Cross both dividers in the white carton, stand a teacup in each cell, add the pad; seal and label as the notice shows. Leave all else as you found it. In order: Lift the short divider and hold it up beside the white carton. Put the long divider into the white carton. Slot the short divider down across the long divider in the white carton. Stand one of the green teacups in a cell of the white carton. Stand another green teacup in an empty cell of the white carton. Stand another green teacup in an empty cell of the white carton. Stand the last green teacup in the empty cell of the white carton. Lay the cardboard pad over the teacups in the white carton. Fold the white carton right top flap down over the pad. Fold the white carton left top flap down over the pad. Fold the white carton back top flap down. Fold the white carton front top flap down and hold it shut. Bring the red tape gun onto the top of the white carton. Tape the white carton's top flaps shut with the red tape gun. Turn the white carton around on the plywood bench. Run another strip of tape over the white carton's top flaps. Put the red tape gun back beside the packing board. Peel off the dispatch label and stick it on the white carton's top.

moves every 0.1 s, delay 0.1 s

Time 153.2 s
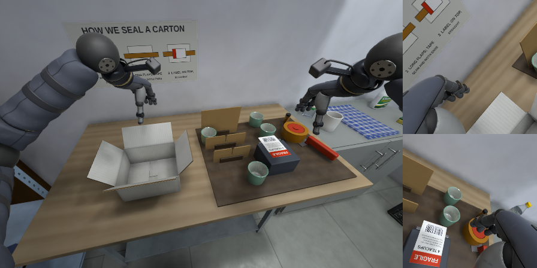C540 R579565347500600500509500600096t515488623i521606624m504606625r487607622l472604602e625560274 L454567361500600500491500400096t515512623i521394624m504394625r487393622l472396602e390558302

hold
R500499500 L500499500
R500495500e500496500 L500495500e500496500
R500490500e500491500 L500491500e500491500
R500487499e500486499 L500487500e499487500
R500483499e500483499 L500483499e500482500
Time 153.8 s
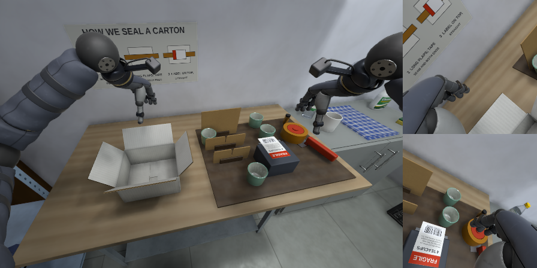C540 R579565347500600500510500600096t515488623i521606624m504606625r487607622l472604602e625559274 L454567361500600500491500400096t515512623i521394624m504394625r487393622l472396602e390557302

R500479500e500478500 L500478499e500478500
R500476500e500477501 L500476500e500477500
R500476500e499479502 L500477500e501480501
R500477500e499480502 L500477500e502480501
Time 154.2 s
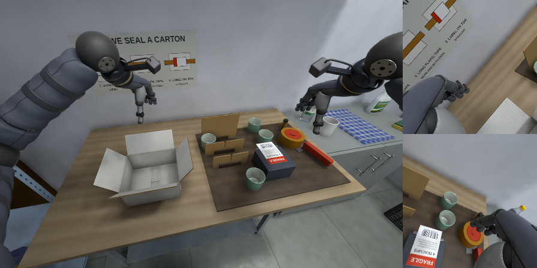C540 R579565347500600500509500600096t515488623i521606624m504606625r487607622l472604602e625558274 L454567361500600500491500400096t515512623i521394624m504394625r487393622l472396602e390556302

R500479500e500480500 L500479500e500480500
R500480500e500480499 L500480500e500479500
R500478499e500478500 L500478499e500478500
R500479500e500479500 L500478499e500479500
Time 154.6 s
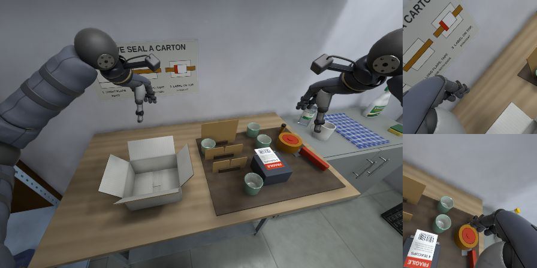C540 R579563347500600500510500600096t515488623i521606624m504606625r487607622l472604602e624559275 L454566361500600500491500400096t515512623i521394624m504394625r487393622l472396602e390557302

R500481500e500480500 L500480500e500481500
R500482500e500481500 L500482500e500481500
R500483500e500483500 L500484500e500483500
R500484500e500484500 L500484500e500484500
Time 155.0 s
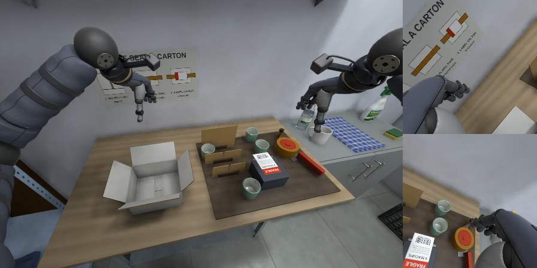C540 R579563347500600500509500600096t515488623i521606624m504606625r487607622l472604602e625558275 L454565361500600500491500400096t515512623i521394624m504394625r487393622l472396602e390556302

R500483500e500483500 L500483500e500483500
R500483499e500483500 L500483500e499484499
R500482499e500483500 L500483500e500483500
R500482500e500482500 L500482500e500482500
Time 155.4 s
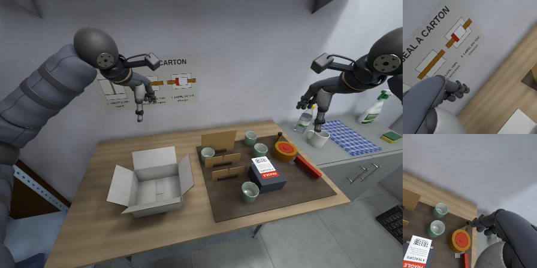C540 R579563347500600500509500600096t515488623i521606624m504606625r487607622l472604602e625559275 L454565361500600500491500400096t515512623i521394624m504394625r487393622l472396602e390557302

R500482500e500481500 L500481500e500481500
R500482500e500482500 L500481499e500482500
R500483500e500483500 L500484499e500484500
R500483500e500484500 L500484500e500484500
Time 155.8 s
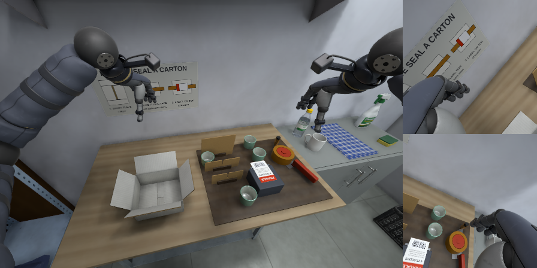C540 R579563347500600500510500600096t515488623i521606624m504606625r487607622l472604602e625558275 L454565361500600500491500400096t515512623i521394624m504394625r487393622l472396602e390556302

R500483500e500483500 L500483500e500483500
R499482500e500482500 L500481500e500482500
R500481499e500481500 L500481500e500481500
R500483499e500483500 L500483500e499483499
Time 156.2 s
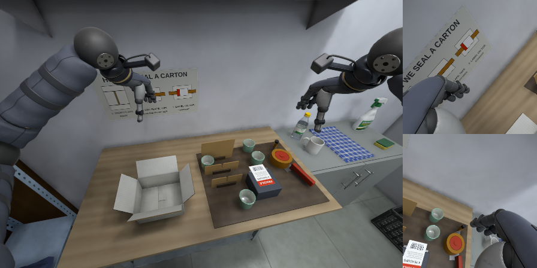C540 R579563347500600500509500600096t515488623i521606624m504606625r487607622l472604602e625559275 L454565361500600500491500400096t515512623i521394624m504394625r487393622l472396602e390557302

R500483500e500483500 L500483499e499482499
R500481500e500481500 L500481500e500481500
R500481500e500480500 L500481500e500481500
R500481500e500481500 L500481500e500482500
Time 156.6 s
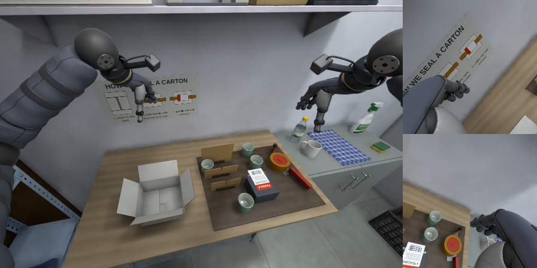C540 R579563347500600500509500600096t515488623i521606624m504606625r487607622l472604602e624558275 L454565361500600500490500400096t515512623i521394624m504394625r487393622l472396602e390556302

R500482500e500482499 L500482499e499482499
R500486500e501483498 L500486500e498483498
R500491499e501488498 L500491500e497488498
Le500495500
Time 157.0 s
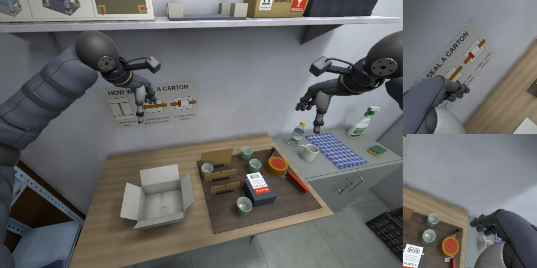C540 R579565347500600500509500600096t515488623i521606624m504606625r487607622l472604602e625560274 L454567361500600500490500400096t515512623i521394624m504394625r487393622l472396602e390558302

R500499500
hold
hold
hold
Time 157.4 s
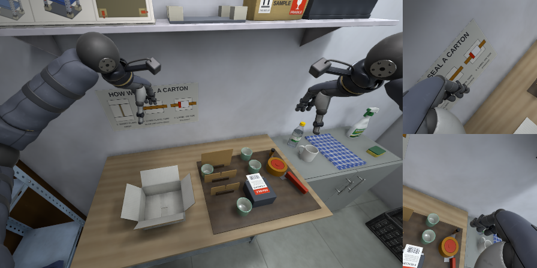C540 R579565347500600500510500600096t515488623i521606624m504606625r487607622l472604602e625560274 L454567361500600500491500400096t515512623i521394624m504394625r487393622l472396602e390557302

hold
hold
Li501500500r500513502l500503502
Li502500500m501500500r500546492l502524507
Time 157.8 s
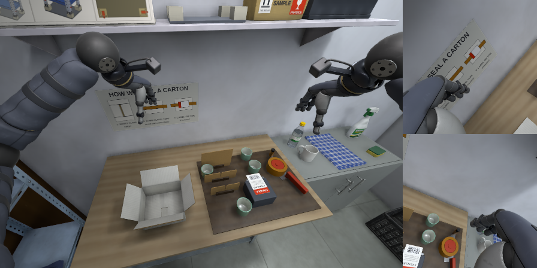C540 R579565347500600500510500600096t515488623i521606624m504606625r487607622l472604602e625560274 L454567361500600500491500400096t515512623i521394624m504394625r488393622l472396602e390557302

Lm502500500r502562468l506556494
Li502500500r503551450l507562465
Lr502523453l505539452
Lr501505474l501511465
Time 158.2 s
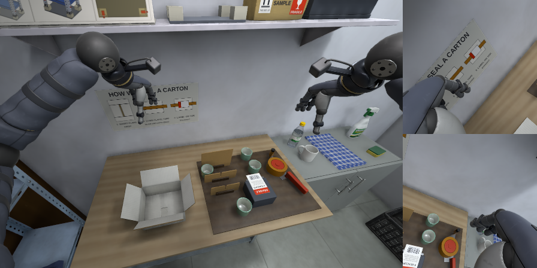C540 R579565347500600500509500600096t515488623i521606624m504606625r487607622l472604602e625560274 L454567361500600500491500400096t515512623i523394624m506394625r489456593l477450598e390557302

Lr500500491l500498486
Lr500499497
Ll501500498
Ri501500500r500487501l500497502
Ri502500500m501500500r500460494l502476507 Ll500500499
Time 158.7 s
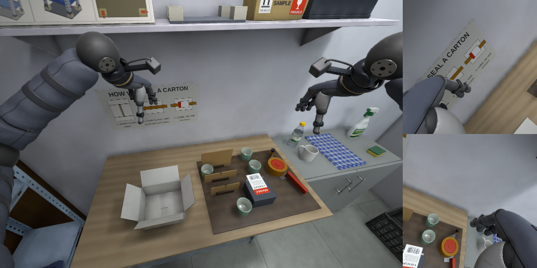C540 R579565347500600500509500600096t515488623i521606624m504606625r487606622l472604602e625560274 L454567361500600500491500400096t515512623i524395624m506394625r490460566l479461561e390557302

Rm502500500r502439468l506444494 Ll500500499
Ri502500500m502500500r503448451l507438465
Rr502474452l505460454
Rr501494473l502489463
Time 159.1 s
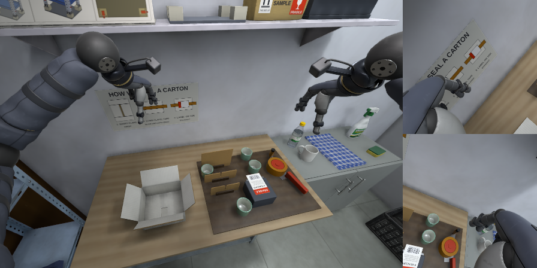C540 R579565347500600500510500600096t515488623i523605624m506606625r490542584l478541586e625560274 L454567361500600500491500400096t515512623i524395624m506394625r490459566l478461560e390557302

Rl500500487
Rl501500497
R499500500r500500499l501500498
R496501501501500502500l501500498
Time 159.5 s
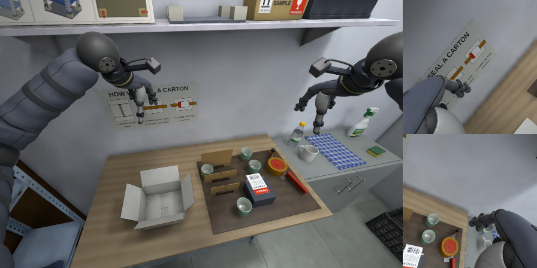C540 R579565347500600500510500600096t515488623i524605624m506606625r490540567l479538562e625560274 L454567361500600500491500400096t515512623i524395624m506394625r490459566l478461560e390557302

R492502503501500505500
R487504504502500508500l500501499
R481505505503500512500
R475506506503500515500
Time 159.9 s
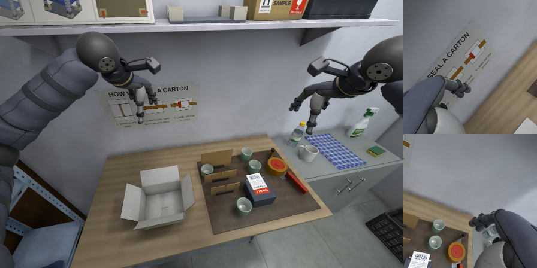C540 R575566348493600502510499600096t515488623i524605624m506606625r490540566l479538561e624561275 L454567361500600500491500400096t515512623i524395624m506394625r490459566l478461560e390557302

R471505506503501519500
R467504506503501522500
R464503505502502526500
R461500504501502530500
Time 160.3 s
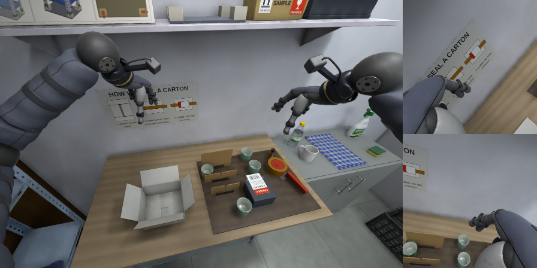C540 R559568351462592507511497599096t515488623i524605624m506606625r490540566l479539560e623567275 L454567361500600500491500400096t515512623i524395624m506394625r490459566l478461560e390557302

R461496502500503534500
R462492499499504538500
R465487497496504541500
R471482496494503544500
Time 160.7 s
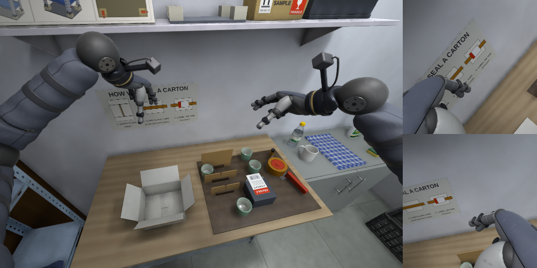C540 R541564351421561509516506599096t515488623i524605624m506606625r490540566l479539560e621578274 L454567361500600500491500400096t515512623i524395624m506394625r490459566l478461560e390557302

R478477495492504547500e493531487
R488474494489504550500e493531483
R499471493487502552500e491532481
R511470492486501555500e491532479
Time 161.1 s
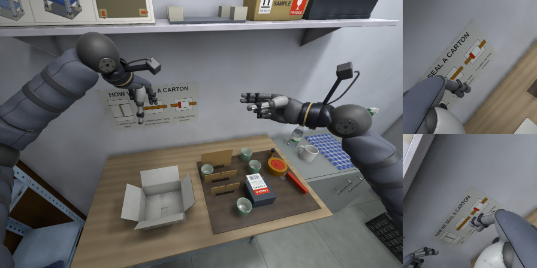C540 R532552349401495510508530595096t515488623i524605624m506606625r490540566l479539560e618592268 L454567361500600500491500400096t515512623i524395624m506394625r490459566l478461560e390558302

R522469492484499557500e491530477
R532471492482497559500e491527477
R542474493482494561500e492523477
R550481494481491563500
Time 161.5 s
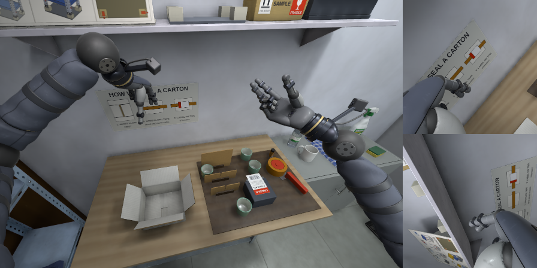C540 R545536346438424519471545584096t515488623i524605624m506606625r490540566l479539560e614604259 L454567361500600500491500400096t515512623i524395624m506394625r490459566l478461560e390557302

R556491498481490564500
R559503501481489565500
R559517505481488566500
R555531508481489565500e493512484
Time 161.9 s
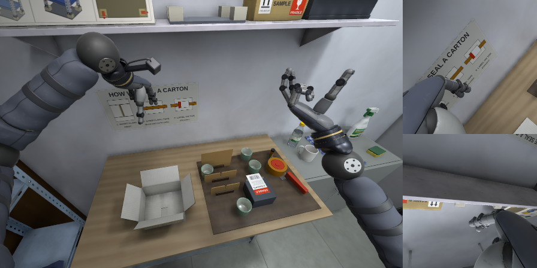C540 R573533347519411542426515566096t515488623i524605624m506606625r490540566l479539560e612611250 L454567361500600500491500400096t515512623i524395624m506394625r490459566l478461560e390558302

R548543508480491562500e497507485
R540554506480494559500e497506486
R530563503480496557500e496506487
R520568499481499555500e496505487
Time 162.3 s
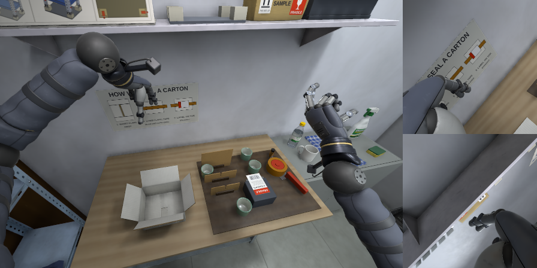C540 R593552351567464565426468559096t515488623i524605624m506606625r490540566l479539560e611615242 L454567361500600500491500400096t515512623i524395624m506394625r490459566l478461560e390557302

R511569494480501552500e497505488
R503569488479503548500e497504488 L499500500
R495567482479504543500e498504488
R490562477479506539500e498503489
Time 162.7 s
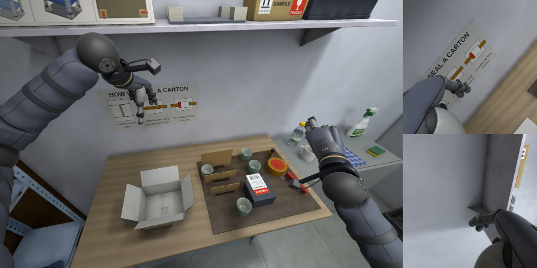C540 R599585348566539564463443573096t515488623i524605624m506606625r490540566l479539560e609617237 L454567361500600500491500400096t515512623i524395624m506394625r490459566l478461560e390558302

R486556473479507535500e498503491
R483549471480507531500e498502491
R482543470481507527500e498502492
R483535470482507523500e499501493
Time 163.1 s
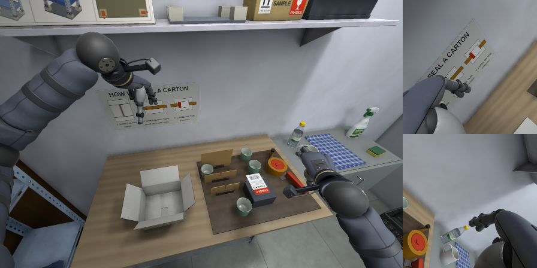C540 R591615334533587536502461592096t515488623i524605624m506606625r490540566l479539560e608618231 L454567361500600500491500400096t515512623i524395624m506394625r490459566l478461560e390558302

R484529472483507519500e499500495
R485523474485506516500e499500495
R487518477487505513500e499500496
R490513481489503509500e500500497
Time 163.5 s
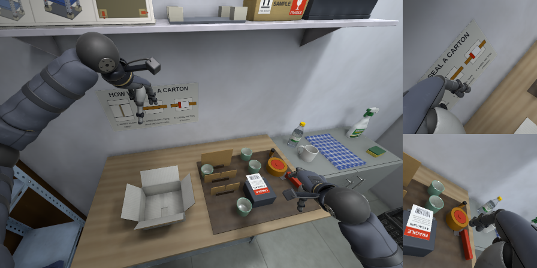C540 R583627321509599512519487597096t515488623i524605624m506606625r490540566l479539560e608619228 L454567361500600500491500400096t515512623i524395624m506394625r490459566l478461560e390557302

R492510485492502507500e500500498
R495506490494502505500e500501499
R498503495
hold
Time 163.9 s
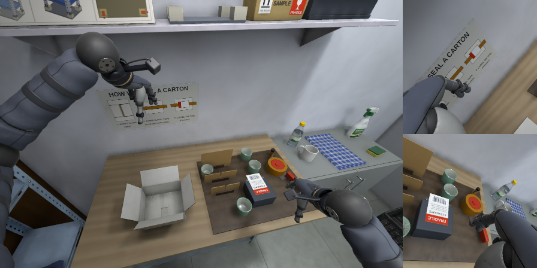C540 R580631315500600500523500597096t515488623i524605624m506606625r490540566l479539560e608619227 L454567361500600500491500400096t515512623i524395624m506394625r490459566l478461560e390558302

hold
hold
Rt500506501i500490501m500493500 L507510496495497495500t500494501i500510501m500507500
Rt500512501i500485501m500488500 L515521493489495490500t500488501i500515501m500512500
Ri500486500m500488500 L518526493487494488500i500514500m500512500
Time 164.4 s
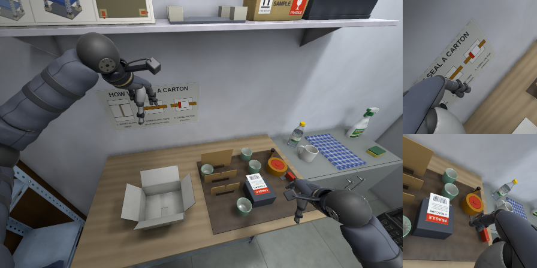C540 R580631315500600500523500597096t515489623i524603625m506605625r490540566l479539560e607619227 L455569360503600497492497400096t515511623i524397625m506395625r490459566l478461560e390558302

Rt500513500i500489500m500488500 L517525493488494487500t500487500i500511500m500512500
Rt500513500i500488500m500488500 L517525492488494487500t500487500i500512500m500512500
Rt500514500i500487500m500488500 L516525491487494488500t500486500i500513500m500512500
Rt500513500i500488500m500488500 L517525491487494488500t500487500i500512500m500512500
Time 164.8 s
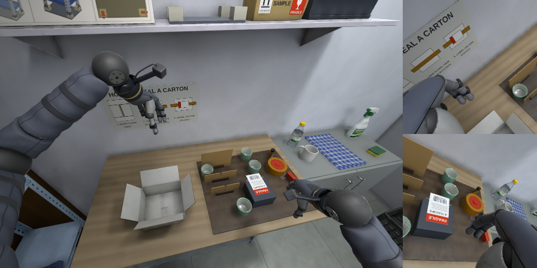C540 R580631315500600500523500597067t515505624i524585625m506589625r490540566l479539560e607619226 L464580356523595480499479402067t515495624i524415625m506411625r490459566l478461560e392565302

Rt500511500i500489500m500488500 L517525492488494488500t500489500i500511500m500512500
Rt500510500i500495500m500488500 L517525492488494487500t500490500i500505500m500512500
Rt500508500i500495500m500495500 L517525492487494487500t500492500i500505500m500505500
Rt500502500i500498500m500495500 L517526491487494488500t500498500i500502500m500505500
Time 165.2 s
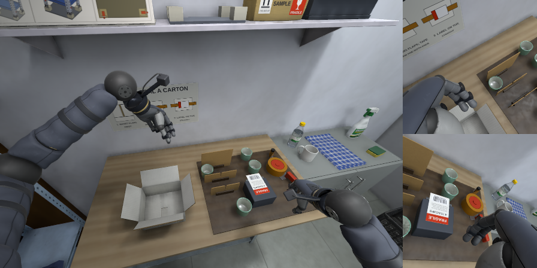C540 R580631315500600500523500597038t515519624i524571625m506574625r490540566l479539560e607619227 L472590352542584465502461408038t515481624i524429625m506426625r490459566l478461560e393573301

Rt500503500 L517527491488494488500t500497500
Rt500505499i499497499m500495499r500500499l500500499 L517526491488494488500t500495499i500503499m500505499r500500499l500500499
Rt500502500i500499500m500499500 L517526491488494488500t500498500i500501500m500501500r500501500
L517526491488494488500
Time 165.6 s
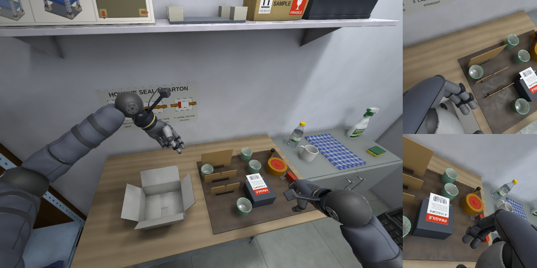C540 R580631315500600500523500597030t515524624i524569625m506569625r490540566l479539560e607619227 L480601348560567456501444417030t515476624i524431625m506431625r490459566l478461560e394582299

Ri500501500 L517527490487494488500i500499500l501500500
Ri500501500r500500501 L517527491487494488500i500499500
L518527491488494487500r500499500e503520489
L518526490488494487500
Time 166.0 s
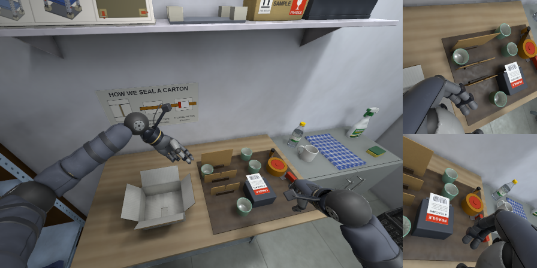C540 R580631315500600500523500597029t515525624i523569625m506569625r490540566l479539559e607619227 L488612344574545451496429429029t515475624i524431625m506431625r490460566l479461559e395592295

L517527490488494488500
L518527490488494488500
L518527490487494488500
L518526489487494488500
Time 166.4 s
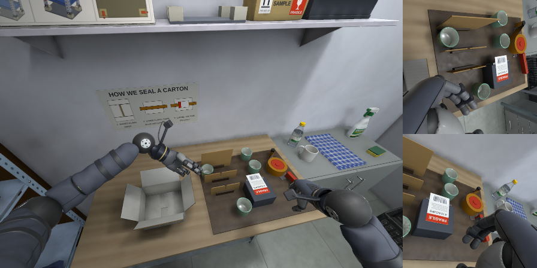C540 R580631315500600500523500597029t515525624i524569625m506569625r490540566l479539559e607619227 L497623340585521452488419443029t515475624i524431625m506431625r490460566l479461559e398601289

L517525490489494489500
L511516494493496493500
hold
L500500500
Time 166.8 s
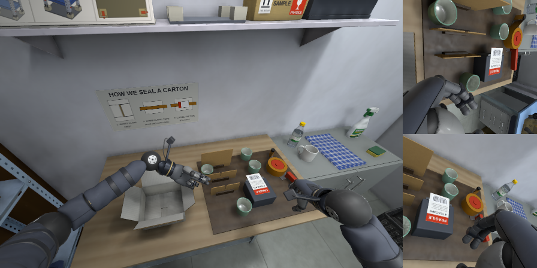C540 R580631315500600500523500597029t515525624i524569625m506569625r490540566l479539559e607619227 L504632336590500457479413455029t515475624i524431625m506431625r490460566l479461559e402610284

hold
B500500499
B503500491
B509500476
R501500500 B515499459
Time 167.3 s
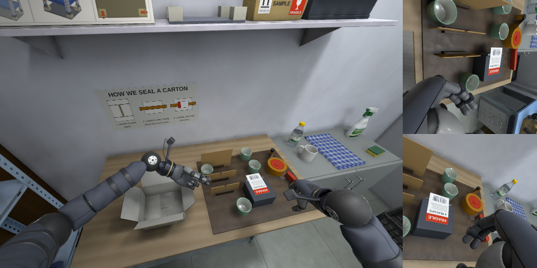C540 R580631315500600500523500597029t515525624i524569625m506569625r490540566l479539559e608619226 L504632336590500457479413455029t515475624i524431625m506431625r490460566l479461559e403610284

L503501502 B520499446
R503502502 B524499437
B525498433
L501500500 B525498431
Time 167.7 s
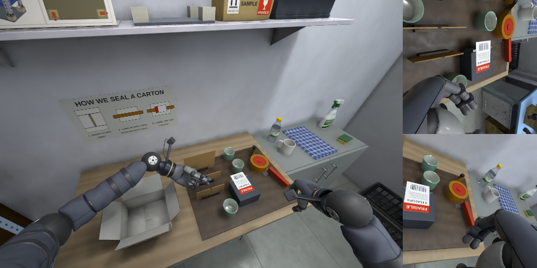C540 R580631314500600500523500597029t515525624i524569625m506569625r490540566l479539559e608619226 L504632336590500457479413455029t515475624i524431625m506431625r490460566l479461559e402610283

B523499437
B520499447
B516499458
B510500473
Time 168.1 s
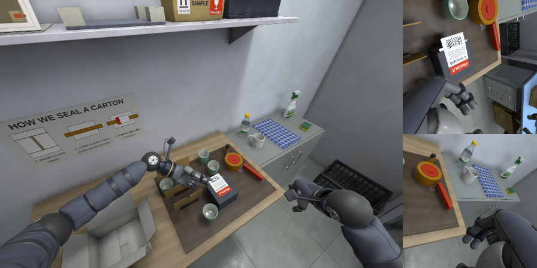C540 R580631314500600500523500597029t515525624i524569625m506569625r490540566l479539559e607619225 L504632336590500457479413455029t515475624i524431625m506431625r490460566l479461559e404610286

L498499499
R498498499 L497499498 B500500506
R497498498 B500500518
B500500529
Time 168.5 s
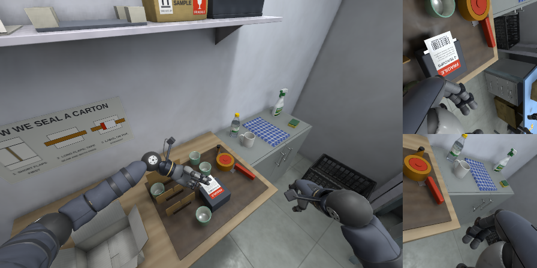C540 R580631314500600500523500597029t515525624i524569625m506569625r490540566l479539559e607619226 L504632336590500457479413455029t515475624i524431625m506431625r490460566l479461559e401610282

L499500501 B500500539
B500500548
R499500501 L499500500 B500500556
L498500499 B500500564
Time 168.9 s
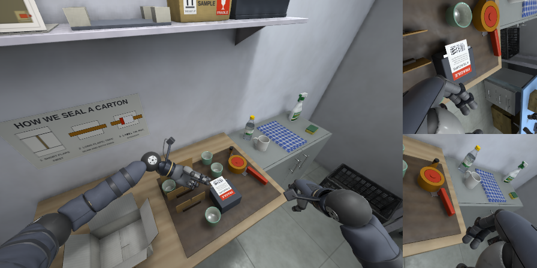C540 R579631315500600500523500597029t515525624i524569625m506569625r490540566l479539559e607619226 L504632336590500457479413455029t515475624i524431625m506431625r490460566l479461559e402610283

L498500499500499500500 B500500570
B500500574
B500500577
R500500500 B500500579
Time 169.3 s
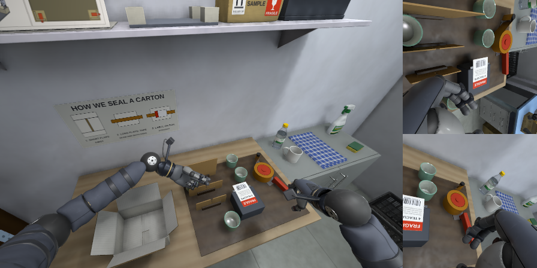C540 R579631315500600500523500597029t515525624i524569625m506569625r490540566l479539559e607619227 L503632336591500458479413455029t515475624i524431625m506431625r490460566l479461559e402610283

B500500579
B500500577
B500500573
B500500568
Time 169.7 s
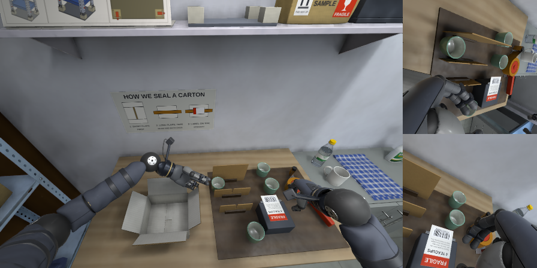C540 R579631315500600500523500597029t515525624i524569625m506569625r490540566l479539559e607619227 L503632336591500458479413455029t515475624i524431625m506431625r490460566l479461559e402610283

B500500562
B500500555
B500500546
B500500536
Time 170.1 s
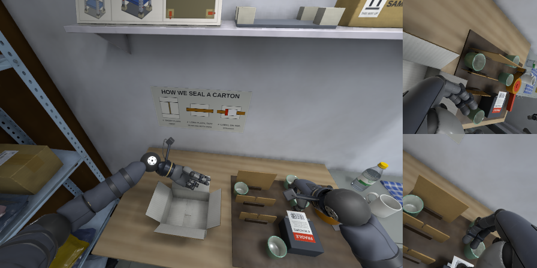C540 R579631315500600500523500597029t515525624i524569625m506569625r490540566l479539559e607619227 L503632336591500458479413455029t515475624i524431625m506431625r490460566l479461559e402610283

R501500499 B500500525
L501500500 B500500514
R502500499 L502500500500501500500
hold
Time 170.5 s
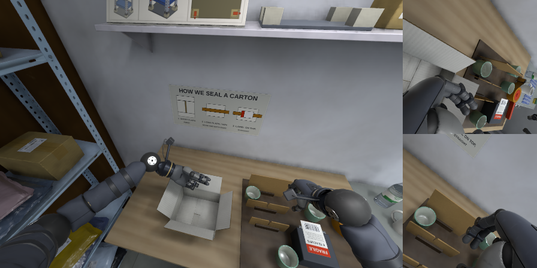C540 R579631315500600500523500597029t515525624i524569625m506569625r490540566l479539559e608619227 L503632336591500458479413455029t515475624i524431625m506431625r490460566l479461559e402610283

hold
hold
L500499500
hold
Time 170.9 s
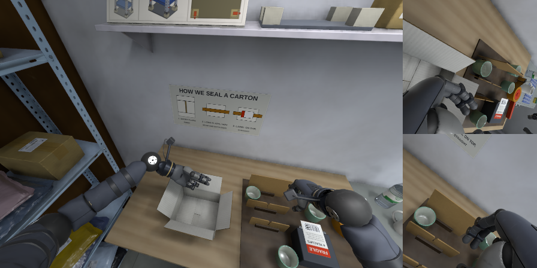C540 R580631315500600500523500597029t515525624i524569625m506569625r490540566l479539559e607619227 L504632336590500457479413455029t515475624i524431625m506431625r490460566l479461559e402610283

hold
hold
R500521499
R499542498
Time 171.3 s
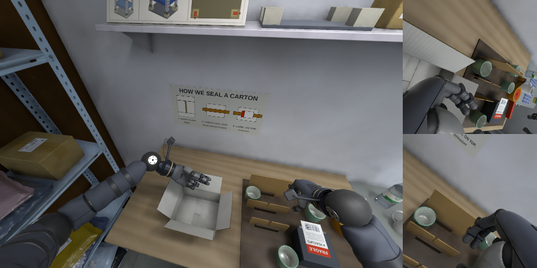C540 R580632315500600501523499597029t515525624i524569625m506569625r490540566l479539559e607619227 L504631336590500457479413455029t515475624i524431625m506431625r490460566l479461559e402610284

R498550497
R499548498
R500546499
R500543500
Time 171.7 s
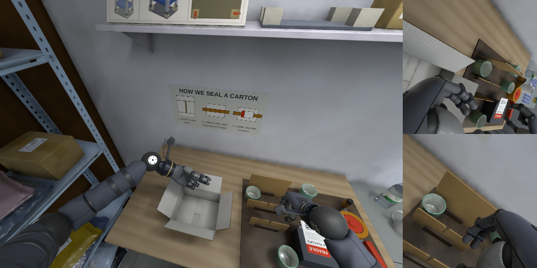C540 R579653314500600500523500597029t515525624i524569625m506569625r490540566l479539559e603621217 L504631336590500457479413455029t515475624i524431625m506431625r490460566l479461559e402610284

R499542500
R499538499
R500523499500500500500
R500508500
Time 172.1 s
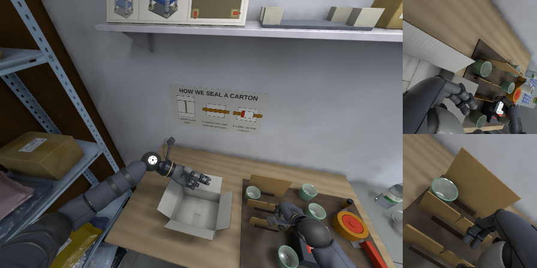C540 R579669314500600500523500597029t515525624i524569625m506569625r490540566l479539559e598623213 L504631336590500457479413455029t515475624i524431625m506431625r490460566l479461559e402610283

hold
R500499500
hold
hold
R500504500t500505500i500496500m500495500
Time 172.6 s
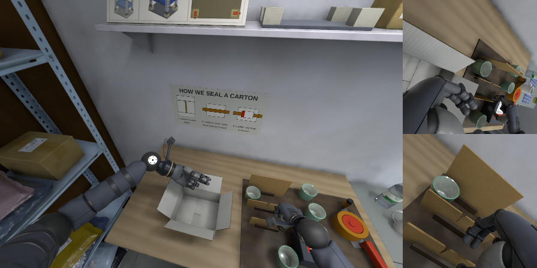C540 R579671314500600500523500597029t515525624i524569625m506569625r490540566l479539559e597624213 L504631336590500457479413455029t515475624i524431625m506431625r490460566l479461559e402610284

R500508500
R500512500t500505500i500495500m500495500
R500515500t500504500i500495500m500495500
R500516500t500504500i500495500m500495500
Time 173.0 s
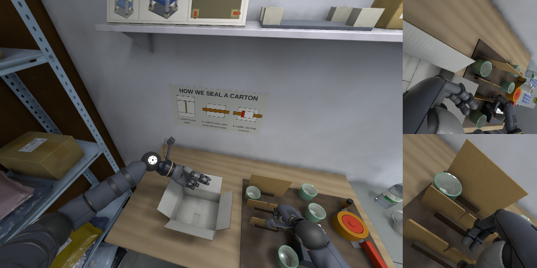C540 R579674314500600500523500597021t515529624i524565625m506564625r490540566l479539559e596624212 L504631336590500457479413455029t515475624i524431625m506431625r490460566l479461559e402610284

R500515499t500504500i500495500m500495500
R500509499t500504500i500495500m500495500
Rt500504500i500495500m500495500
R500500500t500504500i500495500m500495500
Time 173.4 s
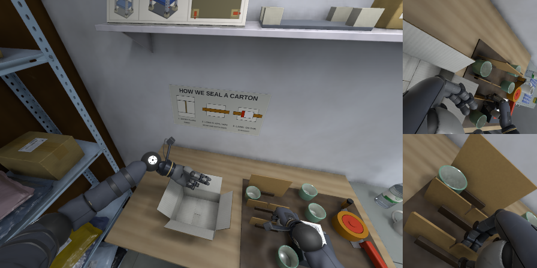C540 R579680314500600500523500597009t515534624i524559625m506558626r490540566l479539559e595625212 L504631336590500457479413455029t515475624i524431625m506431625r490460566l479461559e402610284

Rt500504500i500495500m500494500
Rt500504500i500495500
Rt500504500i500495500m500500499
Rt500502499i500499499m500498498
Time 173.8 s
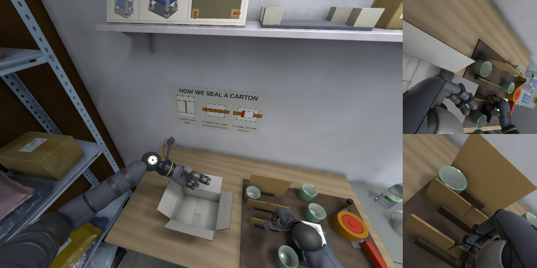C540 R579680314500600500523500597001t515538625i524554626m506553626r490540566l479539559e595625212 L504631336590500457479413455029t515475624i524431625m506431625r490460566l479461559e402610283

Rt500506497i499497498m500495497r500501498
R500499500t501510496i498495497m500493497r500500497l501500497
R500490500t501511496
R500478500r500500497
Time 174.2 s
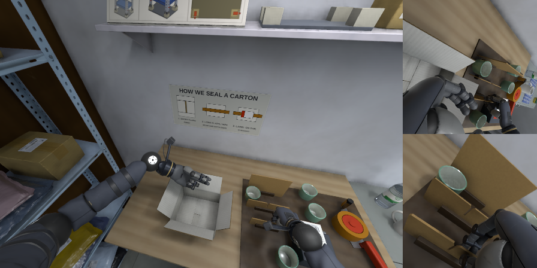C540 R579680314500600500523500597000t515539624i524553625m506553625r490540565l479539559e595625212 L504631336590500457479413455029t515475624i524431625m506431625r490460566l479461559e402610283

R500468499r500500497l501501497
R499461500
R497457501r500500497e513494508
R496456501500501501500m499495498r500501497l500500498
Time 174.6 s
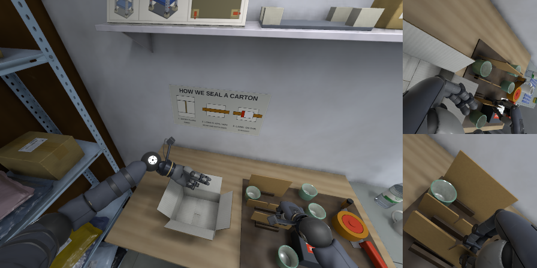C540 R579664314500600500523500597000t515539624i523553625m507552625r490540561l479540554e598624213 L504631336590500457479413455029t515475624i524431625m506431625r490460566l479461559e402610284

R494465501498505508500
R493477500496509516500
R491485500496512521500r500501498l500501498
R490489500496514524500
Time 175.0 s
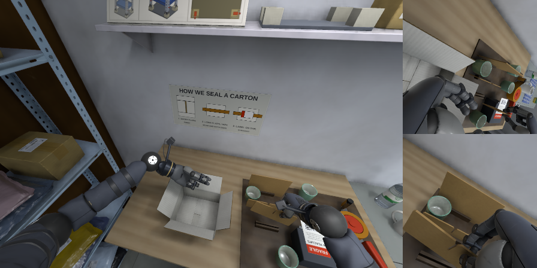C540 R576651314484599498531507595000t515539624i523553625m506552625r490541558l479540553e600623217 L504632336590500457479413455029t515475624i524431625m506431625r490460566l479461559e402610283

R488492499495515525500
R486493499495515524500r499501499l500501499
R485494499495514524500
R484494499495514524500
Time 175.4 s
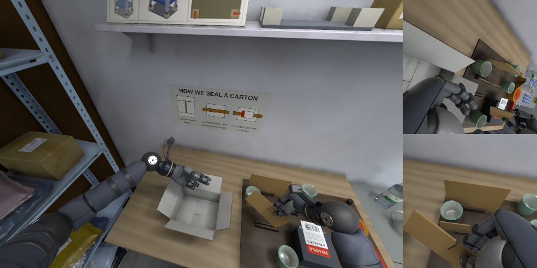C540 R568647314449586499545528585000t515539624i523553625m506552625r490542557l478541551e593627218 L504632336590500457479413455029t515475624i524431625m506431625r490460566l479461559e402610284

R482494498495515524500r500501499
R481494498496515525500
R481494497496515525500
R480494497495514524500 L502500499
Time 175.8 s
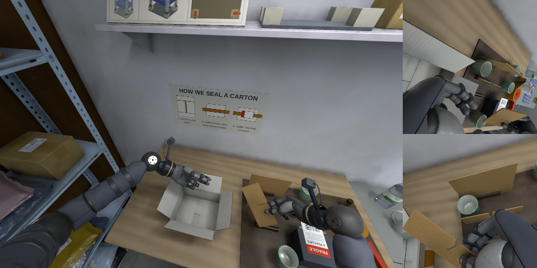C540 R560643313422562508548551572000t515539624i523553625m506552625r490543556l478542551e582632217 L504632336590500457479413455029t515475624i524431625m506431625r490460566l479461559e402610283

R478494497495514524500e483502488 L511500494
R477494498495515524500e492498482 L520500489
R478493497496515524500e498496479 L525500486
R477492497496514525500e495496478 L526499485
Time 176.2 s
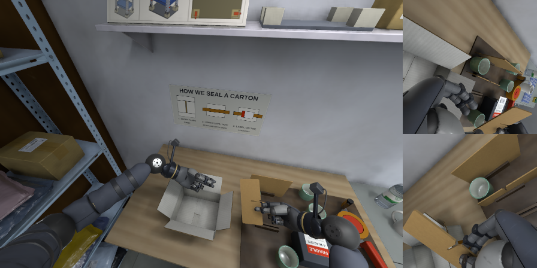C540 R550640313408531524539572557000t515539624i523553625m506552625r490543556l478542551e574633211 L510632333590500457478413455029t515475624i524431625m506431625r490460566l479461559e404611284

R475492497496514525500e494495479 L526500485
R475492498496514523500e496494479 L523500488
R485495499497509514500e499496487 L514500492
R495498500e500498496
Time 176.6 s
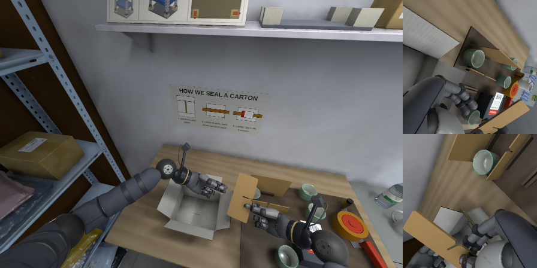C540 R539635312409501542522586546000t515539624i523553625m506552625r490543556l478542551e572631202 L520632327590500457478413455029t515475624i524431625m506431625r490460566l479461559e409614285

L501500500
hold
R501500500 L501500500t500496500i500504500m500504500
L503497499498501503500t500495500m500505500
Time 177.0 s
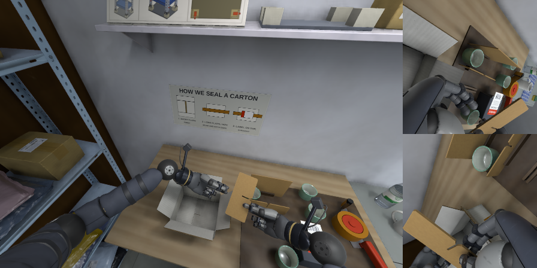C540 R539635313410500543522587545000t515539624i523553625m506552625r490543556l478542551e572630201 L521632327590500457479413455029t515475624i524431625m506431625r490460566l479461559e409614285

L507495497497501506500i500505500m500505500
L511497495498501505500t500496500i500505500m500505500
L512499495t500496500i500505500m500505500
L512500494t500496500i500505500m500505500
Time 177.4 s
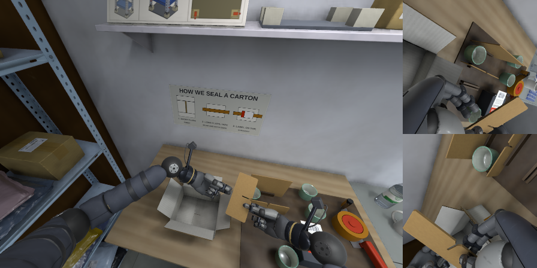C540 R539635313410500543522587545000t515539624i523553625m506552625r490543556l478542551e572630201 L524631326590504456483411458018t515470624i524437625m506438625r490460566l479461559e411613288

L513500493t500496500i500505500m501505500
L513500493t500496500i500505500m501505500
L511501494t500496500i500505500m500505500
L507500496t500496500i500505500m500506500
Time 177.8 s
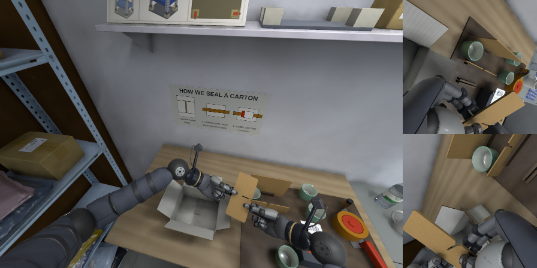C540 R539635313410500543522586545000t515539624i523553625m506552625r490543556l478542551e572630201 L530631323590504456483411458007t515465624i524443625m507444626r490460566l479461559e415614289

L503500499t500496500i500505500m500505500
L500500500t500496500i500505500m500501500
Lt500496498i499502499m499502498
Lt501490496i498504498m499505497r500500498l500500498
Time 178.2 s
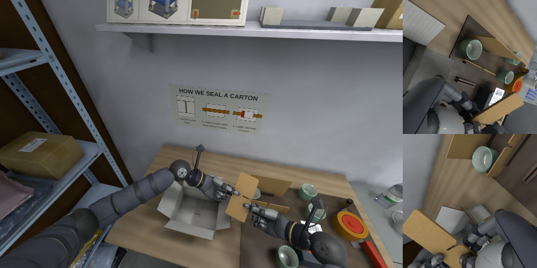C540 R539635313410500543522587545000t515539624i523553625m506552625r490543556l478542551e572630201 L531631322590504456483411458001t515463625i524448626m507447626r490460566l479461559e416615289

Lt501484493i498506496m499509495r500500497
Rt500508498i499496499m500496499 Lt502484494i498507497l501500497
Rt500503499i500499499m500499499 Lr500500497
R501500499t500499500i500501500m500501500 Lr500500497l501500498
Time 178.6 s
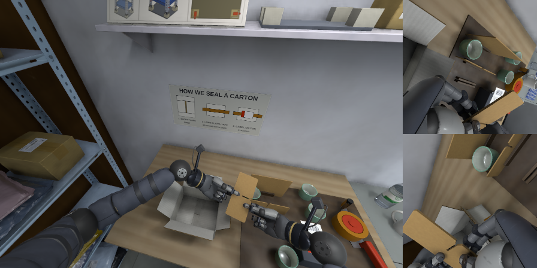C540 R539635313410500543522587545000t515539624i523553625m506552626r490543556l478542551e572630201 L531631322590504456483411458000t515461624i523448625m506448625r490460563l479461557e416615289

Rt500498500i500502500m500502500 Ll500500498
R503500498t500497500i500503500m500504500 Lr500500497l500500498
R512500494t500496500i500504500m500505500
R522501491t500488500i500512500m500513500r500500503l500499504 L499500501r500499497l500499498
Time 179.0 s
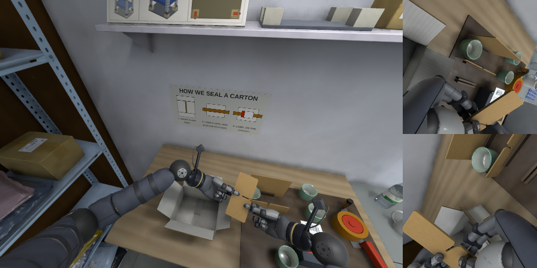C540 R540635312410500543522586545005t515536624i523556625m506555626r490543556l478542551e572630201 L531631322590504456483411458000t515461624i523448625m506448625r490460560l479461555e416615289

R527502494501497495500r500499504l500499503 L493500504
R528503500503493489500t500493500r500498507l501498506 L486499507501501500500
R527505507505490483500t500499500r500499504l500499503 L483499509506506500500t501485495r500499498l500499498
R526507512506487479500r500500504 L484498510511512499500
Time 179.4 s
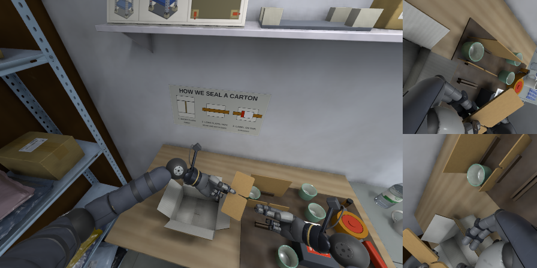C540 R550636310408507538526584548026t515525624i523566625m506567626r490541560l478540554e581627200 L527631324589504455483411458000t515461624i523447625m506448625r490459558l479460553e414614289

R525507514506486478500r500500502l500500502 L485498510514515498500
R525507514506487477500r500500502 L486498509516517498500r499499499l500499499
R525507512506487477500r500500502 L486497507516517499500
R524507512506487477500r500500502l501500502 L486496506516517499500
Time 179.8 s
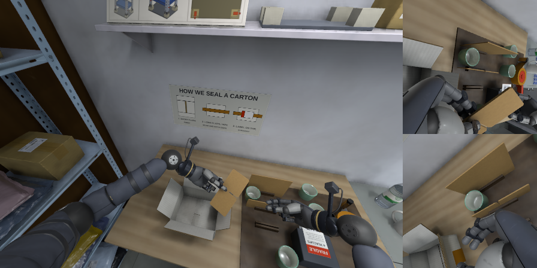C540 R563640315410538520541565564026t515526624i523567625m506567626r490541564l478540558e595624209 L520630328576515437469423444000t515461624i523447625m506448625r490458556l478458551e413611291

R524507512506487477500 L486496507516517499500
R523507513506486477500r500499501 L487496507516517498500
R523507513506486477500 L488497506516517498500
R523507512506487478500 L488497505516517499500
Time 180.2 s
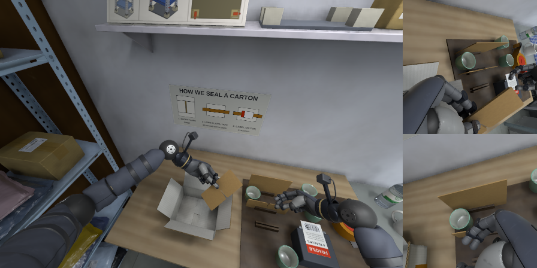C540 R574645320425566507545543578026t515526624i523567625m506567626r490541566l479539559e606619217 L513629330559530425453438437000t515461624i523447625m506448625r490458556l478458551e413607295

R523508512507487478500 L487496505516517499500
R522508512507487477500 L486496504516517499500
R522508511506487477500 L487496503516517499500
R521509511506487477500 L487496503516517499500
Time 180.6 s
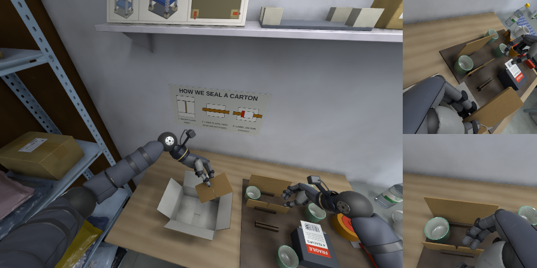C540 R583649325447585502540523589026t515526624i523567625m506567626r490540566l479540559e613614223 L507628332542546422438452438000t515461624i523447625m506448625r490458556l478458551e414604299

R519511510506487477500 L487496503516517499500
R516514508506487479500 L486496502516517499500
R513522506504491486500 L486496501516517498500
R510530504502496493500 L487496500515517498500t500485494r500499500
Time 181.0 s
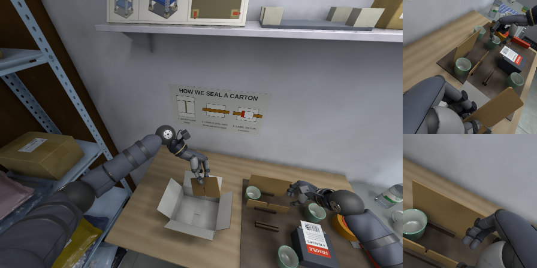C540 R594655330480598503524502597026t515526624i523567625m506567626r490540566l479540559e616611226 L500627333522566428420469448000t515461624i523447625m506448625r490458556l478458551e413600301

R505537502 L487497500515517499500
R501538501 L486497501516517499500
R500524500 L485497500516517499500
L485497499516517499500
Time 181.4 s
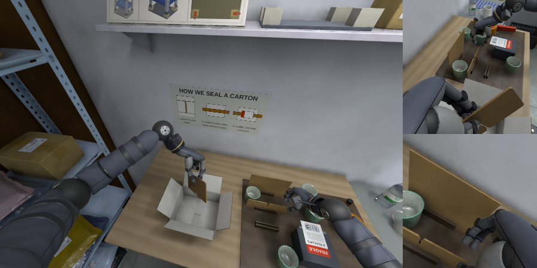C540 R596671330483599503522501597026t515526624i523567625m506567626r490540566l479540559e612614226 L493627334506581442408482464000t515461624i523447625m506448625r490457556l478458551e411598302

L485497498516517498500e489492499
L485497498515517498500
R500500500 L485498499515517499500
L485499499516517499500
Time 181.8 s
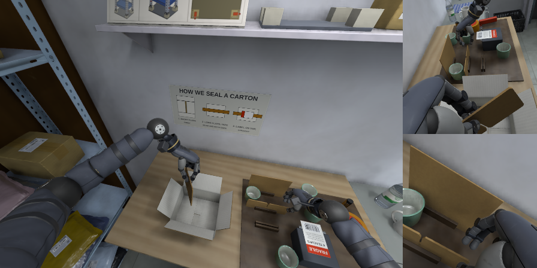C540 R596671331483599503522500597026t515526624i523567625m506567626r490540566l479540559e612615226 L487626334496593463402490486000t515461624i523447625m506448625r490457556l478458551e406595301

L484499498516517499500
L483499497515517499500
L482499497515517499500
L484499498514516499500
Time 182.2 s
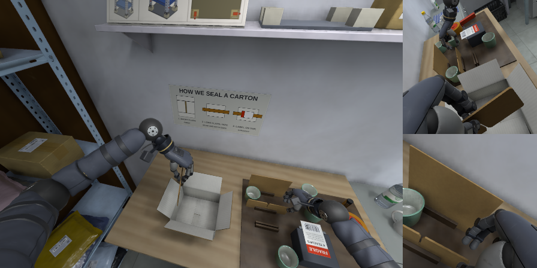C540 R596671330483599503523500597026t515526624i523567625m506567626r490540566l479540559e612615226 L479626334491599488401492509000t515461624i523447625m506448625r490457556l478458551e401593298

L490500499509510499500
hold
L500500500
hold
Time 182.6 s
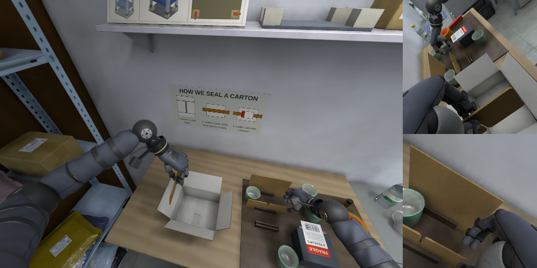C540 R596671331483599503523500597026t515526624i523567625m506567626r490540566l479540559e612615226 L476626335491600501403491521000t515461624i523447625m506448625r490457556l478458551e397592296

Rt500504500i500496500m500495499
R499503500t500505500m500494499
R498508500i500496500m500494500
R497513500t500504500i500495500m500495500
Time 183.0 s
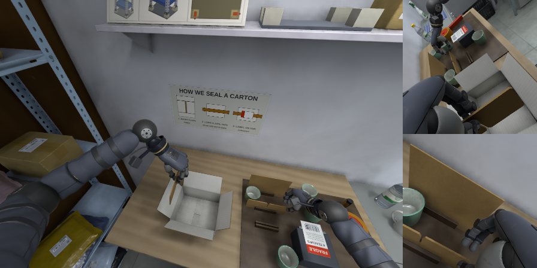C540 R596672331483599503522500597018t515530624i523564625m506563625r490540566l479540559e612615226 L476626335491600500402491520000t515461624i523447625m506448625r490457556l478458551e396592296

R497516501t500504500m500495500
R497517501t500504500i500495500m500495500
R497515500t500504500i500495500m500495500
R498509500t500504500i500495500m500495500
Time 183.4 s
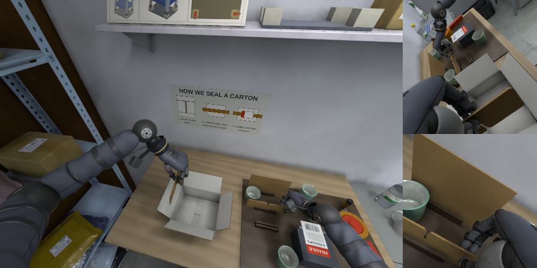C540 R595679331483598503522501597008t515534624i524559625m506557625r490540566l479540559e609618227 L476626334491600500402491520000t515461624i523447625m506448625r490457556l478458551e396592296

R500503500501500500500t500504500i500495500m500495500
Rt500504500i500495500m500496500
Rt500501500m500499500
Rt500504498i499499499m500498498r500500499
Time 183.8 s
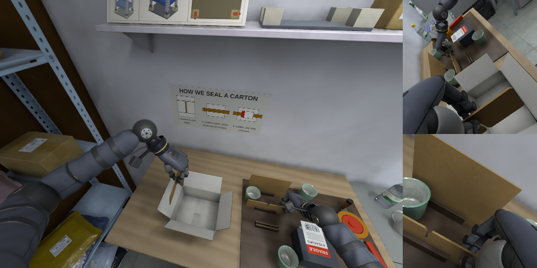C540 R595680331483598504522500597001t515537625i524554626m506553626r490540566l479540559e608618227 L476626335491600500402491520000t515461624i523447625m506448625r490457556l478458551e397592296

Rt500509497i499497498m499496497r500500497l500500498
R500499499t501512496i499496498m499494497
R500489499r500500497l501500497
R499478500r500500497
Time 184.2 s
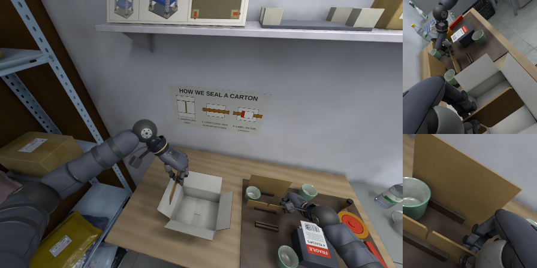C540 R594680331483598504522500597000t515539624i523553625m506553625r490540564l479540558e608618227 L476626334491600500402491520000t515461624i523447625m506448625r490457556l478458551e396592296

R497469500i499495498r500500497l501501498
R494463500r500500497l500500498
R490457500r500500497l500500498 Lt499486494m500507497
R486452500
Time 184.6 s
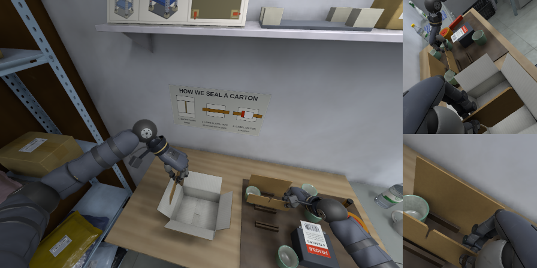C540 R593666331483598504523500597000t515539624i524553625m506552625r490540560l479540555e611616226 L476626335491600500402491520000t515461624i523447625m506448625r490457556l478458551e396592296

R482452499r500501497l500501498
R480456499
R475464499
R469471499r499501499l500501498
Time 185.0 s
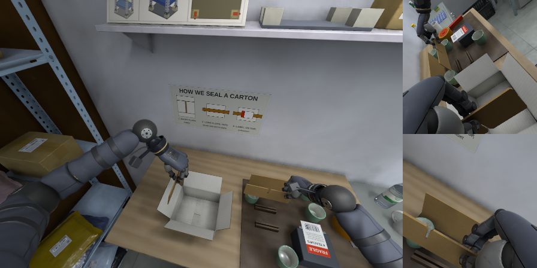C540 R585646331483599505523499597000t515539624i524553625m506552625r490541557l479541553e614613229 L476626335491600500402491520000t514460623i523447625m507447626r490457556l478458551e396592296

R462479498
R457487498 Lt501486495m498509496
R452494498r500501499
R448498498
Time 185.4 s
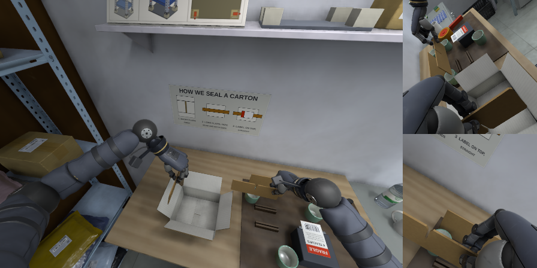C540 R568638330483599504523500597000t515539624i524553625m506552625r490541557l478542551e609617236 L476626334491600500402491520000t514460623i523447625m506448626r490457556l478458551e396592296

R447500497
R447500497
R447500498
R447500498 L502501499500500499500
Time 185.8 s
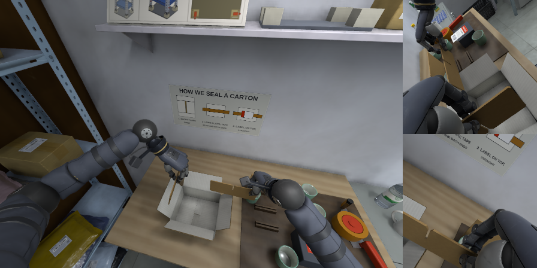C540 R545638328483598504523500597000t515539624i524553625m506552625r490542556l478542551e595625244 L476626334491600500402491520000t514461624i523447625m505448626r490457556l478458551e396592296

R448501497 L512504497500501497500
R450504497e465509516 L523508494499503495500
R457514498e472507509 L528510493499503495500
R466525499e478506499 L529510493499503494500
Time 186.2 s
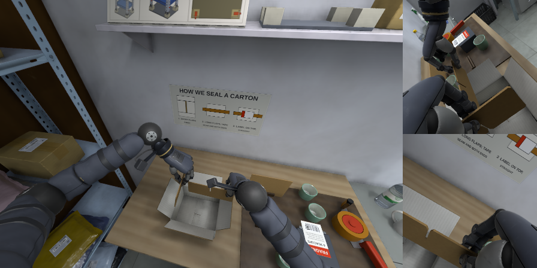C540 R523639327483599504523500597000t515539624i524553625m506552625r490542556l478542551e579630252 L483628333496600499403496523000t514461624i523447625m505448626r490457556l478458551e399594296

R474537498e485506490 L529510493498503494500
R480542498e491505487 L527510493498503494500
R489528498 L517506496
R496509499
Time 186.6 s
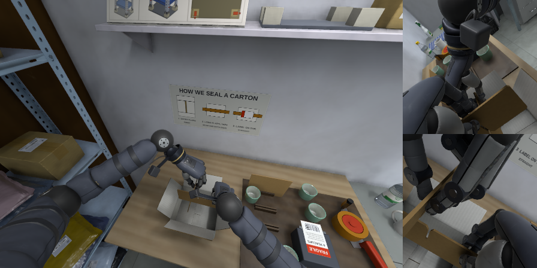C540 R512655327483599504522500597000t515539624i524553625m506552625r490542556l478542551e572633250 L494632330504600497404505527000t514461624i523447625m505448626r490457556l478458551e406599297

hold
hold
hold
R501500500
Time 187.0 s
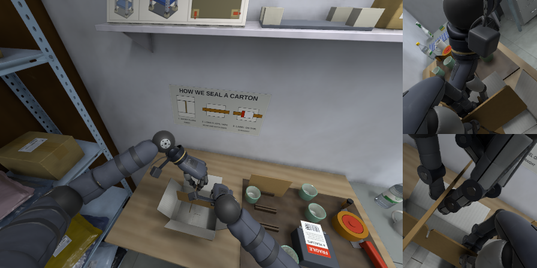C540 R511655327483598504522500597000t515539624i524553625m506552625r490542556l478542551e572633249 L495632330504600497404505527000t514461624i523447625m505448626r490457556l478458551e407600297

hold
R501500500
R501500500
hold
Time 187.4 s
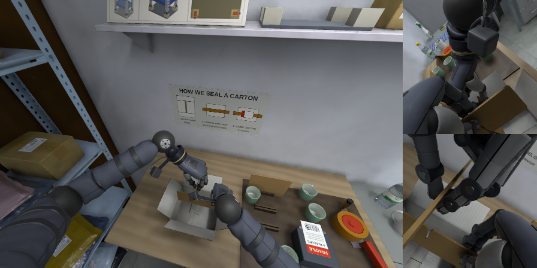C540 R512655327483598504523500597000t515539624i524553625m506552625r490542556l478542551e572633249 L495632330504600497404505527000t514461624i523447625m505448626r490457556l478458551e407600297

hold
R500500498503498503500 L499503499500501495500
R500500497506496505500 L498507499500501490500
R500500497505497504500 L498508499501500489500
L498508499501500490500
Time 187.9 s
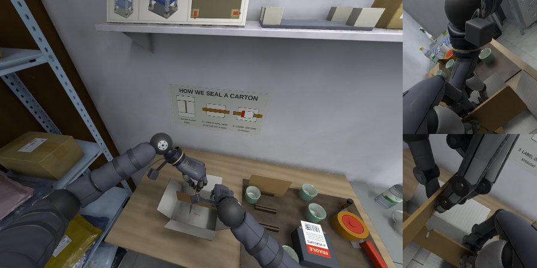C540 R512655326479598508520496598000t515539624i524553625m506552625r490542556l478542551e574633246 L495634330512599497405512528000t514461624i523447625m505448626r490457556l478458551e405602294

L498509500500500493500
L499509501
L501508500
L501508499
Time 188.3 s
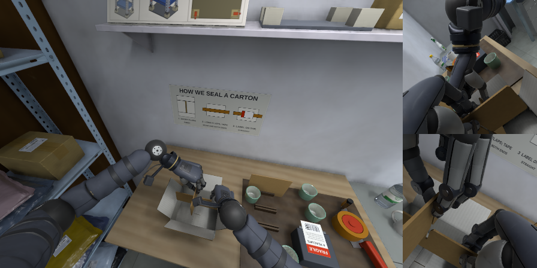C540 R511655326478597509519495598000t515539624i524553625m506552625r490542556l478542551e576633245 L494637330522598498406521528000t514461624i523447625m505448626r490457556l478458551e403605290

L500507499
L500506500
Rt500510497r500501500 L500506500t500487496m500509495
L500506500
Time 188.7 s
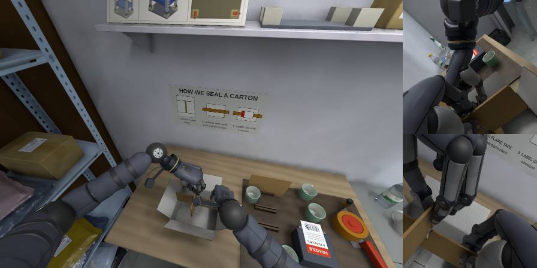C540 R511655326478597509519495598000t515539624i524553625m506552625r490542556l478542551e575633245 L494640330521598498406521528000t514461624i523447625m505448626r490457556l478458551e403606290

L500501500
L500496500
L500495499
L500498499
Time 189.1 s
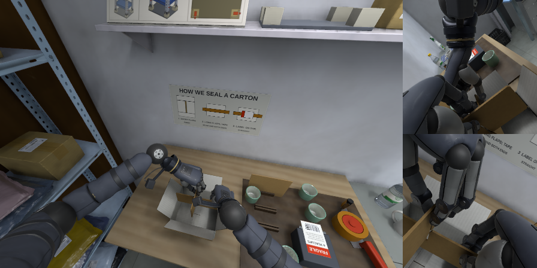C540 R511655326478597509519495598000t515539624i524553625m506552625r490543556l478542551e575633245 L495641330521598497406521528000t514461624i523447625m506448626r490457556l478458551e404606289

hold
hold
hold
R501500500t500508497i499496498m500496498
Rt500503499i500499499m500499499
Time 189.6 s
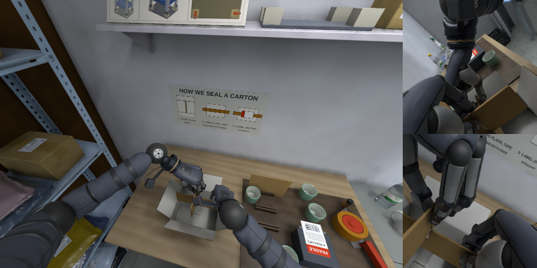C540 R511655326478597509519495598000t515539624i524553625m506552625r490543556l478542551e575633245 L494641330521598498406521528000t514461624i523447625m506448626r490457556l478458551e403606289

R502500500t500499500i500501500m500501500
R502499499t500498500i500502500m500502500
R506494498t500497500i500503500m500503500
R510489498t500496500i500505500m500504500
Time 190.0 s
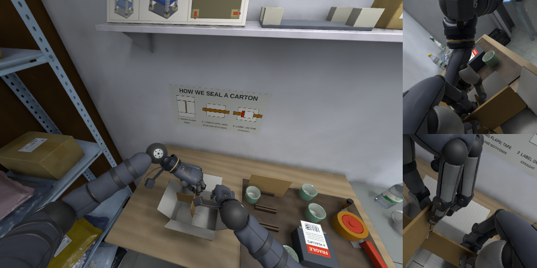C540 R512655326478597509519495598002t515537624i524554625m506554625r490543556l478542551e576633245 L494641330521598498406521528000t514461624i523447625m506448626r490457556l478458551e403606290

R512486497t500488500i500512500m500513500r500499502l500498504
R512486497t500481500i500519500m500520500r500498506l500499503
R508491498t500475500i499521501m500526500r500499504l501498506
Rt500473500i500527500m500526500r500499503 Lt501486495
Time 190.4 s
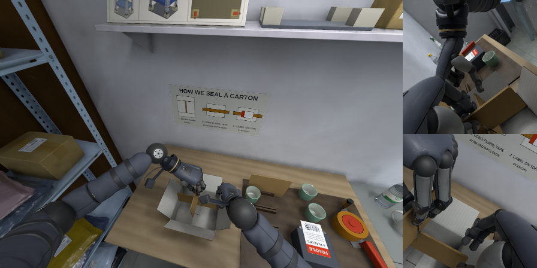C540 R517649325478597509519495598032t515523625i524569625m506570625r490541560l478540554e579632244 L494641330521598498406521528000t514461624i523447625m506448626r490457556l478458551e403606290

R500500500t500473500i500528500m500527500r500500502l500500503
Rt500481499i500520500m500522500l500500502
Rt500488499r500500502l500500502
Ri500505500r500500502
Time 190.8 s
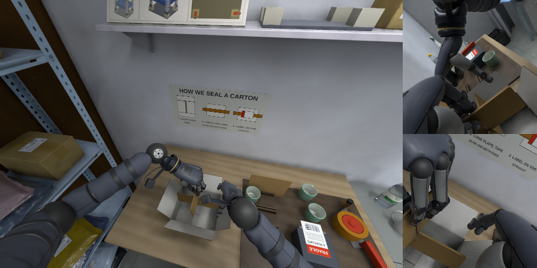C540 R518649325478597509519495598093t515493624i524600626m506601626r490541562l478540558e580632244 L495641330521598497406521528000t514461624i523447625m506448626r490457556l478458551e404606289

Rr500500502
R512500500500497499500r500500502 L499502501500500501500
R534500501500491498500e540486496 L498507502500500503500
R550501502501486497500r500499501e558475492 L499513502500500503500
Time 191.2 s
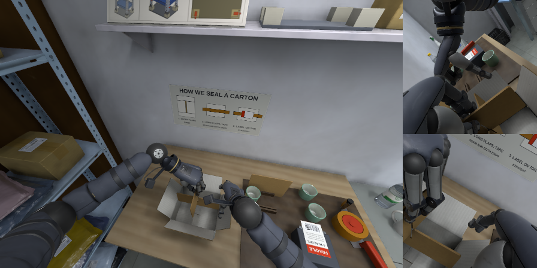C540 R522649325479597508515495599096t515490623i524603625m506604625r490541565l478539559e582631244 L494641330520598498406520528000t514461624i523447625m506448626r490457556l478458551e404606290

R556502502501484497500r500499501 L501518501
R556504501500484497500 L501522500
R553505501500484497500 L500524499
R551506501501485497500 L499524500
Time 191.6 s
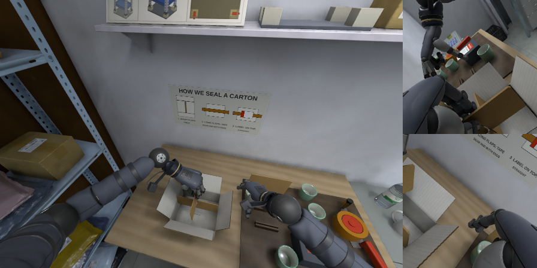C540 R542650325481598505494494600096t515490623i524602625m506604625r490540566l478539559e606618240 L493649330518598497406518528000t514461624i523447625m506448626r490457556l478458551e404608289

R552506501501485497500 L499524500
R553506501500485497500 L500525500
R554506502500485497500 L500525500
R554508502501484497500 L500521500
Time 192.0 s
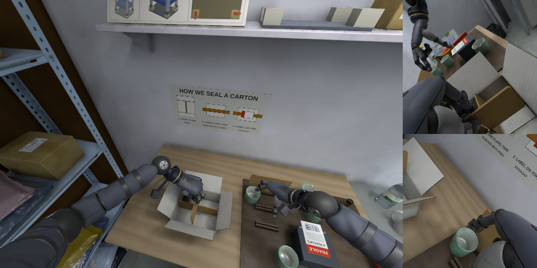C540 R568653326486599502469494595096t515490623i524602625m506604625r490540566l478539559e625600236 L494661330518598497406518528000t514461624i523447625m506448626r490457556l478458551e407611287

R553508501501484497500 L500516500
R551509501501485497500 L500509500501500502500
R550512501501485497500 L502504499502500506500e501496506
R550516501500484497500 L503500499502500506500
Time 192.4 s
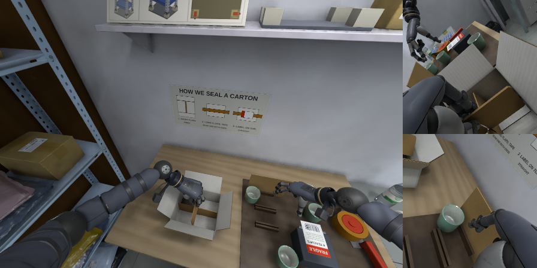C540 R592657327491600501448495585096t515490623i524602625m506604625r490540566l478539559e632586235 L494667330516599498405516528000t514461624i523447625m506449626r490457556l478458551e409613286

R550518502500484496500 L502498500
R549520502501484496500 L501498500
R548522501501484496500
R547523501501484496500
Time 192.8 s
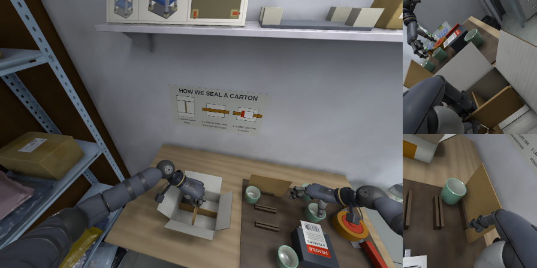C540 R613665327496600500429497571096t515490623i524602625m506604625r490540566l478539559e630590238 L494666330512599499405512528000t514461624i523447625m506449626r490457556l478458551e409612287

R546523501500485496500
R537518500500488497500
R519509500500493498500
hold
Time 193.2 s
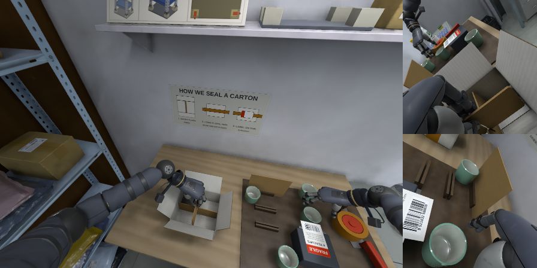C540 R631674328499600500417499555096t515490623i524602625m506604625r490540566l478539559e623596251 L494666330512599499405512528000t514461624i523447625m506449626r490457556l478458551e409612287

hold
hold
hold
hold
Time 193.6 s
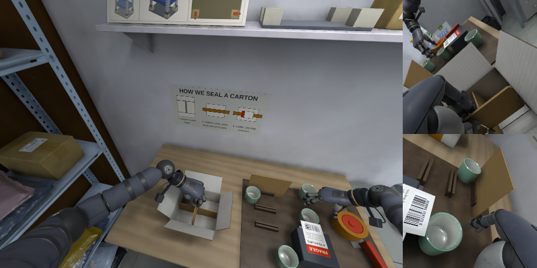C540 R631674328500600500416500555096t515490623i524602625m506604625r490540566l478539559e623597252 L495666330512599499405512528000t514461624i523447625m506449626r490457556l478458551e409612288

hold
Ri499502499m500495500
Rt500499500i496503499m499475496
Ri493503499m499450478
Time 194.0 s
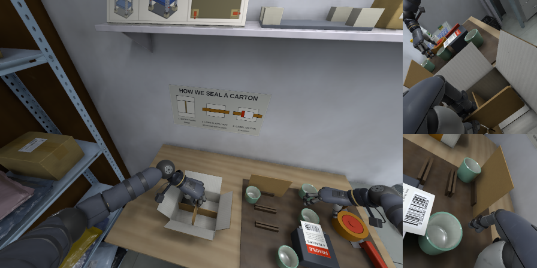C540 R631674328500600500416500555096t515490623i523602626m506601625r490540566l478539559e623597252 L494666330512599499405512528000t514461624i523447625m506449626r490457556l478458551e409612288

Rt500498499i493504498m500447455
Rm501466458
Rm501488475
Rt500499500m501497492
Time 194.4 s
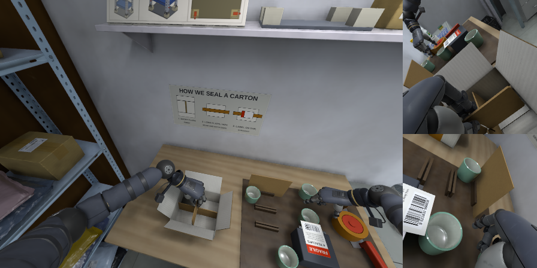C540 R631674328500600500416500555072t515488623i516605624m506545582r490540566l478539559e623597252 L494666330512599499405512528000t514461624i523447625m506449626r490457556l478458551e409612288

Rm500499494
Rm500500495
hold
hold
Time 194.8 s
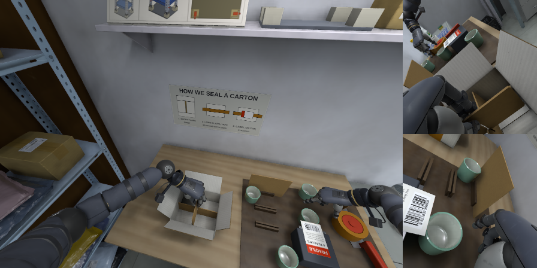C540 R631674328500600500416500555072t515488623i515606624m506544575r490540566l478539559e623597252 L494666330512599499405512528000t514461624i523447625m506449626r490457556l478458551e409612288

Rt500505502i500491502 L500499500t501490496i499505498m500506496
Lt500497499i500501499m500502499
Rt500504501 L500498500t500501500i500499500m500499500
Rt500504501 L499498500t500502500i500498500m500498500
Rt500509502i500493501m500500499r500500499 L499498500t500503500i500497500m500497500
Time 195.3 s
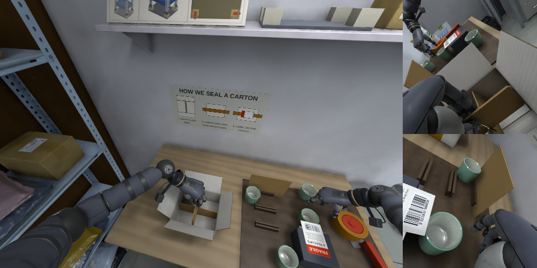C540 R631674328500600500416500555063t515492624i516597626m506544575r490540566l478539559e623597252 L495666330512599499405512528000t515462624i523446625m506448626r490457556l478458551e409612288

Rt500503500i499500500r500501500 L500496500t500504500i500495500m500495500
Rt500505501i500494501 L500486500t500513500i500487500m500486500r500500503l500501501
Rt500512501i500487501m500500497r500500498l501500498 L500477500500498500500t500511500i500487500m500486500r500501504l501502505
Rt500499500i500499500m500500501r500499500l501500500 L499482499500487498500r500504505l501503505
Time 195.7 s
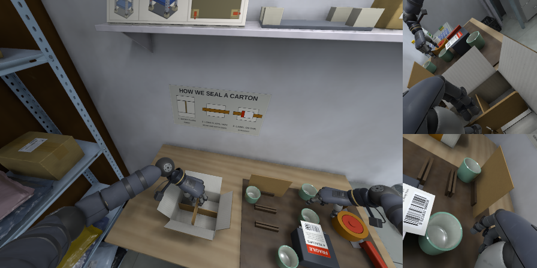C540 R631674328500600500416500555056t515498625i515594626m506544574r490541566l478539559e623597252 L494663330512599499405512528012t515467624i523441625m506441626r490457557l478458551e408611288

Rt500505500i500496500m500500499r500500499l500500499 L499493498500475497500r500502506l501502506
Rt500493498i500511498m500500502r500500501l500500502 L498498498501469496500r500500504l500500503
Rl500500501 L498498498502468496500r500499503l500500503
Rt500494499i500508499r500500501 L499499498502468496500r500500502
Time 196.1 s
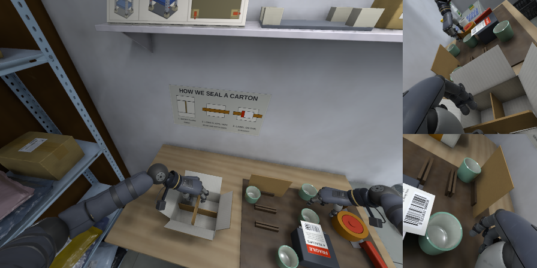C540 R631674328500600500416500555051t515501625i515591626m506544573r490540565l479539559e623597252 L494658330515599506402516492030t515476624i523431625m506431626r490459564l478461558e401611281

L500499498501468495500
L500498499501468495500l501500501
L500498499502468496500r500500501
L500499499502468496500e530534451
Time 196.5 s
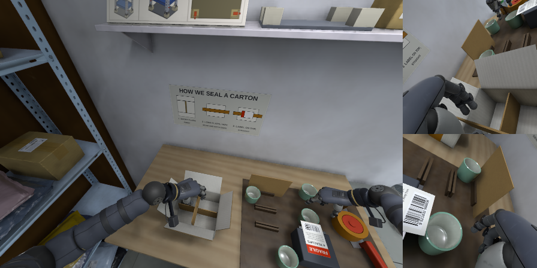C540 R631674328500600500416500555059t515497625i515597625m506544574r490540566l479539559e623597252 L494657330517597515418523448030t515476624i523431625m506431626r490460565l479461559e399618267

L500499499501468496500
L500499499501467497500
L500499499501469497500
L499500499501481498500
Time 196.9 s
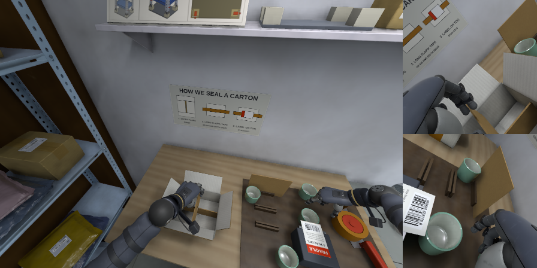C540 R631674328500600500416500555059t515497625i515597625m506544574r490540566l479539559e623596252 L494656330514596525452528417030t515476624i523431625m506431626r490459566l479461559e415631246

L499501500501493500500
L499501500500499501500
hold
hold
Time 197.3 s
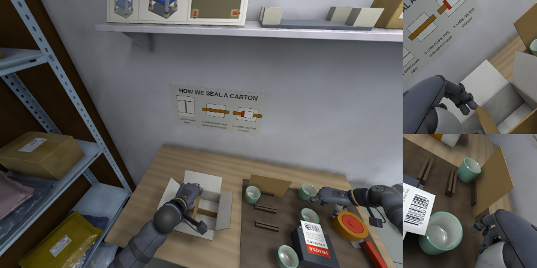C540 R631674328500600500416500555059t515497625i515597625m506544574r490540566l479539559e623596252 L493656330512596527462529412030t515476624i523431625m506431626r490459566l479461559e424634239

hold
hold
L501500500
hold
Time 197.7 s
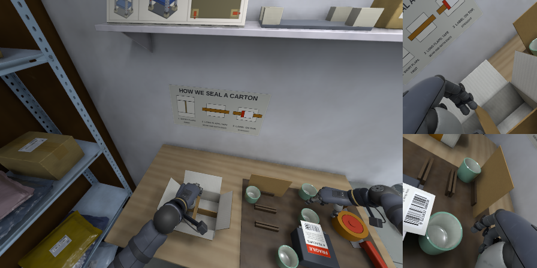C540 R631674328500600500416500555059t515497625i515597625m506544574r490540566l479539559e623596252 L493656330512596527462529412030t515476624i523431625m506431626r490459566l479461559e423634239

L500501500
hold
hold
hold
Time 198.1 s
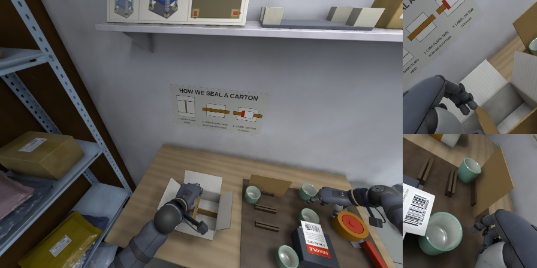C540 R631674328500600500416500555059t515497625i515597625m506544574r490540566l479539559e623596252 L494656330512596527462529412030t515476624i523431625m506431626r490459566l479461559e424634239

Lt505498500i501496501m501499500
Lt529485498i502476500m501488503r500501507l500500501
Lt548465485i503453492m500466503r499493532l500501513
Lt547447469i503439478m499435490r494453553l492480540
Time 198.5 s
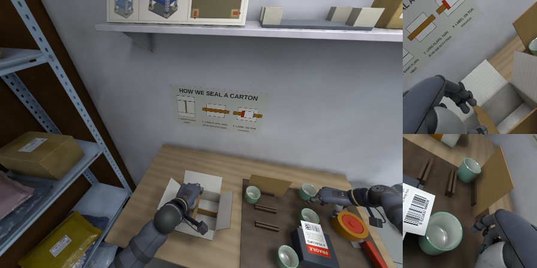C540 R631674328500600500416500555059t515497625i515597625m506544574r490540566l479539559e623596252 L494656330512596527462529412034t531469625i525417626m507424628r490460570l479461560e424634239

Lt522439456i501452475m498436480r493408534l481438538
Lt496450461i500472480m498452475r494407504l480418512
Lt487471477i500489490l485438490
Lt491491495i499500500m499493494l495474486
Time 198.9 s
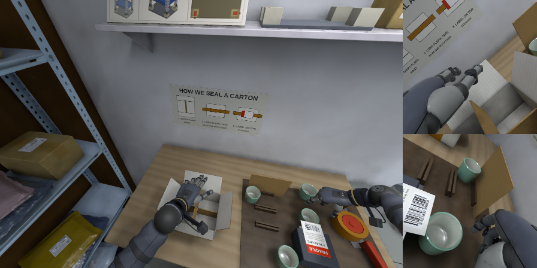C540 R631674328500600500416500555059t515497625i515597625m506544574r490540566l479539559e623596252 L494656330512596527462529412034t569409583i526362603m505357612r483380616l462408604e424634239

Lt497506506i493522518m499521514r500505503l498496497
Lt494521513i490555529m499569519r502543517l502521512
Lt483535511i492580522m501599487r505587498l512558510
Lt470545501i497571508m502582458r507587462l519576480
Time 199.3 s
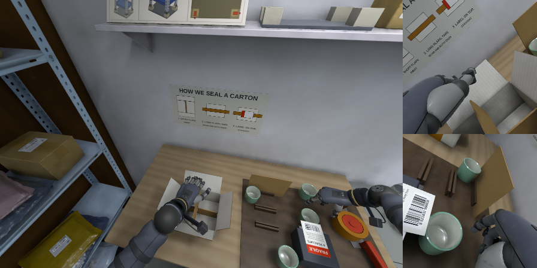C540 R631674328500600500416500555059t515497625i515597625m506544574r490540566l479539559e623596252 L494656330512596527462529412013t557405583i520380617m503375621r483373612l458385593e424634239

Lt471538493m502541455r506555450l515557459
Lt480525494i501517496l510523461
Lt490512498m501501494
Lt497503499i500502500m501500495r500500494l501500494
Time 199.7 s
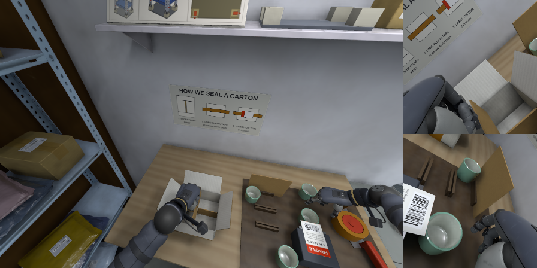C540 R631674328500600500416500555059t515497625i515597625m506544574r490540566l479539559e623596252 L494656330512596527462529412000t525453583i517450625m506457579r490460571l477462563e424634239

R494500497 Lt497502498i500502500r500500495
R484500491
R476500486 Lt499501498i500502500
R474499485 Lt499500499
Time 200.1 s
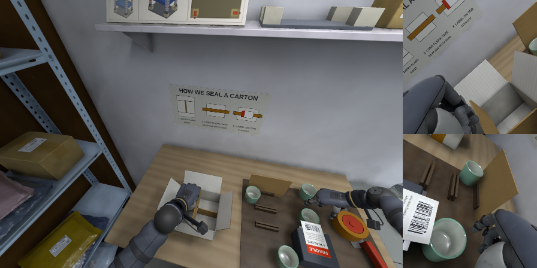C540 R628674326500600500416500555059t515497625i515597625m506544574r490540566l479539559e624596248 L494656329512596527462529412000t522456581i517452624m507456575r490460566l478462560e424634239

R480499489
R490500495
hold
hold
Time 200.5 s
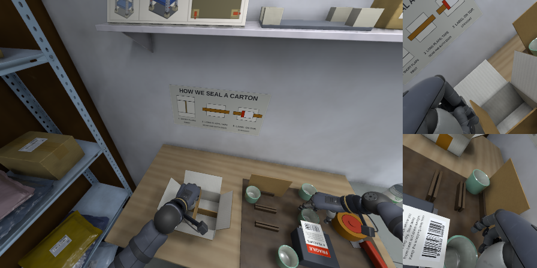C540 R620674322500600500416500555059t515497625i515597625m506544574r490540566l479539559e627595241 L494656330512596527462529412000t521456580i517453624m507456575r490460566l478462560e424634239

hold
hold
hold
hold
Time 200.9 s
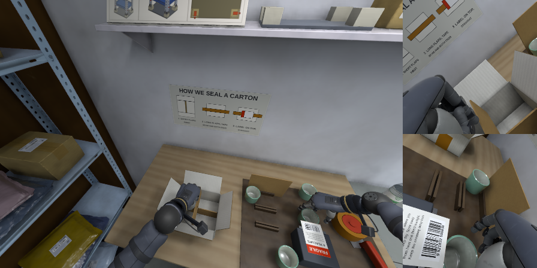C540 R620674322500600500416500555059t515497625i515597625m506544574r490540566l479539559e627595241 L494656330512596527462529412000t521456580i517453624m507456575r490460566l478462560e424634239

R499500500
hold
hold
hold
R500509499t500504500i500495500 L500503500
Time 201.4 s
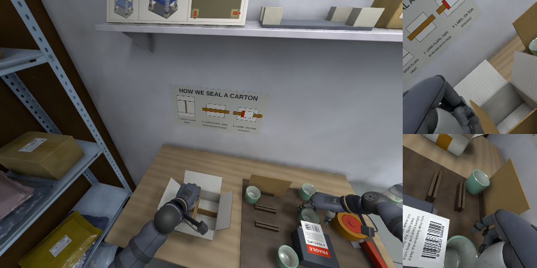C540 R620674322500600500416500555059t515497625i515597625m506544574r490540566l479539559e627595241 L494656330512596527462529412000t521456580i517453624m507456575r490460566l478462560e424634239

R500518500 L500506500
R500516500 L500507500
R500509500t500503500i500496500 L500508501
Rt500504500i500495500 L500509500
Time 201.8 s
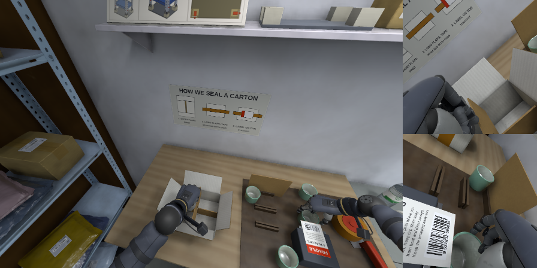C540 R620679322500600500416500555052t515501625i515592625m506544574r490540566l479539559e624598242 L494658330512596527462529412000t521456580i517453624m507456575r490460566l478462560e424634238

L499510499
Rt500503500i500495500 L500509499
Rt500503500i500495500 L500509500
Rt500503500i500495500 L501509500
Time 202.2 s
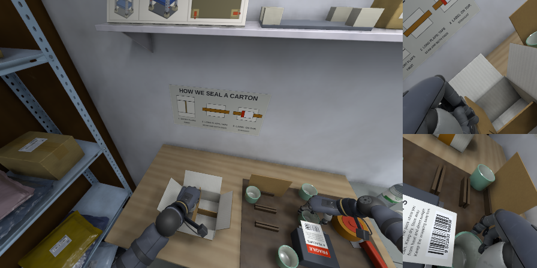C540 R620680322500600500416500555046t515504625i515586625m506544574r490540566l479539559e624599243 L494662330512596527462530412000t521456580i517453624m507456575r490460566l478462560e424634237

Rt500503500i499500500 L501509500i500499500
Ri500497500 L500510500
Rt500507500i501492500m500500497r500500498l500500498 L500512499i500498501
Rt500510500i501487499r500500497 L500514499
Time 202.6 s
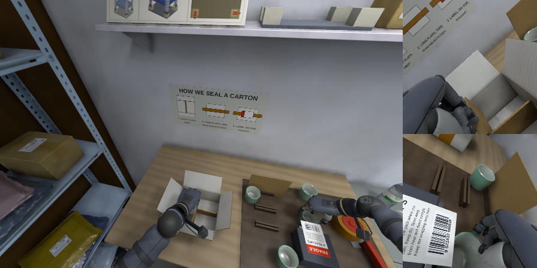C540 R620680322500600500416500555044t515505625i515585625m506544574r490540566l479539559e624599243 L494666330512596527462530412000t521456580i518454624m507456575r490460566l478462560e424634237

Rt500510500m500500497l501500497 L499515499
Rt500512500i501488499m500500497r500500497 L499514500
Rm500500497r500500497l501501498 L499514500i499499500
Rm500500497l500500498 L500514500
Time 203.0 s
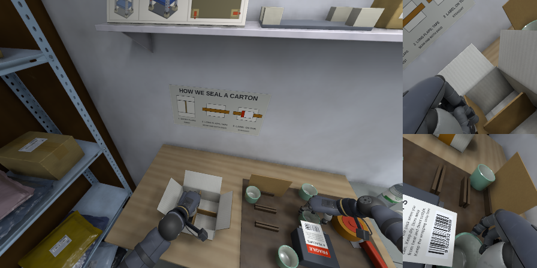C540 R620680322500600500416500555043t515506625i515583625m506544570r490540562l479539556e624599243 L494671330512596527462530412000t521456580i517452625m507456575r490460566l478462560e425634236

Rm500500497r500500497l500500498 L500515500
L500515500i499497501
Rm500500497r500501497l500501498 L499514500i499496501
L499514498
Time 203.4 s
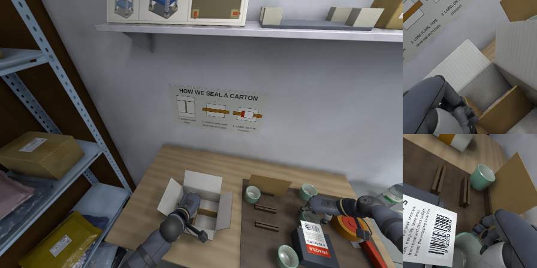C540 R620680322500600500416500555043t515506625i516583625m506544567r491540559l479540554e624599243 L494675330512595528462531413000t521456580i517451625m507456575r490460566l478462560e426635235

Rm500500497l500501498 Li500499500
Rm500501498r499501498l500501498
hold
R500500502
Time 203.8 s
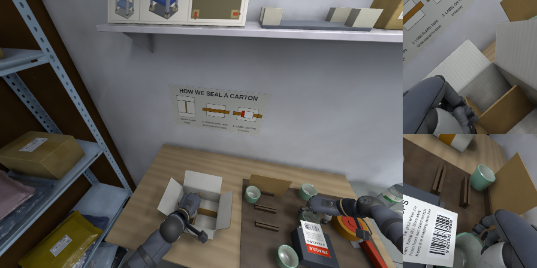C540 R620680322500600500416500555043t515506625i516583625m506544564r490541557l478541552e624599243 L495675331513595529462532413000t521456580i517451625m507456575r490460566l478462560e426635235

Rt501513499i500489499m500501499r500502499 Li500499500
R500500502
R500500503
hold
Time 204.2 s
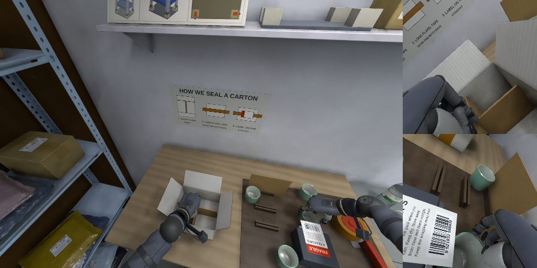C540 R620680322500600500416500555043t515506624i515584625m506545563r490543556l478541551e624599244 L494675331513595529462532413000t521456580i517451625m507456575r490460566l478462560e426635235

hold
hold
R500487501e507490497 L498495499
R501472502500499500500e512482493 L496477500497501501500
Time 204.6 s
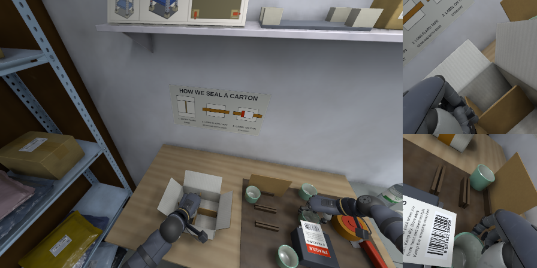C540 R620680322500600500416500555043t515506624i515584625m506546562r490543556l478541551e624599244 L495675331513595529462532413000t521456580i517452625m507456575r490460566l478462560e426635235

R501457501500498500500e516474491 L491462506498508501500
R499448499500496500500 L483459508497516502500i500499500
R496444499500496500500 L474461510496522503500
R492448500500495500500 L468465512496526503500i500499500
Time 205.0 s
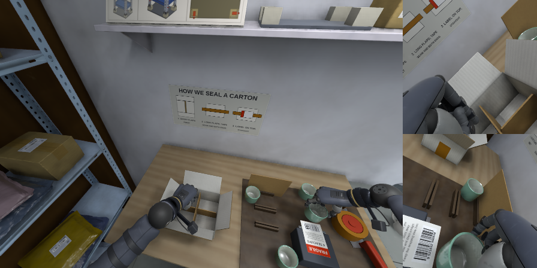C540 R620663322500600500415500552043t515506624i515584625m506546562r490543556l478541551e630589240 L490662331513596524452527417000t521456580i518454624m507456575r490460566l478462560e414631244

R486457500500494500500 L465472512496528503500i500499500
R478466500500494501500 L463479510497528502500
R468475499500492501500 L460486507498528502500i500499500
R459483498500489500500 L457491505498528502500e469456516
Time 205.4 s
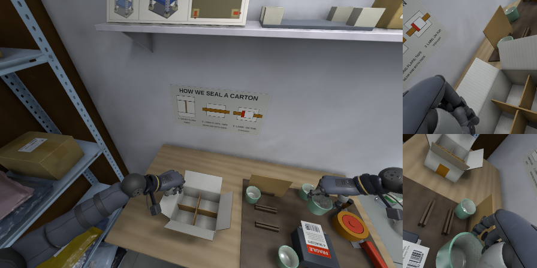C540 R612643322500600500410500544043t515506624i515584625m506546562r490543556l478541551e634580237 L474650335515598512419520445000t521456580i518455624m507456575r490460566l478462560e389610264

R451491498499488500500 L455494505499528502500i500499500e482470509
R446495499500489501500 L455496504499528501500
R444498499500489501500 L456497505499528501500
R444498498500489500500 L457498504499528501500i499497501
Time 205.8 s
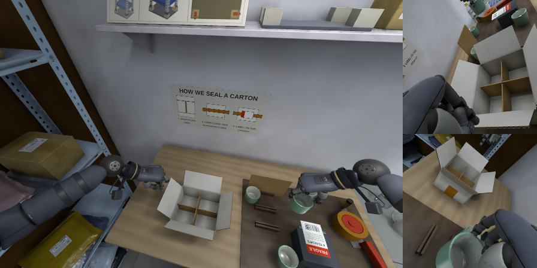C540 R594639321500600500404500529043t515506624i515584625m506546562r490543556l478541551e633583241 L457648337516599505404516477000t521456580i518455624m507456575r490460566l478462560e379596269

R444497498500488500500 L458497503499528502500
R445496498500488501500 L461497503499527502500i499498501
R445497498500489501500 L476498502499517501500
R444497498500489500500 L492500500i500498501
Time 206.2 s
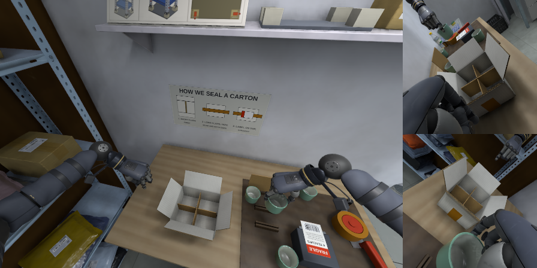C540 R569638320500600500401500512043t515506624i515584625m506546562r490543556l478541551e627591250 L439646338515599498403515518000t521456580i517454624m507456575r490460566l478462560e381594275

R444497498500489500500e478515532 L499501499500501501500i500499500
R444496497500489501500
R445497497500489501500
R445499498500488500500
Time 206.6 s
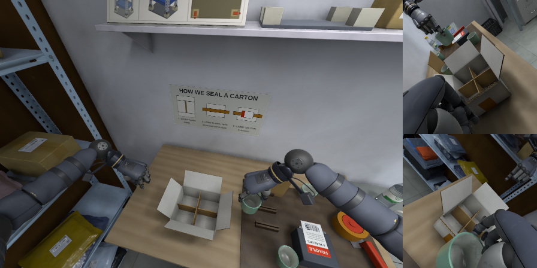C540 R545637319500600500400500495043t515506624i515584625m506546562r490543556l478541551e617598263 L437646338514599497404514523000t521456580i518454624m507456575r490460566l478462560e381594276

R447505499500489500500i501488499
R450512499500489500500t499511500 Li500498501
R455521498500490500500
R459529498500490501500
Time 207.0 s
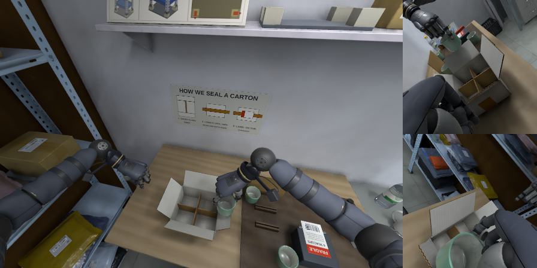C540 R522639319500600500402500478043t515506624i515583625m506546562r490543556l478541551e602604276 L437646338514599497404514523000t521456580i518454624m507456575r490460566l478462560e381594276

R461536498500490501500
R464536498501491500500t501512500
R478523498501495500500
R493507499
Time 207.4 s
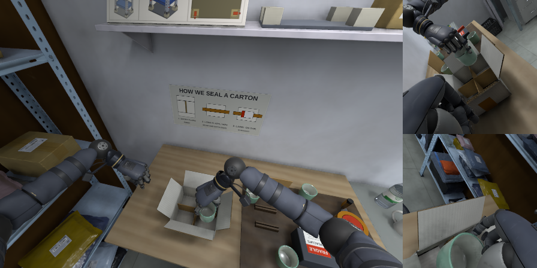C540 R503655318500600500407500463043t514506624i515583625m506546562r490543556l478541551e587610281 L437646338514599497404514523000t521456580i518452624m507456575r490460566l478462560e381594276

hold
hold
hold
hold
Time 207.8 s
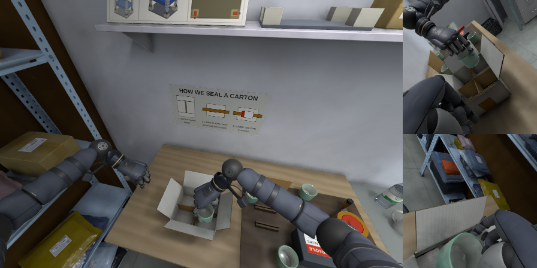C540 R503656318500600500407500463043t514506624i515583625m506546562r490543556l478541551e585611281 L437646338514599497404514523000t521456580i518452624m507456575r490460566l478462560e381594276

R499499500 L498501500
R499499499 L498501501
hold
hold
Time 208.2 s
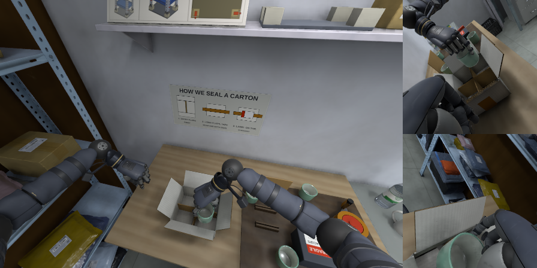C540 R503656318500600500407500463043t514506624i515583625m506546562r490543556l478541551e585611281 L437646338514599497404514523000t521456580i518452624m507456575r490460566l478462560e382594276

hold
hold
R499506499
R498514499
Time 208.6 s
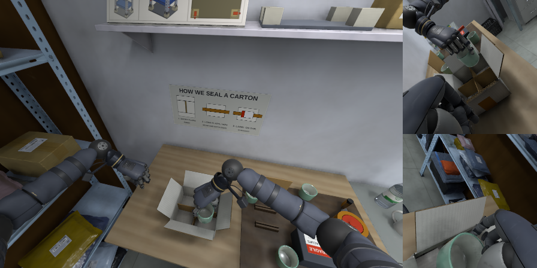C540 R503656318500600500407500463043t514506624i515583625m506546562r490543556l478541551e585611281 L437646339514599497404514523000t521456580i518452624m507456575r490460566l478462560e381594276

R499522499t502512500
R500526499501500500500
R500528500
R500528500
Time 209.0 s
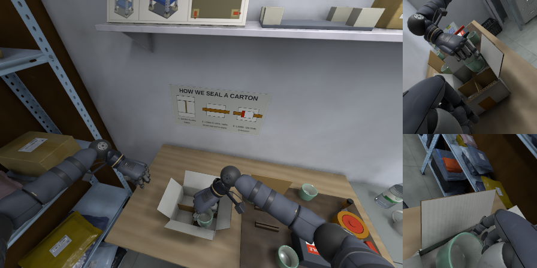C540 R502664317500600500407500463043t515506624i515583625m506546562r490543556l478541551e584614279 L437646339514599497404514523000t521456580i518452624m507456575r490460566l478462560e381594276

R500528500
R500526500
R500521499
R501514500
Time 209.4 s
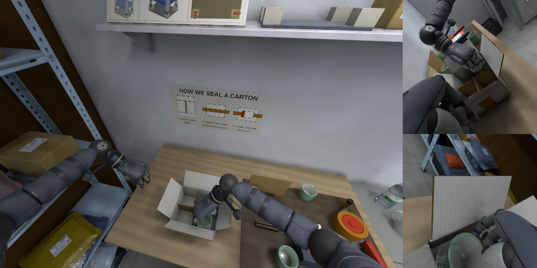C540 R502678317500600500407500463043t516506624i515583625m506546562r490543556l478541551e580617277 L437646339514599497404514523000t521456580i518452624m507456575r490460566l478462560e381594276

R500506500
hold
hold
Rt500509500i501492500
R500499500t500503500i500497500
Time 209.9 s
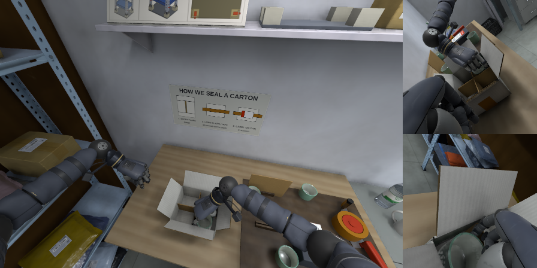C540 R502680317500600501407500463044t516506624i515583625m506546562r490543556l478541551e579618276 L437646339514599497404514523000t521456580i518452624m507456575r490460566l478462560e381594276

Rt500499500i500501500
R500495500t500498500i500502500
R500477500t500497500i500503500
R500458500500501500500t500496500i500504500
R502449500500507500500t500491500i500512500m500499505r500498504l500500503
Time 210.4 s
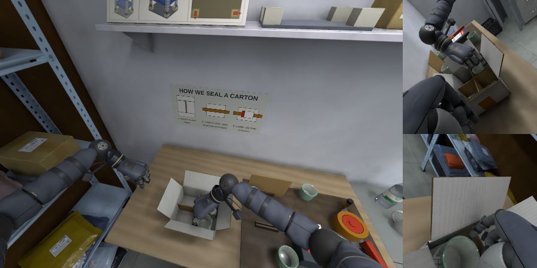C540 R502674317500600501407500463048t516503624i515586625m506546562r490543556l478541551e581617277 L437646339514599497404514523000t521456580i518452624m507456575r490460566l478462560e381594276

R504449500499513500500t500494500i500510500m500499506r500499504l500499503
R513458503499516500500m500500506r500498507l501498506
R525469507500517500500m500500506r500500504l500499503e528489494
R539482510500517500500m500499505r500500504l500500503
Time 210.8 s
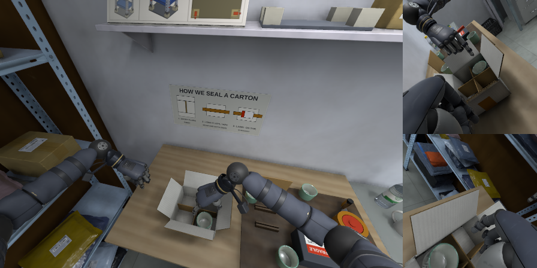C540 R506654318500600501402500482059t516496624i515597625m506545569r490541561l479540556e589613277 L437646339514599497404514523000t521456580i518452624m507456575r490460566l478462560e382594276

R548491513499517500500m500499504r500500502l500500502
R553496514499518500500m500499503r500500502
R553496514500518500500
R553496513500517500500r500499502l500500501
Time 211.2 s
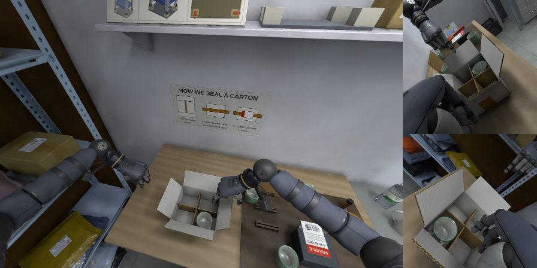C540 R524650323500600500400500505059t516496624i515597625m506544573r490541564l478540558e603608270 L437646339514599497404514523000t521456580i518452624m507456575r490460566l478462560e381594276

R553496514500517500500
R553497515500517500500
R553497515500517500500
R553497514500517500500l501499501
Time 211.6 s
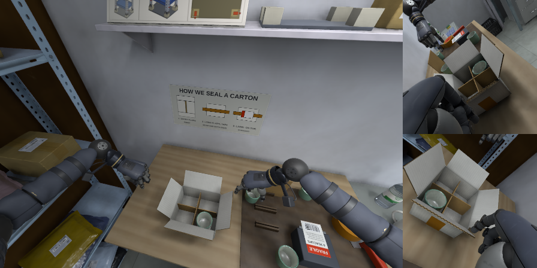C540 R547648330500600500405500531059t516496624i515597625m506543574r490540566l478540559e615602260 L437646339514599497404514523000t521456580i518452624m507456575r490460566l478462560e381594276

R553496514500517499500
R553496514500517499500
R552496514500518500500
R552496514500518500500
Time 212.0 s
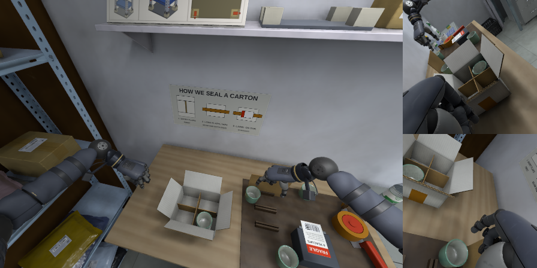C540 R573646337500600500418500557059t516496624i515597625m506543574r490540566l479539560e623597253 L437646339514599497404514523000t521456580i518452624m507456575r490460566l478462560e381594276

R552497514500517500500
R552500514500517500500
R550505514500517499500
R547512513500517499500
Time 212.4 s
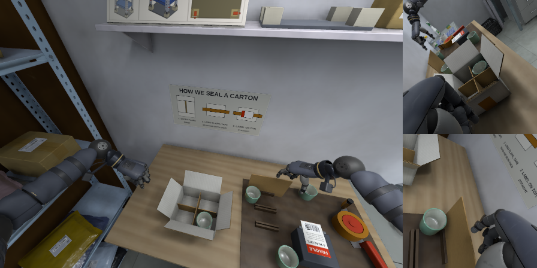C540 R593645342500600500433500575059t516496624i515597625m506543574r490540566l479539560e626592249 L437646339514599497404514523000t521456580i518452624m507456575r490460566l478462560e381594276

R545517512501517500500
R543525511500517500500
R542531511500517499500
R540534511500517499500
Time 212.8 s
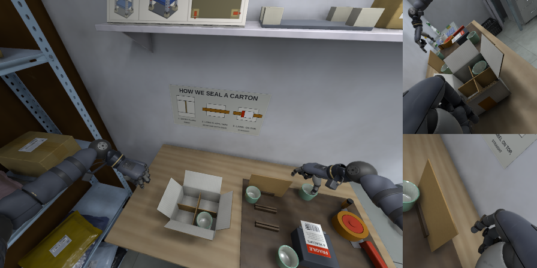C540 R613653347499600500455500589059t516496624i515597625m506543574r490540566l479539560e626594249 L437646339514599497404514523000t521456580i518452624m507456575r490460566l478462560e381594276

R539536511501518499500
R539537511501518499500
R537534511500516499500
R522521507500510499500
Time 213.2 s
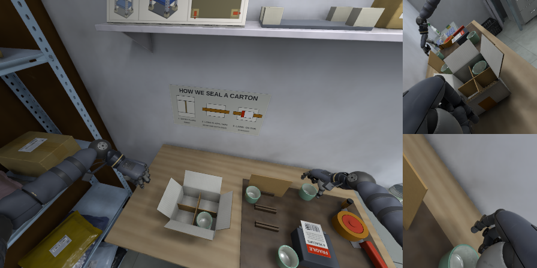C540 R633670353499600500483500598059t516496624i515597625m506543574r490540566l479539560e620599255 L437646339514599497404514523000t521456580i518452624m507456575r490460566l478462560e381594276

R507507503
hold
hold
hold
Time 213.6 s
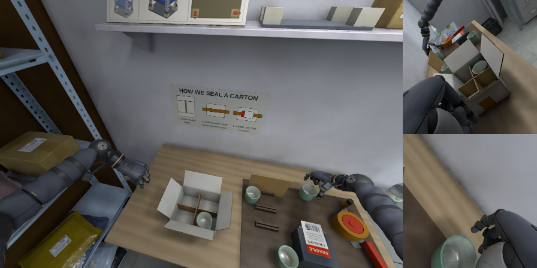C540 R636674354500600500488500599059t516496624i515597625m506543574r490540566l479539560e617601259 L437646339514599497404514523000t521456580i518452624m507456575r490460566l478462560e381594276

hold
R499510500t499506500i500494500 L500500500
R499518500
R499516500
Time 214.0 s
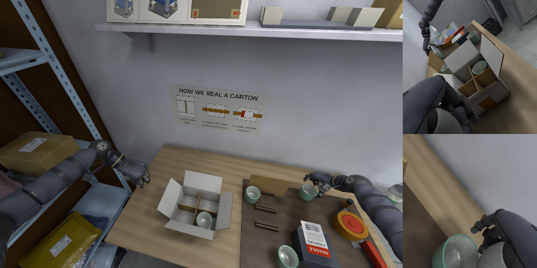C540 R636677354500600500488500599054t515499624i515594625m506543574r490540566l479539560e616602260 L437646338514599497404514523000t521456580i518452624m507456575r490460566l478462560e381594276

R500508500t500505500i500494500
R500503500t500505500i500494500
Rt500505500i500494500
Rt500505500i500494500
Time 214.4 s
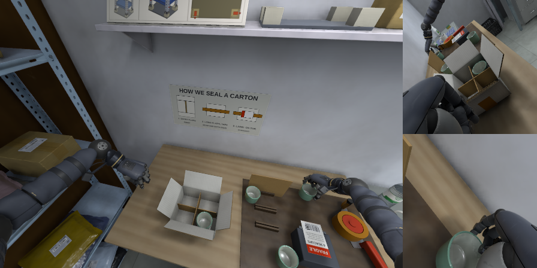C540 R636680354500600500488500599045t515505624i515587625m506543574r490540566l479539560e614603262 L437646338514599497404514523000t521456580i518452624m507456575r490460566l478462560e381594276

Rt500502500i500497500
Rt501506500i501493500m500500498r500500499l500501499
Rt501511500i501489500m500500497r500500497l500500497
R500498500t500512500i501488500m500500497l501500497
R499487500500499500500t500514500i501488500m500500497r500500497l501500497e509493494
R497472499500497500500m500500497r500500497l501501497
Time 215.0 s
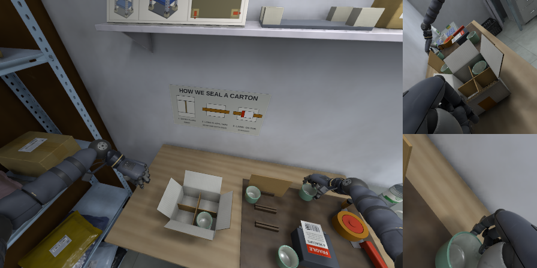C540 R636680354500600500488500599042t515506624i515584625m506543572r490540564l479539558e614603262 L437646338514599497404514523000t521456580i518452624m507456575r490460566l478462560e381594276

R492458499500493500500m500500497r500500497
R486449498500490501500t501512499i501487499m500500497r500500497l500500498
R483445499500488501500m500500497r500500497l500500498
R482446499500487500500
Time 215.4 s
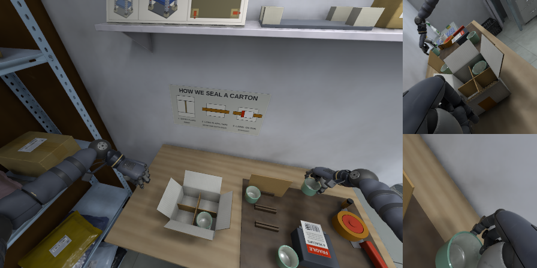C540 R634667354501600500481500598042t515507625i515585626m506543569r490540561l479540555e621597256 L437646338514599497404514523000t521456580i518452624m507456575r490460566l478462560e381594276

R478451499500487500500m500500497r500501497l500501498
R474458498500487501500
R468468498500486501500
R462476497500485500500t500513500i500488499m500501498r499501499l500501499
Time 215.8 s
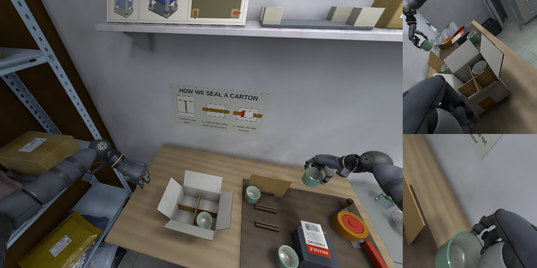C540 R625645353501600500463500593042t515507624i516584625m506543565r491540558l479540552e626590253 L437646338514599497404514523000t521456580i518452624m507456575r490460566l478462560e381594276

R453485497499484500500e499497505
R448493497499484501500
R446497497500484501500m500501499r500502499
R445499496500484501500
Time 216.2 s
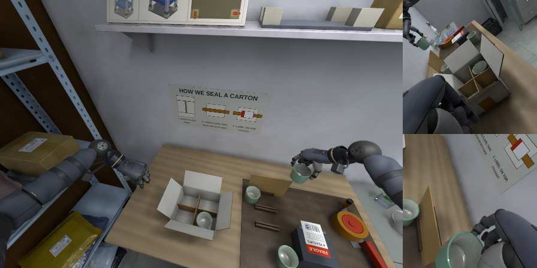C540 R604636352501600500440501580042t515507624i515584625m506544563r490541556l478541551e626589255 L437646339514599497404514523000t521456580i518452624m507456575r490460566l478462560e381594276

R444499496500483500500
R444500495500483500500
R444499496500484501500
R444500496500484501500
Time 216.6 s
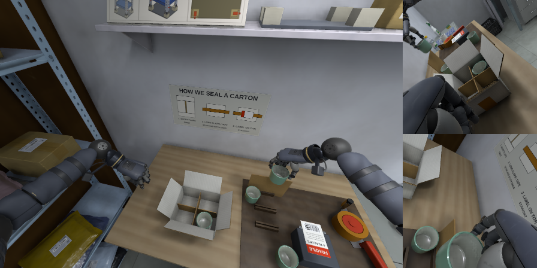C540 R580636350501600500422500563043t515507624i515584625m506545562r490543556l478541551e621593261 L437646338514599497404514523000t521456580i518452624m507456575r490460566l478462560e381594276

R444499496500483500500
R444499496500483500500
R444499496500484500500
R444500495500484500500
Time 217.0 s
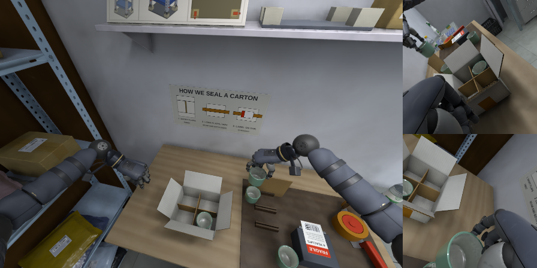C540 R555636348500600500409500541043t515507624i515584625m506545562r490543556l478541551e612598270 L437646338514599497404514523000t521456580i518452624m507456575r490460566l478462560e381594276

R444501496500484501500
R445503496500484501500e470503525
R446506496500484500500
R447510496500484500500
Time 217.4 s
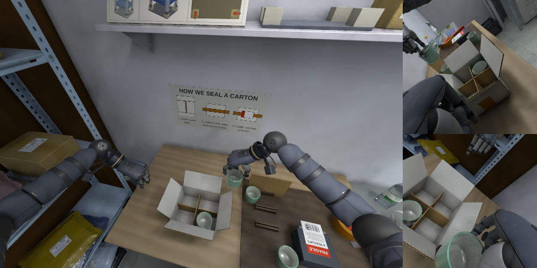C540 R531637346500600500402500518043t515507624i515584625m506545562r490543556l478541551e600601281 L437646338514599497404514523000t521456580i518452624m507456575r490460566l478462560e381594276

R448516496500484500500
R450520496500485500500
R451523496500485501500
R451525496501485501500
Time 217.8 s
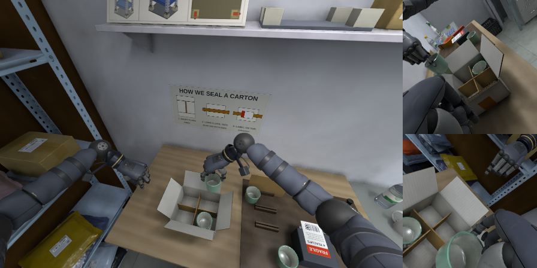C540 R508643344501600499400501494043t515507624i515584625m506545562r490543556l478541551e583603290 L437647338514599497404514523000t521456580i518452624m507456575r490460566l478462560e381594276

R451526496501485500500
R455524496500486500500
R472514497500491500500
R491504499
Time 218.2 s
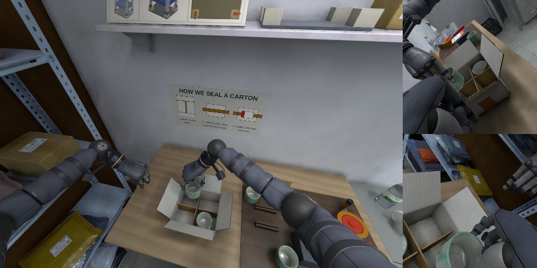C540 R488655343500600499404500472043t515507624i515584625m506545562r490543556l478541551e562604295 L437647338514599497404514523000t521456580i518452624m507456575r490460566l478462560e381594276

hold
hold
hold
R499506501
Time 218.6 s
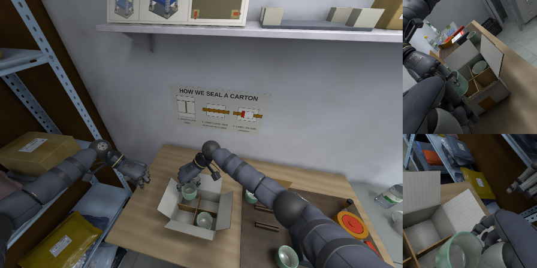C540 R485656342500600500405500469043t515507624i515584625m506545562r490543556l478541551e559603295 L437646338514599497404514523000t521456580i518452624m507456575r490460566l478462560e381594276

R498513501499500499500
R498520501
R499525500
R501528499e494500502
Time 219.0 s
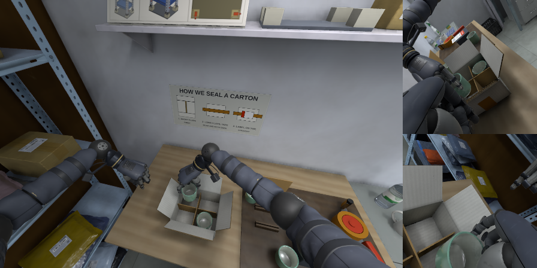C540 R485660343501600499405501469043t515507624i515584625m506545562r490543556l478541551e557604295 L437647338514599497404514523000t521456580i518452624m507456575r490460566l478462560e382594276

R501528499t499513499e494496504
R501527500e492496504
R499526500500500500500e488496503
R500521500e488497502
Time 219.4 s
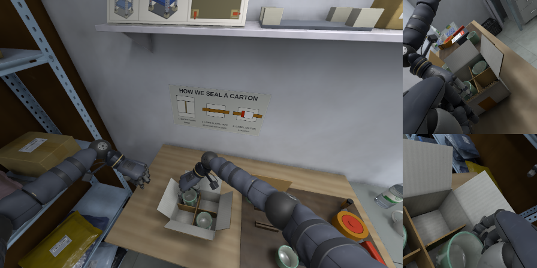C540 R485674343501600499405501469043t514507624i515584625m506545562r490543556l478541551e553603295 L437646338514599497404514523000t521456580i518452624m507456575r490460566l478462560e381594276

R500513500e491499500
R501506500
hold
hold
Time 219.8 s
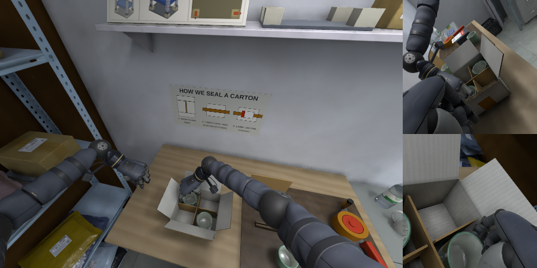C540 R485680343501600498405501469043t514507624i515584625m506545562r490543556l478541551e549602296 L437646338514599497404514523000t521456580i518452624m507456575r490460566l478462560e382594276

hold
Rt501509500i501491500
R500499500t500503500i500497500
Rt500499500i500501500e502496503
R500495500t500498500i500502500
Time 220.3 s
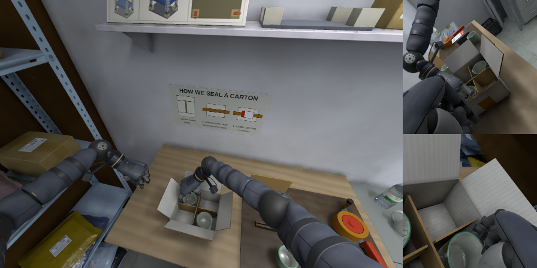C540 R485680343501600499405501469043t514507624i515585625m506545562r490543556l478541551e549602296 L437646338514599497404514523000t521456580i518452624m507456575r490460566l478462560e381594276

R500477500t500497500i500503500
R502461498500501500500t500496500i500504500
R515463493501507501500t500491500i500510500m500499505r500498504l500500503
R527474485501513502500t501493500m500498507r500499504l500499503
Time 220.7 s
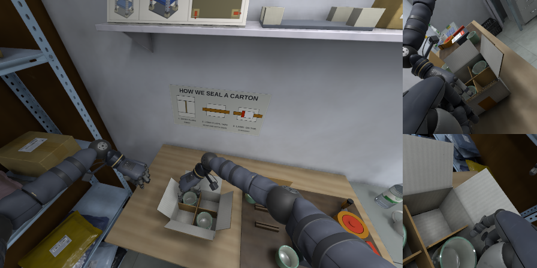C540 R485671342501600499405501470048t514503624i515588625m506545562r490543556l478541551e557599298 L437646338514599497404514523000t521456580i518452624m507456575r490460566l478462560e382594276

R535479479501516503500m500499508r500498507l501498506
R537477477501517504500m500500506
R538475476501518504500m500500505r500500504l500500503
R538476475500519503500r500500502l500500502
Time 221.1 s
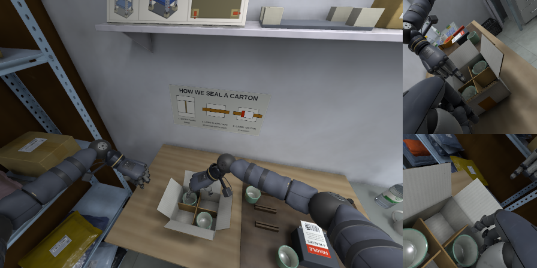C540 R496662336499600501401499488058t515497624i515597625m506544570r490541561l479540556e585599292 L437646338514599497404514523000t521456580i518452624m507456575r490460566l478462560e381594276

R539479474499519503500r500500502l500500502
R540483474499519503500m500500501
R542488474499519503500
R543492474499518502500r500499501e541485458
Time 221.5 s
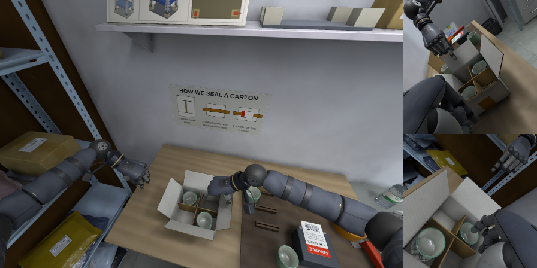C540 R516651325494600503402493521058t515497624i515597625m506543574r490541565l479540559e609596277 L437646338514599497404514523000t521456580i518452624m507456575r490460566l478462560e381594276

R543496474499518502500
R543499474499519501500
R543502474498519501500
R542506474498519500500
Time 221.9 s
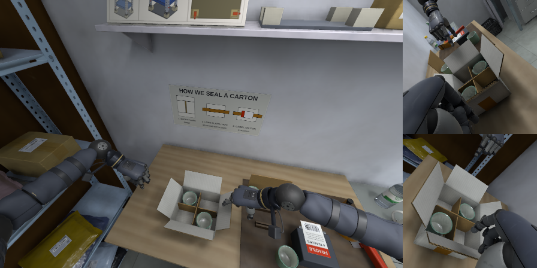C540 R532649315492600504411491544058t515497624i515597625m506543574r490540566l479540559e625590257 L437646338514599497404514523000t521456580i518452624m507456575r490460566l478462560e381594276

R541511475498519500500
R540515476498519499500
R539520477497519499500
R537524478497519499500
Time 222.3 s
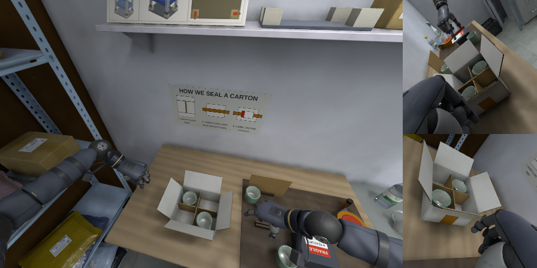C540 R553653303493600504430492571058t515497624i515597625m506543574r490540566l479540559e634581238 L437646339514599497404514523000t521456580i518452624m507456575r490460566l478462560e381594276

R536528478498519498500
R536530478498519497500
R536530479498519497500
R536529479498519497500
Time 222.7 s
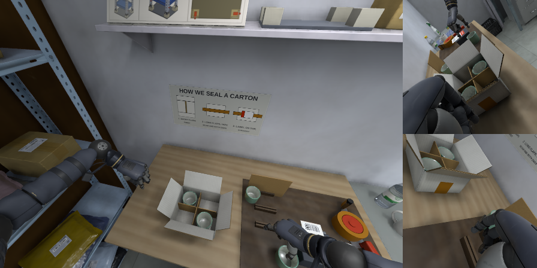C540 R569665293496600502452497588058t515497624i515597625m506543574r490540566l479540559e636576227 L437646338514599497404514523000t521456580i518452624m507456575r490460566l478462560e381594276

R528523483498515497500
R513511492
hold
R500500501
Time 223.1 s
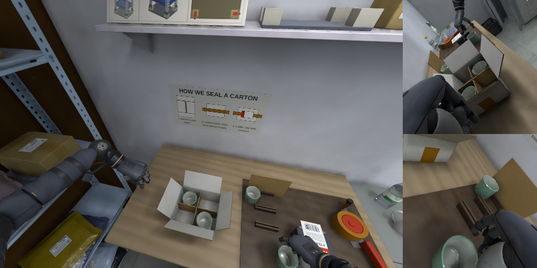C540 R580674286500600500471500596058t515497624i515597625m506543574r490540566l479540559e635575222 L437646339514599497404514523000t521456580i518452624m507456575r490460566l478462560e381594276

hold
R500505500t500506500i500495500
R500514500
R500517500t500506500i500495500
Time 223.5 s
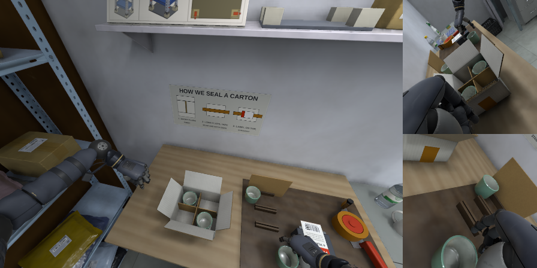C540 R581674286500600500471500596058t515497624i515597625m506543574r490540566l479540559e635576222 L437646338514599497404514523000t521456580i518452624m507456575r490460566l478462560e381594276

R499512500t500505500i500495500
R499506500t500506500i500495500
Ri500495500
Rt500505500i500495500
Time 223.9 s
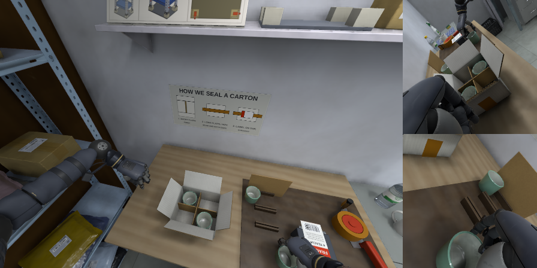C540 R580680286500600500471500596046t515505624i515588625m506543574r490540566l479540559e634581221 L437646338514599497404514523000t521456580i518452624m507456575r490460566l478462560e381594276

Rt500500501i500499500
Rt500504500i500496500
Rt501509500i501492500m500500497r500501498l500500498
Rt501513499i501488500r500500497
R499493500m500500497l501500497
R496482501t500512499i501487499m500500497r500500497
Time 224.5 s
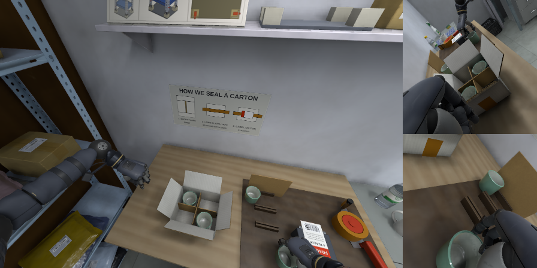C540 R580680286500600500471500596041t515508624i515586625m506543572r490540564l478540558e634581221 L437646338514599497404514523000t521456580i518452624m507456575r490460566l478462560e381594276

R486472505500499500500m500500497r500500497l501501498
R471466511500496500500m500500497r500500497l500500498
R463465515497494502500i501489500m500500497r500500497l500500498
R463467516491493505500
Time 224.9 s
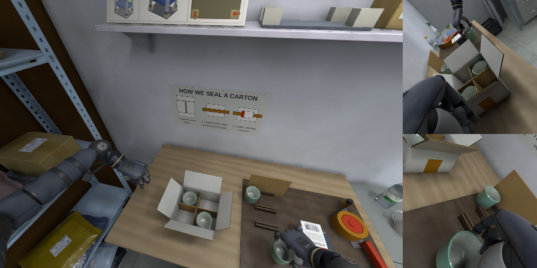C540 R572668289500600499467501594041t515508624i515585625m506544568r490540561l479540555e635578224 L437646339514599497404514523000t521456580i518452624m507456575r490460566l478462560e381594276

R463468517488491507500m500500497r500501497l500501498
R462467517487490509500e495512532
R460465517487491509500m500500497l500501498e493514536
R459464516488491508500i500488500m500501498r499501498l500501498
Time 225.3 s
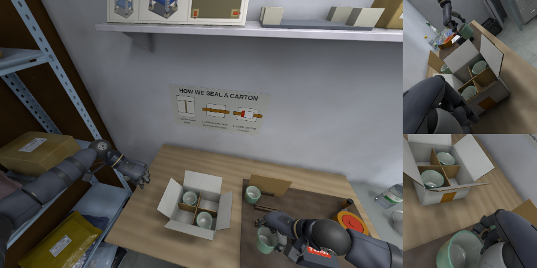C540 R557655295492598484456511589041t515509624i515586625m506544565r490541558l479541553e634582234 L437646338514599497404514523000t521456580i518452624m507456575r490460566l478462560e381594276

R458467516490492508500
R456472517493493507500
R454478518496493505500t501512500m500501499r500502499
R452487519498494503500
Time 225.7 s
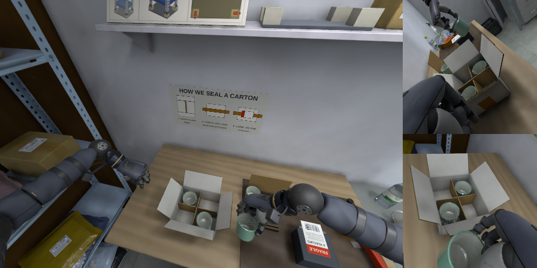C540 R536640303484593468443518580041t515509624i515586626m506545563r490541556l478542551e627591251 L437646339514599497404514523000t521456580i518452624m507456575r490460566l478462560e381594276

R451496519501496502500
R451507518504497500500
R451515516507497499500
R451519516509497498500
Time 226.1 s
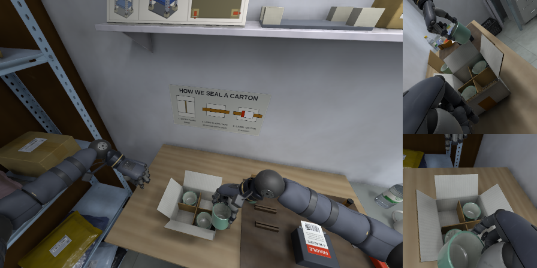C540 R515640311485594469437515576042t515509625i514586626m506545562r490543556l478542551e611601268 L437646338514599497404514523000t521456580i518452624m507456575r490460566l478462560e381594276

R452521516511498496500
R452521516513499494500
R451521515515499494500
R451522515516499493500e451512514
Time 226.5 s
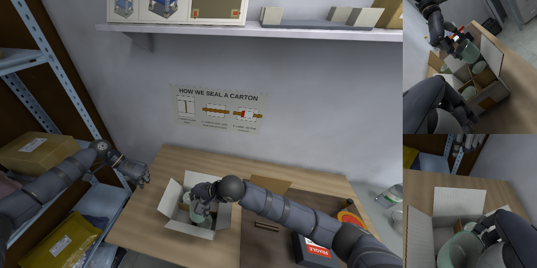C540 R494649318493599484435507576042t515509625i514586626m506545562r490543556l478542551e591610278 L437646338514599497404514523000t521456580i518452624m507456575r490460566l478462560e381594276

R459518512514499493500
R478509507
R495503502503500500500
hold
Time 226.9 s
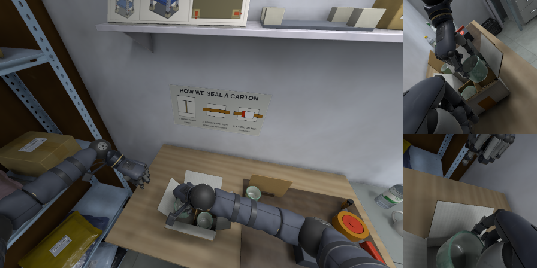C540 R481656323500600499434501576042t515509625i515586626m506545562r490543556l478542551e575614283 L437647338514599497404514523000t521456580i518452624m507456575r490460566l478462560e382594276

hold
hold
R500506500
R500514501
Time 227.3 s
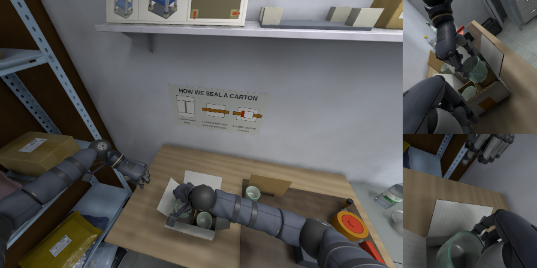C540 R480656323499600500434500576042t515509625i515586626m506545562r490543556l478542551e574614282 L437646338514599497404514523000t521456580i518452624m507456575r490460566l478462560e381594276

R501522500
R501525499
R501527499
R500528500
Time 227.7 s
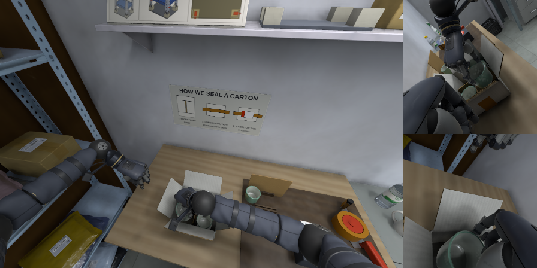C540 R481664323500600500434500576042t515509625i515586626m506545562r490543556l478542551e574617280 L437646338514599497404514523000t521456580i518452624m507456575r490460566l478462560e381594276

R500528500
R500527500
R500521500
R500514499
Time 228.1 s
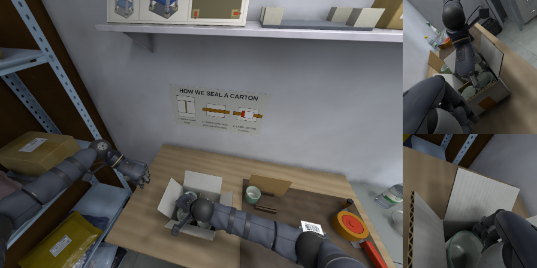C540 R481677323500600500434500575042t515509625i515586626m506545562r490543556l478542551e572620276 L437646338514599497404514523000t521456580i518452624m507456575r490460566l478462560e381594276

R501506500
hold
hold
R500500500
Rt499509500i501490500e500498503
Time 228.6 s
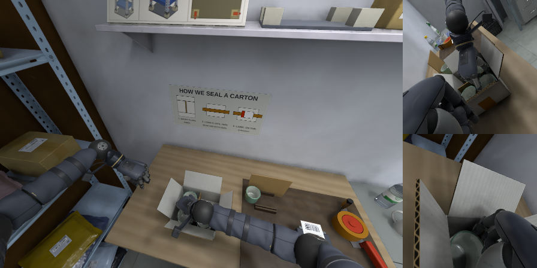C540 R481680323499600500434500576042t515509625i515586626m506545562r490543556l478542551e572621275 L437646339514599497404514523000t521456580i518452624m507456575r490460566l478462560e381594276

Rt500503500i501497500
Rt500499500i500501500
R500499500t501498500i500502500
R500495500t500497500i499503500
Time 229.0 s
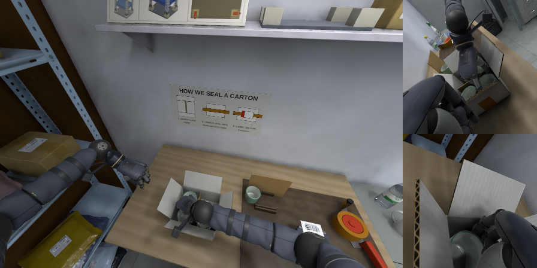C540 R481680323500600500435500576044t515507625i515587626m506545562r490543556l478542551e572620276 L437646338514599497404514523000t521456580i518452624m507456575r490460566l478462560e381594276

R500477500t500496500i500504500
R503461501500499500500t500491500i500509500m500499505r500498504l500498504
R520460505501494499500i501507500m500498507l500499503
R537468510502489498500m500499508r500498507l501498506
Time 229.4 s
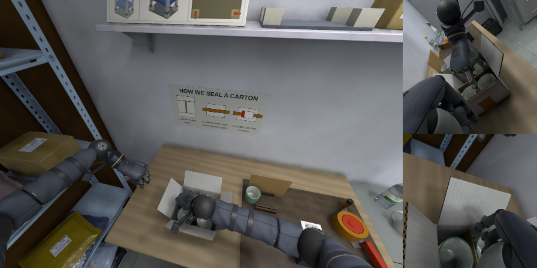C540 R482669324499600500433499574054t515501625i515595626m506545565r490542557l478540553e574618278 L437646338514599497404514523000t521456580i518452624m507456575r490460566l478462560e382594276

R546473513503486498500m500499507r500499505e547470510
R547474513504486499500t500499500m500500505r500500503l500500503e547466508
R546475513504486499500r500500502l500500502e544465503
R546478513503485498500r500500502l500500502
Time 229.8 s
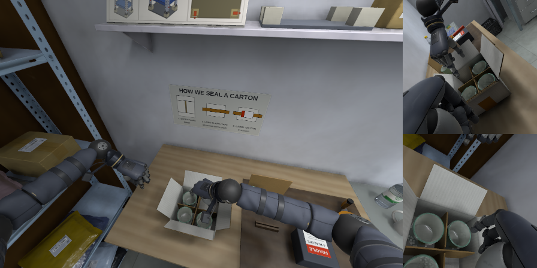C540 R501657329501600506420497560058t515497625i515597626m506543573r490541563l478540557e592606282 L437646338514599497404514523000t521456580i518452624m507456575r490460566l478462560e381594276

R547482513503485498500
R549487514504486499500r500500502
R550492514504486499500
R551496514503485498500
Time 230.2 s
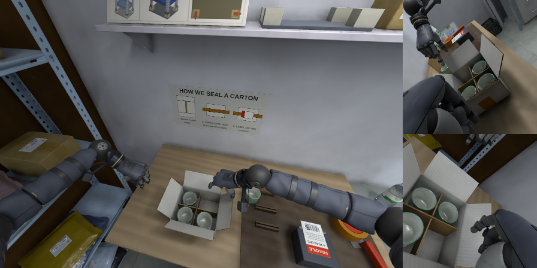C540 R523650336502599513409496541058t515497625i515597626m506543574r490540565l478539559e609592280 L437647338514599497404514523000t521456580i518452624m507456575r490460566l478462560e382594276

R551499514503485498500
R550503514504485499500
R546511513504485499500
R541520511504486498500
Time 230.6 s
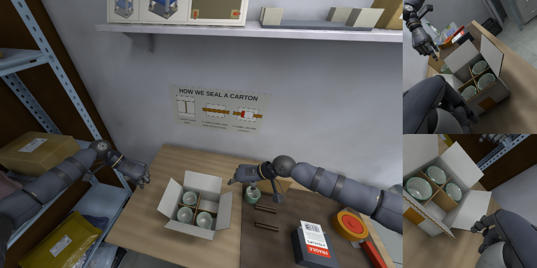C540 R544650342500598519402497519058t515497625i515597626m506543574r490540566l478539559e618584274 L437647338514599497404514523000t521456580i518452624m507456575r490460566l478462560e381594276

R535531510504486498500
R530539509504485498500
R527544507504485498500
R524543506504487498500
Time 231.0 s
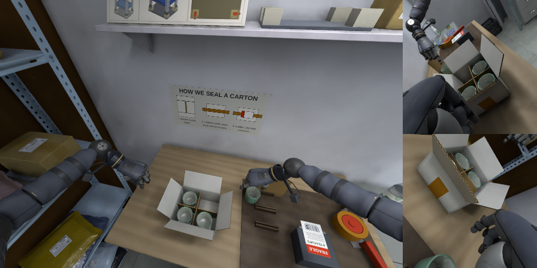C540 R559665347498597524400499498058t515497625i515597626m506543574r490540566l478539559e617589272 L437646338514599497404514523000t521456580i518452624m507456575r490460566l478462560e381594276

R514528503503492499500
R505510501
R501500500
hold
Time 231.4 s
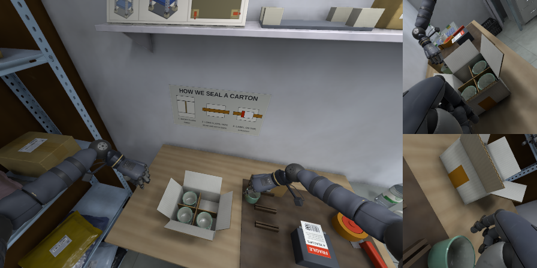C540 R564674348496596527401499488058t515497625i515597626m506543574r490540566l478539559e612596273 L437647338514599497404514523000t521456580i518452624m507456575r490460566l478462560e381594276

R500501500t500503500i500497500
R500509503t500504500i500496500
R499517505t500504500i500496500
R499515504t500504500i500496500
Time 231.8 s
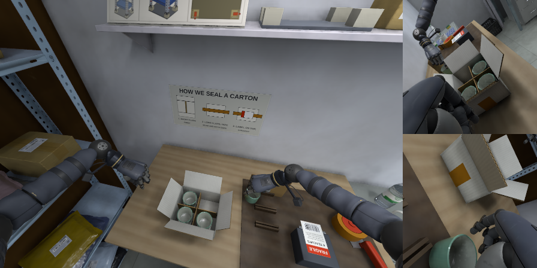C540 R564677349497596527401500488054t515500625i515593626m506543574r490540566l478539559e611596274 L437646339514599497404514523000t521456580i518452624m507456575r490460566l478462560e381594276

R500508502t500504500i500496500
R500503501t500504500i500496500
Rt500504500i500496500
Rt500504500i500496500
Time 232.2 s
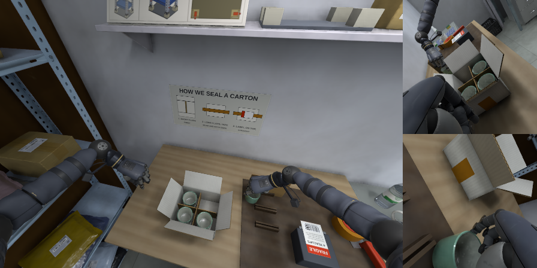C540 R564680350497596527401500488047t515504625i515589626m506543574r490540566l478539559e608599275 L437647338514599497404514523000t521456580i518452624m507456575r490460566l478462560e381594276

Ri500496500
Rt500499500i500501500
Rt500503500i500497500
R500497500t500508500i500492500m500500497r500500497l501500498e503495502
R499486499500501500500t500512500i500488500
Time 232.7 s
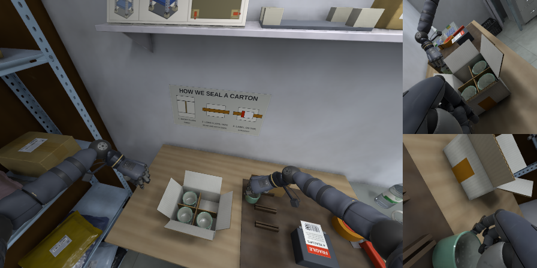C540 R564680350497596527401500488045t515505625i515587626m506543574r490540566l478539559e608599275 L437647338514599497404514523000t521456580i518452624m507456575r490460566l478462560e381594276

R496473499500503500500m500500497r500500497l501500497
R488460497500507500500t500512500i501489500m500500497r500500497
R480451496501512500500m500500497r500500497l501500498
R477449494509514501500m500500497r500500497l500500498
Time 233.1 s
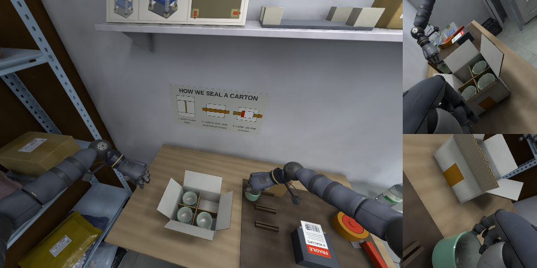C540 R562670349498596527400500494042t515507625i515585626m506544570r490540562l479539556e613593274 L437646338514599497404514523000t521456580i518452624m507456575r490460566l478462560e381594276

R476451492516515502500m500500497r500500497l500500498
R475457491517514503500
R472463490515512504500i500489499m500500497r500501497l500501498
R466471491511513505500e498518488
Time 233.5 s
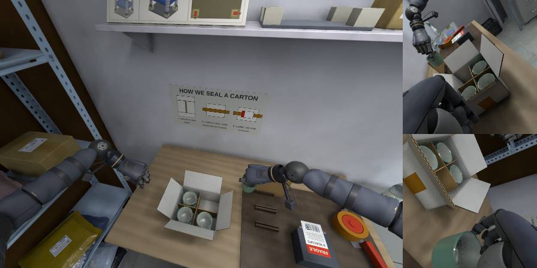C540 R552649347504590544401497515042t515507625i516585626m506544567r490540559l479539554e623584267 L437646339514599497404514523000t521456580i518452624m507456575r490460566l478462560e381594276

R460478491508516505500e485537492
R456486492504518505500t501512499m500501498r499501499l500501498
R454494492499519506500
R454507492494519505500
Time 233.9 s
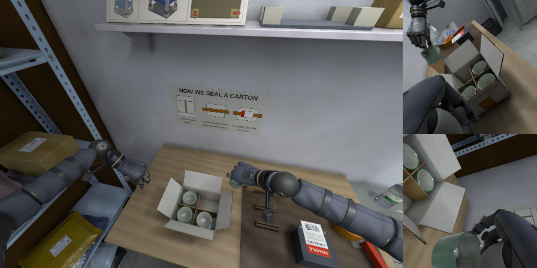C540 R535639343509584553407488536042t515507625i515585625m506544564r490541557l479541552e618596264 L437646338514599497404514523000t521456580i518452624m507456575r490460566l478462560e381594276

R457521494489518504500r500501499
R460531495484517503500
R462537495481516501500
R469532496484513500500
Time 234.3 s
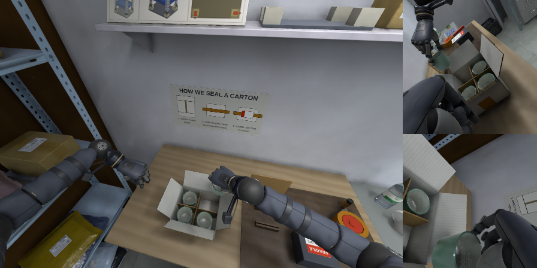C540 R519645340515591539420488558043t516507624i515585625m506545563r490542556l478541551e598613269 L437646339514599497404514523000t521456580i518452624m507456575r490460566l478462560e381594276

R484516497491507500500
hold
hold
hold
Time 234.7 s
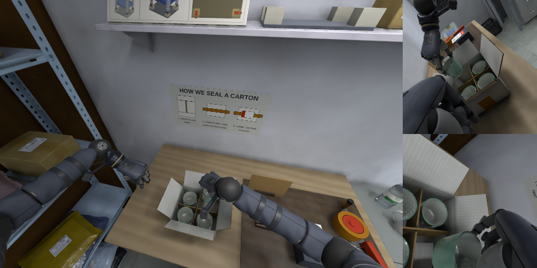C540 R509656338519596518430501571043t516507624i515585625m506545563r490542556l478541551e586618272 L437646338514599497404514523000t521456580i518452624m507456575r490460566l478462560e382594276

R500500500
hold
R498506500501500499500
R499513499502500499500
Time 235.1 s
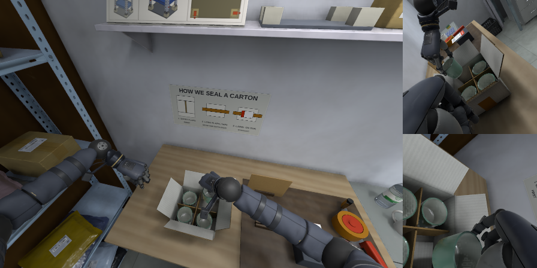C540 R509656338519596518430500571043t516507624i515585625m506545563r490542556l478541551e586618272 L437646338514599497404514523000t521456580i518452624m507456575r490460566l478462560e381594276

R500520498502500499500
R501525499
R500528499
R500528500t499511500r500501500l500501500
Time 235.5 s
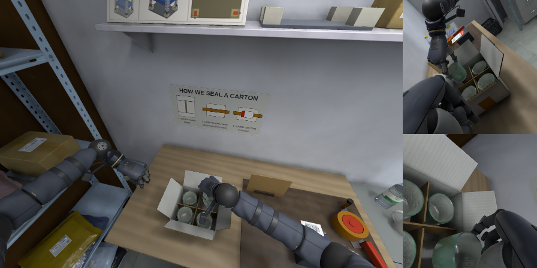C540 R509664338520596521430500571043t516507624i515585625m506545563r490542556l478541551e584620269 L437646338514599497404514523000t521456580i518452624m507456575r490460566l478462560e381594276

R500528500
R500527499
R500521499
R500514499
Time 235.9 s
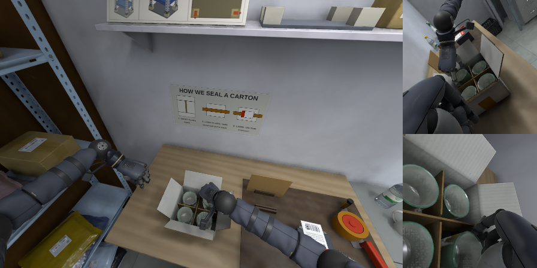C540 R509675338521596520430500571043t515507624i515585625m506545563r490543556l478542551e583623266 L437646338514599497404514523000t521456580i518452624m507456575r490460566l478462560e381594276

R500507500
hold
hold
Rt502509500i501491500
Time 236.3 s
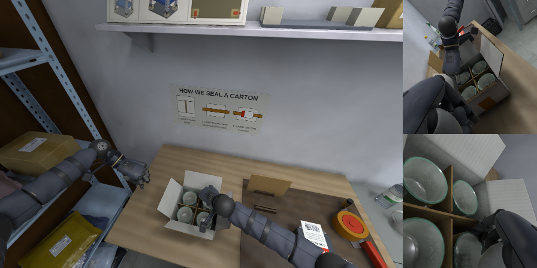C540 R509680338520596521430500571043t514507624i515585625m506545563r490543556l478542551e581624265 L437646338514599497404514523000t521456580i518452624m507456575r490460566l478462560e381594276

R501499500t500503500i500497500
Rt500499500i500501500
R500495500t500498500i500502500
R500477500t500496500i500503500
R502459501500501500500t500496500i500504500e510489510
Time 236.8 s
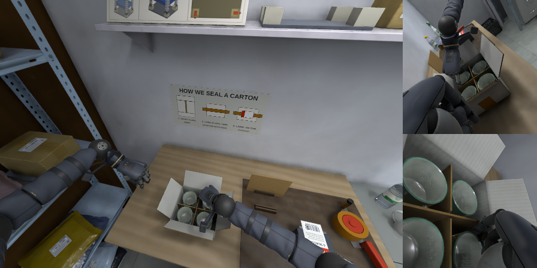C540 R509680337520596520430500571045t515506624i515587625m506545563r490543556l478542551e582624265 L437646338514599497404514523000t521456580i518452624m507456575r490460566l478462560e381594276

R511452503499506502500i500504500m500500502r500499501l500499501e513489509
R519454504499511504500m500499505r500500503e514492504
R525458506499514504500m500499507r500498506l501497503
R525464506499514504500m500499507r500499504l501498506
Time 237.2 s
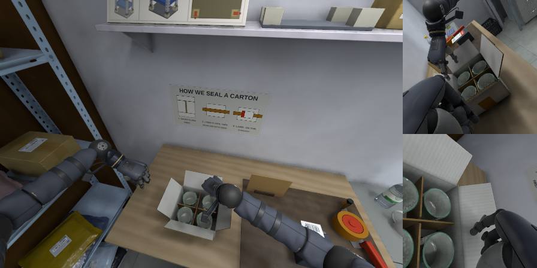C540 R513661339519596518436498577051t515502625i515591625m506544565r490542557l478541551e587620268 L437646338514599497404514523000t521456580i518452624m507456575r490460566l478462560e381594276

R516479504499509502500m500500506l501499504
R506493502r500498503l500500502
Rr500498504l500500502
R500500500500500500500m500500501
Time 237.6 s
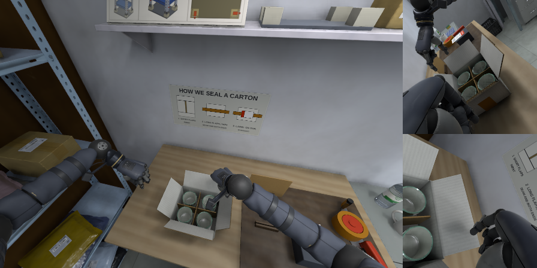C540 R520651340518597515447497585050t515502625i515592625m506543573r490541562l479539556e590618268 L437646338514599497404514523000t521456580i518452624m507456575r490460566l478462560e381594276

Rr500500501
Rt500498500i501502500m500500505
Rt500494500i504507500m499502521r500501500
Rt500489499i506511499m499522542l501500501
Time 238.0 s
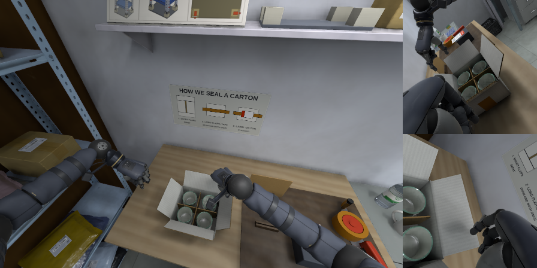C540 R520651340518597515447497585052t515501625i516593625m506543576r490540565l478539558e590618268 L437646338514599497404514523000t521456580i518452624m507456575r490460566l478462560e381594276

Rt501488499i506511499m500555545r500500501
Ri505508499m501554530r500500501l500500501
Rm501537511l500500501
Rm501519500
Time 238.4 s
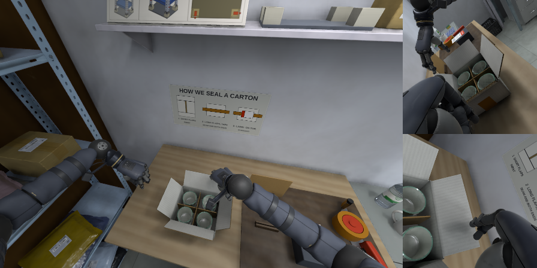C540 R520651340518597515447497585096t515489623i523606624m506594626r490540566l479539559e590618268 L437646338514599497404514523000t521456580i518452624m507456575r490460566l478462560e381594276

hold
hold
hold
Lt500500507i499492502m499500503r500500501
Lt499506526i499477505m499499518r500501511l500501504
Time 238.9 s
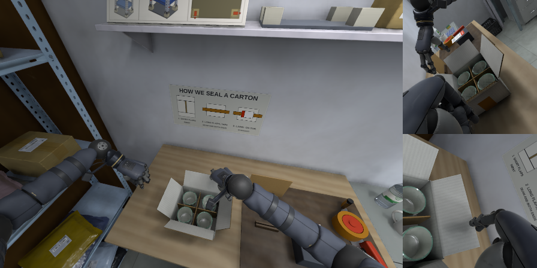C540 R520651340518597515447497585096t516488623i524606624m506606625r490540566l479539559e590618268 L437646338514599497404514523000t521456580i518452624m507456575r490460566l478462560e381594276

Lt496528542i501457503m498480540r498493535l500500524
R500500500 Lt495551536i502452499m498446546r497459553l497478545
Lt496548519i504465497m499446532r496441545l493443541
Lt498531502i503478495m500461511r498442521l493438521
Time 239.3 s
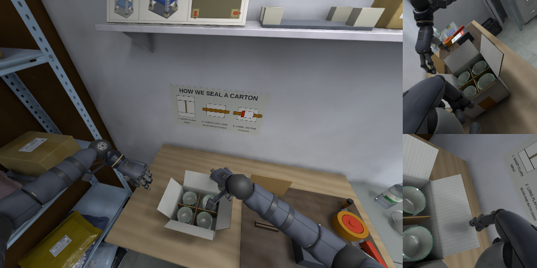C540 R520651340518597515447497585096t516488623i524606624m507606625r490540566l479539559e590618268 L437646338514599497404514523036t517479621i518417629m504439614r489454601l478462584e381594276

Lt499514498i502488497m500480500r501470502l497458500
Lr501485497l500481493
Ll501492496
Ll501496498
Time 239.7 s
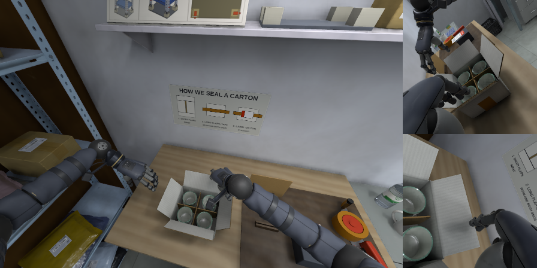C540 R520651340518597515447497585096t516488623i524606624m507606625r490540566l479539559e590618268 L437646338514599497404514523096t515511623i521397625m504396625r487398622l471401605e381594276

Ll500498499
R503499501500501500500t499509501i500496501m500495500 Lt500491502i500504501m500504500r500505500l500502501
R517493504500507502500t499516501i500488501m500488500 Lt500483502i500512501m500512500r500513500l500509504
R532487508499513504500t500515501i500487501m500488500 Lm500512500r500513500l500508504
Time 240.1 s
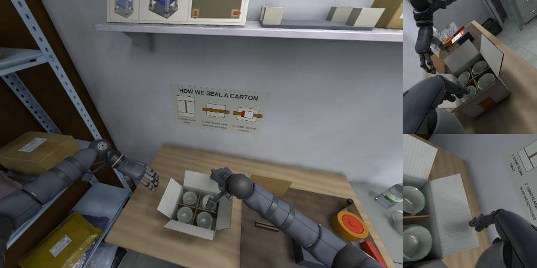C540 R521650341518597514449497586096t515493624i523604625m507604625r490540566l479539559e590618268 L437646338514599497404514523096t515508624i521399626m504396625r487396621l472397603e381594276

R543490510499517505500t500512500i500488500m500488500 Lt500489500i500507499m500512500r500513500
R548497511499517506500t500513500i500489500m500488500 Lt500493499i500507499m500512500r500506500l501506503
R550502512499517505500t500515500i500488500m500488500 Lt500497499i500503499m500505500r500506500l501509503
R550503512499518505500t500515500i500488500m500488500e519493488 Lt500497500i500504500m500505500r500505500
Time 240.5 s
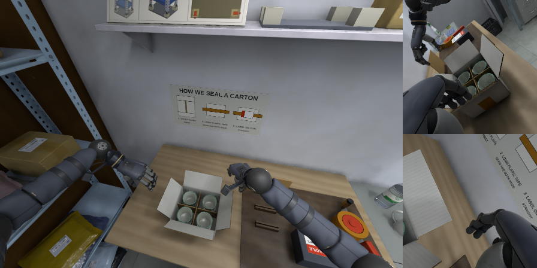C540 R540647345513599509471495596062t515510624i523587626m506588625r490540566l479539559e597617264 L437646338514599497404514523066t515493624i521411625m504412625r487410621l472406607e381594276

R550503512499518505500t500510500i500488500m500488500 Li501500500m500501500l500505501
R551502512499517505500t500502500i500489500m500488500 Lt500494500i500503500m500502500
R550501512500517505500t500501500i500495500m500495500 Lt500499500i500503500m500502500
R550501512500517505500t500498500i500499500 Lt500497500
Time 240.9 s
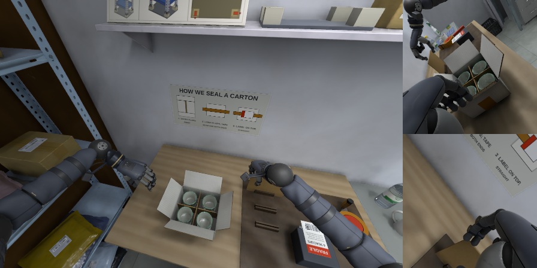C540 R562649350507600505498495600036t515521624i523572626m506573625r490540566l479539559e605614259 L437646338514599497404514523060t515489624i521413625m504414625r488415621l473413609e381594276

R550501512499516504500t500504499i500498499m500499499 Lt500502500m500501500
R547500511499515504500t500502500i500498500m500498500 Li500501500
R529499507500510503500t500503500i500498500m500498500
R510500502t500506499i500496500m500497500r500500498l500500498
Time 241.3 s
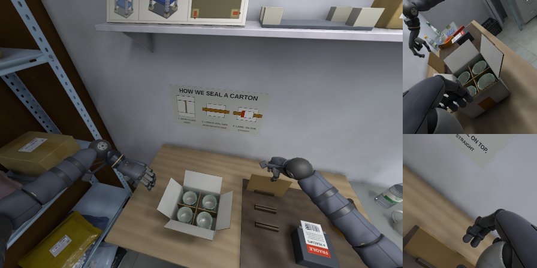C540 R580649355501600503519497598033t515523624i523571625m506572625r490540566l479539559e609611257 L437646338514599497404514523059t515490624i521415625m504416625r488415621l472413609e381594276

Rt500501500i500499500m500499500r499500500l501500500
Rt500499500i500501500r500500501l500500501
Rr500500501l500500501
hold
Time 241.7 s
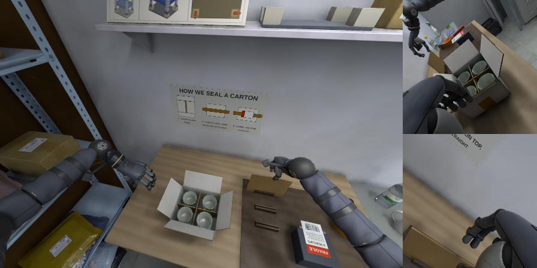C540 R583649356500600503523497597030t515525624i523570625m506570625r490540566l479539559e609611256 L437646338514599497404514523060t515490624i521416625m504416625r488415621l472413609e381594276

L501499500
hold
hold
hold
R500503500t500505500i500495500m500496500
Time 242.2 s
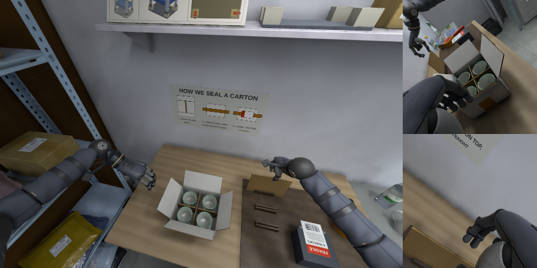C540 R582649355500600503522497597032t515524624i523571625m506570625r490540566l478539559e609611256 L437646338514599497404514523060t515490624i521416625m504416625r488415621l472413609e381594276

R500508500
R500511500i500495500m500496500
R500512501t500504500i500495500m500495500
R500512500t500503500i500495500
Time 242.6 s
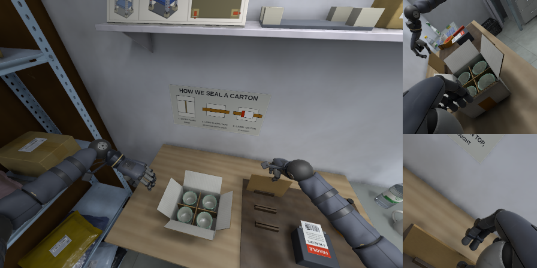C540 R582652356500600503522497597022t515528624i523566625m506566625r490540566l478539559e609612256 L437646338514599497404514523060t515490624i521416625m504416625r488415621l472413609e381594276

R500512500t500503500i500495500m500495500
R501512500t500503500i500495500m500495500
R500511500t500503500i500495500m500495500
R500507500t500504500i500495500m500495500
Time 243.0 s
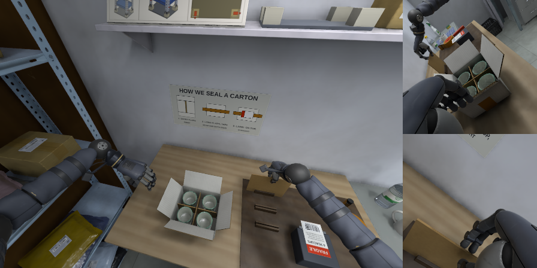C540 R583657356500600503522497597014t515531624i523560626m506561625r490540566l478539559e607613255 L437646338514599497404514523060t515490624i521416625m504416625r488415621l472413609e381594276

Rt500504500i500494500m500495500
Rt500504500i500494500m500495500
Rt500504500i500495500m500495500
Rt500504500m500496500
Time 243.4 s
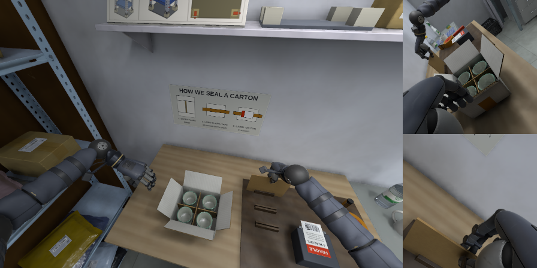C540 R583659356500600503522497597002t515536624i524553626m506554625r490540566l478539559e607614255 L437646338514599497404514523060t515490624i521416625m504416625r488415621l472413609e381594276

Rt500501499i500498499m500500499
R500499500t500505498i499496498m500498498r500500499l501500499
R500490500t501510496i498494497m499497497r500500497l501500497
R499478500t501511496m499496498
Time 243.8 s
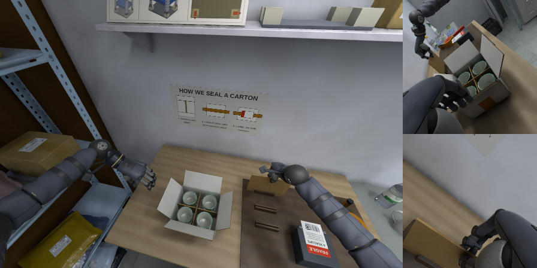C540 R582658356500600503522497597000t515537624i524552625m507552624r490540566l479539559e607614255 L437646338514599497404514523060t515490624i521416625m504416625r488415621l472413609e381594276

R494471498501500499500r500500497e506492504
R487467495502500499500t501510497r500500497l501500498
R478464492503500499500l501500498
R470462490505500499500r500500497l500500498
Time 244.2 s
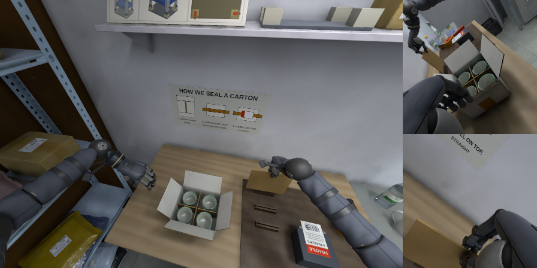C540 R580647355501600505522495597000t515538623i523551625m506552624r490540562l479539556e609611256 L437646338514599497404514523060t515490624i521416625m504416625r488415621l472413609e381594276

R466460490505500499500r500500497l500500498 L500500500
R466460489505500499500
R466463489505500499500r500501497l500501498
R465467488505500498500
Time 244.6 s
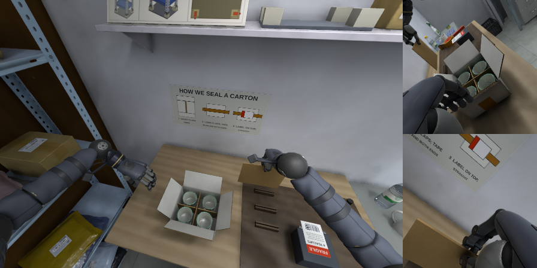C540 R566630351503599513522487597000t515538624i523551625m506552624r490540559l479539554e606612260 L437646338514599497404514523060t515490624i521416625m504416625r488415621l472413609e381594276

R462473488505500498500
R459480487506500499500r499501499l500501499e479505517
R455487486506500499500
R453493485505500499500
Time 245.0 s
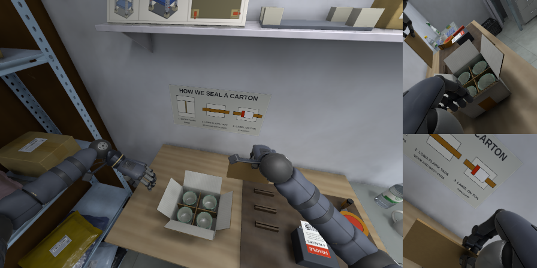C540 R550618346505598521522478595000t515538624i523551625m506552624r490541557l479540552e598614267 L437646338514599497404514523060t515490624i521416625m504416625r488415621l472413609e381594276

R451498484505500499500r500502499l500501499
R450502484505500499500
R449503484505500499500e464509510
R449503484505500499500e464506510
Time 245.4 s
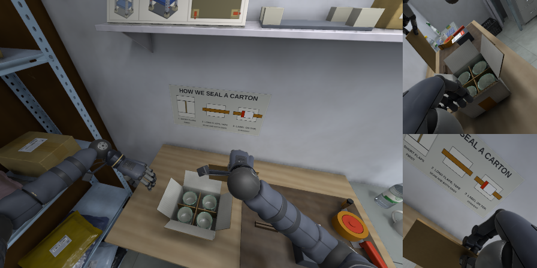C540 R526617338507595530522469593000t515538624i523551625m506552624r490543556l478542551e583619272 L437646339514599497404514523060t515490624i521416625m504416625r488415621l472413609e381594276

R451504484505500498500
R453507484506499498500
R458517486506499499500
R465527489505500499500
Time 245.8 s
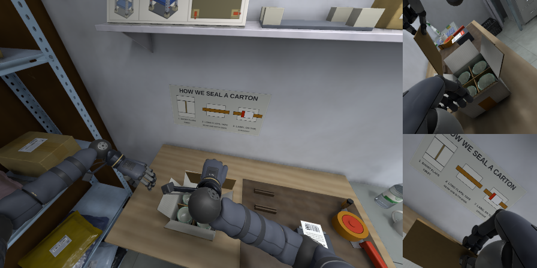C540 R505619332509592539521460589000t515538624i523551625m506552624r490543556l478542551e567622275 L437646338514599497404514523060t515490624i521416625m504416625r488415621l472413609e382594276

R474538491505500499500e488509488
R480542493505500499500e495508487
R490528496503500500500e498505491
R496509498
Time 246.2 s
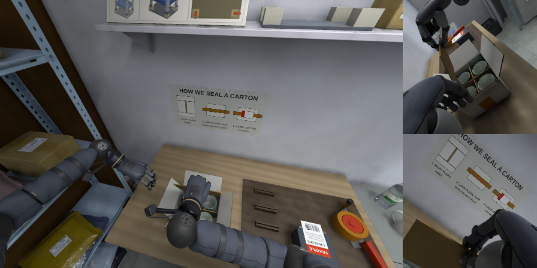C540 R495633329511589545520454586000t515538624i523551625m506552624r490543556l478542551e561626270 L437646339514599497404514523060t515490624i521416625m504416625r488415621l472413609e381594276

hold
hold
R503503506501502500500
R504506511503503500500
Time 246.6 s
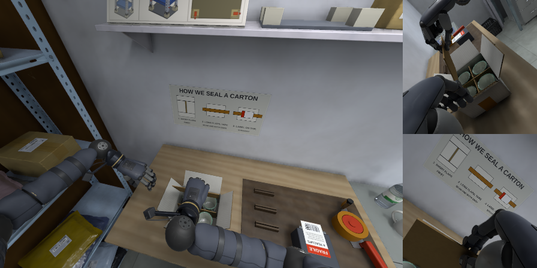C540 R494636328511588545521453586000t515538624i523551625m506552624r490543556l478542551e560626269 L437646339514599497404514523060t515490624i521416625m504416625r488415621l472413609e381594276

R503509510502502500500
R502511508
R502512506
R502511505
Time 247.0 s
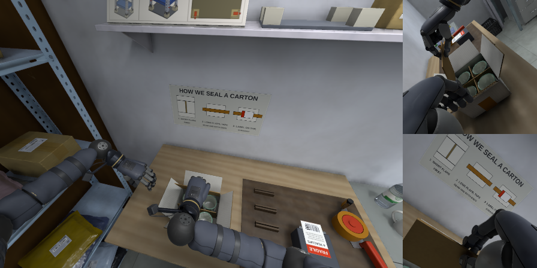C540 R495640333512587547523451584000t515538624i523551625m506552624r490543556l478542551e560626269 L437646338514599497404514523060t515490624i521416625m504416625r488415621l472413609e381594276

R502510504
R501508502
R500505500
hold
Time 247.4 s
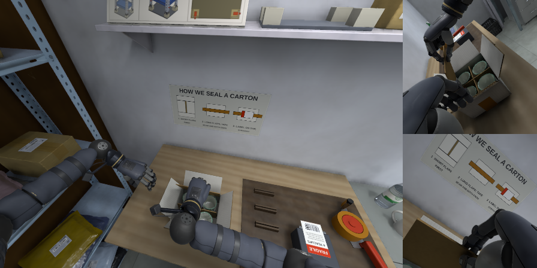C540 R495644334512587547523451584000t515538624i523551625m506552624r490543556l478542551e561627268 L437646338514599497404514523060t515490624i521416625m504416625r488415621l472413609e381594276

hold
hold
R500500500502498499500t500505498i500497499m500498499
R500502500503497499500t500499500i500499500m500499500
R499504496501498499500t500498500i500502500m500502500
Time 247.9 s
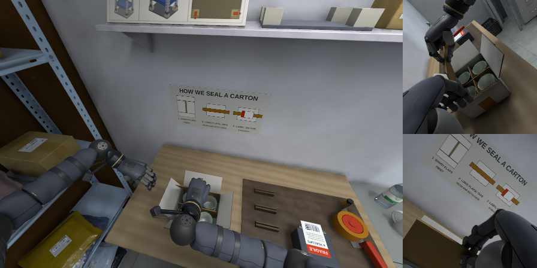C540 R495644334512586549521450584000t515538624i524552625m506553625r490543556l478542551e562627268 L437646339514599497404514523060t515490624i521416625m504416625r488415621l472413609e381594276

R498506491498499500500t500498500i500503500m500503500
R497506489497500501500t500497500i500505500m500504500e499502497
R497508489497500501500t500492500i500511500m500509500r500499502l500499501e499502497
R498508490497500501500t500484500i499514500m500517500r500497503l501497503
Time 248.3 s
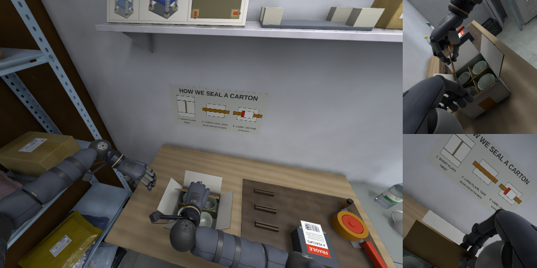C540 R494647331511588547520452585006t515534624i524555625m506556625r490543556l478542551e562627266 L437646339514599497404514523060t515490624i521416625m504416625r488415621l472413609e381594276

R498509491497500501500t500483500i500519500m500519500r500498506l500499504
R498510492497500501500i500515500r500499504l500499503
R498512492497500500500r500500503l501499506
R499512492497500500500r500500502
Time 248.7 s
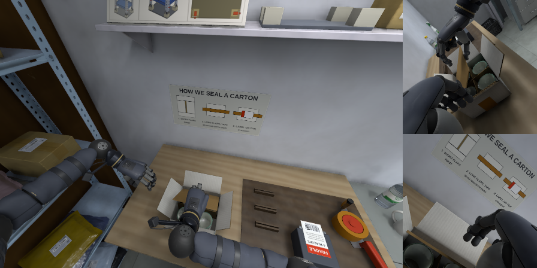C540 R493651327510590543521456587043t515517624i523575625m506575625r490541561l478540555e562629264 L437646338514599497404514523060t515490624i521416625m504416625r488415621l472413609e381594276

R499512493497500501500r500500502
R499513494496500501500r500500502
R499514495496500501500r500500502
R499514495497500501500r500500502
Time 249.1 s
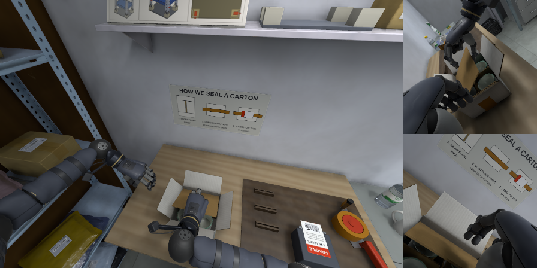C540 R493657324509592538521461590045t515516624i523577625m506576625r490540564l479539559e561630261 L437646339514599497404514523060t515490624i521416625m504416625r488415621l472413609e381594276

R499515495497500501500r500500502e500501498
R499516495497500501500
R499516494497500500500
R498511489
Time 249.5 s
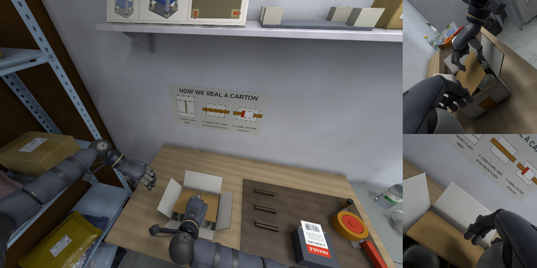C540 R492663322508593535521464591046t515516624i523577625m506576625r490540566l479539559e561631260 L437646339514599497404514523060t515490624i521416625m504416625r488415621l472413609e381594276

R496503485
R496495485
R498487488
R503473490t500499501e504499502
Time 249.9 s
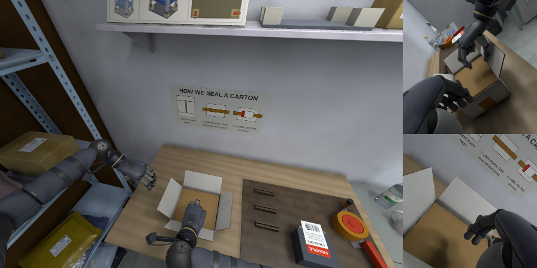C540 R491664316508594533521466591044t515517624i523577625m506576625r490540566l479539559e560632257 L437646339514599497404514523060t515490624i521416625m504416625r488415621l472413609e381594276

R509461493498499500500e508496507
R515467497489492497500e515494512
R520480499479483494500e522492516
R525491500474477495500e531489515
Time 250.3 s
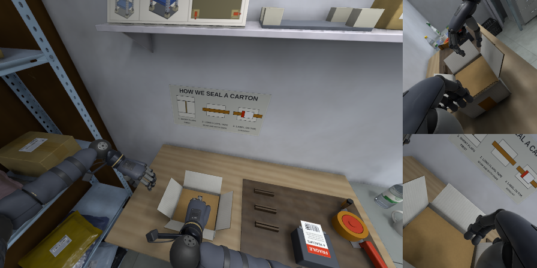C540 R494652313508596527516472595045t515516625i523577625m506576625r490540566l479539559e564631259 L437646339514599497404514523060t515490624i521416625m504416625r488415621l472413609e382594276

R527497500474475498500e537487512
R528500499476474502500e540485508
R528500498479475505500e542484504
R528501497482476508500
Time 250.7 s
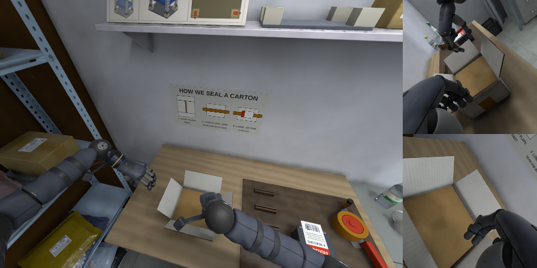C540 R507650311508599490475512596045t515516625i523577625m506576625r490540566l479539559e579625264 L437646338514599497404514523060t515490624i521416625m504416625r488415621l472413609e381594276

R528501497485477510500 L503500500500500501500
R529501497489477513500 L517502505501500503500
R530502496493477515500 L532503510501500505500
R531502495498477517500 L540503512501500506500
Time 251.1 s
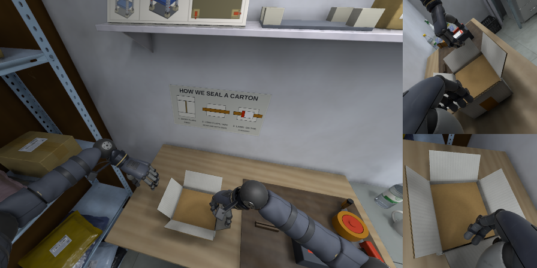C540 R519650310499596472441522577045t515516625i523577625m506576625r490540566l479539559e598617262 L442647340511599498403511523060t515490624i521416625m504416625r488415621l472413609e383594278

R531502495502477518500 L540503512501500506500
R530502494507476518500 L538505511502500505500
R528502494512476518500 L534508510502500505500
R525507494517477517500 L523515506
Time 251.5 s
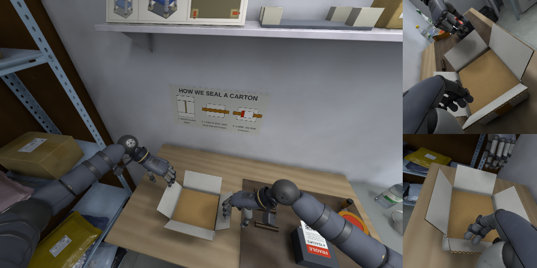C540 R531651307484596475414499552045t515516625i523577625m506576625r490540566l479539559e613609252 L458649345502600499403503523060t515490624i521416625m504416625r487415621l472413609e392599287

R521514494520480516500 L512523503501500501500
R513529495523487513500 L505530501
R506540495524495510500 L501530500e507507500
R502529496516499506500 L499519499
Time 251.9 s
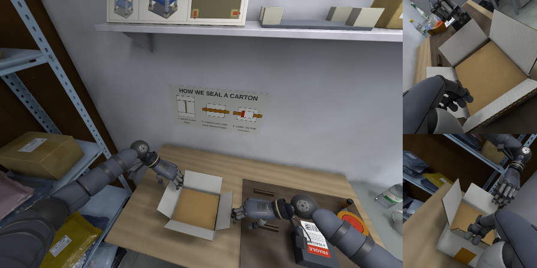C540 R539660306467594500409468525045t515516625i523577625m506576625r490540566l479539559e618607240 L463660347500600500403500523060t515490624i521416625m504416625r487415621l472413609e399603289

R501511498 L499506500
L500501500500500500500
hold
R497498501t500505500i500496500m500497501 L502499500
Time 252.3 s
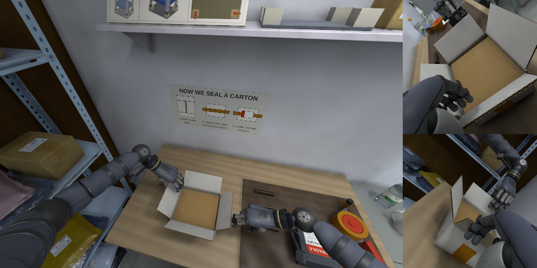C540 R539665306463593509410462521045t515516625i523577625m506576625r490540566l479539559e617610234 L463663347500600500403500523060t515490624i521416625m504416625r487415621l472413609e400603290

R487493503500500497500t500506500i500489500m500490501 L511493497
R477487505499500495500 L522487494
R472484506498500494500t500505500i500495500m501495500 L528486493
R470486507498500493500t500505500i500498500m501499500 L529488493
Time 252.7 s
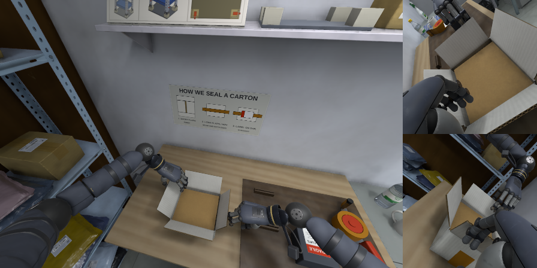C540 R533661308468594508408467522030t515522625i523567625m506566625r490540566l479539559e616610237 L469659345500600500403500523060t515491624i521416625m504416625r487415621l472413609e401604290

R468490507498500492500t500501500 L530492493
R468494507498500492500t501506498i500496499m500498499r500500499 L530497493
R469500507498500492500t500502499i500499500m500502500r500500501 L525501494
R470506507499500492500t500502500r500500501e471516522 L520504495t500496500
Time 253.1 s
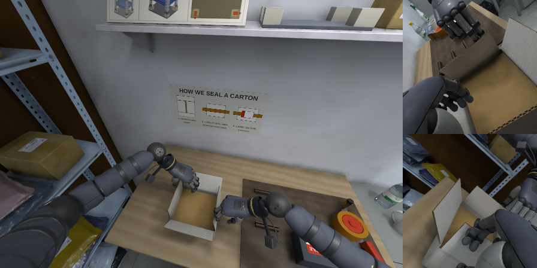C540 R520658311479598505405479523022t515527624i523565625m506563624r490540566l479539559e610614248 L482657342500600500403500523063t515493624i521416625m504416625r487415621l472413609e406605293

R472513507498500492500 L517507495
R476519506498500491500i500501500m500505501 L516509495t501495500
R484525504498500490500m500506502 L514511497t501495500
R493528502498500490500r500500499 L513513497
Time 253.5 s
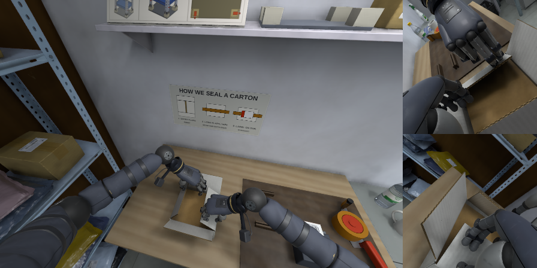C540 R509664313492600502403492523023t515527624i523564625m506566625r490540567l479539559e597620257 L489659341500600500403500523062t514493624i521416625m504416625r487415621l472413609e411607294

R499520500498500493500 L512515497t501495500
R502509499 L511516497
L508517498
Rm500500501 L507518498
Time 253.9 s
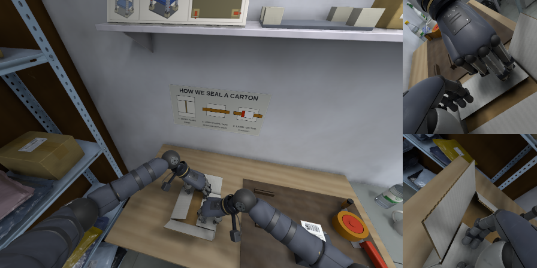C540 R508670313500600500403500523025t515527625i523566625m506569625r490540566l479539559e593622260 L494664339500600500403500523060t515491624i521416625m504416625r487415621l472413609e415610294

Rm500499501 L505519499t501496501
Rm500498500 L504519499
Rm500498500 L502512499
Rm500498499
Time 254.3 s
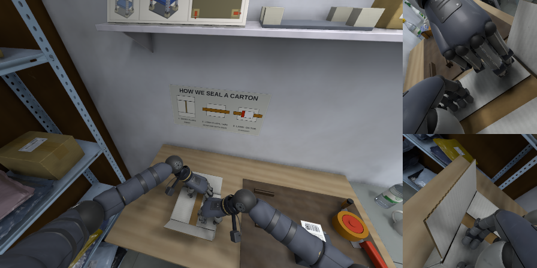C540 R508670313500600500403500523025t515527624i523566625m506568626r490540566l479539559e593622259 L497671339500600500403500523059t515491625i521417625m504416625r487415621l472413609e419612293

Lm500499500
L499505500i500498500
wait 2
R501501501t500499500 Lt500496499i500498500
Li500497500
R501502502 Lm500499500
hold
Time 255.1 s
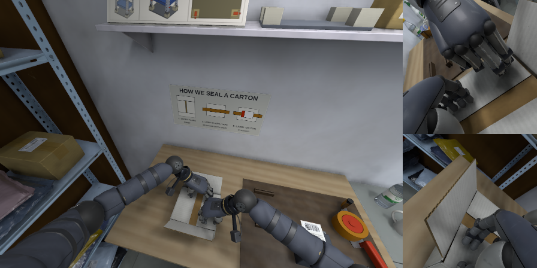C540 R509670313500600500403500523023t515528624i523566625m506567625r490540566l479539559e593622260 L497672339500600500403500523059t515490624i521417625m504416625r487415621l472413609e419612293

R501501501 Lm499499501
Rt499498500
R501490495 Li501497501
R501470485
R498459477501499500500t499500500 Lt500497501
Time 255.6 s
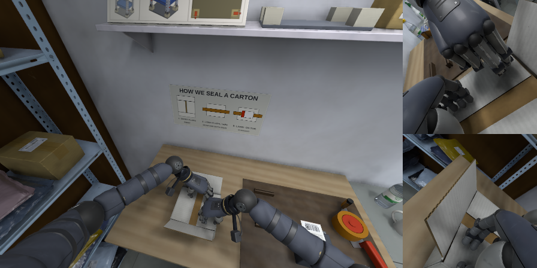C540 R509669313500600500403500523024t515527624i523566625m506567625r490540566l479539559e593621259 L497672339501600500403500523059t515490624i521416625m504416625r487415621l472413609e419612293

R496461471502497499500t500501500 Lt500498501i500497500m500498500
R491472466504493498500 Lt499499501
R486484460506488497500
R484495460507485497500
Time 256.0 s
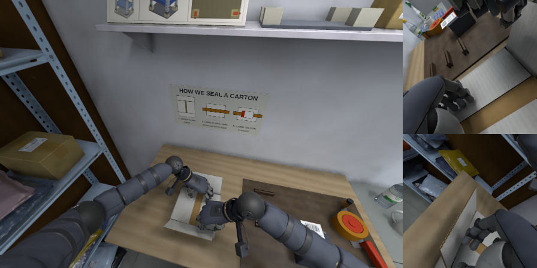C540 R507653301502600504402501518024t515527624i523566625m506567625r490540566l479539559e597620258 L497672339501600500403500523058t515489625i521416626m503415625r487415621l472413609e419612293

R485503464507486497500 Lt499500500
R490512476505490498500 Lm501500500
R496522491 Li500497499
R501523506 Lt500501499
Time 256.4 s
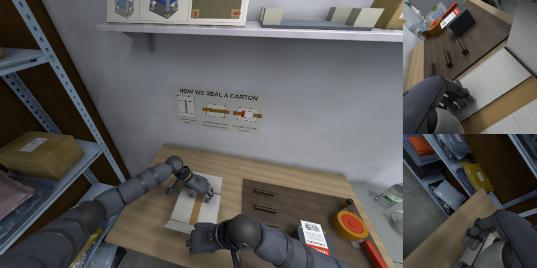C540 R501653287504599514400504500024t515527624i523566625m506567625r490540566l479539559e595622255 L497671339500600500403500523059t515489625i521416626m504415625r487415621l472413609e419612293

R504512517500500500500
R506499524 Lt500501499i500499500
R507491528 Lt500501500
R508489531 Li500500501
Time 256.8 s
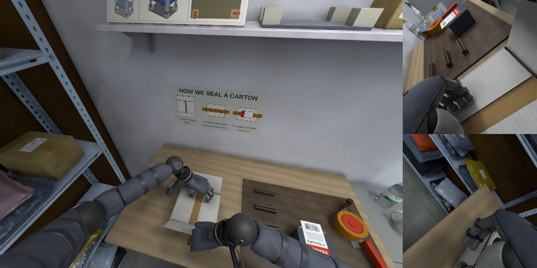C540 R501659290504599515400504498024t515527624i523566625m506567625r490540566l479539559e596621256 L497672339500600500403500523061t515490624i521414625m504416625r487415621l472413609e419612293

R508493533 Lm500500501
R508499534 Li500501500
R508506534t498499500 Li500501500
R508514531t497499500
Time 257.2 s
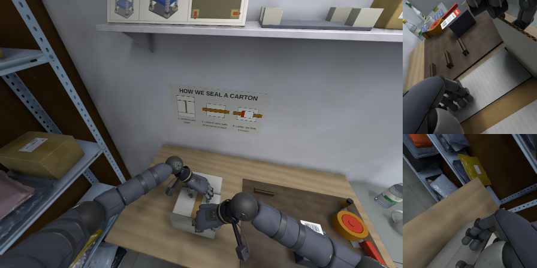C540 R505656303504599515400504499023t517528624i523566625m506567625r490540566l479539559e596618264 L497672339501600500403501523061t515490624i521414626m504416625r487415621l472413609e419612293

R507522526 Lt500501501i500501500m499500500
R505528519t496498501
R503533512
R501528506t497498501 L494494505i500501500m500499500
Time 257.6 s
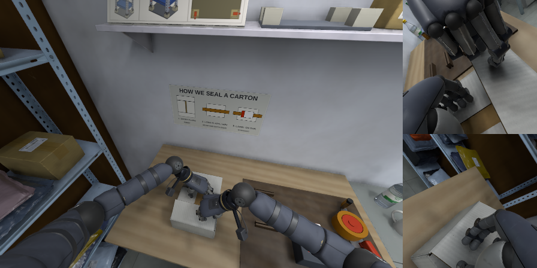C540 R508662315504599515400504499023t516528624i523566625m506566625r490540566l479539559e594617267 L497672339501600500403501523060t515491624i521415625m504416625r487415621l472413609e419612293

R500516502 L489475512
Rt501500500 L485461520
L485459524500499500500
Ri500504502 L486469524500491499500t500500499
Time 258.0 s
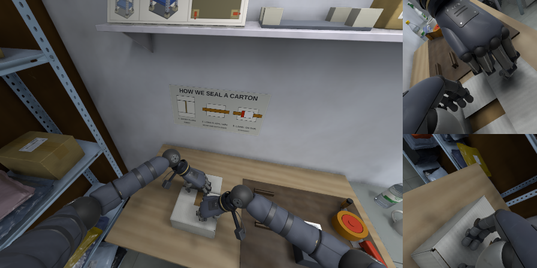C540 R508669317503599515400503498024t513526625i523563624m506566625r490540566l479539559e593618266 L493662343500600500403500523061t515491625i521416625m504415625r487415621l472413609e416609296

L490482520500480497500e483494496
Ri501505502 L492493517501472496500
Ri501506502 L492497517502470495500
L492498519502470495500
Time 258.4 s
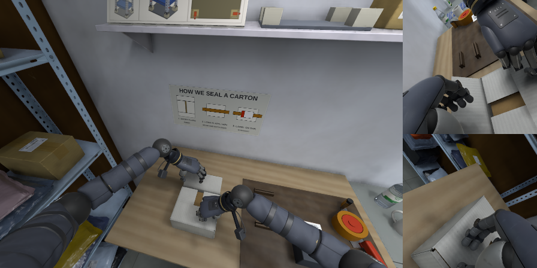C540 R507669317502599515400503498023t514527625i523564625m506566625r490540566l479539559e593618266 L488653352503600502400504497061t515491624i521416625m504415625r487415621l472413609e410606295

Ri500507502 L492499520502469495500
R503508500 L492501520502469495500
Ri500508502 L492501520501470495500
L493503519501471496500
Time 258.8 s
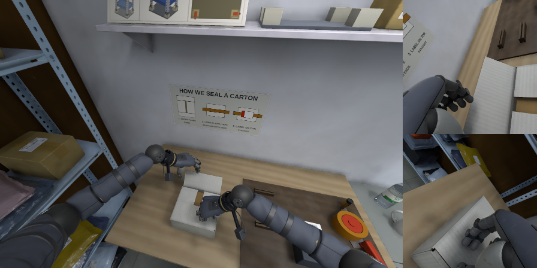C540 R508669317503599515400503498023t514527625i524564625m506566625r490540566l479539559e593618266 L485652360509599508412512453061t515491624i521416625m504415625r487415621l472413609e405609289

Ri501508502 L494507515501473496500
L495515510501481497500
Ri501509503 L497524504501491499500
L497523496501498500500
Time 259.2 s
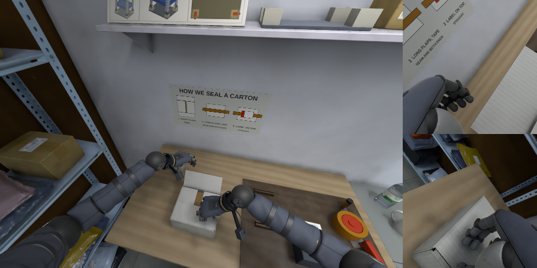C540 R508669317502599515400503498024t514527625i523565625m506566625r490540566l479539559e593618266 L482655366511599513437517425061t515491624i521416625m504415625r487415621l472413609e407615283

L496514486502500499500
Ri501510502 L494503479503501497500
L491495474504503496500
L490492474505509495500
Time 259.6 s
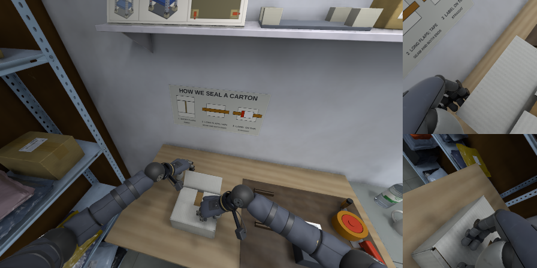C540 R508669317502599515400503498024t514527625i524565626m506566625r490540566l479539559e593618266 L480661360513598516438521424061t515491624i521415625m504415625r487415621l472413609e405617276

Ri501510502 L489496476504518496500
Ri501511501 L488500481503523496500i500503500
L487502487502523496500e475471508
L488503491501522497500i501504500e489486503
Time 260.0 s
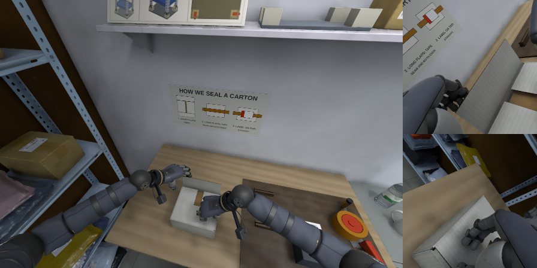C540 R508669317502599515400503498024t514527625i524565626m506566625r490540566l479539559e593618266 L477658350523595519425530442062t515491624i521413625m504415625r487415621l472413609e391609273

L490504491501524496500e499498501
L490506490501527495500i501505500
Ri500511502 L491509489501529494500i501506500
L492512489501530494500
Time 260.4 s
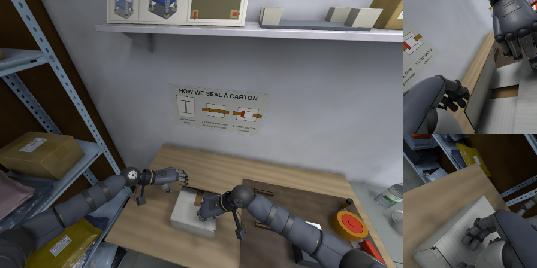C540 R508669317502599515400503498024t514527625i524566625m506566625r490540566l479539559e593618266 L472660345534594511411535472062t515491624i521413625m504415625r487415621l472413609e389606274

Ri500511503 L493516489500529494500i501506500
L494520489500528494500
L495523488499522494500i501505500
Ri501511502 L495528487499513495500
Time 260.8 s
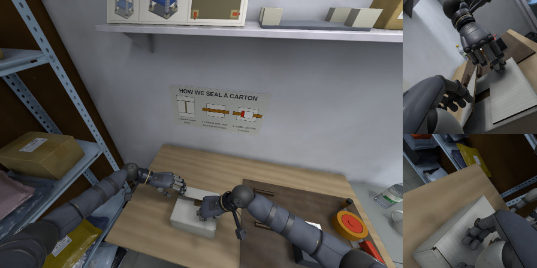C540 R508669317502599515400503498024t514527625i523566625m506566625r490540566l479539559e593618266 L470666339544590495411545511061t515491624i521416625m504415625r487415621l472413609e398611280

L496525489499506496500i500501500m500501500
L498514494i500497500m501502500
Lm501503500
Ri501512502
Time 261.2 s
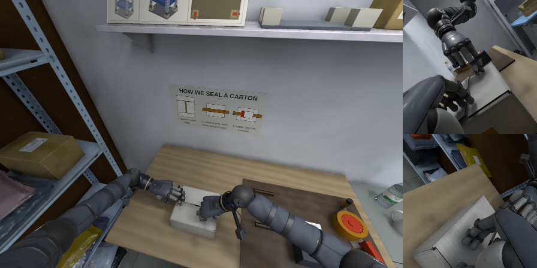C540 R508669317502599515400503498024t514527625i523566625m506566625r490540566l479539559e593618266 L469674335550586488416551521060t515491624i522419625m503414625r487415621l472413609e404614281

Li499499500m501504500
R501502501t501493500i501520501m500508500
R503490501t501484500i500531499m500516500 Lm501504500
R513484500500505500500t501477499i500540495m500523500 Li500499500
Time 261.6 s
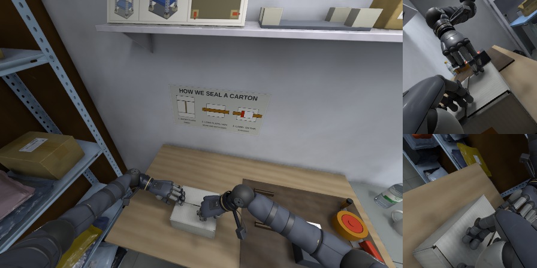C540 R509668317503599515400504498034t515524625i524575627m506570625r490540566l479539559e594618266 L469674334549586488416551521061t515491624i521416625m504414625r487415621l472413609e404614281

R531487498500514501500t500474499i499526496m500526500e524496477
R547494497501520502500t500475498i500513498m500525500 Lm500505499
R554499497501522502500t500482498i500501501 Lm500506499
R555501499500522502500i500497502 Lm500506499
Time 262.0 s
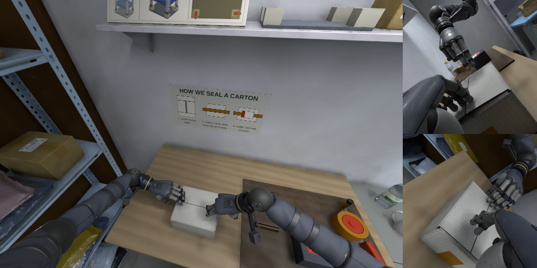C540 R524664317504599515402501520096t515494624i524608623m506601626r490540566l479539559e603616257 L469674334549586488416551521062t515491624i521416625m504414625r487415621l472413609e404614281

R554501500500522502500i500498501 Lm500506500
R553501500500523502500
R553502499500523502500m500501500
R554502499500522502500
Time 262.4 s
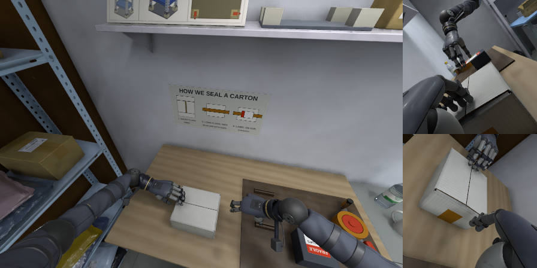C540 R548664316506599513415498552096t515488623i524606624m506606626r490540566l479539559e617608242 L469674334550586488417551521061t515491624i521416625m504414625r487415621l472413609e404614281

R555502499501522502500 Lm500507500
R555502499501522502500
R554502499500522502500
R554502500500523501500
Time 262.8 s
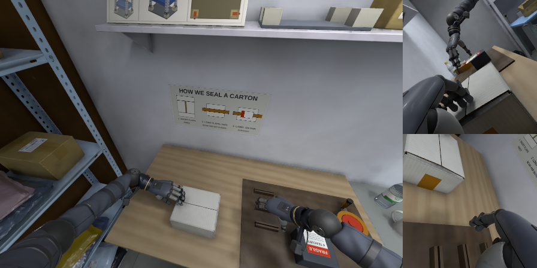C540 R571665316506599512437495577096t515487623i524606624m506606626r490540566l479539559e625598229 L469674334550586488417551521061t515491624i521416625m504415626r487415621l472413609e404614281

R554502500500523501500
R554501500500522502500 Lm499507499
R555502500500522502500
R555502499500522502500
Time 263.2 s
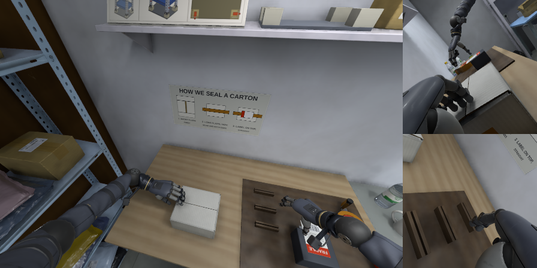C540 R595665315506599510466493594096t515487623i524606624m506606626r490540566l479539559e630590221 L469674334550586488417551521061t515491624i521416625m504415626r487415621l472413609e404614281

R554502499501522501500e498500485 Lm500507499
R554502500501523501500e495505486
R554502500500523502500e495506490
R554503500500522502500
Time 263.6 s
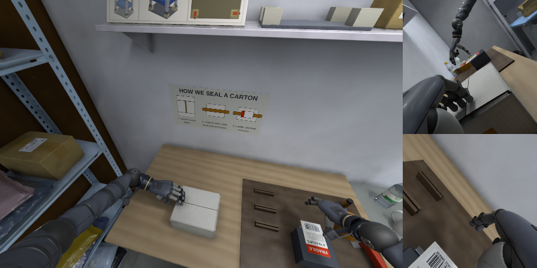C540 R619666315506599508500492600096t515487623i524606624m506606626r490540566l479539559e629589215 L469674334549586488417551521060t515491624i521416625m504416625r487415621l472413609e404614281

R553506499500522502500
R553510499500523502500
R552514500500523502500
R551517500500522501500 Lm501504500
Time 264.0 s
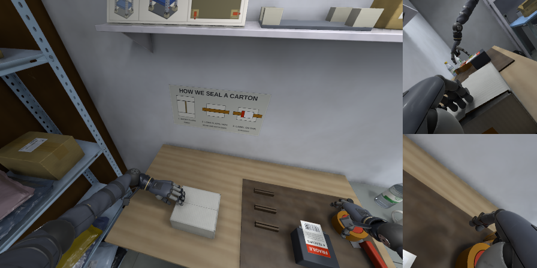C540 R640668315505600507529492595096t515487623i524606624m506606626r490540566l479539559e627593214 L469674334549586488417551521060t515491624i521415625m503417625r487415621l472413609e404614281

R551518500500522501500 Li500501501
R539515500500517501500
R517508501500508500500
R503502501 Li500501500m500503500
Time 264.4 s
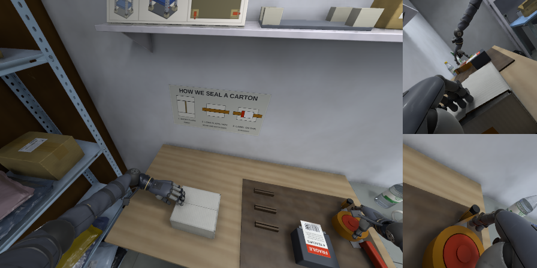C540 R662676314503600505558494581096t515487623i524606624m506606626r490540566l479539559e623601219 L469674334549586488416551521060t515491624i521415626m504417625r487415621l472413609e404614281

hold
hold
hold
hold
R498499501 Li500502499m501502499
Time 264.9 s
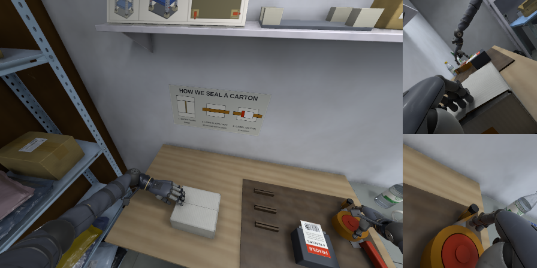C540 R662676314504600506559493581096t515487623i524606624m506606626r490540566l479539559e623602220 L469674334549586488416551521060t515491624i521415626m504417625r487415621l472413609e404614281

hold
hold
Lm500502500
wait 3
R500500500t500498500i500503499m500501499r500500501 Li499502501m500501501
Rt500491496i499511495m499507496r499500510l500499503
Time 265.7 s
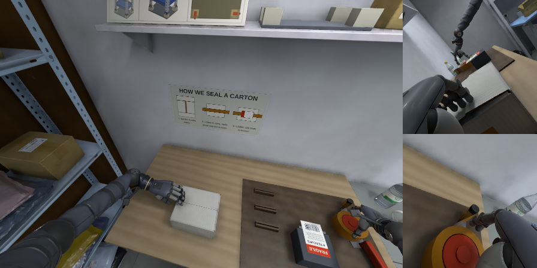C540 R661676314504600506558493581096t515487623i524606624m506606626r490540566l479539559e623602220 L469674334549586488416551521060t515491624i521415625m504416625r487415621l472413609e404614281

Rt500484491i498518489m499514492r497516536l499503524
Rt499481487i498518487m498520486r495556547l495532544
Rt503485488i498514488m498514489r497583530l491573532
Rt503491492i499508492m499509492l489580504
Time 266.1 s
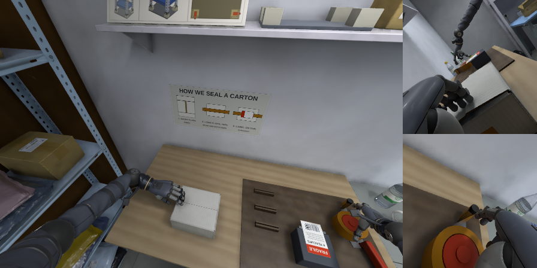C540 R661676314504600506558493581096t515470613i522624613m505623615r486569611l477551596e623602220 L469674334549586488416551521061t515491624i521415626m504416625r487415621l472413609e404614281

Rt502496496m499505495r502537492l495554484
Rt497499498m500504497r502515493 Lm501501500
Rt497502501i500497502m500498502r501503500l503501499
R500503501t498504504i500495504m500495504r500499503l502498502 Li500503499m501500500
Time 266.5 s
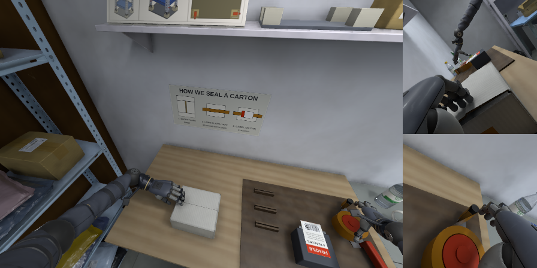C540 R661676314504600506558493581096t517464607i521630607m504629609r487624608l469620589e623602220 L469674334549586488416551521061t515491624i521415626m504416625r487415621l472413609e404614281

R501507501t500504504m500495504l501498502
R501513501t500504504i500496503m500495504r500496504l501497503
R500517501t500504503i500496503m500496504r500495504
R500519501t500504503i500497503m500495504r500494504
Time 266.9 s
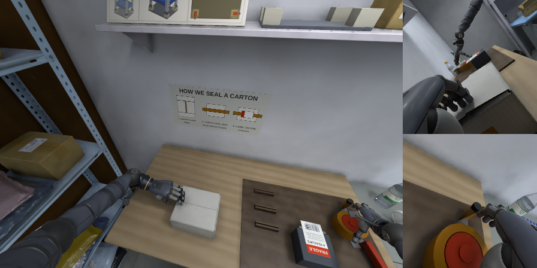C540 R662680315504600505558493581096t515469611i521624611m504624614r487623612l472617592e622603221 L469674334549586488416551521060t515491624i521416625m504416625r487415621l472413609e404614281

R501519501t500504502i500497503m500495504r500494504l500496503
R500513501t500503502i500497503m500495504r500494504l500496503
Rt500503502i500495504m500495504r500495503l500496503
Ri500495503m500494503r500495503l500495504 Li500502501m499500500
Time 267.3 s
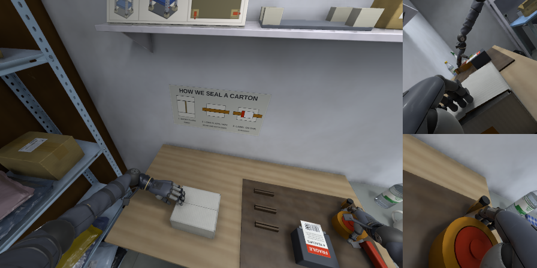C540 R662686315504600505558493581096t515473614i521621615m504618618r488616616l472613595e619607224 L469674334549586488416551521060t515491624i521416625m505416625r487415621l472413609e404614281

R499500500t500502501i500494504m500494503r500495503l500494505
Rt500504502i500495503m500494503r500495503l500494504
Rt500504503i500496503r500495503l500495504 Li501502500
Rt500505503i500497502m500496503r500495502l500496503
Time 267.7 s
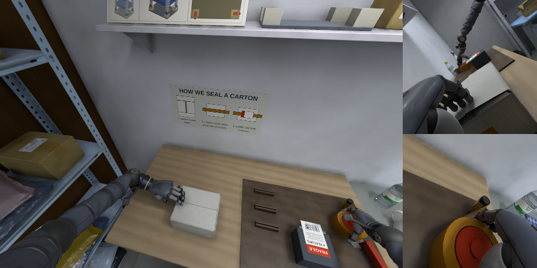C540 R662686315504600506558493581096t515477617i521614619m504611623r488609620l472606601e619607224 L469674334549586488416551521061t515491624i521416626m504415625r487415621l472413609e404614281

Rt500504502i501500500m500496502r500494501
Rt500505503m500495502r500495500l500497502
Rt500505503i500501499m500494500r500496500l500496502
Rt500505503m500495500r500496500l500496502
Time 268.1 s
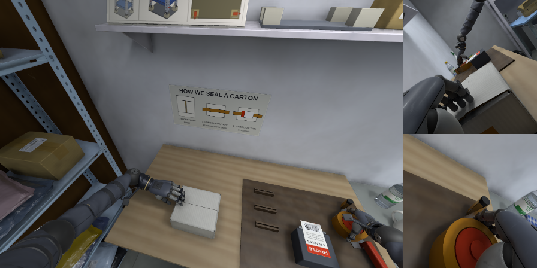C540 R662686315504600506558493581096t515482620i521614620m504606625r488603622l472602604e619607224 L469674334549586488416551521061t515491624i521416625m504415625r487415621l472413609e404614281

Rt500505501i500498501m500499500r500502500l500502499 Li500502500
Rt500516504i500492503m500496501
R500493500t500527505i500487505m500492502 Lm501501501
R498484500t500528504i499485505m500488502r500497501
R488471501t500523503i499486504m500486501
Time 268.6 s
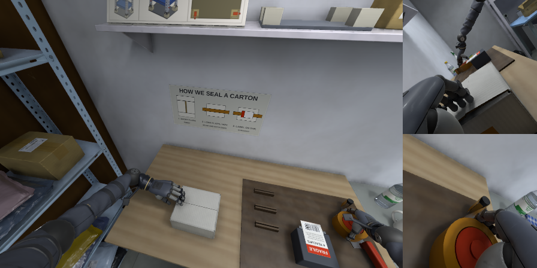C540 R662686315504600505558493581096t515488622i521612620m504607625r488604622l472603603e619607224 L469674334549586488416551521061t515491624i521416625m504415625r487415621l472413609e404614281

R475460502t500522503i499486504m501485501r500495501l500499500 Li500501500m500501500
R465457502500499500500t499522503m501485501r501496501
R461460502 Li499501500
R458467503500499500500
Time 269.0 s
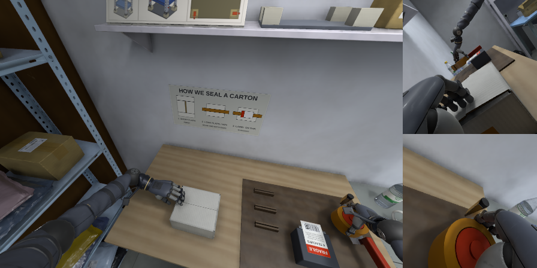C540 R652671315504600506558493581096t516491623i521609622m504606626r487603622l472602603e621603216 L468674334549586488416551521060t515491624i521416625m504416626r487415621l472413609e404614281

R456474503500498500500e498501494
R452482503e495506498 Li500501500
R449489503e491512501
R446494503500499500500t497522503i499487504r501497501 Lm500501500
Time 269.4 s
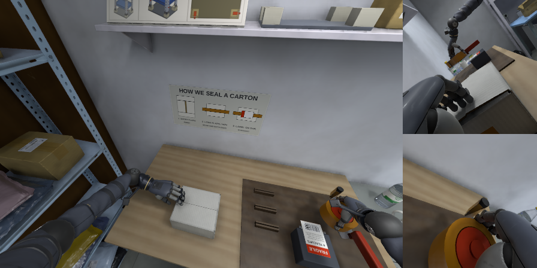C540 R633660316504600506557493582096t516491623i521610621m504607626r487604622l472602603e620604213 L469674334549586488416551521060t515491624i521416625m504416625r487415621l472413609e404614281

R446495504500498500500
R446496504
R446497503499499500500
R445497503499498500500
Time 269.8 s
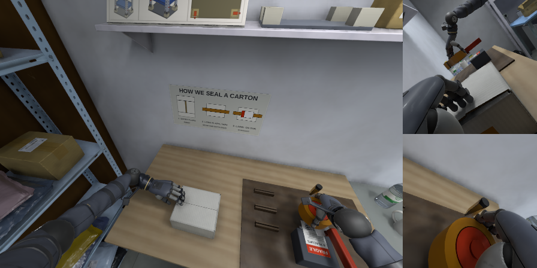C540 R613658317504600506555492583096t516490623i521610621m504607626r487604622l472602603e613612215 L469674334549586488416551521061t515491624i521416625m504415625r487415621l472413609e404614281

R445497503
R445497503t496522502m501484501e476520515
R445497503500499501500
R446497503500498500500 Lm500502500
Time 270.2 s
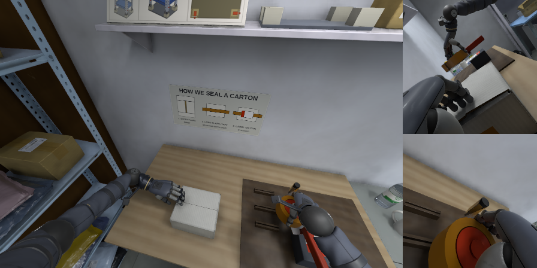C540 R586657319504600506554493584096t515491623i521610621m504607626r487604622l472602603e602622221 L469674334549586488416551521061t515491624i521416625m504415625r487415621l472413609e404614281

R445497503
R445497503
R446497503499498501500e467514519
R446497503e467512519
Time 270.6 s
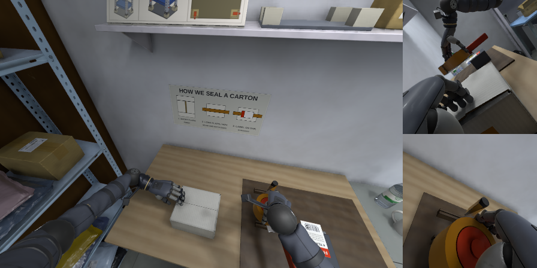C540 R563656320504600506553492585096t515492623i521611621m504608625r487605622l472602603e587630228 L469674334549586488416551521061t515491624i521416625m504415625r487415621l472413609e404614281

R446497503t497519502m502482501r501495501e464510519
R445497503500499500500e462508518
R445497503500498500500e462506517
R446497503e461504516
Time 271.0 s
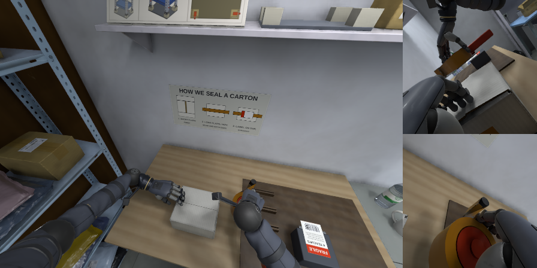C540 R539656321503600506551493586096t515492623i522611621m504608625r487605622l472602603e572635236 L469674334549586488416551521061t515491624i521416625m504415625r487415621l472413609e404614281

R446497502e461502516
R446497502500499500500e462499516
R445498503500498500500e470495523
R446502503e479492533
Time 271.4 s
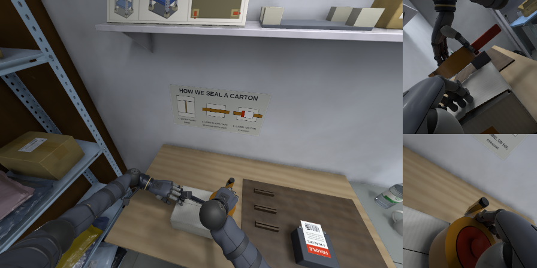C540 R515655322504600506550493587096t515492623i522611621m504608625r488605622l472602603e555635243 L469674334549586488416551521061t515491624i521416625m504415625r487415621l472413609e404614281

R449506503500499501500e483489536 Li501501500
R466505502e489491525 Lm500503499
R487501501
R499499499499499500500t496518502i498485504r501494501
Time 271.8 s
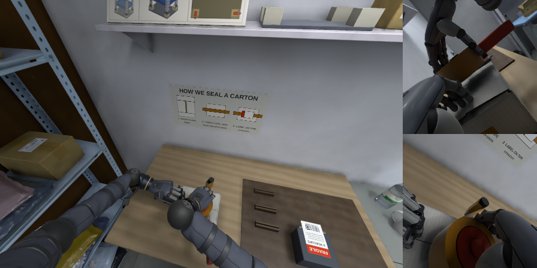C540 R496657323503600507548493587096t515492623i522611621m504608625r488605622l472602603e547632256 L469674334549586488416551521061t515491624i521416625m504415625r487415621l472413609e404614281

hold
Lm501503500
Li499501500
Li499501501
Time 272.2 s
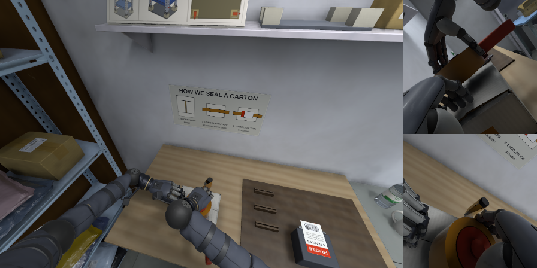C540 R494657323503600506547493588096t515492623i521611621m504608625r488605622l472602603e547632256 L469674334549586488416551521060t515491624i522416625m504416625r487415621l472413609e404614281

hold
R501499499
hold
Lm500502501
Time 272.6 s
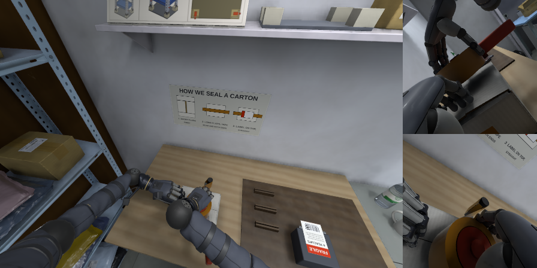C540 R495657323503600506547493588096t515492623i521611621m504608625r488605622l472602603e547632256 L469674334549586488416551521060t515491624i521416626m504416625r487415621l472413609e404614281

Rt497517502i498486504m501481501r501493502
Li500501499
hold
R500501500500500498500
R498508500499500495500r501494501e500497510
R497514500499500493500e501495515 Lm500501500
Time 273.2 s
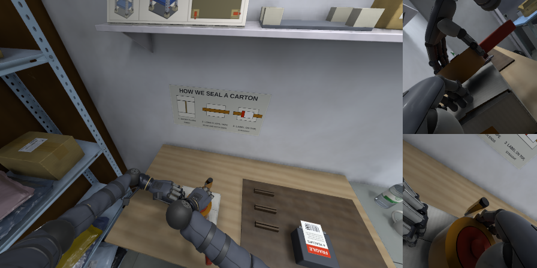C540 R495657323504600506547493588096t515492623i521611621m504608626r487605622l472602603e547632256 L469674334549586488416551521060t515491624i521416625m504416626r487415621l472413609e404614281

R499514500e503496511
R500509500e504498506
R500504499499500500500
hold
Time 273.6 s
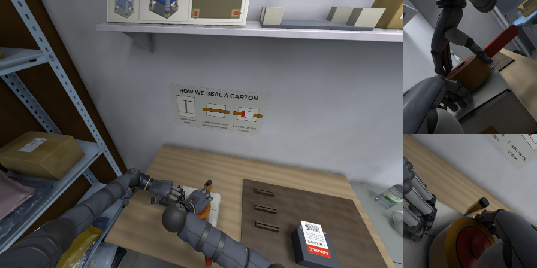C540 R494663323510599505547490588096t515492623i521611621m504608626r487605622l472602603e549630261 L469674334549586488416551521060t515491624i521416625m504416626r487415621l472413609e404614280

Li500499500m500501499
hold
Rt498510502i499492503m501488502r501496501l500500501 Lm500500499
Rt500502500i500499500m500498500r500499500e503498503
R500499500t500499500i500501499m500501499r500501500l500501499
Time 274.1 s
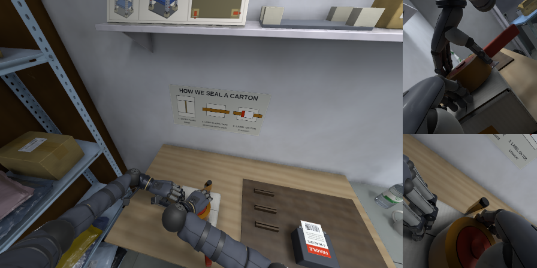C540 R494663323511599505547491588096t515491623i521611621m504608626r487605622l472602603e548630261 L469674334549587488416550521060t515491624i521416625m504416625r487415621l472413609e404614281

R500499500t500498500i500502498m500503498r500503499l500503498e504497507 Lm500499500
R500498500t499497500i500503498m500504498r500504498l500505497e505497509 Lm500499501
Rt500495499i500507496m500506497r500507496l500508495e505497509
R501496500t501487493i500511493m500509494r500508495l500509493
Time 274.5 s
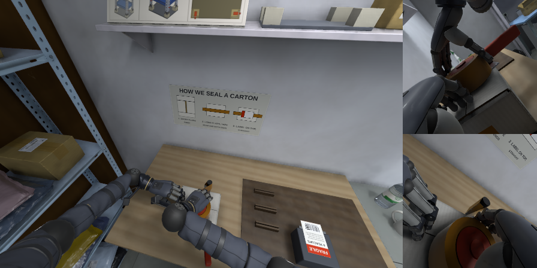C540 R494663323511599505547491588096t515487623i521613619m504611624r487607621l472605602e550629264 L469674334549587488416550521060t515491624i521416625m504416625r487415621l472413609e404614281

R501491500t500485491i500508495m500505496r500508495l500507494e504496508
R500484500t498490493i500502498r500506497l500504497e505492515
R500474500t499499499i500497503e506487522
R500472500t500503502i500494505e505487523
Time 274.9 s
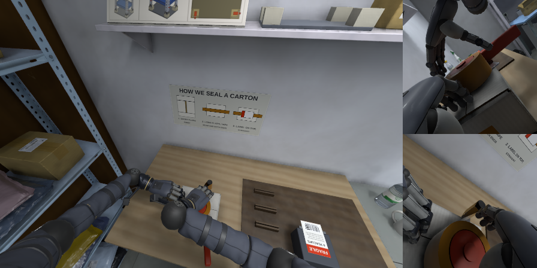C540 R494657323510599505547491588096t515473615i521622613m504618619r487617615l471614595e551627268 L469674334549586488416550521061t515491624i521416625m504415625r487415621l472413609e404614281

R500483500t501503502i500495504e503492514 Lm499501500
hold
Rt500501500
hold
Rt502502501i500501499 Lm500501500
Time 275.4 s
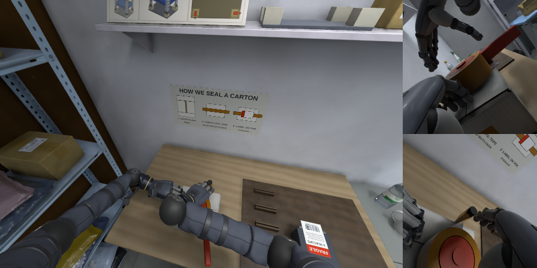C540 R494651323510599505547491588096t515476617i521617618m504618619r487618615l471614595e553623275 L469674334549586488416550521061t515491624i521416625m503415625r487415621l472413609e404614281

Rt527518505i501507496m500504499r500501499l500501499
Rt555549499i503515490m500515496r499508496l499502498
Rt561579481i504518487m500524491r497516492l495502498 Lm501502500
Rt533596461i504519484m500529485r496521488l492505495
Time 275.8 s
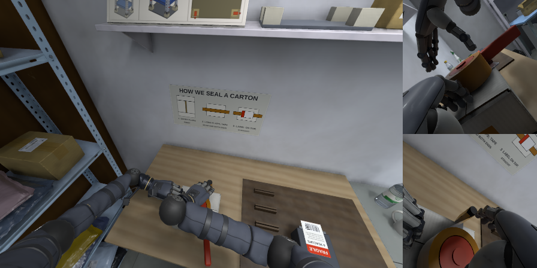C540 R494651323510599504547491588096t555504621i523627612m504627617r487623613l471614595e553623275 L469674334549586488416550521061t515491624i521416625m503415625r487415621l472413609e404614281

Rt490586457i503512489m500519489r497516489l490507492
Rt474553472i502508493r498509491
Ri501502498r499505495
Rt491505499i499487509m501494505r499501499
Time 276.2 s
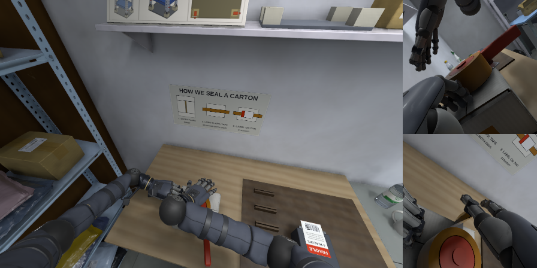C540 R494651323510599504547491588035t568597576i527642598m504651604r483641601l463618591e553623275 L469674334549586488416550521061t515491624i521416625m504415625r487415621l472413609e404614281

Rt501498502i497462516m501472514r501485510l500495503
Rt505495504i497446508m501449512r503458516l503477510
Rt506495503i498454497m500443501r504447508l506460506
Rt504496503m500463495r503452495l506457496
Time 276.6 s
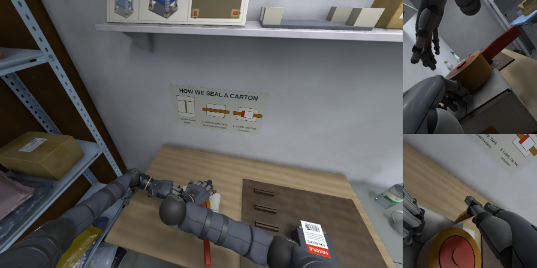C540 R494651323510599504547491588000t562599578i524597612m505612619r485615614l463605600e553623275 L469674334549586488416550521061t515491624i521416625m504415625r487415621l472413609e404614281

Rm500484495 Lm500502500
Ri500497498m500494497l501489494
Rm500497498l500497497
R504501499502494502500 Lt500504500i500496500m500498500r500496500l501498500
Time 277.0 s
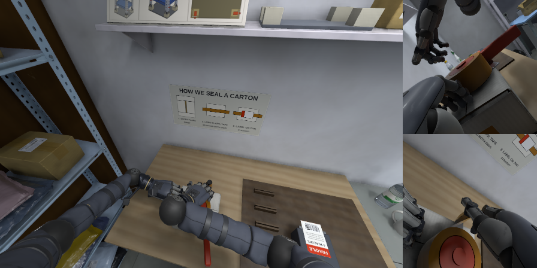C540 R494651323510599504547491588000t564596580i523581606m505585612r487578605l468569592e553623275 L469674334549586488416550521061t515491624i521416625m504415625r487415621l472413609e404614281

R514505495505478505500 Lm500497500
R523508492508464507500 Lm500497500
R528509491509460509500e591486485 Lm500498500l499498500
R528509493509460510500e590474483 Lm500498500
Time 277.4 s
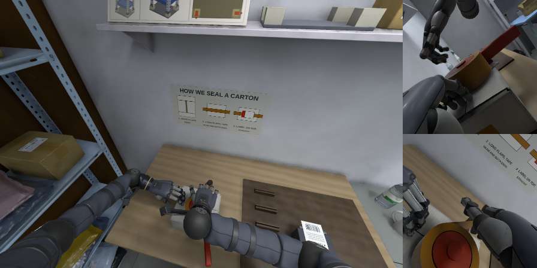C540 R501654321499599515513485598000t565596580i524581605m505584611r487578605l468569591e571623271 L469674334549586488416550521068t515495624i521412625m504412625r487411621l473411609e405614280

R526509496509462510500e582467480
R524510497509464511500e569463480
R523511500510466511500e556463482
R523511502510467511500
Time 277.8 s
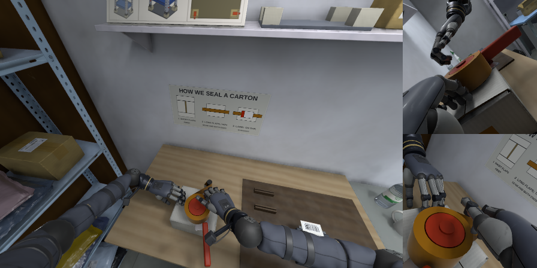C540 R509657320478595521468473591000t565596580i524581605m505584611r487578605l468569591e605611264 L469674334549586488416550521069t515495624i521412625m504410625r487411621l472411609e404614281

R523512503510469511500 Lm500502500
R522513503511471510500
R519514504511473509500
R515516504512474509500 Lm500502500
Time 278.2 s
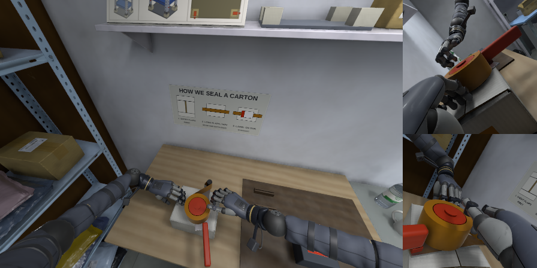C540 R518663321452586519435451558000t565596580i524581605m505584611r487578605l468569591e617601259 L469674334549587488416550521069t515495624i521412625m504410625r487411621l472411609e404614281

R511518504512476509500
R508519503511479507500 Lm501503500
R503520502510485505500
R499521501508492503500
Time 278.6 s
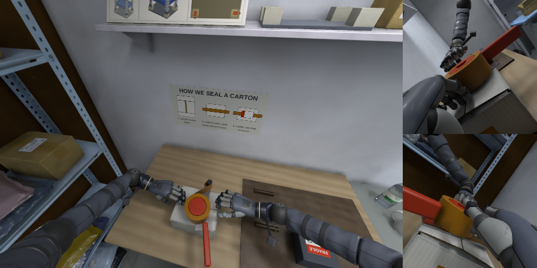C540 R523670323437576515427436525000t565596580i524581605m505584611r487578605l468569591e612606260 L469674334549586488416550521069t515495624i521412625m504410625r487411621l472411609e404614281

R495522501504497501500
R494519501 L496497499499499501500m500504500
R496511500 L486487500497496502500
R498504500 L481478499494492503500m499501500
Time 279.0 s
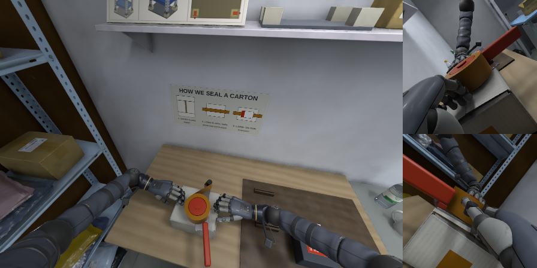C540 R521678323435574516428433518000t565596580i524581605m505584611r487578605l468569591e604612262 L467673334548587488415550519068t515495624i521412625m505413625r487411621l472411609e403614280

R499501500 L487479492489484505500m499498500e468486480
L496483485484477507500
L499485483482474508500
L501485483482474508500
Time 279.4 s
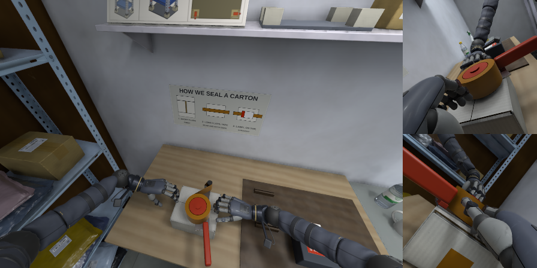C540 R521679323435574516428433518000t565596580i524581605m505585611r487578605l468569591e604613262 L463665330544588484410542487068t515495624i521412625m504412625r487411621l472411609e391608272

L501485483482474508500
L501485483482474508500
Rm500499501 L501486483481474508500
L502487484482475508500
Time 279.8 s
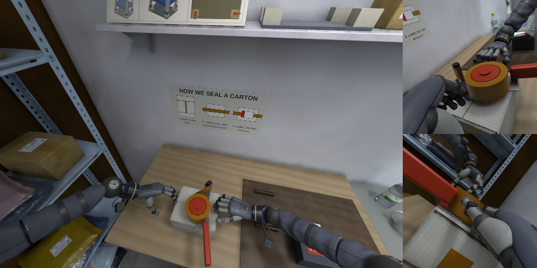C540 R521679323435574516428433518000t565596580i524581605m505585611r487578605l468569591e604613262 L463658322540589476420521444068t515495624i521412625m504412625r487411621l472411609e378598264

L503489485483476507500
L504490486484477507500
L505492487483477507500e497496496
L507494488483476507500e501506495
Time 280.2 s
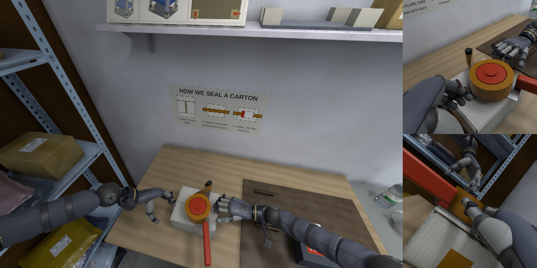C540 R521679323435574516428433518000t565596580i524581605m505584611r487578605l468569591e604613262 L464653315540586469444496418068t515495624i521412625m504412625r487411621l472411609e372587263

L508497487482475505500
Rm500499500 L509498488482474501500
L512501487482473497500
L514504486482472495500
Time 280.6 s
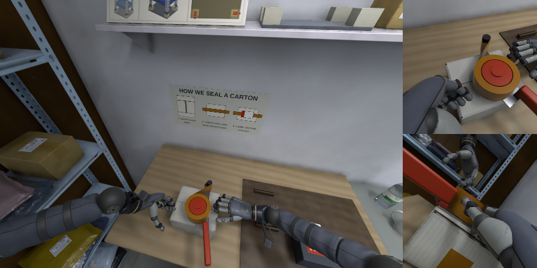C540 R521679323435574516428433518000t565596580i524581605m505584611r487578605l468569591e604613262 L468652309549579463478471407068t515495624i521412625m504412625r487411621l472411609e373590261

Rm501498501 L516506486482473494500
L519508487482473494500
L520510488482473495500
L521511488482473495500
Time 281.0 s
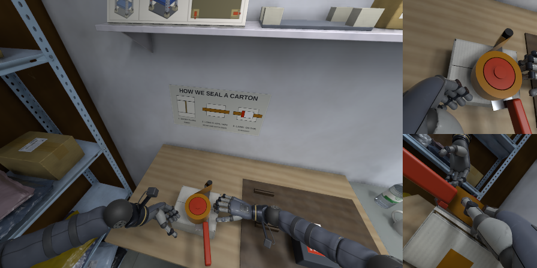C540 R521679323435574516428433518000t565596580i524581605m505584611r487578605l468569591e604613262 L477654304570564469511447416068t515495624i521412625m504412625r487411621l472411609e376599256

L521511488483473495500
Rm500499500 L521511487483473495500
L522510487483473495500
L522510487482473494500
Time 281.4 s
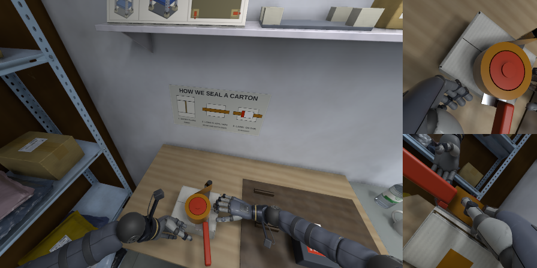C540 R521679323435574516428433518000t565596580i524581605m505584611r487578605l468569591e604613262 L485658300583553483533428439068t515495624i521412625m504412625r487411621l472411609e386612249

Rm499499500 L522510487482473494500
L523511487483473495500
L524511491487480497500e532520484
L524511496493490498500
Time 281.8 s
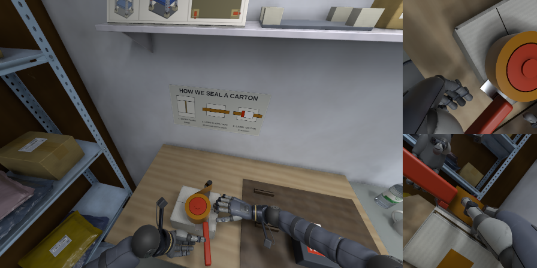C540 R521679323435574516428433518000t565596580i524581605m505584611r487578605l468569591e604613262 L495662295590544505544413476068t515495624i521412625m504412625r487411621l472411609e399624238

L524512501497496499500
L525513503
L525512503
Rm501498500 L525511503
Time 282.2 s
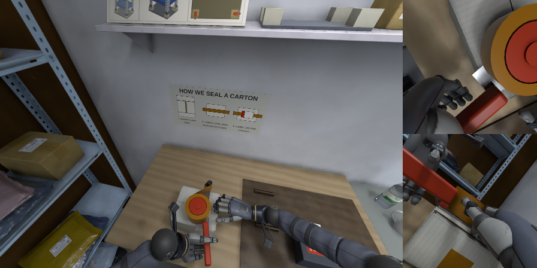C540 R521679323435574516428433518000t565596580i524581605m504584611r487578605l468569591e604613262 L507668295590543511544411487068t515495624i521412625m504412625r487411621l472411609e411630237

L525512503
L525512503e522508507
L517508503
L507503501
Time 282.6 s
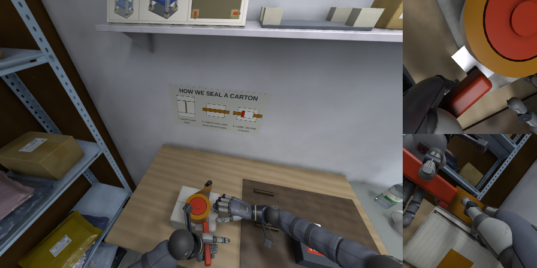C540 R521679323435574516428433518000t565596580i524581605m505584611r487578605l468569591e604613262 L517672296590543511544411486068t515495624i521412625m504412625r487411621l472411609e421634239

hold
hold
Rm500498501
Lt500502500i500503500m500503500r500503500l499498499
Lt501510501i500512501m500510501r500512500l495500500
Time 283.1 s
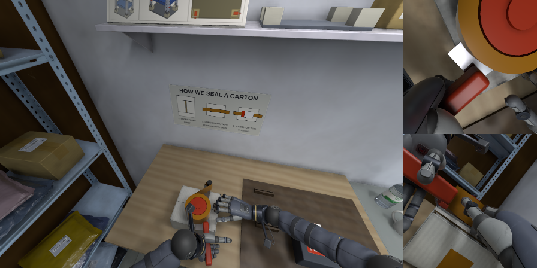C540 R521679323435574516428433518000t565596580i524581605m505584611r487578605l468569591e604613262 L519673296590543511544411486068t515495624i521412625m504412625r487411621l472411609e423634239

Lt502512500i503507502m499507503r496507503l498514503
Lt501513499i502515499m500514497r498514498l498514503
Rm499498500 Lt500513497i502515498m501514497r499514497l499514502
Li501515498m501514496r501514497l501513500
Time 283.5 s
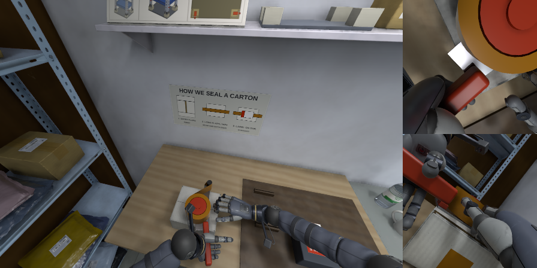C540 R521679323435574516428433518000t565596580i524581605m505584611r487578605l468569591e604613262 L519673296590543511544411486070t516507624i523422626m503421627r485421623l470424612e423634239

Li499514496m501513495r502513496l503513500
Rm500499500 Li498514495m501513494r502513495l504512499
Li498513495m501513494r502513495l505512498
Li499513494m500512493r501512494l505512497
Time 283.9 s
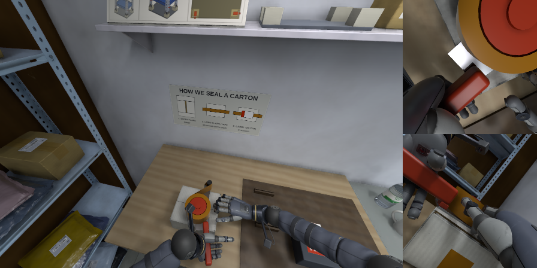C540 R521679323435574516428433518000t565596580i524581605m504584611r487578605l468569591e604613262 L519673296590543511544411486063t516516622i523439623m504437621r487437618l472440613e423634239

Li499512493m500511492r501511493l504511497
Li498512493m500511492r502511493l504510496
Li498511492m500510491r502510492l504509496
Lt500495502i498510493m500507497r501507497l500499500
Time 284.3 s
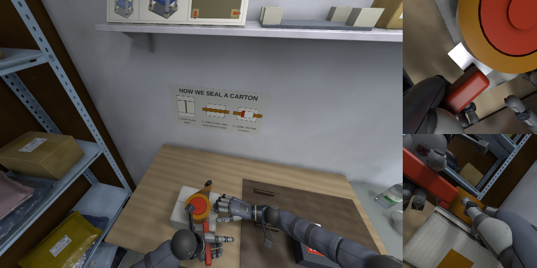C540 R521679323435574516428433518000t565596580i524581605m505584611r487578605l468569591e604613262 L519673296590543511544411486046t516516621i521457614m505454611r489454609l478455609e423634239

Lt499500500i498508493m500509491r500509491l498495501
Lt500501500i500506493m500508490r501509491l500499500
Li501505494m500508490r501508491l502503498
Li501504494m500507489r501507490l503506496
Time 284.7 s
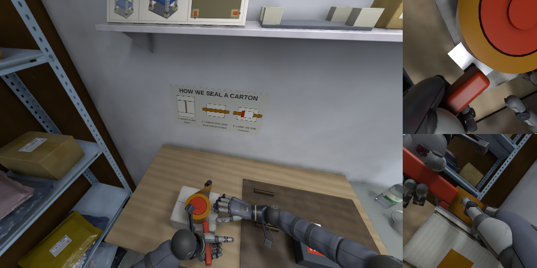C540 R521679323435574516428433518000t565596580i524581605m505584611r487578605l468569591e604613262 L519673296590543511544411486033t515515622i519468605m505465601r490465600l477455608e423634239

Li501502496m500506489r501507490
Lr501506490l502503497
Rm501498500 Lm500501493r501505490l503503497
Lm500500495r501502492l503504496
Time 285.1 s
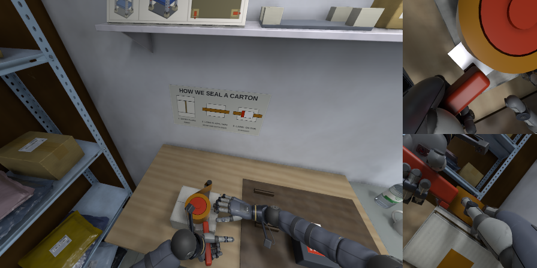C540 R521679323435574516428433518000t565596580i524581605m505584611r487578605l468569591e604613262 L519673296590543511544411486029t516516622i520472599m505473588r491474588l479461604e423634239

Li500499500m500499496r500501494
Lm500499496r500500495l502502497
Lm500498496r500499496l501503497
Rm500498500 Lm500498496r500499496l501503497
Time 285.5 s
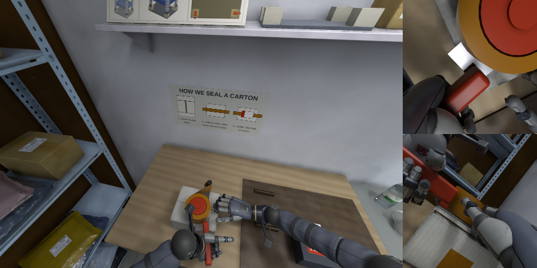C540 R521679323435574516428433518000t565596580i524581605m505584611r487578605l468569591e604613262 L519673296590543511544411486030t516517621i520471599m505472582r492476579l482465600e423634239

Lt500493503i500499498m501496500r499495500l500498500
Lt498481503i500498499m500498496r500498496l500497500
Lt498471505i500498501m500499496r500498496l502502496
Rm499498500 Lt496466504m500499494r500500494l502505495
Lt496468501i499501495m500498496r500499495l502506494
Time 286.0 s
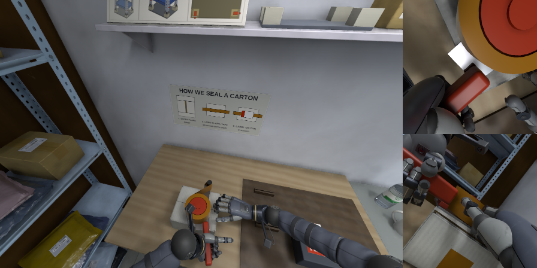C540 R521679323435574516428433518000t565596580i524581605m505584611r487578605l468569591e604613262 L519673296590543511544411486017t514500625i520469598m505469576r492473573l482465598e423634239

Lt498479500i499503493m500498496r499498496l501507493
Lt502487499i499504492m500498496r499498497l501506493
Rm500498501 Lt506493500i499503496m500498496r499497497l502505493
Lt509496501i499502498m500497497r500497497
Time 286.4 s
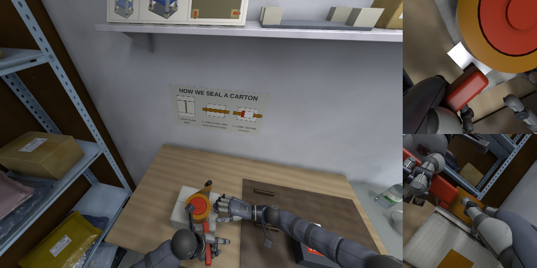C540 R521679323435574516428433518000t565596580i524581605m504584611r487578605l468569591e604613262 L519673296590543511544411486000t512479627i519469594m505466571r491471567l482472591e423634239

Lm500497497r500497498
Lt506496500i500502499m500497497r500497498l502501497
Rm501498500
Lt501493499m500497497r499497497
Lt498494500l502501497
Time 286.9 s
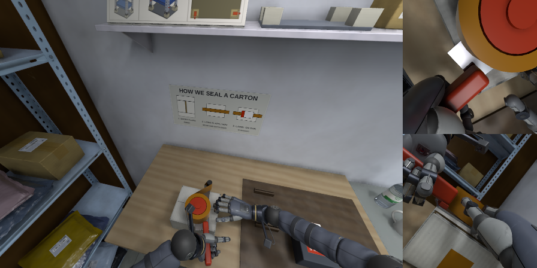C540 R521679323435574516428433518000t565596580i524581605m505584611r487578605l468569591e604613262 L519673296590543511544411486001t520482628i519470594m505463567r491468564l483474587e423634239

L493497502502500500500t496496500m500497497l502502496
L484493504506500499500
R499496500 L475492506506500499500t499496500i500502498m501498496r499497498l502502496
R499488500 L469495508t502495500
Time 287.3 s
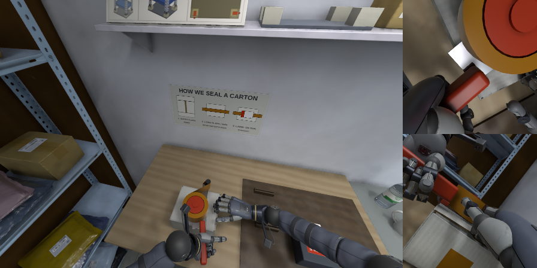C540 R520678323435574516428433518000t565596580i524581605m505584611r487578605l468569591e604613262 L514672297590541513543412482001t517482627i519470594m505462566r491468563l483475584e419633238

R493489498501510501500i499500500 L465496509e469487503
R484496495503524503500 L465498509e468485504
R477500492504533504500m499501500 L465499508e470484503
R476500492504535504500 L465499507
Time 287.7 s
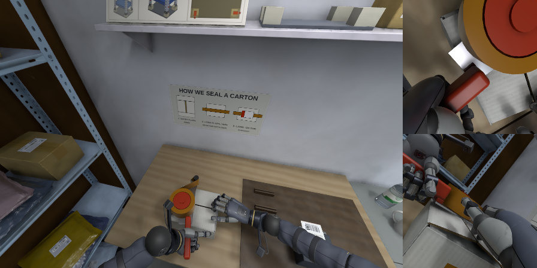C540 R516675322438572532435430532000t565596580i523580605m505582611r487578605l468569591e606615253 L499670301590540514542412481001t518482628i519470594m506462566r490467563l483476583e406628238

R476500494503535503500 L474499505
R476501496503536503500 L488499503
R477502498504536503500
R479503499504535503500e380504443
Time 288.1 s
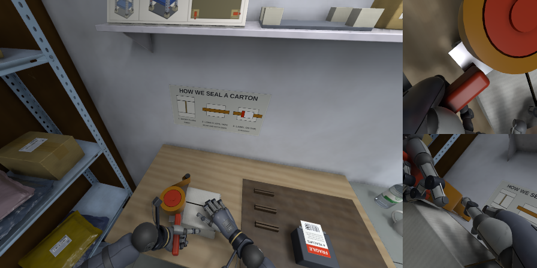C540 R506675322459567562463425555000t565596580i523580605m504584611r487578605l468569591e581632221 L491670303590540514542412480001t518482628i519470594m506462566r490467563l483476583e398623239

R482506500502526502500e411494472 L498497501
R486510501500513500500e456495495 L496493501
R489513502m501500500e486500507 L496490502
R490514503e496503511 L498489500
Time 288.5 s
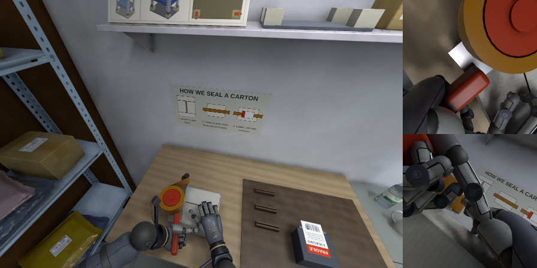C540 R500678323479564574482423562000t565596580i523580605m504585611r487579605l468569591e546633206 L490668303590540514542411481000t518481628i519470594m506462566r490467563l483476583e398622239

R492510502r500499501e498502509 L487496499504505506500
R495505500 L469506498508512513500
Ri501500500m500499499r500498501 L458511499510516517500
Ri501499500m500498499 L456511501510517518500
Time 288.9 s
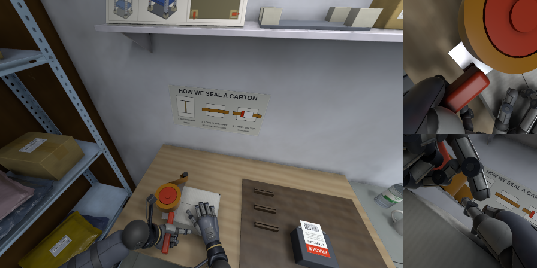C540 R497680324479564574482423561000t565596580i523581605m505585612r486580606l468569591e543633210 L481669302586550506550418470000t519481628i519470594m506462566r490467563l483476583e391618241

L457509504510518519500
Rr501497501 L459506506510518519500
R498504499r501496501 L459503509510517519500e480476512
L459500512510517518500
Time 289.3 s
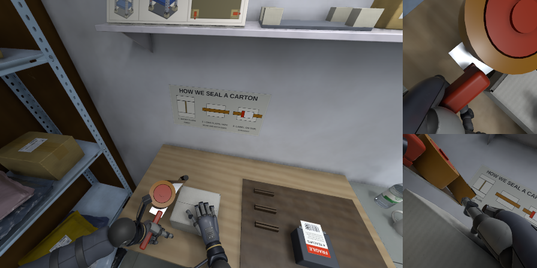C540 R497680323479564574482423561000t565596580i523581605m505585611r487580606l468569591e544633209 L462674303570571493558438446000t519481628i519470594m506462566r490467563l483476583e381608244

Rm501497499 L460496514511517518500
L463493516511517518500
L465489519510517518500
Rr500496500 L467486521510517518500
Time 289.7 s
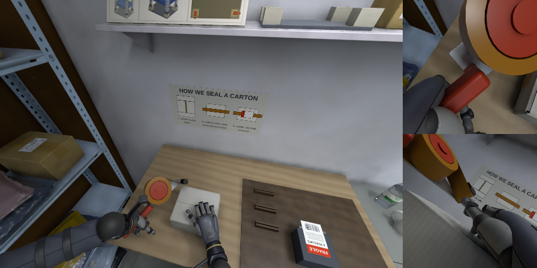C540 R497679324479564574482423561000t565596580i524581605m505585611r487579606l468569591e544633209 L444672309546588489554463425000t519481628i519470594m506462566r490467563l483476583e374598249

Ri499499501 L470483522510517518500
L474481523510518517500
L477478524510518517500
L480476525510517517500
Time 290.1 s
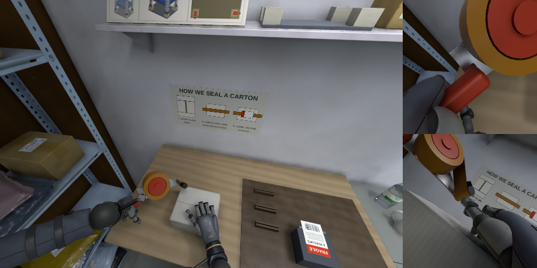C540 R497679324479564574482423561000t565596580i523581605m505584611r486579606l468569591e544633209 L430666319517598493538487409000t519481628i519470594m506462566r490467563l483476583e371590253

Rm500497500r501496500 L484473525510517516500
L488471525510517516500
Ri500499500 L492470525510517517500m499497497r500497497
L496468524510517517500r501498496l502501497
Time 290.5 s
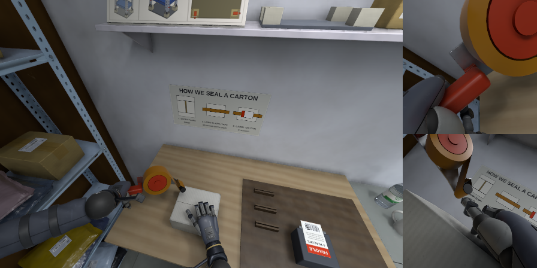C540 R497679324479564574482423561000t565596580i523580605m505584611r487579606l468569591e544633209 L423654330490599505514507401000t519481628i519470594m506462566r490467563l483476583e369585256

L501467523509517516500r501498495l502501496
Ri501499499r501495500 L505467522509517516500r501498494l502501496
Rm501498499 L509466520509517516500m500498496l502501497
L512466518509517515500m501498495l502501497
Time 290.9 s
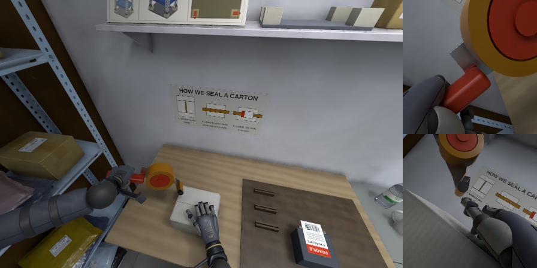C540 R497679324479564574482423561000t565596580i523580605m505584611r487579606l468569591e544633209 L423640341467591523484519403000t519481628i519470594m505462567r491467563l483477580e369584259

L516466516509517515500e502496511
Rr500496500 L520466514509518516500
L523467512509518516500
L526469509508517515500
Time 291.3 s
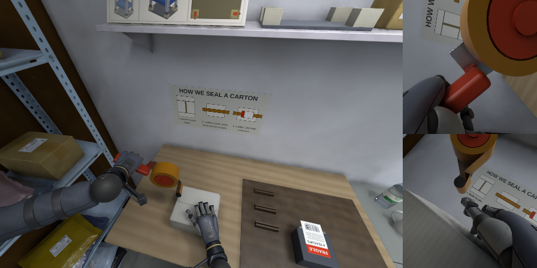C540 R497680324479564574482423561000t565596580i524580604m505584611r487578606l468569591e544633209 L430625349453576546454523414000t519481628i519470594m506462566r491467563l484478578e371584264

R499505498i499500500 L521477505506512511500
L510489502503506504500
Rm500499499
Ri500500501
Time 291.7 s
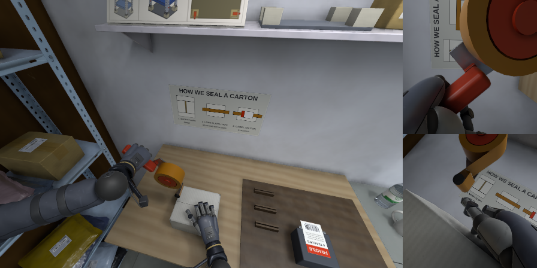C540 R497680324479564574482423561000t565596580i523580604m505584611r487579606l468569591e543633209 L436617351450564558438521424000t519481628i519470594m506462566r491467563l484478578e373586268

L500500500499500497500
Ri500500501 L500500500498500496500
Lt499509498i500500496m500497497r499497497l501495502
Rr500495500 Lt501506497r498497497
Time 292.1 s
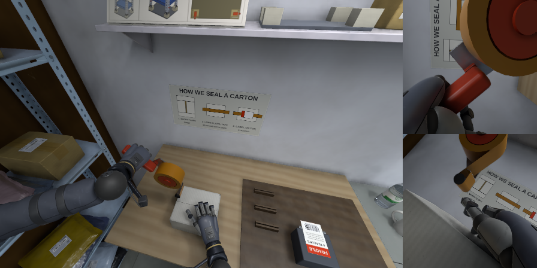C540 R497680324479564574482423561000t565596580i523581605m505584611r487579606l468569591e544633209 L436617351452566558439521424000t519481628i519470594m506462566r491467563l484478578e373585268

L500499500499500498500t499505497
Lt501500498
Lt496501499m500498495r500498495l502498500
Ri501500500 L500499500499500498500t495501500i499500499r501499494l502498499
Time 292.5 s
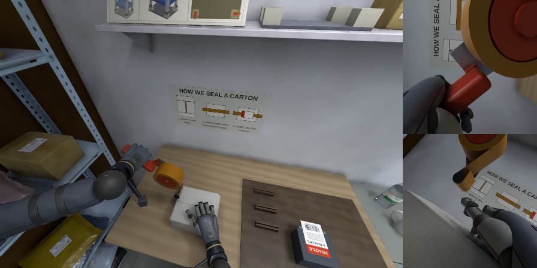C540 R497680324479564574482423561000t565596580i523581605m505584611r487579606l468569591e544633209 L436617351452566557439521424006t519486624i520470591m505462567r490466564l483473580e373585268

Lt494501500r501499493l501497499
Rm500498500
Ri500499500
Lt505501500m500497498r499497498
Li500500499l501498500
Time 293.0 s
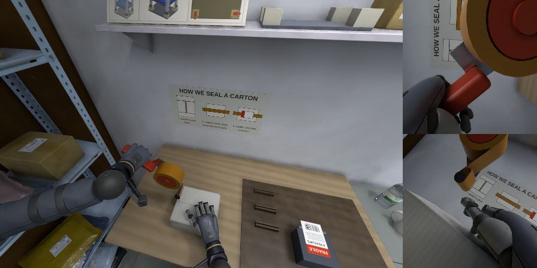C540 R497680324479564574482423561000t565596580i524581605m505584611r487579606l468569591e544633209 L436617351452566557439521424007t513487624i519469590m505462566r491467562l482471579e373585268

Li500500498l501497500
Li500500497m501497496l501497500
Ri500499499 L505498498499500499500m501498496r501498495
L522494494499499502500m502498494r501499494l501498500
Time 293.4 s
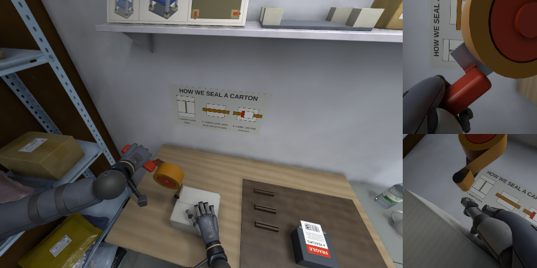C540 R497680324479564574482423561000t565596580i523581605m504584611r487579606l468569591e544633209 L436617351452566557439521424008t518488624i519469588m505461567r490466564l482469579e373585268

Rm501498499 L539490490500499506500i499500498m501499494r501499493l501497501
Ri499499500r501495499 L548488488500499507500
L548488488500499507500
L548489488500499508500e553527537
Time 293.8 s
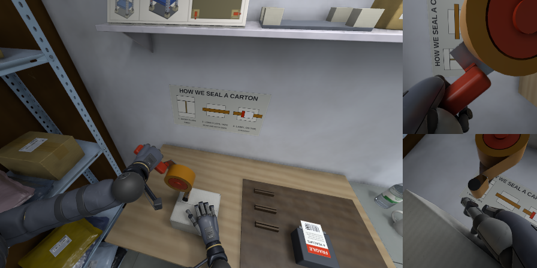C540 R497680324479564574482423561000t565596580i523580604m505584611r486579606l468569591e544633209 L447614348447562557438517423008t518488624i518469586m506462565r491467563l481467579e385597278

L547490488500499508500e556521536
L547490488500499507500e559516532
Ri500500501 L548490487500499507500
L548491487500499508500e564514517
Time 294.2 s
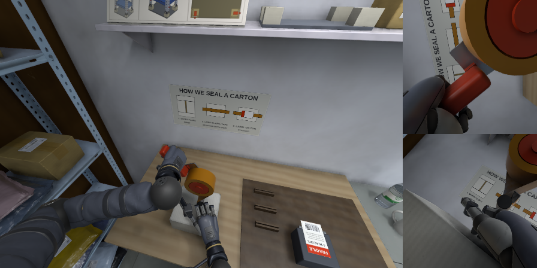C540 R497679324479564574482423561000t565596580i523580604m505584611r487578605l468569591e544633209 L470609343437553557437509423008t518488624i518469586m506463565r491467562l481466580e408606293

L548492488500499508500e566519504
Ri501500500 L548493488500499507500e568526489
L547495488500499507500e565525481
Rm500499500r500496500 L543500489501500507500e554516482
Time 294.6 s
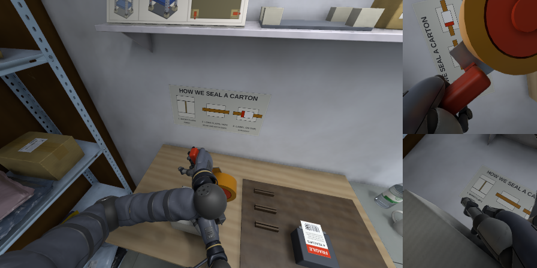C540 R497680324479564574482423561000t565596580i523580605m505584611r487578605l468569591e544633209 L490605337429543556438501421008t518488624i518469586m506463565r491467562l481466580e437614296

L538507490501500508500e541508487
L531518492501500509500e527503492
L525528494502501509500e517501494
Rm500498500r500495500 L521534495502501509500
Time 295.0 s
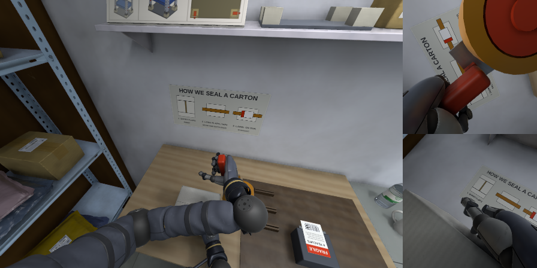C540 R497679324479564574482423561000t565596580i524581605m505584611r487579606l468569591e543633209 L507608333423531556439493421008t518488624i518469586m506463565r492467562l481466580e456618290

L519537495502500510500
L519538495502500510500
Ri499499500 L516535496502501509500
L506520499501501507500e506505490
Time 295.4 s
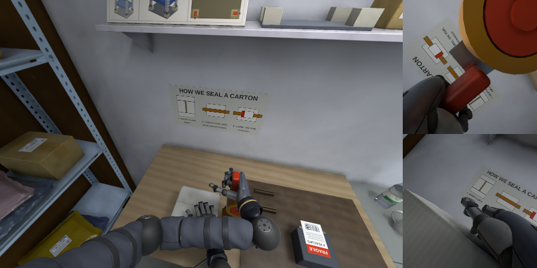C540 R497680324479564574482423561000t565596580i524581605m505584611r487579606l468569591e544633209 L516624331419515557441487420008t518488624i518469586m506463565r492467562l481466580e463620286

L497505501501500505500
L492498502501500504500
L492498502500500504500
L495498501500500503500
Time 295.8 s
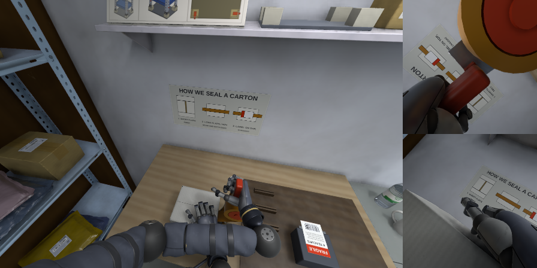C540 R497680324479564574482423561000t565596580i523580605m505584611r487579606l468569591e544633209 L516628331419504558442483420008t518488624i518469586m507463565r492467562l481466580e463621284

Ri501500500m500498499
Lt501500500m499497500r498497498
Lt501502499i500500499m498495501r497497499l501498500
Lt500503498i500500498m497495501l501497500
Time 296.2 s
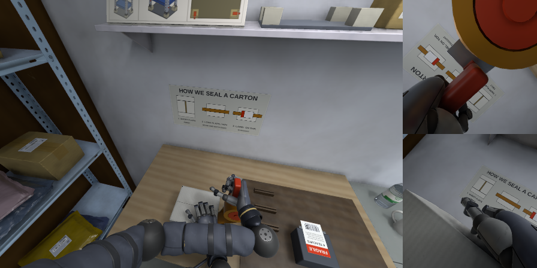C540 R497680324479564574482423561000t565596580i523580605m505584611r487579606l468569591e543633209 L515628331418502558443482420008t518488624i518469586m507463565r492467563l481466580e463621284

L498498501500500502500t500500498r497497498
L498495502500500503500t498499499i499500498m498497498r498498496l501498500
Rm501498499 L499491502t498499499m499498495r499499494l501498499
Ri499500500r500495499 L499488502i500499498m501499493r500500492l501498499
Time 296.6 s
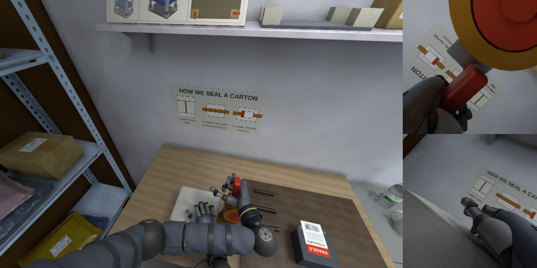C540 R497680324479564574482423561000t565596580i524581605m505584611r487579606l468569591e543633209 L515627331418501558443482420011t519490623i518469584m504459567r489466565l480463581e463621285

L499486501
L499485501t502501500m503500497r501497496l502498500
L499485501t504499499i500500499m503498496r502497497l502498500
L498486502499501499500t505496498i500500498l501497500
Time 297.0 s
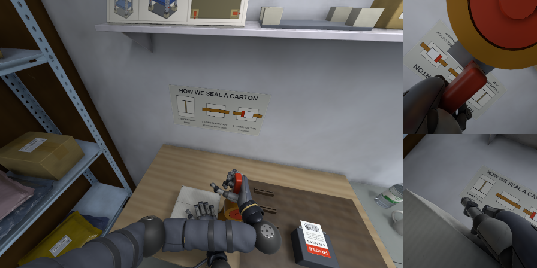C540 R497680324479564574482423561000t565596580i523581605m505584611r487579605l468569591e543633209 L515622332418500558443481420010t517489622i518468582m505461566r490467563l478462581e463620286

L495490503498501494500t504494498m502498495
Ri500499500 L490495504497500489500t503494498i499499498m500498495r500498495l501498499
L488498504497500487500t498496498m499499494r498499495l501498499e487502502
Rr501495500 L488498503497500487500e486500504
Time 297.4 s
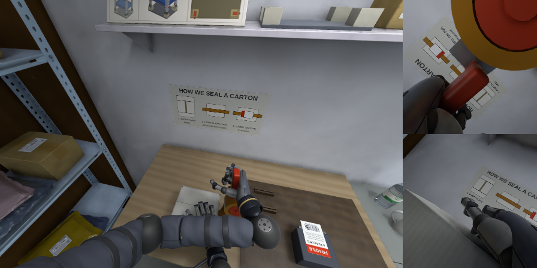C540 R497680324479564574482423561000t565596580i523581605m505584611r487578605l468569591e543633209 L514618333419506558442483420006t522485620i518468581m507460566r492466563l478459581e461620287

Ri501499500 L485497504496500488500e484504498
L482497505496500488500e483511490
L480497506497500488500e482513486
Rm500498500r500495500 L478498506497500488500t501500500m500499499r500497497e480510489
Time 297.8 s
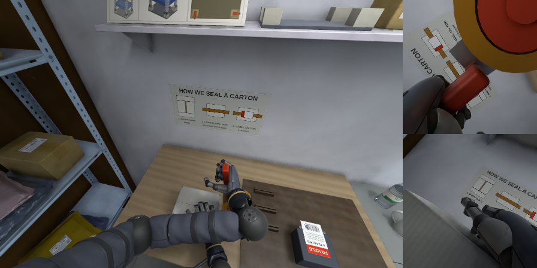C540 R497680324479564574482423561000t565596580i523580605m505584611r487578605l468569591e543633209 L507618335422525557439491421003t520482618i517467580m506461565r490467563l477458581e454622286

L473503507496500486500i500500499m499498498l501498499
Rm499498500 L468509509496500484500i500499498m499497497
L465513510496500483500r500498495l501498499
R499504498 L467514509496499484500m500499494r500499494l500498500
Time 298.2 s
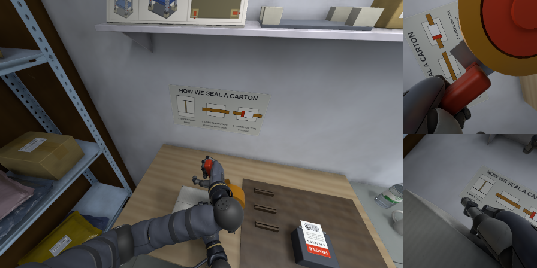C540 R497679324479564574482423561000t565596580i524580605m505584611r487578606l468569591e543633209 L497619338427539556438498421004t520482618i517467579m505460567r491466563l477457581e442626281

R499499498i499499500 L474512507497499488500i500499499m501499493r500499493l500498500
R500495495 L481510505498500492500i500499498r500499492
R502496481i499500500e511497485 L484509504498500493500m501500498r500498497e477498494
R504499466i500501500m501499499e518494476 L484509503497500492500m500499497l500498500
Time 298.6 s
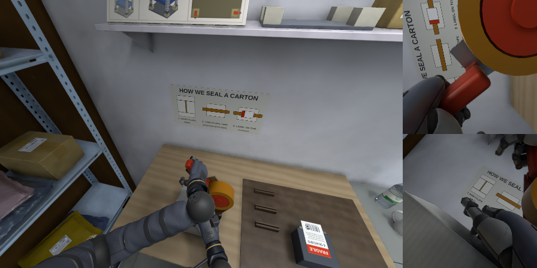C540 R497678323479564573482424562000t565596580i523580605m504583611r487577606l468569591e544633207 L484626341436555554439507421004t521482618i517465577m505460565r491466562l476454580e429627275

R506501458m501500499r500497499 L483508503497500492500i500499498m500498496
R505501461r500497498 L484509502498500493500r499498496l500498500
R503504476 L484509503498500493500m500499494r499499494l500498499
R501507491 L482509504498500493500i500499499r499499493l500498499
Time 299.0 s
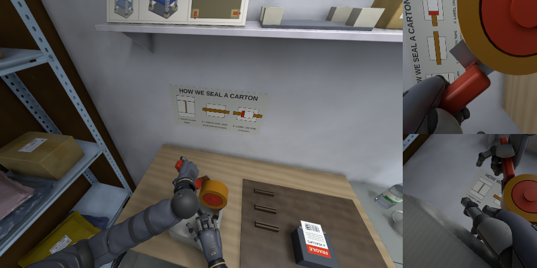C540 R499678310479565573482424562000t565596580i523580605m505583610r487578607l468569591e550630197 L478630343442563552440510421005t521482618i517464575m505460566r491466563l476453580e419626272

R500509498m500500501 L477508506499500494500i500499499m500499493l500498499
R500509499r500496498 L472506507499500496500
R500507498 L470504507499500497500
Rm499500501 L470504507499501497500m500499498r500497497
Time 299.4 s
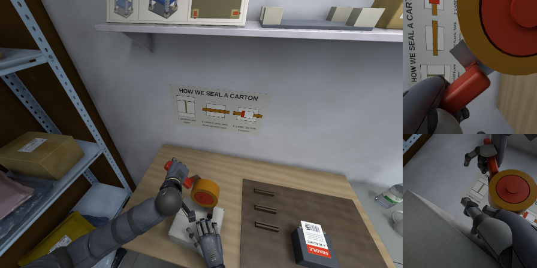C540 R499680306479564574482423561000t565596580i523580605m505584610r487579606l468569591e550630196 L469634345447568551441514420005t521482618i517463574m505460565r490466562l475450579e409623267

R500505499 L470504507499500497500i500499499m500498498r501497497l500499500e470484493
Rr501494499 L470504508499500497500i500499498m501497497
Rm500498500 L470505508499500497500m501498496r501498495
Rr501493499 L470505508499500497500i500499498m501499494r501499494
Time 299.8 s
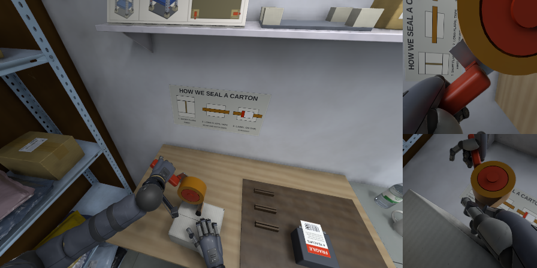C540 R499680307479564574482423561000t565596580i523581605m505585611r486580606l468569591e550630197 L456636348450571550441515420006t521482618i517463573m505460566r491465563l475450579e396617264

L470505507499500497500m500499493r500499493l500499499
L470505507
Rr501493499 L470505508500500498500
Rr501492499 L470505508499500497500
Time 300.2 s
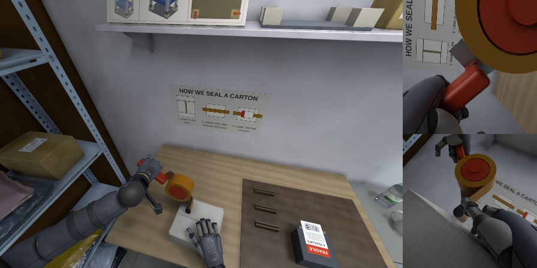C540 R499680307479564574482423561000t565596580i523581605m505585611r487580605l468569591e550630197 L442639352453573549442517420006t521482618i517461571m506460565r491466562l474449578e386610260

Rm500497500 L470505507499500497500
L472504507499500497500
L482503505498500493500
Rr500492499 L490503503498500489500m500499498r499497497l500499500
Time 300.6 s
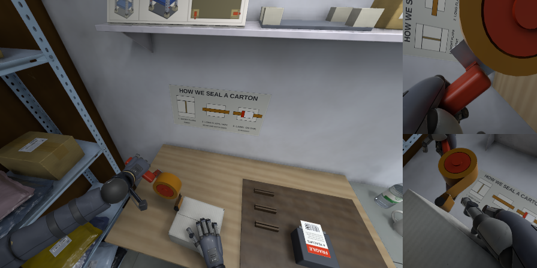C540 R499680307479564574482423561000t565596580i523581605m505584611r487579605l468569591e550630197 L429641355456576549443518420006t521482618i517461571m505460566r491466562l474448578e378601256

L485508504497500489500m500498497l500498499e488484495
L479515505497500491500r498498497l499498499e489485495
L482522504498500492500m500498495r499498495l499498499e496495495
L490526502498500491500m500499493r500499493l499498499
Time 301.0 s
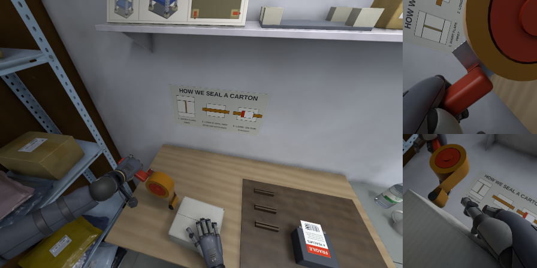C540 R499680307479564574481423561000t565596580i523581605m505584611r487579605l468569591e550630197 L422646357467582546445523420006t521482618i517461571m505460567r490465564l474447577e374596254

L498517500498500492500m501500492r501499492l499498499
Rr501492499 L503505499498500494500
L505500498498500495500
L504501499498500495500m500498498r500497497l500499500
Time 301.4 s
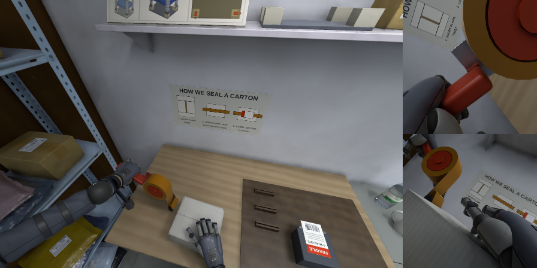C540 R499680307479564574481423561000t565596580i523581605m505584611r487579606l468569591e550630197 L420654357474585545447527419006t521482618i517461571m506461566r490466562l472445576e375598252

L502505499498500495500m500497497l499498499
L501510499
L501512499m500498495r500498495l499498499
L501512500m500499493r500499493l499498499
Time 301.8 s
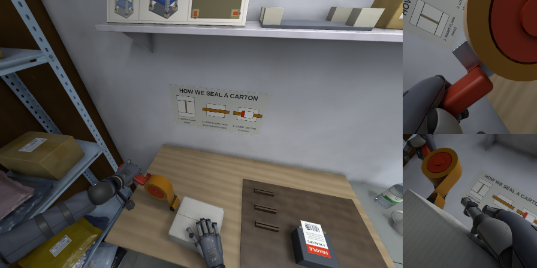C540 R499680307479564574481423561000t565596580i523581605m505584611r487579606l468569591e550630197 L421656357478587544449528419006t521482618i517461571m505460567r490465564l471443575e376599252

L500512500m500500492r500499492
L501512500
L500511500
L500512500499500499500
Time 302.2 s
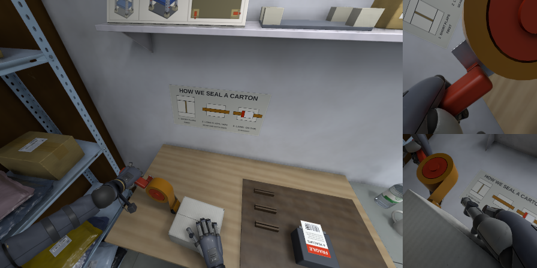C540 R499680307479564574481423561000t565596580i523581605m505584611r487579606l468569591e550630197 L421662357478587544449528419006t521482618i517461571m505461566r490466562l470441574e378603251

L500512499m500498498r500497497
L503508499499500499500m501497497l499499499
L508495498500500503500r500498496l499498499
L515482496501500506500m501499495r500499494l499498499
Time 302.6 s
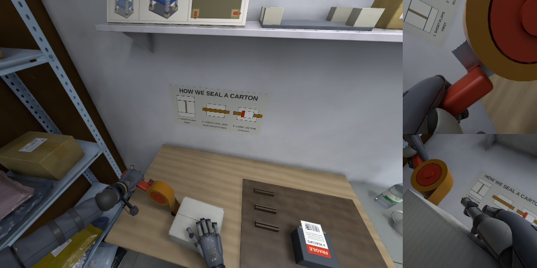C540 R499680307479564574481423561000t565596580i523581605m505584611r487579606l468569591e550630197 L421667357477587544448527419006t521482618i517461571m505460567r490465564l470441574e381606251

Rm500499500r500492499 L519475495502500508500m501499493r500499493l499498499
L519476495502500508500m501500492r501499492l499498499
L515482496501500507500
L512488497500500506500m500499497r500498496
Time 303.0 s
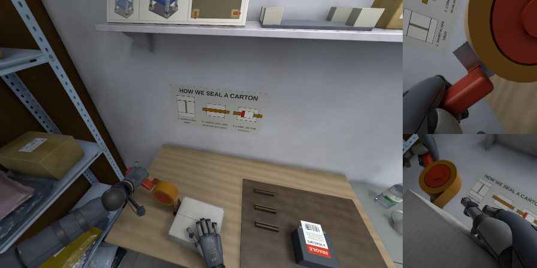C540 R499680307479564574481423561000t565596580i523581605m505584611r487579606l468569591e550630197 L427659355467582547445524420006t521482618i517461571m506460567r490466563l468439573e382608251

L511490497501500506500m500498496l500499499
Rm501499500 L512490496501500506500m499498495l499499499
L511490497501500506500m499499494r500499494l499498498
L508490498501499505500m500500492r500499493
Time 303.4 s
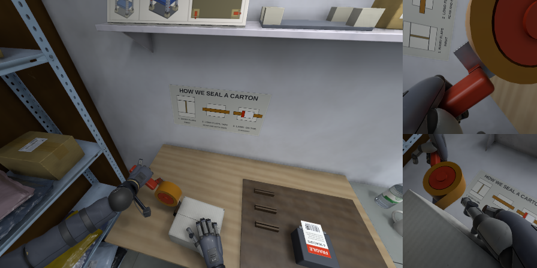C540 R499680307479563574481423561000t565596580i523581605m505584611r486579606l468569591e550630197 L432653354456575549442518421006t521482618i517461571m505460567r490465564l467437572e384610253

L501491500500499505500r500499492l499498499
L493492502500500504500m502500492r501499492l499499499
Rm500499500r501491499 L488492503500500503500m501499498r500497497
L487493503500500503500t499500499m500497498r500497497
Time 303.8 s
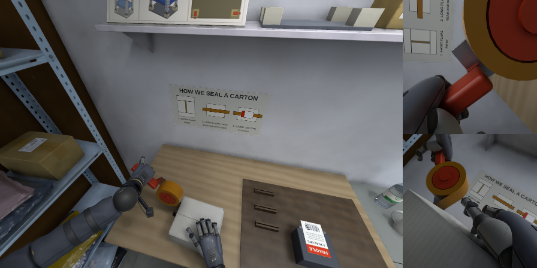C540 R499680307479564574481423561000t565596580i523581605m505584611r486579606l468569591e550630197 L432649354449569551441514421006t521482618i517461571m505461565r491466562l466435570e385610254

L488493503501500504500t498498498
Rm499499500 L490493503501500504500t498497497m500498496
L494496502m500499494r500499494l500499499
Lm500499493r500499492l499499499
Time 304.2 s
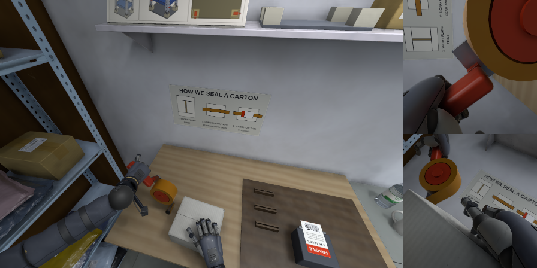C540 R499680307479563574481423561000t565596580i523581605m505584611r487579606l468569591e550630197 L426647355443564552440511421005t519480617i517461571m505460567r491465564l465435569e383608254

Lm500500492l499499498
hold
L501496500t502500500m500499498r500497497
L500483500m500498498
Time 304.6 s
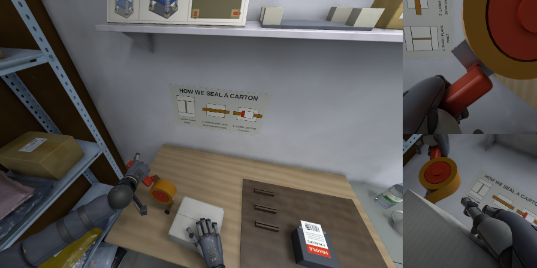C540 R499680307479563574481423561000t565596580i523581605m505584611r487579606l468569591e550630197 L426646356443564552440511421003t519479615i517461571m505461565r491466562l464434568e383608254

R500506500 L499470500m500497497e490485508
R498506505 L498466500r499498495e489483509
R496506510 L499467500m501499494r499499493e491484509
R495506514r501494501 L502467502m501499493r499500492e494487510
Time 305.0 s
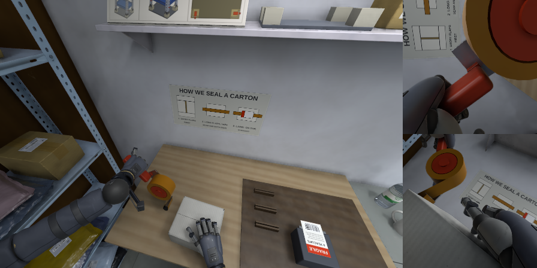C540 R499679308479563575481423561000t565596580i523581605m504583611r487577604l468569591e550630198 L425636356443563552440511421003t521479615i517461571m505460567r491465564l464434567e379603257

R495507516m500501500 L505469503499500498500m501500492l499499499e497491510
R495508517r500498502 L509474503500501494500e498494507
R496508517r500499503e503507519 L513478503502502490500e498496503
R496508517r500500503e507507520 L518481502503502488500e501500503
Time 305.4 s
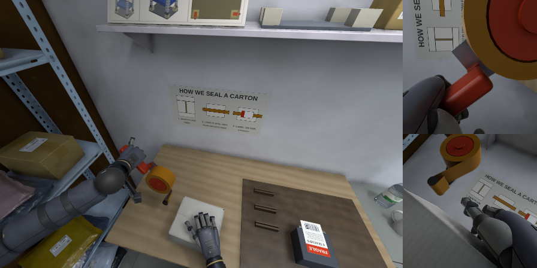C540 R497679314479563575482422560000t565596580i523581605m504584611r488574603l468569591e547632202 L427623356445565553440513421003t521479615i517461571m506461565r490466562l463433567e378599261

R496508517i500499500r500500504e506507521 L520483503503502489500e504504504
R496508517r500501504e505506521 L513491503501502493500e503503503
R496508516r499501503e505505520 L504498503e501500501
R497508511e504504515 Le499499500
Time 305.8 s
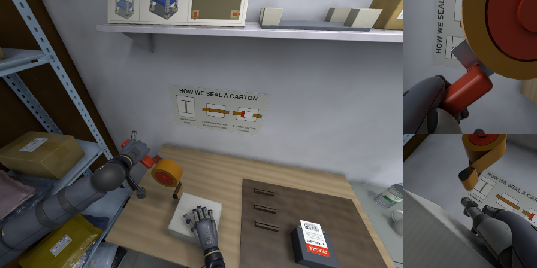C540 R496679319480564574481423561000t565596580i523581605m504584611r487576605l468569591e549634209 L434616357455568558440525424003t521479615i517461571m506461565r490466562l463433566e379600262

R498508506e504503510
Rr500499501e505503508
Ri501498501
Rr500499500
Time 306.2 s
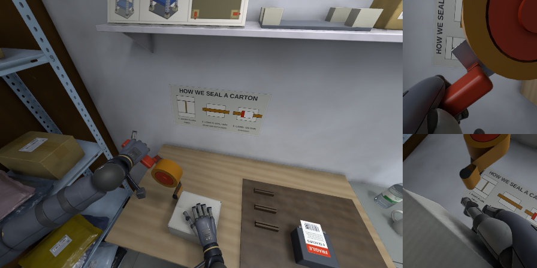C540 R495679322480565573481424562000t565596580i523581605m504584611r487578607l468569591e549634211 L434616357455568558439525424003t521479615i517461571m506461565r490466562l463433566e379600262

hold
Ri500498500r500498500
L500501503
L500502504
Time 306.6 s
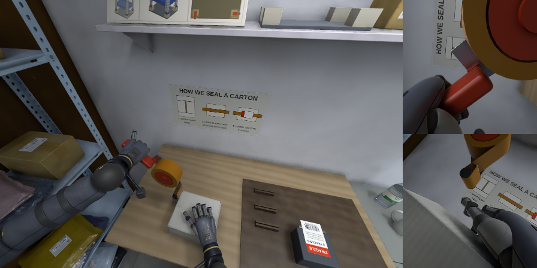C540 R495679322480566573481425563000t565596580i524581606m504584611r487579606l468569591e548634210 L434616357455568558439525424003t521479615i517461571m506461565r490466562l463433566e379600262

hold
Ri500498499r500497500
hold
hold
R500503503r500497499 L517492492500499502500
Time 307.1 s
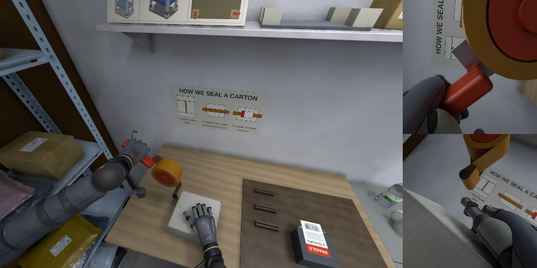C540 R495679322480566573481425563000t565596580i523580605m504584611r487579606l468569591e548634210 L434617358455568558439525424003t521479615i517461571m506461565r490466562l463433566e379601262

R499500503 L534484482501499506500
R494499501502500502500 L543480477502499507500t501500500m499498498r501497498
R489500498501501501500 L543480476502499507500t501499499m499497498
R486501496501502501500i500501500e490498502 L542481475502499507500t500499499
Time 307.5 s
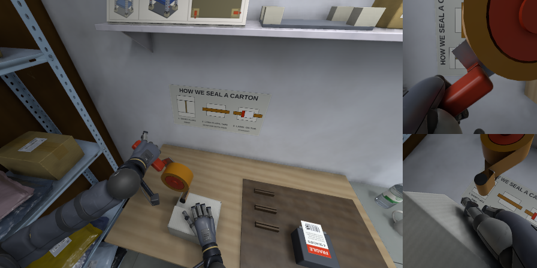C540 R493679321480565573482424562000t565596580i523579605m504584611r486578605l468569591e548634209 L448610349448561560438521424003t521479615i517461571m505461566r491466563l463433566e387608267

R486501496501502501500e491499502 L540483476502499508500
R486501496500502500500e491499502 L541486478502499508500m500498495r500498494
R486502496500502500500e491499501 L544489480502499507500m500499493r500499493
R491505497l501500500e496500504 L546492481502499508500e558517515
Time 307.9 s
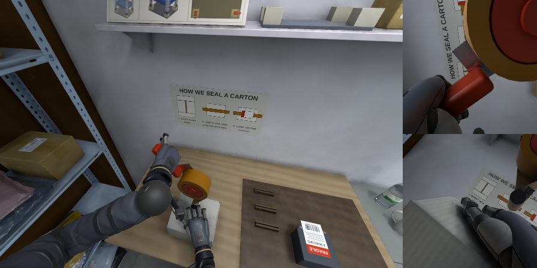C540 R489678320482564574484423562000t565596580i523581605m504584611r487578605l468569591e543633210 L463604341440552561437516424002t521478614i517461571m505460567r491465564l463433566e408618278

R496508497r500499501e502501506 L547494482502500508500e564522499
R499507498e504501505 L547497483502500508500t501500500m500499498r499498497e563519492
Rr501499501l500499501e503501503 L548499484502500508500m501498497r499498496e556511495
R499506498499500500500 L547502485502500509500m501498496e552509490
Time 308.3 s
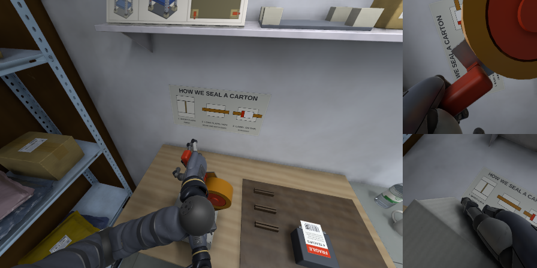C540 R486679320483564575485423562000t565596580i523582605m504584611r487578605l469569591e542634211 L486601332433538563435510425002t521478614i517461571m505460566r491466563l463433566e433625280

Ri501498501 L546504486502500508500r499499495e549508483
L542510487502500508500m500499494r499499494e537503489
Rr500498502 L537516488502501509500m500499493r500499493e523495506
L530525491502501510500m500499493r500499492e513490515
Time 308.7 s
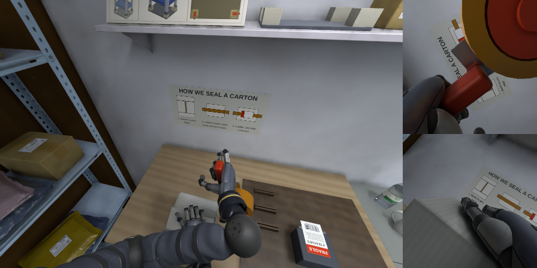C540 R486680320483564575486423562000t565596580i523582606m504584611r487579605l469568592e542634211 L505604326428525564434503425002t522478614i517461571m506460566r490466563l463433566e453628276

R498505498i500497499l500499499 L523529494502500509500e509493510
L511520497501500505500
L503507498
hold
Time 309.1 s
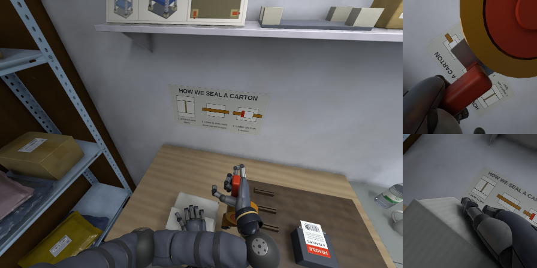C540 R486680320483564575486423562000t565596580i523581605m504584611r487579606l469568591e541634211 L513613324425513565434497425002t522478614i517461571m506461565r490467562l463433566e458625280

Ri501497499l499501500
Rr500498501
hold
hold
L499498499
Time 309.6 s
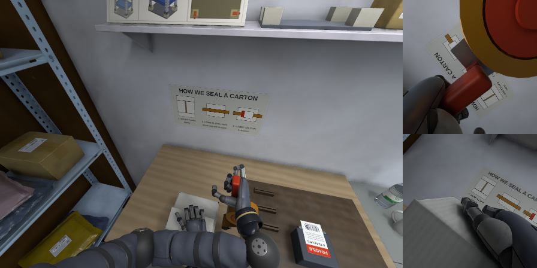C540 R486680320483564575486423562000t565596580i523580604m504584611r487579606l468569591e542634211 L513613324426513566434497425002t522478614i517461571m506461565r490467562l463433566e458625280

Ri501498500l501500500 L499498498
L499498499500500499500
Rr499497501
Rl500500501
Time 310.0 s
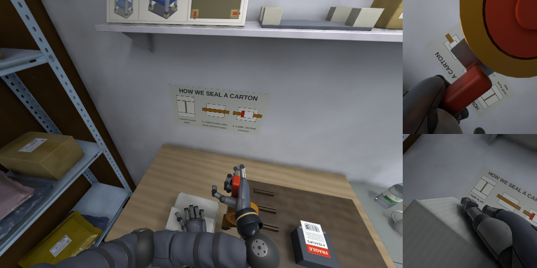C540 R486680320483564575486423562000t565596580i523580605m504584611r487579606l468569591e542634211 L513612323426513566434498425002t522478614i517461571m506461565r490467562l463433566e458625280

Rt497498504i500507499l503507499
Ri499511501l503510501
Rt498498504i499511501l502510501
Ri499506502l500508501
Rt500498502i499495504r501496500l501496503
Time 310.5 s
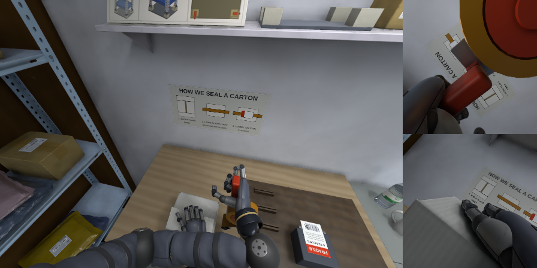C540 R486680320483564575486423562000t562595583i522589605m504584611r486580607l471577591e542634211 L513612324426513566434498425002t522478614i517461571m506461565r490467562l463433566e458625280

Ri500495504l501496503
Ri500495504l501496503 L500500500
Ri500495504l501496503
Ri500495504l500496503
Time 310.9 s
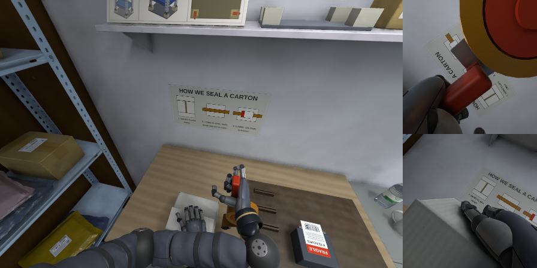C540 R486680320483564575486423562000t561593584i522588610m504584611r486580607l472576595e542634211 L513612324426513566434498425002t522478614i517461571m506461565r490467562l463433566e458625280

Rt500500501i500495503l500497503
Ri500494503l500500502
Ri500494503l500502502
Ri500494503l500503502
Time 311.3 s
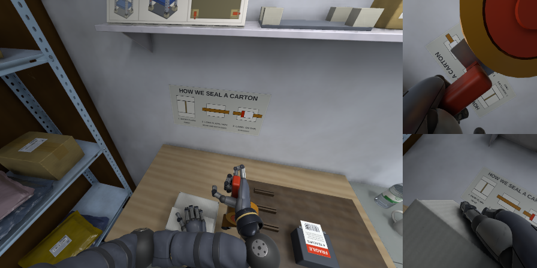C540 R486680320483564575486423562000t562593586i521585614m504584611r486579606l472573599e542634211 L513613324426513566434498425002t522478614i517461571m506461565r490467562l463433566e458625280

Ri500494503l500503502
Ri501494503l500503502
Ri501494503l500504501
Ri501494503l500504501
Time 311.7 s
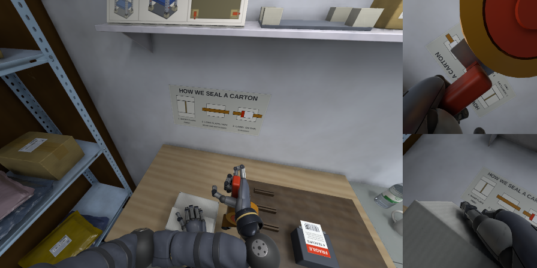C540 R486679320483564575486423562000t561593586i521585618m504584611r486579607l472577601e542634212 L513613324426513566434498425002t522478614i517461571m506461565r490467562l463433566e458625280

Ri500494503l500504501
Rl500503501
Ri500496502l500503501
Rt499499501i500498502l500503501
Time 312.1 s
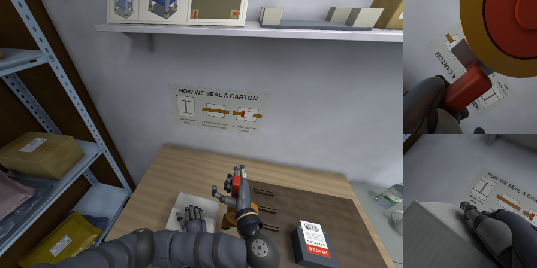C540 R486679320483563575486423562000t561593586i521586621m504584611r486578607l472582602e542634212 L513613324426513566434498425002t522478614i517461571m506461565r490467562l463433566e458625280

Ri500500502l500503501
Ri500502501l500503501
Ri500505501l500504500
Ri501507500l500504500
Ri501509499l500504500
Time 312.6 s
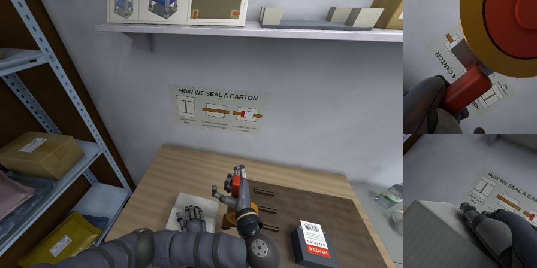C540 R486680320483564575486423562000t560592587i521592622m504584611r486579606l472587604e542634212 L513613324426513566434498425002t522478614i517461571m506461565r490467562l463433566e458625280

Ri502510499l500503500
Rl500503500
Ri501503500l500503500
Ri500500501l500503500
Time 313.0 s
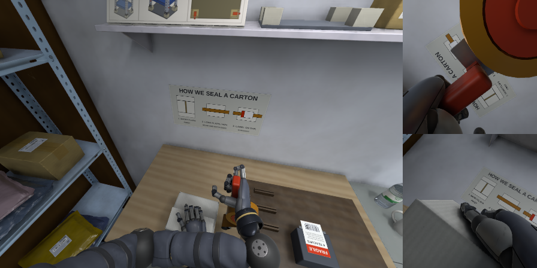C540 R486680320483564575485423562000t560592587i522604622m504584611r486580607l471592604e542634212 L513612324426513566434498425002t522478614i517461571m506461565r490467562l463433566e458625280

Ri498496502l500503500
Rt498499503i497494503l500503500
Rt497498504l500503500
Rt496498504i499497502l500503499
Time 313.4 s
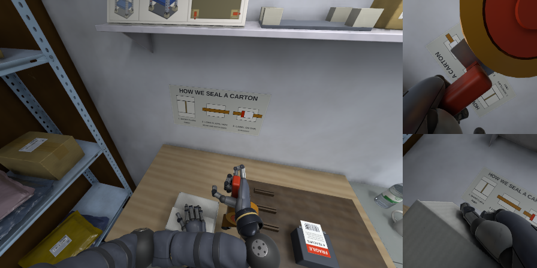C540 R486680320483564575486423562000t560592588i520601624m504584611r486580607l471596604e542634211 L513612324426513566434498425002t522478614i517461571m506461565r490467562l463433566e458625280

Rt497499503i500504500l500503499
Rt499499502i503510497l500503499
Rt501498502i504514495
Rt500498502i502507497l504503499
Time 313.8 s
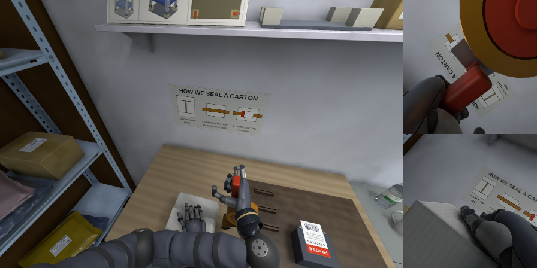C540 R486680320483564575486423562000t557591591i521607623m504584611r486580607l471600603e542634211 L513613324426513566434498425002t522478614i517461571m506461565r490467562l463433566e458625280

Rt499498503i500502499l504503499e511503507
Rl503503499e519505512
Rl501504498e522506515
Rt499499502e522505517
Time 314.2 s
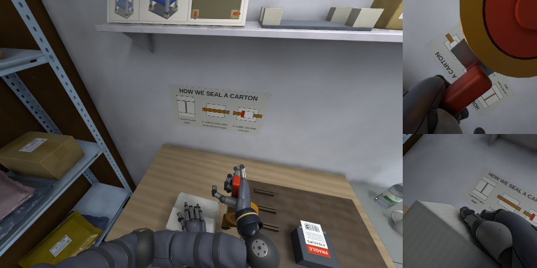C540 R486680320483564575486423562000t556590592i522612621m504584611r486580607l473603602e546635214 L513612324426513566434498425002t522478614i517461571m506461565r490467562l463433566e458625280

Rt498499502e522504519
Re522503521
Re521502523
R500504500e520501525
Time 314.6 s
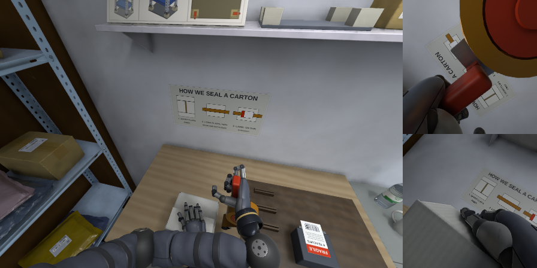C540 R486680320483564575486423562000t555590593i522612621m504584611r486580607l473606600e555636221 L513612324426513566434498425002t522478614i517461571m506461565r490467562l463433566e458625280

Re519500527
Re518499529
Re516498531
Re514496532
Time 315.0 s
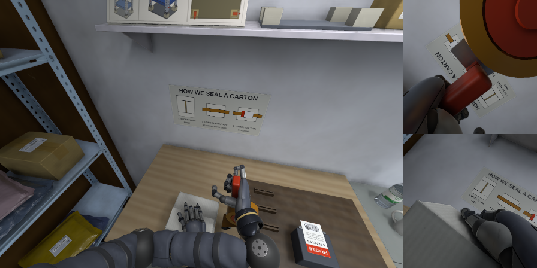C540 R486680319483564575486423562000t554590593i522612621m504584611r486580607l473606600e562636232 L513613324426513566434498425002t522478614i517461571m506461565r490467562l463433566e458625280

Re512495532
R501504500498500498500e509495523
R502504500495500495500e506497509
R502503499494500494500
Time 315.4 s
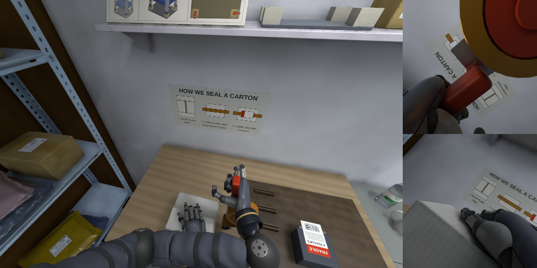C540 R486680319484565574484424563000t554590593i522612621m504585611r486580607l473606600e567635244 L513612323426513566434498425002t522478614i517461571m506461565r490467562l463433566e458625280

R502503499493499493500t500499502
R502502499493499493500t499498503
R502502499494500493500t499497503
R502502500494500493500t498497503r500498500
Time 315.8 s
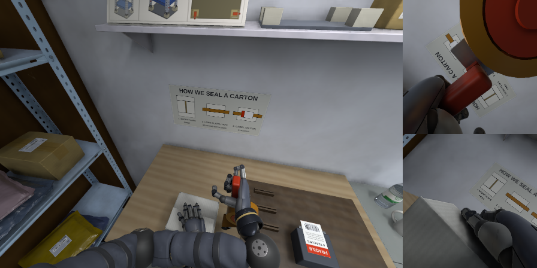C540 R487679319490572568477432569000t553590594i522612621m504586611r486578607l473606600e569634243 L513613324426513566434498425002t522478614i517461571m506461565r490467562l463433566e458625280

R502502499493500493500m500498500
R502503500495500495500t499497503
R502503500497500497500
hold
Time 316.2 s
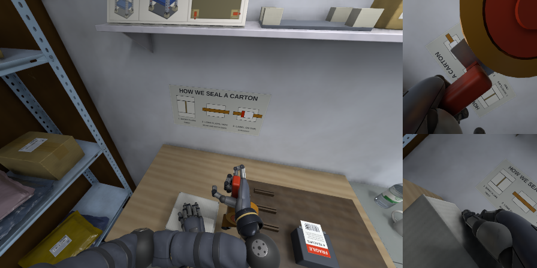C540 R487679318495577564472438573000t551590595i522612621m504586610r486577607l473606600e570635242 L513613324426513566434498425002t522478614i517461571m506461565r490467562l463433566e458625280

hold
hold
R502504500500500497500 L502509500499499501500
R503505500501500494500 L504519500500499503500
R503505500501501492500 L504524499501499504500
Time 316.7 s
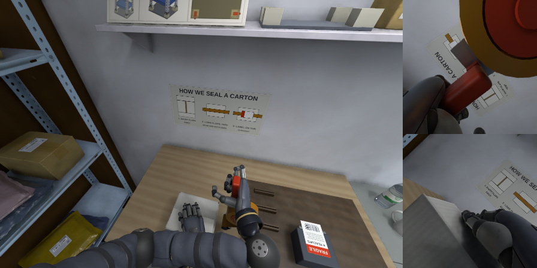C540 R488679318497577563470439573000t550589595i522612621m504586610r486577607l473606600e570635242 L514614324425512565434497425002t522478614i517461571m506461565r490467562l463433566e458625279

R503505500501501492500 L504524499501499503500
R503505501501500493500 L504524500500499503500
R504506501501500493500 L503522500500499504500
L500513501501500504500
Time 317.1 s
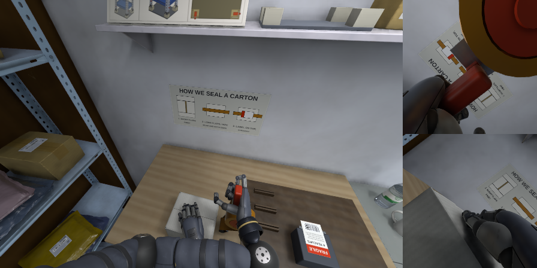C540 R488679318505575566464440571000t550589595i522612621m504586610r486577607l473606600e568635242 L515624323423505564436494424002t522478614i517461571m506461565r491467562l463433566e459627276

L496503502501500504500
L493498503501500505500e494498507
L493498503500500505500
L495499502500500503500t500498499m499498499r500497498
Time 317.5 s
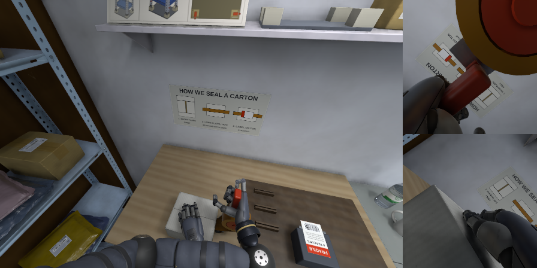C540 R488679319507574567462440571000t549590595i522612621m504587610r486577607l473606600e568635243 L514627324423497564436491423002t522478614i517461571m506461565r491467562l463433566e458627277

Lt499496497m499496499r499496499
Lt499494496m498496500r499496500
Lt498494496r498497499
Lm499497497r498498496
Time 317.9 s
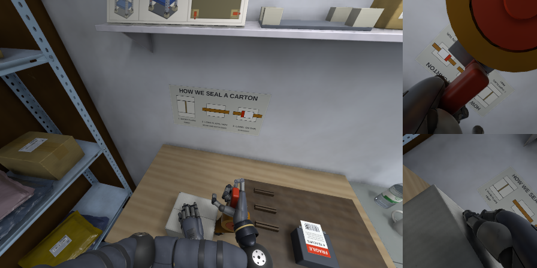C540 R488679319507574567462440571000t549590595i522612621m504587610r486577607l473606600e568635242 L513627324423496564437490423000t521474612i517461571m505460566r491466564l463433566e457627277

L500500501499503502500t500496497m500498496r499499494
L500499501500506502500e490503497
L499499501500507503500
L498498501500507503500t498498498m501500496r501498495e488504496
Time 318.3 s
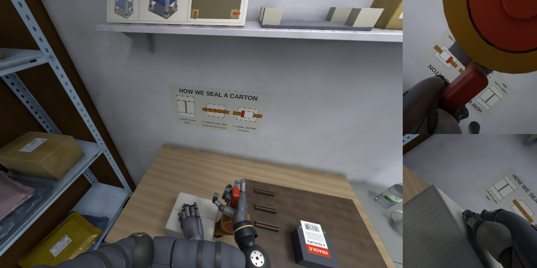C540 R488679318507574567462440571000t549590595i522612621m504587610r486577607l473606600e568635242 L514627324426495567434490426000t520469608i517461571m505460566r490466564l463433566e455627277

L499494502t498496496m502499494r501499494e492504495
L499491502500502502500t497495495m502499493r501499492e496503495
L499493501t496495494m501499493e498501497
Lt494495494m500499493r499500492
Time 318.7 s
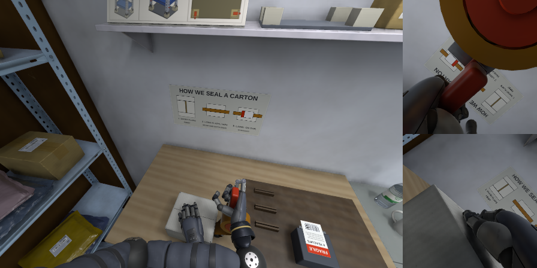C540 R488679319507574567462440571000t549590595i522612621m504587610r486577607l473606600e568635242 L514625324430494571429489430000t518465605i517461571m506461565r491466563l463433566e453629275

Lt494496495m499499493
hold
L499498502
L500496505t508500500m499497499r499497498
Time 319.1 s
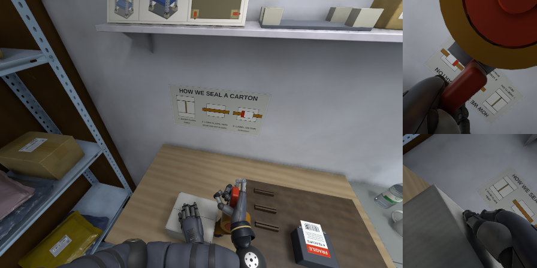C540 R488679319507574567462440571000t549590595i522612621m504587610r486577607l473606600e568635243 L514624324430494571429489430000t512461599i517461571m506462565r491468562l463433566e452629274

L501494508500500501500t509501501m499496500r499496499
L500492507t509500501m499495500r499496500
L500490505t508500500r499497498
L500490504t504500500m500497497r499498496
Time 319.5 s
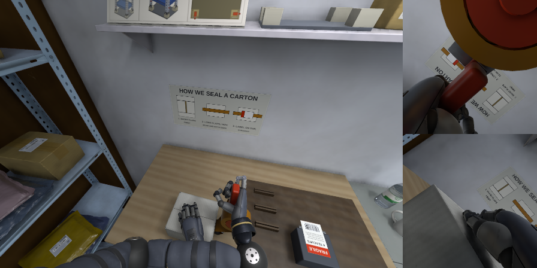C540 R488679319507574567462440571000t549590595i522612621m504587610r486577607l473606600e568635243 L514623326430494571430489430000t519463599i517461571m505460567r491466564l463433566e453628276

L500490504t499499500m500499495r499500493
L500491504
L500491504
L499494503t499501499m500500496
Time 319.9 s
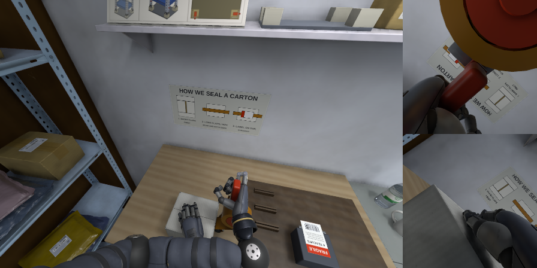C540 R488679319507574567462440571000t549590595i522612621m504587610r486577607l473606600e568635243 L515619327430494571430490430000t522463600i517461571m505460566r490466564l463433566e454627277

Lt499502497m501499495
Lt500501495m501499493
Lt500499495m501499493
L498498501t500498495
L495497501498500498500t500498497m500499493
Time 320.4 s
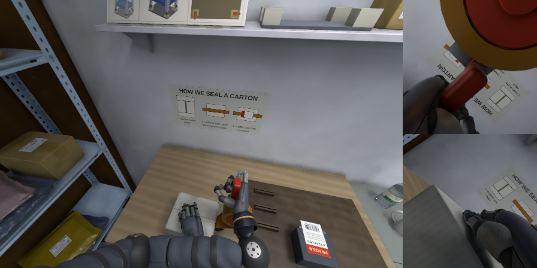C540 R488679319507574567462440571000t549590595i522612621m504587610r486577607l473606600e568635243 L515617328430494571430490430000t521464596i517461570m506461565r490467564l463433566e454627277

L491495501497499494500
L487495501497498492500
L485496502497498492500
L485497502497498492500
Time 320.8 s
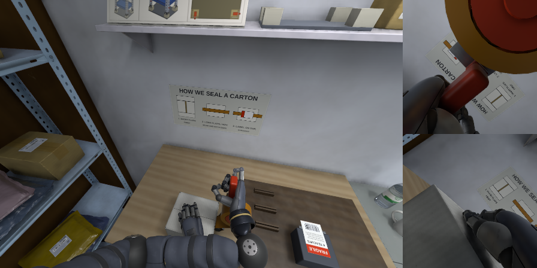C540 R488679319507574567462440571000t549590595i522612621m504587610r486577607l473606600e568635243 L511616328429502570430493429000t521464595i517461570m506461565r490466563l463433566e452628276

L485498502496498491500
L481499504496498489500
L477500505495498487500e480502498
L475502505495498486500
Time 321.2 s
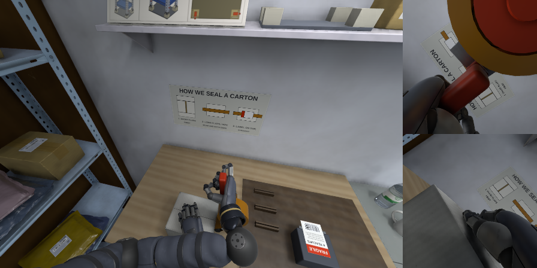C540 R488679318507574567462440571000t549590595i522612621m504587610r486577607l473606600e568635242 L504616328428514568432499427000t521464595i517461570m506461565r490466563l463433566e447629275

L475503506495499485500m500497499
L472507507495499484500m500496499
L469511508495500483500
L468515509494500482500t499498498
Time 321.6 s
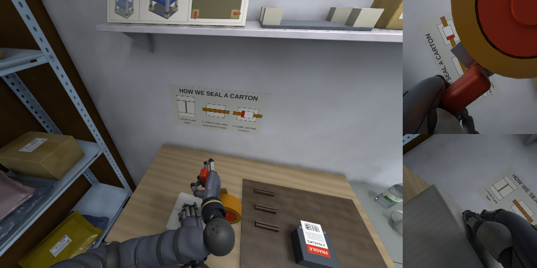C540 R488679318507574567462440571000t549590595i522612621m504587610r486577607l473606600e568635242 L492618331432533565434509426000t521464595i517461570m505460566r490466563l463433566e436630272

L470515508494500483500t498498498m500498495e461496489
L482509505496500489500t497498498m500499494
L495502502498500495500
hold
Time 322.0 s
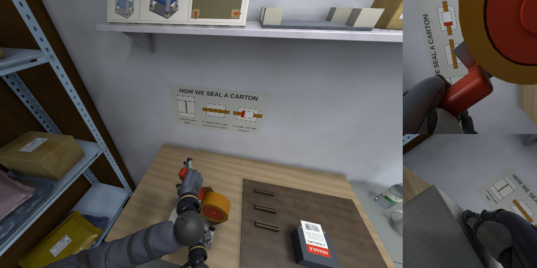C540 R489679319507574567462440571000t549590595i522612621m504587610r486577607l473606600e569635243 L481625334441551562436517425000t519464595i517461570m505459566r490466563l463433566e421628268

hold
hold
hold
L500500501
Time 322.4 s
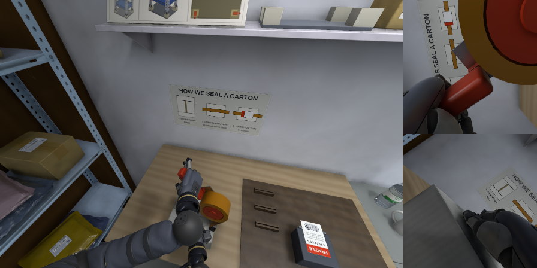C540 R488679318507574567462440571000t549590595i522612621m504587610r486577607l473606600e568635242 L481625334441551562436518425000t518464595i517461569m505460566r490466563l463433566e421629267

L501501501499500498500
hold
hold
hold
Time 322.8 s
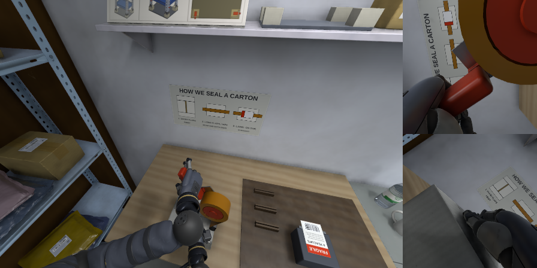C540 R489679318507574567462440571000t549590595i522612621m504587610r486577607l473606600e568635242 L481625334441551562436518425000t518464595i517461569m505460566r490466563l463433566e421629267

L500498499501498498500
L500498498503497498500
L501498497503496497500m500500497
L500499497503496497500m501500496
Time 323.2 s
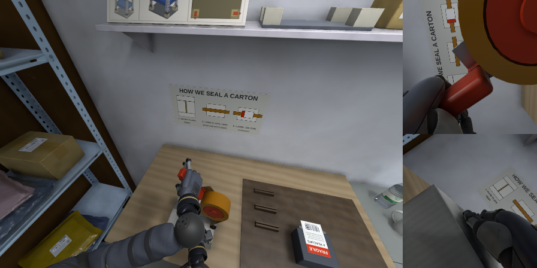C540 R489679318507574567462440571000t549590595i522612621m504587610r486577607l473606600e568635242 L481625333439549562439521424000t518464595i517461570m505460566r490466563l463433566e421629267

L497501499503499499500m501499494
L494503502502501501500m502499493
L490504504500501499500m502499492
L487505504499501497500
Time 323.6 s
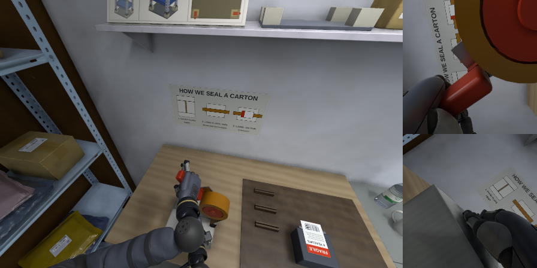C540 R489679319507574567462440571000t549590595i522612621m504587610r486577607l473606600e568635243 L479625333438546564440525424000t518464595i517461569m506460565r490466563l463433566e420629265

L486505505499502496500
L486504505499501496500
L486504505500501496500
L488504504500501496500
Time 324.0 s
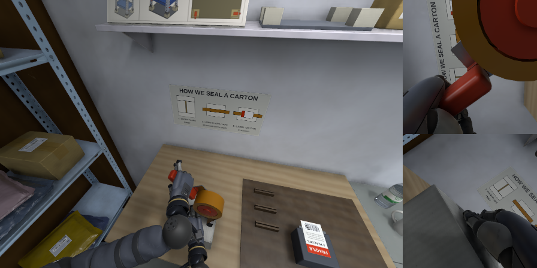C540 R489679319507574567462440571000t549590595i522612621m504587610r486577607l473606600e568635243 L474627335442549564440527425000t518464595i517461569m506461565r490466563l463433566e413627263

L492503503
Le495496502
hold
hold
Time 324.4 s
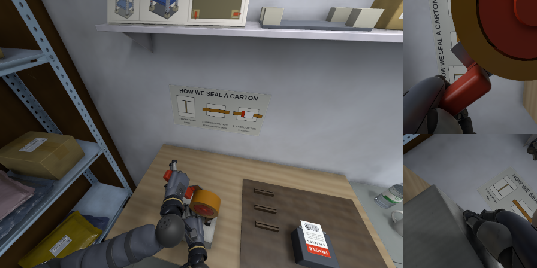C540 R489679319507574567462440571000t549590595i522612621m504587610r486577607l473606600e568635243 L470628336444551565440529425000t518464595i517461569m506461565r490466563l463433566e408625262

L505497499497498499500
L510494497496496499500
L517491496498497502500
L522490495501499505500
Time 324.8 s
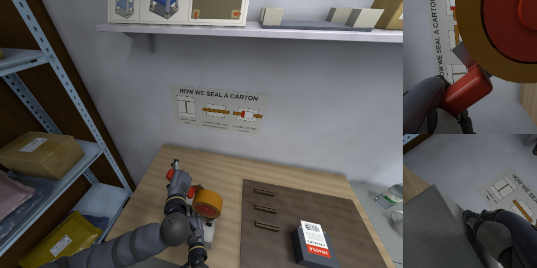C540 R489679319507574567462440571000t549590595i522612621m504587610r486577607l473606600e568635243 L472628335442553562442527423000t518464595i517461569m506461565r490466563l463433566e412626264

L524490494502500507500
L522491494501500507500
L514494497501501505500
L505497499501502503500
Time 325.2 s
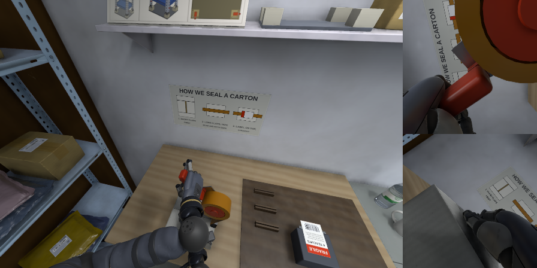C540 R489679318507574567462440571000t549590595i522612621m504587610r486577607l473606600e568635242 L482623332436543563440522423000t518464595i517461569m506461565r490466563l463433566e423630267

L500499500501502502500
L500499501501502502500
L501500501502502502500
L501500501502502502500
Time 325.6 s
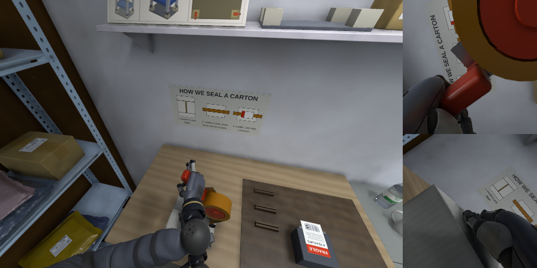C540 R489680319507574567462440571000t549590595i522612621m504587610r486577607l473606600e568635243 L483622333435538566436521426000t518464595i517461569m506461565r490466563l463433566e423629268

hold
L500501501500500501500
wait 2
R503500501
R503496501
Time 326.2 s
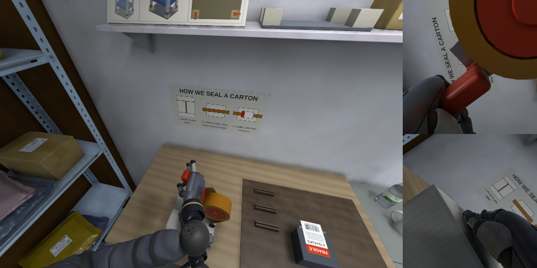C540 R489680319507574567462440571000t549590595i522612621m504587610r486577607l473606600e568635243 L483622333436537567435522427000t518464595i517461569m506461565r490466563l463433566e422629268

R502492501t501497503
R500491498t499498502
R498494487500500499500i499497502l500499501
R497498475i499495503l499496503
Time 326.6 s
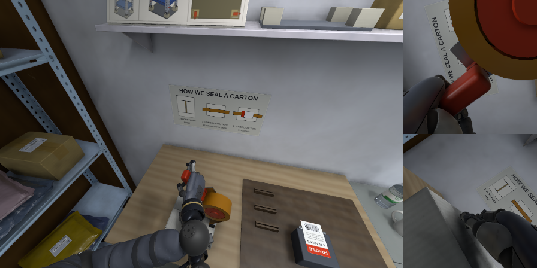C540 R489677318508575566462441571000t550587598i522612621m504584611r486577607l473606600e569635242 L483622332436537567435521427000t518464595i517461569m506461565r490466563l463433566e422629267

R496499470i499494503e501502486
R495500470i500499501e501502487
R495500470l500500501e499502485
R496501472e499501485 L499501501
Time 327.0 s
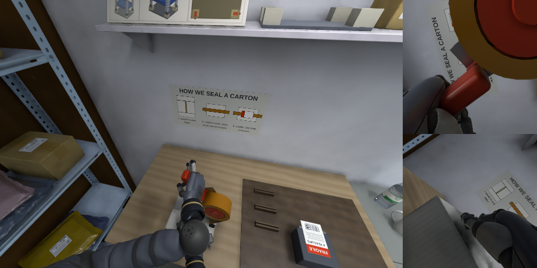C540 R487676306508575566462441571000t549586598i521607624m504584611r486577607l472602603e570635236 L483622332436537567435521427000t518464595i517461569m506461565r490466563l463433566e422629268

R497504483l499502499 L494502502
R499509495 L488503503500500500500
R499511500 L484503505e482494501
R499510500l500502499 L483503506500500500500
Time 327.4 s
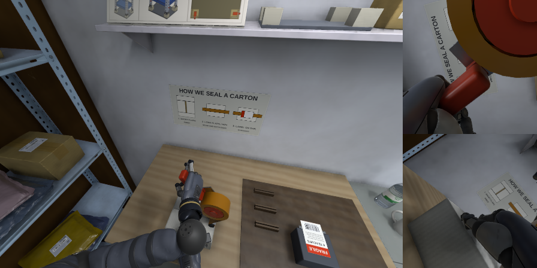C540 R486678299508575566462441571000t549586598i521607624m504584611r486577607l471602603e569636232 L480622333436538567435522427000t518464595i517461569m507461565r490466563l463433566e419628267

R500507500 L481502506500500500500
Ri500502499 L478502506
Ri500503499 L476502507
Ri501503499 L476502508
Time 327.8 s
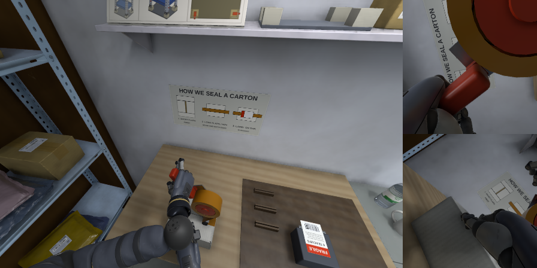C540 R486679299508574567462440571000t549586598i521608623m503586609r486577607l471604602e568636232 L472623335437539567436523427000t518464595i517461569m507461565r490466563l463433566e411625267

Ri501505498 L476501508501500501500
Ri501501499 L477502508m498498499e477486499
Ri500499501 L476502508500500501500m497497499
L476501508m497496499
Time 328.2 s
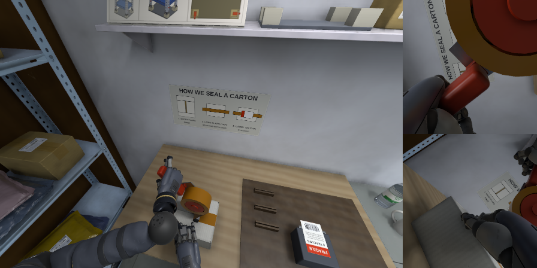C540 R486679299508574567462440571000t549586598i522612622m503586609r486577607l471604602e568636232 L463623338437539567436523427000t518464595i517461569m507461565r490466563l463433566e401620265

Ri499497501 L476502507
Ri499498501 L477502507m500498496
L477502507500500501500m501499494
L475502508
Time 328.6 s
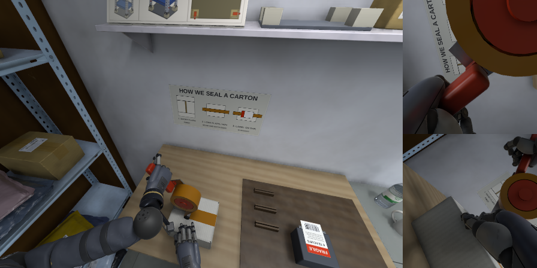C540 R486679299508574567462440571000t549586598i521609623m503586609r486577607l471604602e568636232 L452624341438540567436523427000t518464595i517461570m504460566r490466563l463433566e391614263

Ri501500500 L472505510500500499500e477478495
L468508511499500496500m501499497e475474494
L465509510499500495500m502499496e476472491
Ri500501500 L467510510499500495500m502498495e479474491
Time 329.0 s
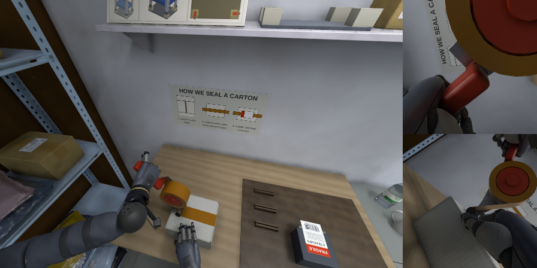C540 R486679299508574567462440571000t549586598i522609623m503586609r486577607l471604602e568636232 L440625345440544567437525426000t518464595i517461570m505460566r490466563l463433566e381604261

L475510508497499493500m502498495e486480494
L483510505496498491500e491486496
L488510504495498490500m501498494e493489497
L490510504495499489500e494490497
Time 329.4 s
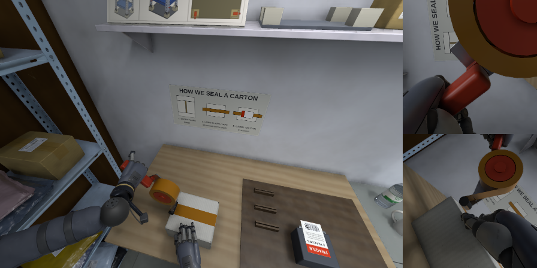C540 R486679299508574567462440571000t549586598i522609623m503586609r486577607l471604602e568636232 L429630347445554564442530424000t518464595i517461570m506460566r490466563l463433566e374595257

Ri499500500 L491511503495499489500e495490497
L491512502495499488500e495490497
Ri499502499 L486515504496499488500e493487496
Ri500501499 L480518506496499488500
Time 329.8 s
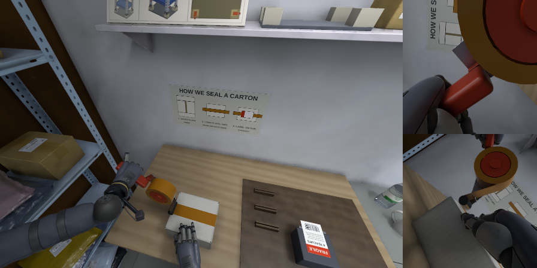C540 R486679299508574567462440571000t549586598i521609623m503586609r486577607l471604602e568636232 L425636348453566559448533421000t518464595i517461570m506460566r490466563l463433566e371591255

L478518507496500488500
Ri501501500 L479519506496500488500
Ri502503499 L484523504496500489500m499500498
Ri502505498 L489525503497500489500m498499497
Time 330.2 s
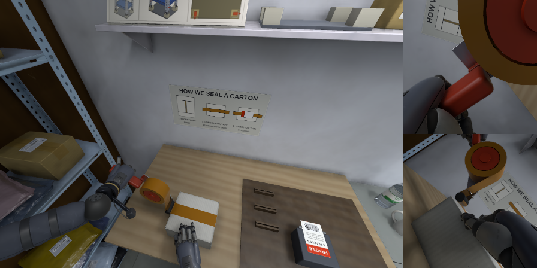C540 R486679299508574567462440571000t549586598i521608623m503586609r486577607l471604602e568636232 L417645350463575555454537419000t518464595i517461570m506460566r490466563l463433566e369586253

Ri501502499 L492527502497500489500m498498496
Ri500499500 L493525502496500489500
Ri499498501 L497517501496500490500m500499493l499499499
Ri499500500 L501508500497500491500m502500492l499499498
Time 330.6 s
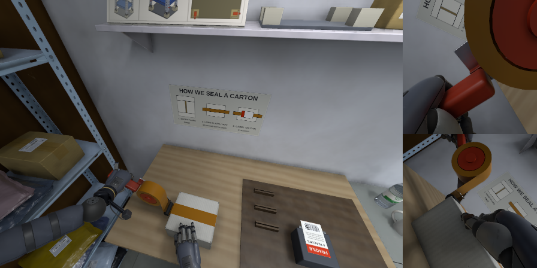C540 R486679299508574567462440571000t549586598i522609623m503586609r486577607l471604602e568636232 L413656351474581552459540418000t518464595i517461570m504460567r489466563l463433566e370589251

Ri499501499 L503504500498500491500m503500492
L503504499497500491500
hold
Ri500499501 Lm500498496l500500499
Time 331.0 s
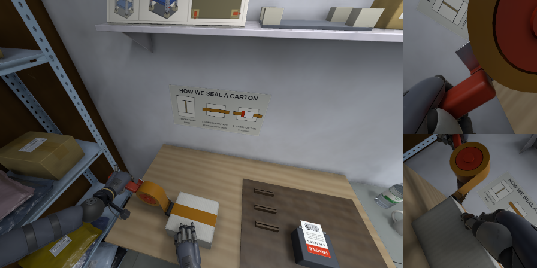C540 R486679299508574567462440571000t549586598i521609623m503586609r486577607l471604602e568636232 L414660351483585550464542417000t518464595i517461570m505461567r489466563l462432565e371591250

Ri500497502 Ll499499499
Ri500498501
Ri501500500 L503500499m501499494
Ri501502499 L503505499i500499499m501499493l499499499e502503502
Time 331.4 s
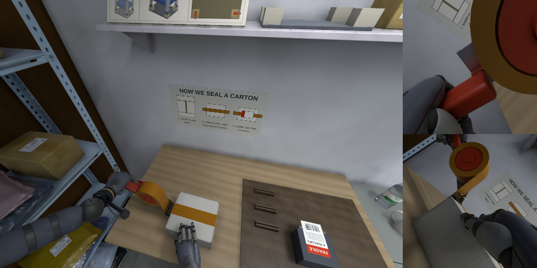C540 R486679299508574567462440571000t549586598i521607624m503586609r486577607l471604602e568636232 L414660351484585549464542416000t518464595i517461570m505461567r489466564l461431564e371591250

Ri501503499 L504510499499500499500m502500492e504507501
Ri501506498 L506513499e506511500
Ri501506497 L506514499500500500500e507512500
Ri500503499 L506514498m500498496l500500499
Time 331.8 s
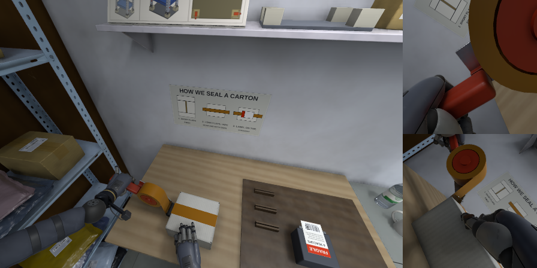C540 R486679299508574567462440571000t549586598i522609623m503586609r486577607l471604602e569636232 L414664352484585549464541416000t518464594i517461569m505461567r489466563l459430564e373594250

Ri500499500 L506513498499500500500i500499499
Ri500499501 L506514498499500500500i500499498m500498495l499499498
L507511498500500501500i500498498m501499494
Ri500498501 L511499497501500504500m501500492
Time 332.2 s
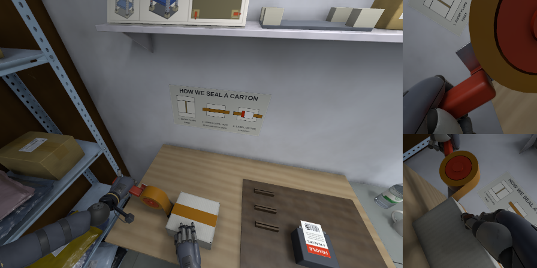C540 R486680299508574567462440571000t549586598i522610622m503586609r486577607l471604602e568636232 L415669352482585550463541417000t518464594i517460569m505460567r489466563l459429563e375599249

Ri500499501 L516485495501500508500m502500492l500499499
L519478494501500509500
L521477493502500509500
Ri499500500 L523478492502500508500m500499497
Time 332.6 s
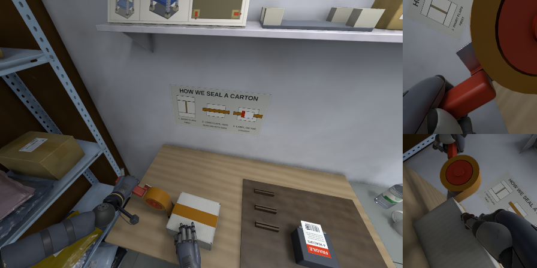C540 R487680299508574567462440571000t549586598i522608623m503586609r486577607l471604602e569636232 L418665351472580553458539418000t518464594i517460569m505461567r489466563l458427563e375598251

Ri499501499 L523480492501500508500m500498495l500500499
Ri500502499 L520484493501500507500
Ri501504498 L516488494501499505500m501499493l500499498
Ri502506497 L515489495500499504500m502500492
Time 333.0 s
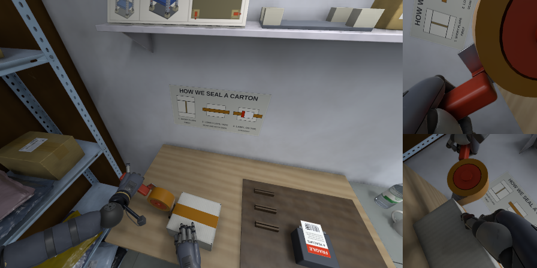C540 R486680299508574567462440571000t549586598i520607623m503586609r486577607l471604602e569636232 L425656349460573556452536420000t518464594i517460570m505461568r489466564l457427562e376599252

Ri503506497 L515490495500500504500m503500492
Ri503506497 L515491495500500504500l500500499
Ri501504498 L514491495500500503500
Ri499501500 L507492497500500503500
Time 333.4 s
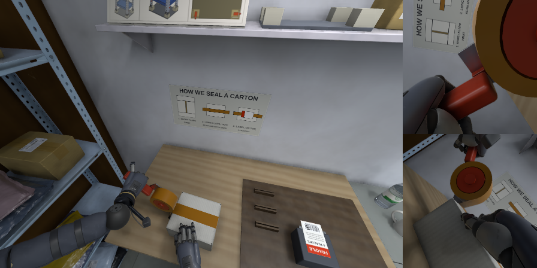C540 R486680299508574567462440571000t549586598i523609623m503586609r486577607l471604602e569636232 L428651348452566558448533421000t518464594i517460570m506461568r489466564l457426561e378601253

Ri498500500 L500493499500499502500
Ri499499500 L495493501500499502500
L492493502500500503500m499498496e495492503
L491493503500500503500m498498496e494491503
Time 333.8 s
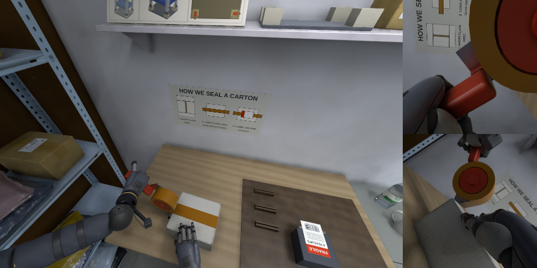C540 R486679298508574567462440571000t549586598i522610623m503586609r486577607l471604602e568636232 L428648348448561559446531421000t518464594i517460569m506461567r489466564l456426561e378602254

L490494503500500503500m498498496e495492502
Ri500498501 L490495503500500503500m498498495e496493501
L491495502501500503500i500499498m499499494e497494501
L495496501i500498498m501499493e499497500
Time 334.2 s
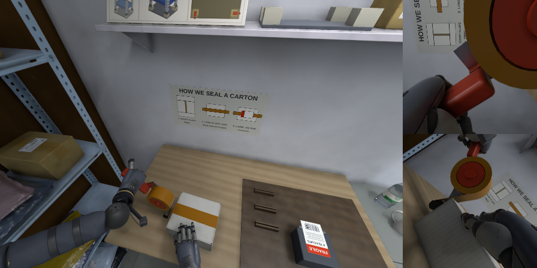C540 R486679299508574567462440571000t549586598i522609623m503586609r486577607l471604602e568636232 L424645349443556560444528422000t517464594i517459568m505460566r490466563l456426561e376599255

Ri500497501 L499499501499500499500e499498501
Ri499495502 Le500499502
Ri499494502 L500500500m500499498
R500502501i499494502 L498498500m500498497
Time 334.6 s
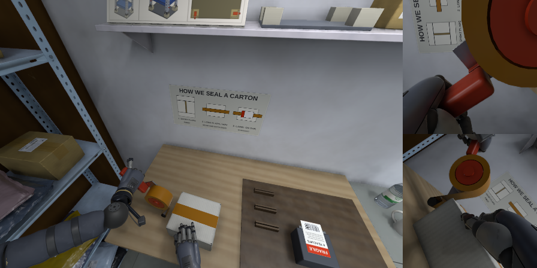C540 R486679299508574567462440571000t549586598i521608623m503586609r486577607l471604602e568636232 L422644350441553561443527422000t518463594i517458568m505461566r490466563l456426561e375598255

R500490500i500496502 L491491501500500501500i500498498m501497497
R502477500498498500500i500496502 L483484503500501503500m501498495
R508472497500491503500i501501500 L478480503501501504500
R514476493501482506500i501505498 L478480502501501504500m501499493
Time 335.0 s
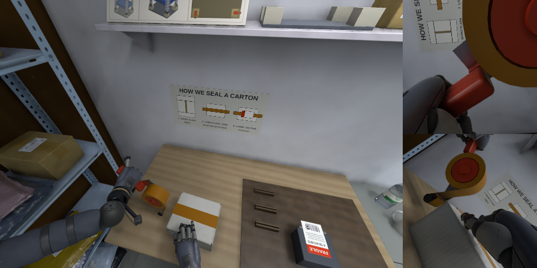C540 R486674298507575566461441571000t549586598i521603625m504584611r486577607l471604602e570635231 L419641350440551562442526423000t518463594i517458568m506460566r490466563l456426561e373594254

R517480492501478505500e556481516 L480480502501501504500
R518481492501477504500i500504498e553476519 L481480503501501504500
R517483492500477502500 L480481504500501504500
R516484492501477500500i499500500 L478481504500501504500
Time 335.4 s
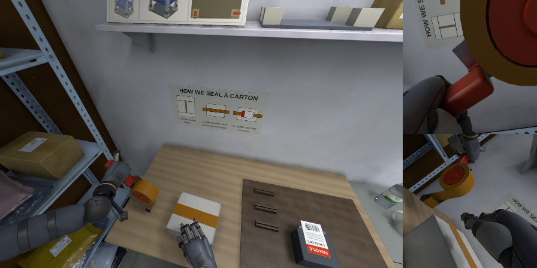C540 R491665295482574565446437556000t549586598i522608623m504584611r486577607l471604602e592628237 L409632351437544564439523424000t518463594i517458567m506460565r490466563l456426561e368583253

R515485492501477499500i500498501 L478481503501501504500
R516485493502478498500 L480483501501500503500
R517486493502478497500i500500501 L489489500500500501500
R518486494501478496500 L497495500
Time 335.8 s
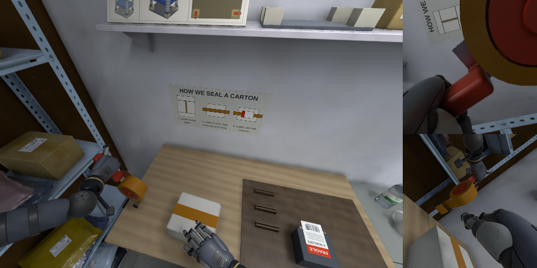C540 R497659292464573558431438537000t549586598i521607623m504584611r486577607l471604602e610615243 L401625353435538566436520426000t518463594i517458567m506460565r490466563l456426561e365573252

R518486495501478495500i500502499 L501499500499500499500
R517486495502479494500
R516487495502479493500
R516486494502479492500
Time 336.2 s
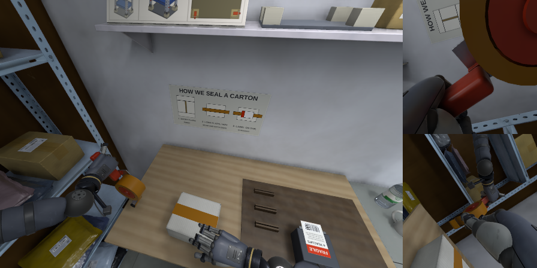C540 R505652288452575545418443507000t549586598i521605624m504584611r486577607l471604602e621602247 L399623353435537566436519426000t518463594i517458567m506460565r490466563l456426561e364571252

R517486495502479492500e511485498
R517486496502479491500e508487501
R517487496502479491500e506484508
R516488497501482491500e504484512
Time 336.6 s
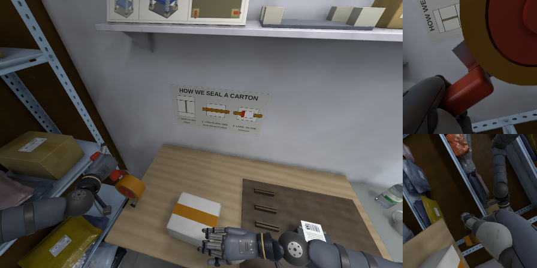C540 R512646286450580531414454478000t549586598i521605625m504584611r486577607l471604602e626594248 L399623353435537566436519426000t518463594i517458567m506460565r490466563l456426561e364571252

R506498499496498494500
R495509501492515497500
R490512501492521499500
R490510500493520500500e493520485
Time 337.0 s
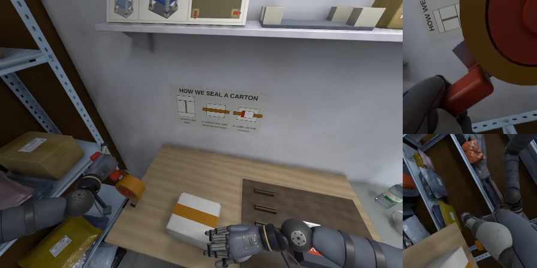C540 R515646286456586525411461477000t549586598i521605625m504584611r486577607l471604602e627590251 L399624353435537566436519426000t518463594i517458567m506460565r490466563l456426561e364571252

R491509501493519501500e489533469
R492511502492522500500
R491513503491525499500
R490514504491526499500
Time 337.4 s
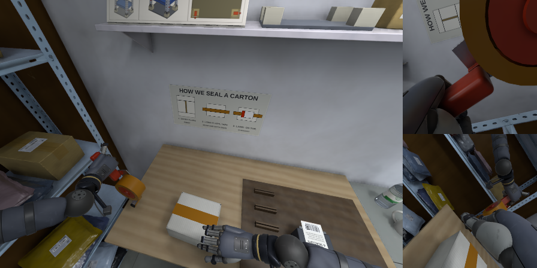C540 R511650286464589527409460509000t549586598i521605625m504584611r486577607l471604602e622603240 L399624353435537566436519426000t518463594i517458567m506460565r490466563l456426561e364571252

R490514504491527499500
R490514504490528499500
R490514504490528498500
R490515504490527498500
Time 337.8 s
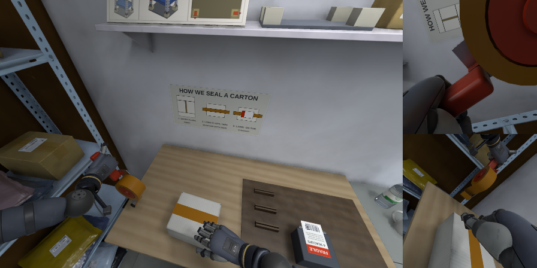C540 R507657288476594525420466549000t549586598i521605625m504584611r486577607l471604602e604621219 L399623353435537566436519426000t518463594i517458567m506460565r490466563l456426561e364571252

R490514503490526499500
R493509502494517499500
hold
hold
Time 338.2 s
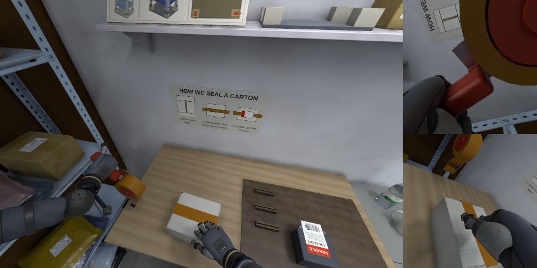C540 R504662290485597519442476578000t549586598i521605625m504584611r486577607l471604602e581629204 L399623353435537566436519426000t518463594i517458567m506460565r490466563l456426561e365571252

R501500499500500500500
R500500499
hold
hold
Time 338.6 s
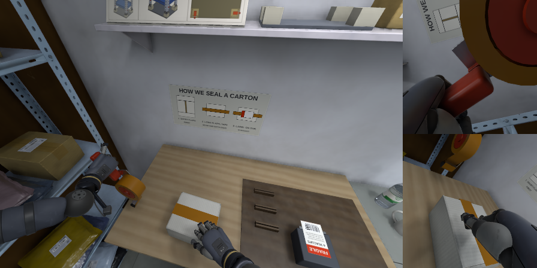C540 R504662289486597519443476578000t549586598i521605625m504584611r486577607l471604602e579629203 L398623353435537566436519426000t518463594i517458567m506460565r490466563l456426561e364571252

hold
hold
L501498499
hold
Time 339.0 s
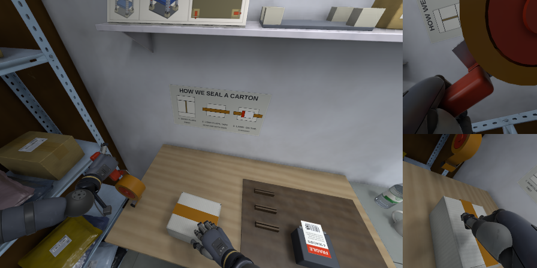C540 R504662289486597519443476578000t549586598i521605625m504584611r486577607l471604602e580629203 L399624353435537566436519426000t518463594i517458567m506460565r490466563l456426561e365571252

hold
hold
Ri500506498 L500499499
Rt504504495i501514494m500507504r500503502
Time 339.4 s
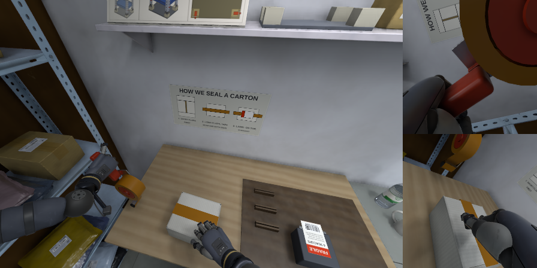C540 R504662290486597519443476578000t549586598i521605624m504584611r486577607l471604602e579629203 L399623353435537566436519426000t518463594i517458567m506460565r490466563l456426561e364571252

Rt507509488i503524487m500530510r499519508l498504498
Rt508513481i505528480m500554502r497544505l494510493
Rt504512483i505525479m500556490r496559491l491515487
Rt499509488i503514486r497547484l491515485
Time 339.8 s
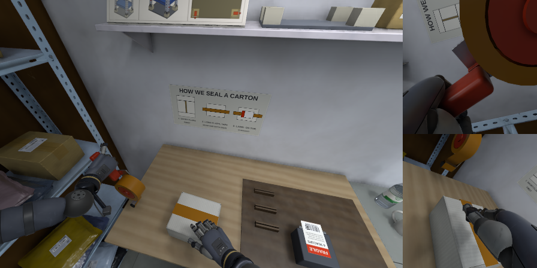C540 R504662290486597519443476578016t557597584i525631610m504625619r484607616l468610599e579629203 L398623353435537566436519426000t518463594i517458567m506460565r490466563l456426561e364571252

Rm500515489r499522487l494511487
Rt498502498i500503496m500506494r500506495l497504496
Rt501495504i494487511m500485511r500496504l499502497
Rt498481511i491454524m500434519r502464519l501483512
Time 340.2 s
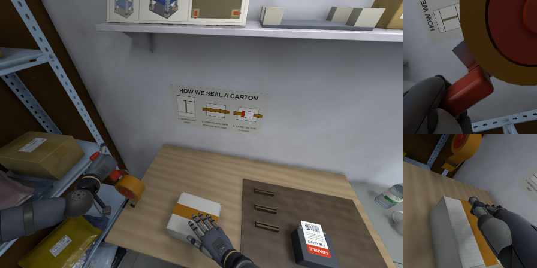C540 R504662290486597519443476578026t555603576i526638603m504650605r482642600l461621588e579629203 L398623353435537566436519426000t518463594i517458567m506460565r490466563l456426561e364571252

Rt489467512i491422522m501400490r505416507l509443514
Rt476456505i496430511m502414462r507406466l516422487
Rt470457495i501451498m502457455r506437447l514438462
Rt479471494i501480496m501490476r503479458l511472461
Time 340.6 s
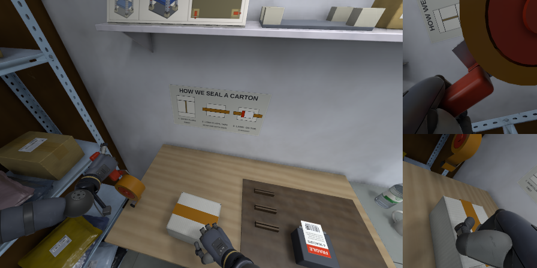C540 R504662290486597519443476578000t540567587i516562628m505548593r489547594l469550593e579629203 L398623353435537566436519426000t518463594i517458567m506460565r490466563l456426561e364571252

Rt489487495m501497492l504496481
Rt497497499i500496499m500499494r500500496l501499494
R501506500t497498498m500500495l500501496
R501517500499500502500i500499500
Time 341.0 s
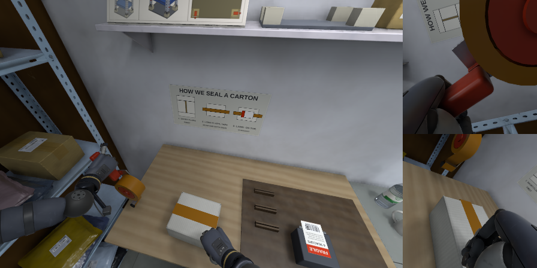C540 R504662289486597519443476578000t524546582i517549625m506543578r490540567l477538563e579629203 L398623353435537566436519426000t518463594i517458567m506460565r490466563l456426561e364571252

R502527500498500503500
R502530500498500503500l500500499
R504524503
R508511510499500501500
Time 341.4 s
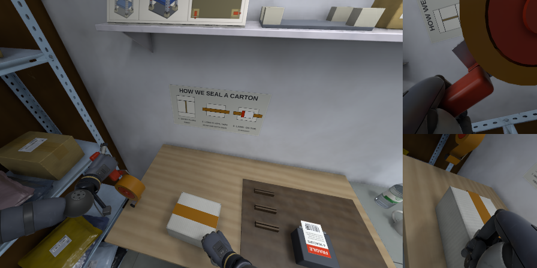C540 R504674290482597517443476579000t521545580i517548625m506544574r490540566l477539560e581629204 L398623353435537566436519426000t518463594i517458567m506460565r490466563l456426561e364571252

R512502516
R515500517
R516500517
R515500518
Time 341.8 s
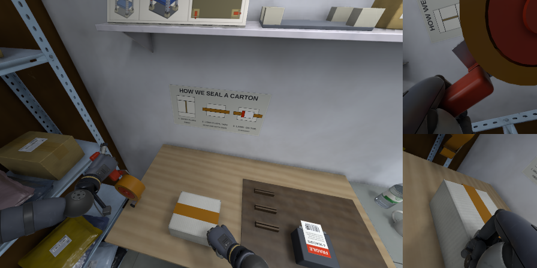C540 R509675295482597516443476579000t521545580i517547624m506544574r490540566l477539560e586629210 L399623353435537566436519426000t518463594i517458567m506460565r490466563l456426561e364571252

R514500518
R513499519
R512499519
R511500520i500502501
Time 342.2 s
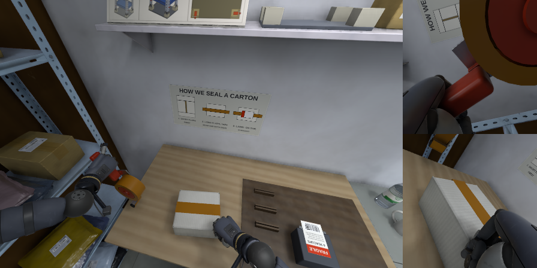C540 R515675304482597516443476579000t521545580i517547624m506544574r490540566l477539560e590628217 L398623353435537566436519426000t518463594i517458567m506460565r490466563l456426561e364571252

R510500520
R509500520
R508500521i499503501
R508500521
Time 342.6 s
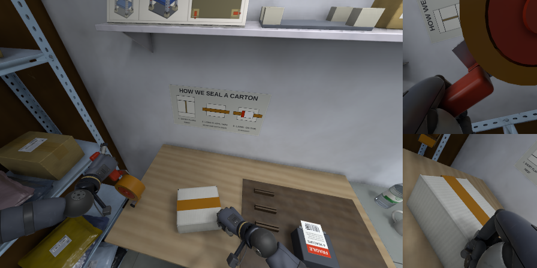C540 R519675313482597516443476579000t521544580i518546624m506544574r490540566l477539560e594628225 L398623353435537566436519426000t518463594i517458567m506460565r490466563l456426561e364571252

R507499521i499504501
R505500522
R504500522
R503500522
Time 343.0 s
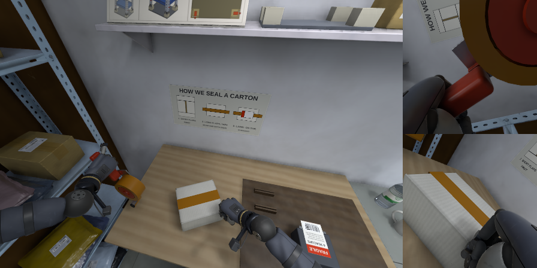C540 R522675323482597516443476579000t521544580i517546624m506544574r490540566l477539560e595627233 L398623353435537566436519426000t518463594i517458567m506460565r490466563l456426561e364571252

R502499522
R501499522i499505502
R500500522
R499500522i499505502
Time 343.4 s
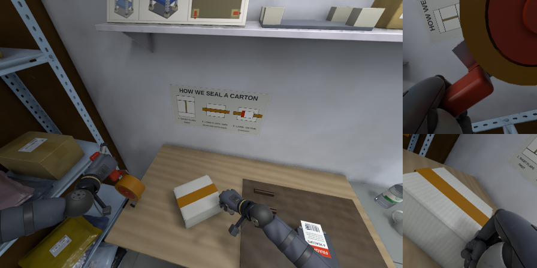C540 R523675331482597516443476579000t521544580i517547624m506544574r490540566l477539560e594626242 L398623353435537566436519426000t518463594i517458567m506460565r490466563l456426561e364571252

R498500522
R497500522
R495500522
R494500522
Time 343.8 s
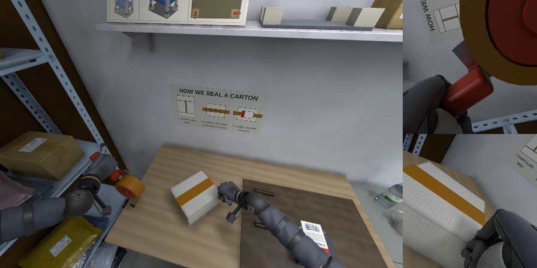C540 R521675342482597516443476579000t521544580i517548625m506544574r490540566l477539560e591626250 L398623353435537566436519426000t518463594i517458567m506460565r490466563l456426561e364571252

R494500521
R493500521
R494500517
hold
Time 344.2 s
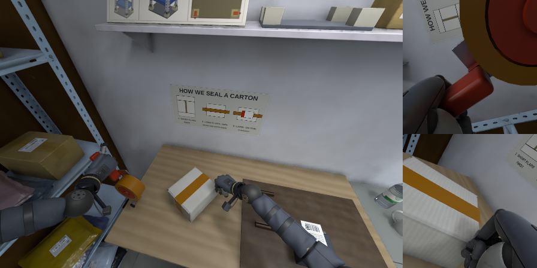C540 R519675351482597516443476579000t521544580i517548625m506544574r490540566l477539560e587625259 L398623353435537566436519426000t518463594i517458567m506460565r490466563l456426561e364571252

hold
R500499499
hold
R500500500i499502501
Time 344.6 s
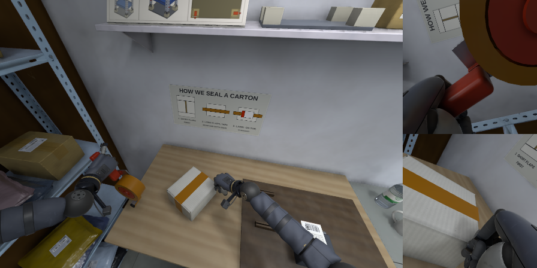C540 R518675352482597516443476579000t521544580i517549625m506544574r490540566l477539560e586624260 L398623353435537566436519426000t518463594i517458567m506460565r490466563l456426561e364571252

R500499500
R502487499
R502473497i500501500
R490474498499499500500i500502501
R476484500498499501500i500498500
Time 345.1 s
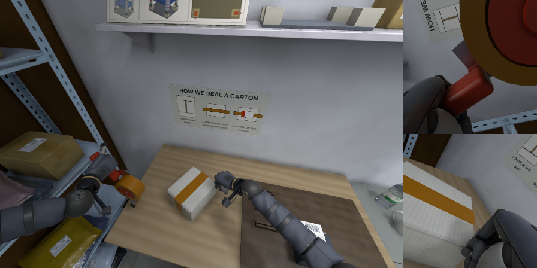C540 R519672352482597516443476579000t521544580i517550625m506544574r490540566l477539560e587624260 L398623353435537566436519426000t518463594i517458567m506460565r490466563l456426561e364571252

R462493502497498501500i500497499
R455497504497498500500i500497499
R452499504497498500500
R452500503497498501500
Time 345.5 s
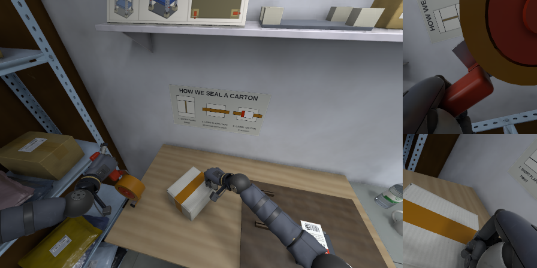C540 R504665352481597512442479578000t521544580i517546624m506544574r490540566l477539560e578625266 L398623353435537566436519426000t518463594i517458567m506460565r490466563l456426561e364571252

R453499503497498501500
R453498503497498501500
R453499503497498501500
R452499504497498501500e469484523
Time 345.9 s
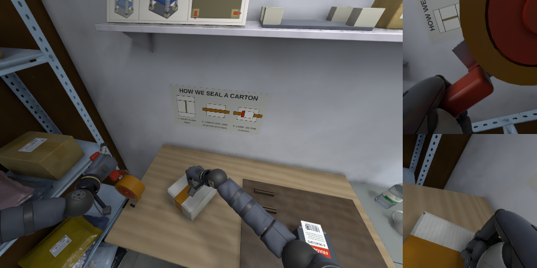C540 R483665354479598506439482577000t521544580i517547624m506544574r490540566l477539560e561624273 L398623353435537566436519426000t518463594i517458567m506460565r490466563l456426561e364571252

R452499503496497501500e474476530
R455500504497498500500e474473530
R469507502498499500500e479479521
R484514500499499501500e487487512
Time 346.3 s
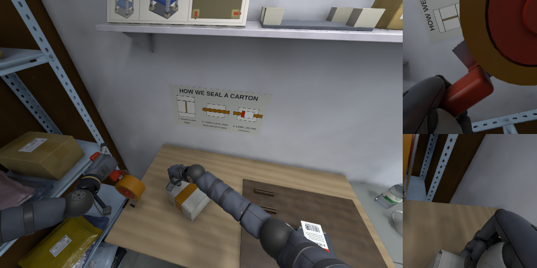C540 R462666355479598500437486576000t521544580i517547624m506544574r490540566l477539560e548615284 L399623353435537566436519426000t518463594i517458567m506460565r490466563l456426561e364571252

R495521498e493493506
R501523498e496496503
R506515492e508501501
R509505485e521505499
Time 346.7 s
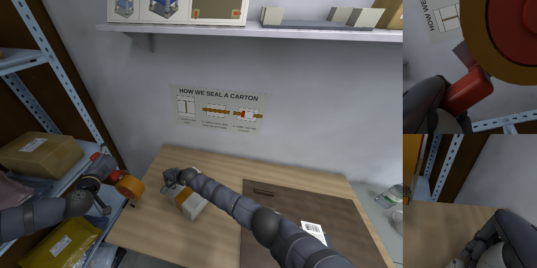C540 R458674355478598499436486576000t521544580i517547624m506544574r490540566l477539560e544611288 L398623353435537566436519426000t518463594i517458567m506460565r490466563l456426561e364571252

R511500479e526506498
R511500477e524508494
R510500477e520510491
R510500477e519510489
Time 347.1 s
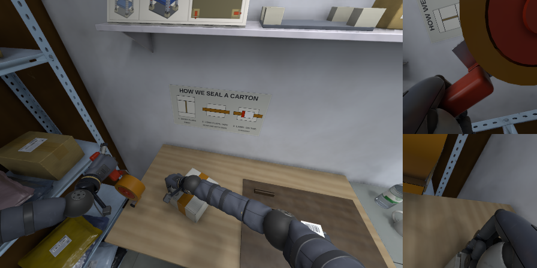C540 R462675347478597499436486576000t521544580i517548625m506544574r490540566l477539560e554613286 L398623353435537566436519426000t518463594i517458567m506460565r490466563l456426561e364571252

R511500478
R511500479
R512500480
R514500481
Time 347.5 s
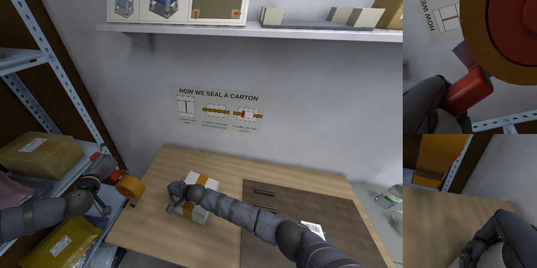C540 R465675339478597499436486576000t521544580i517548625m506544574r490540566l477539560e562618281 L399623353435537566436519426000t518463594i517458567m506460565r490466563l456426561e364571252

R515500481
R516500482
R516500482
R517500483
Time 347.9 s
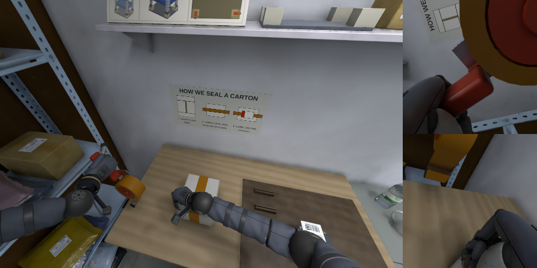C540 R472675330478597499436486576000t521544580i517548625m506544574r490540566l477539560e570621276 L398623353435537566436519426000t518463594i517458567m506460565r490466563l456426561e364571252

R518500484
R519500485
R519500486
R519499487
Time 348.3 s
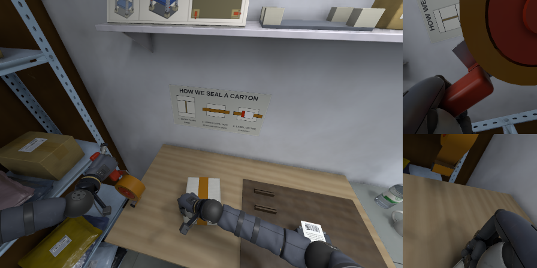C540 R480675323478597499436486576000t521544580i517548625m506544574r490540566l477539560e578622270 L399623353435537566436519426000t518463594i517458567m506460565r490466563l456426561e364571252

R520500487
R521500488e521496492
R522500490
R522499491
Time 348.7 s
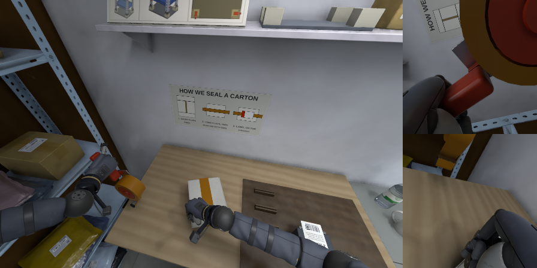C540 R488675318478597499436486576000t521544580i517548624m506544574r490540566l477539560e587621266 L399623353435537566436519426000t518463594i517458567m506460565r490466563l456426561e364571252

R522500491i500501500
R521500492
R514500495
Ri500503501
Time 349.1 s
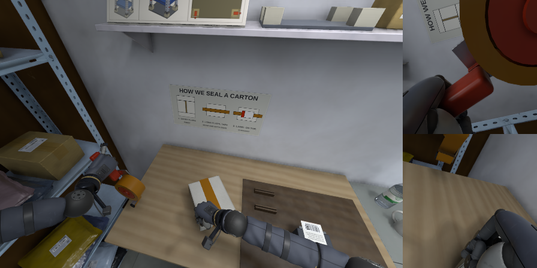C540 R497675314478597499436486576000t521544580i517547624m506544574r490540566l477539560e596619261 L398623353435537566436519426000t518463594i517458567m506460565r490466563l456426561e364571252

hold
Ri499503501
R500498500
R499486499i500501500
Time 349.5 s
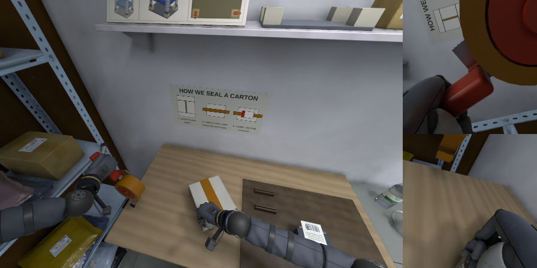C540 R499675314478597499436486576000t521544580i518548625m506544574r490540566l477539560e597618261 L398623353435537566436519426000t518463594i517458567m506460565r490466563l456426561e364571252

R498473500i500499500
R503474510500501500500
R512484522
R519493533500501500500
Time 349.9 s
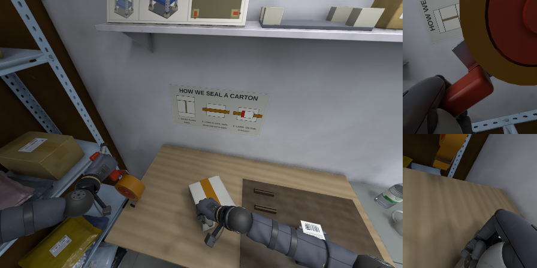C540 R498668314478597499436486576000t521544580i517547624m506544574r490540566l477539560e598617263 L398623353435537566436519426000t518463594i517458567m506460565r490466563l456426561e364571252

R524498540500502500500
R526499542500502500500e507480520
R526499542500502500500e506479520
R525500541500502500500e503481519
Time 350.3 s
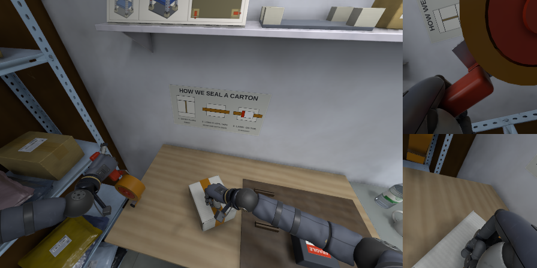C540 R507665329478598500438486577000t521544580i517548624m506544574r490540566l477539560e601609271 L398623353435537566436519426000t518463594i517458567m506460565r490466563l456426561e364571252

R525500541500502500500
R525500541500502500500
R525499542500502500500
R525499541501502500500
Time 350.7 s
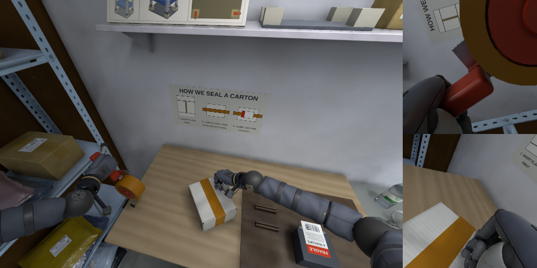C540 R519665350478598500441487579000t521544580i517548624m506544574r490540566l477539560e602601279 L398623353435537566436519426000t518463594i517458567m506460565r490466563l456426561e364571252

R524500540501502500500
R517508529
R509515516500501500500
R503522505
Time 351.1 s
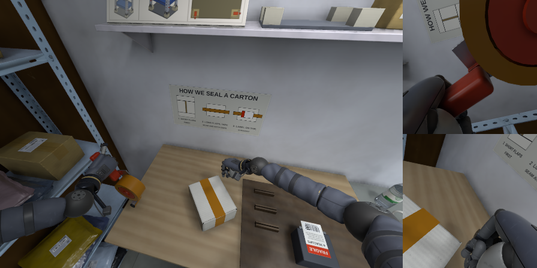C540 R528666366478598501443486581000t521544580i517548624m506544574r490540566l477539560e597598286 L398623353435537566436519426000t518463594i517458567m506460565r490466563l456426561e364571252

R499523500
R490516498
R483506499
R478500500
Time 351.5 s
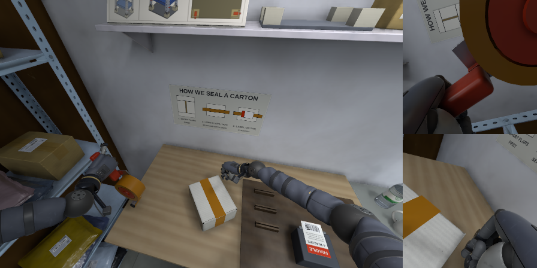C540 R527675368478598501443486581000t521544580i517548624m506544574r490540566l477539560e592602286 L398623353435537566436519426000t518463594i517458567m506460565r490466563l456426561e364571252

R477499501e488498508
R476499501
R477499500
R477500499
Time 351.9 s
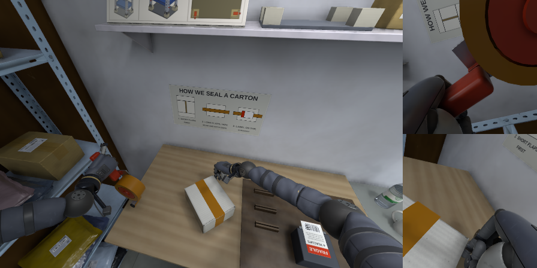C540 R518675368478598501443486581000t521544580i517547624m506544574r490540566l477539560e586602289 L398623353435537566436519426000t518463594i517458567m506460565r490466563l456426561e364571252

R478500498
R478500497
R477500496
R478500495
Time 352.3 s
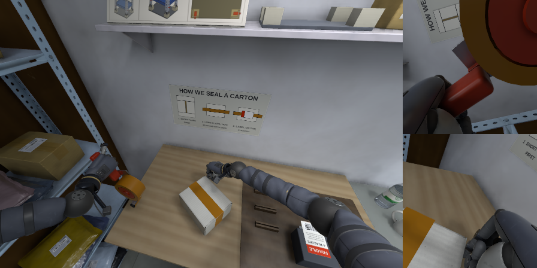C540 R508675368478598501443486581000t521544580i517547624m506544574r490540566l477539560e580603291 L398623353435537566436519426000t518463594i517458567m506460565r490466563l456426561e364571252

R478499494
R478499492
R479499492
R479499491
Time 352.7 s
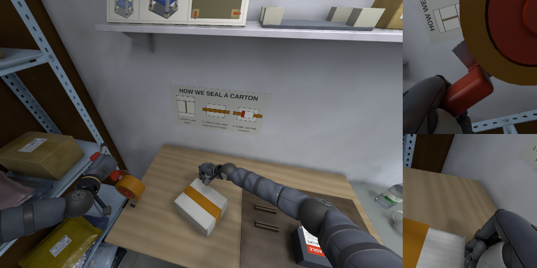C540 R498675365478598501443487581000t521544580i517548624m506544574r490540566l477539560e575605291 L398623353435537566436519426000t518463594i517458567m506460565r490466563l456426561e364571252

R480500490
R480500489e492504499
R480499488
R481499487i500499500
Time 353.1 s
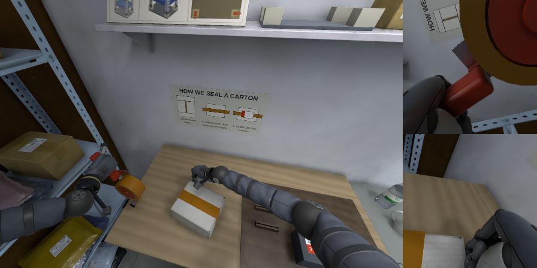C540 R491675362478598501443486581000t521544580i517548625m506544574r490540566l477539560e571607291 L398623353435537566436519426000t518463594i517458567m506460565r490466563l456426561e364571252

R482500487
R489500491
R497500497
hold
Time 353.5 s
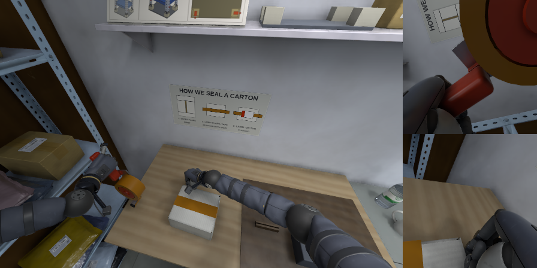C540 R482675357478598501443486581000t521544580i517547624m506544574r490540566l477539560e568609289 L398623353435537566436519426000t518463594i517458567m506460565r490466563l456426561e364571252

Ri500501500
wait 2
Ri500502501
R501499498
Ri499503501
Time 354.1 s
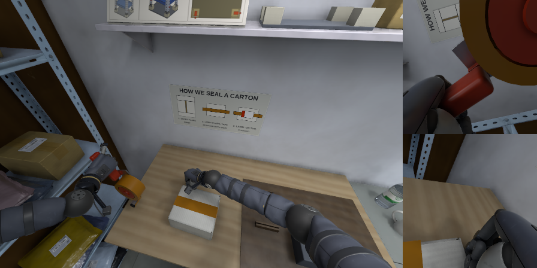C540 R482675357478598501443486581000t521544580i518547624m506544574r490540566l477539560e568609289 L398623353435537566436519426000t518463594i517458567m506460565r490466563l456426561e364571252

hold
R500500499
Ri500499500
R500493500
R501480502
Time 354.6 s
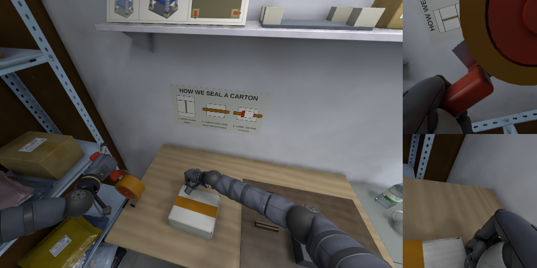C540 R482675356478598501443486581000t521544580i517549625m506544574r490540566l477539560e568609289 L398623353435537566436519426000t518463594i517458567m506460565r490466563l456426561e364571252

R505473499501501500500i500499500 L508495501
R512478489502502500500i500499500 L524488504499499497500
R519487478502503499500 L537483507499498496500
R525495470503504499500 L541481508499498496500e514532516
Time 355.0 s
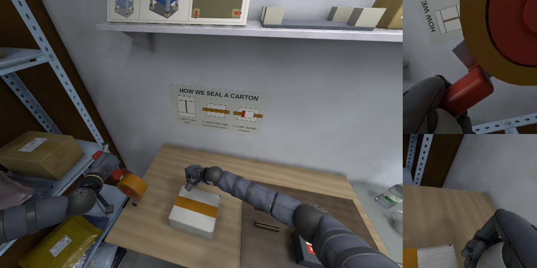C540 R485666355478598503444485582000t521544580i517548625m506544574r490540566l477539560e574609288 L403621354434538566436519425000t518463594i517458567m506460565r490466563l456426561e366574253

R528499465504505499500 L541482507499498496500e517533519
R528501463505506499500 L541485504499498496500e521534521
R527501464505506498500 L541489500499499496500e523533520
R526500464504505498500 L541494495499499496500e525531519
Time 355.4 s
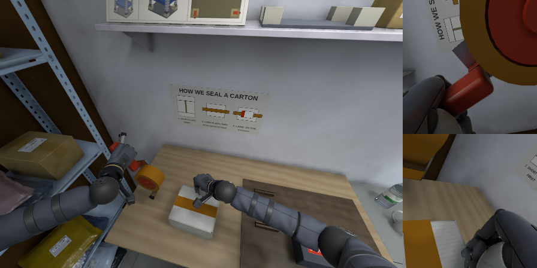C540 R496665341480598510450481585000t521544580i517548624m506544574r490540566l477539560e587615275 L420614357434540563440521423000t518463594i517457567m506460565r490466563l456426561e372589261

R526501464504505498500 L542500491499500496500e527531516
R525503467504505499500 L543503489499500496500e529531514
R520506474503504499500 L541505487499500496500e530529512
R510512486 L537507488e528525509
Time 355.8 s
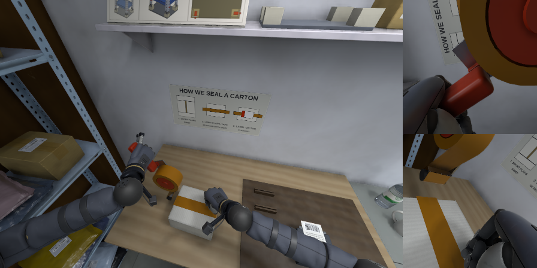C540 R507665327484597518457477587000t521544580i517548624m506544574r490540566l477539560e598619259 L438614354435543563441523423000t518463594i517457567m506460565r490466563l456426561e384604268

R502515496 L527511491499500497500
R499513500 L514517496
R499508500 L504517499
R500506499
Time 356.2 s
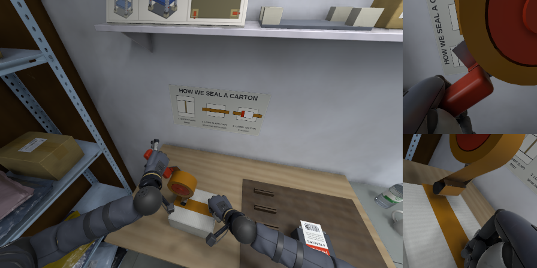C540 R510670323484597520458475587000t521544580i517546624m506544574r490540566l477539560e598620254 L450619350436545562442524422000t518463594i517457567m506460565r490466563l456426561e393612270

L500502499
hold
Ri500502501
hold
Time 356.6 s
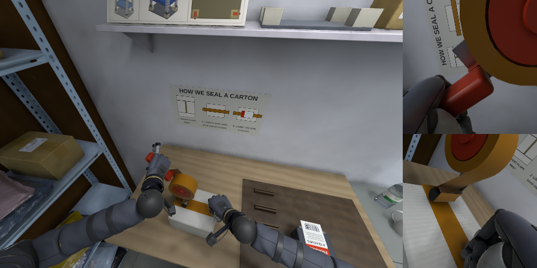C540 R510670324484597520458475587000t521544580i517546624m506544574r490540566l477539560e599620254 L450622350436544562442524423000t518463594i517457567m506460565r490466563l456426561e394613269

Ri499503501
L500498501
Ri499504501 L500498502
hold
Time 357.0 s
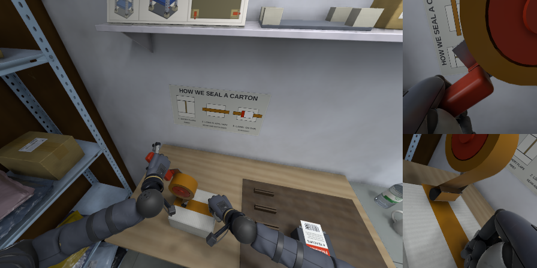C540 R510670324484597520458475587000t521544580i517547624m506544574r490540566l477539560e599620254 L450622351436544562442524423000t518463594i517457567m506460565r490466563l456426561e394613269

L500500501
hold
Ri499505502
L500500500500501500500
L499501500501502501500
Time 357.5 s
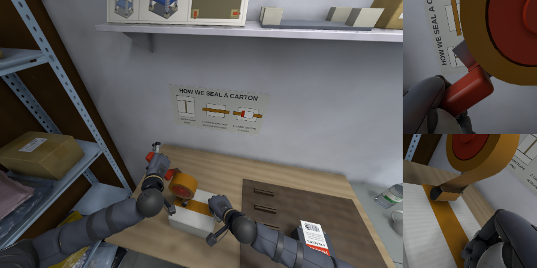C540 R510670324484597520458475587000t521544580i517547624m506544574r490540566l477539560e599620254 L450622351436544563441525423000t518463594i517457567m506460565r490466563l456426561e394613269

Ri499505502 L499502501501502502500
L499502501501502503500
L500502500501502503500
L498503500501502502500
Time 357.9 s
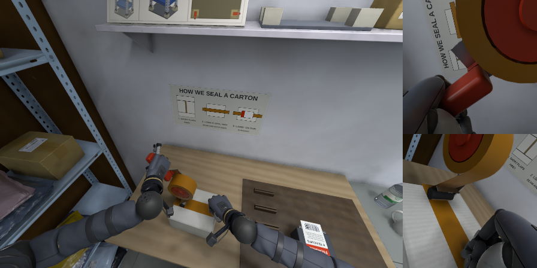C540 R510670324484597520458475587000t521544580i517547624m506544574r490540566l477539560e599620254 L450622351436539566438524425000t518463594i517457567m506460565r490466563l456426561e393612269

L490506504500501500500
Ri499505502 L480509507499500497500
L474510509499500496500m499499499
L472509509499500496500m499498499e479481493
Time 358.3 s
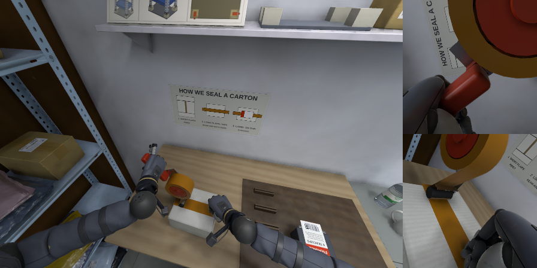C540 R510670324484597520458475587000t521544580i517547624m506544574r490540566l477539560e598620254 L445624353438541566438525426000t518463593i518457567m506461565r490466563l456426561e389610267

Ri499503501 L473509509499500496500m498497498
Ri499504501 L475508509499500496500
Ri499503501 L480509508498500494500i500498498m499498496
Ri499505502 L484510506496499491500
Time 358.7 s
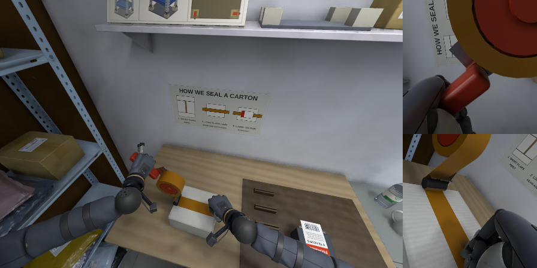C540 R510670324484597520458475587000t521544580i517547624m506544574r490540566l477539560e599620254 L434627356441549565441529425000t518463593i517457567m505460566r490466563l456426561e381602264

Ri499506502 L488511505495499490500m501498495
L490511504495499489500
L491511503495498488500m501500498
L491512502494498487500m501499497
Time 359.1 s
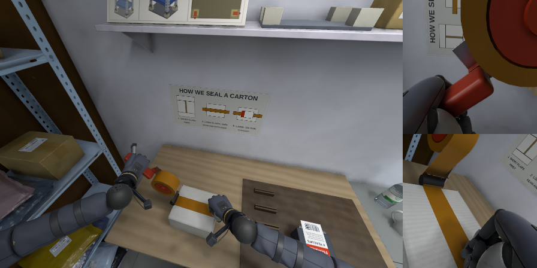C540 R510670324484597520458475587000t521544580i517547624m506544574r490540566l477539560e599620254 L429633357449561560446532422000t517463593i517457568m505460566r490466563l456426561e377598261

L487514504495499487500m501499495
L481517507496500488500
Ri499506502 L478519508496500489500m501499493e492488495
L479520507496500488500e494490496
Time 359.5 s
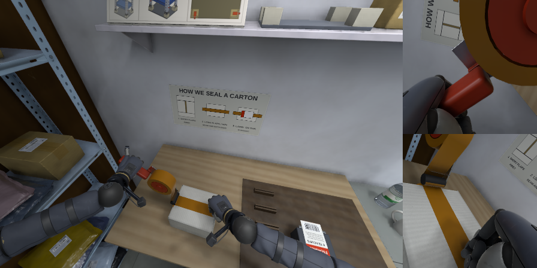C540 R510670324484597520458475587000t521544580i517548624m506544574r490540566l477539560e599620254 L424639358457571556452535419000t517463593i517457568m505460566r490466563l456426561e374595259

L484522505496500488500m501499493e497497495
L489525504496500489500e501503496
L492527503497500490500e503506497
L493526503497500490500e504508497
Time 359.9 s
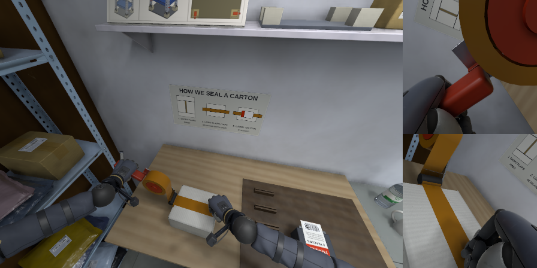C540 R510670324484597520458475587000t521544580i517548624m506544574r490540566l477539560e599620254 L417650361468579552458538418000t517463593i517457567m506461565r490466563l456426561e373594257

L496519501496500490500e503505498
Ri499507502 L500509500496500490500e501501499
L502504500497500491500e499499500
L505505499497500491500e499499501
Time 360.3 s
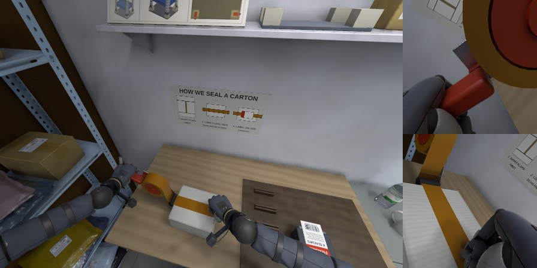C540 R510670324484597520458475587000t521544580i517547624m506544574r490540566l477539560e599620254 L415659361478584549462539416000t517463593i517457568m506461565r490466563l456426561e375597255

L506508499e502503501
L506511499m500498498e505507500
L507512498499500498500m500497497e506510499
L508513498e507511499
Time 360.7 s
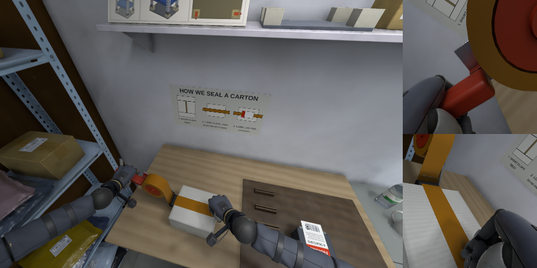C540 R511670324485597520458475587000t521544580i517547624m506544574r490540566l477539560e599620254 L416663361483586548464540416000t517463594i517457568m505460566r489466563l456426561e376598255

Ri499508502 L507513498499500499500m500498495e507510500
L507513499499500499500m501499493e507510500
L507513499m502500492e508511500
L507513499499500499500e508510499
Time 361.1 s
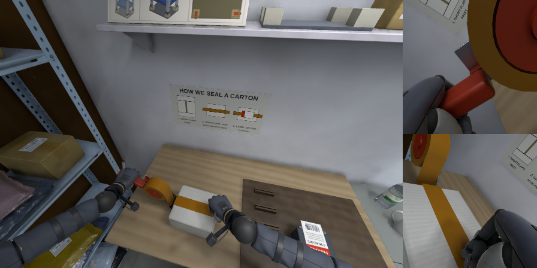C540 R511670324485597520458475587000t521544580i517547624m506544574r490540566l477539560e599620254 L416668361481585549463540416000t517463594i517457569m505460567r489466563l456426561e379603254

Ri499509502 L508508499e506507500
L508503498m500498497e503503500
Lm500498496e501501500
Le500501501
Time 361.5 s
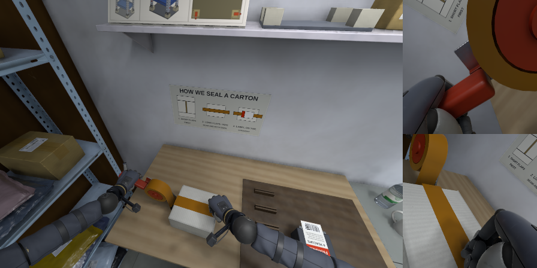C540 R511671324485597520458475587000t521544580i517547624m506544574r490540566l477539560e599620254 L417671361480585549463540416000t517463594i517457569m505460566r489466563l456426561e381606254

Ri498510503 Lm500499494e500501501
Lm501499493e501501501
Le501501500
Ri498508502 L507500498e501501500
L510494497501500501500e499498501
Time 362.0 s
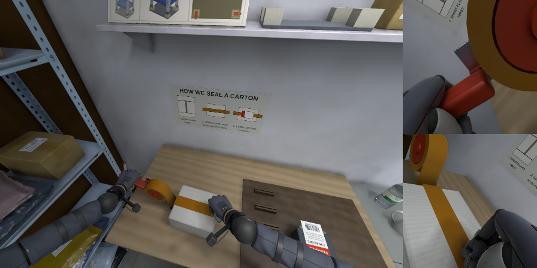C540 R511670324484597520458475587000t521544580i517549625m506544574r490540566l477539560e599620254 L417671361480585549463540416000t517463594i517457569m505461566r489466563l456426561e382606254

L512488496502500505500e497496502
Ri499507502 L514485495502499507500e497496503
L516484495501499507500
L518484494501500507500
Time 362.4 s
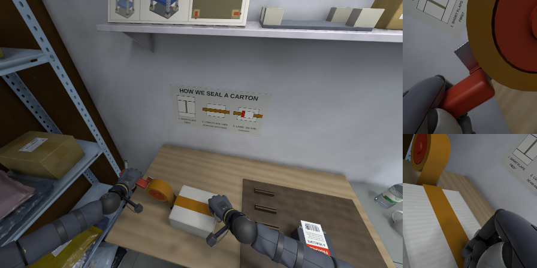C540 R511670324484597520458475587000t521544580i517549625m506544574r490540566l477539560e599620254 L419665361472581552460539417000t517463594i517457569m505461566r489466563l456426561e380604255

Ri499506502 L520483494501500506500
L522483493501500505500
Ri499505501 L523484493501500505500
L522486493501500505500m501498496
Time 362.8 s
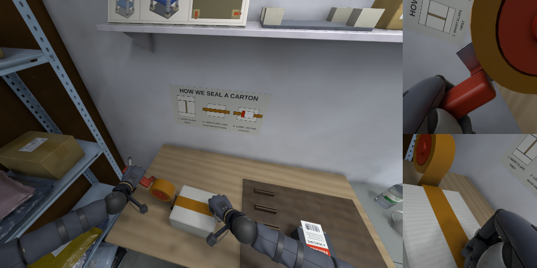C540 R511670324485597520458475587000t521544580i517549625m506544574r490540566l477539560e599620254 L423658359462575554455536419000t517463594i517457569m505461567r489466563l456425561e380603256

Ri499503501 L519488494501500504500
Ri499505502 L518490494501500503500m501498495
L517491494501500503500m502499493
Ri499504501 L517491495500500503500m502500492
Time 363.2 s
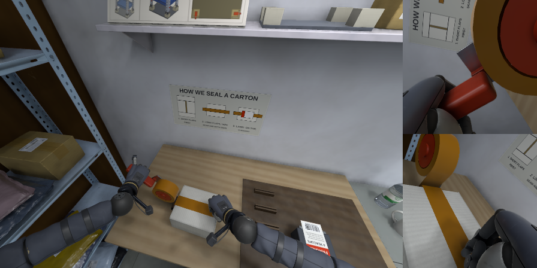C540 R511670324485597520458475587000t521544580i517549625m506544574r490540566l477539560e599620254 L428652358454568557451534420000t517463594i517457570m505460567r489466563l456425561e381605257

Ri499504501 L517491495500500503500
L510492497500500502500
L502494499500500501500
L497494501500500501500
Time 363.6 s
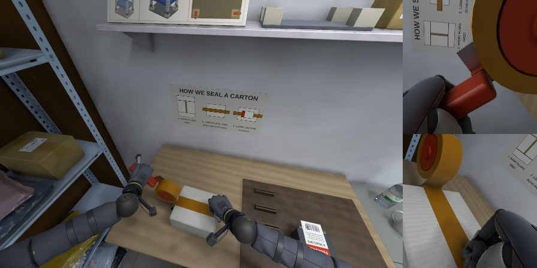C540 R510670324484597520458475587000t521544580i517548625m506544574r490540566l477539560e599620254 L430648357449562559448531421000t517463594i517457570m505461567r489466563l456426561e383606258

L494493502500500502500m500498497
L492493502500500502500m499497497
L491494503500499502500m499497497
L491495503500499503500m499498496
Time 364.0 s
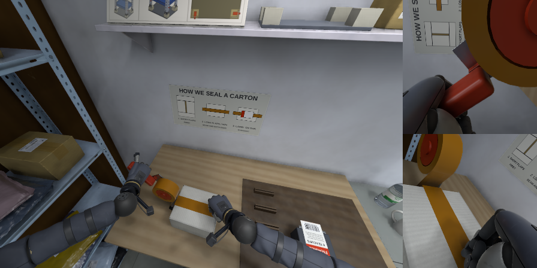C540 R510670324484597520458475587000t521544580i517549625m506544574r490540566l477539560e599620254 L427646358444557560445529421000t517463593i517456568m505460566r490466563l456426561e381605258

L491495503501500503500m500498494
Ri499504501 Lm500499493
L498498501m501499493
L500499500499500499500
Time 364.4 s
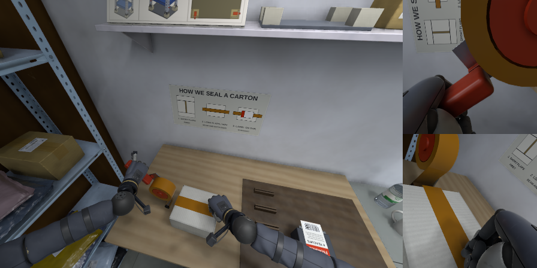C540 R510670324484597520458475587000t521544580i517549625m506544574r490540566l477539560e599620254 L424644359441553561444528422000t517463593i517456568m505460565r490466563l456426561e380604258

hold
R500504499 L501498500m500499498
R500492499 L502481500499500499500m500498497
R500479499e505494507 L503461500m500497497e490484508
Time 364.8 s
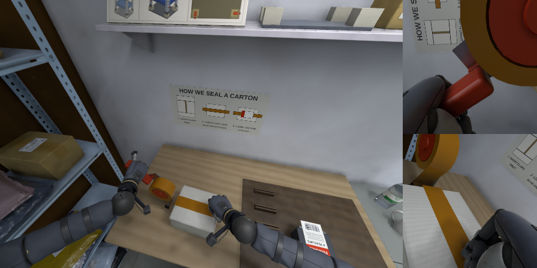C540 R510670323485597520458476587000t521544580i517549625m506544574r490540566l477539560e599620254 L424643358441553561444528422000t517463593i517456568m505460566r490466563l456426561e380603258

R502478499504505500500i500501500e502499497 L504450499500500500500e489480510
R506487496509510500500i500499500 L505450497m501498495e491481510
R507492494510513501500i500499500 L505457497499499498500m501499494e496487510
R507493494510514502500 L504468497497496496500e500494509
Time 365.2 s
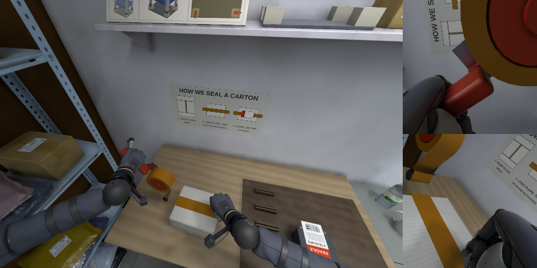C540 R512663322487595528467469589000t521544580i517548625m506544574r490540566l477539560e599621251 L426622358440551561444527422000t517463593i517456568m506460566r490466563l456426561e376596261

R507493495509514502500 L495489495495491491500e502500504
R507494496508513502500 L484509492493485485500e501503498
R507494496506513503500 L481521488491482482500e501505495
R506494496504513503500 L484524485491481482500e503507495
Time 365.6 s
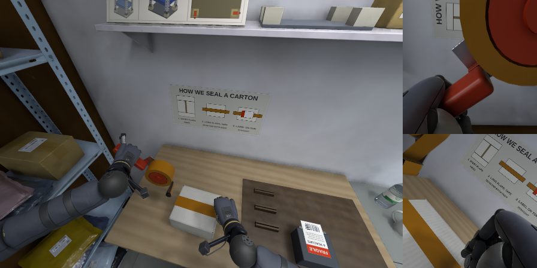C540 R515659321491590542486457589000t521544580i517548624m506544574r490540566l477539560e595626240 L422621355440564547461528412000t517463593i518456568m506460566r490466563l456426561e376596262

R507494496502513503500 L489526482491481482500e505510494
R507493497501513503500 L493527480491481482500e506511493
R508493497498513503500 L498527478492481481500e507513492
R507493497496513504500 L501528476492481482500e507514491
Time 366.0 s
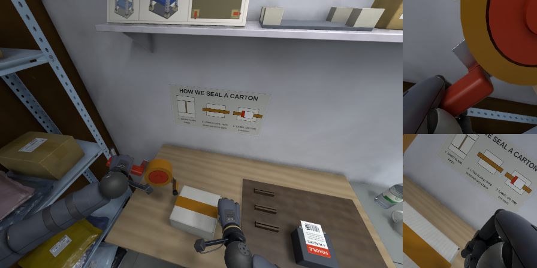C540 R518657320495589546506454589000t521544580i517547624m506544574r490540566l477539560e590629234 L418634346449583522494522403000t517463593i518456568m506460566r490466563l456426561e379600260

R507493498494513503500 L505528474491482482500e509515490
R506492498492513503500 L508528473491482481500e510516489
R507492499490513502500 L513527472492481481500e512517488
R507493499488513502500 L517526471492481482500e514518486
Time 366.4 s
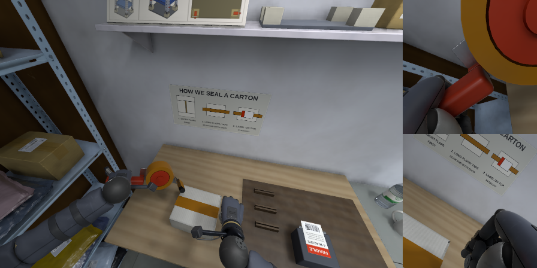C540 R522653319498593537526465590000t521544580i517547624m506544574r490540566l477539560e583632233 L421647334469595499526507404000t517463593i518456568m506460566r490466563l456426561e382607255

R507492499487513501500 L521524470492482482500m500499498e516519485
R508492499486513501500 L525524470492482482500m499499497e518520483
R508492499485513500500 L529521470493482482500m499498496e521521482
R507493499485513499500 L533520470493482482500e523521481
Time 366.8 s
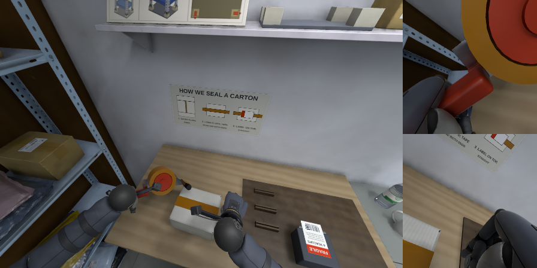C540 R524651318502598521542481589000t521544580i517547624m506544574r490540566l477539560e573635237 L430658322493598483548489413000t517463593i517456568m505460566r490466563l456426561e390616249

R504496499490509499500 L537518471493482482500m500499494e526521481
L540515472493481482500m501499493e529520480
L543512473493481482500e532519479
L546510474493482482500e534517478
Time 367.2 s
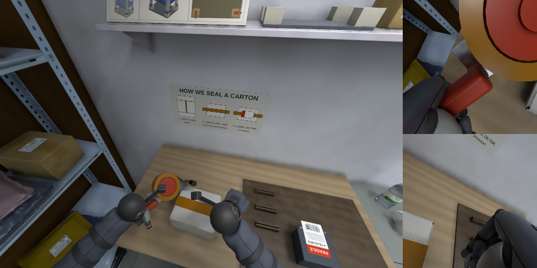C540 R526649317504600506553493584000t521544580i517547624m506544574r490540566l477539560e565635242 L449666307528592474566461435000t517463593i517456568m505460565r490466563l456426561e402625241

L548507476493482482500e536515478
L550504479494482483500e538513478
R500500500 L552501481494482483500e541511479
L554498483494482483500e536508483
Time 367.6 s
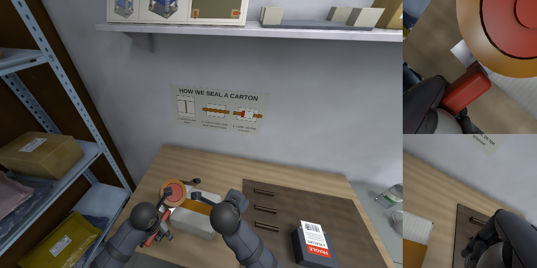C540 R526649317504600506553493584000t521544580i517547624m506544574r490540566l477539560e565635242 L472669297558578475567438460000t517463593i517456568m505460565r490466563l456426561e418632232

L556495487494482483500e520504495
L556493489494482483500e506501505
L555490493493482483500e500501511
L553489496494482483500e500501514
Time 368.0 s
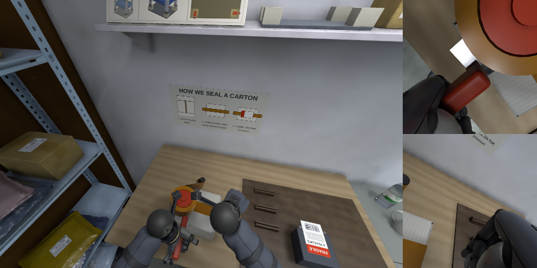C540 R526649317504600506553493584000t521544580i517547624m506544574r490540566l477539560e565635242 L497666292581558486556418487000t517463593i517456568m505460565r490466563l456426561e428635230

L545492498495485486500e500501513
L536498499496488489500e501500511
L521511500499493494500e500499506
L507522500e498499500
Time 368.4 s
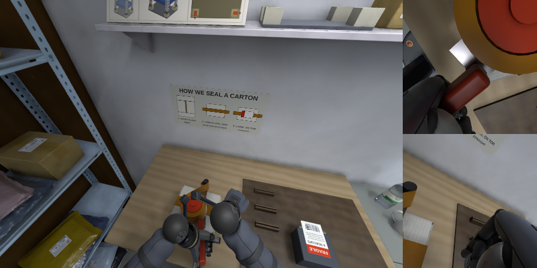C540 R526649317504600506553493584000t521544580i517547624m506544574r490540566l477539560e565635242 L516664292592540500539408506000t517463593i518456567m506461565r490466562l456426561e429635235

L499520500
L498512500
L499509500
L499508501
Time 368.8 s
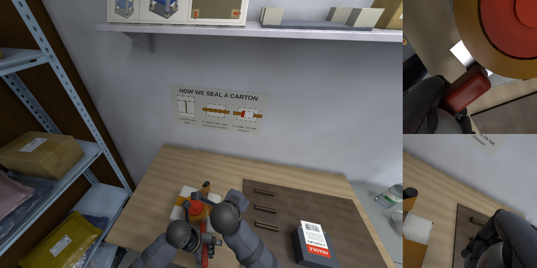C540 R526649317504600506553493584000t521544580i517547624m506544574r490540566l477539560e565635242 L517671293592539502539408504000t517463593i517456567m506461565r490466563l456426561e428635234

L499506501
Lm500499499
Lm500498499
Li500498498m500497498
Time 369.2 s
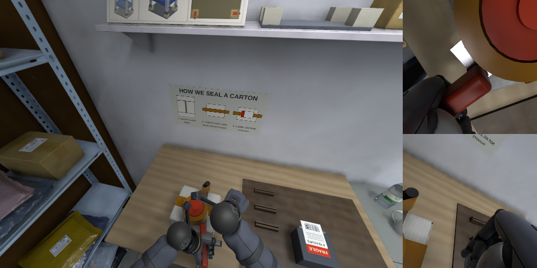C540 R526649317504600506553493584000t521544580i517547624m506544574r490540566l477539560e565635242 L517673293591541503540409503000t517463593i517456567m505461566r490466563l456426561e428635234

hold
Li500498497m500498495
R500500501
R499500502 Lm501499493
hold
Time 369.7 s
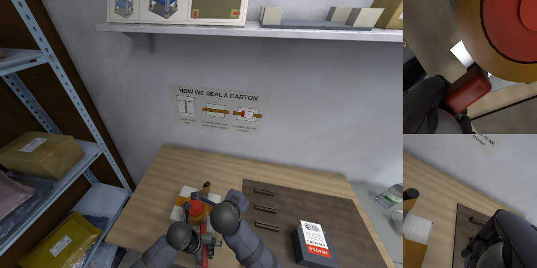C540 R526649317504600506553493584000t521544580i517547624m506544574r490540566l477539560e565635242 L517673293591541502541409503000t517463593i517455568m505460566r490466563l456426561e428635234

hold
Lm500499498
hold
Rt500500502i499504501 Lm500498497
Rt498496519i498524504m500503509r500500504l500500501 Lm500498496
Rt496476539i498552500m498523533r499507526l500499513 Lm500498495
Rt497446538i501572487m497561540r497542547l497519540
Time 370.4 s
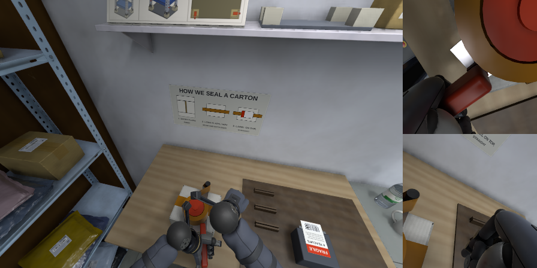C540 R526649318504600506553493584000t521544584i517551626m506544576r490540567l477539560e565635243 L517673293591541502541409503000t517463593i517455567m505460566r490466563l456426561e428635234

Rt496424509i505563479m498575526r493576538l492559541
Rt496442493i506535482m500567502r497576516l490582514
Rt497468485i504514489r502549495l494569486
Rt499487490i502505496r504517494
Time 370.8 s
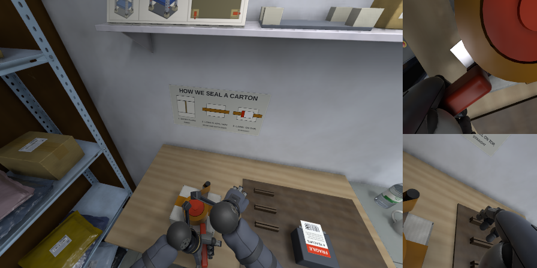C540 R526649318504600506553493584096t517485620i518621614m503607616r484592616l473572606e565635243 L517673293591541502541409503000t517463593i517455567m505460565r490466563l456426561e428635234

Rr502512494l501510489
Rt501498498i500501499l501504495
L500501501498500500500i500499499m500500499r500500497
Rt500499499l500502497 Lt500499500i500500499r500500499
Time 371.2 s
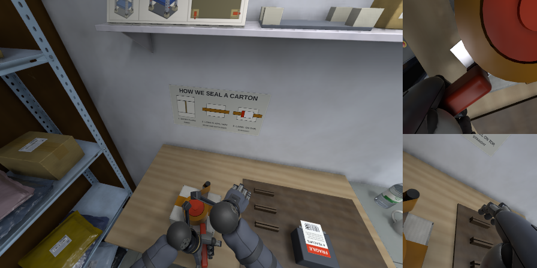C540 R526649318504600506553493584096t515464607i521630607m504630609r487629606l469623586e565635243 L517673293591541502541409503000t517463593i517455567m505460565r490466563l456426561e428635234

Lt500501500i500499500m500499500r500499500l500499500
L500500500499501499500t500502501i501499500m500498500r500499501
Lt500503502i501498501m500498501r499498501l500499501
Lt499505509i502500512m500497514r499497514l499497509
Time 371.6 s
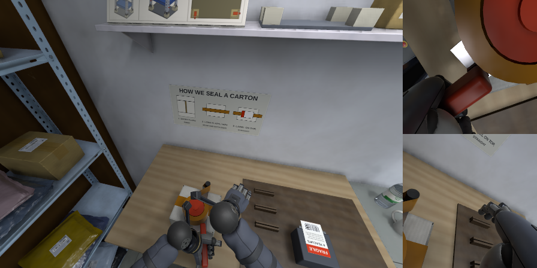C540 R526649318504600506553493584096t515464606i521630607m504630609r487631605l469625583e565635243 L517673293591541502541409504000t517463593i517456568m505460567r490465564l456425562e428635234

Rl500500501 Lt498518524i505484545m500472547r499470548l499491526
Lt498534528i505457554m499437553r499437553l504482536
Lt498537521i503446542m499444540r499443540l511474529
Lt501532507i500458515m499468513r499462512l514480514
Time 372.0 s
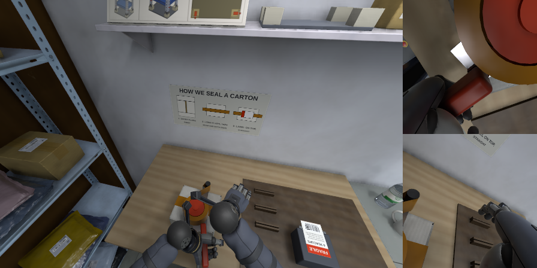C540 R526649318504600506553493584096t515464606i521630607m504630609r487631605l469625583e565635243 L517673293591541502541409504007t516473610i521453599m505451599r489455598l454419580e428635234

Lt502523497i498479500m500489501r500485500l510491504
Rt500501501i500499501m500498501r500498501 Lt502511497i498492498m500498501r500492499l507502503
Rt500505505i500495505m500494505r500494505l501497504 Lt500499500i498507499m500510500r500508499l506515507
L500500501t499497501r500511500l505509505
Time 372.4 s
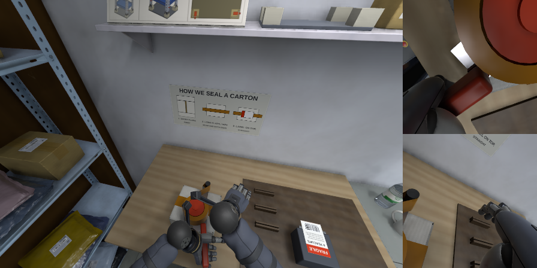C540 R526649318504600506553493584096t515464606i521629607m504630609r487631605l469625584e565635243 L517673293591541502541409504096t516515622i522399626m504401625r488400622l468395602e428635234

Rt500504504i500494504m500495504r500495504l501496504 L499499500i500509499m500512500r500511500l502497498
Rt500503503i500497502l501497503 L499499500i500508499
Rt500501500i500497502 L499500500t500486503i500500501m500501500l500504502
Rt500507503i500494503m500497501 L498500500t500484504i500499501l500498499
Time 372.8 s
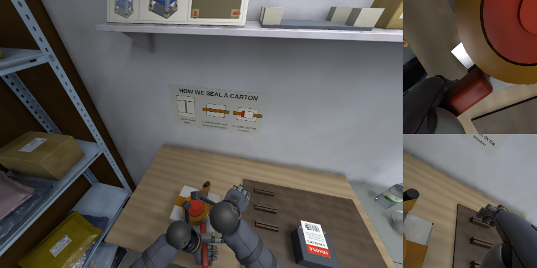C540 R526649318504600506553493584096t515469612i521623612m504624614r487624610l471620589e565635243 L516673293591541502541409504085t515512623i521410625m504414625r488412622l472398604e428635234

Rt500501500i500499500m500499500 L490496500t500484503i500500501m500502500r500501500
Rt500504503i500498501m500498501 L478490500t500490501i500502500r500503500l501500500
Rt500508505i500496502m500497501 L468486499i500502500r500502500l500501500
Rt500511506i500494503m500496502 L464484499t500496499i500502499
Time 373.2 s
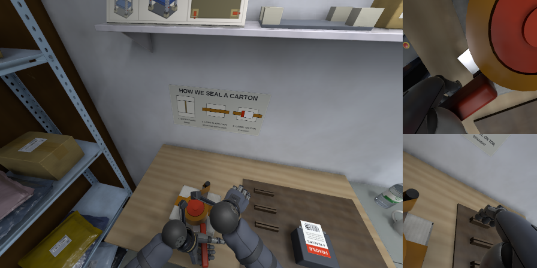C540 R526649318504600506553493584096t515472613i521620614m504622614r487624610l471620589e564635242 L511671293591541502541409504067t515495627i521411626m504416625r488413622l472399604e424634233

Rt500497498i500502499m500501500 L464483500501501500500t500508498i500499499m500498500l500503501e468489498
Rt500492495i500506497m500504499 L466484502502502501500t500500498i500500499l500506502
Ri500507497 L478489503t500503499i500501500m500500499l500508503
Rm500502499 Lt500484500i500510500m500505499
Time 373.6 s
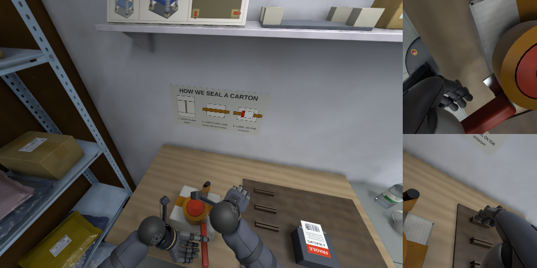C540 R526649318504600506553493584096t515477616i521618615m504620615r487624610l471620589e565635243 L498665293591541501541409503067t515496625i521412626m504416625r488414622l473405607e411630232

Lt500499500i500503500m500499500
L501500500t500493500i500503500m500501501
L492494505506505502500t500504499i500497500m500497501
R500500499 L480486514516513504500i500498500
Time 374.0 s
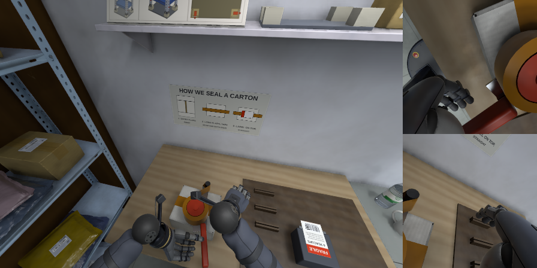C540 R526649318504600506553493584096t515471612i521623613m504623614r487624610l471620589e565635243 L494663293591542501542409502058t515490625i521417626m504416625r488414622l473414610e410629232

L473482521522519506500
R500500500 L473480523523520506500
L475481523522520506500
L476481523523519507500
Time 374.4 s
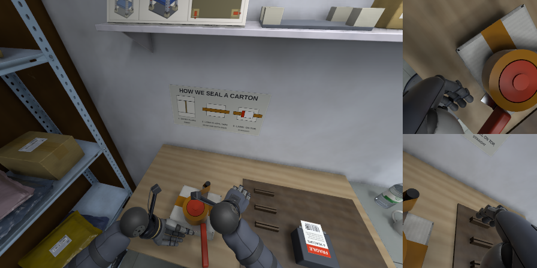C540 R526649318504600506553493584096t515471612i521623613m504623614r487624610l471620589e565635242 L486657299587549493545415472061t515491624i521415626m504415626r488414622l473414610e398623238

R490501501 L476483523523519507500
R473504503500499500500 L476486524522519506500
R462505505 L479490522520521504500
R459506506500499499500 L484494518517525503500
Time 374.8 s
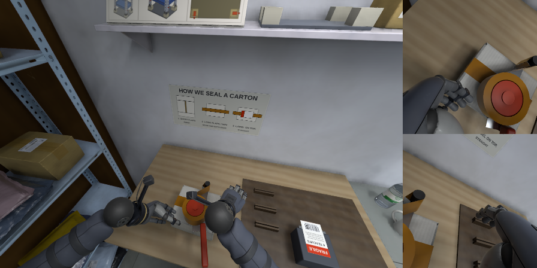C540 R521650318504600506553493585096t515471612i521623613m504623614r487624610l471620589e560635244 L473649310577562487536439429062t515492624i521415626m504415626r488414622l473414610e386613244

R459506505500499499500e477496518 L489496515515527502500
R461506505500499499500e484493526 L491497514514527502500
R462506505500499499500e486490530 L492498514513527502500
R462506505500499500500e484488529 L491498514513527502500
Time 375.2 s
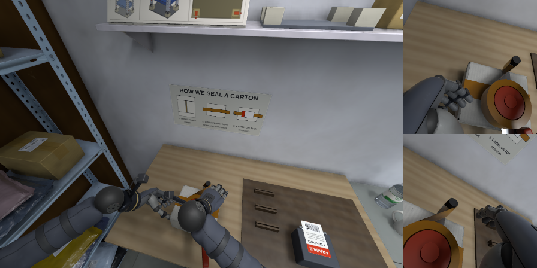C540 R506652320506600506551492585096t515471612i521623613m504623614r487624610l471620589e551633251 L468647316569568476510457410062t515492624i521415626m504415626r488414622l473414610e379603250

R471504504500499500500e488491521 L493498510510520501500
L496499504505509501500
hold
hold
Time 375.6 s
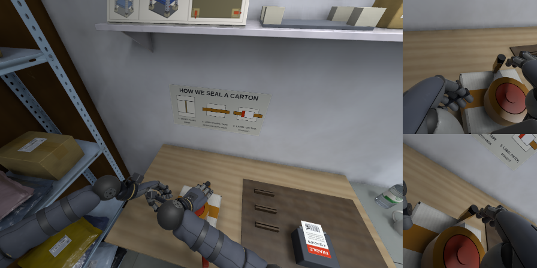C540 R492654322507600506550491586096t515471612i521623613m504623614r487624610l471620589e545630260 L464647321557575466480472406062t515492624i521415626m504415626r488414622l473414610e377598255

L502500499500500500500
R500500500
R499501501t500502502i500494504m500495504r500496504l501498502 L499501502501503500500
R500504500500499501500e505500501 L495500507506513501500
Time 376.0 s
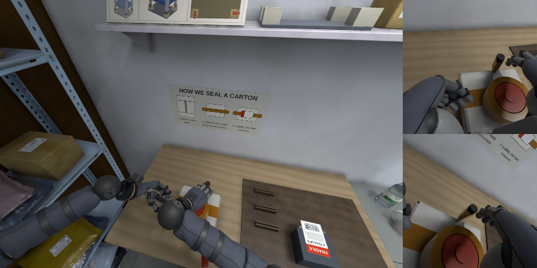C540 R492654322506600506550491586096t515471612i521623613m504623614r487624610l471620589e545630260 L464647321557575466480473406062t515492624i521415626m504415626r488414622l473414610e376599256

R502509500500499502500t500502502i500494504m500495504r500495504l501498502e511500503 L493500511511523502500
R503514501t500502501i500495503m500494503r500493504l500497503e512499506 L492500513513527502500
R502517501t500502501i500495503m500494503r500493504e511497508 L492500514514528502500
R502519501t500503502i500496503m500495503l500497503e511496509 L492500514514528502500
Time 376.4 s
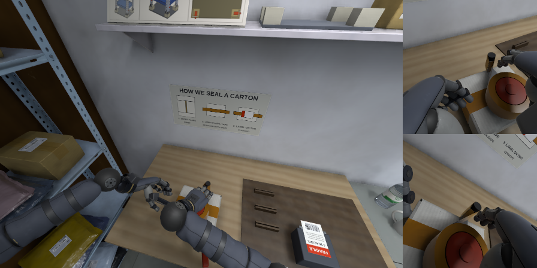C540 R492658322505600506550492587096t515473615i521616618m504618619r487618615l472617592e548630262 L461647325545581462454484412062t515492624i521415626m504415626r488414622l473414610e377598260

R501518501t500504503i500496503m500496503r500495503l500496503e509497508 L491500514514527502500
R500510501t500504503i500496503m500496503r500495503l500496503e505498505 L491500513514527502500
Rt500505503i500499501m500495503l500496504 L492500512514528502500
Rt500505502i500498500m500495503r500495502l500494505 L492500512513528502500
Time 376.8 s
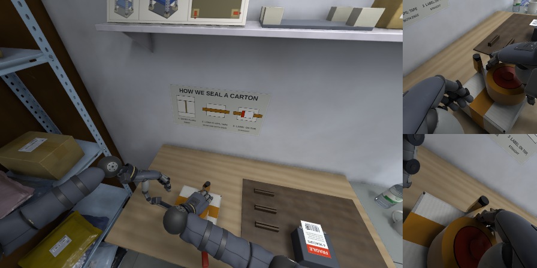C540 R493664323505600507550492586096t515478618i521614620m504612623r487611619l472612596e552628265 L456648331527590465423498436062t515492624i521415626m504415626r488414622l473414610e381600267

R500501498t500504502m500495502r500495502 L491500512513528502500
Rt500506503m500495501 L491500512514528502500
Rm500495500r500495501l501494504 L491501512514528502500
Rt500505501i500497501m500499500r500499500l500496502 L491501512514528502500
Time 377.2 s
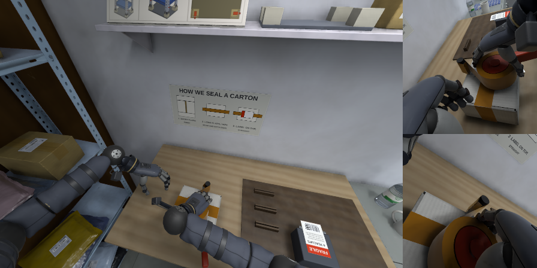C540 R493665322505600507550492586096t515482620i521613620m504606625r488605622l472607601e552628265 L452648336511596476404505474062t515492624i521415626m504415626r488414622l473414610e386601275

Rt500515503i500491503m500495501 L490500512514527503500
Rt500525504i500486504m500492501 L490501511514527503500
Rt500525504i499485505m500489502l500501500 L491501510512525502500
Ri499485504m500488501 L495500506507515501500
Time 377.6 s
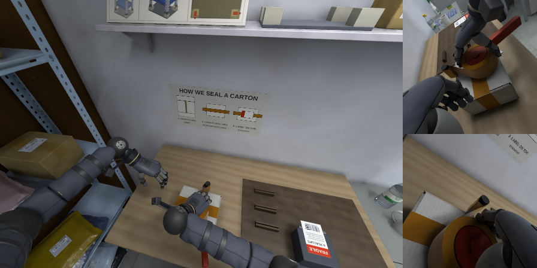C540 R493664322505600506550492587096t515489622i521611620m504606625r488604622l472602603e552628265 L447649342501600494401502516062t515492624i521415626m504415626r488414622l473414610e390600282

Ri499486505
hold
L500500500500500500500
L500500500
hold
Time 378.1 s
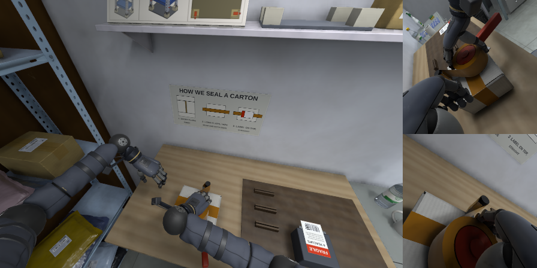C540 R493664322505600507549492587096t515491622i521612620m504606625r488604622l472603603e552628265 L446649344500600500404500529062t515492624i521415626m504415626r488414622l473414610e391599284

hold
hold
L501500499
Rt500519503i499483505
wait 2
R501491501e502497508
R504482501e505496510
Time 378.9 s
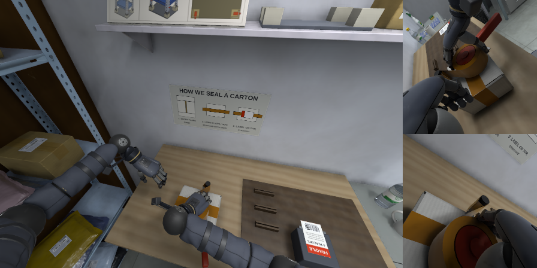C540 R493664322505600507549492587096t515490623i521612620m504606625r488604622l472603603e552629265 L446649344500600500404500529062t515492624i521415626m504415626r488414622l473414610e391599284

R517480501t498519502m501486501e516498505
R534484498500501500500e530500498
R548489497e542500493
R554495496500501500500e547499489
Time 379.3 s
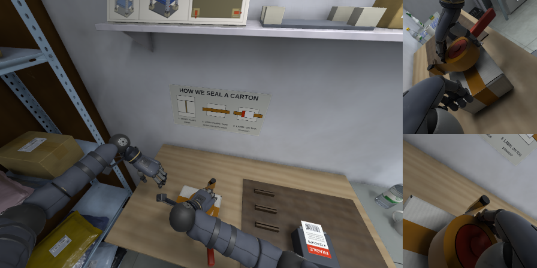C540 R501658322505600506550492586096t517492623i521614619m504608625r488605622l472603603e560628266 L446649344500600500404500529062t515492624i521415626m504415626r488414622l473414610e391599284

R556499497t496517501i499480506m501483501r500496501e549498486
R555499497500501500500e548495484
R554499497e548491483
R554499497500501500500e547487481
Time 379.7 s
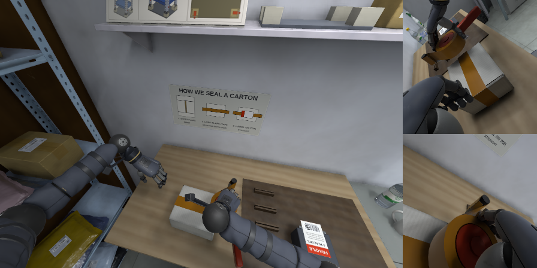C540 R524657321504600507551492586096t517493624i521614619m504608625r487604622l472603603e580626260 L446649344500600500404500529062t515492624i521415626m504415626r488414622l473414610e391599284

R554499497t495516501i499479506r501496501e545484480
R555498497500501500500e544481479
R555499497500502499500e543478478
R555499497t494515501m501482502e541474478
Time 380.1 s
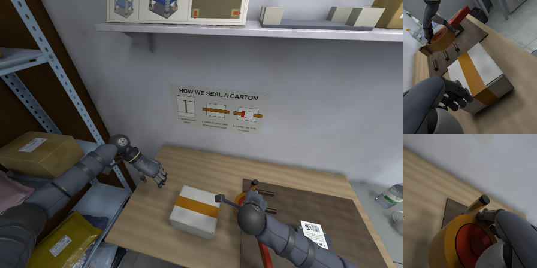C540 R548657320504600506552492585096t516493624i521614619m504609625r488604622l472603603e601620251 L446649344500600500404500529062t515492624i521415626m504415626r488414622l473414610e391599284

R554499497e539471477
R554498497500501500500e537468477
R555498497e534465478
R555498497500502500500t495514501i499478506e531462479
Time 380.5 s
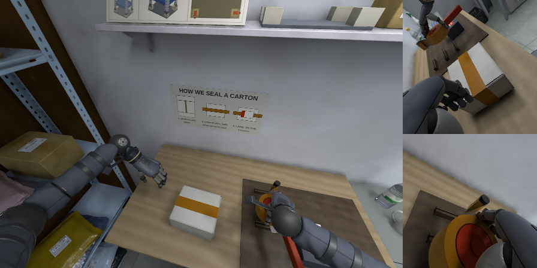C540 R572657319504600506553492584096t515493624i522614619m504609625r488604622l472603603e618607241 L446649344500600500404500529062t515492624i521415626m504415626r488414622l473414610e391599284

R555498497
R554499497
R554499497500501499500
R555498497
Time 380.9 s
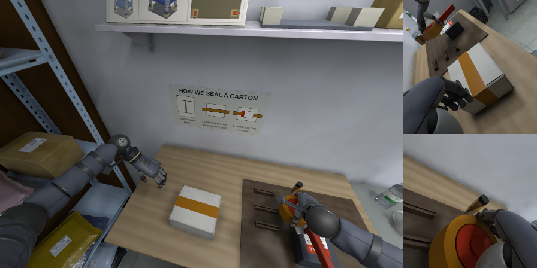C540 R595657318504600506555493583096t514492623i522613619m504608625r488604622l472603603e630591233 L446649344500600500404500529062t515492624i521415626m504415626r488414622l473414610e391599284

R555498497500501500500
R554499496500502500500t497514501i498479506r501495501
R553502497
R551507497
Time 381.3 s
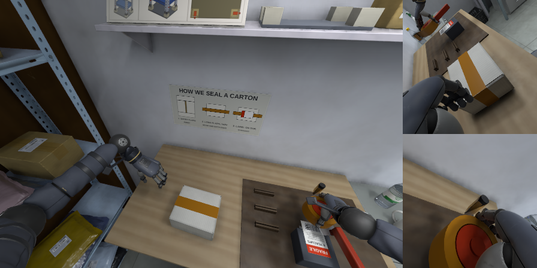C540 R617657317504600506556493583096t514493623i522613619m504608625r488604622l472603603e636575227 L446649344500600500404500529062t515492624i521415626m504415626r488414622l473414610e391599284

R549513497500501500500
R547519497
R546524497500501499500t498514501i497478506
R544528497500501499500
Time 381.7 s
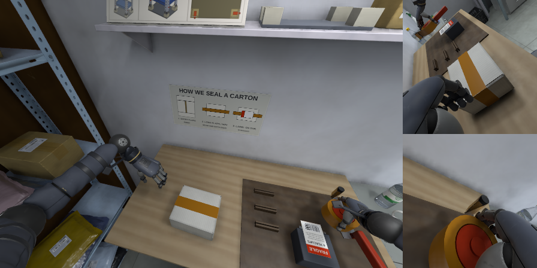C540 R641663316504600506557493582096t515493623i522613619m504608625r488604622l472603603e636572226 L446649344500600500404500529062t515492624i521415626m504415626r488414622l473414610e391599284

R542531498
R539530498500502499500
R524518499
R507505500
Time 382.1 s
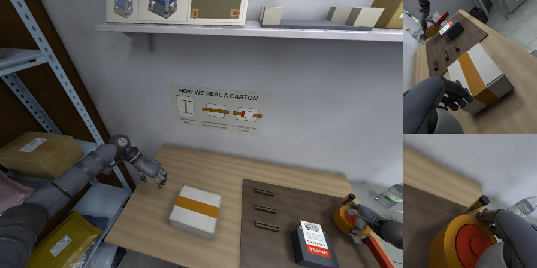C540 R658675315504600506558493581096t516492624i521613619m504608626r488604622l472603603e634581229 L446649344500600500404500529062t515492624i521415626m504415626r488414622l473414610e391599284

hold
hold
hold
hold
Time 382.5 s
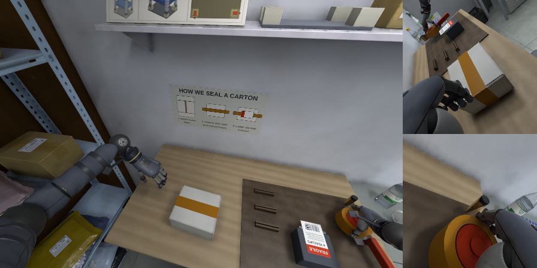C540 R662679315504600506559493580096t516492624i521613619m504608626r487604622l472603603e633583230 L446649344500600500404500529062t515492624i521415626m504415626r488414622l473414610e391599284

R499504499499499499500
R499508498
R498510498499499498500
R498509498499499498500e497508502
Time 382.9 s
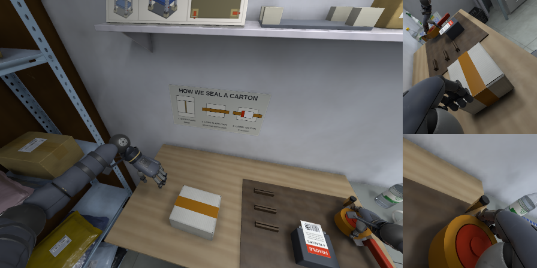C540 R662681314505600505558493581096t516492624i521613619m504608626r487604622l472603603e632585230 L446649344500600500404500529062t515492624i521415626m504415626r488414622l473414610e391599284

R498510499e497507504
R500508500e497507504
R499505500t496515501i498477506e498505502
R500500499500500499500e500501501
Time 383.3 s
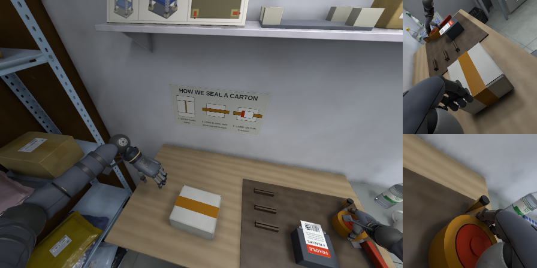C540 R661686314507600504557493582096t516492624i521613619m504608626r487604622l472603603e631588231 L446649344500600500404500529062t515492624i521415626m504415626r488414622l473414610e391599284

hold
hold
R500500500t496511502i499483506m501487502r501497501
R500499500t499504501i499494503m500496501r500499500
R500498500t500499500i500501500m500501500r500501500
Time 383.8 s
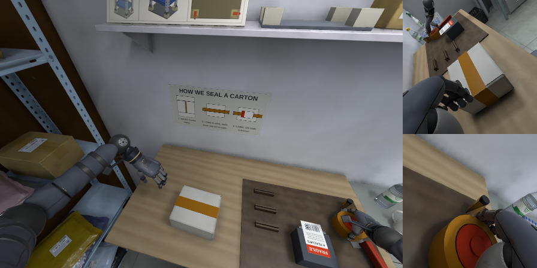C540 R662686314508600505557492582096t516492624i521613619m504608626r487604622l472603603e631589231 L446649344500600500404500529062t515492624i521415626m504415626r488414622l473414610e391599284

Rt501500500i500501498m500502498r500502500l500502499
R500497500t500499500i500502498m500503498r500504499l500503498
R499495499t500498500i500503497m500504497r500504498l500504497
R499490499t499488495i499512491m500510493r500508495l501507495
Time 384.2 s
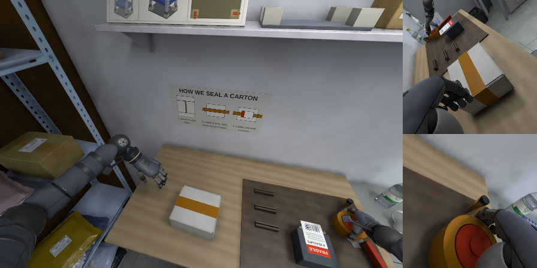C540 R662686314508600505557492582096t516489623i522616618m504611625r487606622l472604603e631588231 L446649344500600500404500529062t515492624i521415626m504415626r488414622l473414610e391599284

R500483499t499487493i499509494m500508494r500509495
R500471500t499490494i500504497m500504496r500508495
R500463500t499497497i500497503m500499500l499504497
R499474500i500495505r500502499l499504497
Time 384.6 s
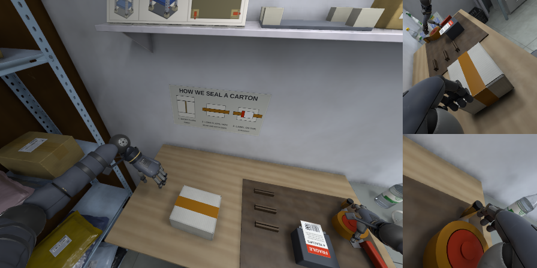C540 R662678314508600504557492582096t515476617i521625611m504619618r487615616l473610598e634582229 L446649344500600500404500529062t515492624i521415626m504415626r488414622l473414610e391599284

R499491499i500494505l499504497
Ri500494504
hold
Rl500501499
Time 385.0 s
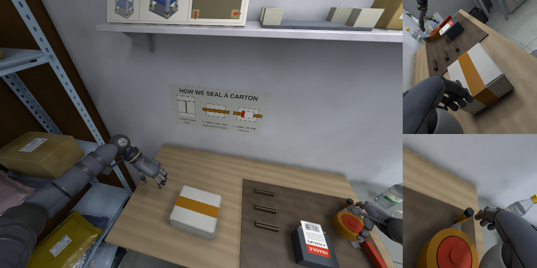C540 R662671314508600504557492582096t515477616i521620616m504618619r487618615l472613596e636576228 L446649344500600500404500529062t515492624i521415626m504415626r488414622l473414610e391599284

hold
hold
Rt500502502i501497503m501498501r500492502l500499500
Rt501506504i502493505m501495503r500464502l501479510
Rt502509506i503491506m502491506r502429477l504444504
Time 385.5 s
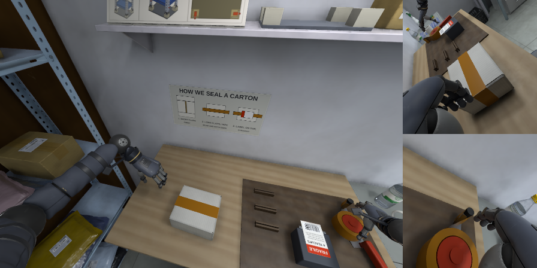C540 R662671314508600504557492582096t515477617i521617618m504617619r487616616l472613596e636576228 L446649344500600500404500529062t515492624i521415626m504415626r488414622l473414610e391599284

Rt502510505i502491504m502491505r502435457l507429477
Rt500506503r503461451l505449455
Rr502490470l503480460
Rl500498480
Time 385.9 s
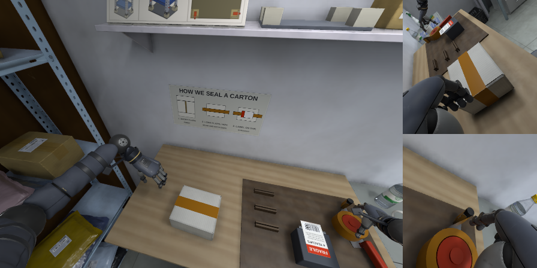C540 R662671314508600504557492582096t516487623i524606624m506608625r489542579l478540580e635576228 L446649344500600500404500529062t515492624i521415626m504415626r488414622l473414610e391599284

Rr500500496
R495498501496498503500t499509501i500487501m500490500r500500498l501500498
R487496503489495506500t499512501i500483501m500487500
R480494506484493509500t500514501i500485501m500487500
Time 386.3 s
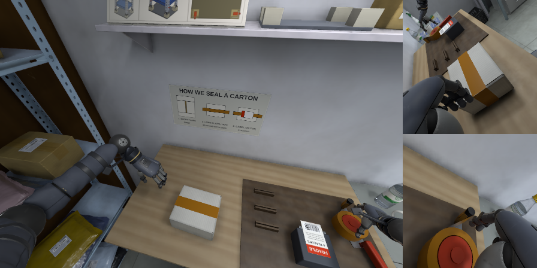C540 R661671314507600503557493582096t516488623i524605624m506607625r490540567l478538561e636576229 L446649344500600500404500529062t515492624i521415626m504415626r488414622l473414610e391599284

R474494507481492511500i500486500m500487500
R470493507479490513500t500506500i500486500m500487500
R468493507477489514500i500487500m500488500
R468493507477489513500t500503498i500488500m500488500
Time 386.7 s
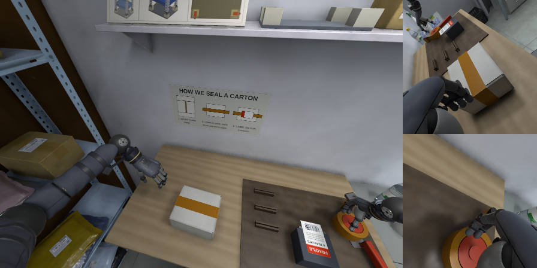C540 R650668315492596475545526585065t515504626i524582625m506587625r490540566l479539560e635577236 L446649344500600500404500529062t515492624i521415626m504415626r488414622l473414610e391599284

R465493507477489510500t500510499i500489500m500488500
R461493507476489507500t500513500i500496500m500488500
R457493507475488503500t500513500i500496500m500490500
R455492507474487501500t500512500i500498500m500496500
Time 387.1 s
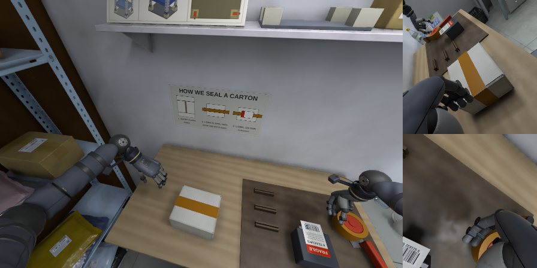C540 R634665317485580442525560576043t515512624i524569625m506572625r490540566l479539560e629585252 L446649344500600500404500529062t515492624i521415626m504415626r488414622l473414610e391599284

R460497506477488500500t500511500m500497500
R468504505481490500500t500505499i500497499m500497499l500501499
R480514503488494499500t500500501i500499500m500499500l500501500
R491522501495498499500t500502500m500499500
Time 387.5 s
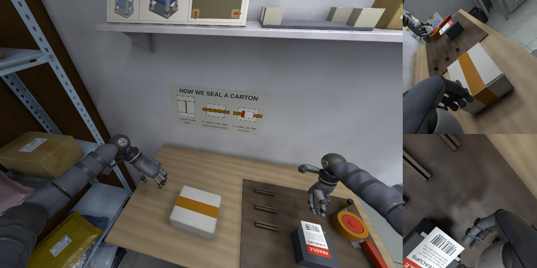C540 R620662319495558419513581557028t515524624i524567625m506567625r490540566l479539560e618590270 L446649344500600500404500529062t515492624i521415626m504415626r488414622l473414610e391599284

R498527499t501514497i499494499m500495498r500500498l500500499
R500528499t500503499i499500500m500500501r500500501l500499500
R500519499t501511498i499495499m500496499r500500499l500500499
R500507500t499495502i501504501m500504502r500500501l500500501
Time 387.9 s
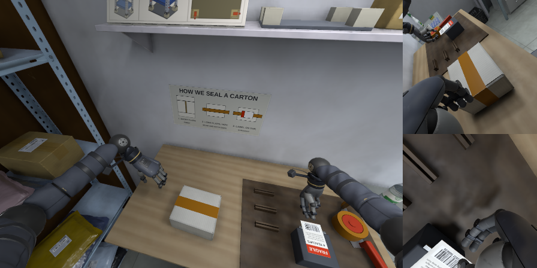C540 R615673319498552414512585551015t516533623i523563624m506563624r490540565l478539559e610595276 L446649344500600500404500529062t515492624i521415626m504415626r488414622l473414610e391599284

hold
hold
Rm500501500
Rl501500500
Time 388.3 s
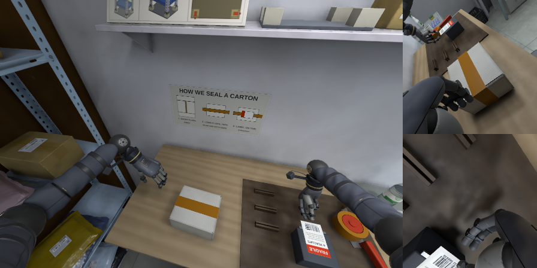C540 R616675319498552415512585551023t515529624i524566625m506566626r490540566l478539560e609596276 L446649344500600500404500529062t515492624i521415626m504415626r488414622l473414610e391599284

R500500499
R498500494
R497500487
R496500483e515497484
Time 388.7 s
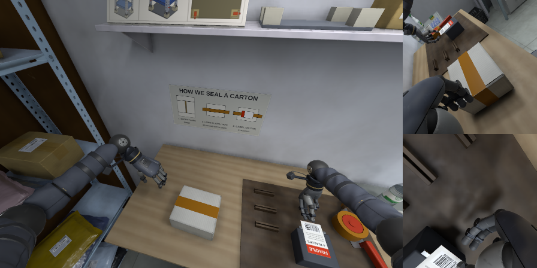C540 R615675318498552415512585551024t515528625i524566625m506566625r490540566l479539560e610596275 L446649344500600500404500529062t515492624i521415626m504415626r488414622l473414610e391599284

R497500484
R498500490
hold
hold
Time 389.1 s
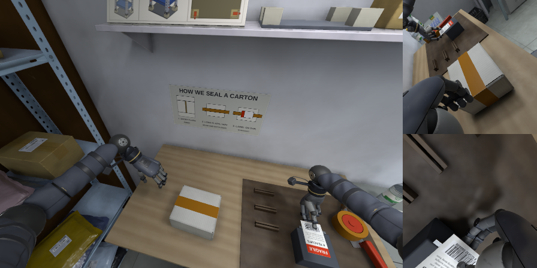C540 R614675312498552415512585552024t515528625i524566625m506566625r490540566l479539560e615595269 L446649344500600500404500529062t515492624i521415626m504415626r488414622l473414610e391599284

hold
Rt500504500i500497500m500497500
Rt500506500i500495500m500495500
Rm500495500
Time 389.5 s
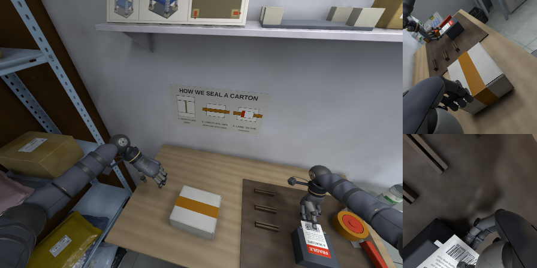C540 R614675312498552415512585551023t515528625i524566625m506566625r490540566l479539560e615595269 L446649344500600500404500529062t515492624i521415626m504415626r488414622l473414610e391599284

Rt500505500i500495500m500495500
Rt500505500i500495500m500495500
Rt500505500i500495500m500495500
Rt500505500i500494500m500495500
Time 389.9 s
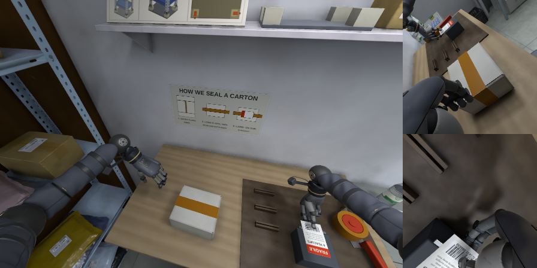C540 R614675312498552415512585551010t515535625i524560626m506559625r490540566l479539560e615595269 L446649344500600500404500529062t515492624i521415626m504415626r488414622l473414610e391599284

Rt500505500i500494500m500495500
R500499499t500505500i500494500m500495500
R500495499t500503499i499499499m500499499
R500489499t501507497i499498498m500498498r500500498l500500498
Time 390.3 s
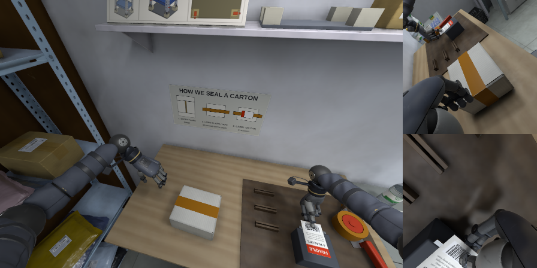C540 R614675312498552415512585552000t515539625i524553626m507554626r490540566l479539560e615595269 L446649344500600500404500529062t515492624i521415626m504415626r488414622l473414610e391599284

R500484499t501507497r500500497
R501480500t501508497i499496499m499496498l501500497
R500475501r500500497
R500470501r500500497l501500497
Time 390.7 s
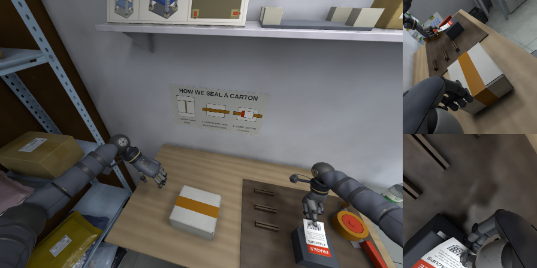C540 R614669312498552415512585552000t515541624i524553625m507554625r490540564l479539558e618593267 L446649344500600500404500529062t515492624i521415626m504415626r488414622l473414610e391599284

R497469501m500496499
R493472501500501500500r500500497l500500498
R482480502500507500500
R470488504499514501500r500501498l500501498
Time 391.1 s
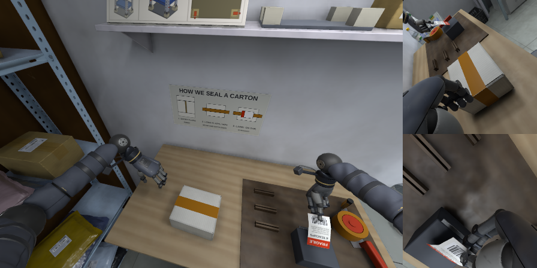C540 R613656312498553415513585552000t515541624i523553625m506553625r490540561l479539555e622588265 L446649344500600500404500529062t515492624i521415626m504415626r488414622l473414610e391599284

R460495506499518501500
R455498507500520500500
R453500507500520500500r499501499l500501499e493507505
R453501506500520500500
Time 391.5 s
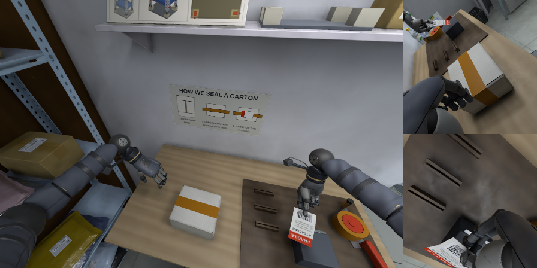C540 R596653315477552418525585547000t515541624i523553625m506553625r490541559l479540553e620590266 L446649344500600500404500529062t515492624i521415626m504415626r488414622l473414610e391599284

R454501506500520500500
R454500506500520500500t500507498r500501499
R454500506500521500500
R453501506500521501500
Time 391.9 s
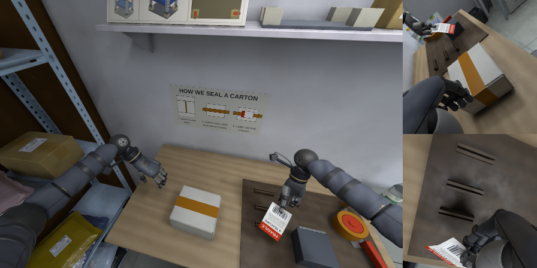C540 R575653318454553428538585538000t515541624i523553625m506553625r490541558l478541552e616594268 L446649344500600500404500529062t515492624i521415626m504415626r488414622l473414610e391599284

R453501505499520501500
R453500505499520502500
R453500505500520502500
R453501505500520503500e488513502 L501500499
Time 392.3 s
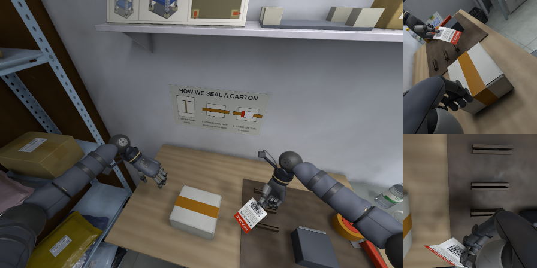C540 R553653321434551445546585525000t515541624i523553625m506553625r490542557l478541552e611600269 L446649344500600500404500529062t515492624i521415626m504415626r488414622l473414610e391599284

R453501505500520504500e487513502 L508502497500500501500
R453501505500520504500 L517504494501500502500
R453501504499520503500 L522505493501500503500
R453501504499520503500 L522505492501500503500
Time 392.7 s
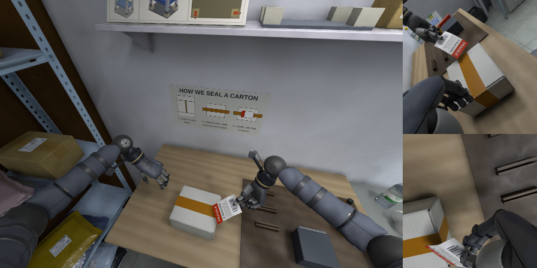C540 R532653324418548467547588511000t515541624i523553625m506553625r490542557l478541552e605606270 L450650343499600500404499529062t515492624i521415626m504415626r488414622l473414610e392600284

R452501504500520504500 L522505492501500503500
R452501505500520504500 L522506493501500502500
R451501505500520503500 L522506493501500502500
R454501504500519503500 L520505493501500503500
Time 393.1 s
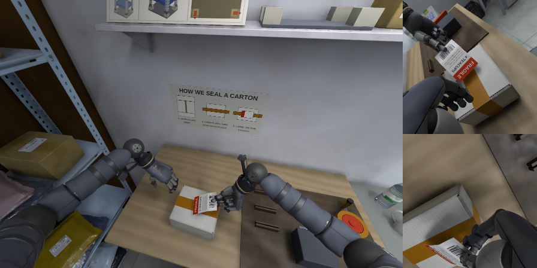C540 R511654327410543493543590496000t515541624i523553625m506553625r490542557l478541552e595614270 L459652340494600502405494529062t515492624i521415626m504415626r488414622l473414610e395603285

R470500502500513502500 L513503495
hold
R500500500
hold
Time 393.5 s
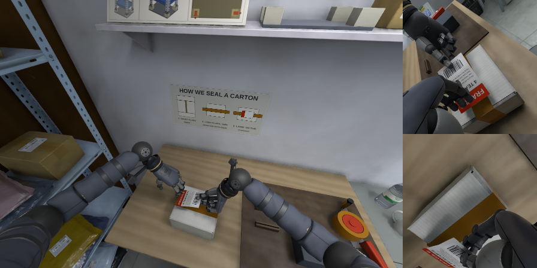C540 R498654329409541510539591488000t515541624i523553625m506553625r490542557l478541552e587619270 L465653338491600503405491529062t515492624i521415626m504415626r488414622l473414610e398605286

hold
L500500500
R499502500 L502502499
R499506499 L508505497
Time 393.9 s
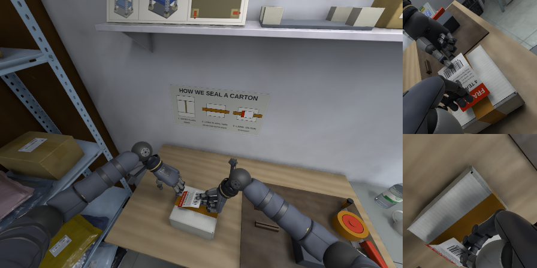C540 R497654329409541510539591488000t515541624i523553625m506553625r490542557l478541552e587619270 L465653338492600503405491529062t515492624i521415626m504415626r488414622l473414610e398605286

R499510499500501500500 L513508496
R499511499 L515510495
R500511499 L514510495
R503509499 L513510495
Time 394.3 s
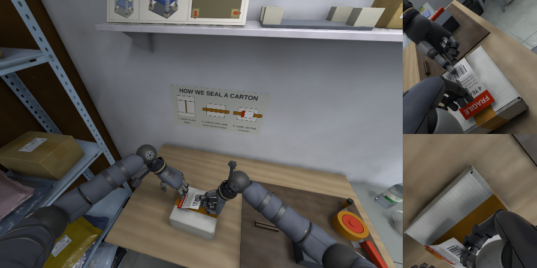C540 R497657328409541511539591488000t515541624i523553625m506553625r490542557l478541552e586620269 L469657336492600503405491529062t515492624i521415626m504415626r488414622l473414610e400607286

R506508498 L513509496
R507508498e506499497 L513509496
R505506498 L512510496
R503503499 L506513498
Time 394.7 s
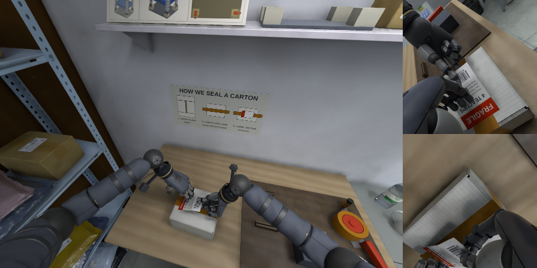C540 R499661328409541511539591488000t515541624i523553625m506553625r490542557l478541552e587620267 L475661334492600503405491529062t515492624i521415626m504415626r488414622l473414610e404609286

L501514499
L499513499
L499513500
L500513500
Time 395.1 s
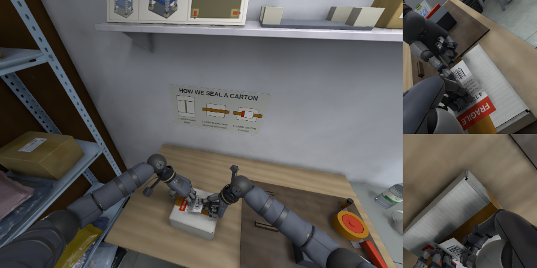C540 R500662327409541511539591488000t515541624i523553625m506553625r490542557l478541552e588620267 L477667334492600502405491529062t515492624i521415626m504415626r488414622l473414610e406611285

L500511500
L500510499
L499509500i500498500m499497500
Li500497500m499496500
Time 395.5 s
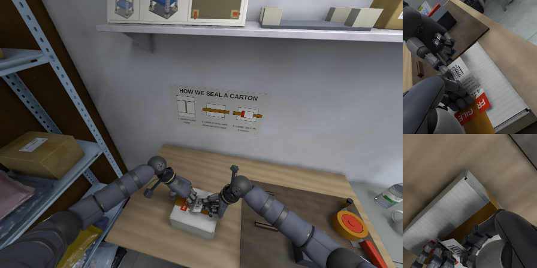C540 R500662328409541511539591488000t515541624i523553625m506553625r490542557l478541552e588620268 L477669335493600503405493529060t515492624i521417625m504418625r488414622l473414610e406612286

Li500496500m499495500
R500500501t500504499i500499500m500498499 Lm499495501
Rt500501500i500499500m500499500 Lm499495501
R501500501t500499500i500501500m500501500 Li500496501m499494501
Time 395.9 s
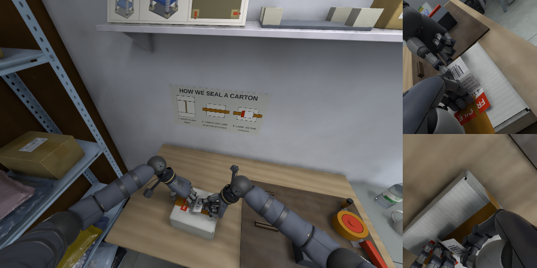C540 R500662328409541511539591488000t515541624i524553625m506553625r490542557l478541552e588620267 L477669335494600502405494529060t515492624i521416625m504417625r488414622l473414610e407612286

Rt500497500i500503500m500503500
R502501501t500496500i500505500m500504500 Li499495501
Rt500493500i501508500m500507500r500499502l500499501 Lm500495501
R503500501t500490500i501514500m500510500r500499504l501498503
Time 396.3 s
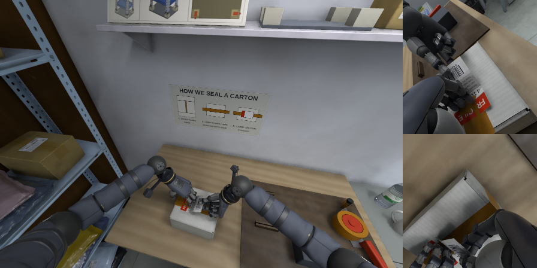C540 R500662328409541511539591488001t515539625i524554625m506555625r490542557l478541552e589620267 L477669335494600502405494529061t515492624i521416625m503415625r488414622l473414610e407612286

R504500500i500513500l501498503 Li499494500l499497499
R507500500i499511500l500499505
R509501499i499502500r500500502 Lm501497501
R512501498i500497500r500500502 Li499494500l499498499
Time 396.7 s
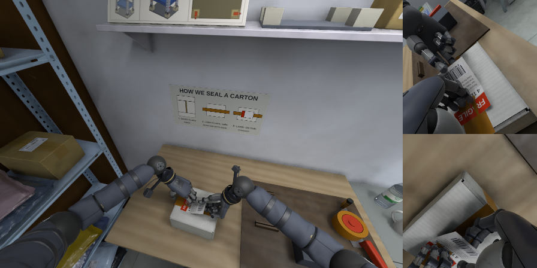C540 R501662327409541511539591488023t515529625i524568625m507566626r490541561l479539555e590620267 L477669335494600502405494529062t515492624i521416625m503414625r488414622l473413610e407612286

R513500498r500500502l501500502
R514500497i500496500m499496497r500500502 L499509499m501501501
R514500497m499496498r500500502
R518498496m499496498r500500502 Li499499500m501504501
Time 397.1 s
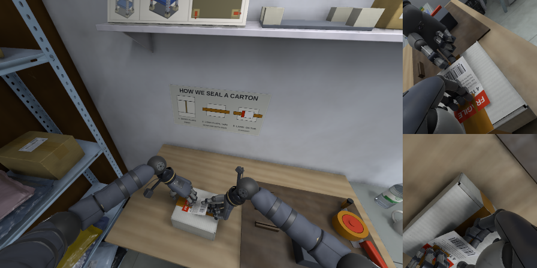C540 R505662326409540511539591488025t515528625i524568626m507568626r490541564l479539559e593620264 L478669334495600502405494529067t515492624i521411625m504409625r488414622l473415610e407612285

R527494494i500496499m500496498 Li500501500m500506501
R537489491r500499501 Li500504501m500509502
R543482489 Li500505501m500510502
R547477488i499495498m500498499e538478482 Li500507501m500511502
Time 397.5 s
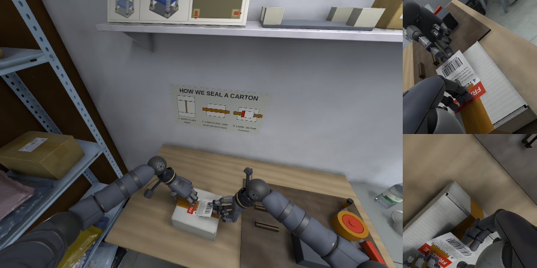C540 R514660323409540511539591488024t515528625i524568626m506565625r490541566l479539559e600617259 L478669334496600502405495529069t515492624i520408625m504408625r488414622l473415610e407612285

R545476487499500500500m500501501e537475481 Li500505500
R533481490 Li501504499m500506500
R515490496m500502501 Li501503499m500505500
R501498501i500501501 L493509500
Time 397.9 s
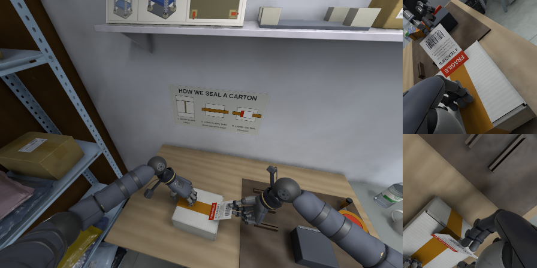C540 R530651318409540511539591488020t515528625i524562624m506564624r490540566l479539559e613608252 L477669335495600503405494529063t515492624i520414626m504415626r488414622l473415610e406612286

Ri500502501
Li500502500
Ri500502500
hold
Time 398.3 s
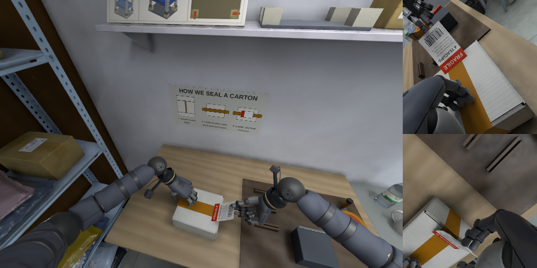C540 R533649317409540511539591487022t515528625i524564625m506566625r490540566l479539559e615608252 L478669334495600503405494529062t515492624i521415625m504414625r488414622l473415610e406612285

R499501502 Li500501501
Li500500501
Lm500506501
hold
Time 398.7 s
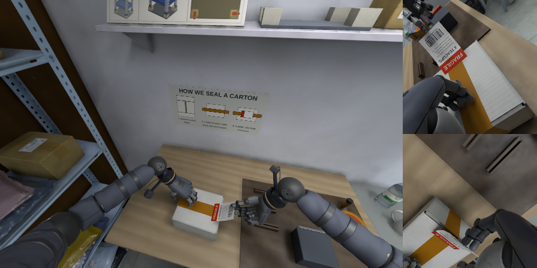C540 R533650318409540511539591487022t515528625i524565625m506566625r490540566l479539559e614608252 L478669334495600503405494529062t515492624i521416625m504414625r488414622l473415610e406612285

hold
R495495503 L496500500
R489491504i500500501 L495491501
R486489505 L491486503m500501500
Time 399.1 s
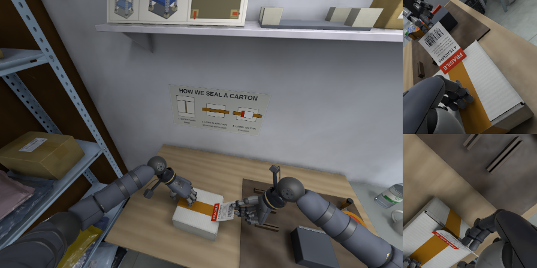C540 R532649318409540511539591487022t515528625i524566625m506566625r490540566l479539559e614608252 L477669334493600502405493529060t515492624i521415626m504418626r488414622l473415610e406612285

R487489503 L486486504i500499499m500496499
R487489503 L482488505
R487490503 L479490506
R486491504i500500499 L477492507m500498500
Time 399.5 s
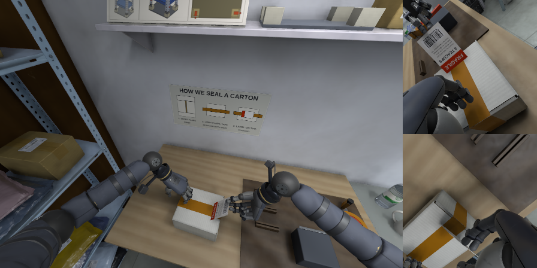C540 R528645319409541511539591487023t515528625i524566626m506566625r490540566l479539559e612609256 L473664335492600503405492529060t515492624i521416625m504417625r488414622l473415610e403609285

R484492505 L476493508
R483493505 L477493508
R483494505 L478493507
R482494506500499500500 L487495504
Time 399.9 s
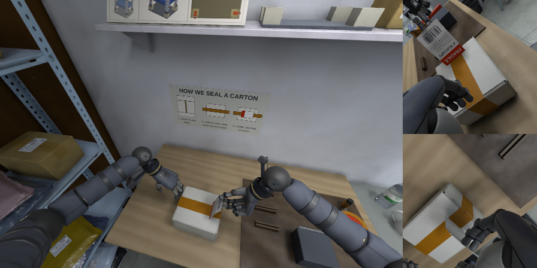C540 R521641321409540511539591487022t515528625i524565625m506566625r490540566l479539559e607610261 L463660338492600503405491529062t515492624i521415625m504415625r488414622l473415610e398606284

R481495507500498500500
R480495508500497500500
R479497508500496500500i500499500
R479497508500496500500
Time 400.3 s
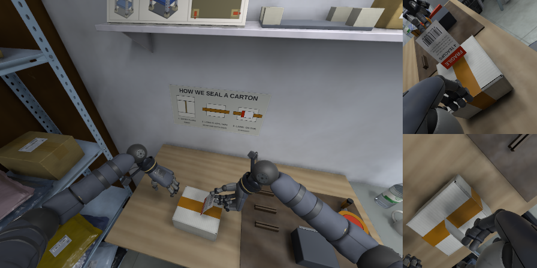C540 R512638324409541508540591488022t515528625i524566625m506566625r490540566l479539559e600612268 L458658340492600503405491529062t515492624i521415625m504415625r488414622l473415610e396605284

R478498507
R478499506
R479500506501500500500i501500500
R479500507
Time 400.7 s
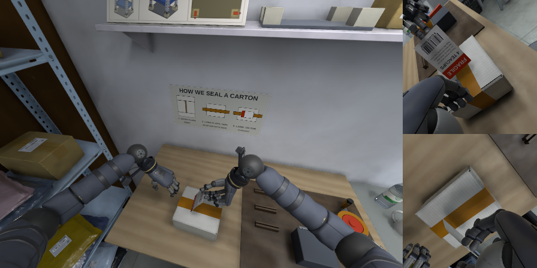C540 R502637327409541505540591490022t515528625i524565625m506566625r490540566l479539559e592613274 L458658340492600503405491529062t515492624i521415625m504415625r488414622l473415610e396605284

R478500507
R478500507i500501501
R479499506
R484500504e489498509
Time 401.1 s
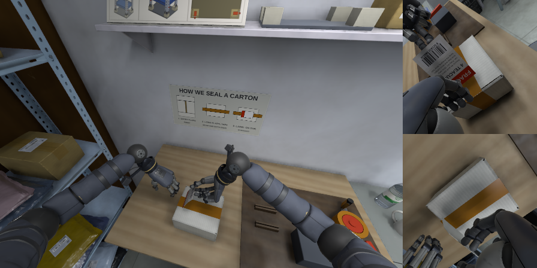C540 R493637330409540505540591490022t515528625i525565625m506566625r490540566l479539559e584613279 L458658340492600503405491529062t515492624i521415625m504415625r488414622l473415610e396605284

R490501503i499500500
R493501503
R493501502i499500499
hold
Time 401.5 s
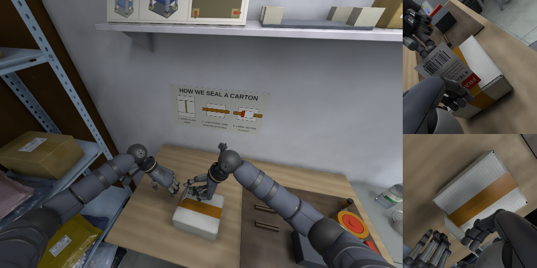C540 R488637332409541505540591490023t515528625i524566626m506566625r490540566l479539559e580613282 L458658340492600503405491529062t515492624i521415625m504415625r488414622l473415610e396605284

R498500500i500500499
hold
hold
hold
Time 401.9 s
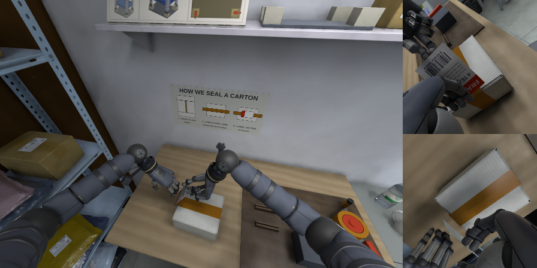C540 R486638332409541505540591490022t515528625i523566625m506566625r490540566l479539559e579613282 L458658340492600503405491529062t515492624i521415625m504415625r488414622l473415610e396605284

hold
R501500499i500500501
hold
R501499499i501499501
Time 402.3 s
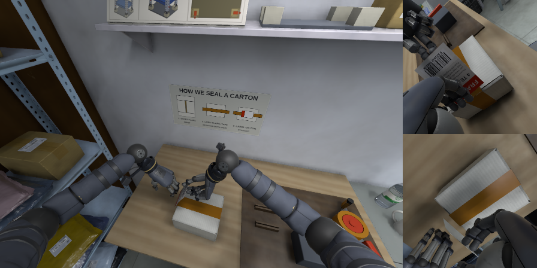C540 R486638332409541505540591490023t515528625i523566625m506566625r490540566l479539559e579613282 L458658340492600503405491529062t515492624i521415625m504415625r488414622l473415610e396605284

hold
hold
hold
Ri500500499
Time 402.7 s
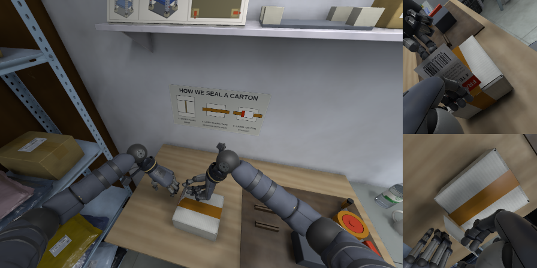C540 R486637332409540505540591490022t515528625i524565626m506566625r490540566l479539559e579613282 L458658340492600503405491529062t515492624i521415625m504415625r488414622l473415610e396605284

hold
R501501499i499500499 Lt500495500i500505500m500504500r499504500l500499499
R504502497500501500500i499501500 Lt500487500i500513500m500512500r499512500l500507499
R508504496500502500500 Lm500512500
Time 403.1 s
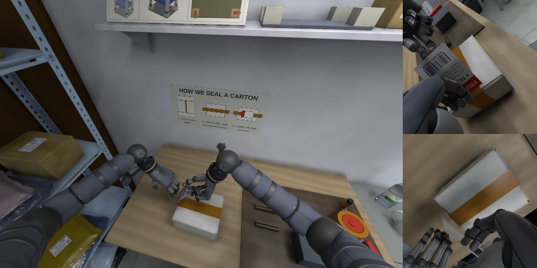C540 R486637332409541505540591490022t515528625i524565625m506566625r490540566l479539559e580613282 L458658340492600503405491529062t515492624i521415625m504415625r488414622l473415610e396605284

R510505495500503500500 Lt500489500i500512500m500512500r500512500
R511505495500503500500 L500499500t500490500i500511500m500512500r500512500l499506499
R511505495500503500500 Lt500491500i500509500m500505500r500506500l500510500
R510505496500503500500 L500499500t500496500i500504500m500505500r500506500l500511500
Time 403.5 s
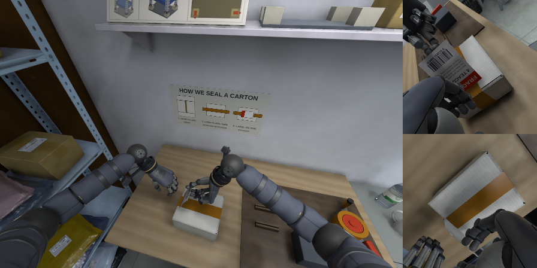C540 R490639330409541508540591489022t515528625i523565625m506566625r490540566l479539559e583614279 L458658340492600503405491529031t515477624i521431625m504430625r487430622l473423609e396605284

R507506497 Lt500497500i500502500m500503500l500505500
R504506498 L500499500m500501500l500504500
R503506499 Lt500494498i500503499m500502499
R504507499 Lt500499500i499500500m500501500
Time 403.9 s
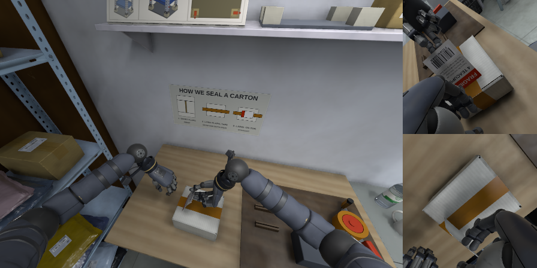C540 R493642329409540511539591488022t515528625i523565625m506566625r490540566l479539559e586615276 L458658340492600503405491529021t515472624i521436625m504436625r487436622l472432609e396605284

R508509497i501500500 L500499500t500495499i500502500m500503500
R513510496 L502499499t500501500i500499500m500499500
R515510495 L509502497500500499500t500496499i500502500m500501500
R514510495 L517504494499500498500t499502501i500499501m500499500e505503502
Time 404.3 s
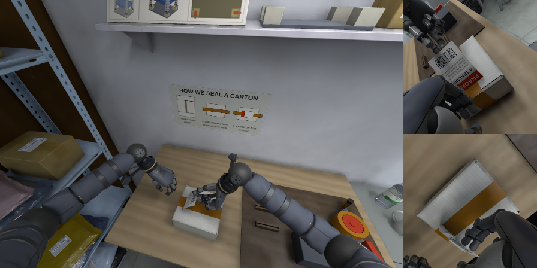C540 R496645328409541511539591488022t515528625i524565625m506566625r490540566l479539559e589616273 L458658340492600503405491529016t515468624i521437625m504437625r487436622l472435609e396604284

R513511496 L521504493499500498500i500499501
R512513497 L521502494500500498500
R510514497 L521502493499500498500t500501500
R509515496i499500501 L521502493499500498500
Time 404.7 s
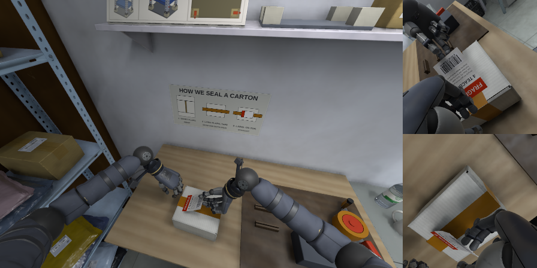C540 R502650326409540511539591488022t515528625i524565625m506566625r490540566l479539559e593617269 L465659338494600502405494529018t515469624i521437626m504436625r487436622l472435609e399606285

R508515497 L521503493499500497500
R507515498 L521502493
R506516498 L521502493500500498500
R505514498 L520502494500500498500
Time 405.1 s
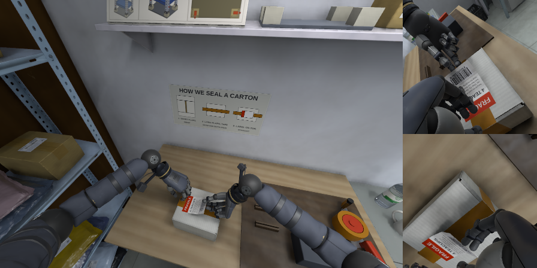C540 R506656325409540511539591488022t515528625i523566626m506566625r490540566l479539559e595618265 L475660335498600500404498529018t515470624i521437626m504436625r487436622l472435609e403609286

R503509499i500500499 L512501496
L504500498500500499500
hold
hold
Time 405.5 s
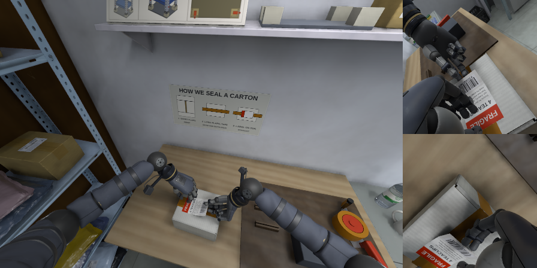C540 R507661325409540511539591488022t515528625i523565625m506566625r490540566l479539559e595618263 L481661332500600500404500529018t515470624i521436626m504436625r487436622l472435609e405611286

hold
Ri501500500
hold
L503503500
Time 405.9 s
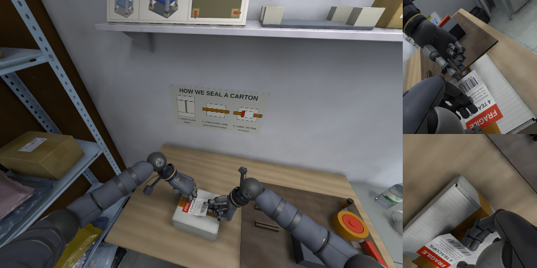C540 R507661325409541511539591488022t515528625i523565625m506566625r490540566l479539559e595618263 L481661332500600500404500529018t515470624i521436626m504436625r487436622l472435609e406611286

L507509498
L510513497
L512514497
L510514498
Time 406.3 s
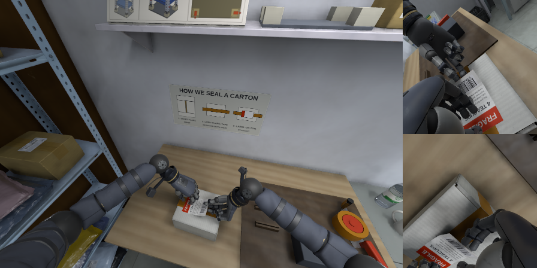C540 R507661325409541511539591488022t515528625i524565625m506566625r490540566l479539559e595618263 L483663332500600500404500529018t515470624i521436626m504436625r487436622l472435609e408612286

L504512498
R500500500 L500511499
Ri500501500 L500510500
Ri499500500 L499510500
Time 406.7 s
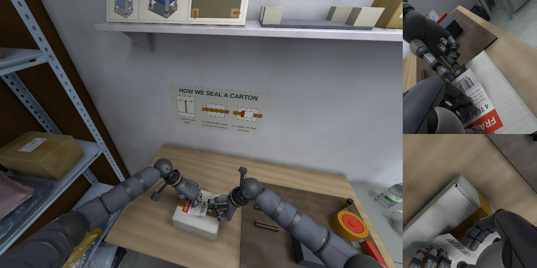C540 R507661325409541511539591488022t515528625i524566625m506566625r490540566l479539559e595618263 L487669331500600500404500529018t515470624i521437625m504436625r487436622l472435609e410614285

L498510500
R502501501
R505501500
R507500499e508496498 Li500497501
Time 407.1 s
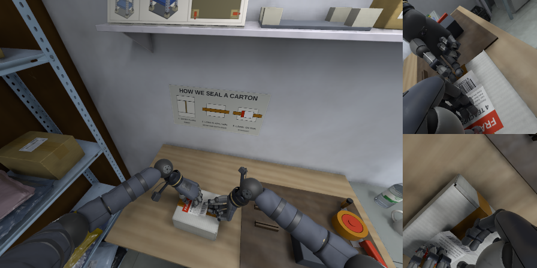C540 R508661325409541511539591488023t515528625i523566625m506566625r490540566l479539559e595618264 L487669332501600500404501529018t515470624i521439625m504437625r487436622l472435609e411615286

R508500499 Li500496501
R509501500
R509501499 Lt501499500i500495501
R508500499
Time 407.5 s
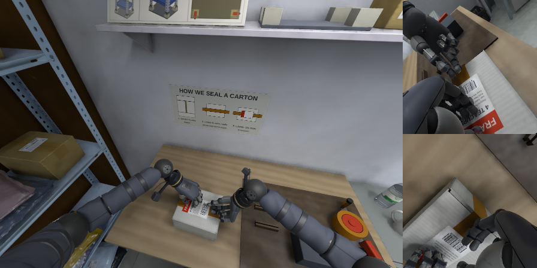C540 R511661324409541511539591488022t515528625i523566625m506566625r490540566l479539559e598617263 L487669332501600500404501529018t515470624i521439625m504437625r487436622l472435609e410615286

R508500499 Lm501500501
R506501499 Lt501499501i500495502
R503501500 Lt501499500i500496501
Lt501495499i499500500m500501500
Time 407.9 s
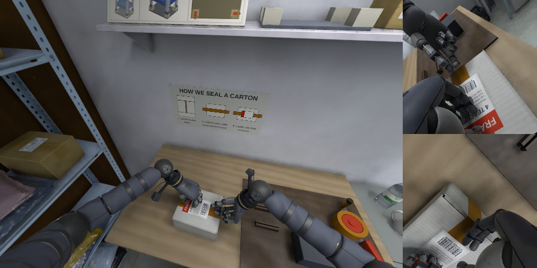C540 R514661323409541511539591488022t515528625i523566625m506566625r490540566l479539559e601616261 L487669332501600501404501529017t515470624i521438625m504437625r487436622l472435609e411615286

Lt501494499i500502500
Lt500495499i500501500
Lt500496499
Lt500499499
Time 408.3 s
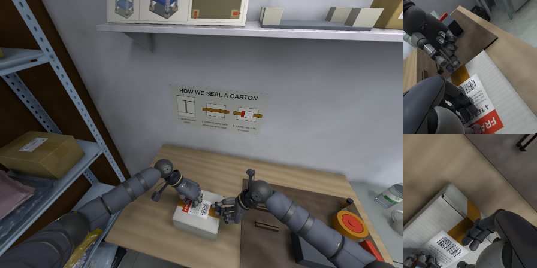C540 R514661323409540511539591488022t515528625i523566625m506566625r490540566l479539559e601616260 L487669332501600501404501529014t515468624i521439625m504438625r487436622l472435609e411615286

R500501504 Lt500499500i500499500
hold
Lt500498500i500500501
Lt500497499
hold
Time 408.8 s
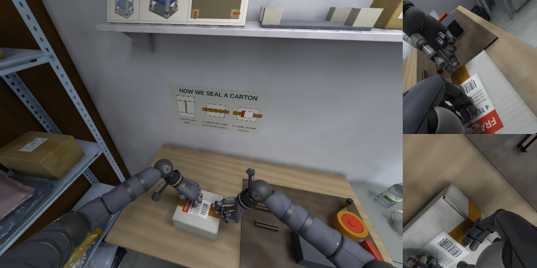C540 R515661323409541511539591488022t515528625i523566625m506566625r490540566l479539559e601616261 L487669332501600501404501529014t515467624i521438624m504438625r487436622l472435609e411615286

R501499501 Lt500499500i500499500
R510492498 L495508495t500502501
R519485495 L494507490t500505501i500496501m499497501
R524481493 L495505486t500506502i500495502
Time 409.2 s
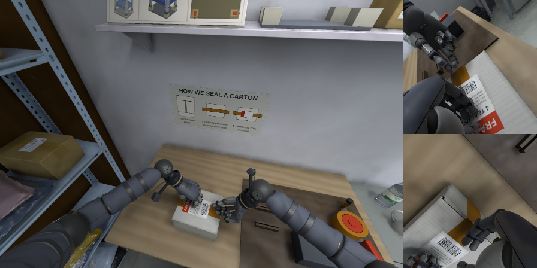C540 R516660322409540511539591488022t515528625i523566625m506566625r490540566l479539559e602615260 L487669331501600501404501529010t515465623i521440624m504439625r487436622l472435609e410615285

R524480492 L497504485t502507502
R524479492 L504504487t502506502i500495502m500497501
R524480492 L511505491t503504501i501495501
R525480493 L516505493m500499500
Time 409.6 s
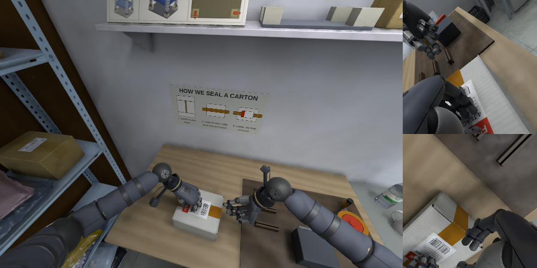C540 R527651319409541511539591488022t515528625i523566625m506566625r490540566l479539559e611610255 L487669326500600501404500529020t513471625i521438625m504436625r487436622l472435609e408615283

R524482494 L518505493t505496500m500501500
R515489497 L518505492t504492499
L518505493t504489499
L518505493t503487498i500500501
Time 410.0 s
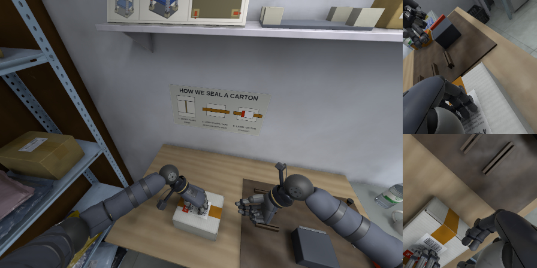C540 R536644316409541511539591488022t515528625i523566625m506566625r490540566l479539559e619604251 L493669324499600501404499529030t515480626i522435626m504436626r487436622l472435609e412617284

L516505495t502487498
L513505501t501487497i499501500
L508505509
L506505514
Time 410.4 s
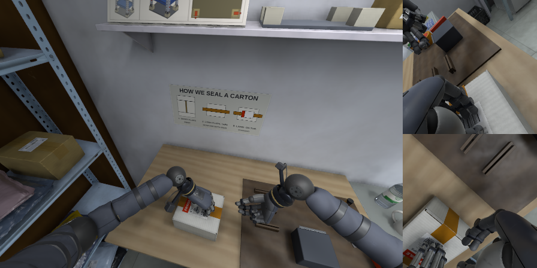C540 R536644316409541511539591488022t515528625i523566625m506566625r490540566l479539559e619604251 L500669323500600500404500529015t517468624i521439625m504437625r487436622l472435609e417618285

L504504516t498503501i500495501
L503504517t498505501
L502504516t498506501i500495501
L494504512
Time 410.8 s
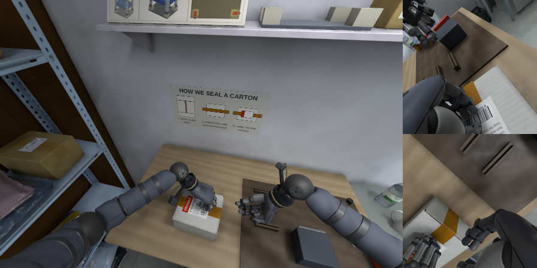C540 R536644317409541511539591488022t515528625i523566625m506566625r490540566l479539559e619604251 L502669328500600500404501530013t517466624i521438625m504437625r487436622l472435609e421617288

L486504509t498504501m500499500
L480505508
L478505508t500501500
L478505507t500499500i500505500
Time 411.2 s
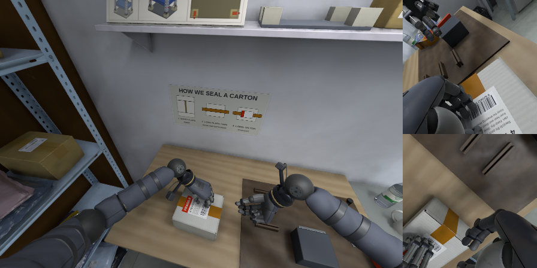C540 R536644317409540511539591488022t515528625i523566625m506566625r490540566l479539559e618604251 L498669332501600500404501529022t515470624i521431626m504436625r487436622l472435609e419616289

L478505507i500506499
L478505507i500508499
L479506507i499510498
L485505505i499512498
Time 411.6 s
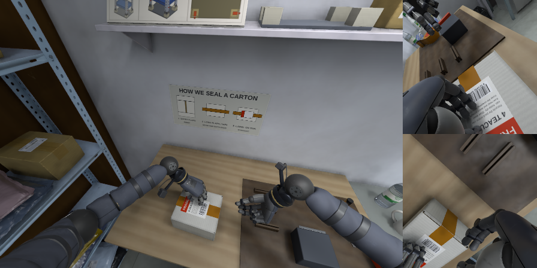C540 R536644317409540511539591488022t515528625i523566625m506566625r490540566l479539559e618604251 L491669335502600500404501529022t515470624i521429627m504436625r487436622l472435609e415615288

Li499512497
L495505501i500513497
Li500512497
Li500503499
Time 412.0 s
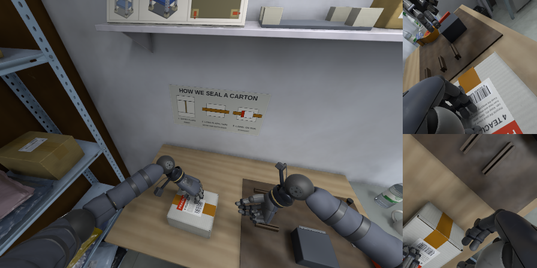C540 R536644317409540511539591488022t515528625i523566625m506566625r490540566l479539559e618604251 L488669336501600500404501529020t515470624i520434626m504436625r487436622l472435609e414614288

R500500500 Lt500503501i500496501
Rt500492500i500508500m500508500 L498496500t500513501i501485502m500491500r500492500l500491500
Rt500483500i500517500m500517500 L497481500t500525500i501479501m500481500r500484500l499483500
Rt500477500i500522500m500522500 L490469502t500529499i500476501m500477500r500476499l499477499
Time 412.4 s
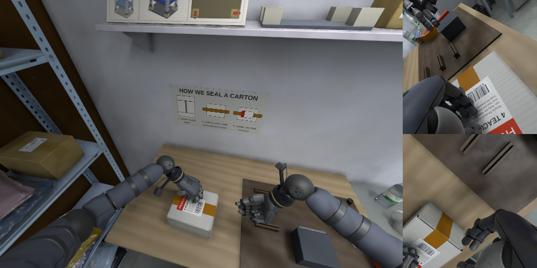C540 R536644316409541511539591488023t515528625i523566625m506566625r490540566l479539559e618604251 L488669336500600500404500529014t515467624i520440624m504436625r487436622l472434610e413614288

L478469504500500501500t500519500i500480500m500483500l500482499
Rm500509500 L468474505500500502500t500508500m500491500
L462478506500500503500
L459480507501500503500
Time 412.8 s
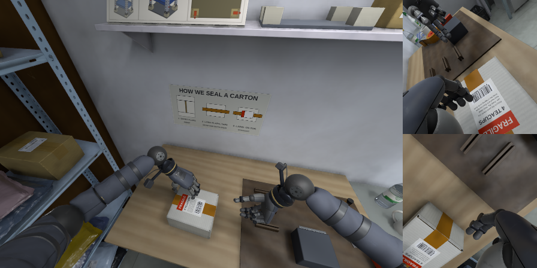C540 R536644316409540511539591488067t515506625i523588625m506588625r490540566l479539559e618603251 L481658337499600501404499529068t515496624i521413626m504413625r487412621l472410609e406609288

L458480507501500503500
L458480507501500503500
L458480507500500503500
L468485505500500503500
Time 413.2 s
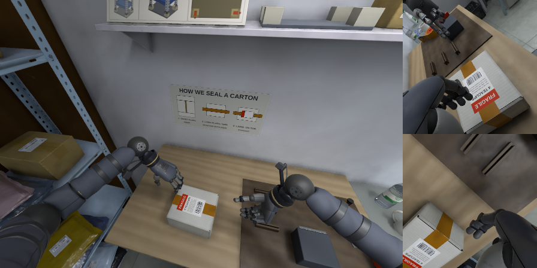C540 R536644316409541511539591488070t515504625i523589625m506589625r490540566l479539559e619603250 L461647340494600502405494529070t515496624i521411626m504411625r487411621l472409608e396602286

L485493502
hold
hold
hold
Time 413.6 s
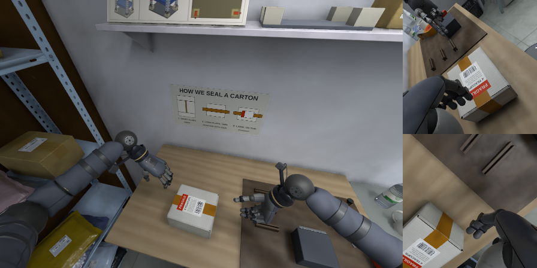C540 R536644316409541511539591488070t515504625i523589625m506589625r490540566l479539559e619603251 L452643341492600502405491529070t515496624i521411626m504411625r487411621l472409608e392599285

R500500500
R500500499 L500500500
hold
R500499499
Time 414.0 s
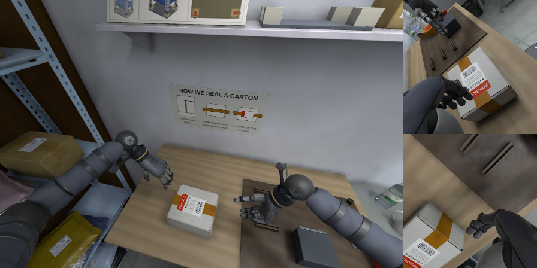C540 R536644316409541511539591488070t515504625i523589625m506589625r490540566l479539559e619603250 L452643341492600502405491529070t515496624i521411626m504411625r487411621l472409608e392599286

hold
hold
hold
hold
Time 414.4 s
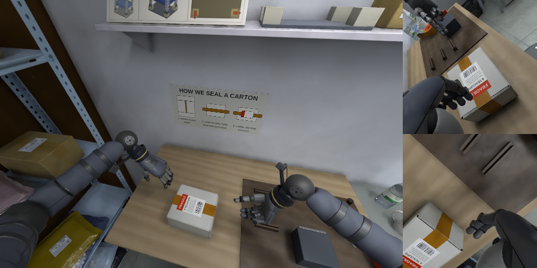C540 R536644316409541511539591488070t515504625i523589625m506589625r490540566l479539559e619603250 L452643341491600502405491529070t515496624i521411626m504411625r487411621l472409608e392599286

hold
hold
hold
hold
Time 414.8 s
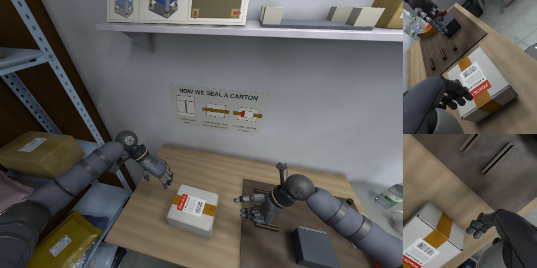C540 R536644316409541511539591488070t515504625i523589625m506589625r490540566l479539559e619603250 L452643341491600502405491529070t515496624i521411626m504411625r487411621l472409608e392599286

done
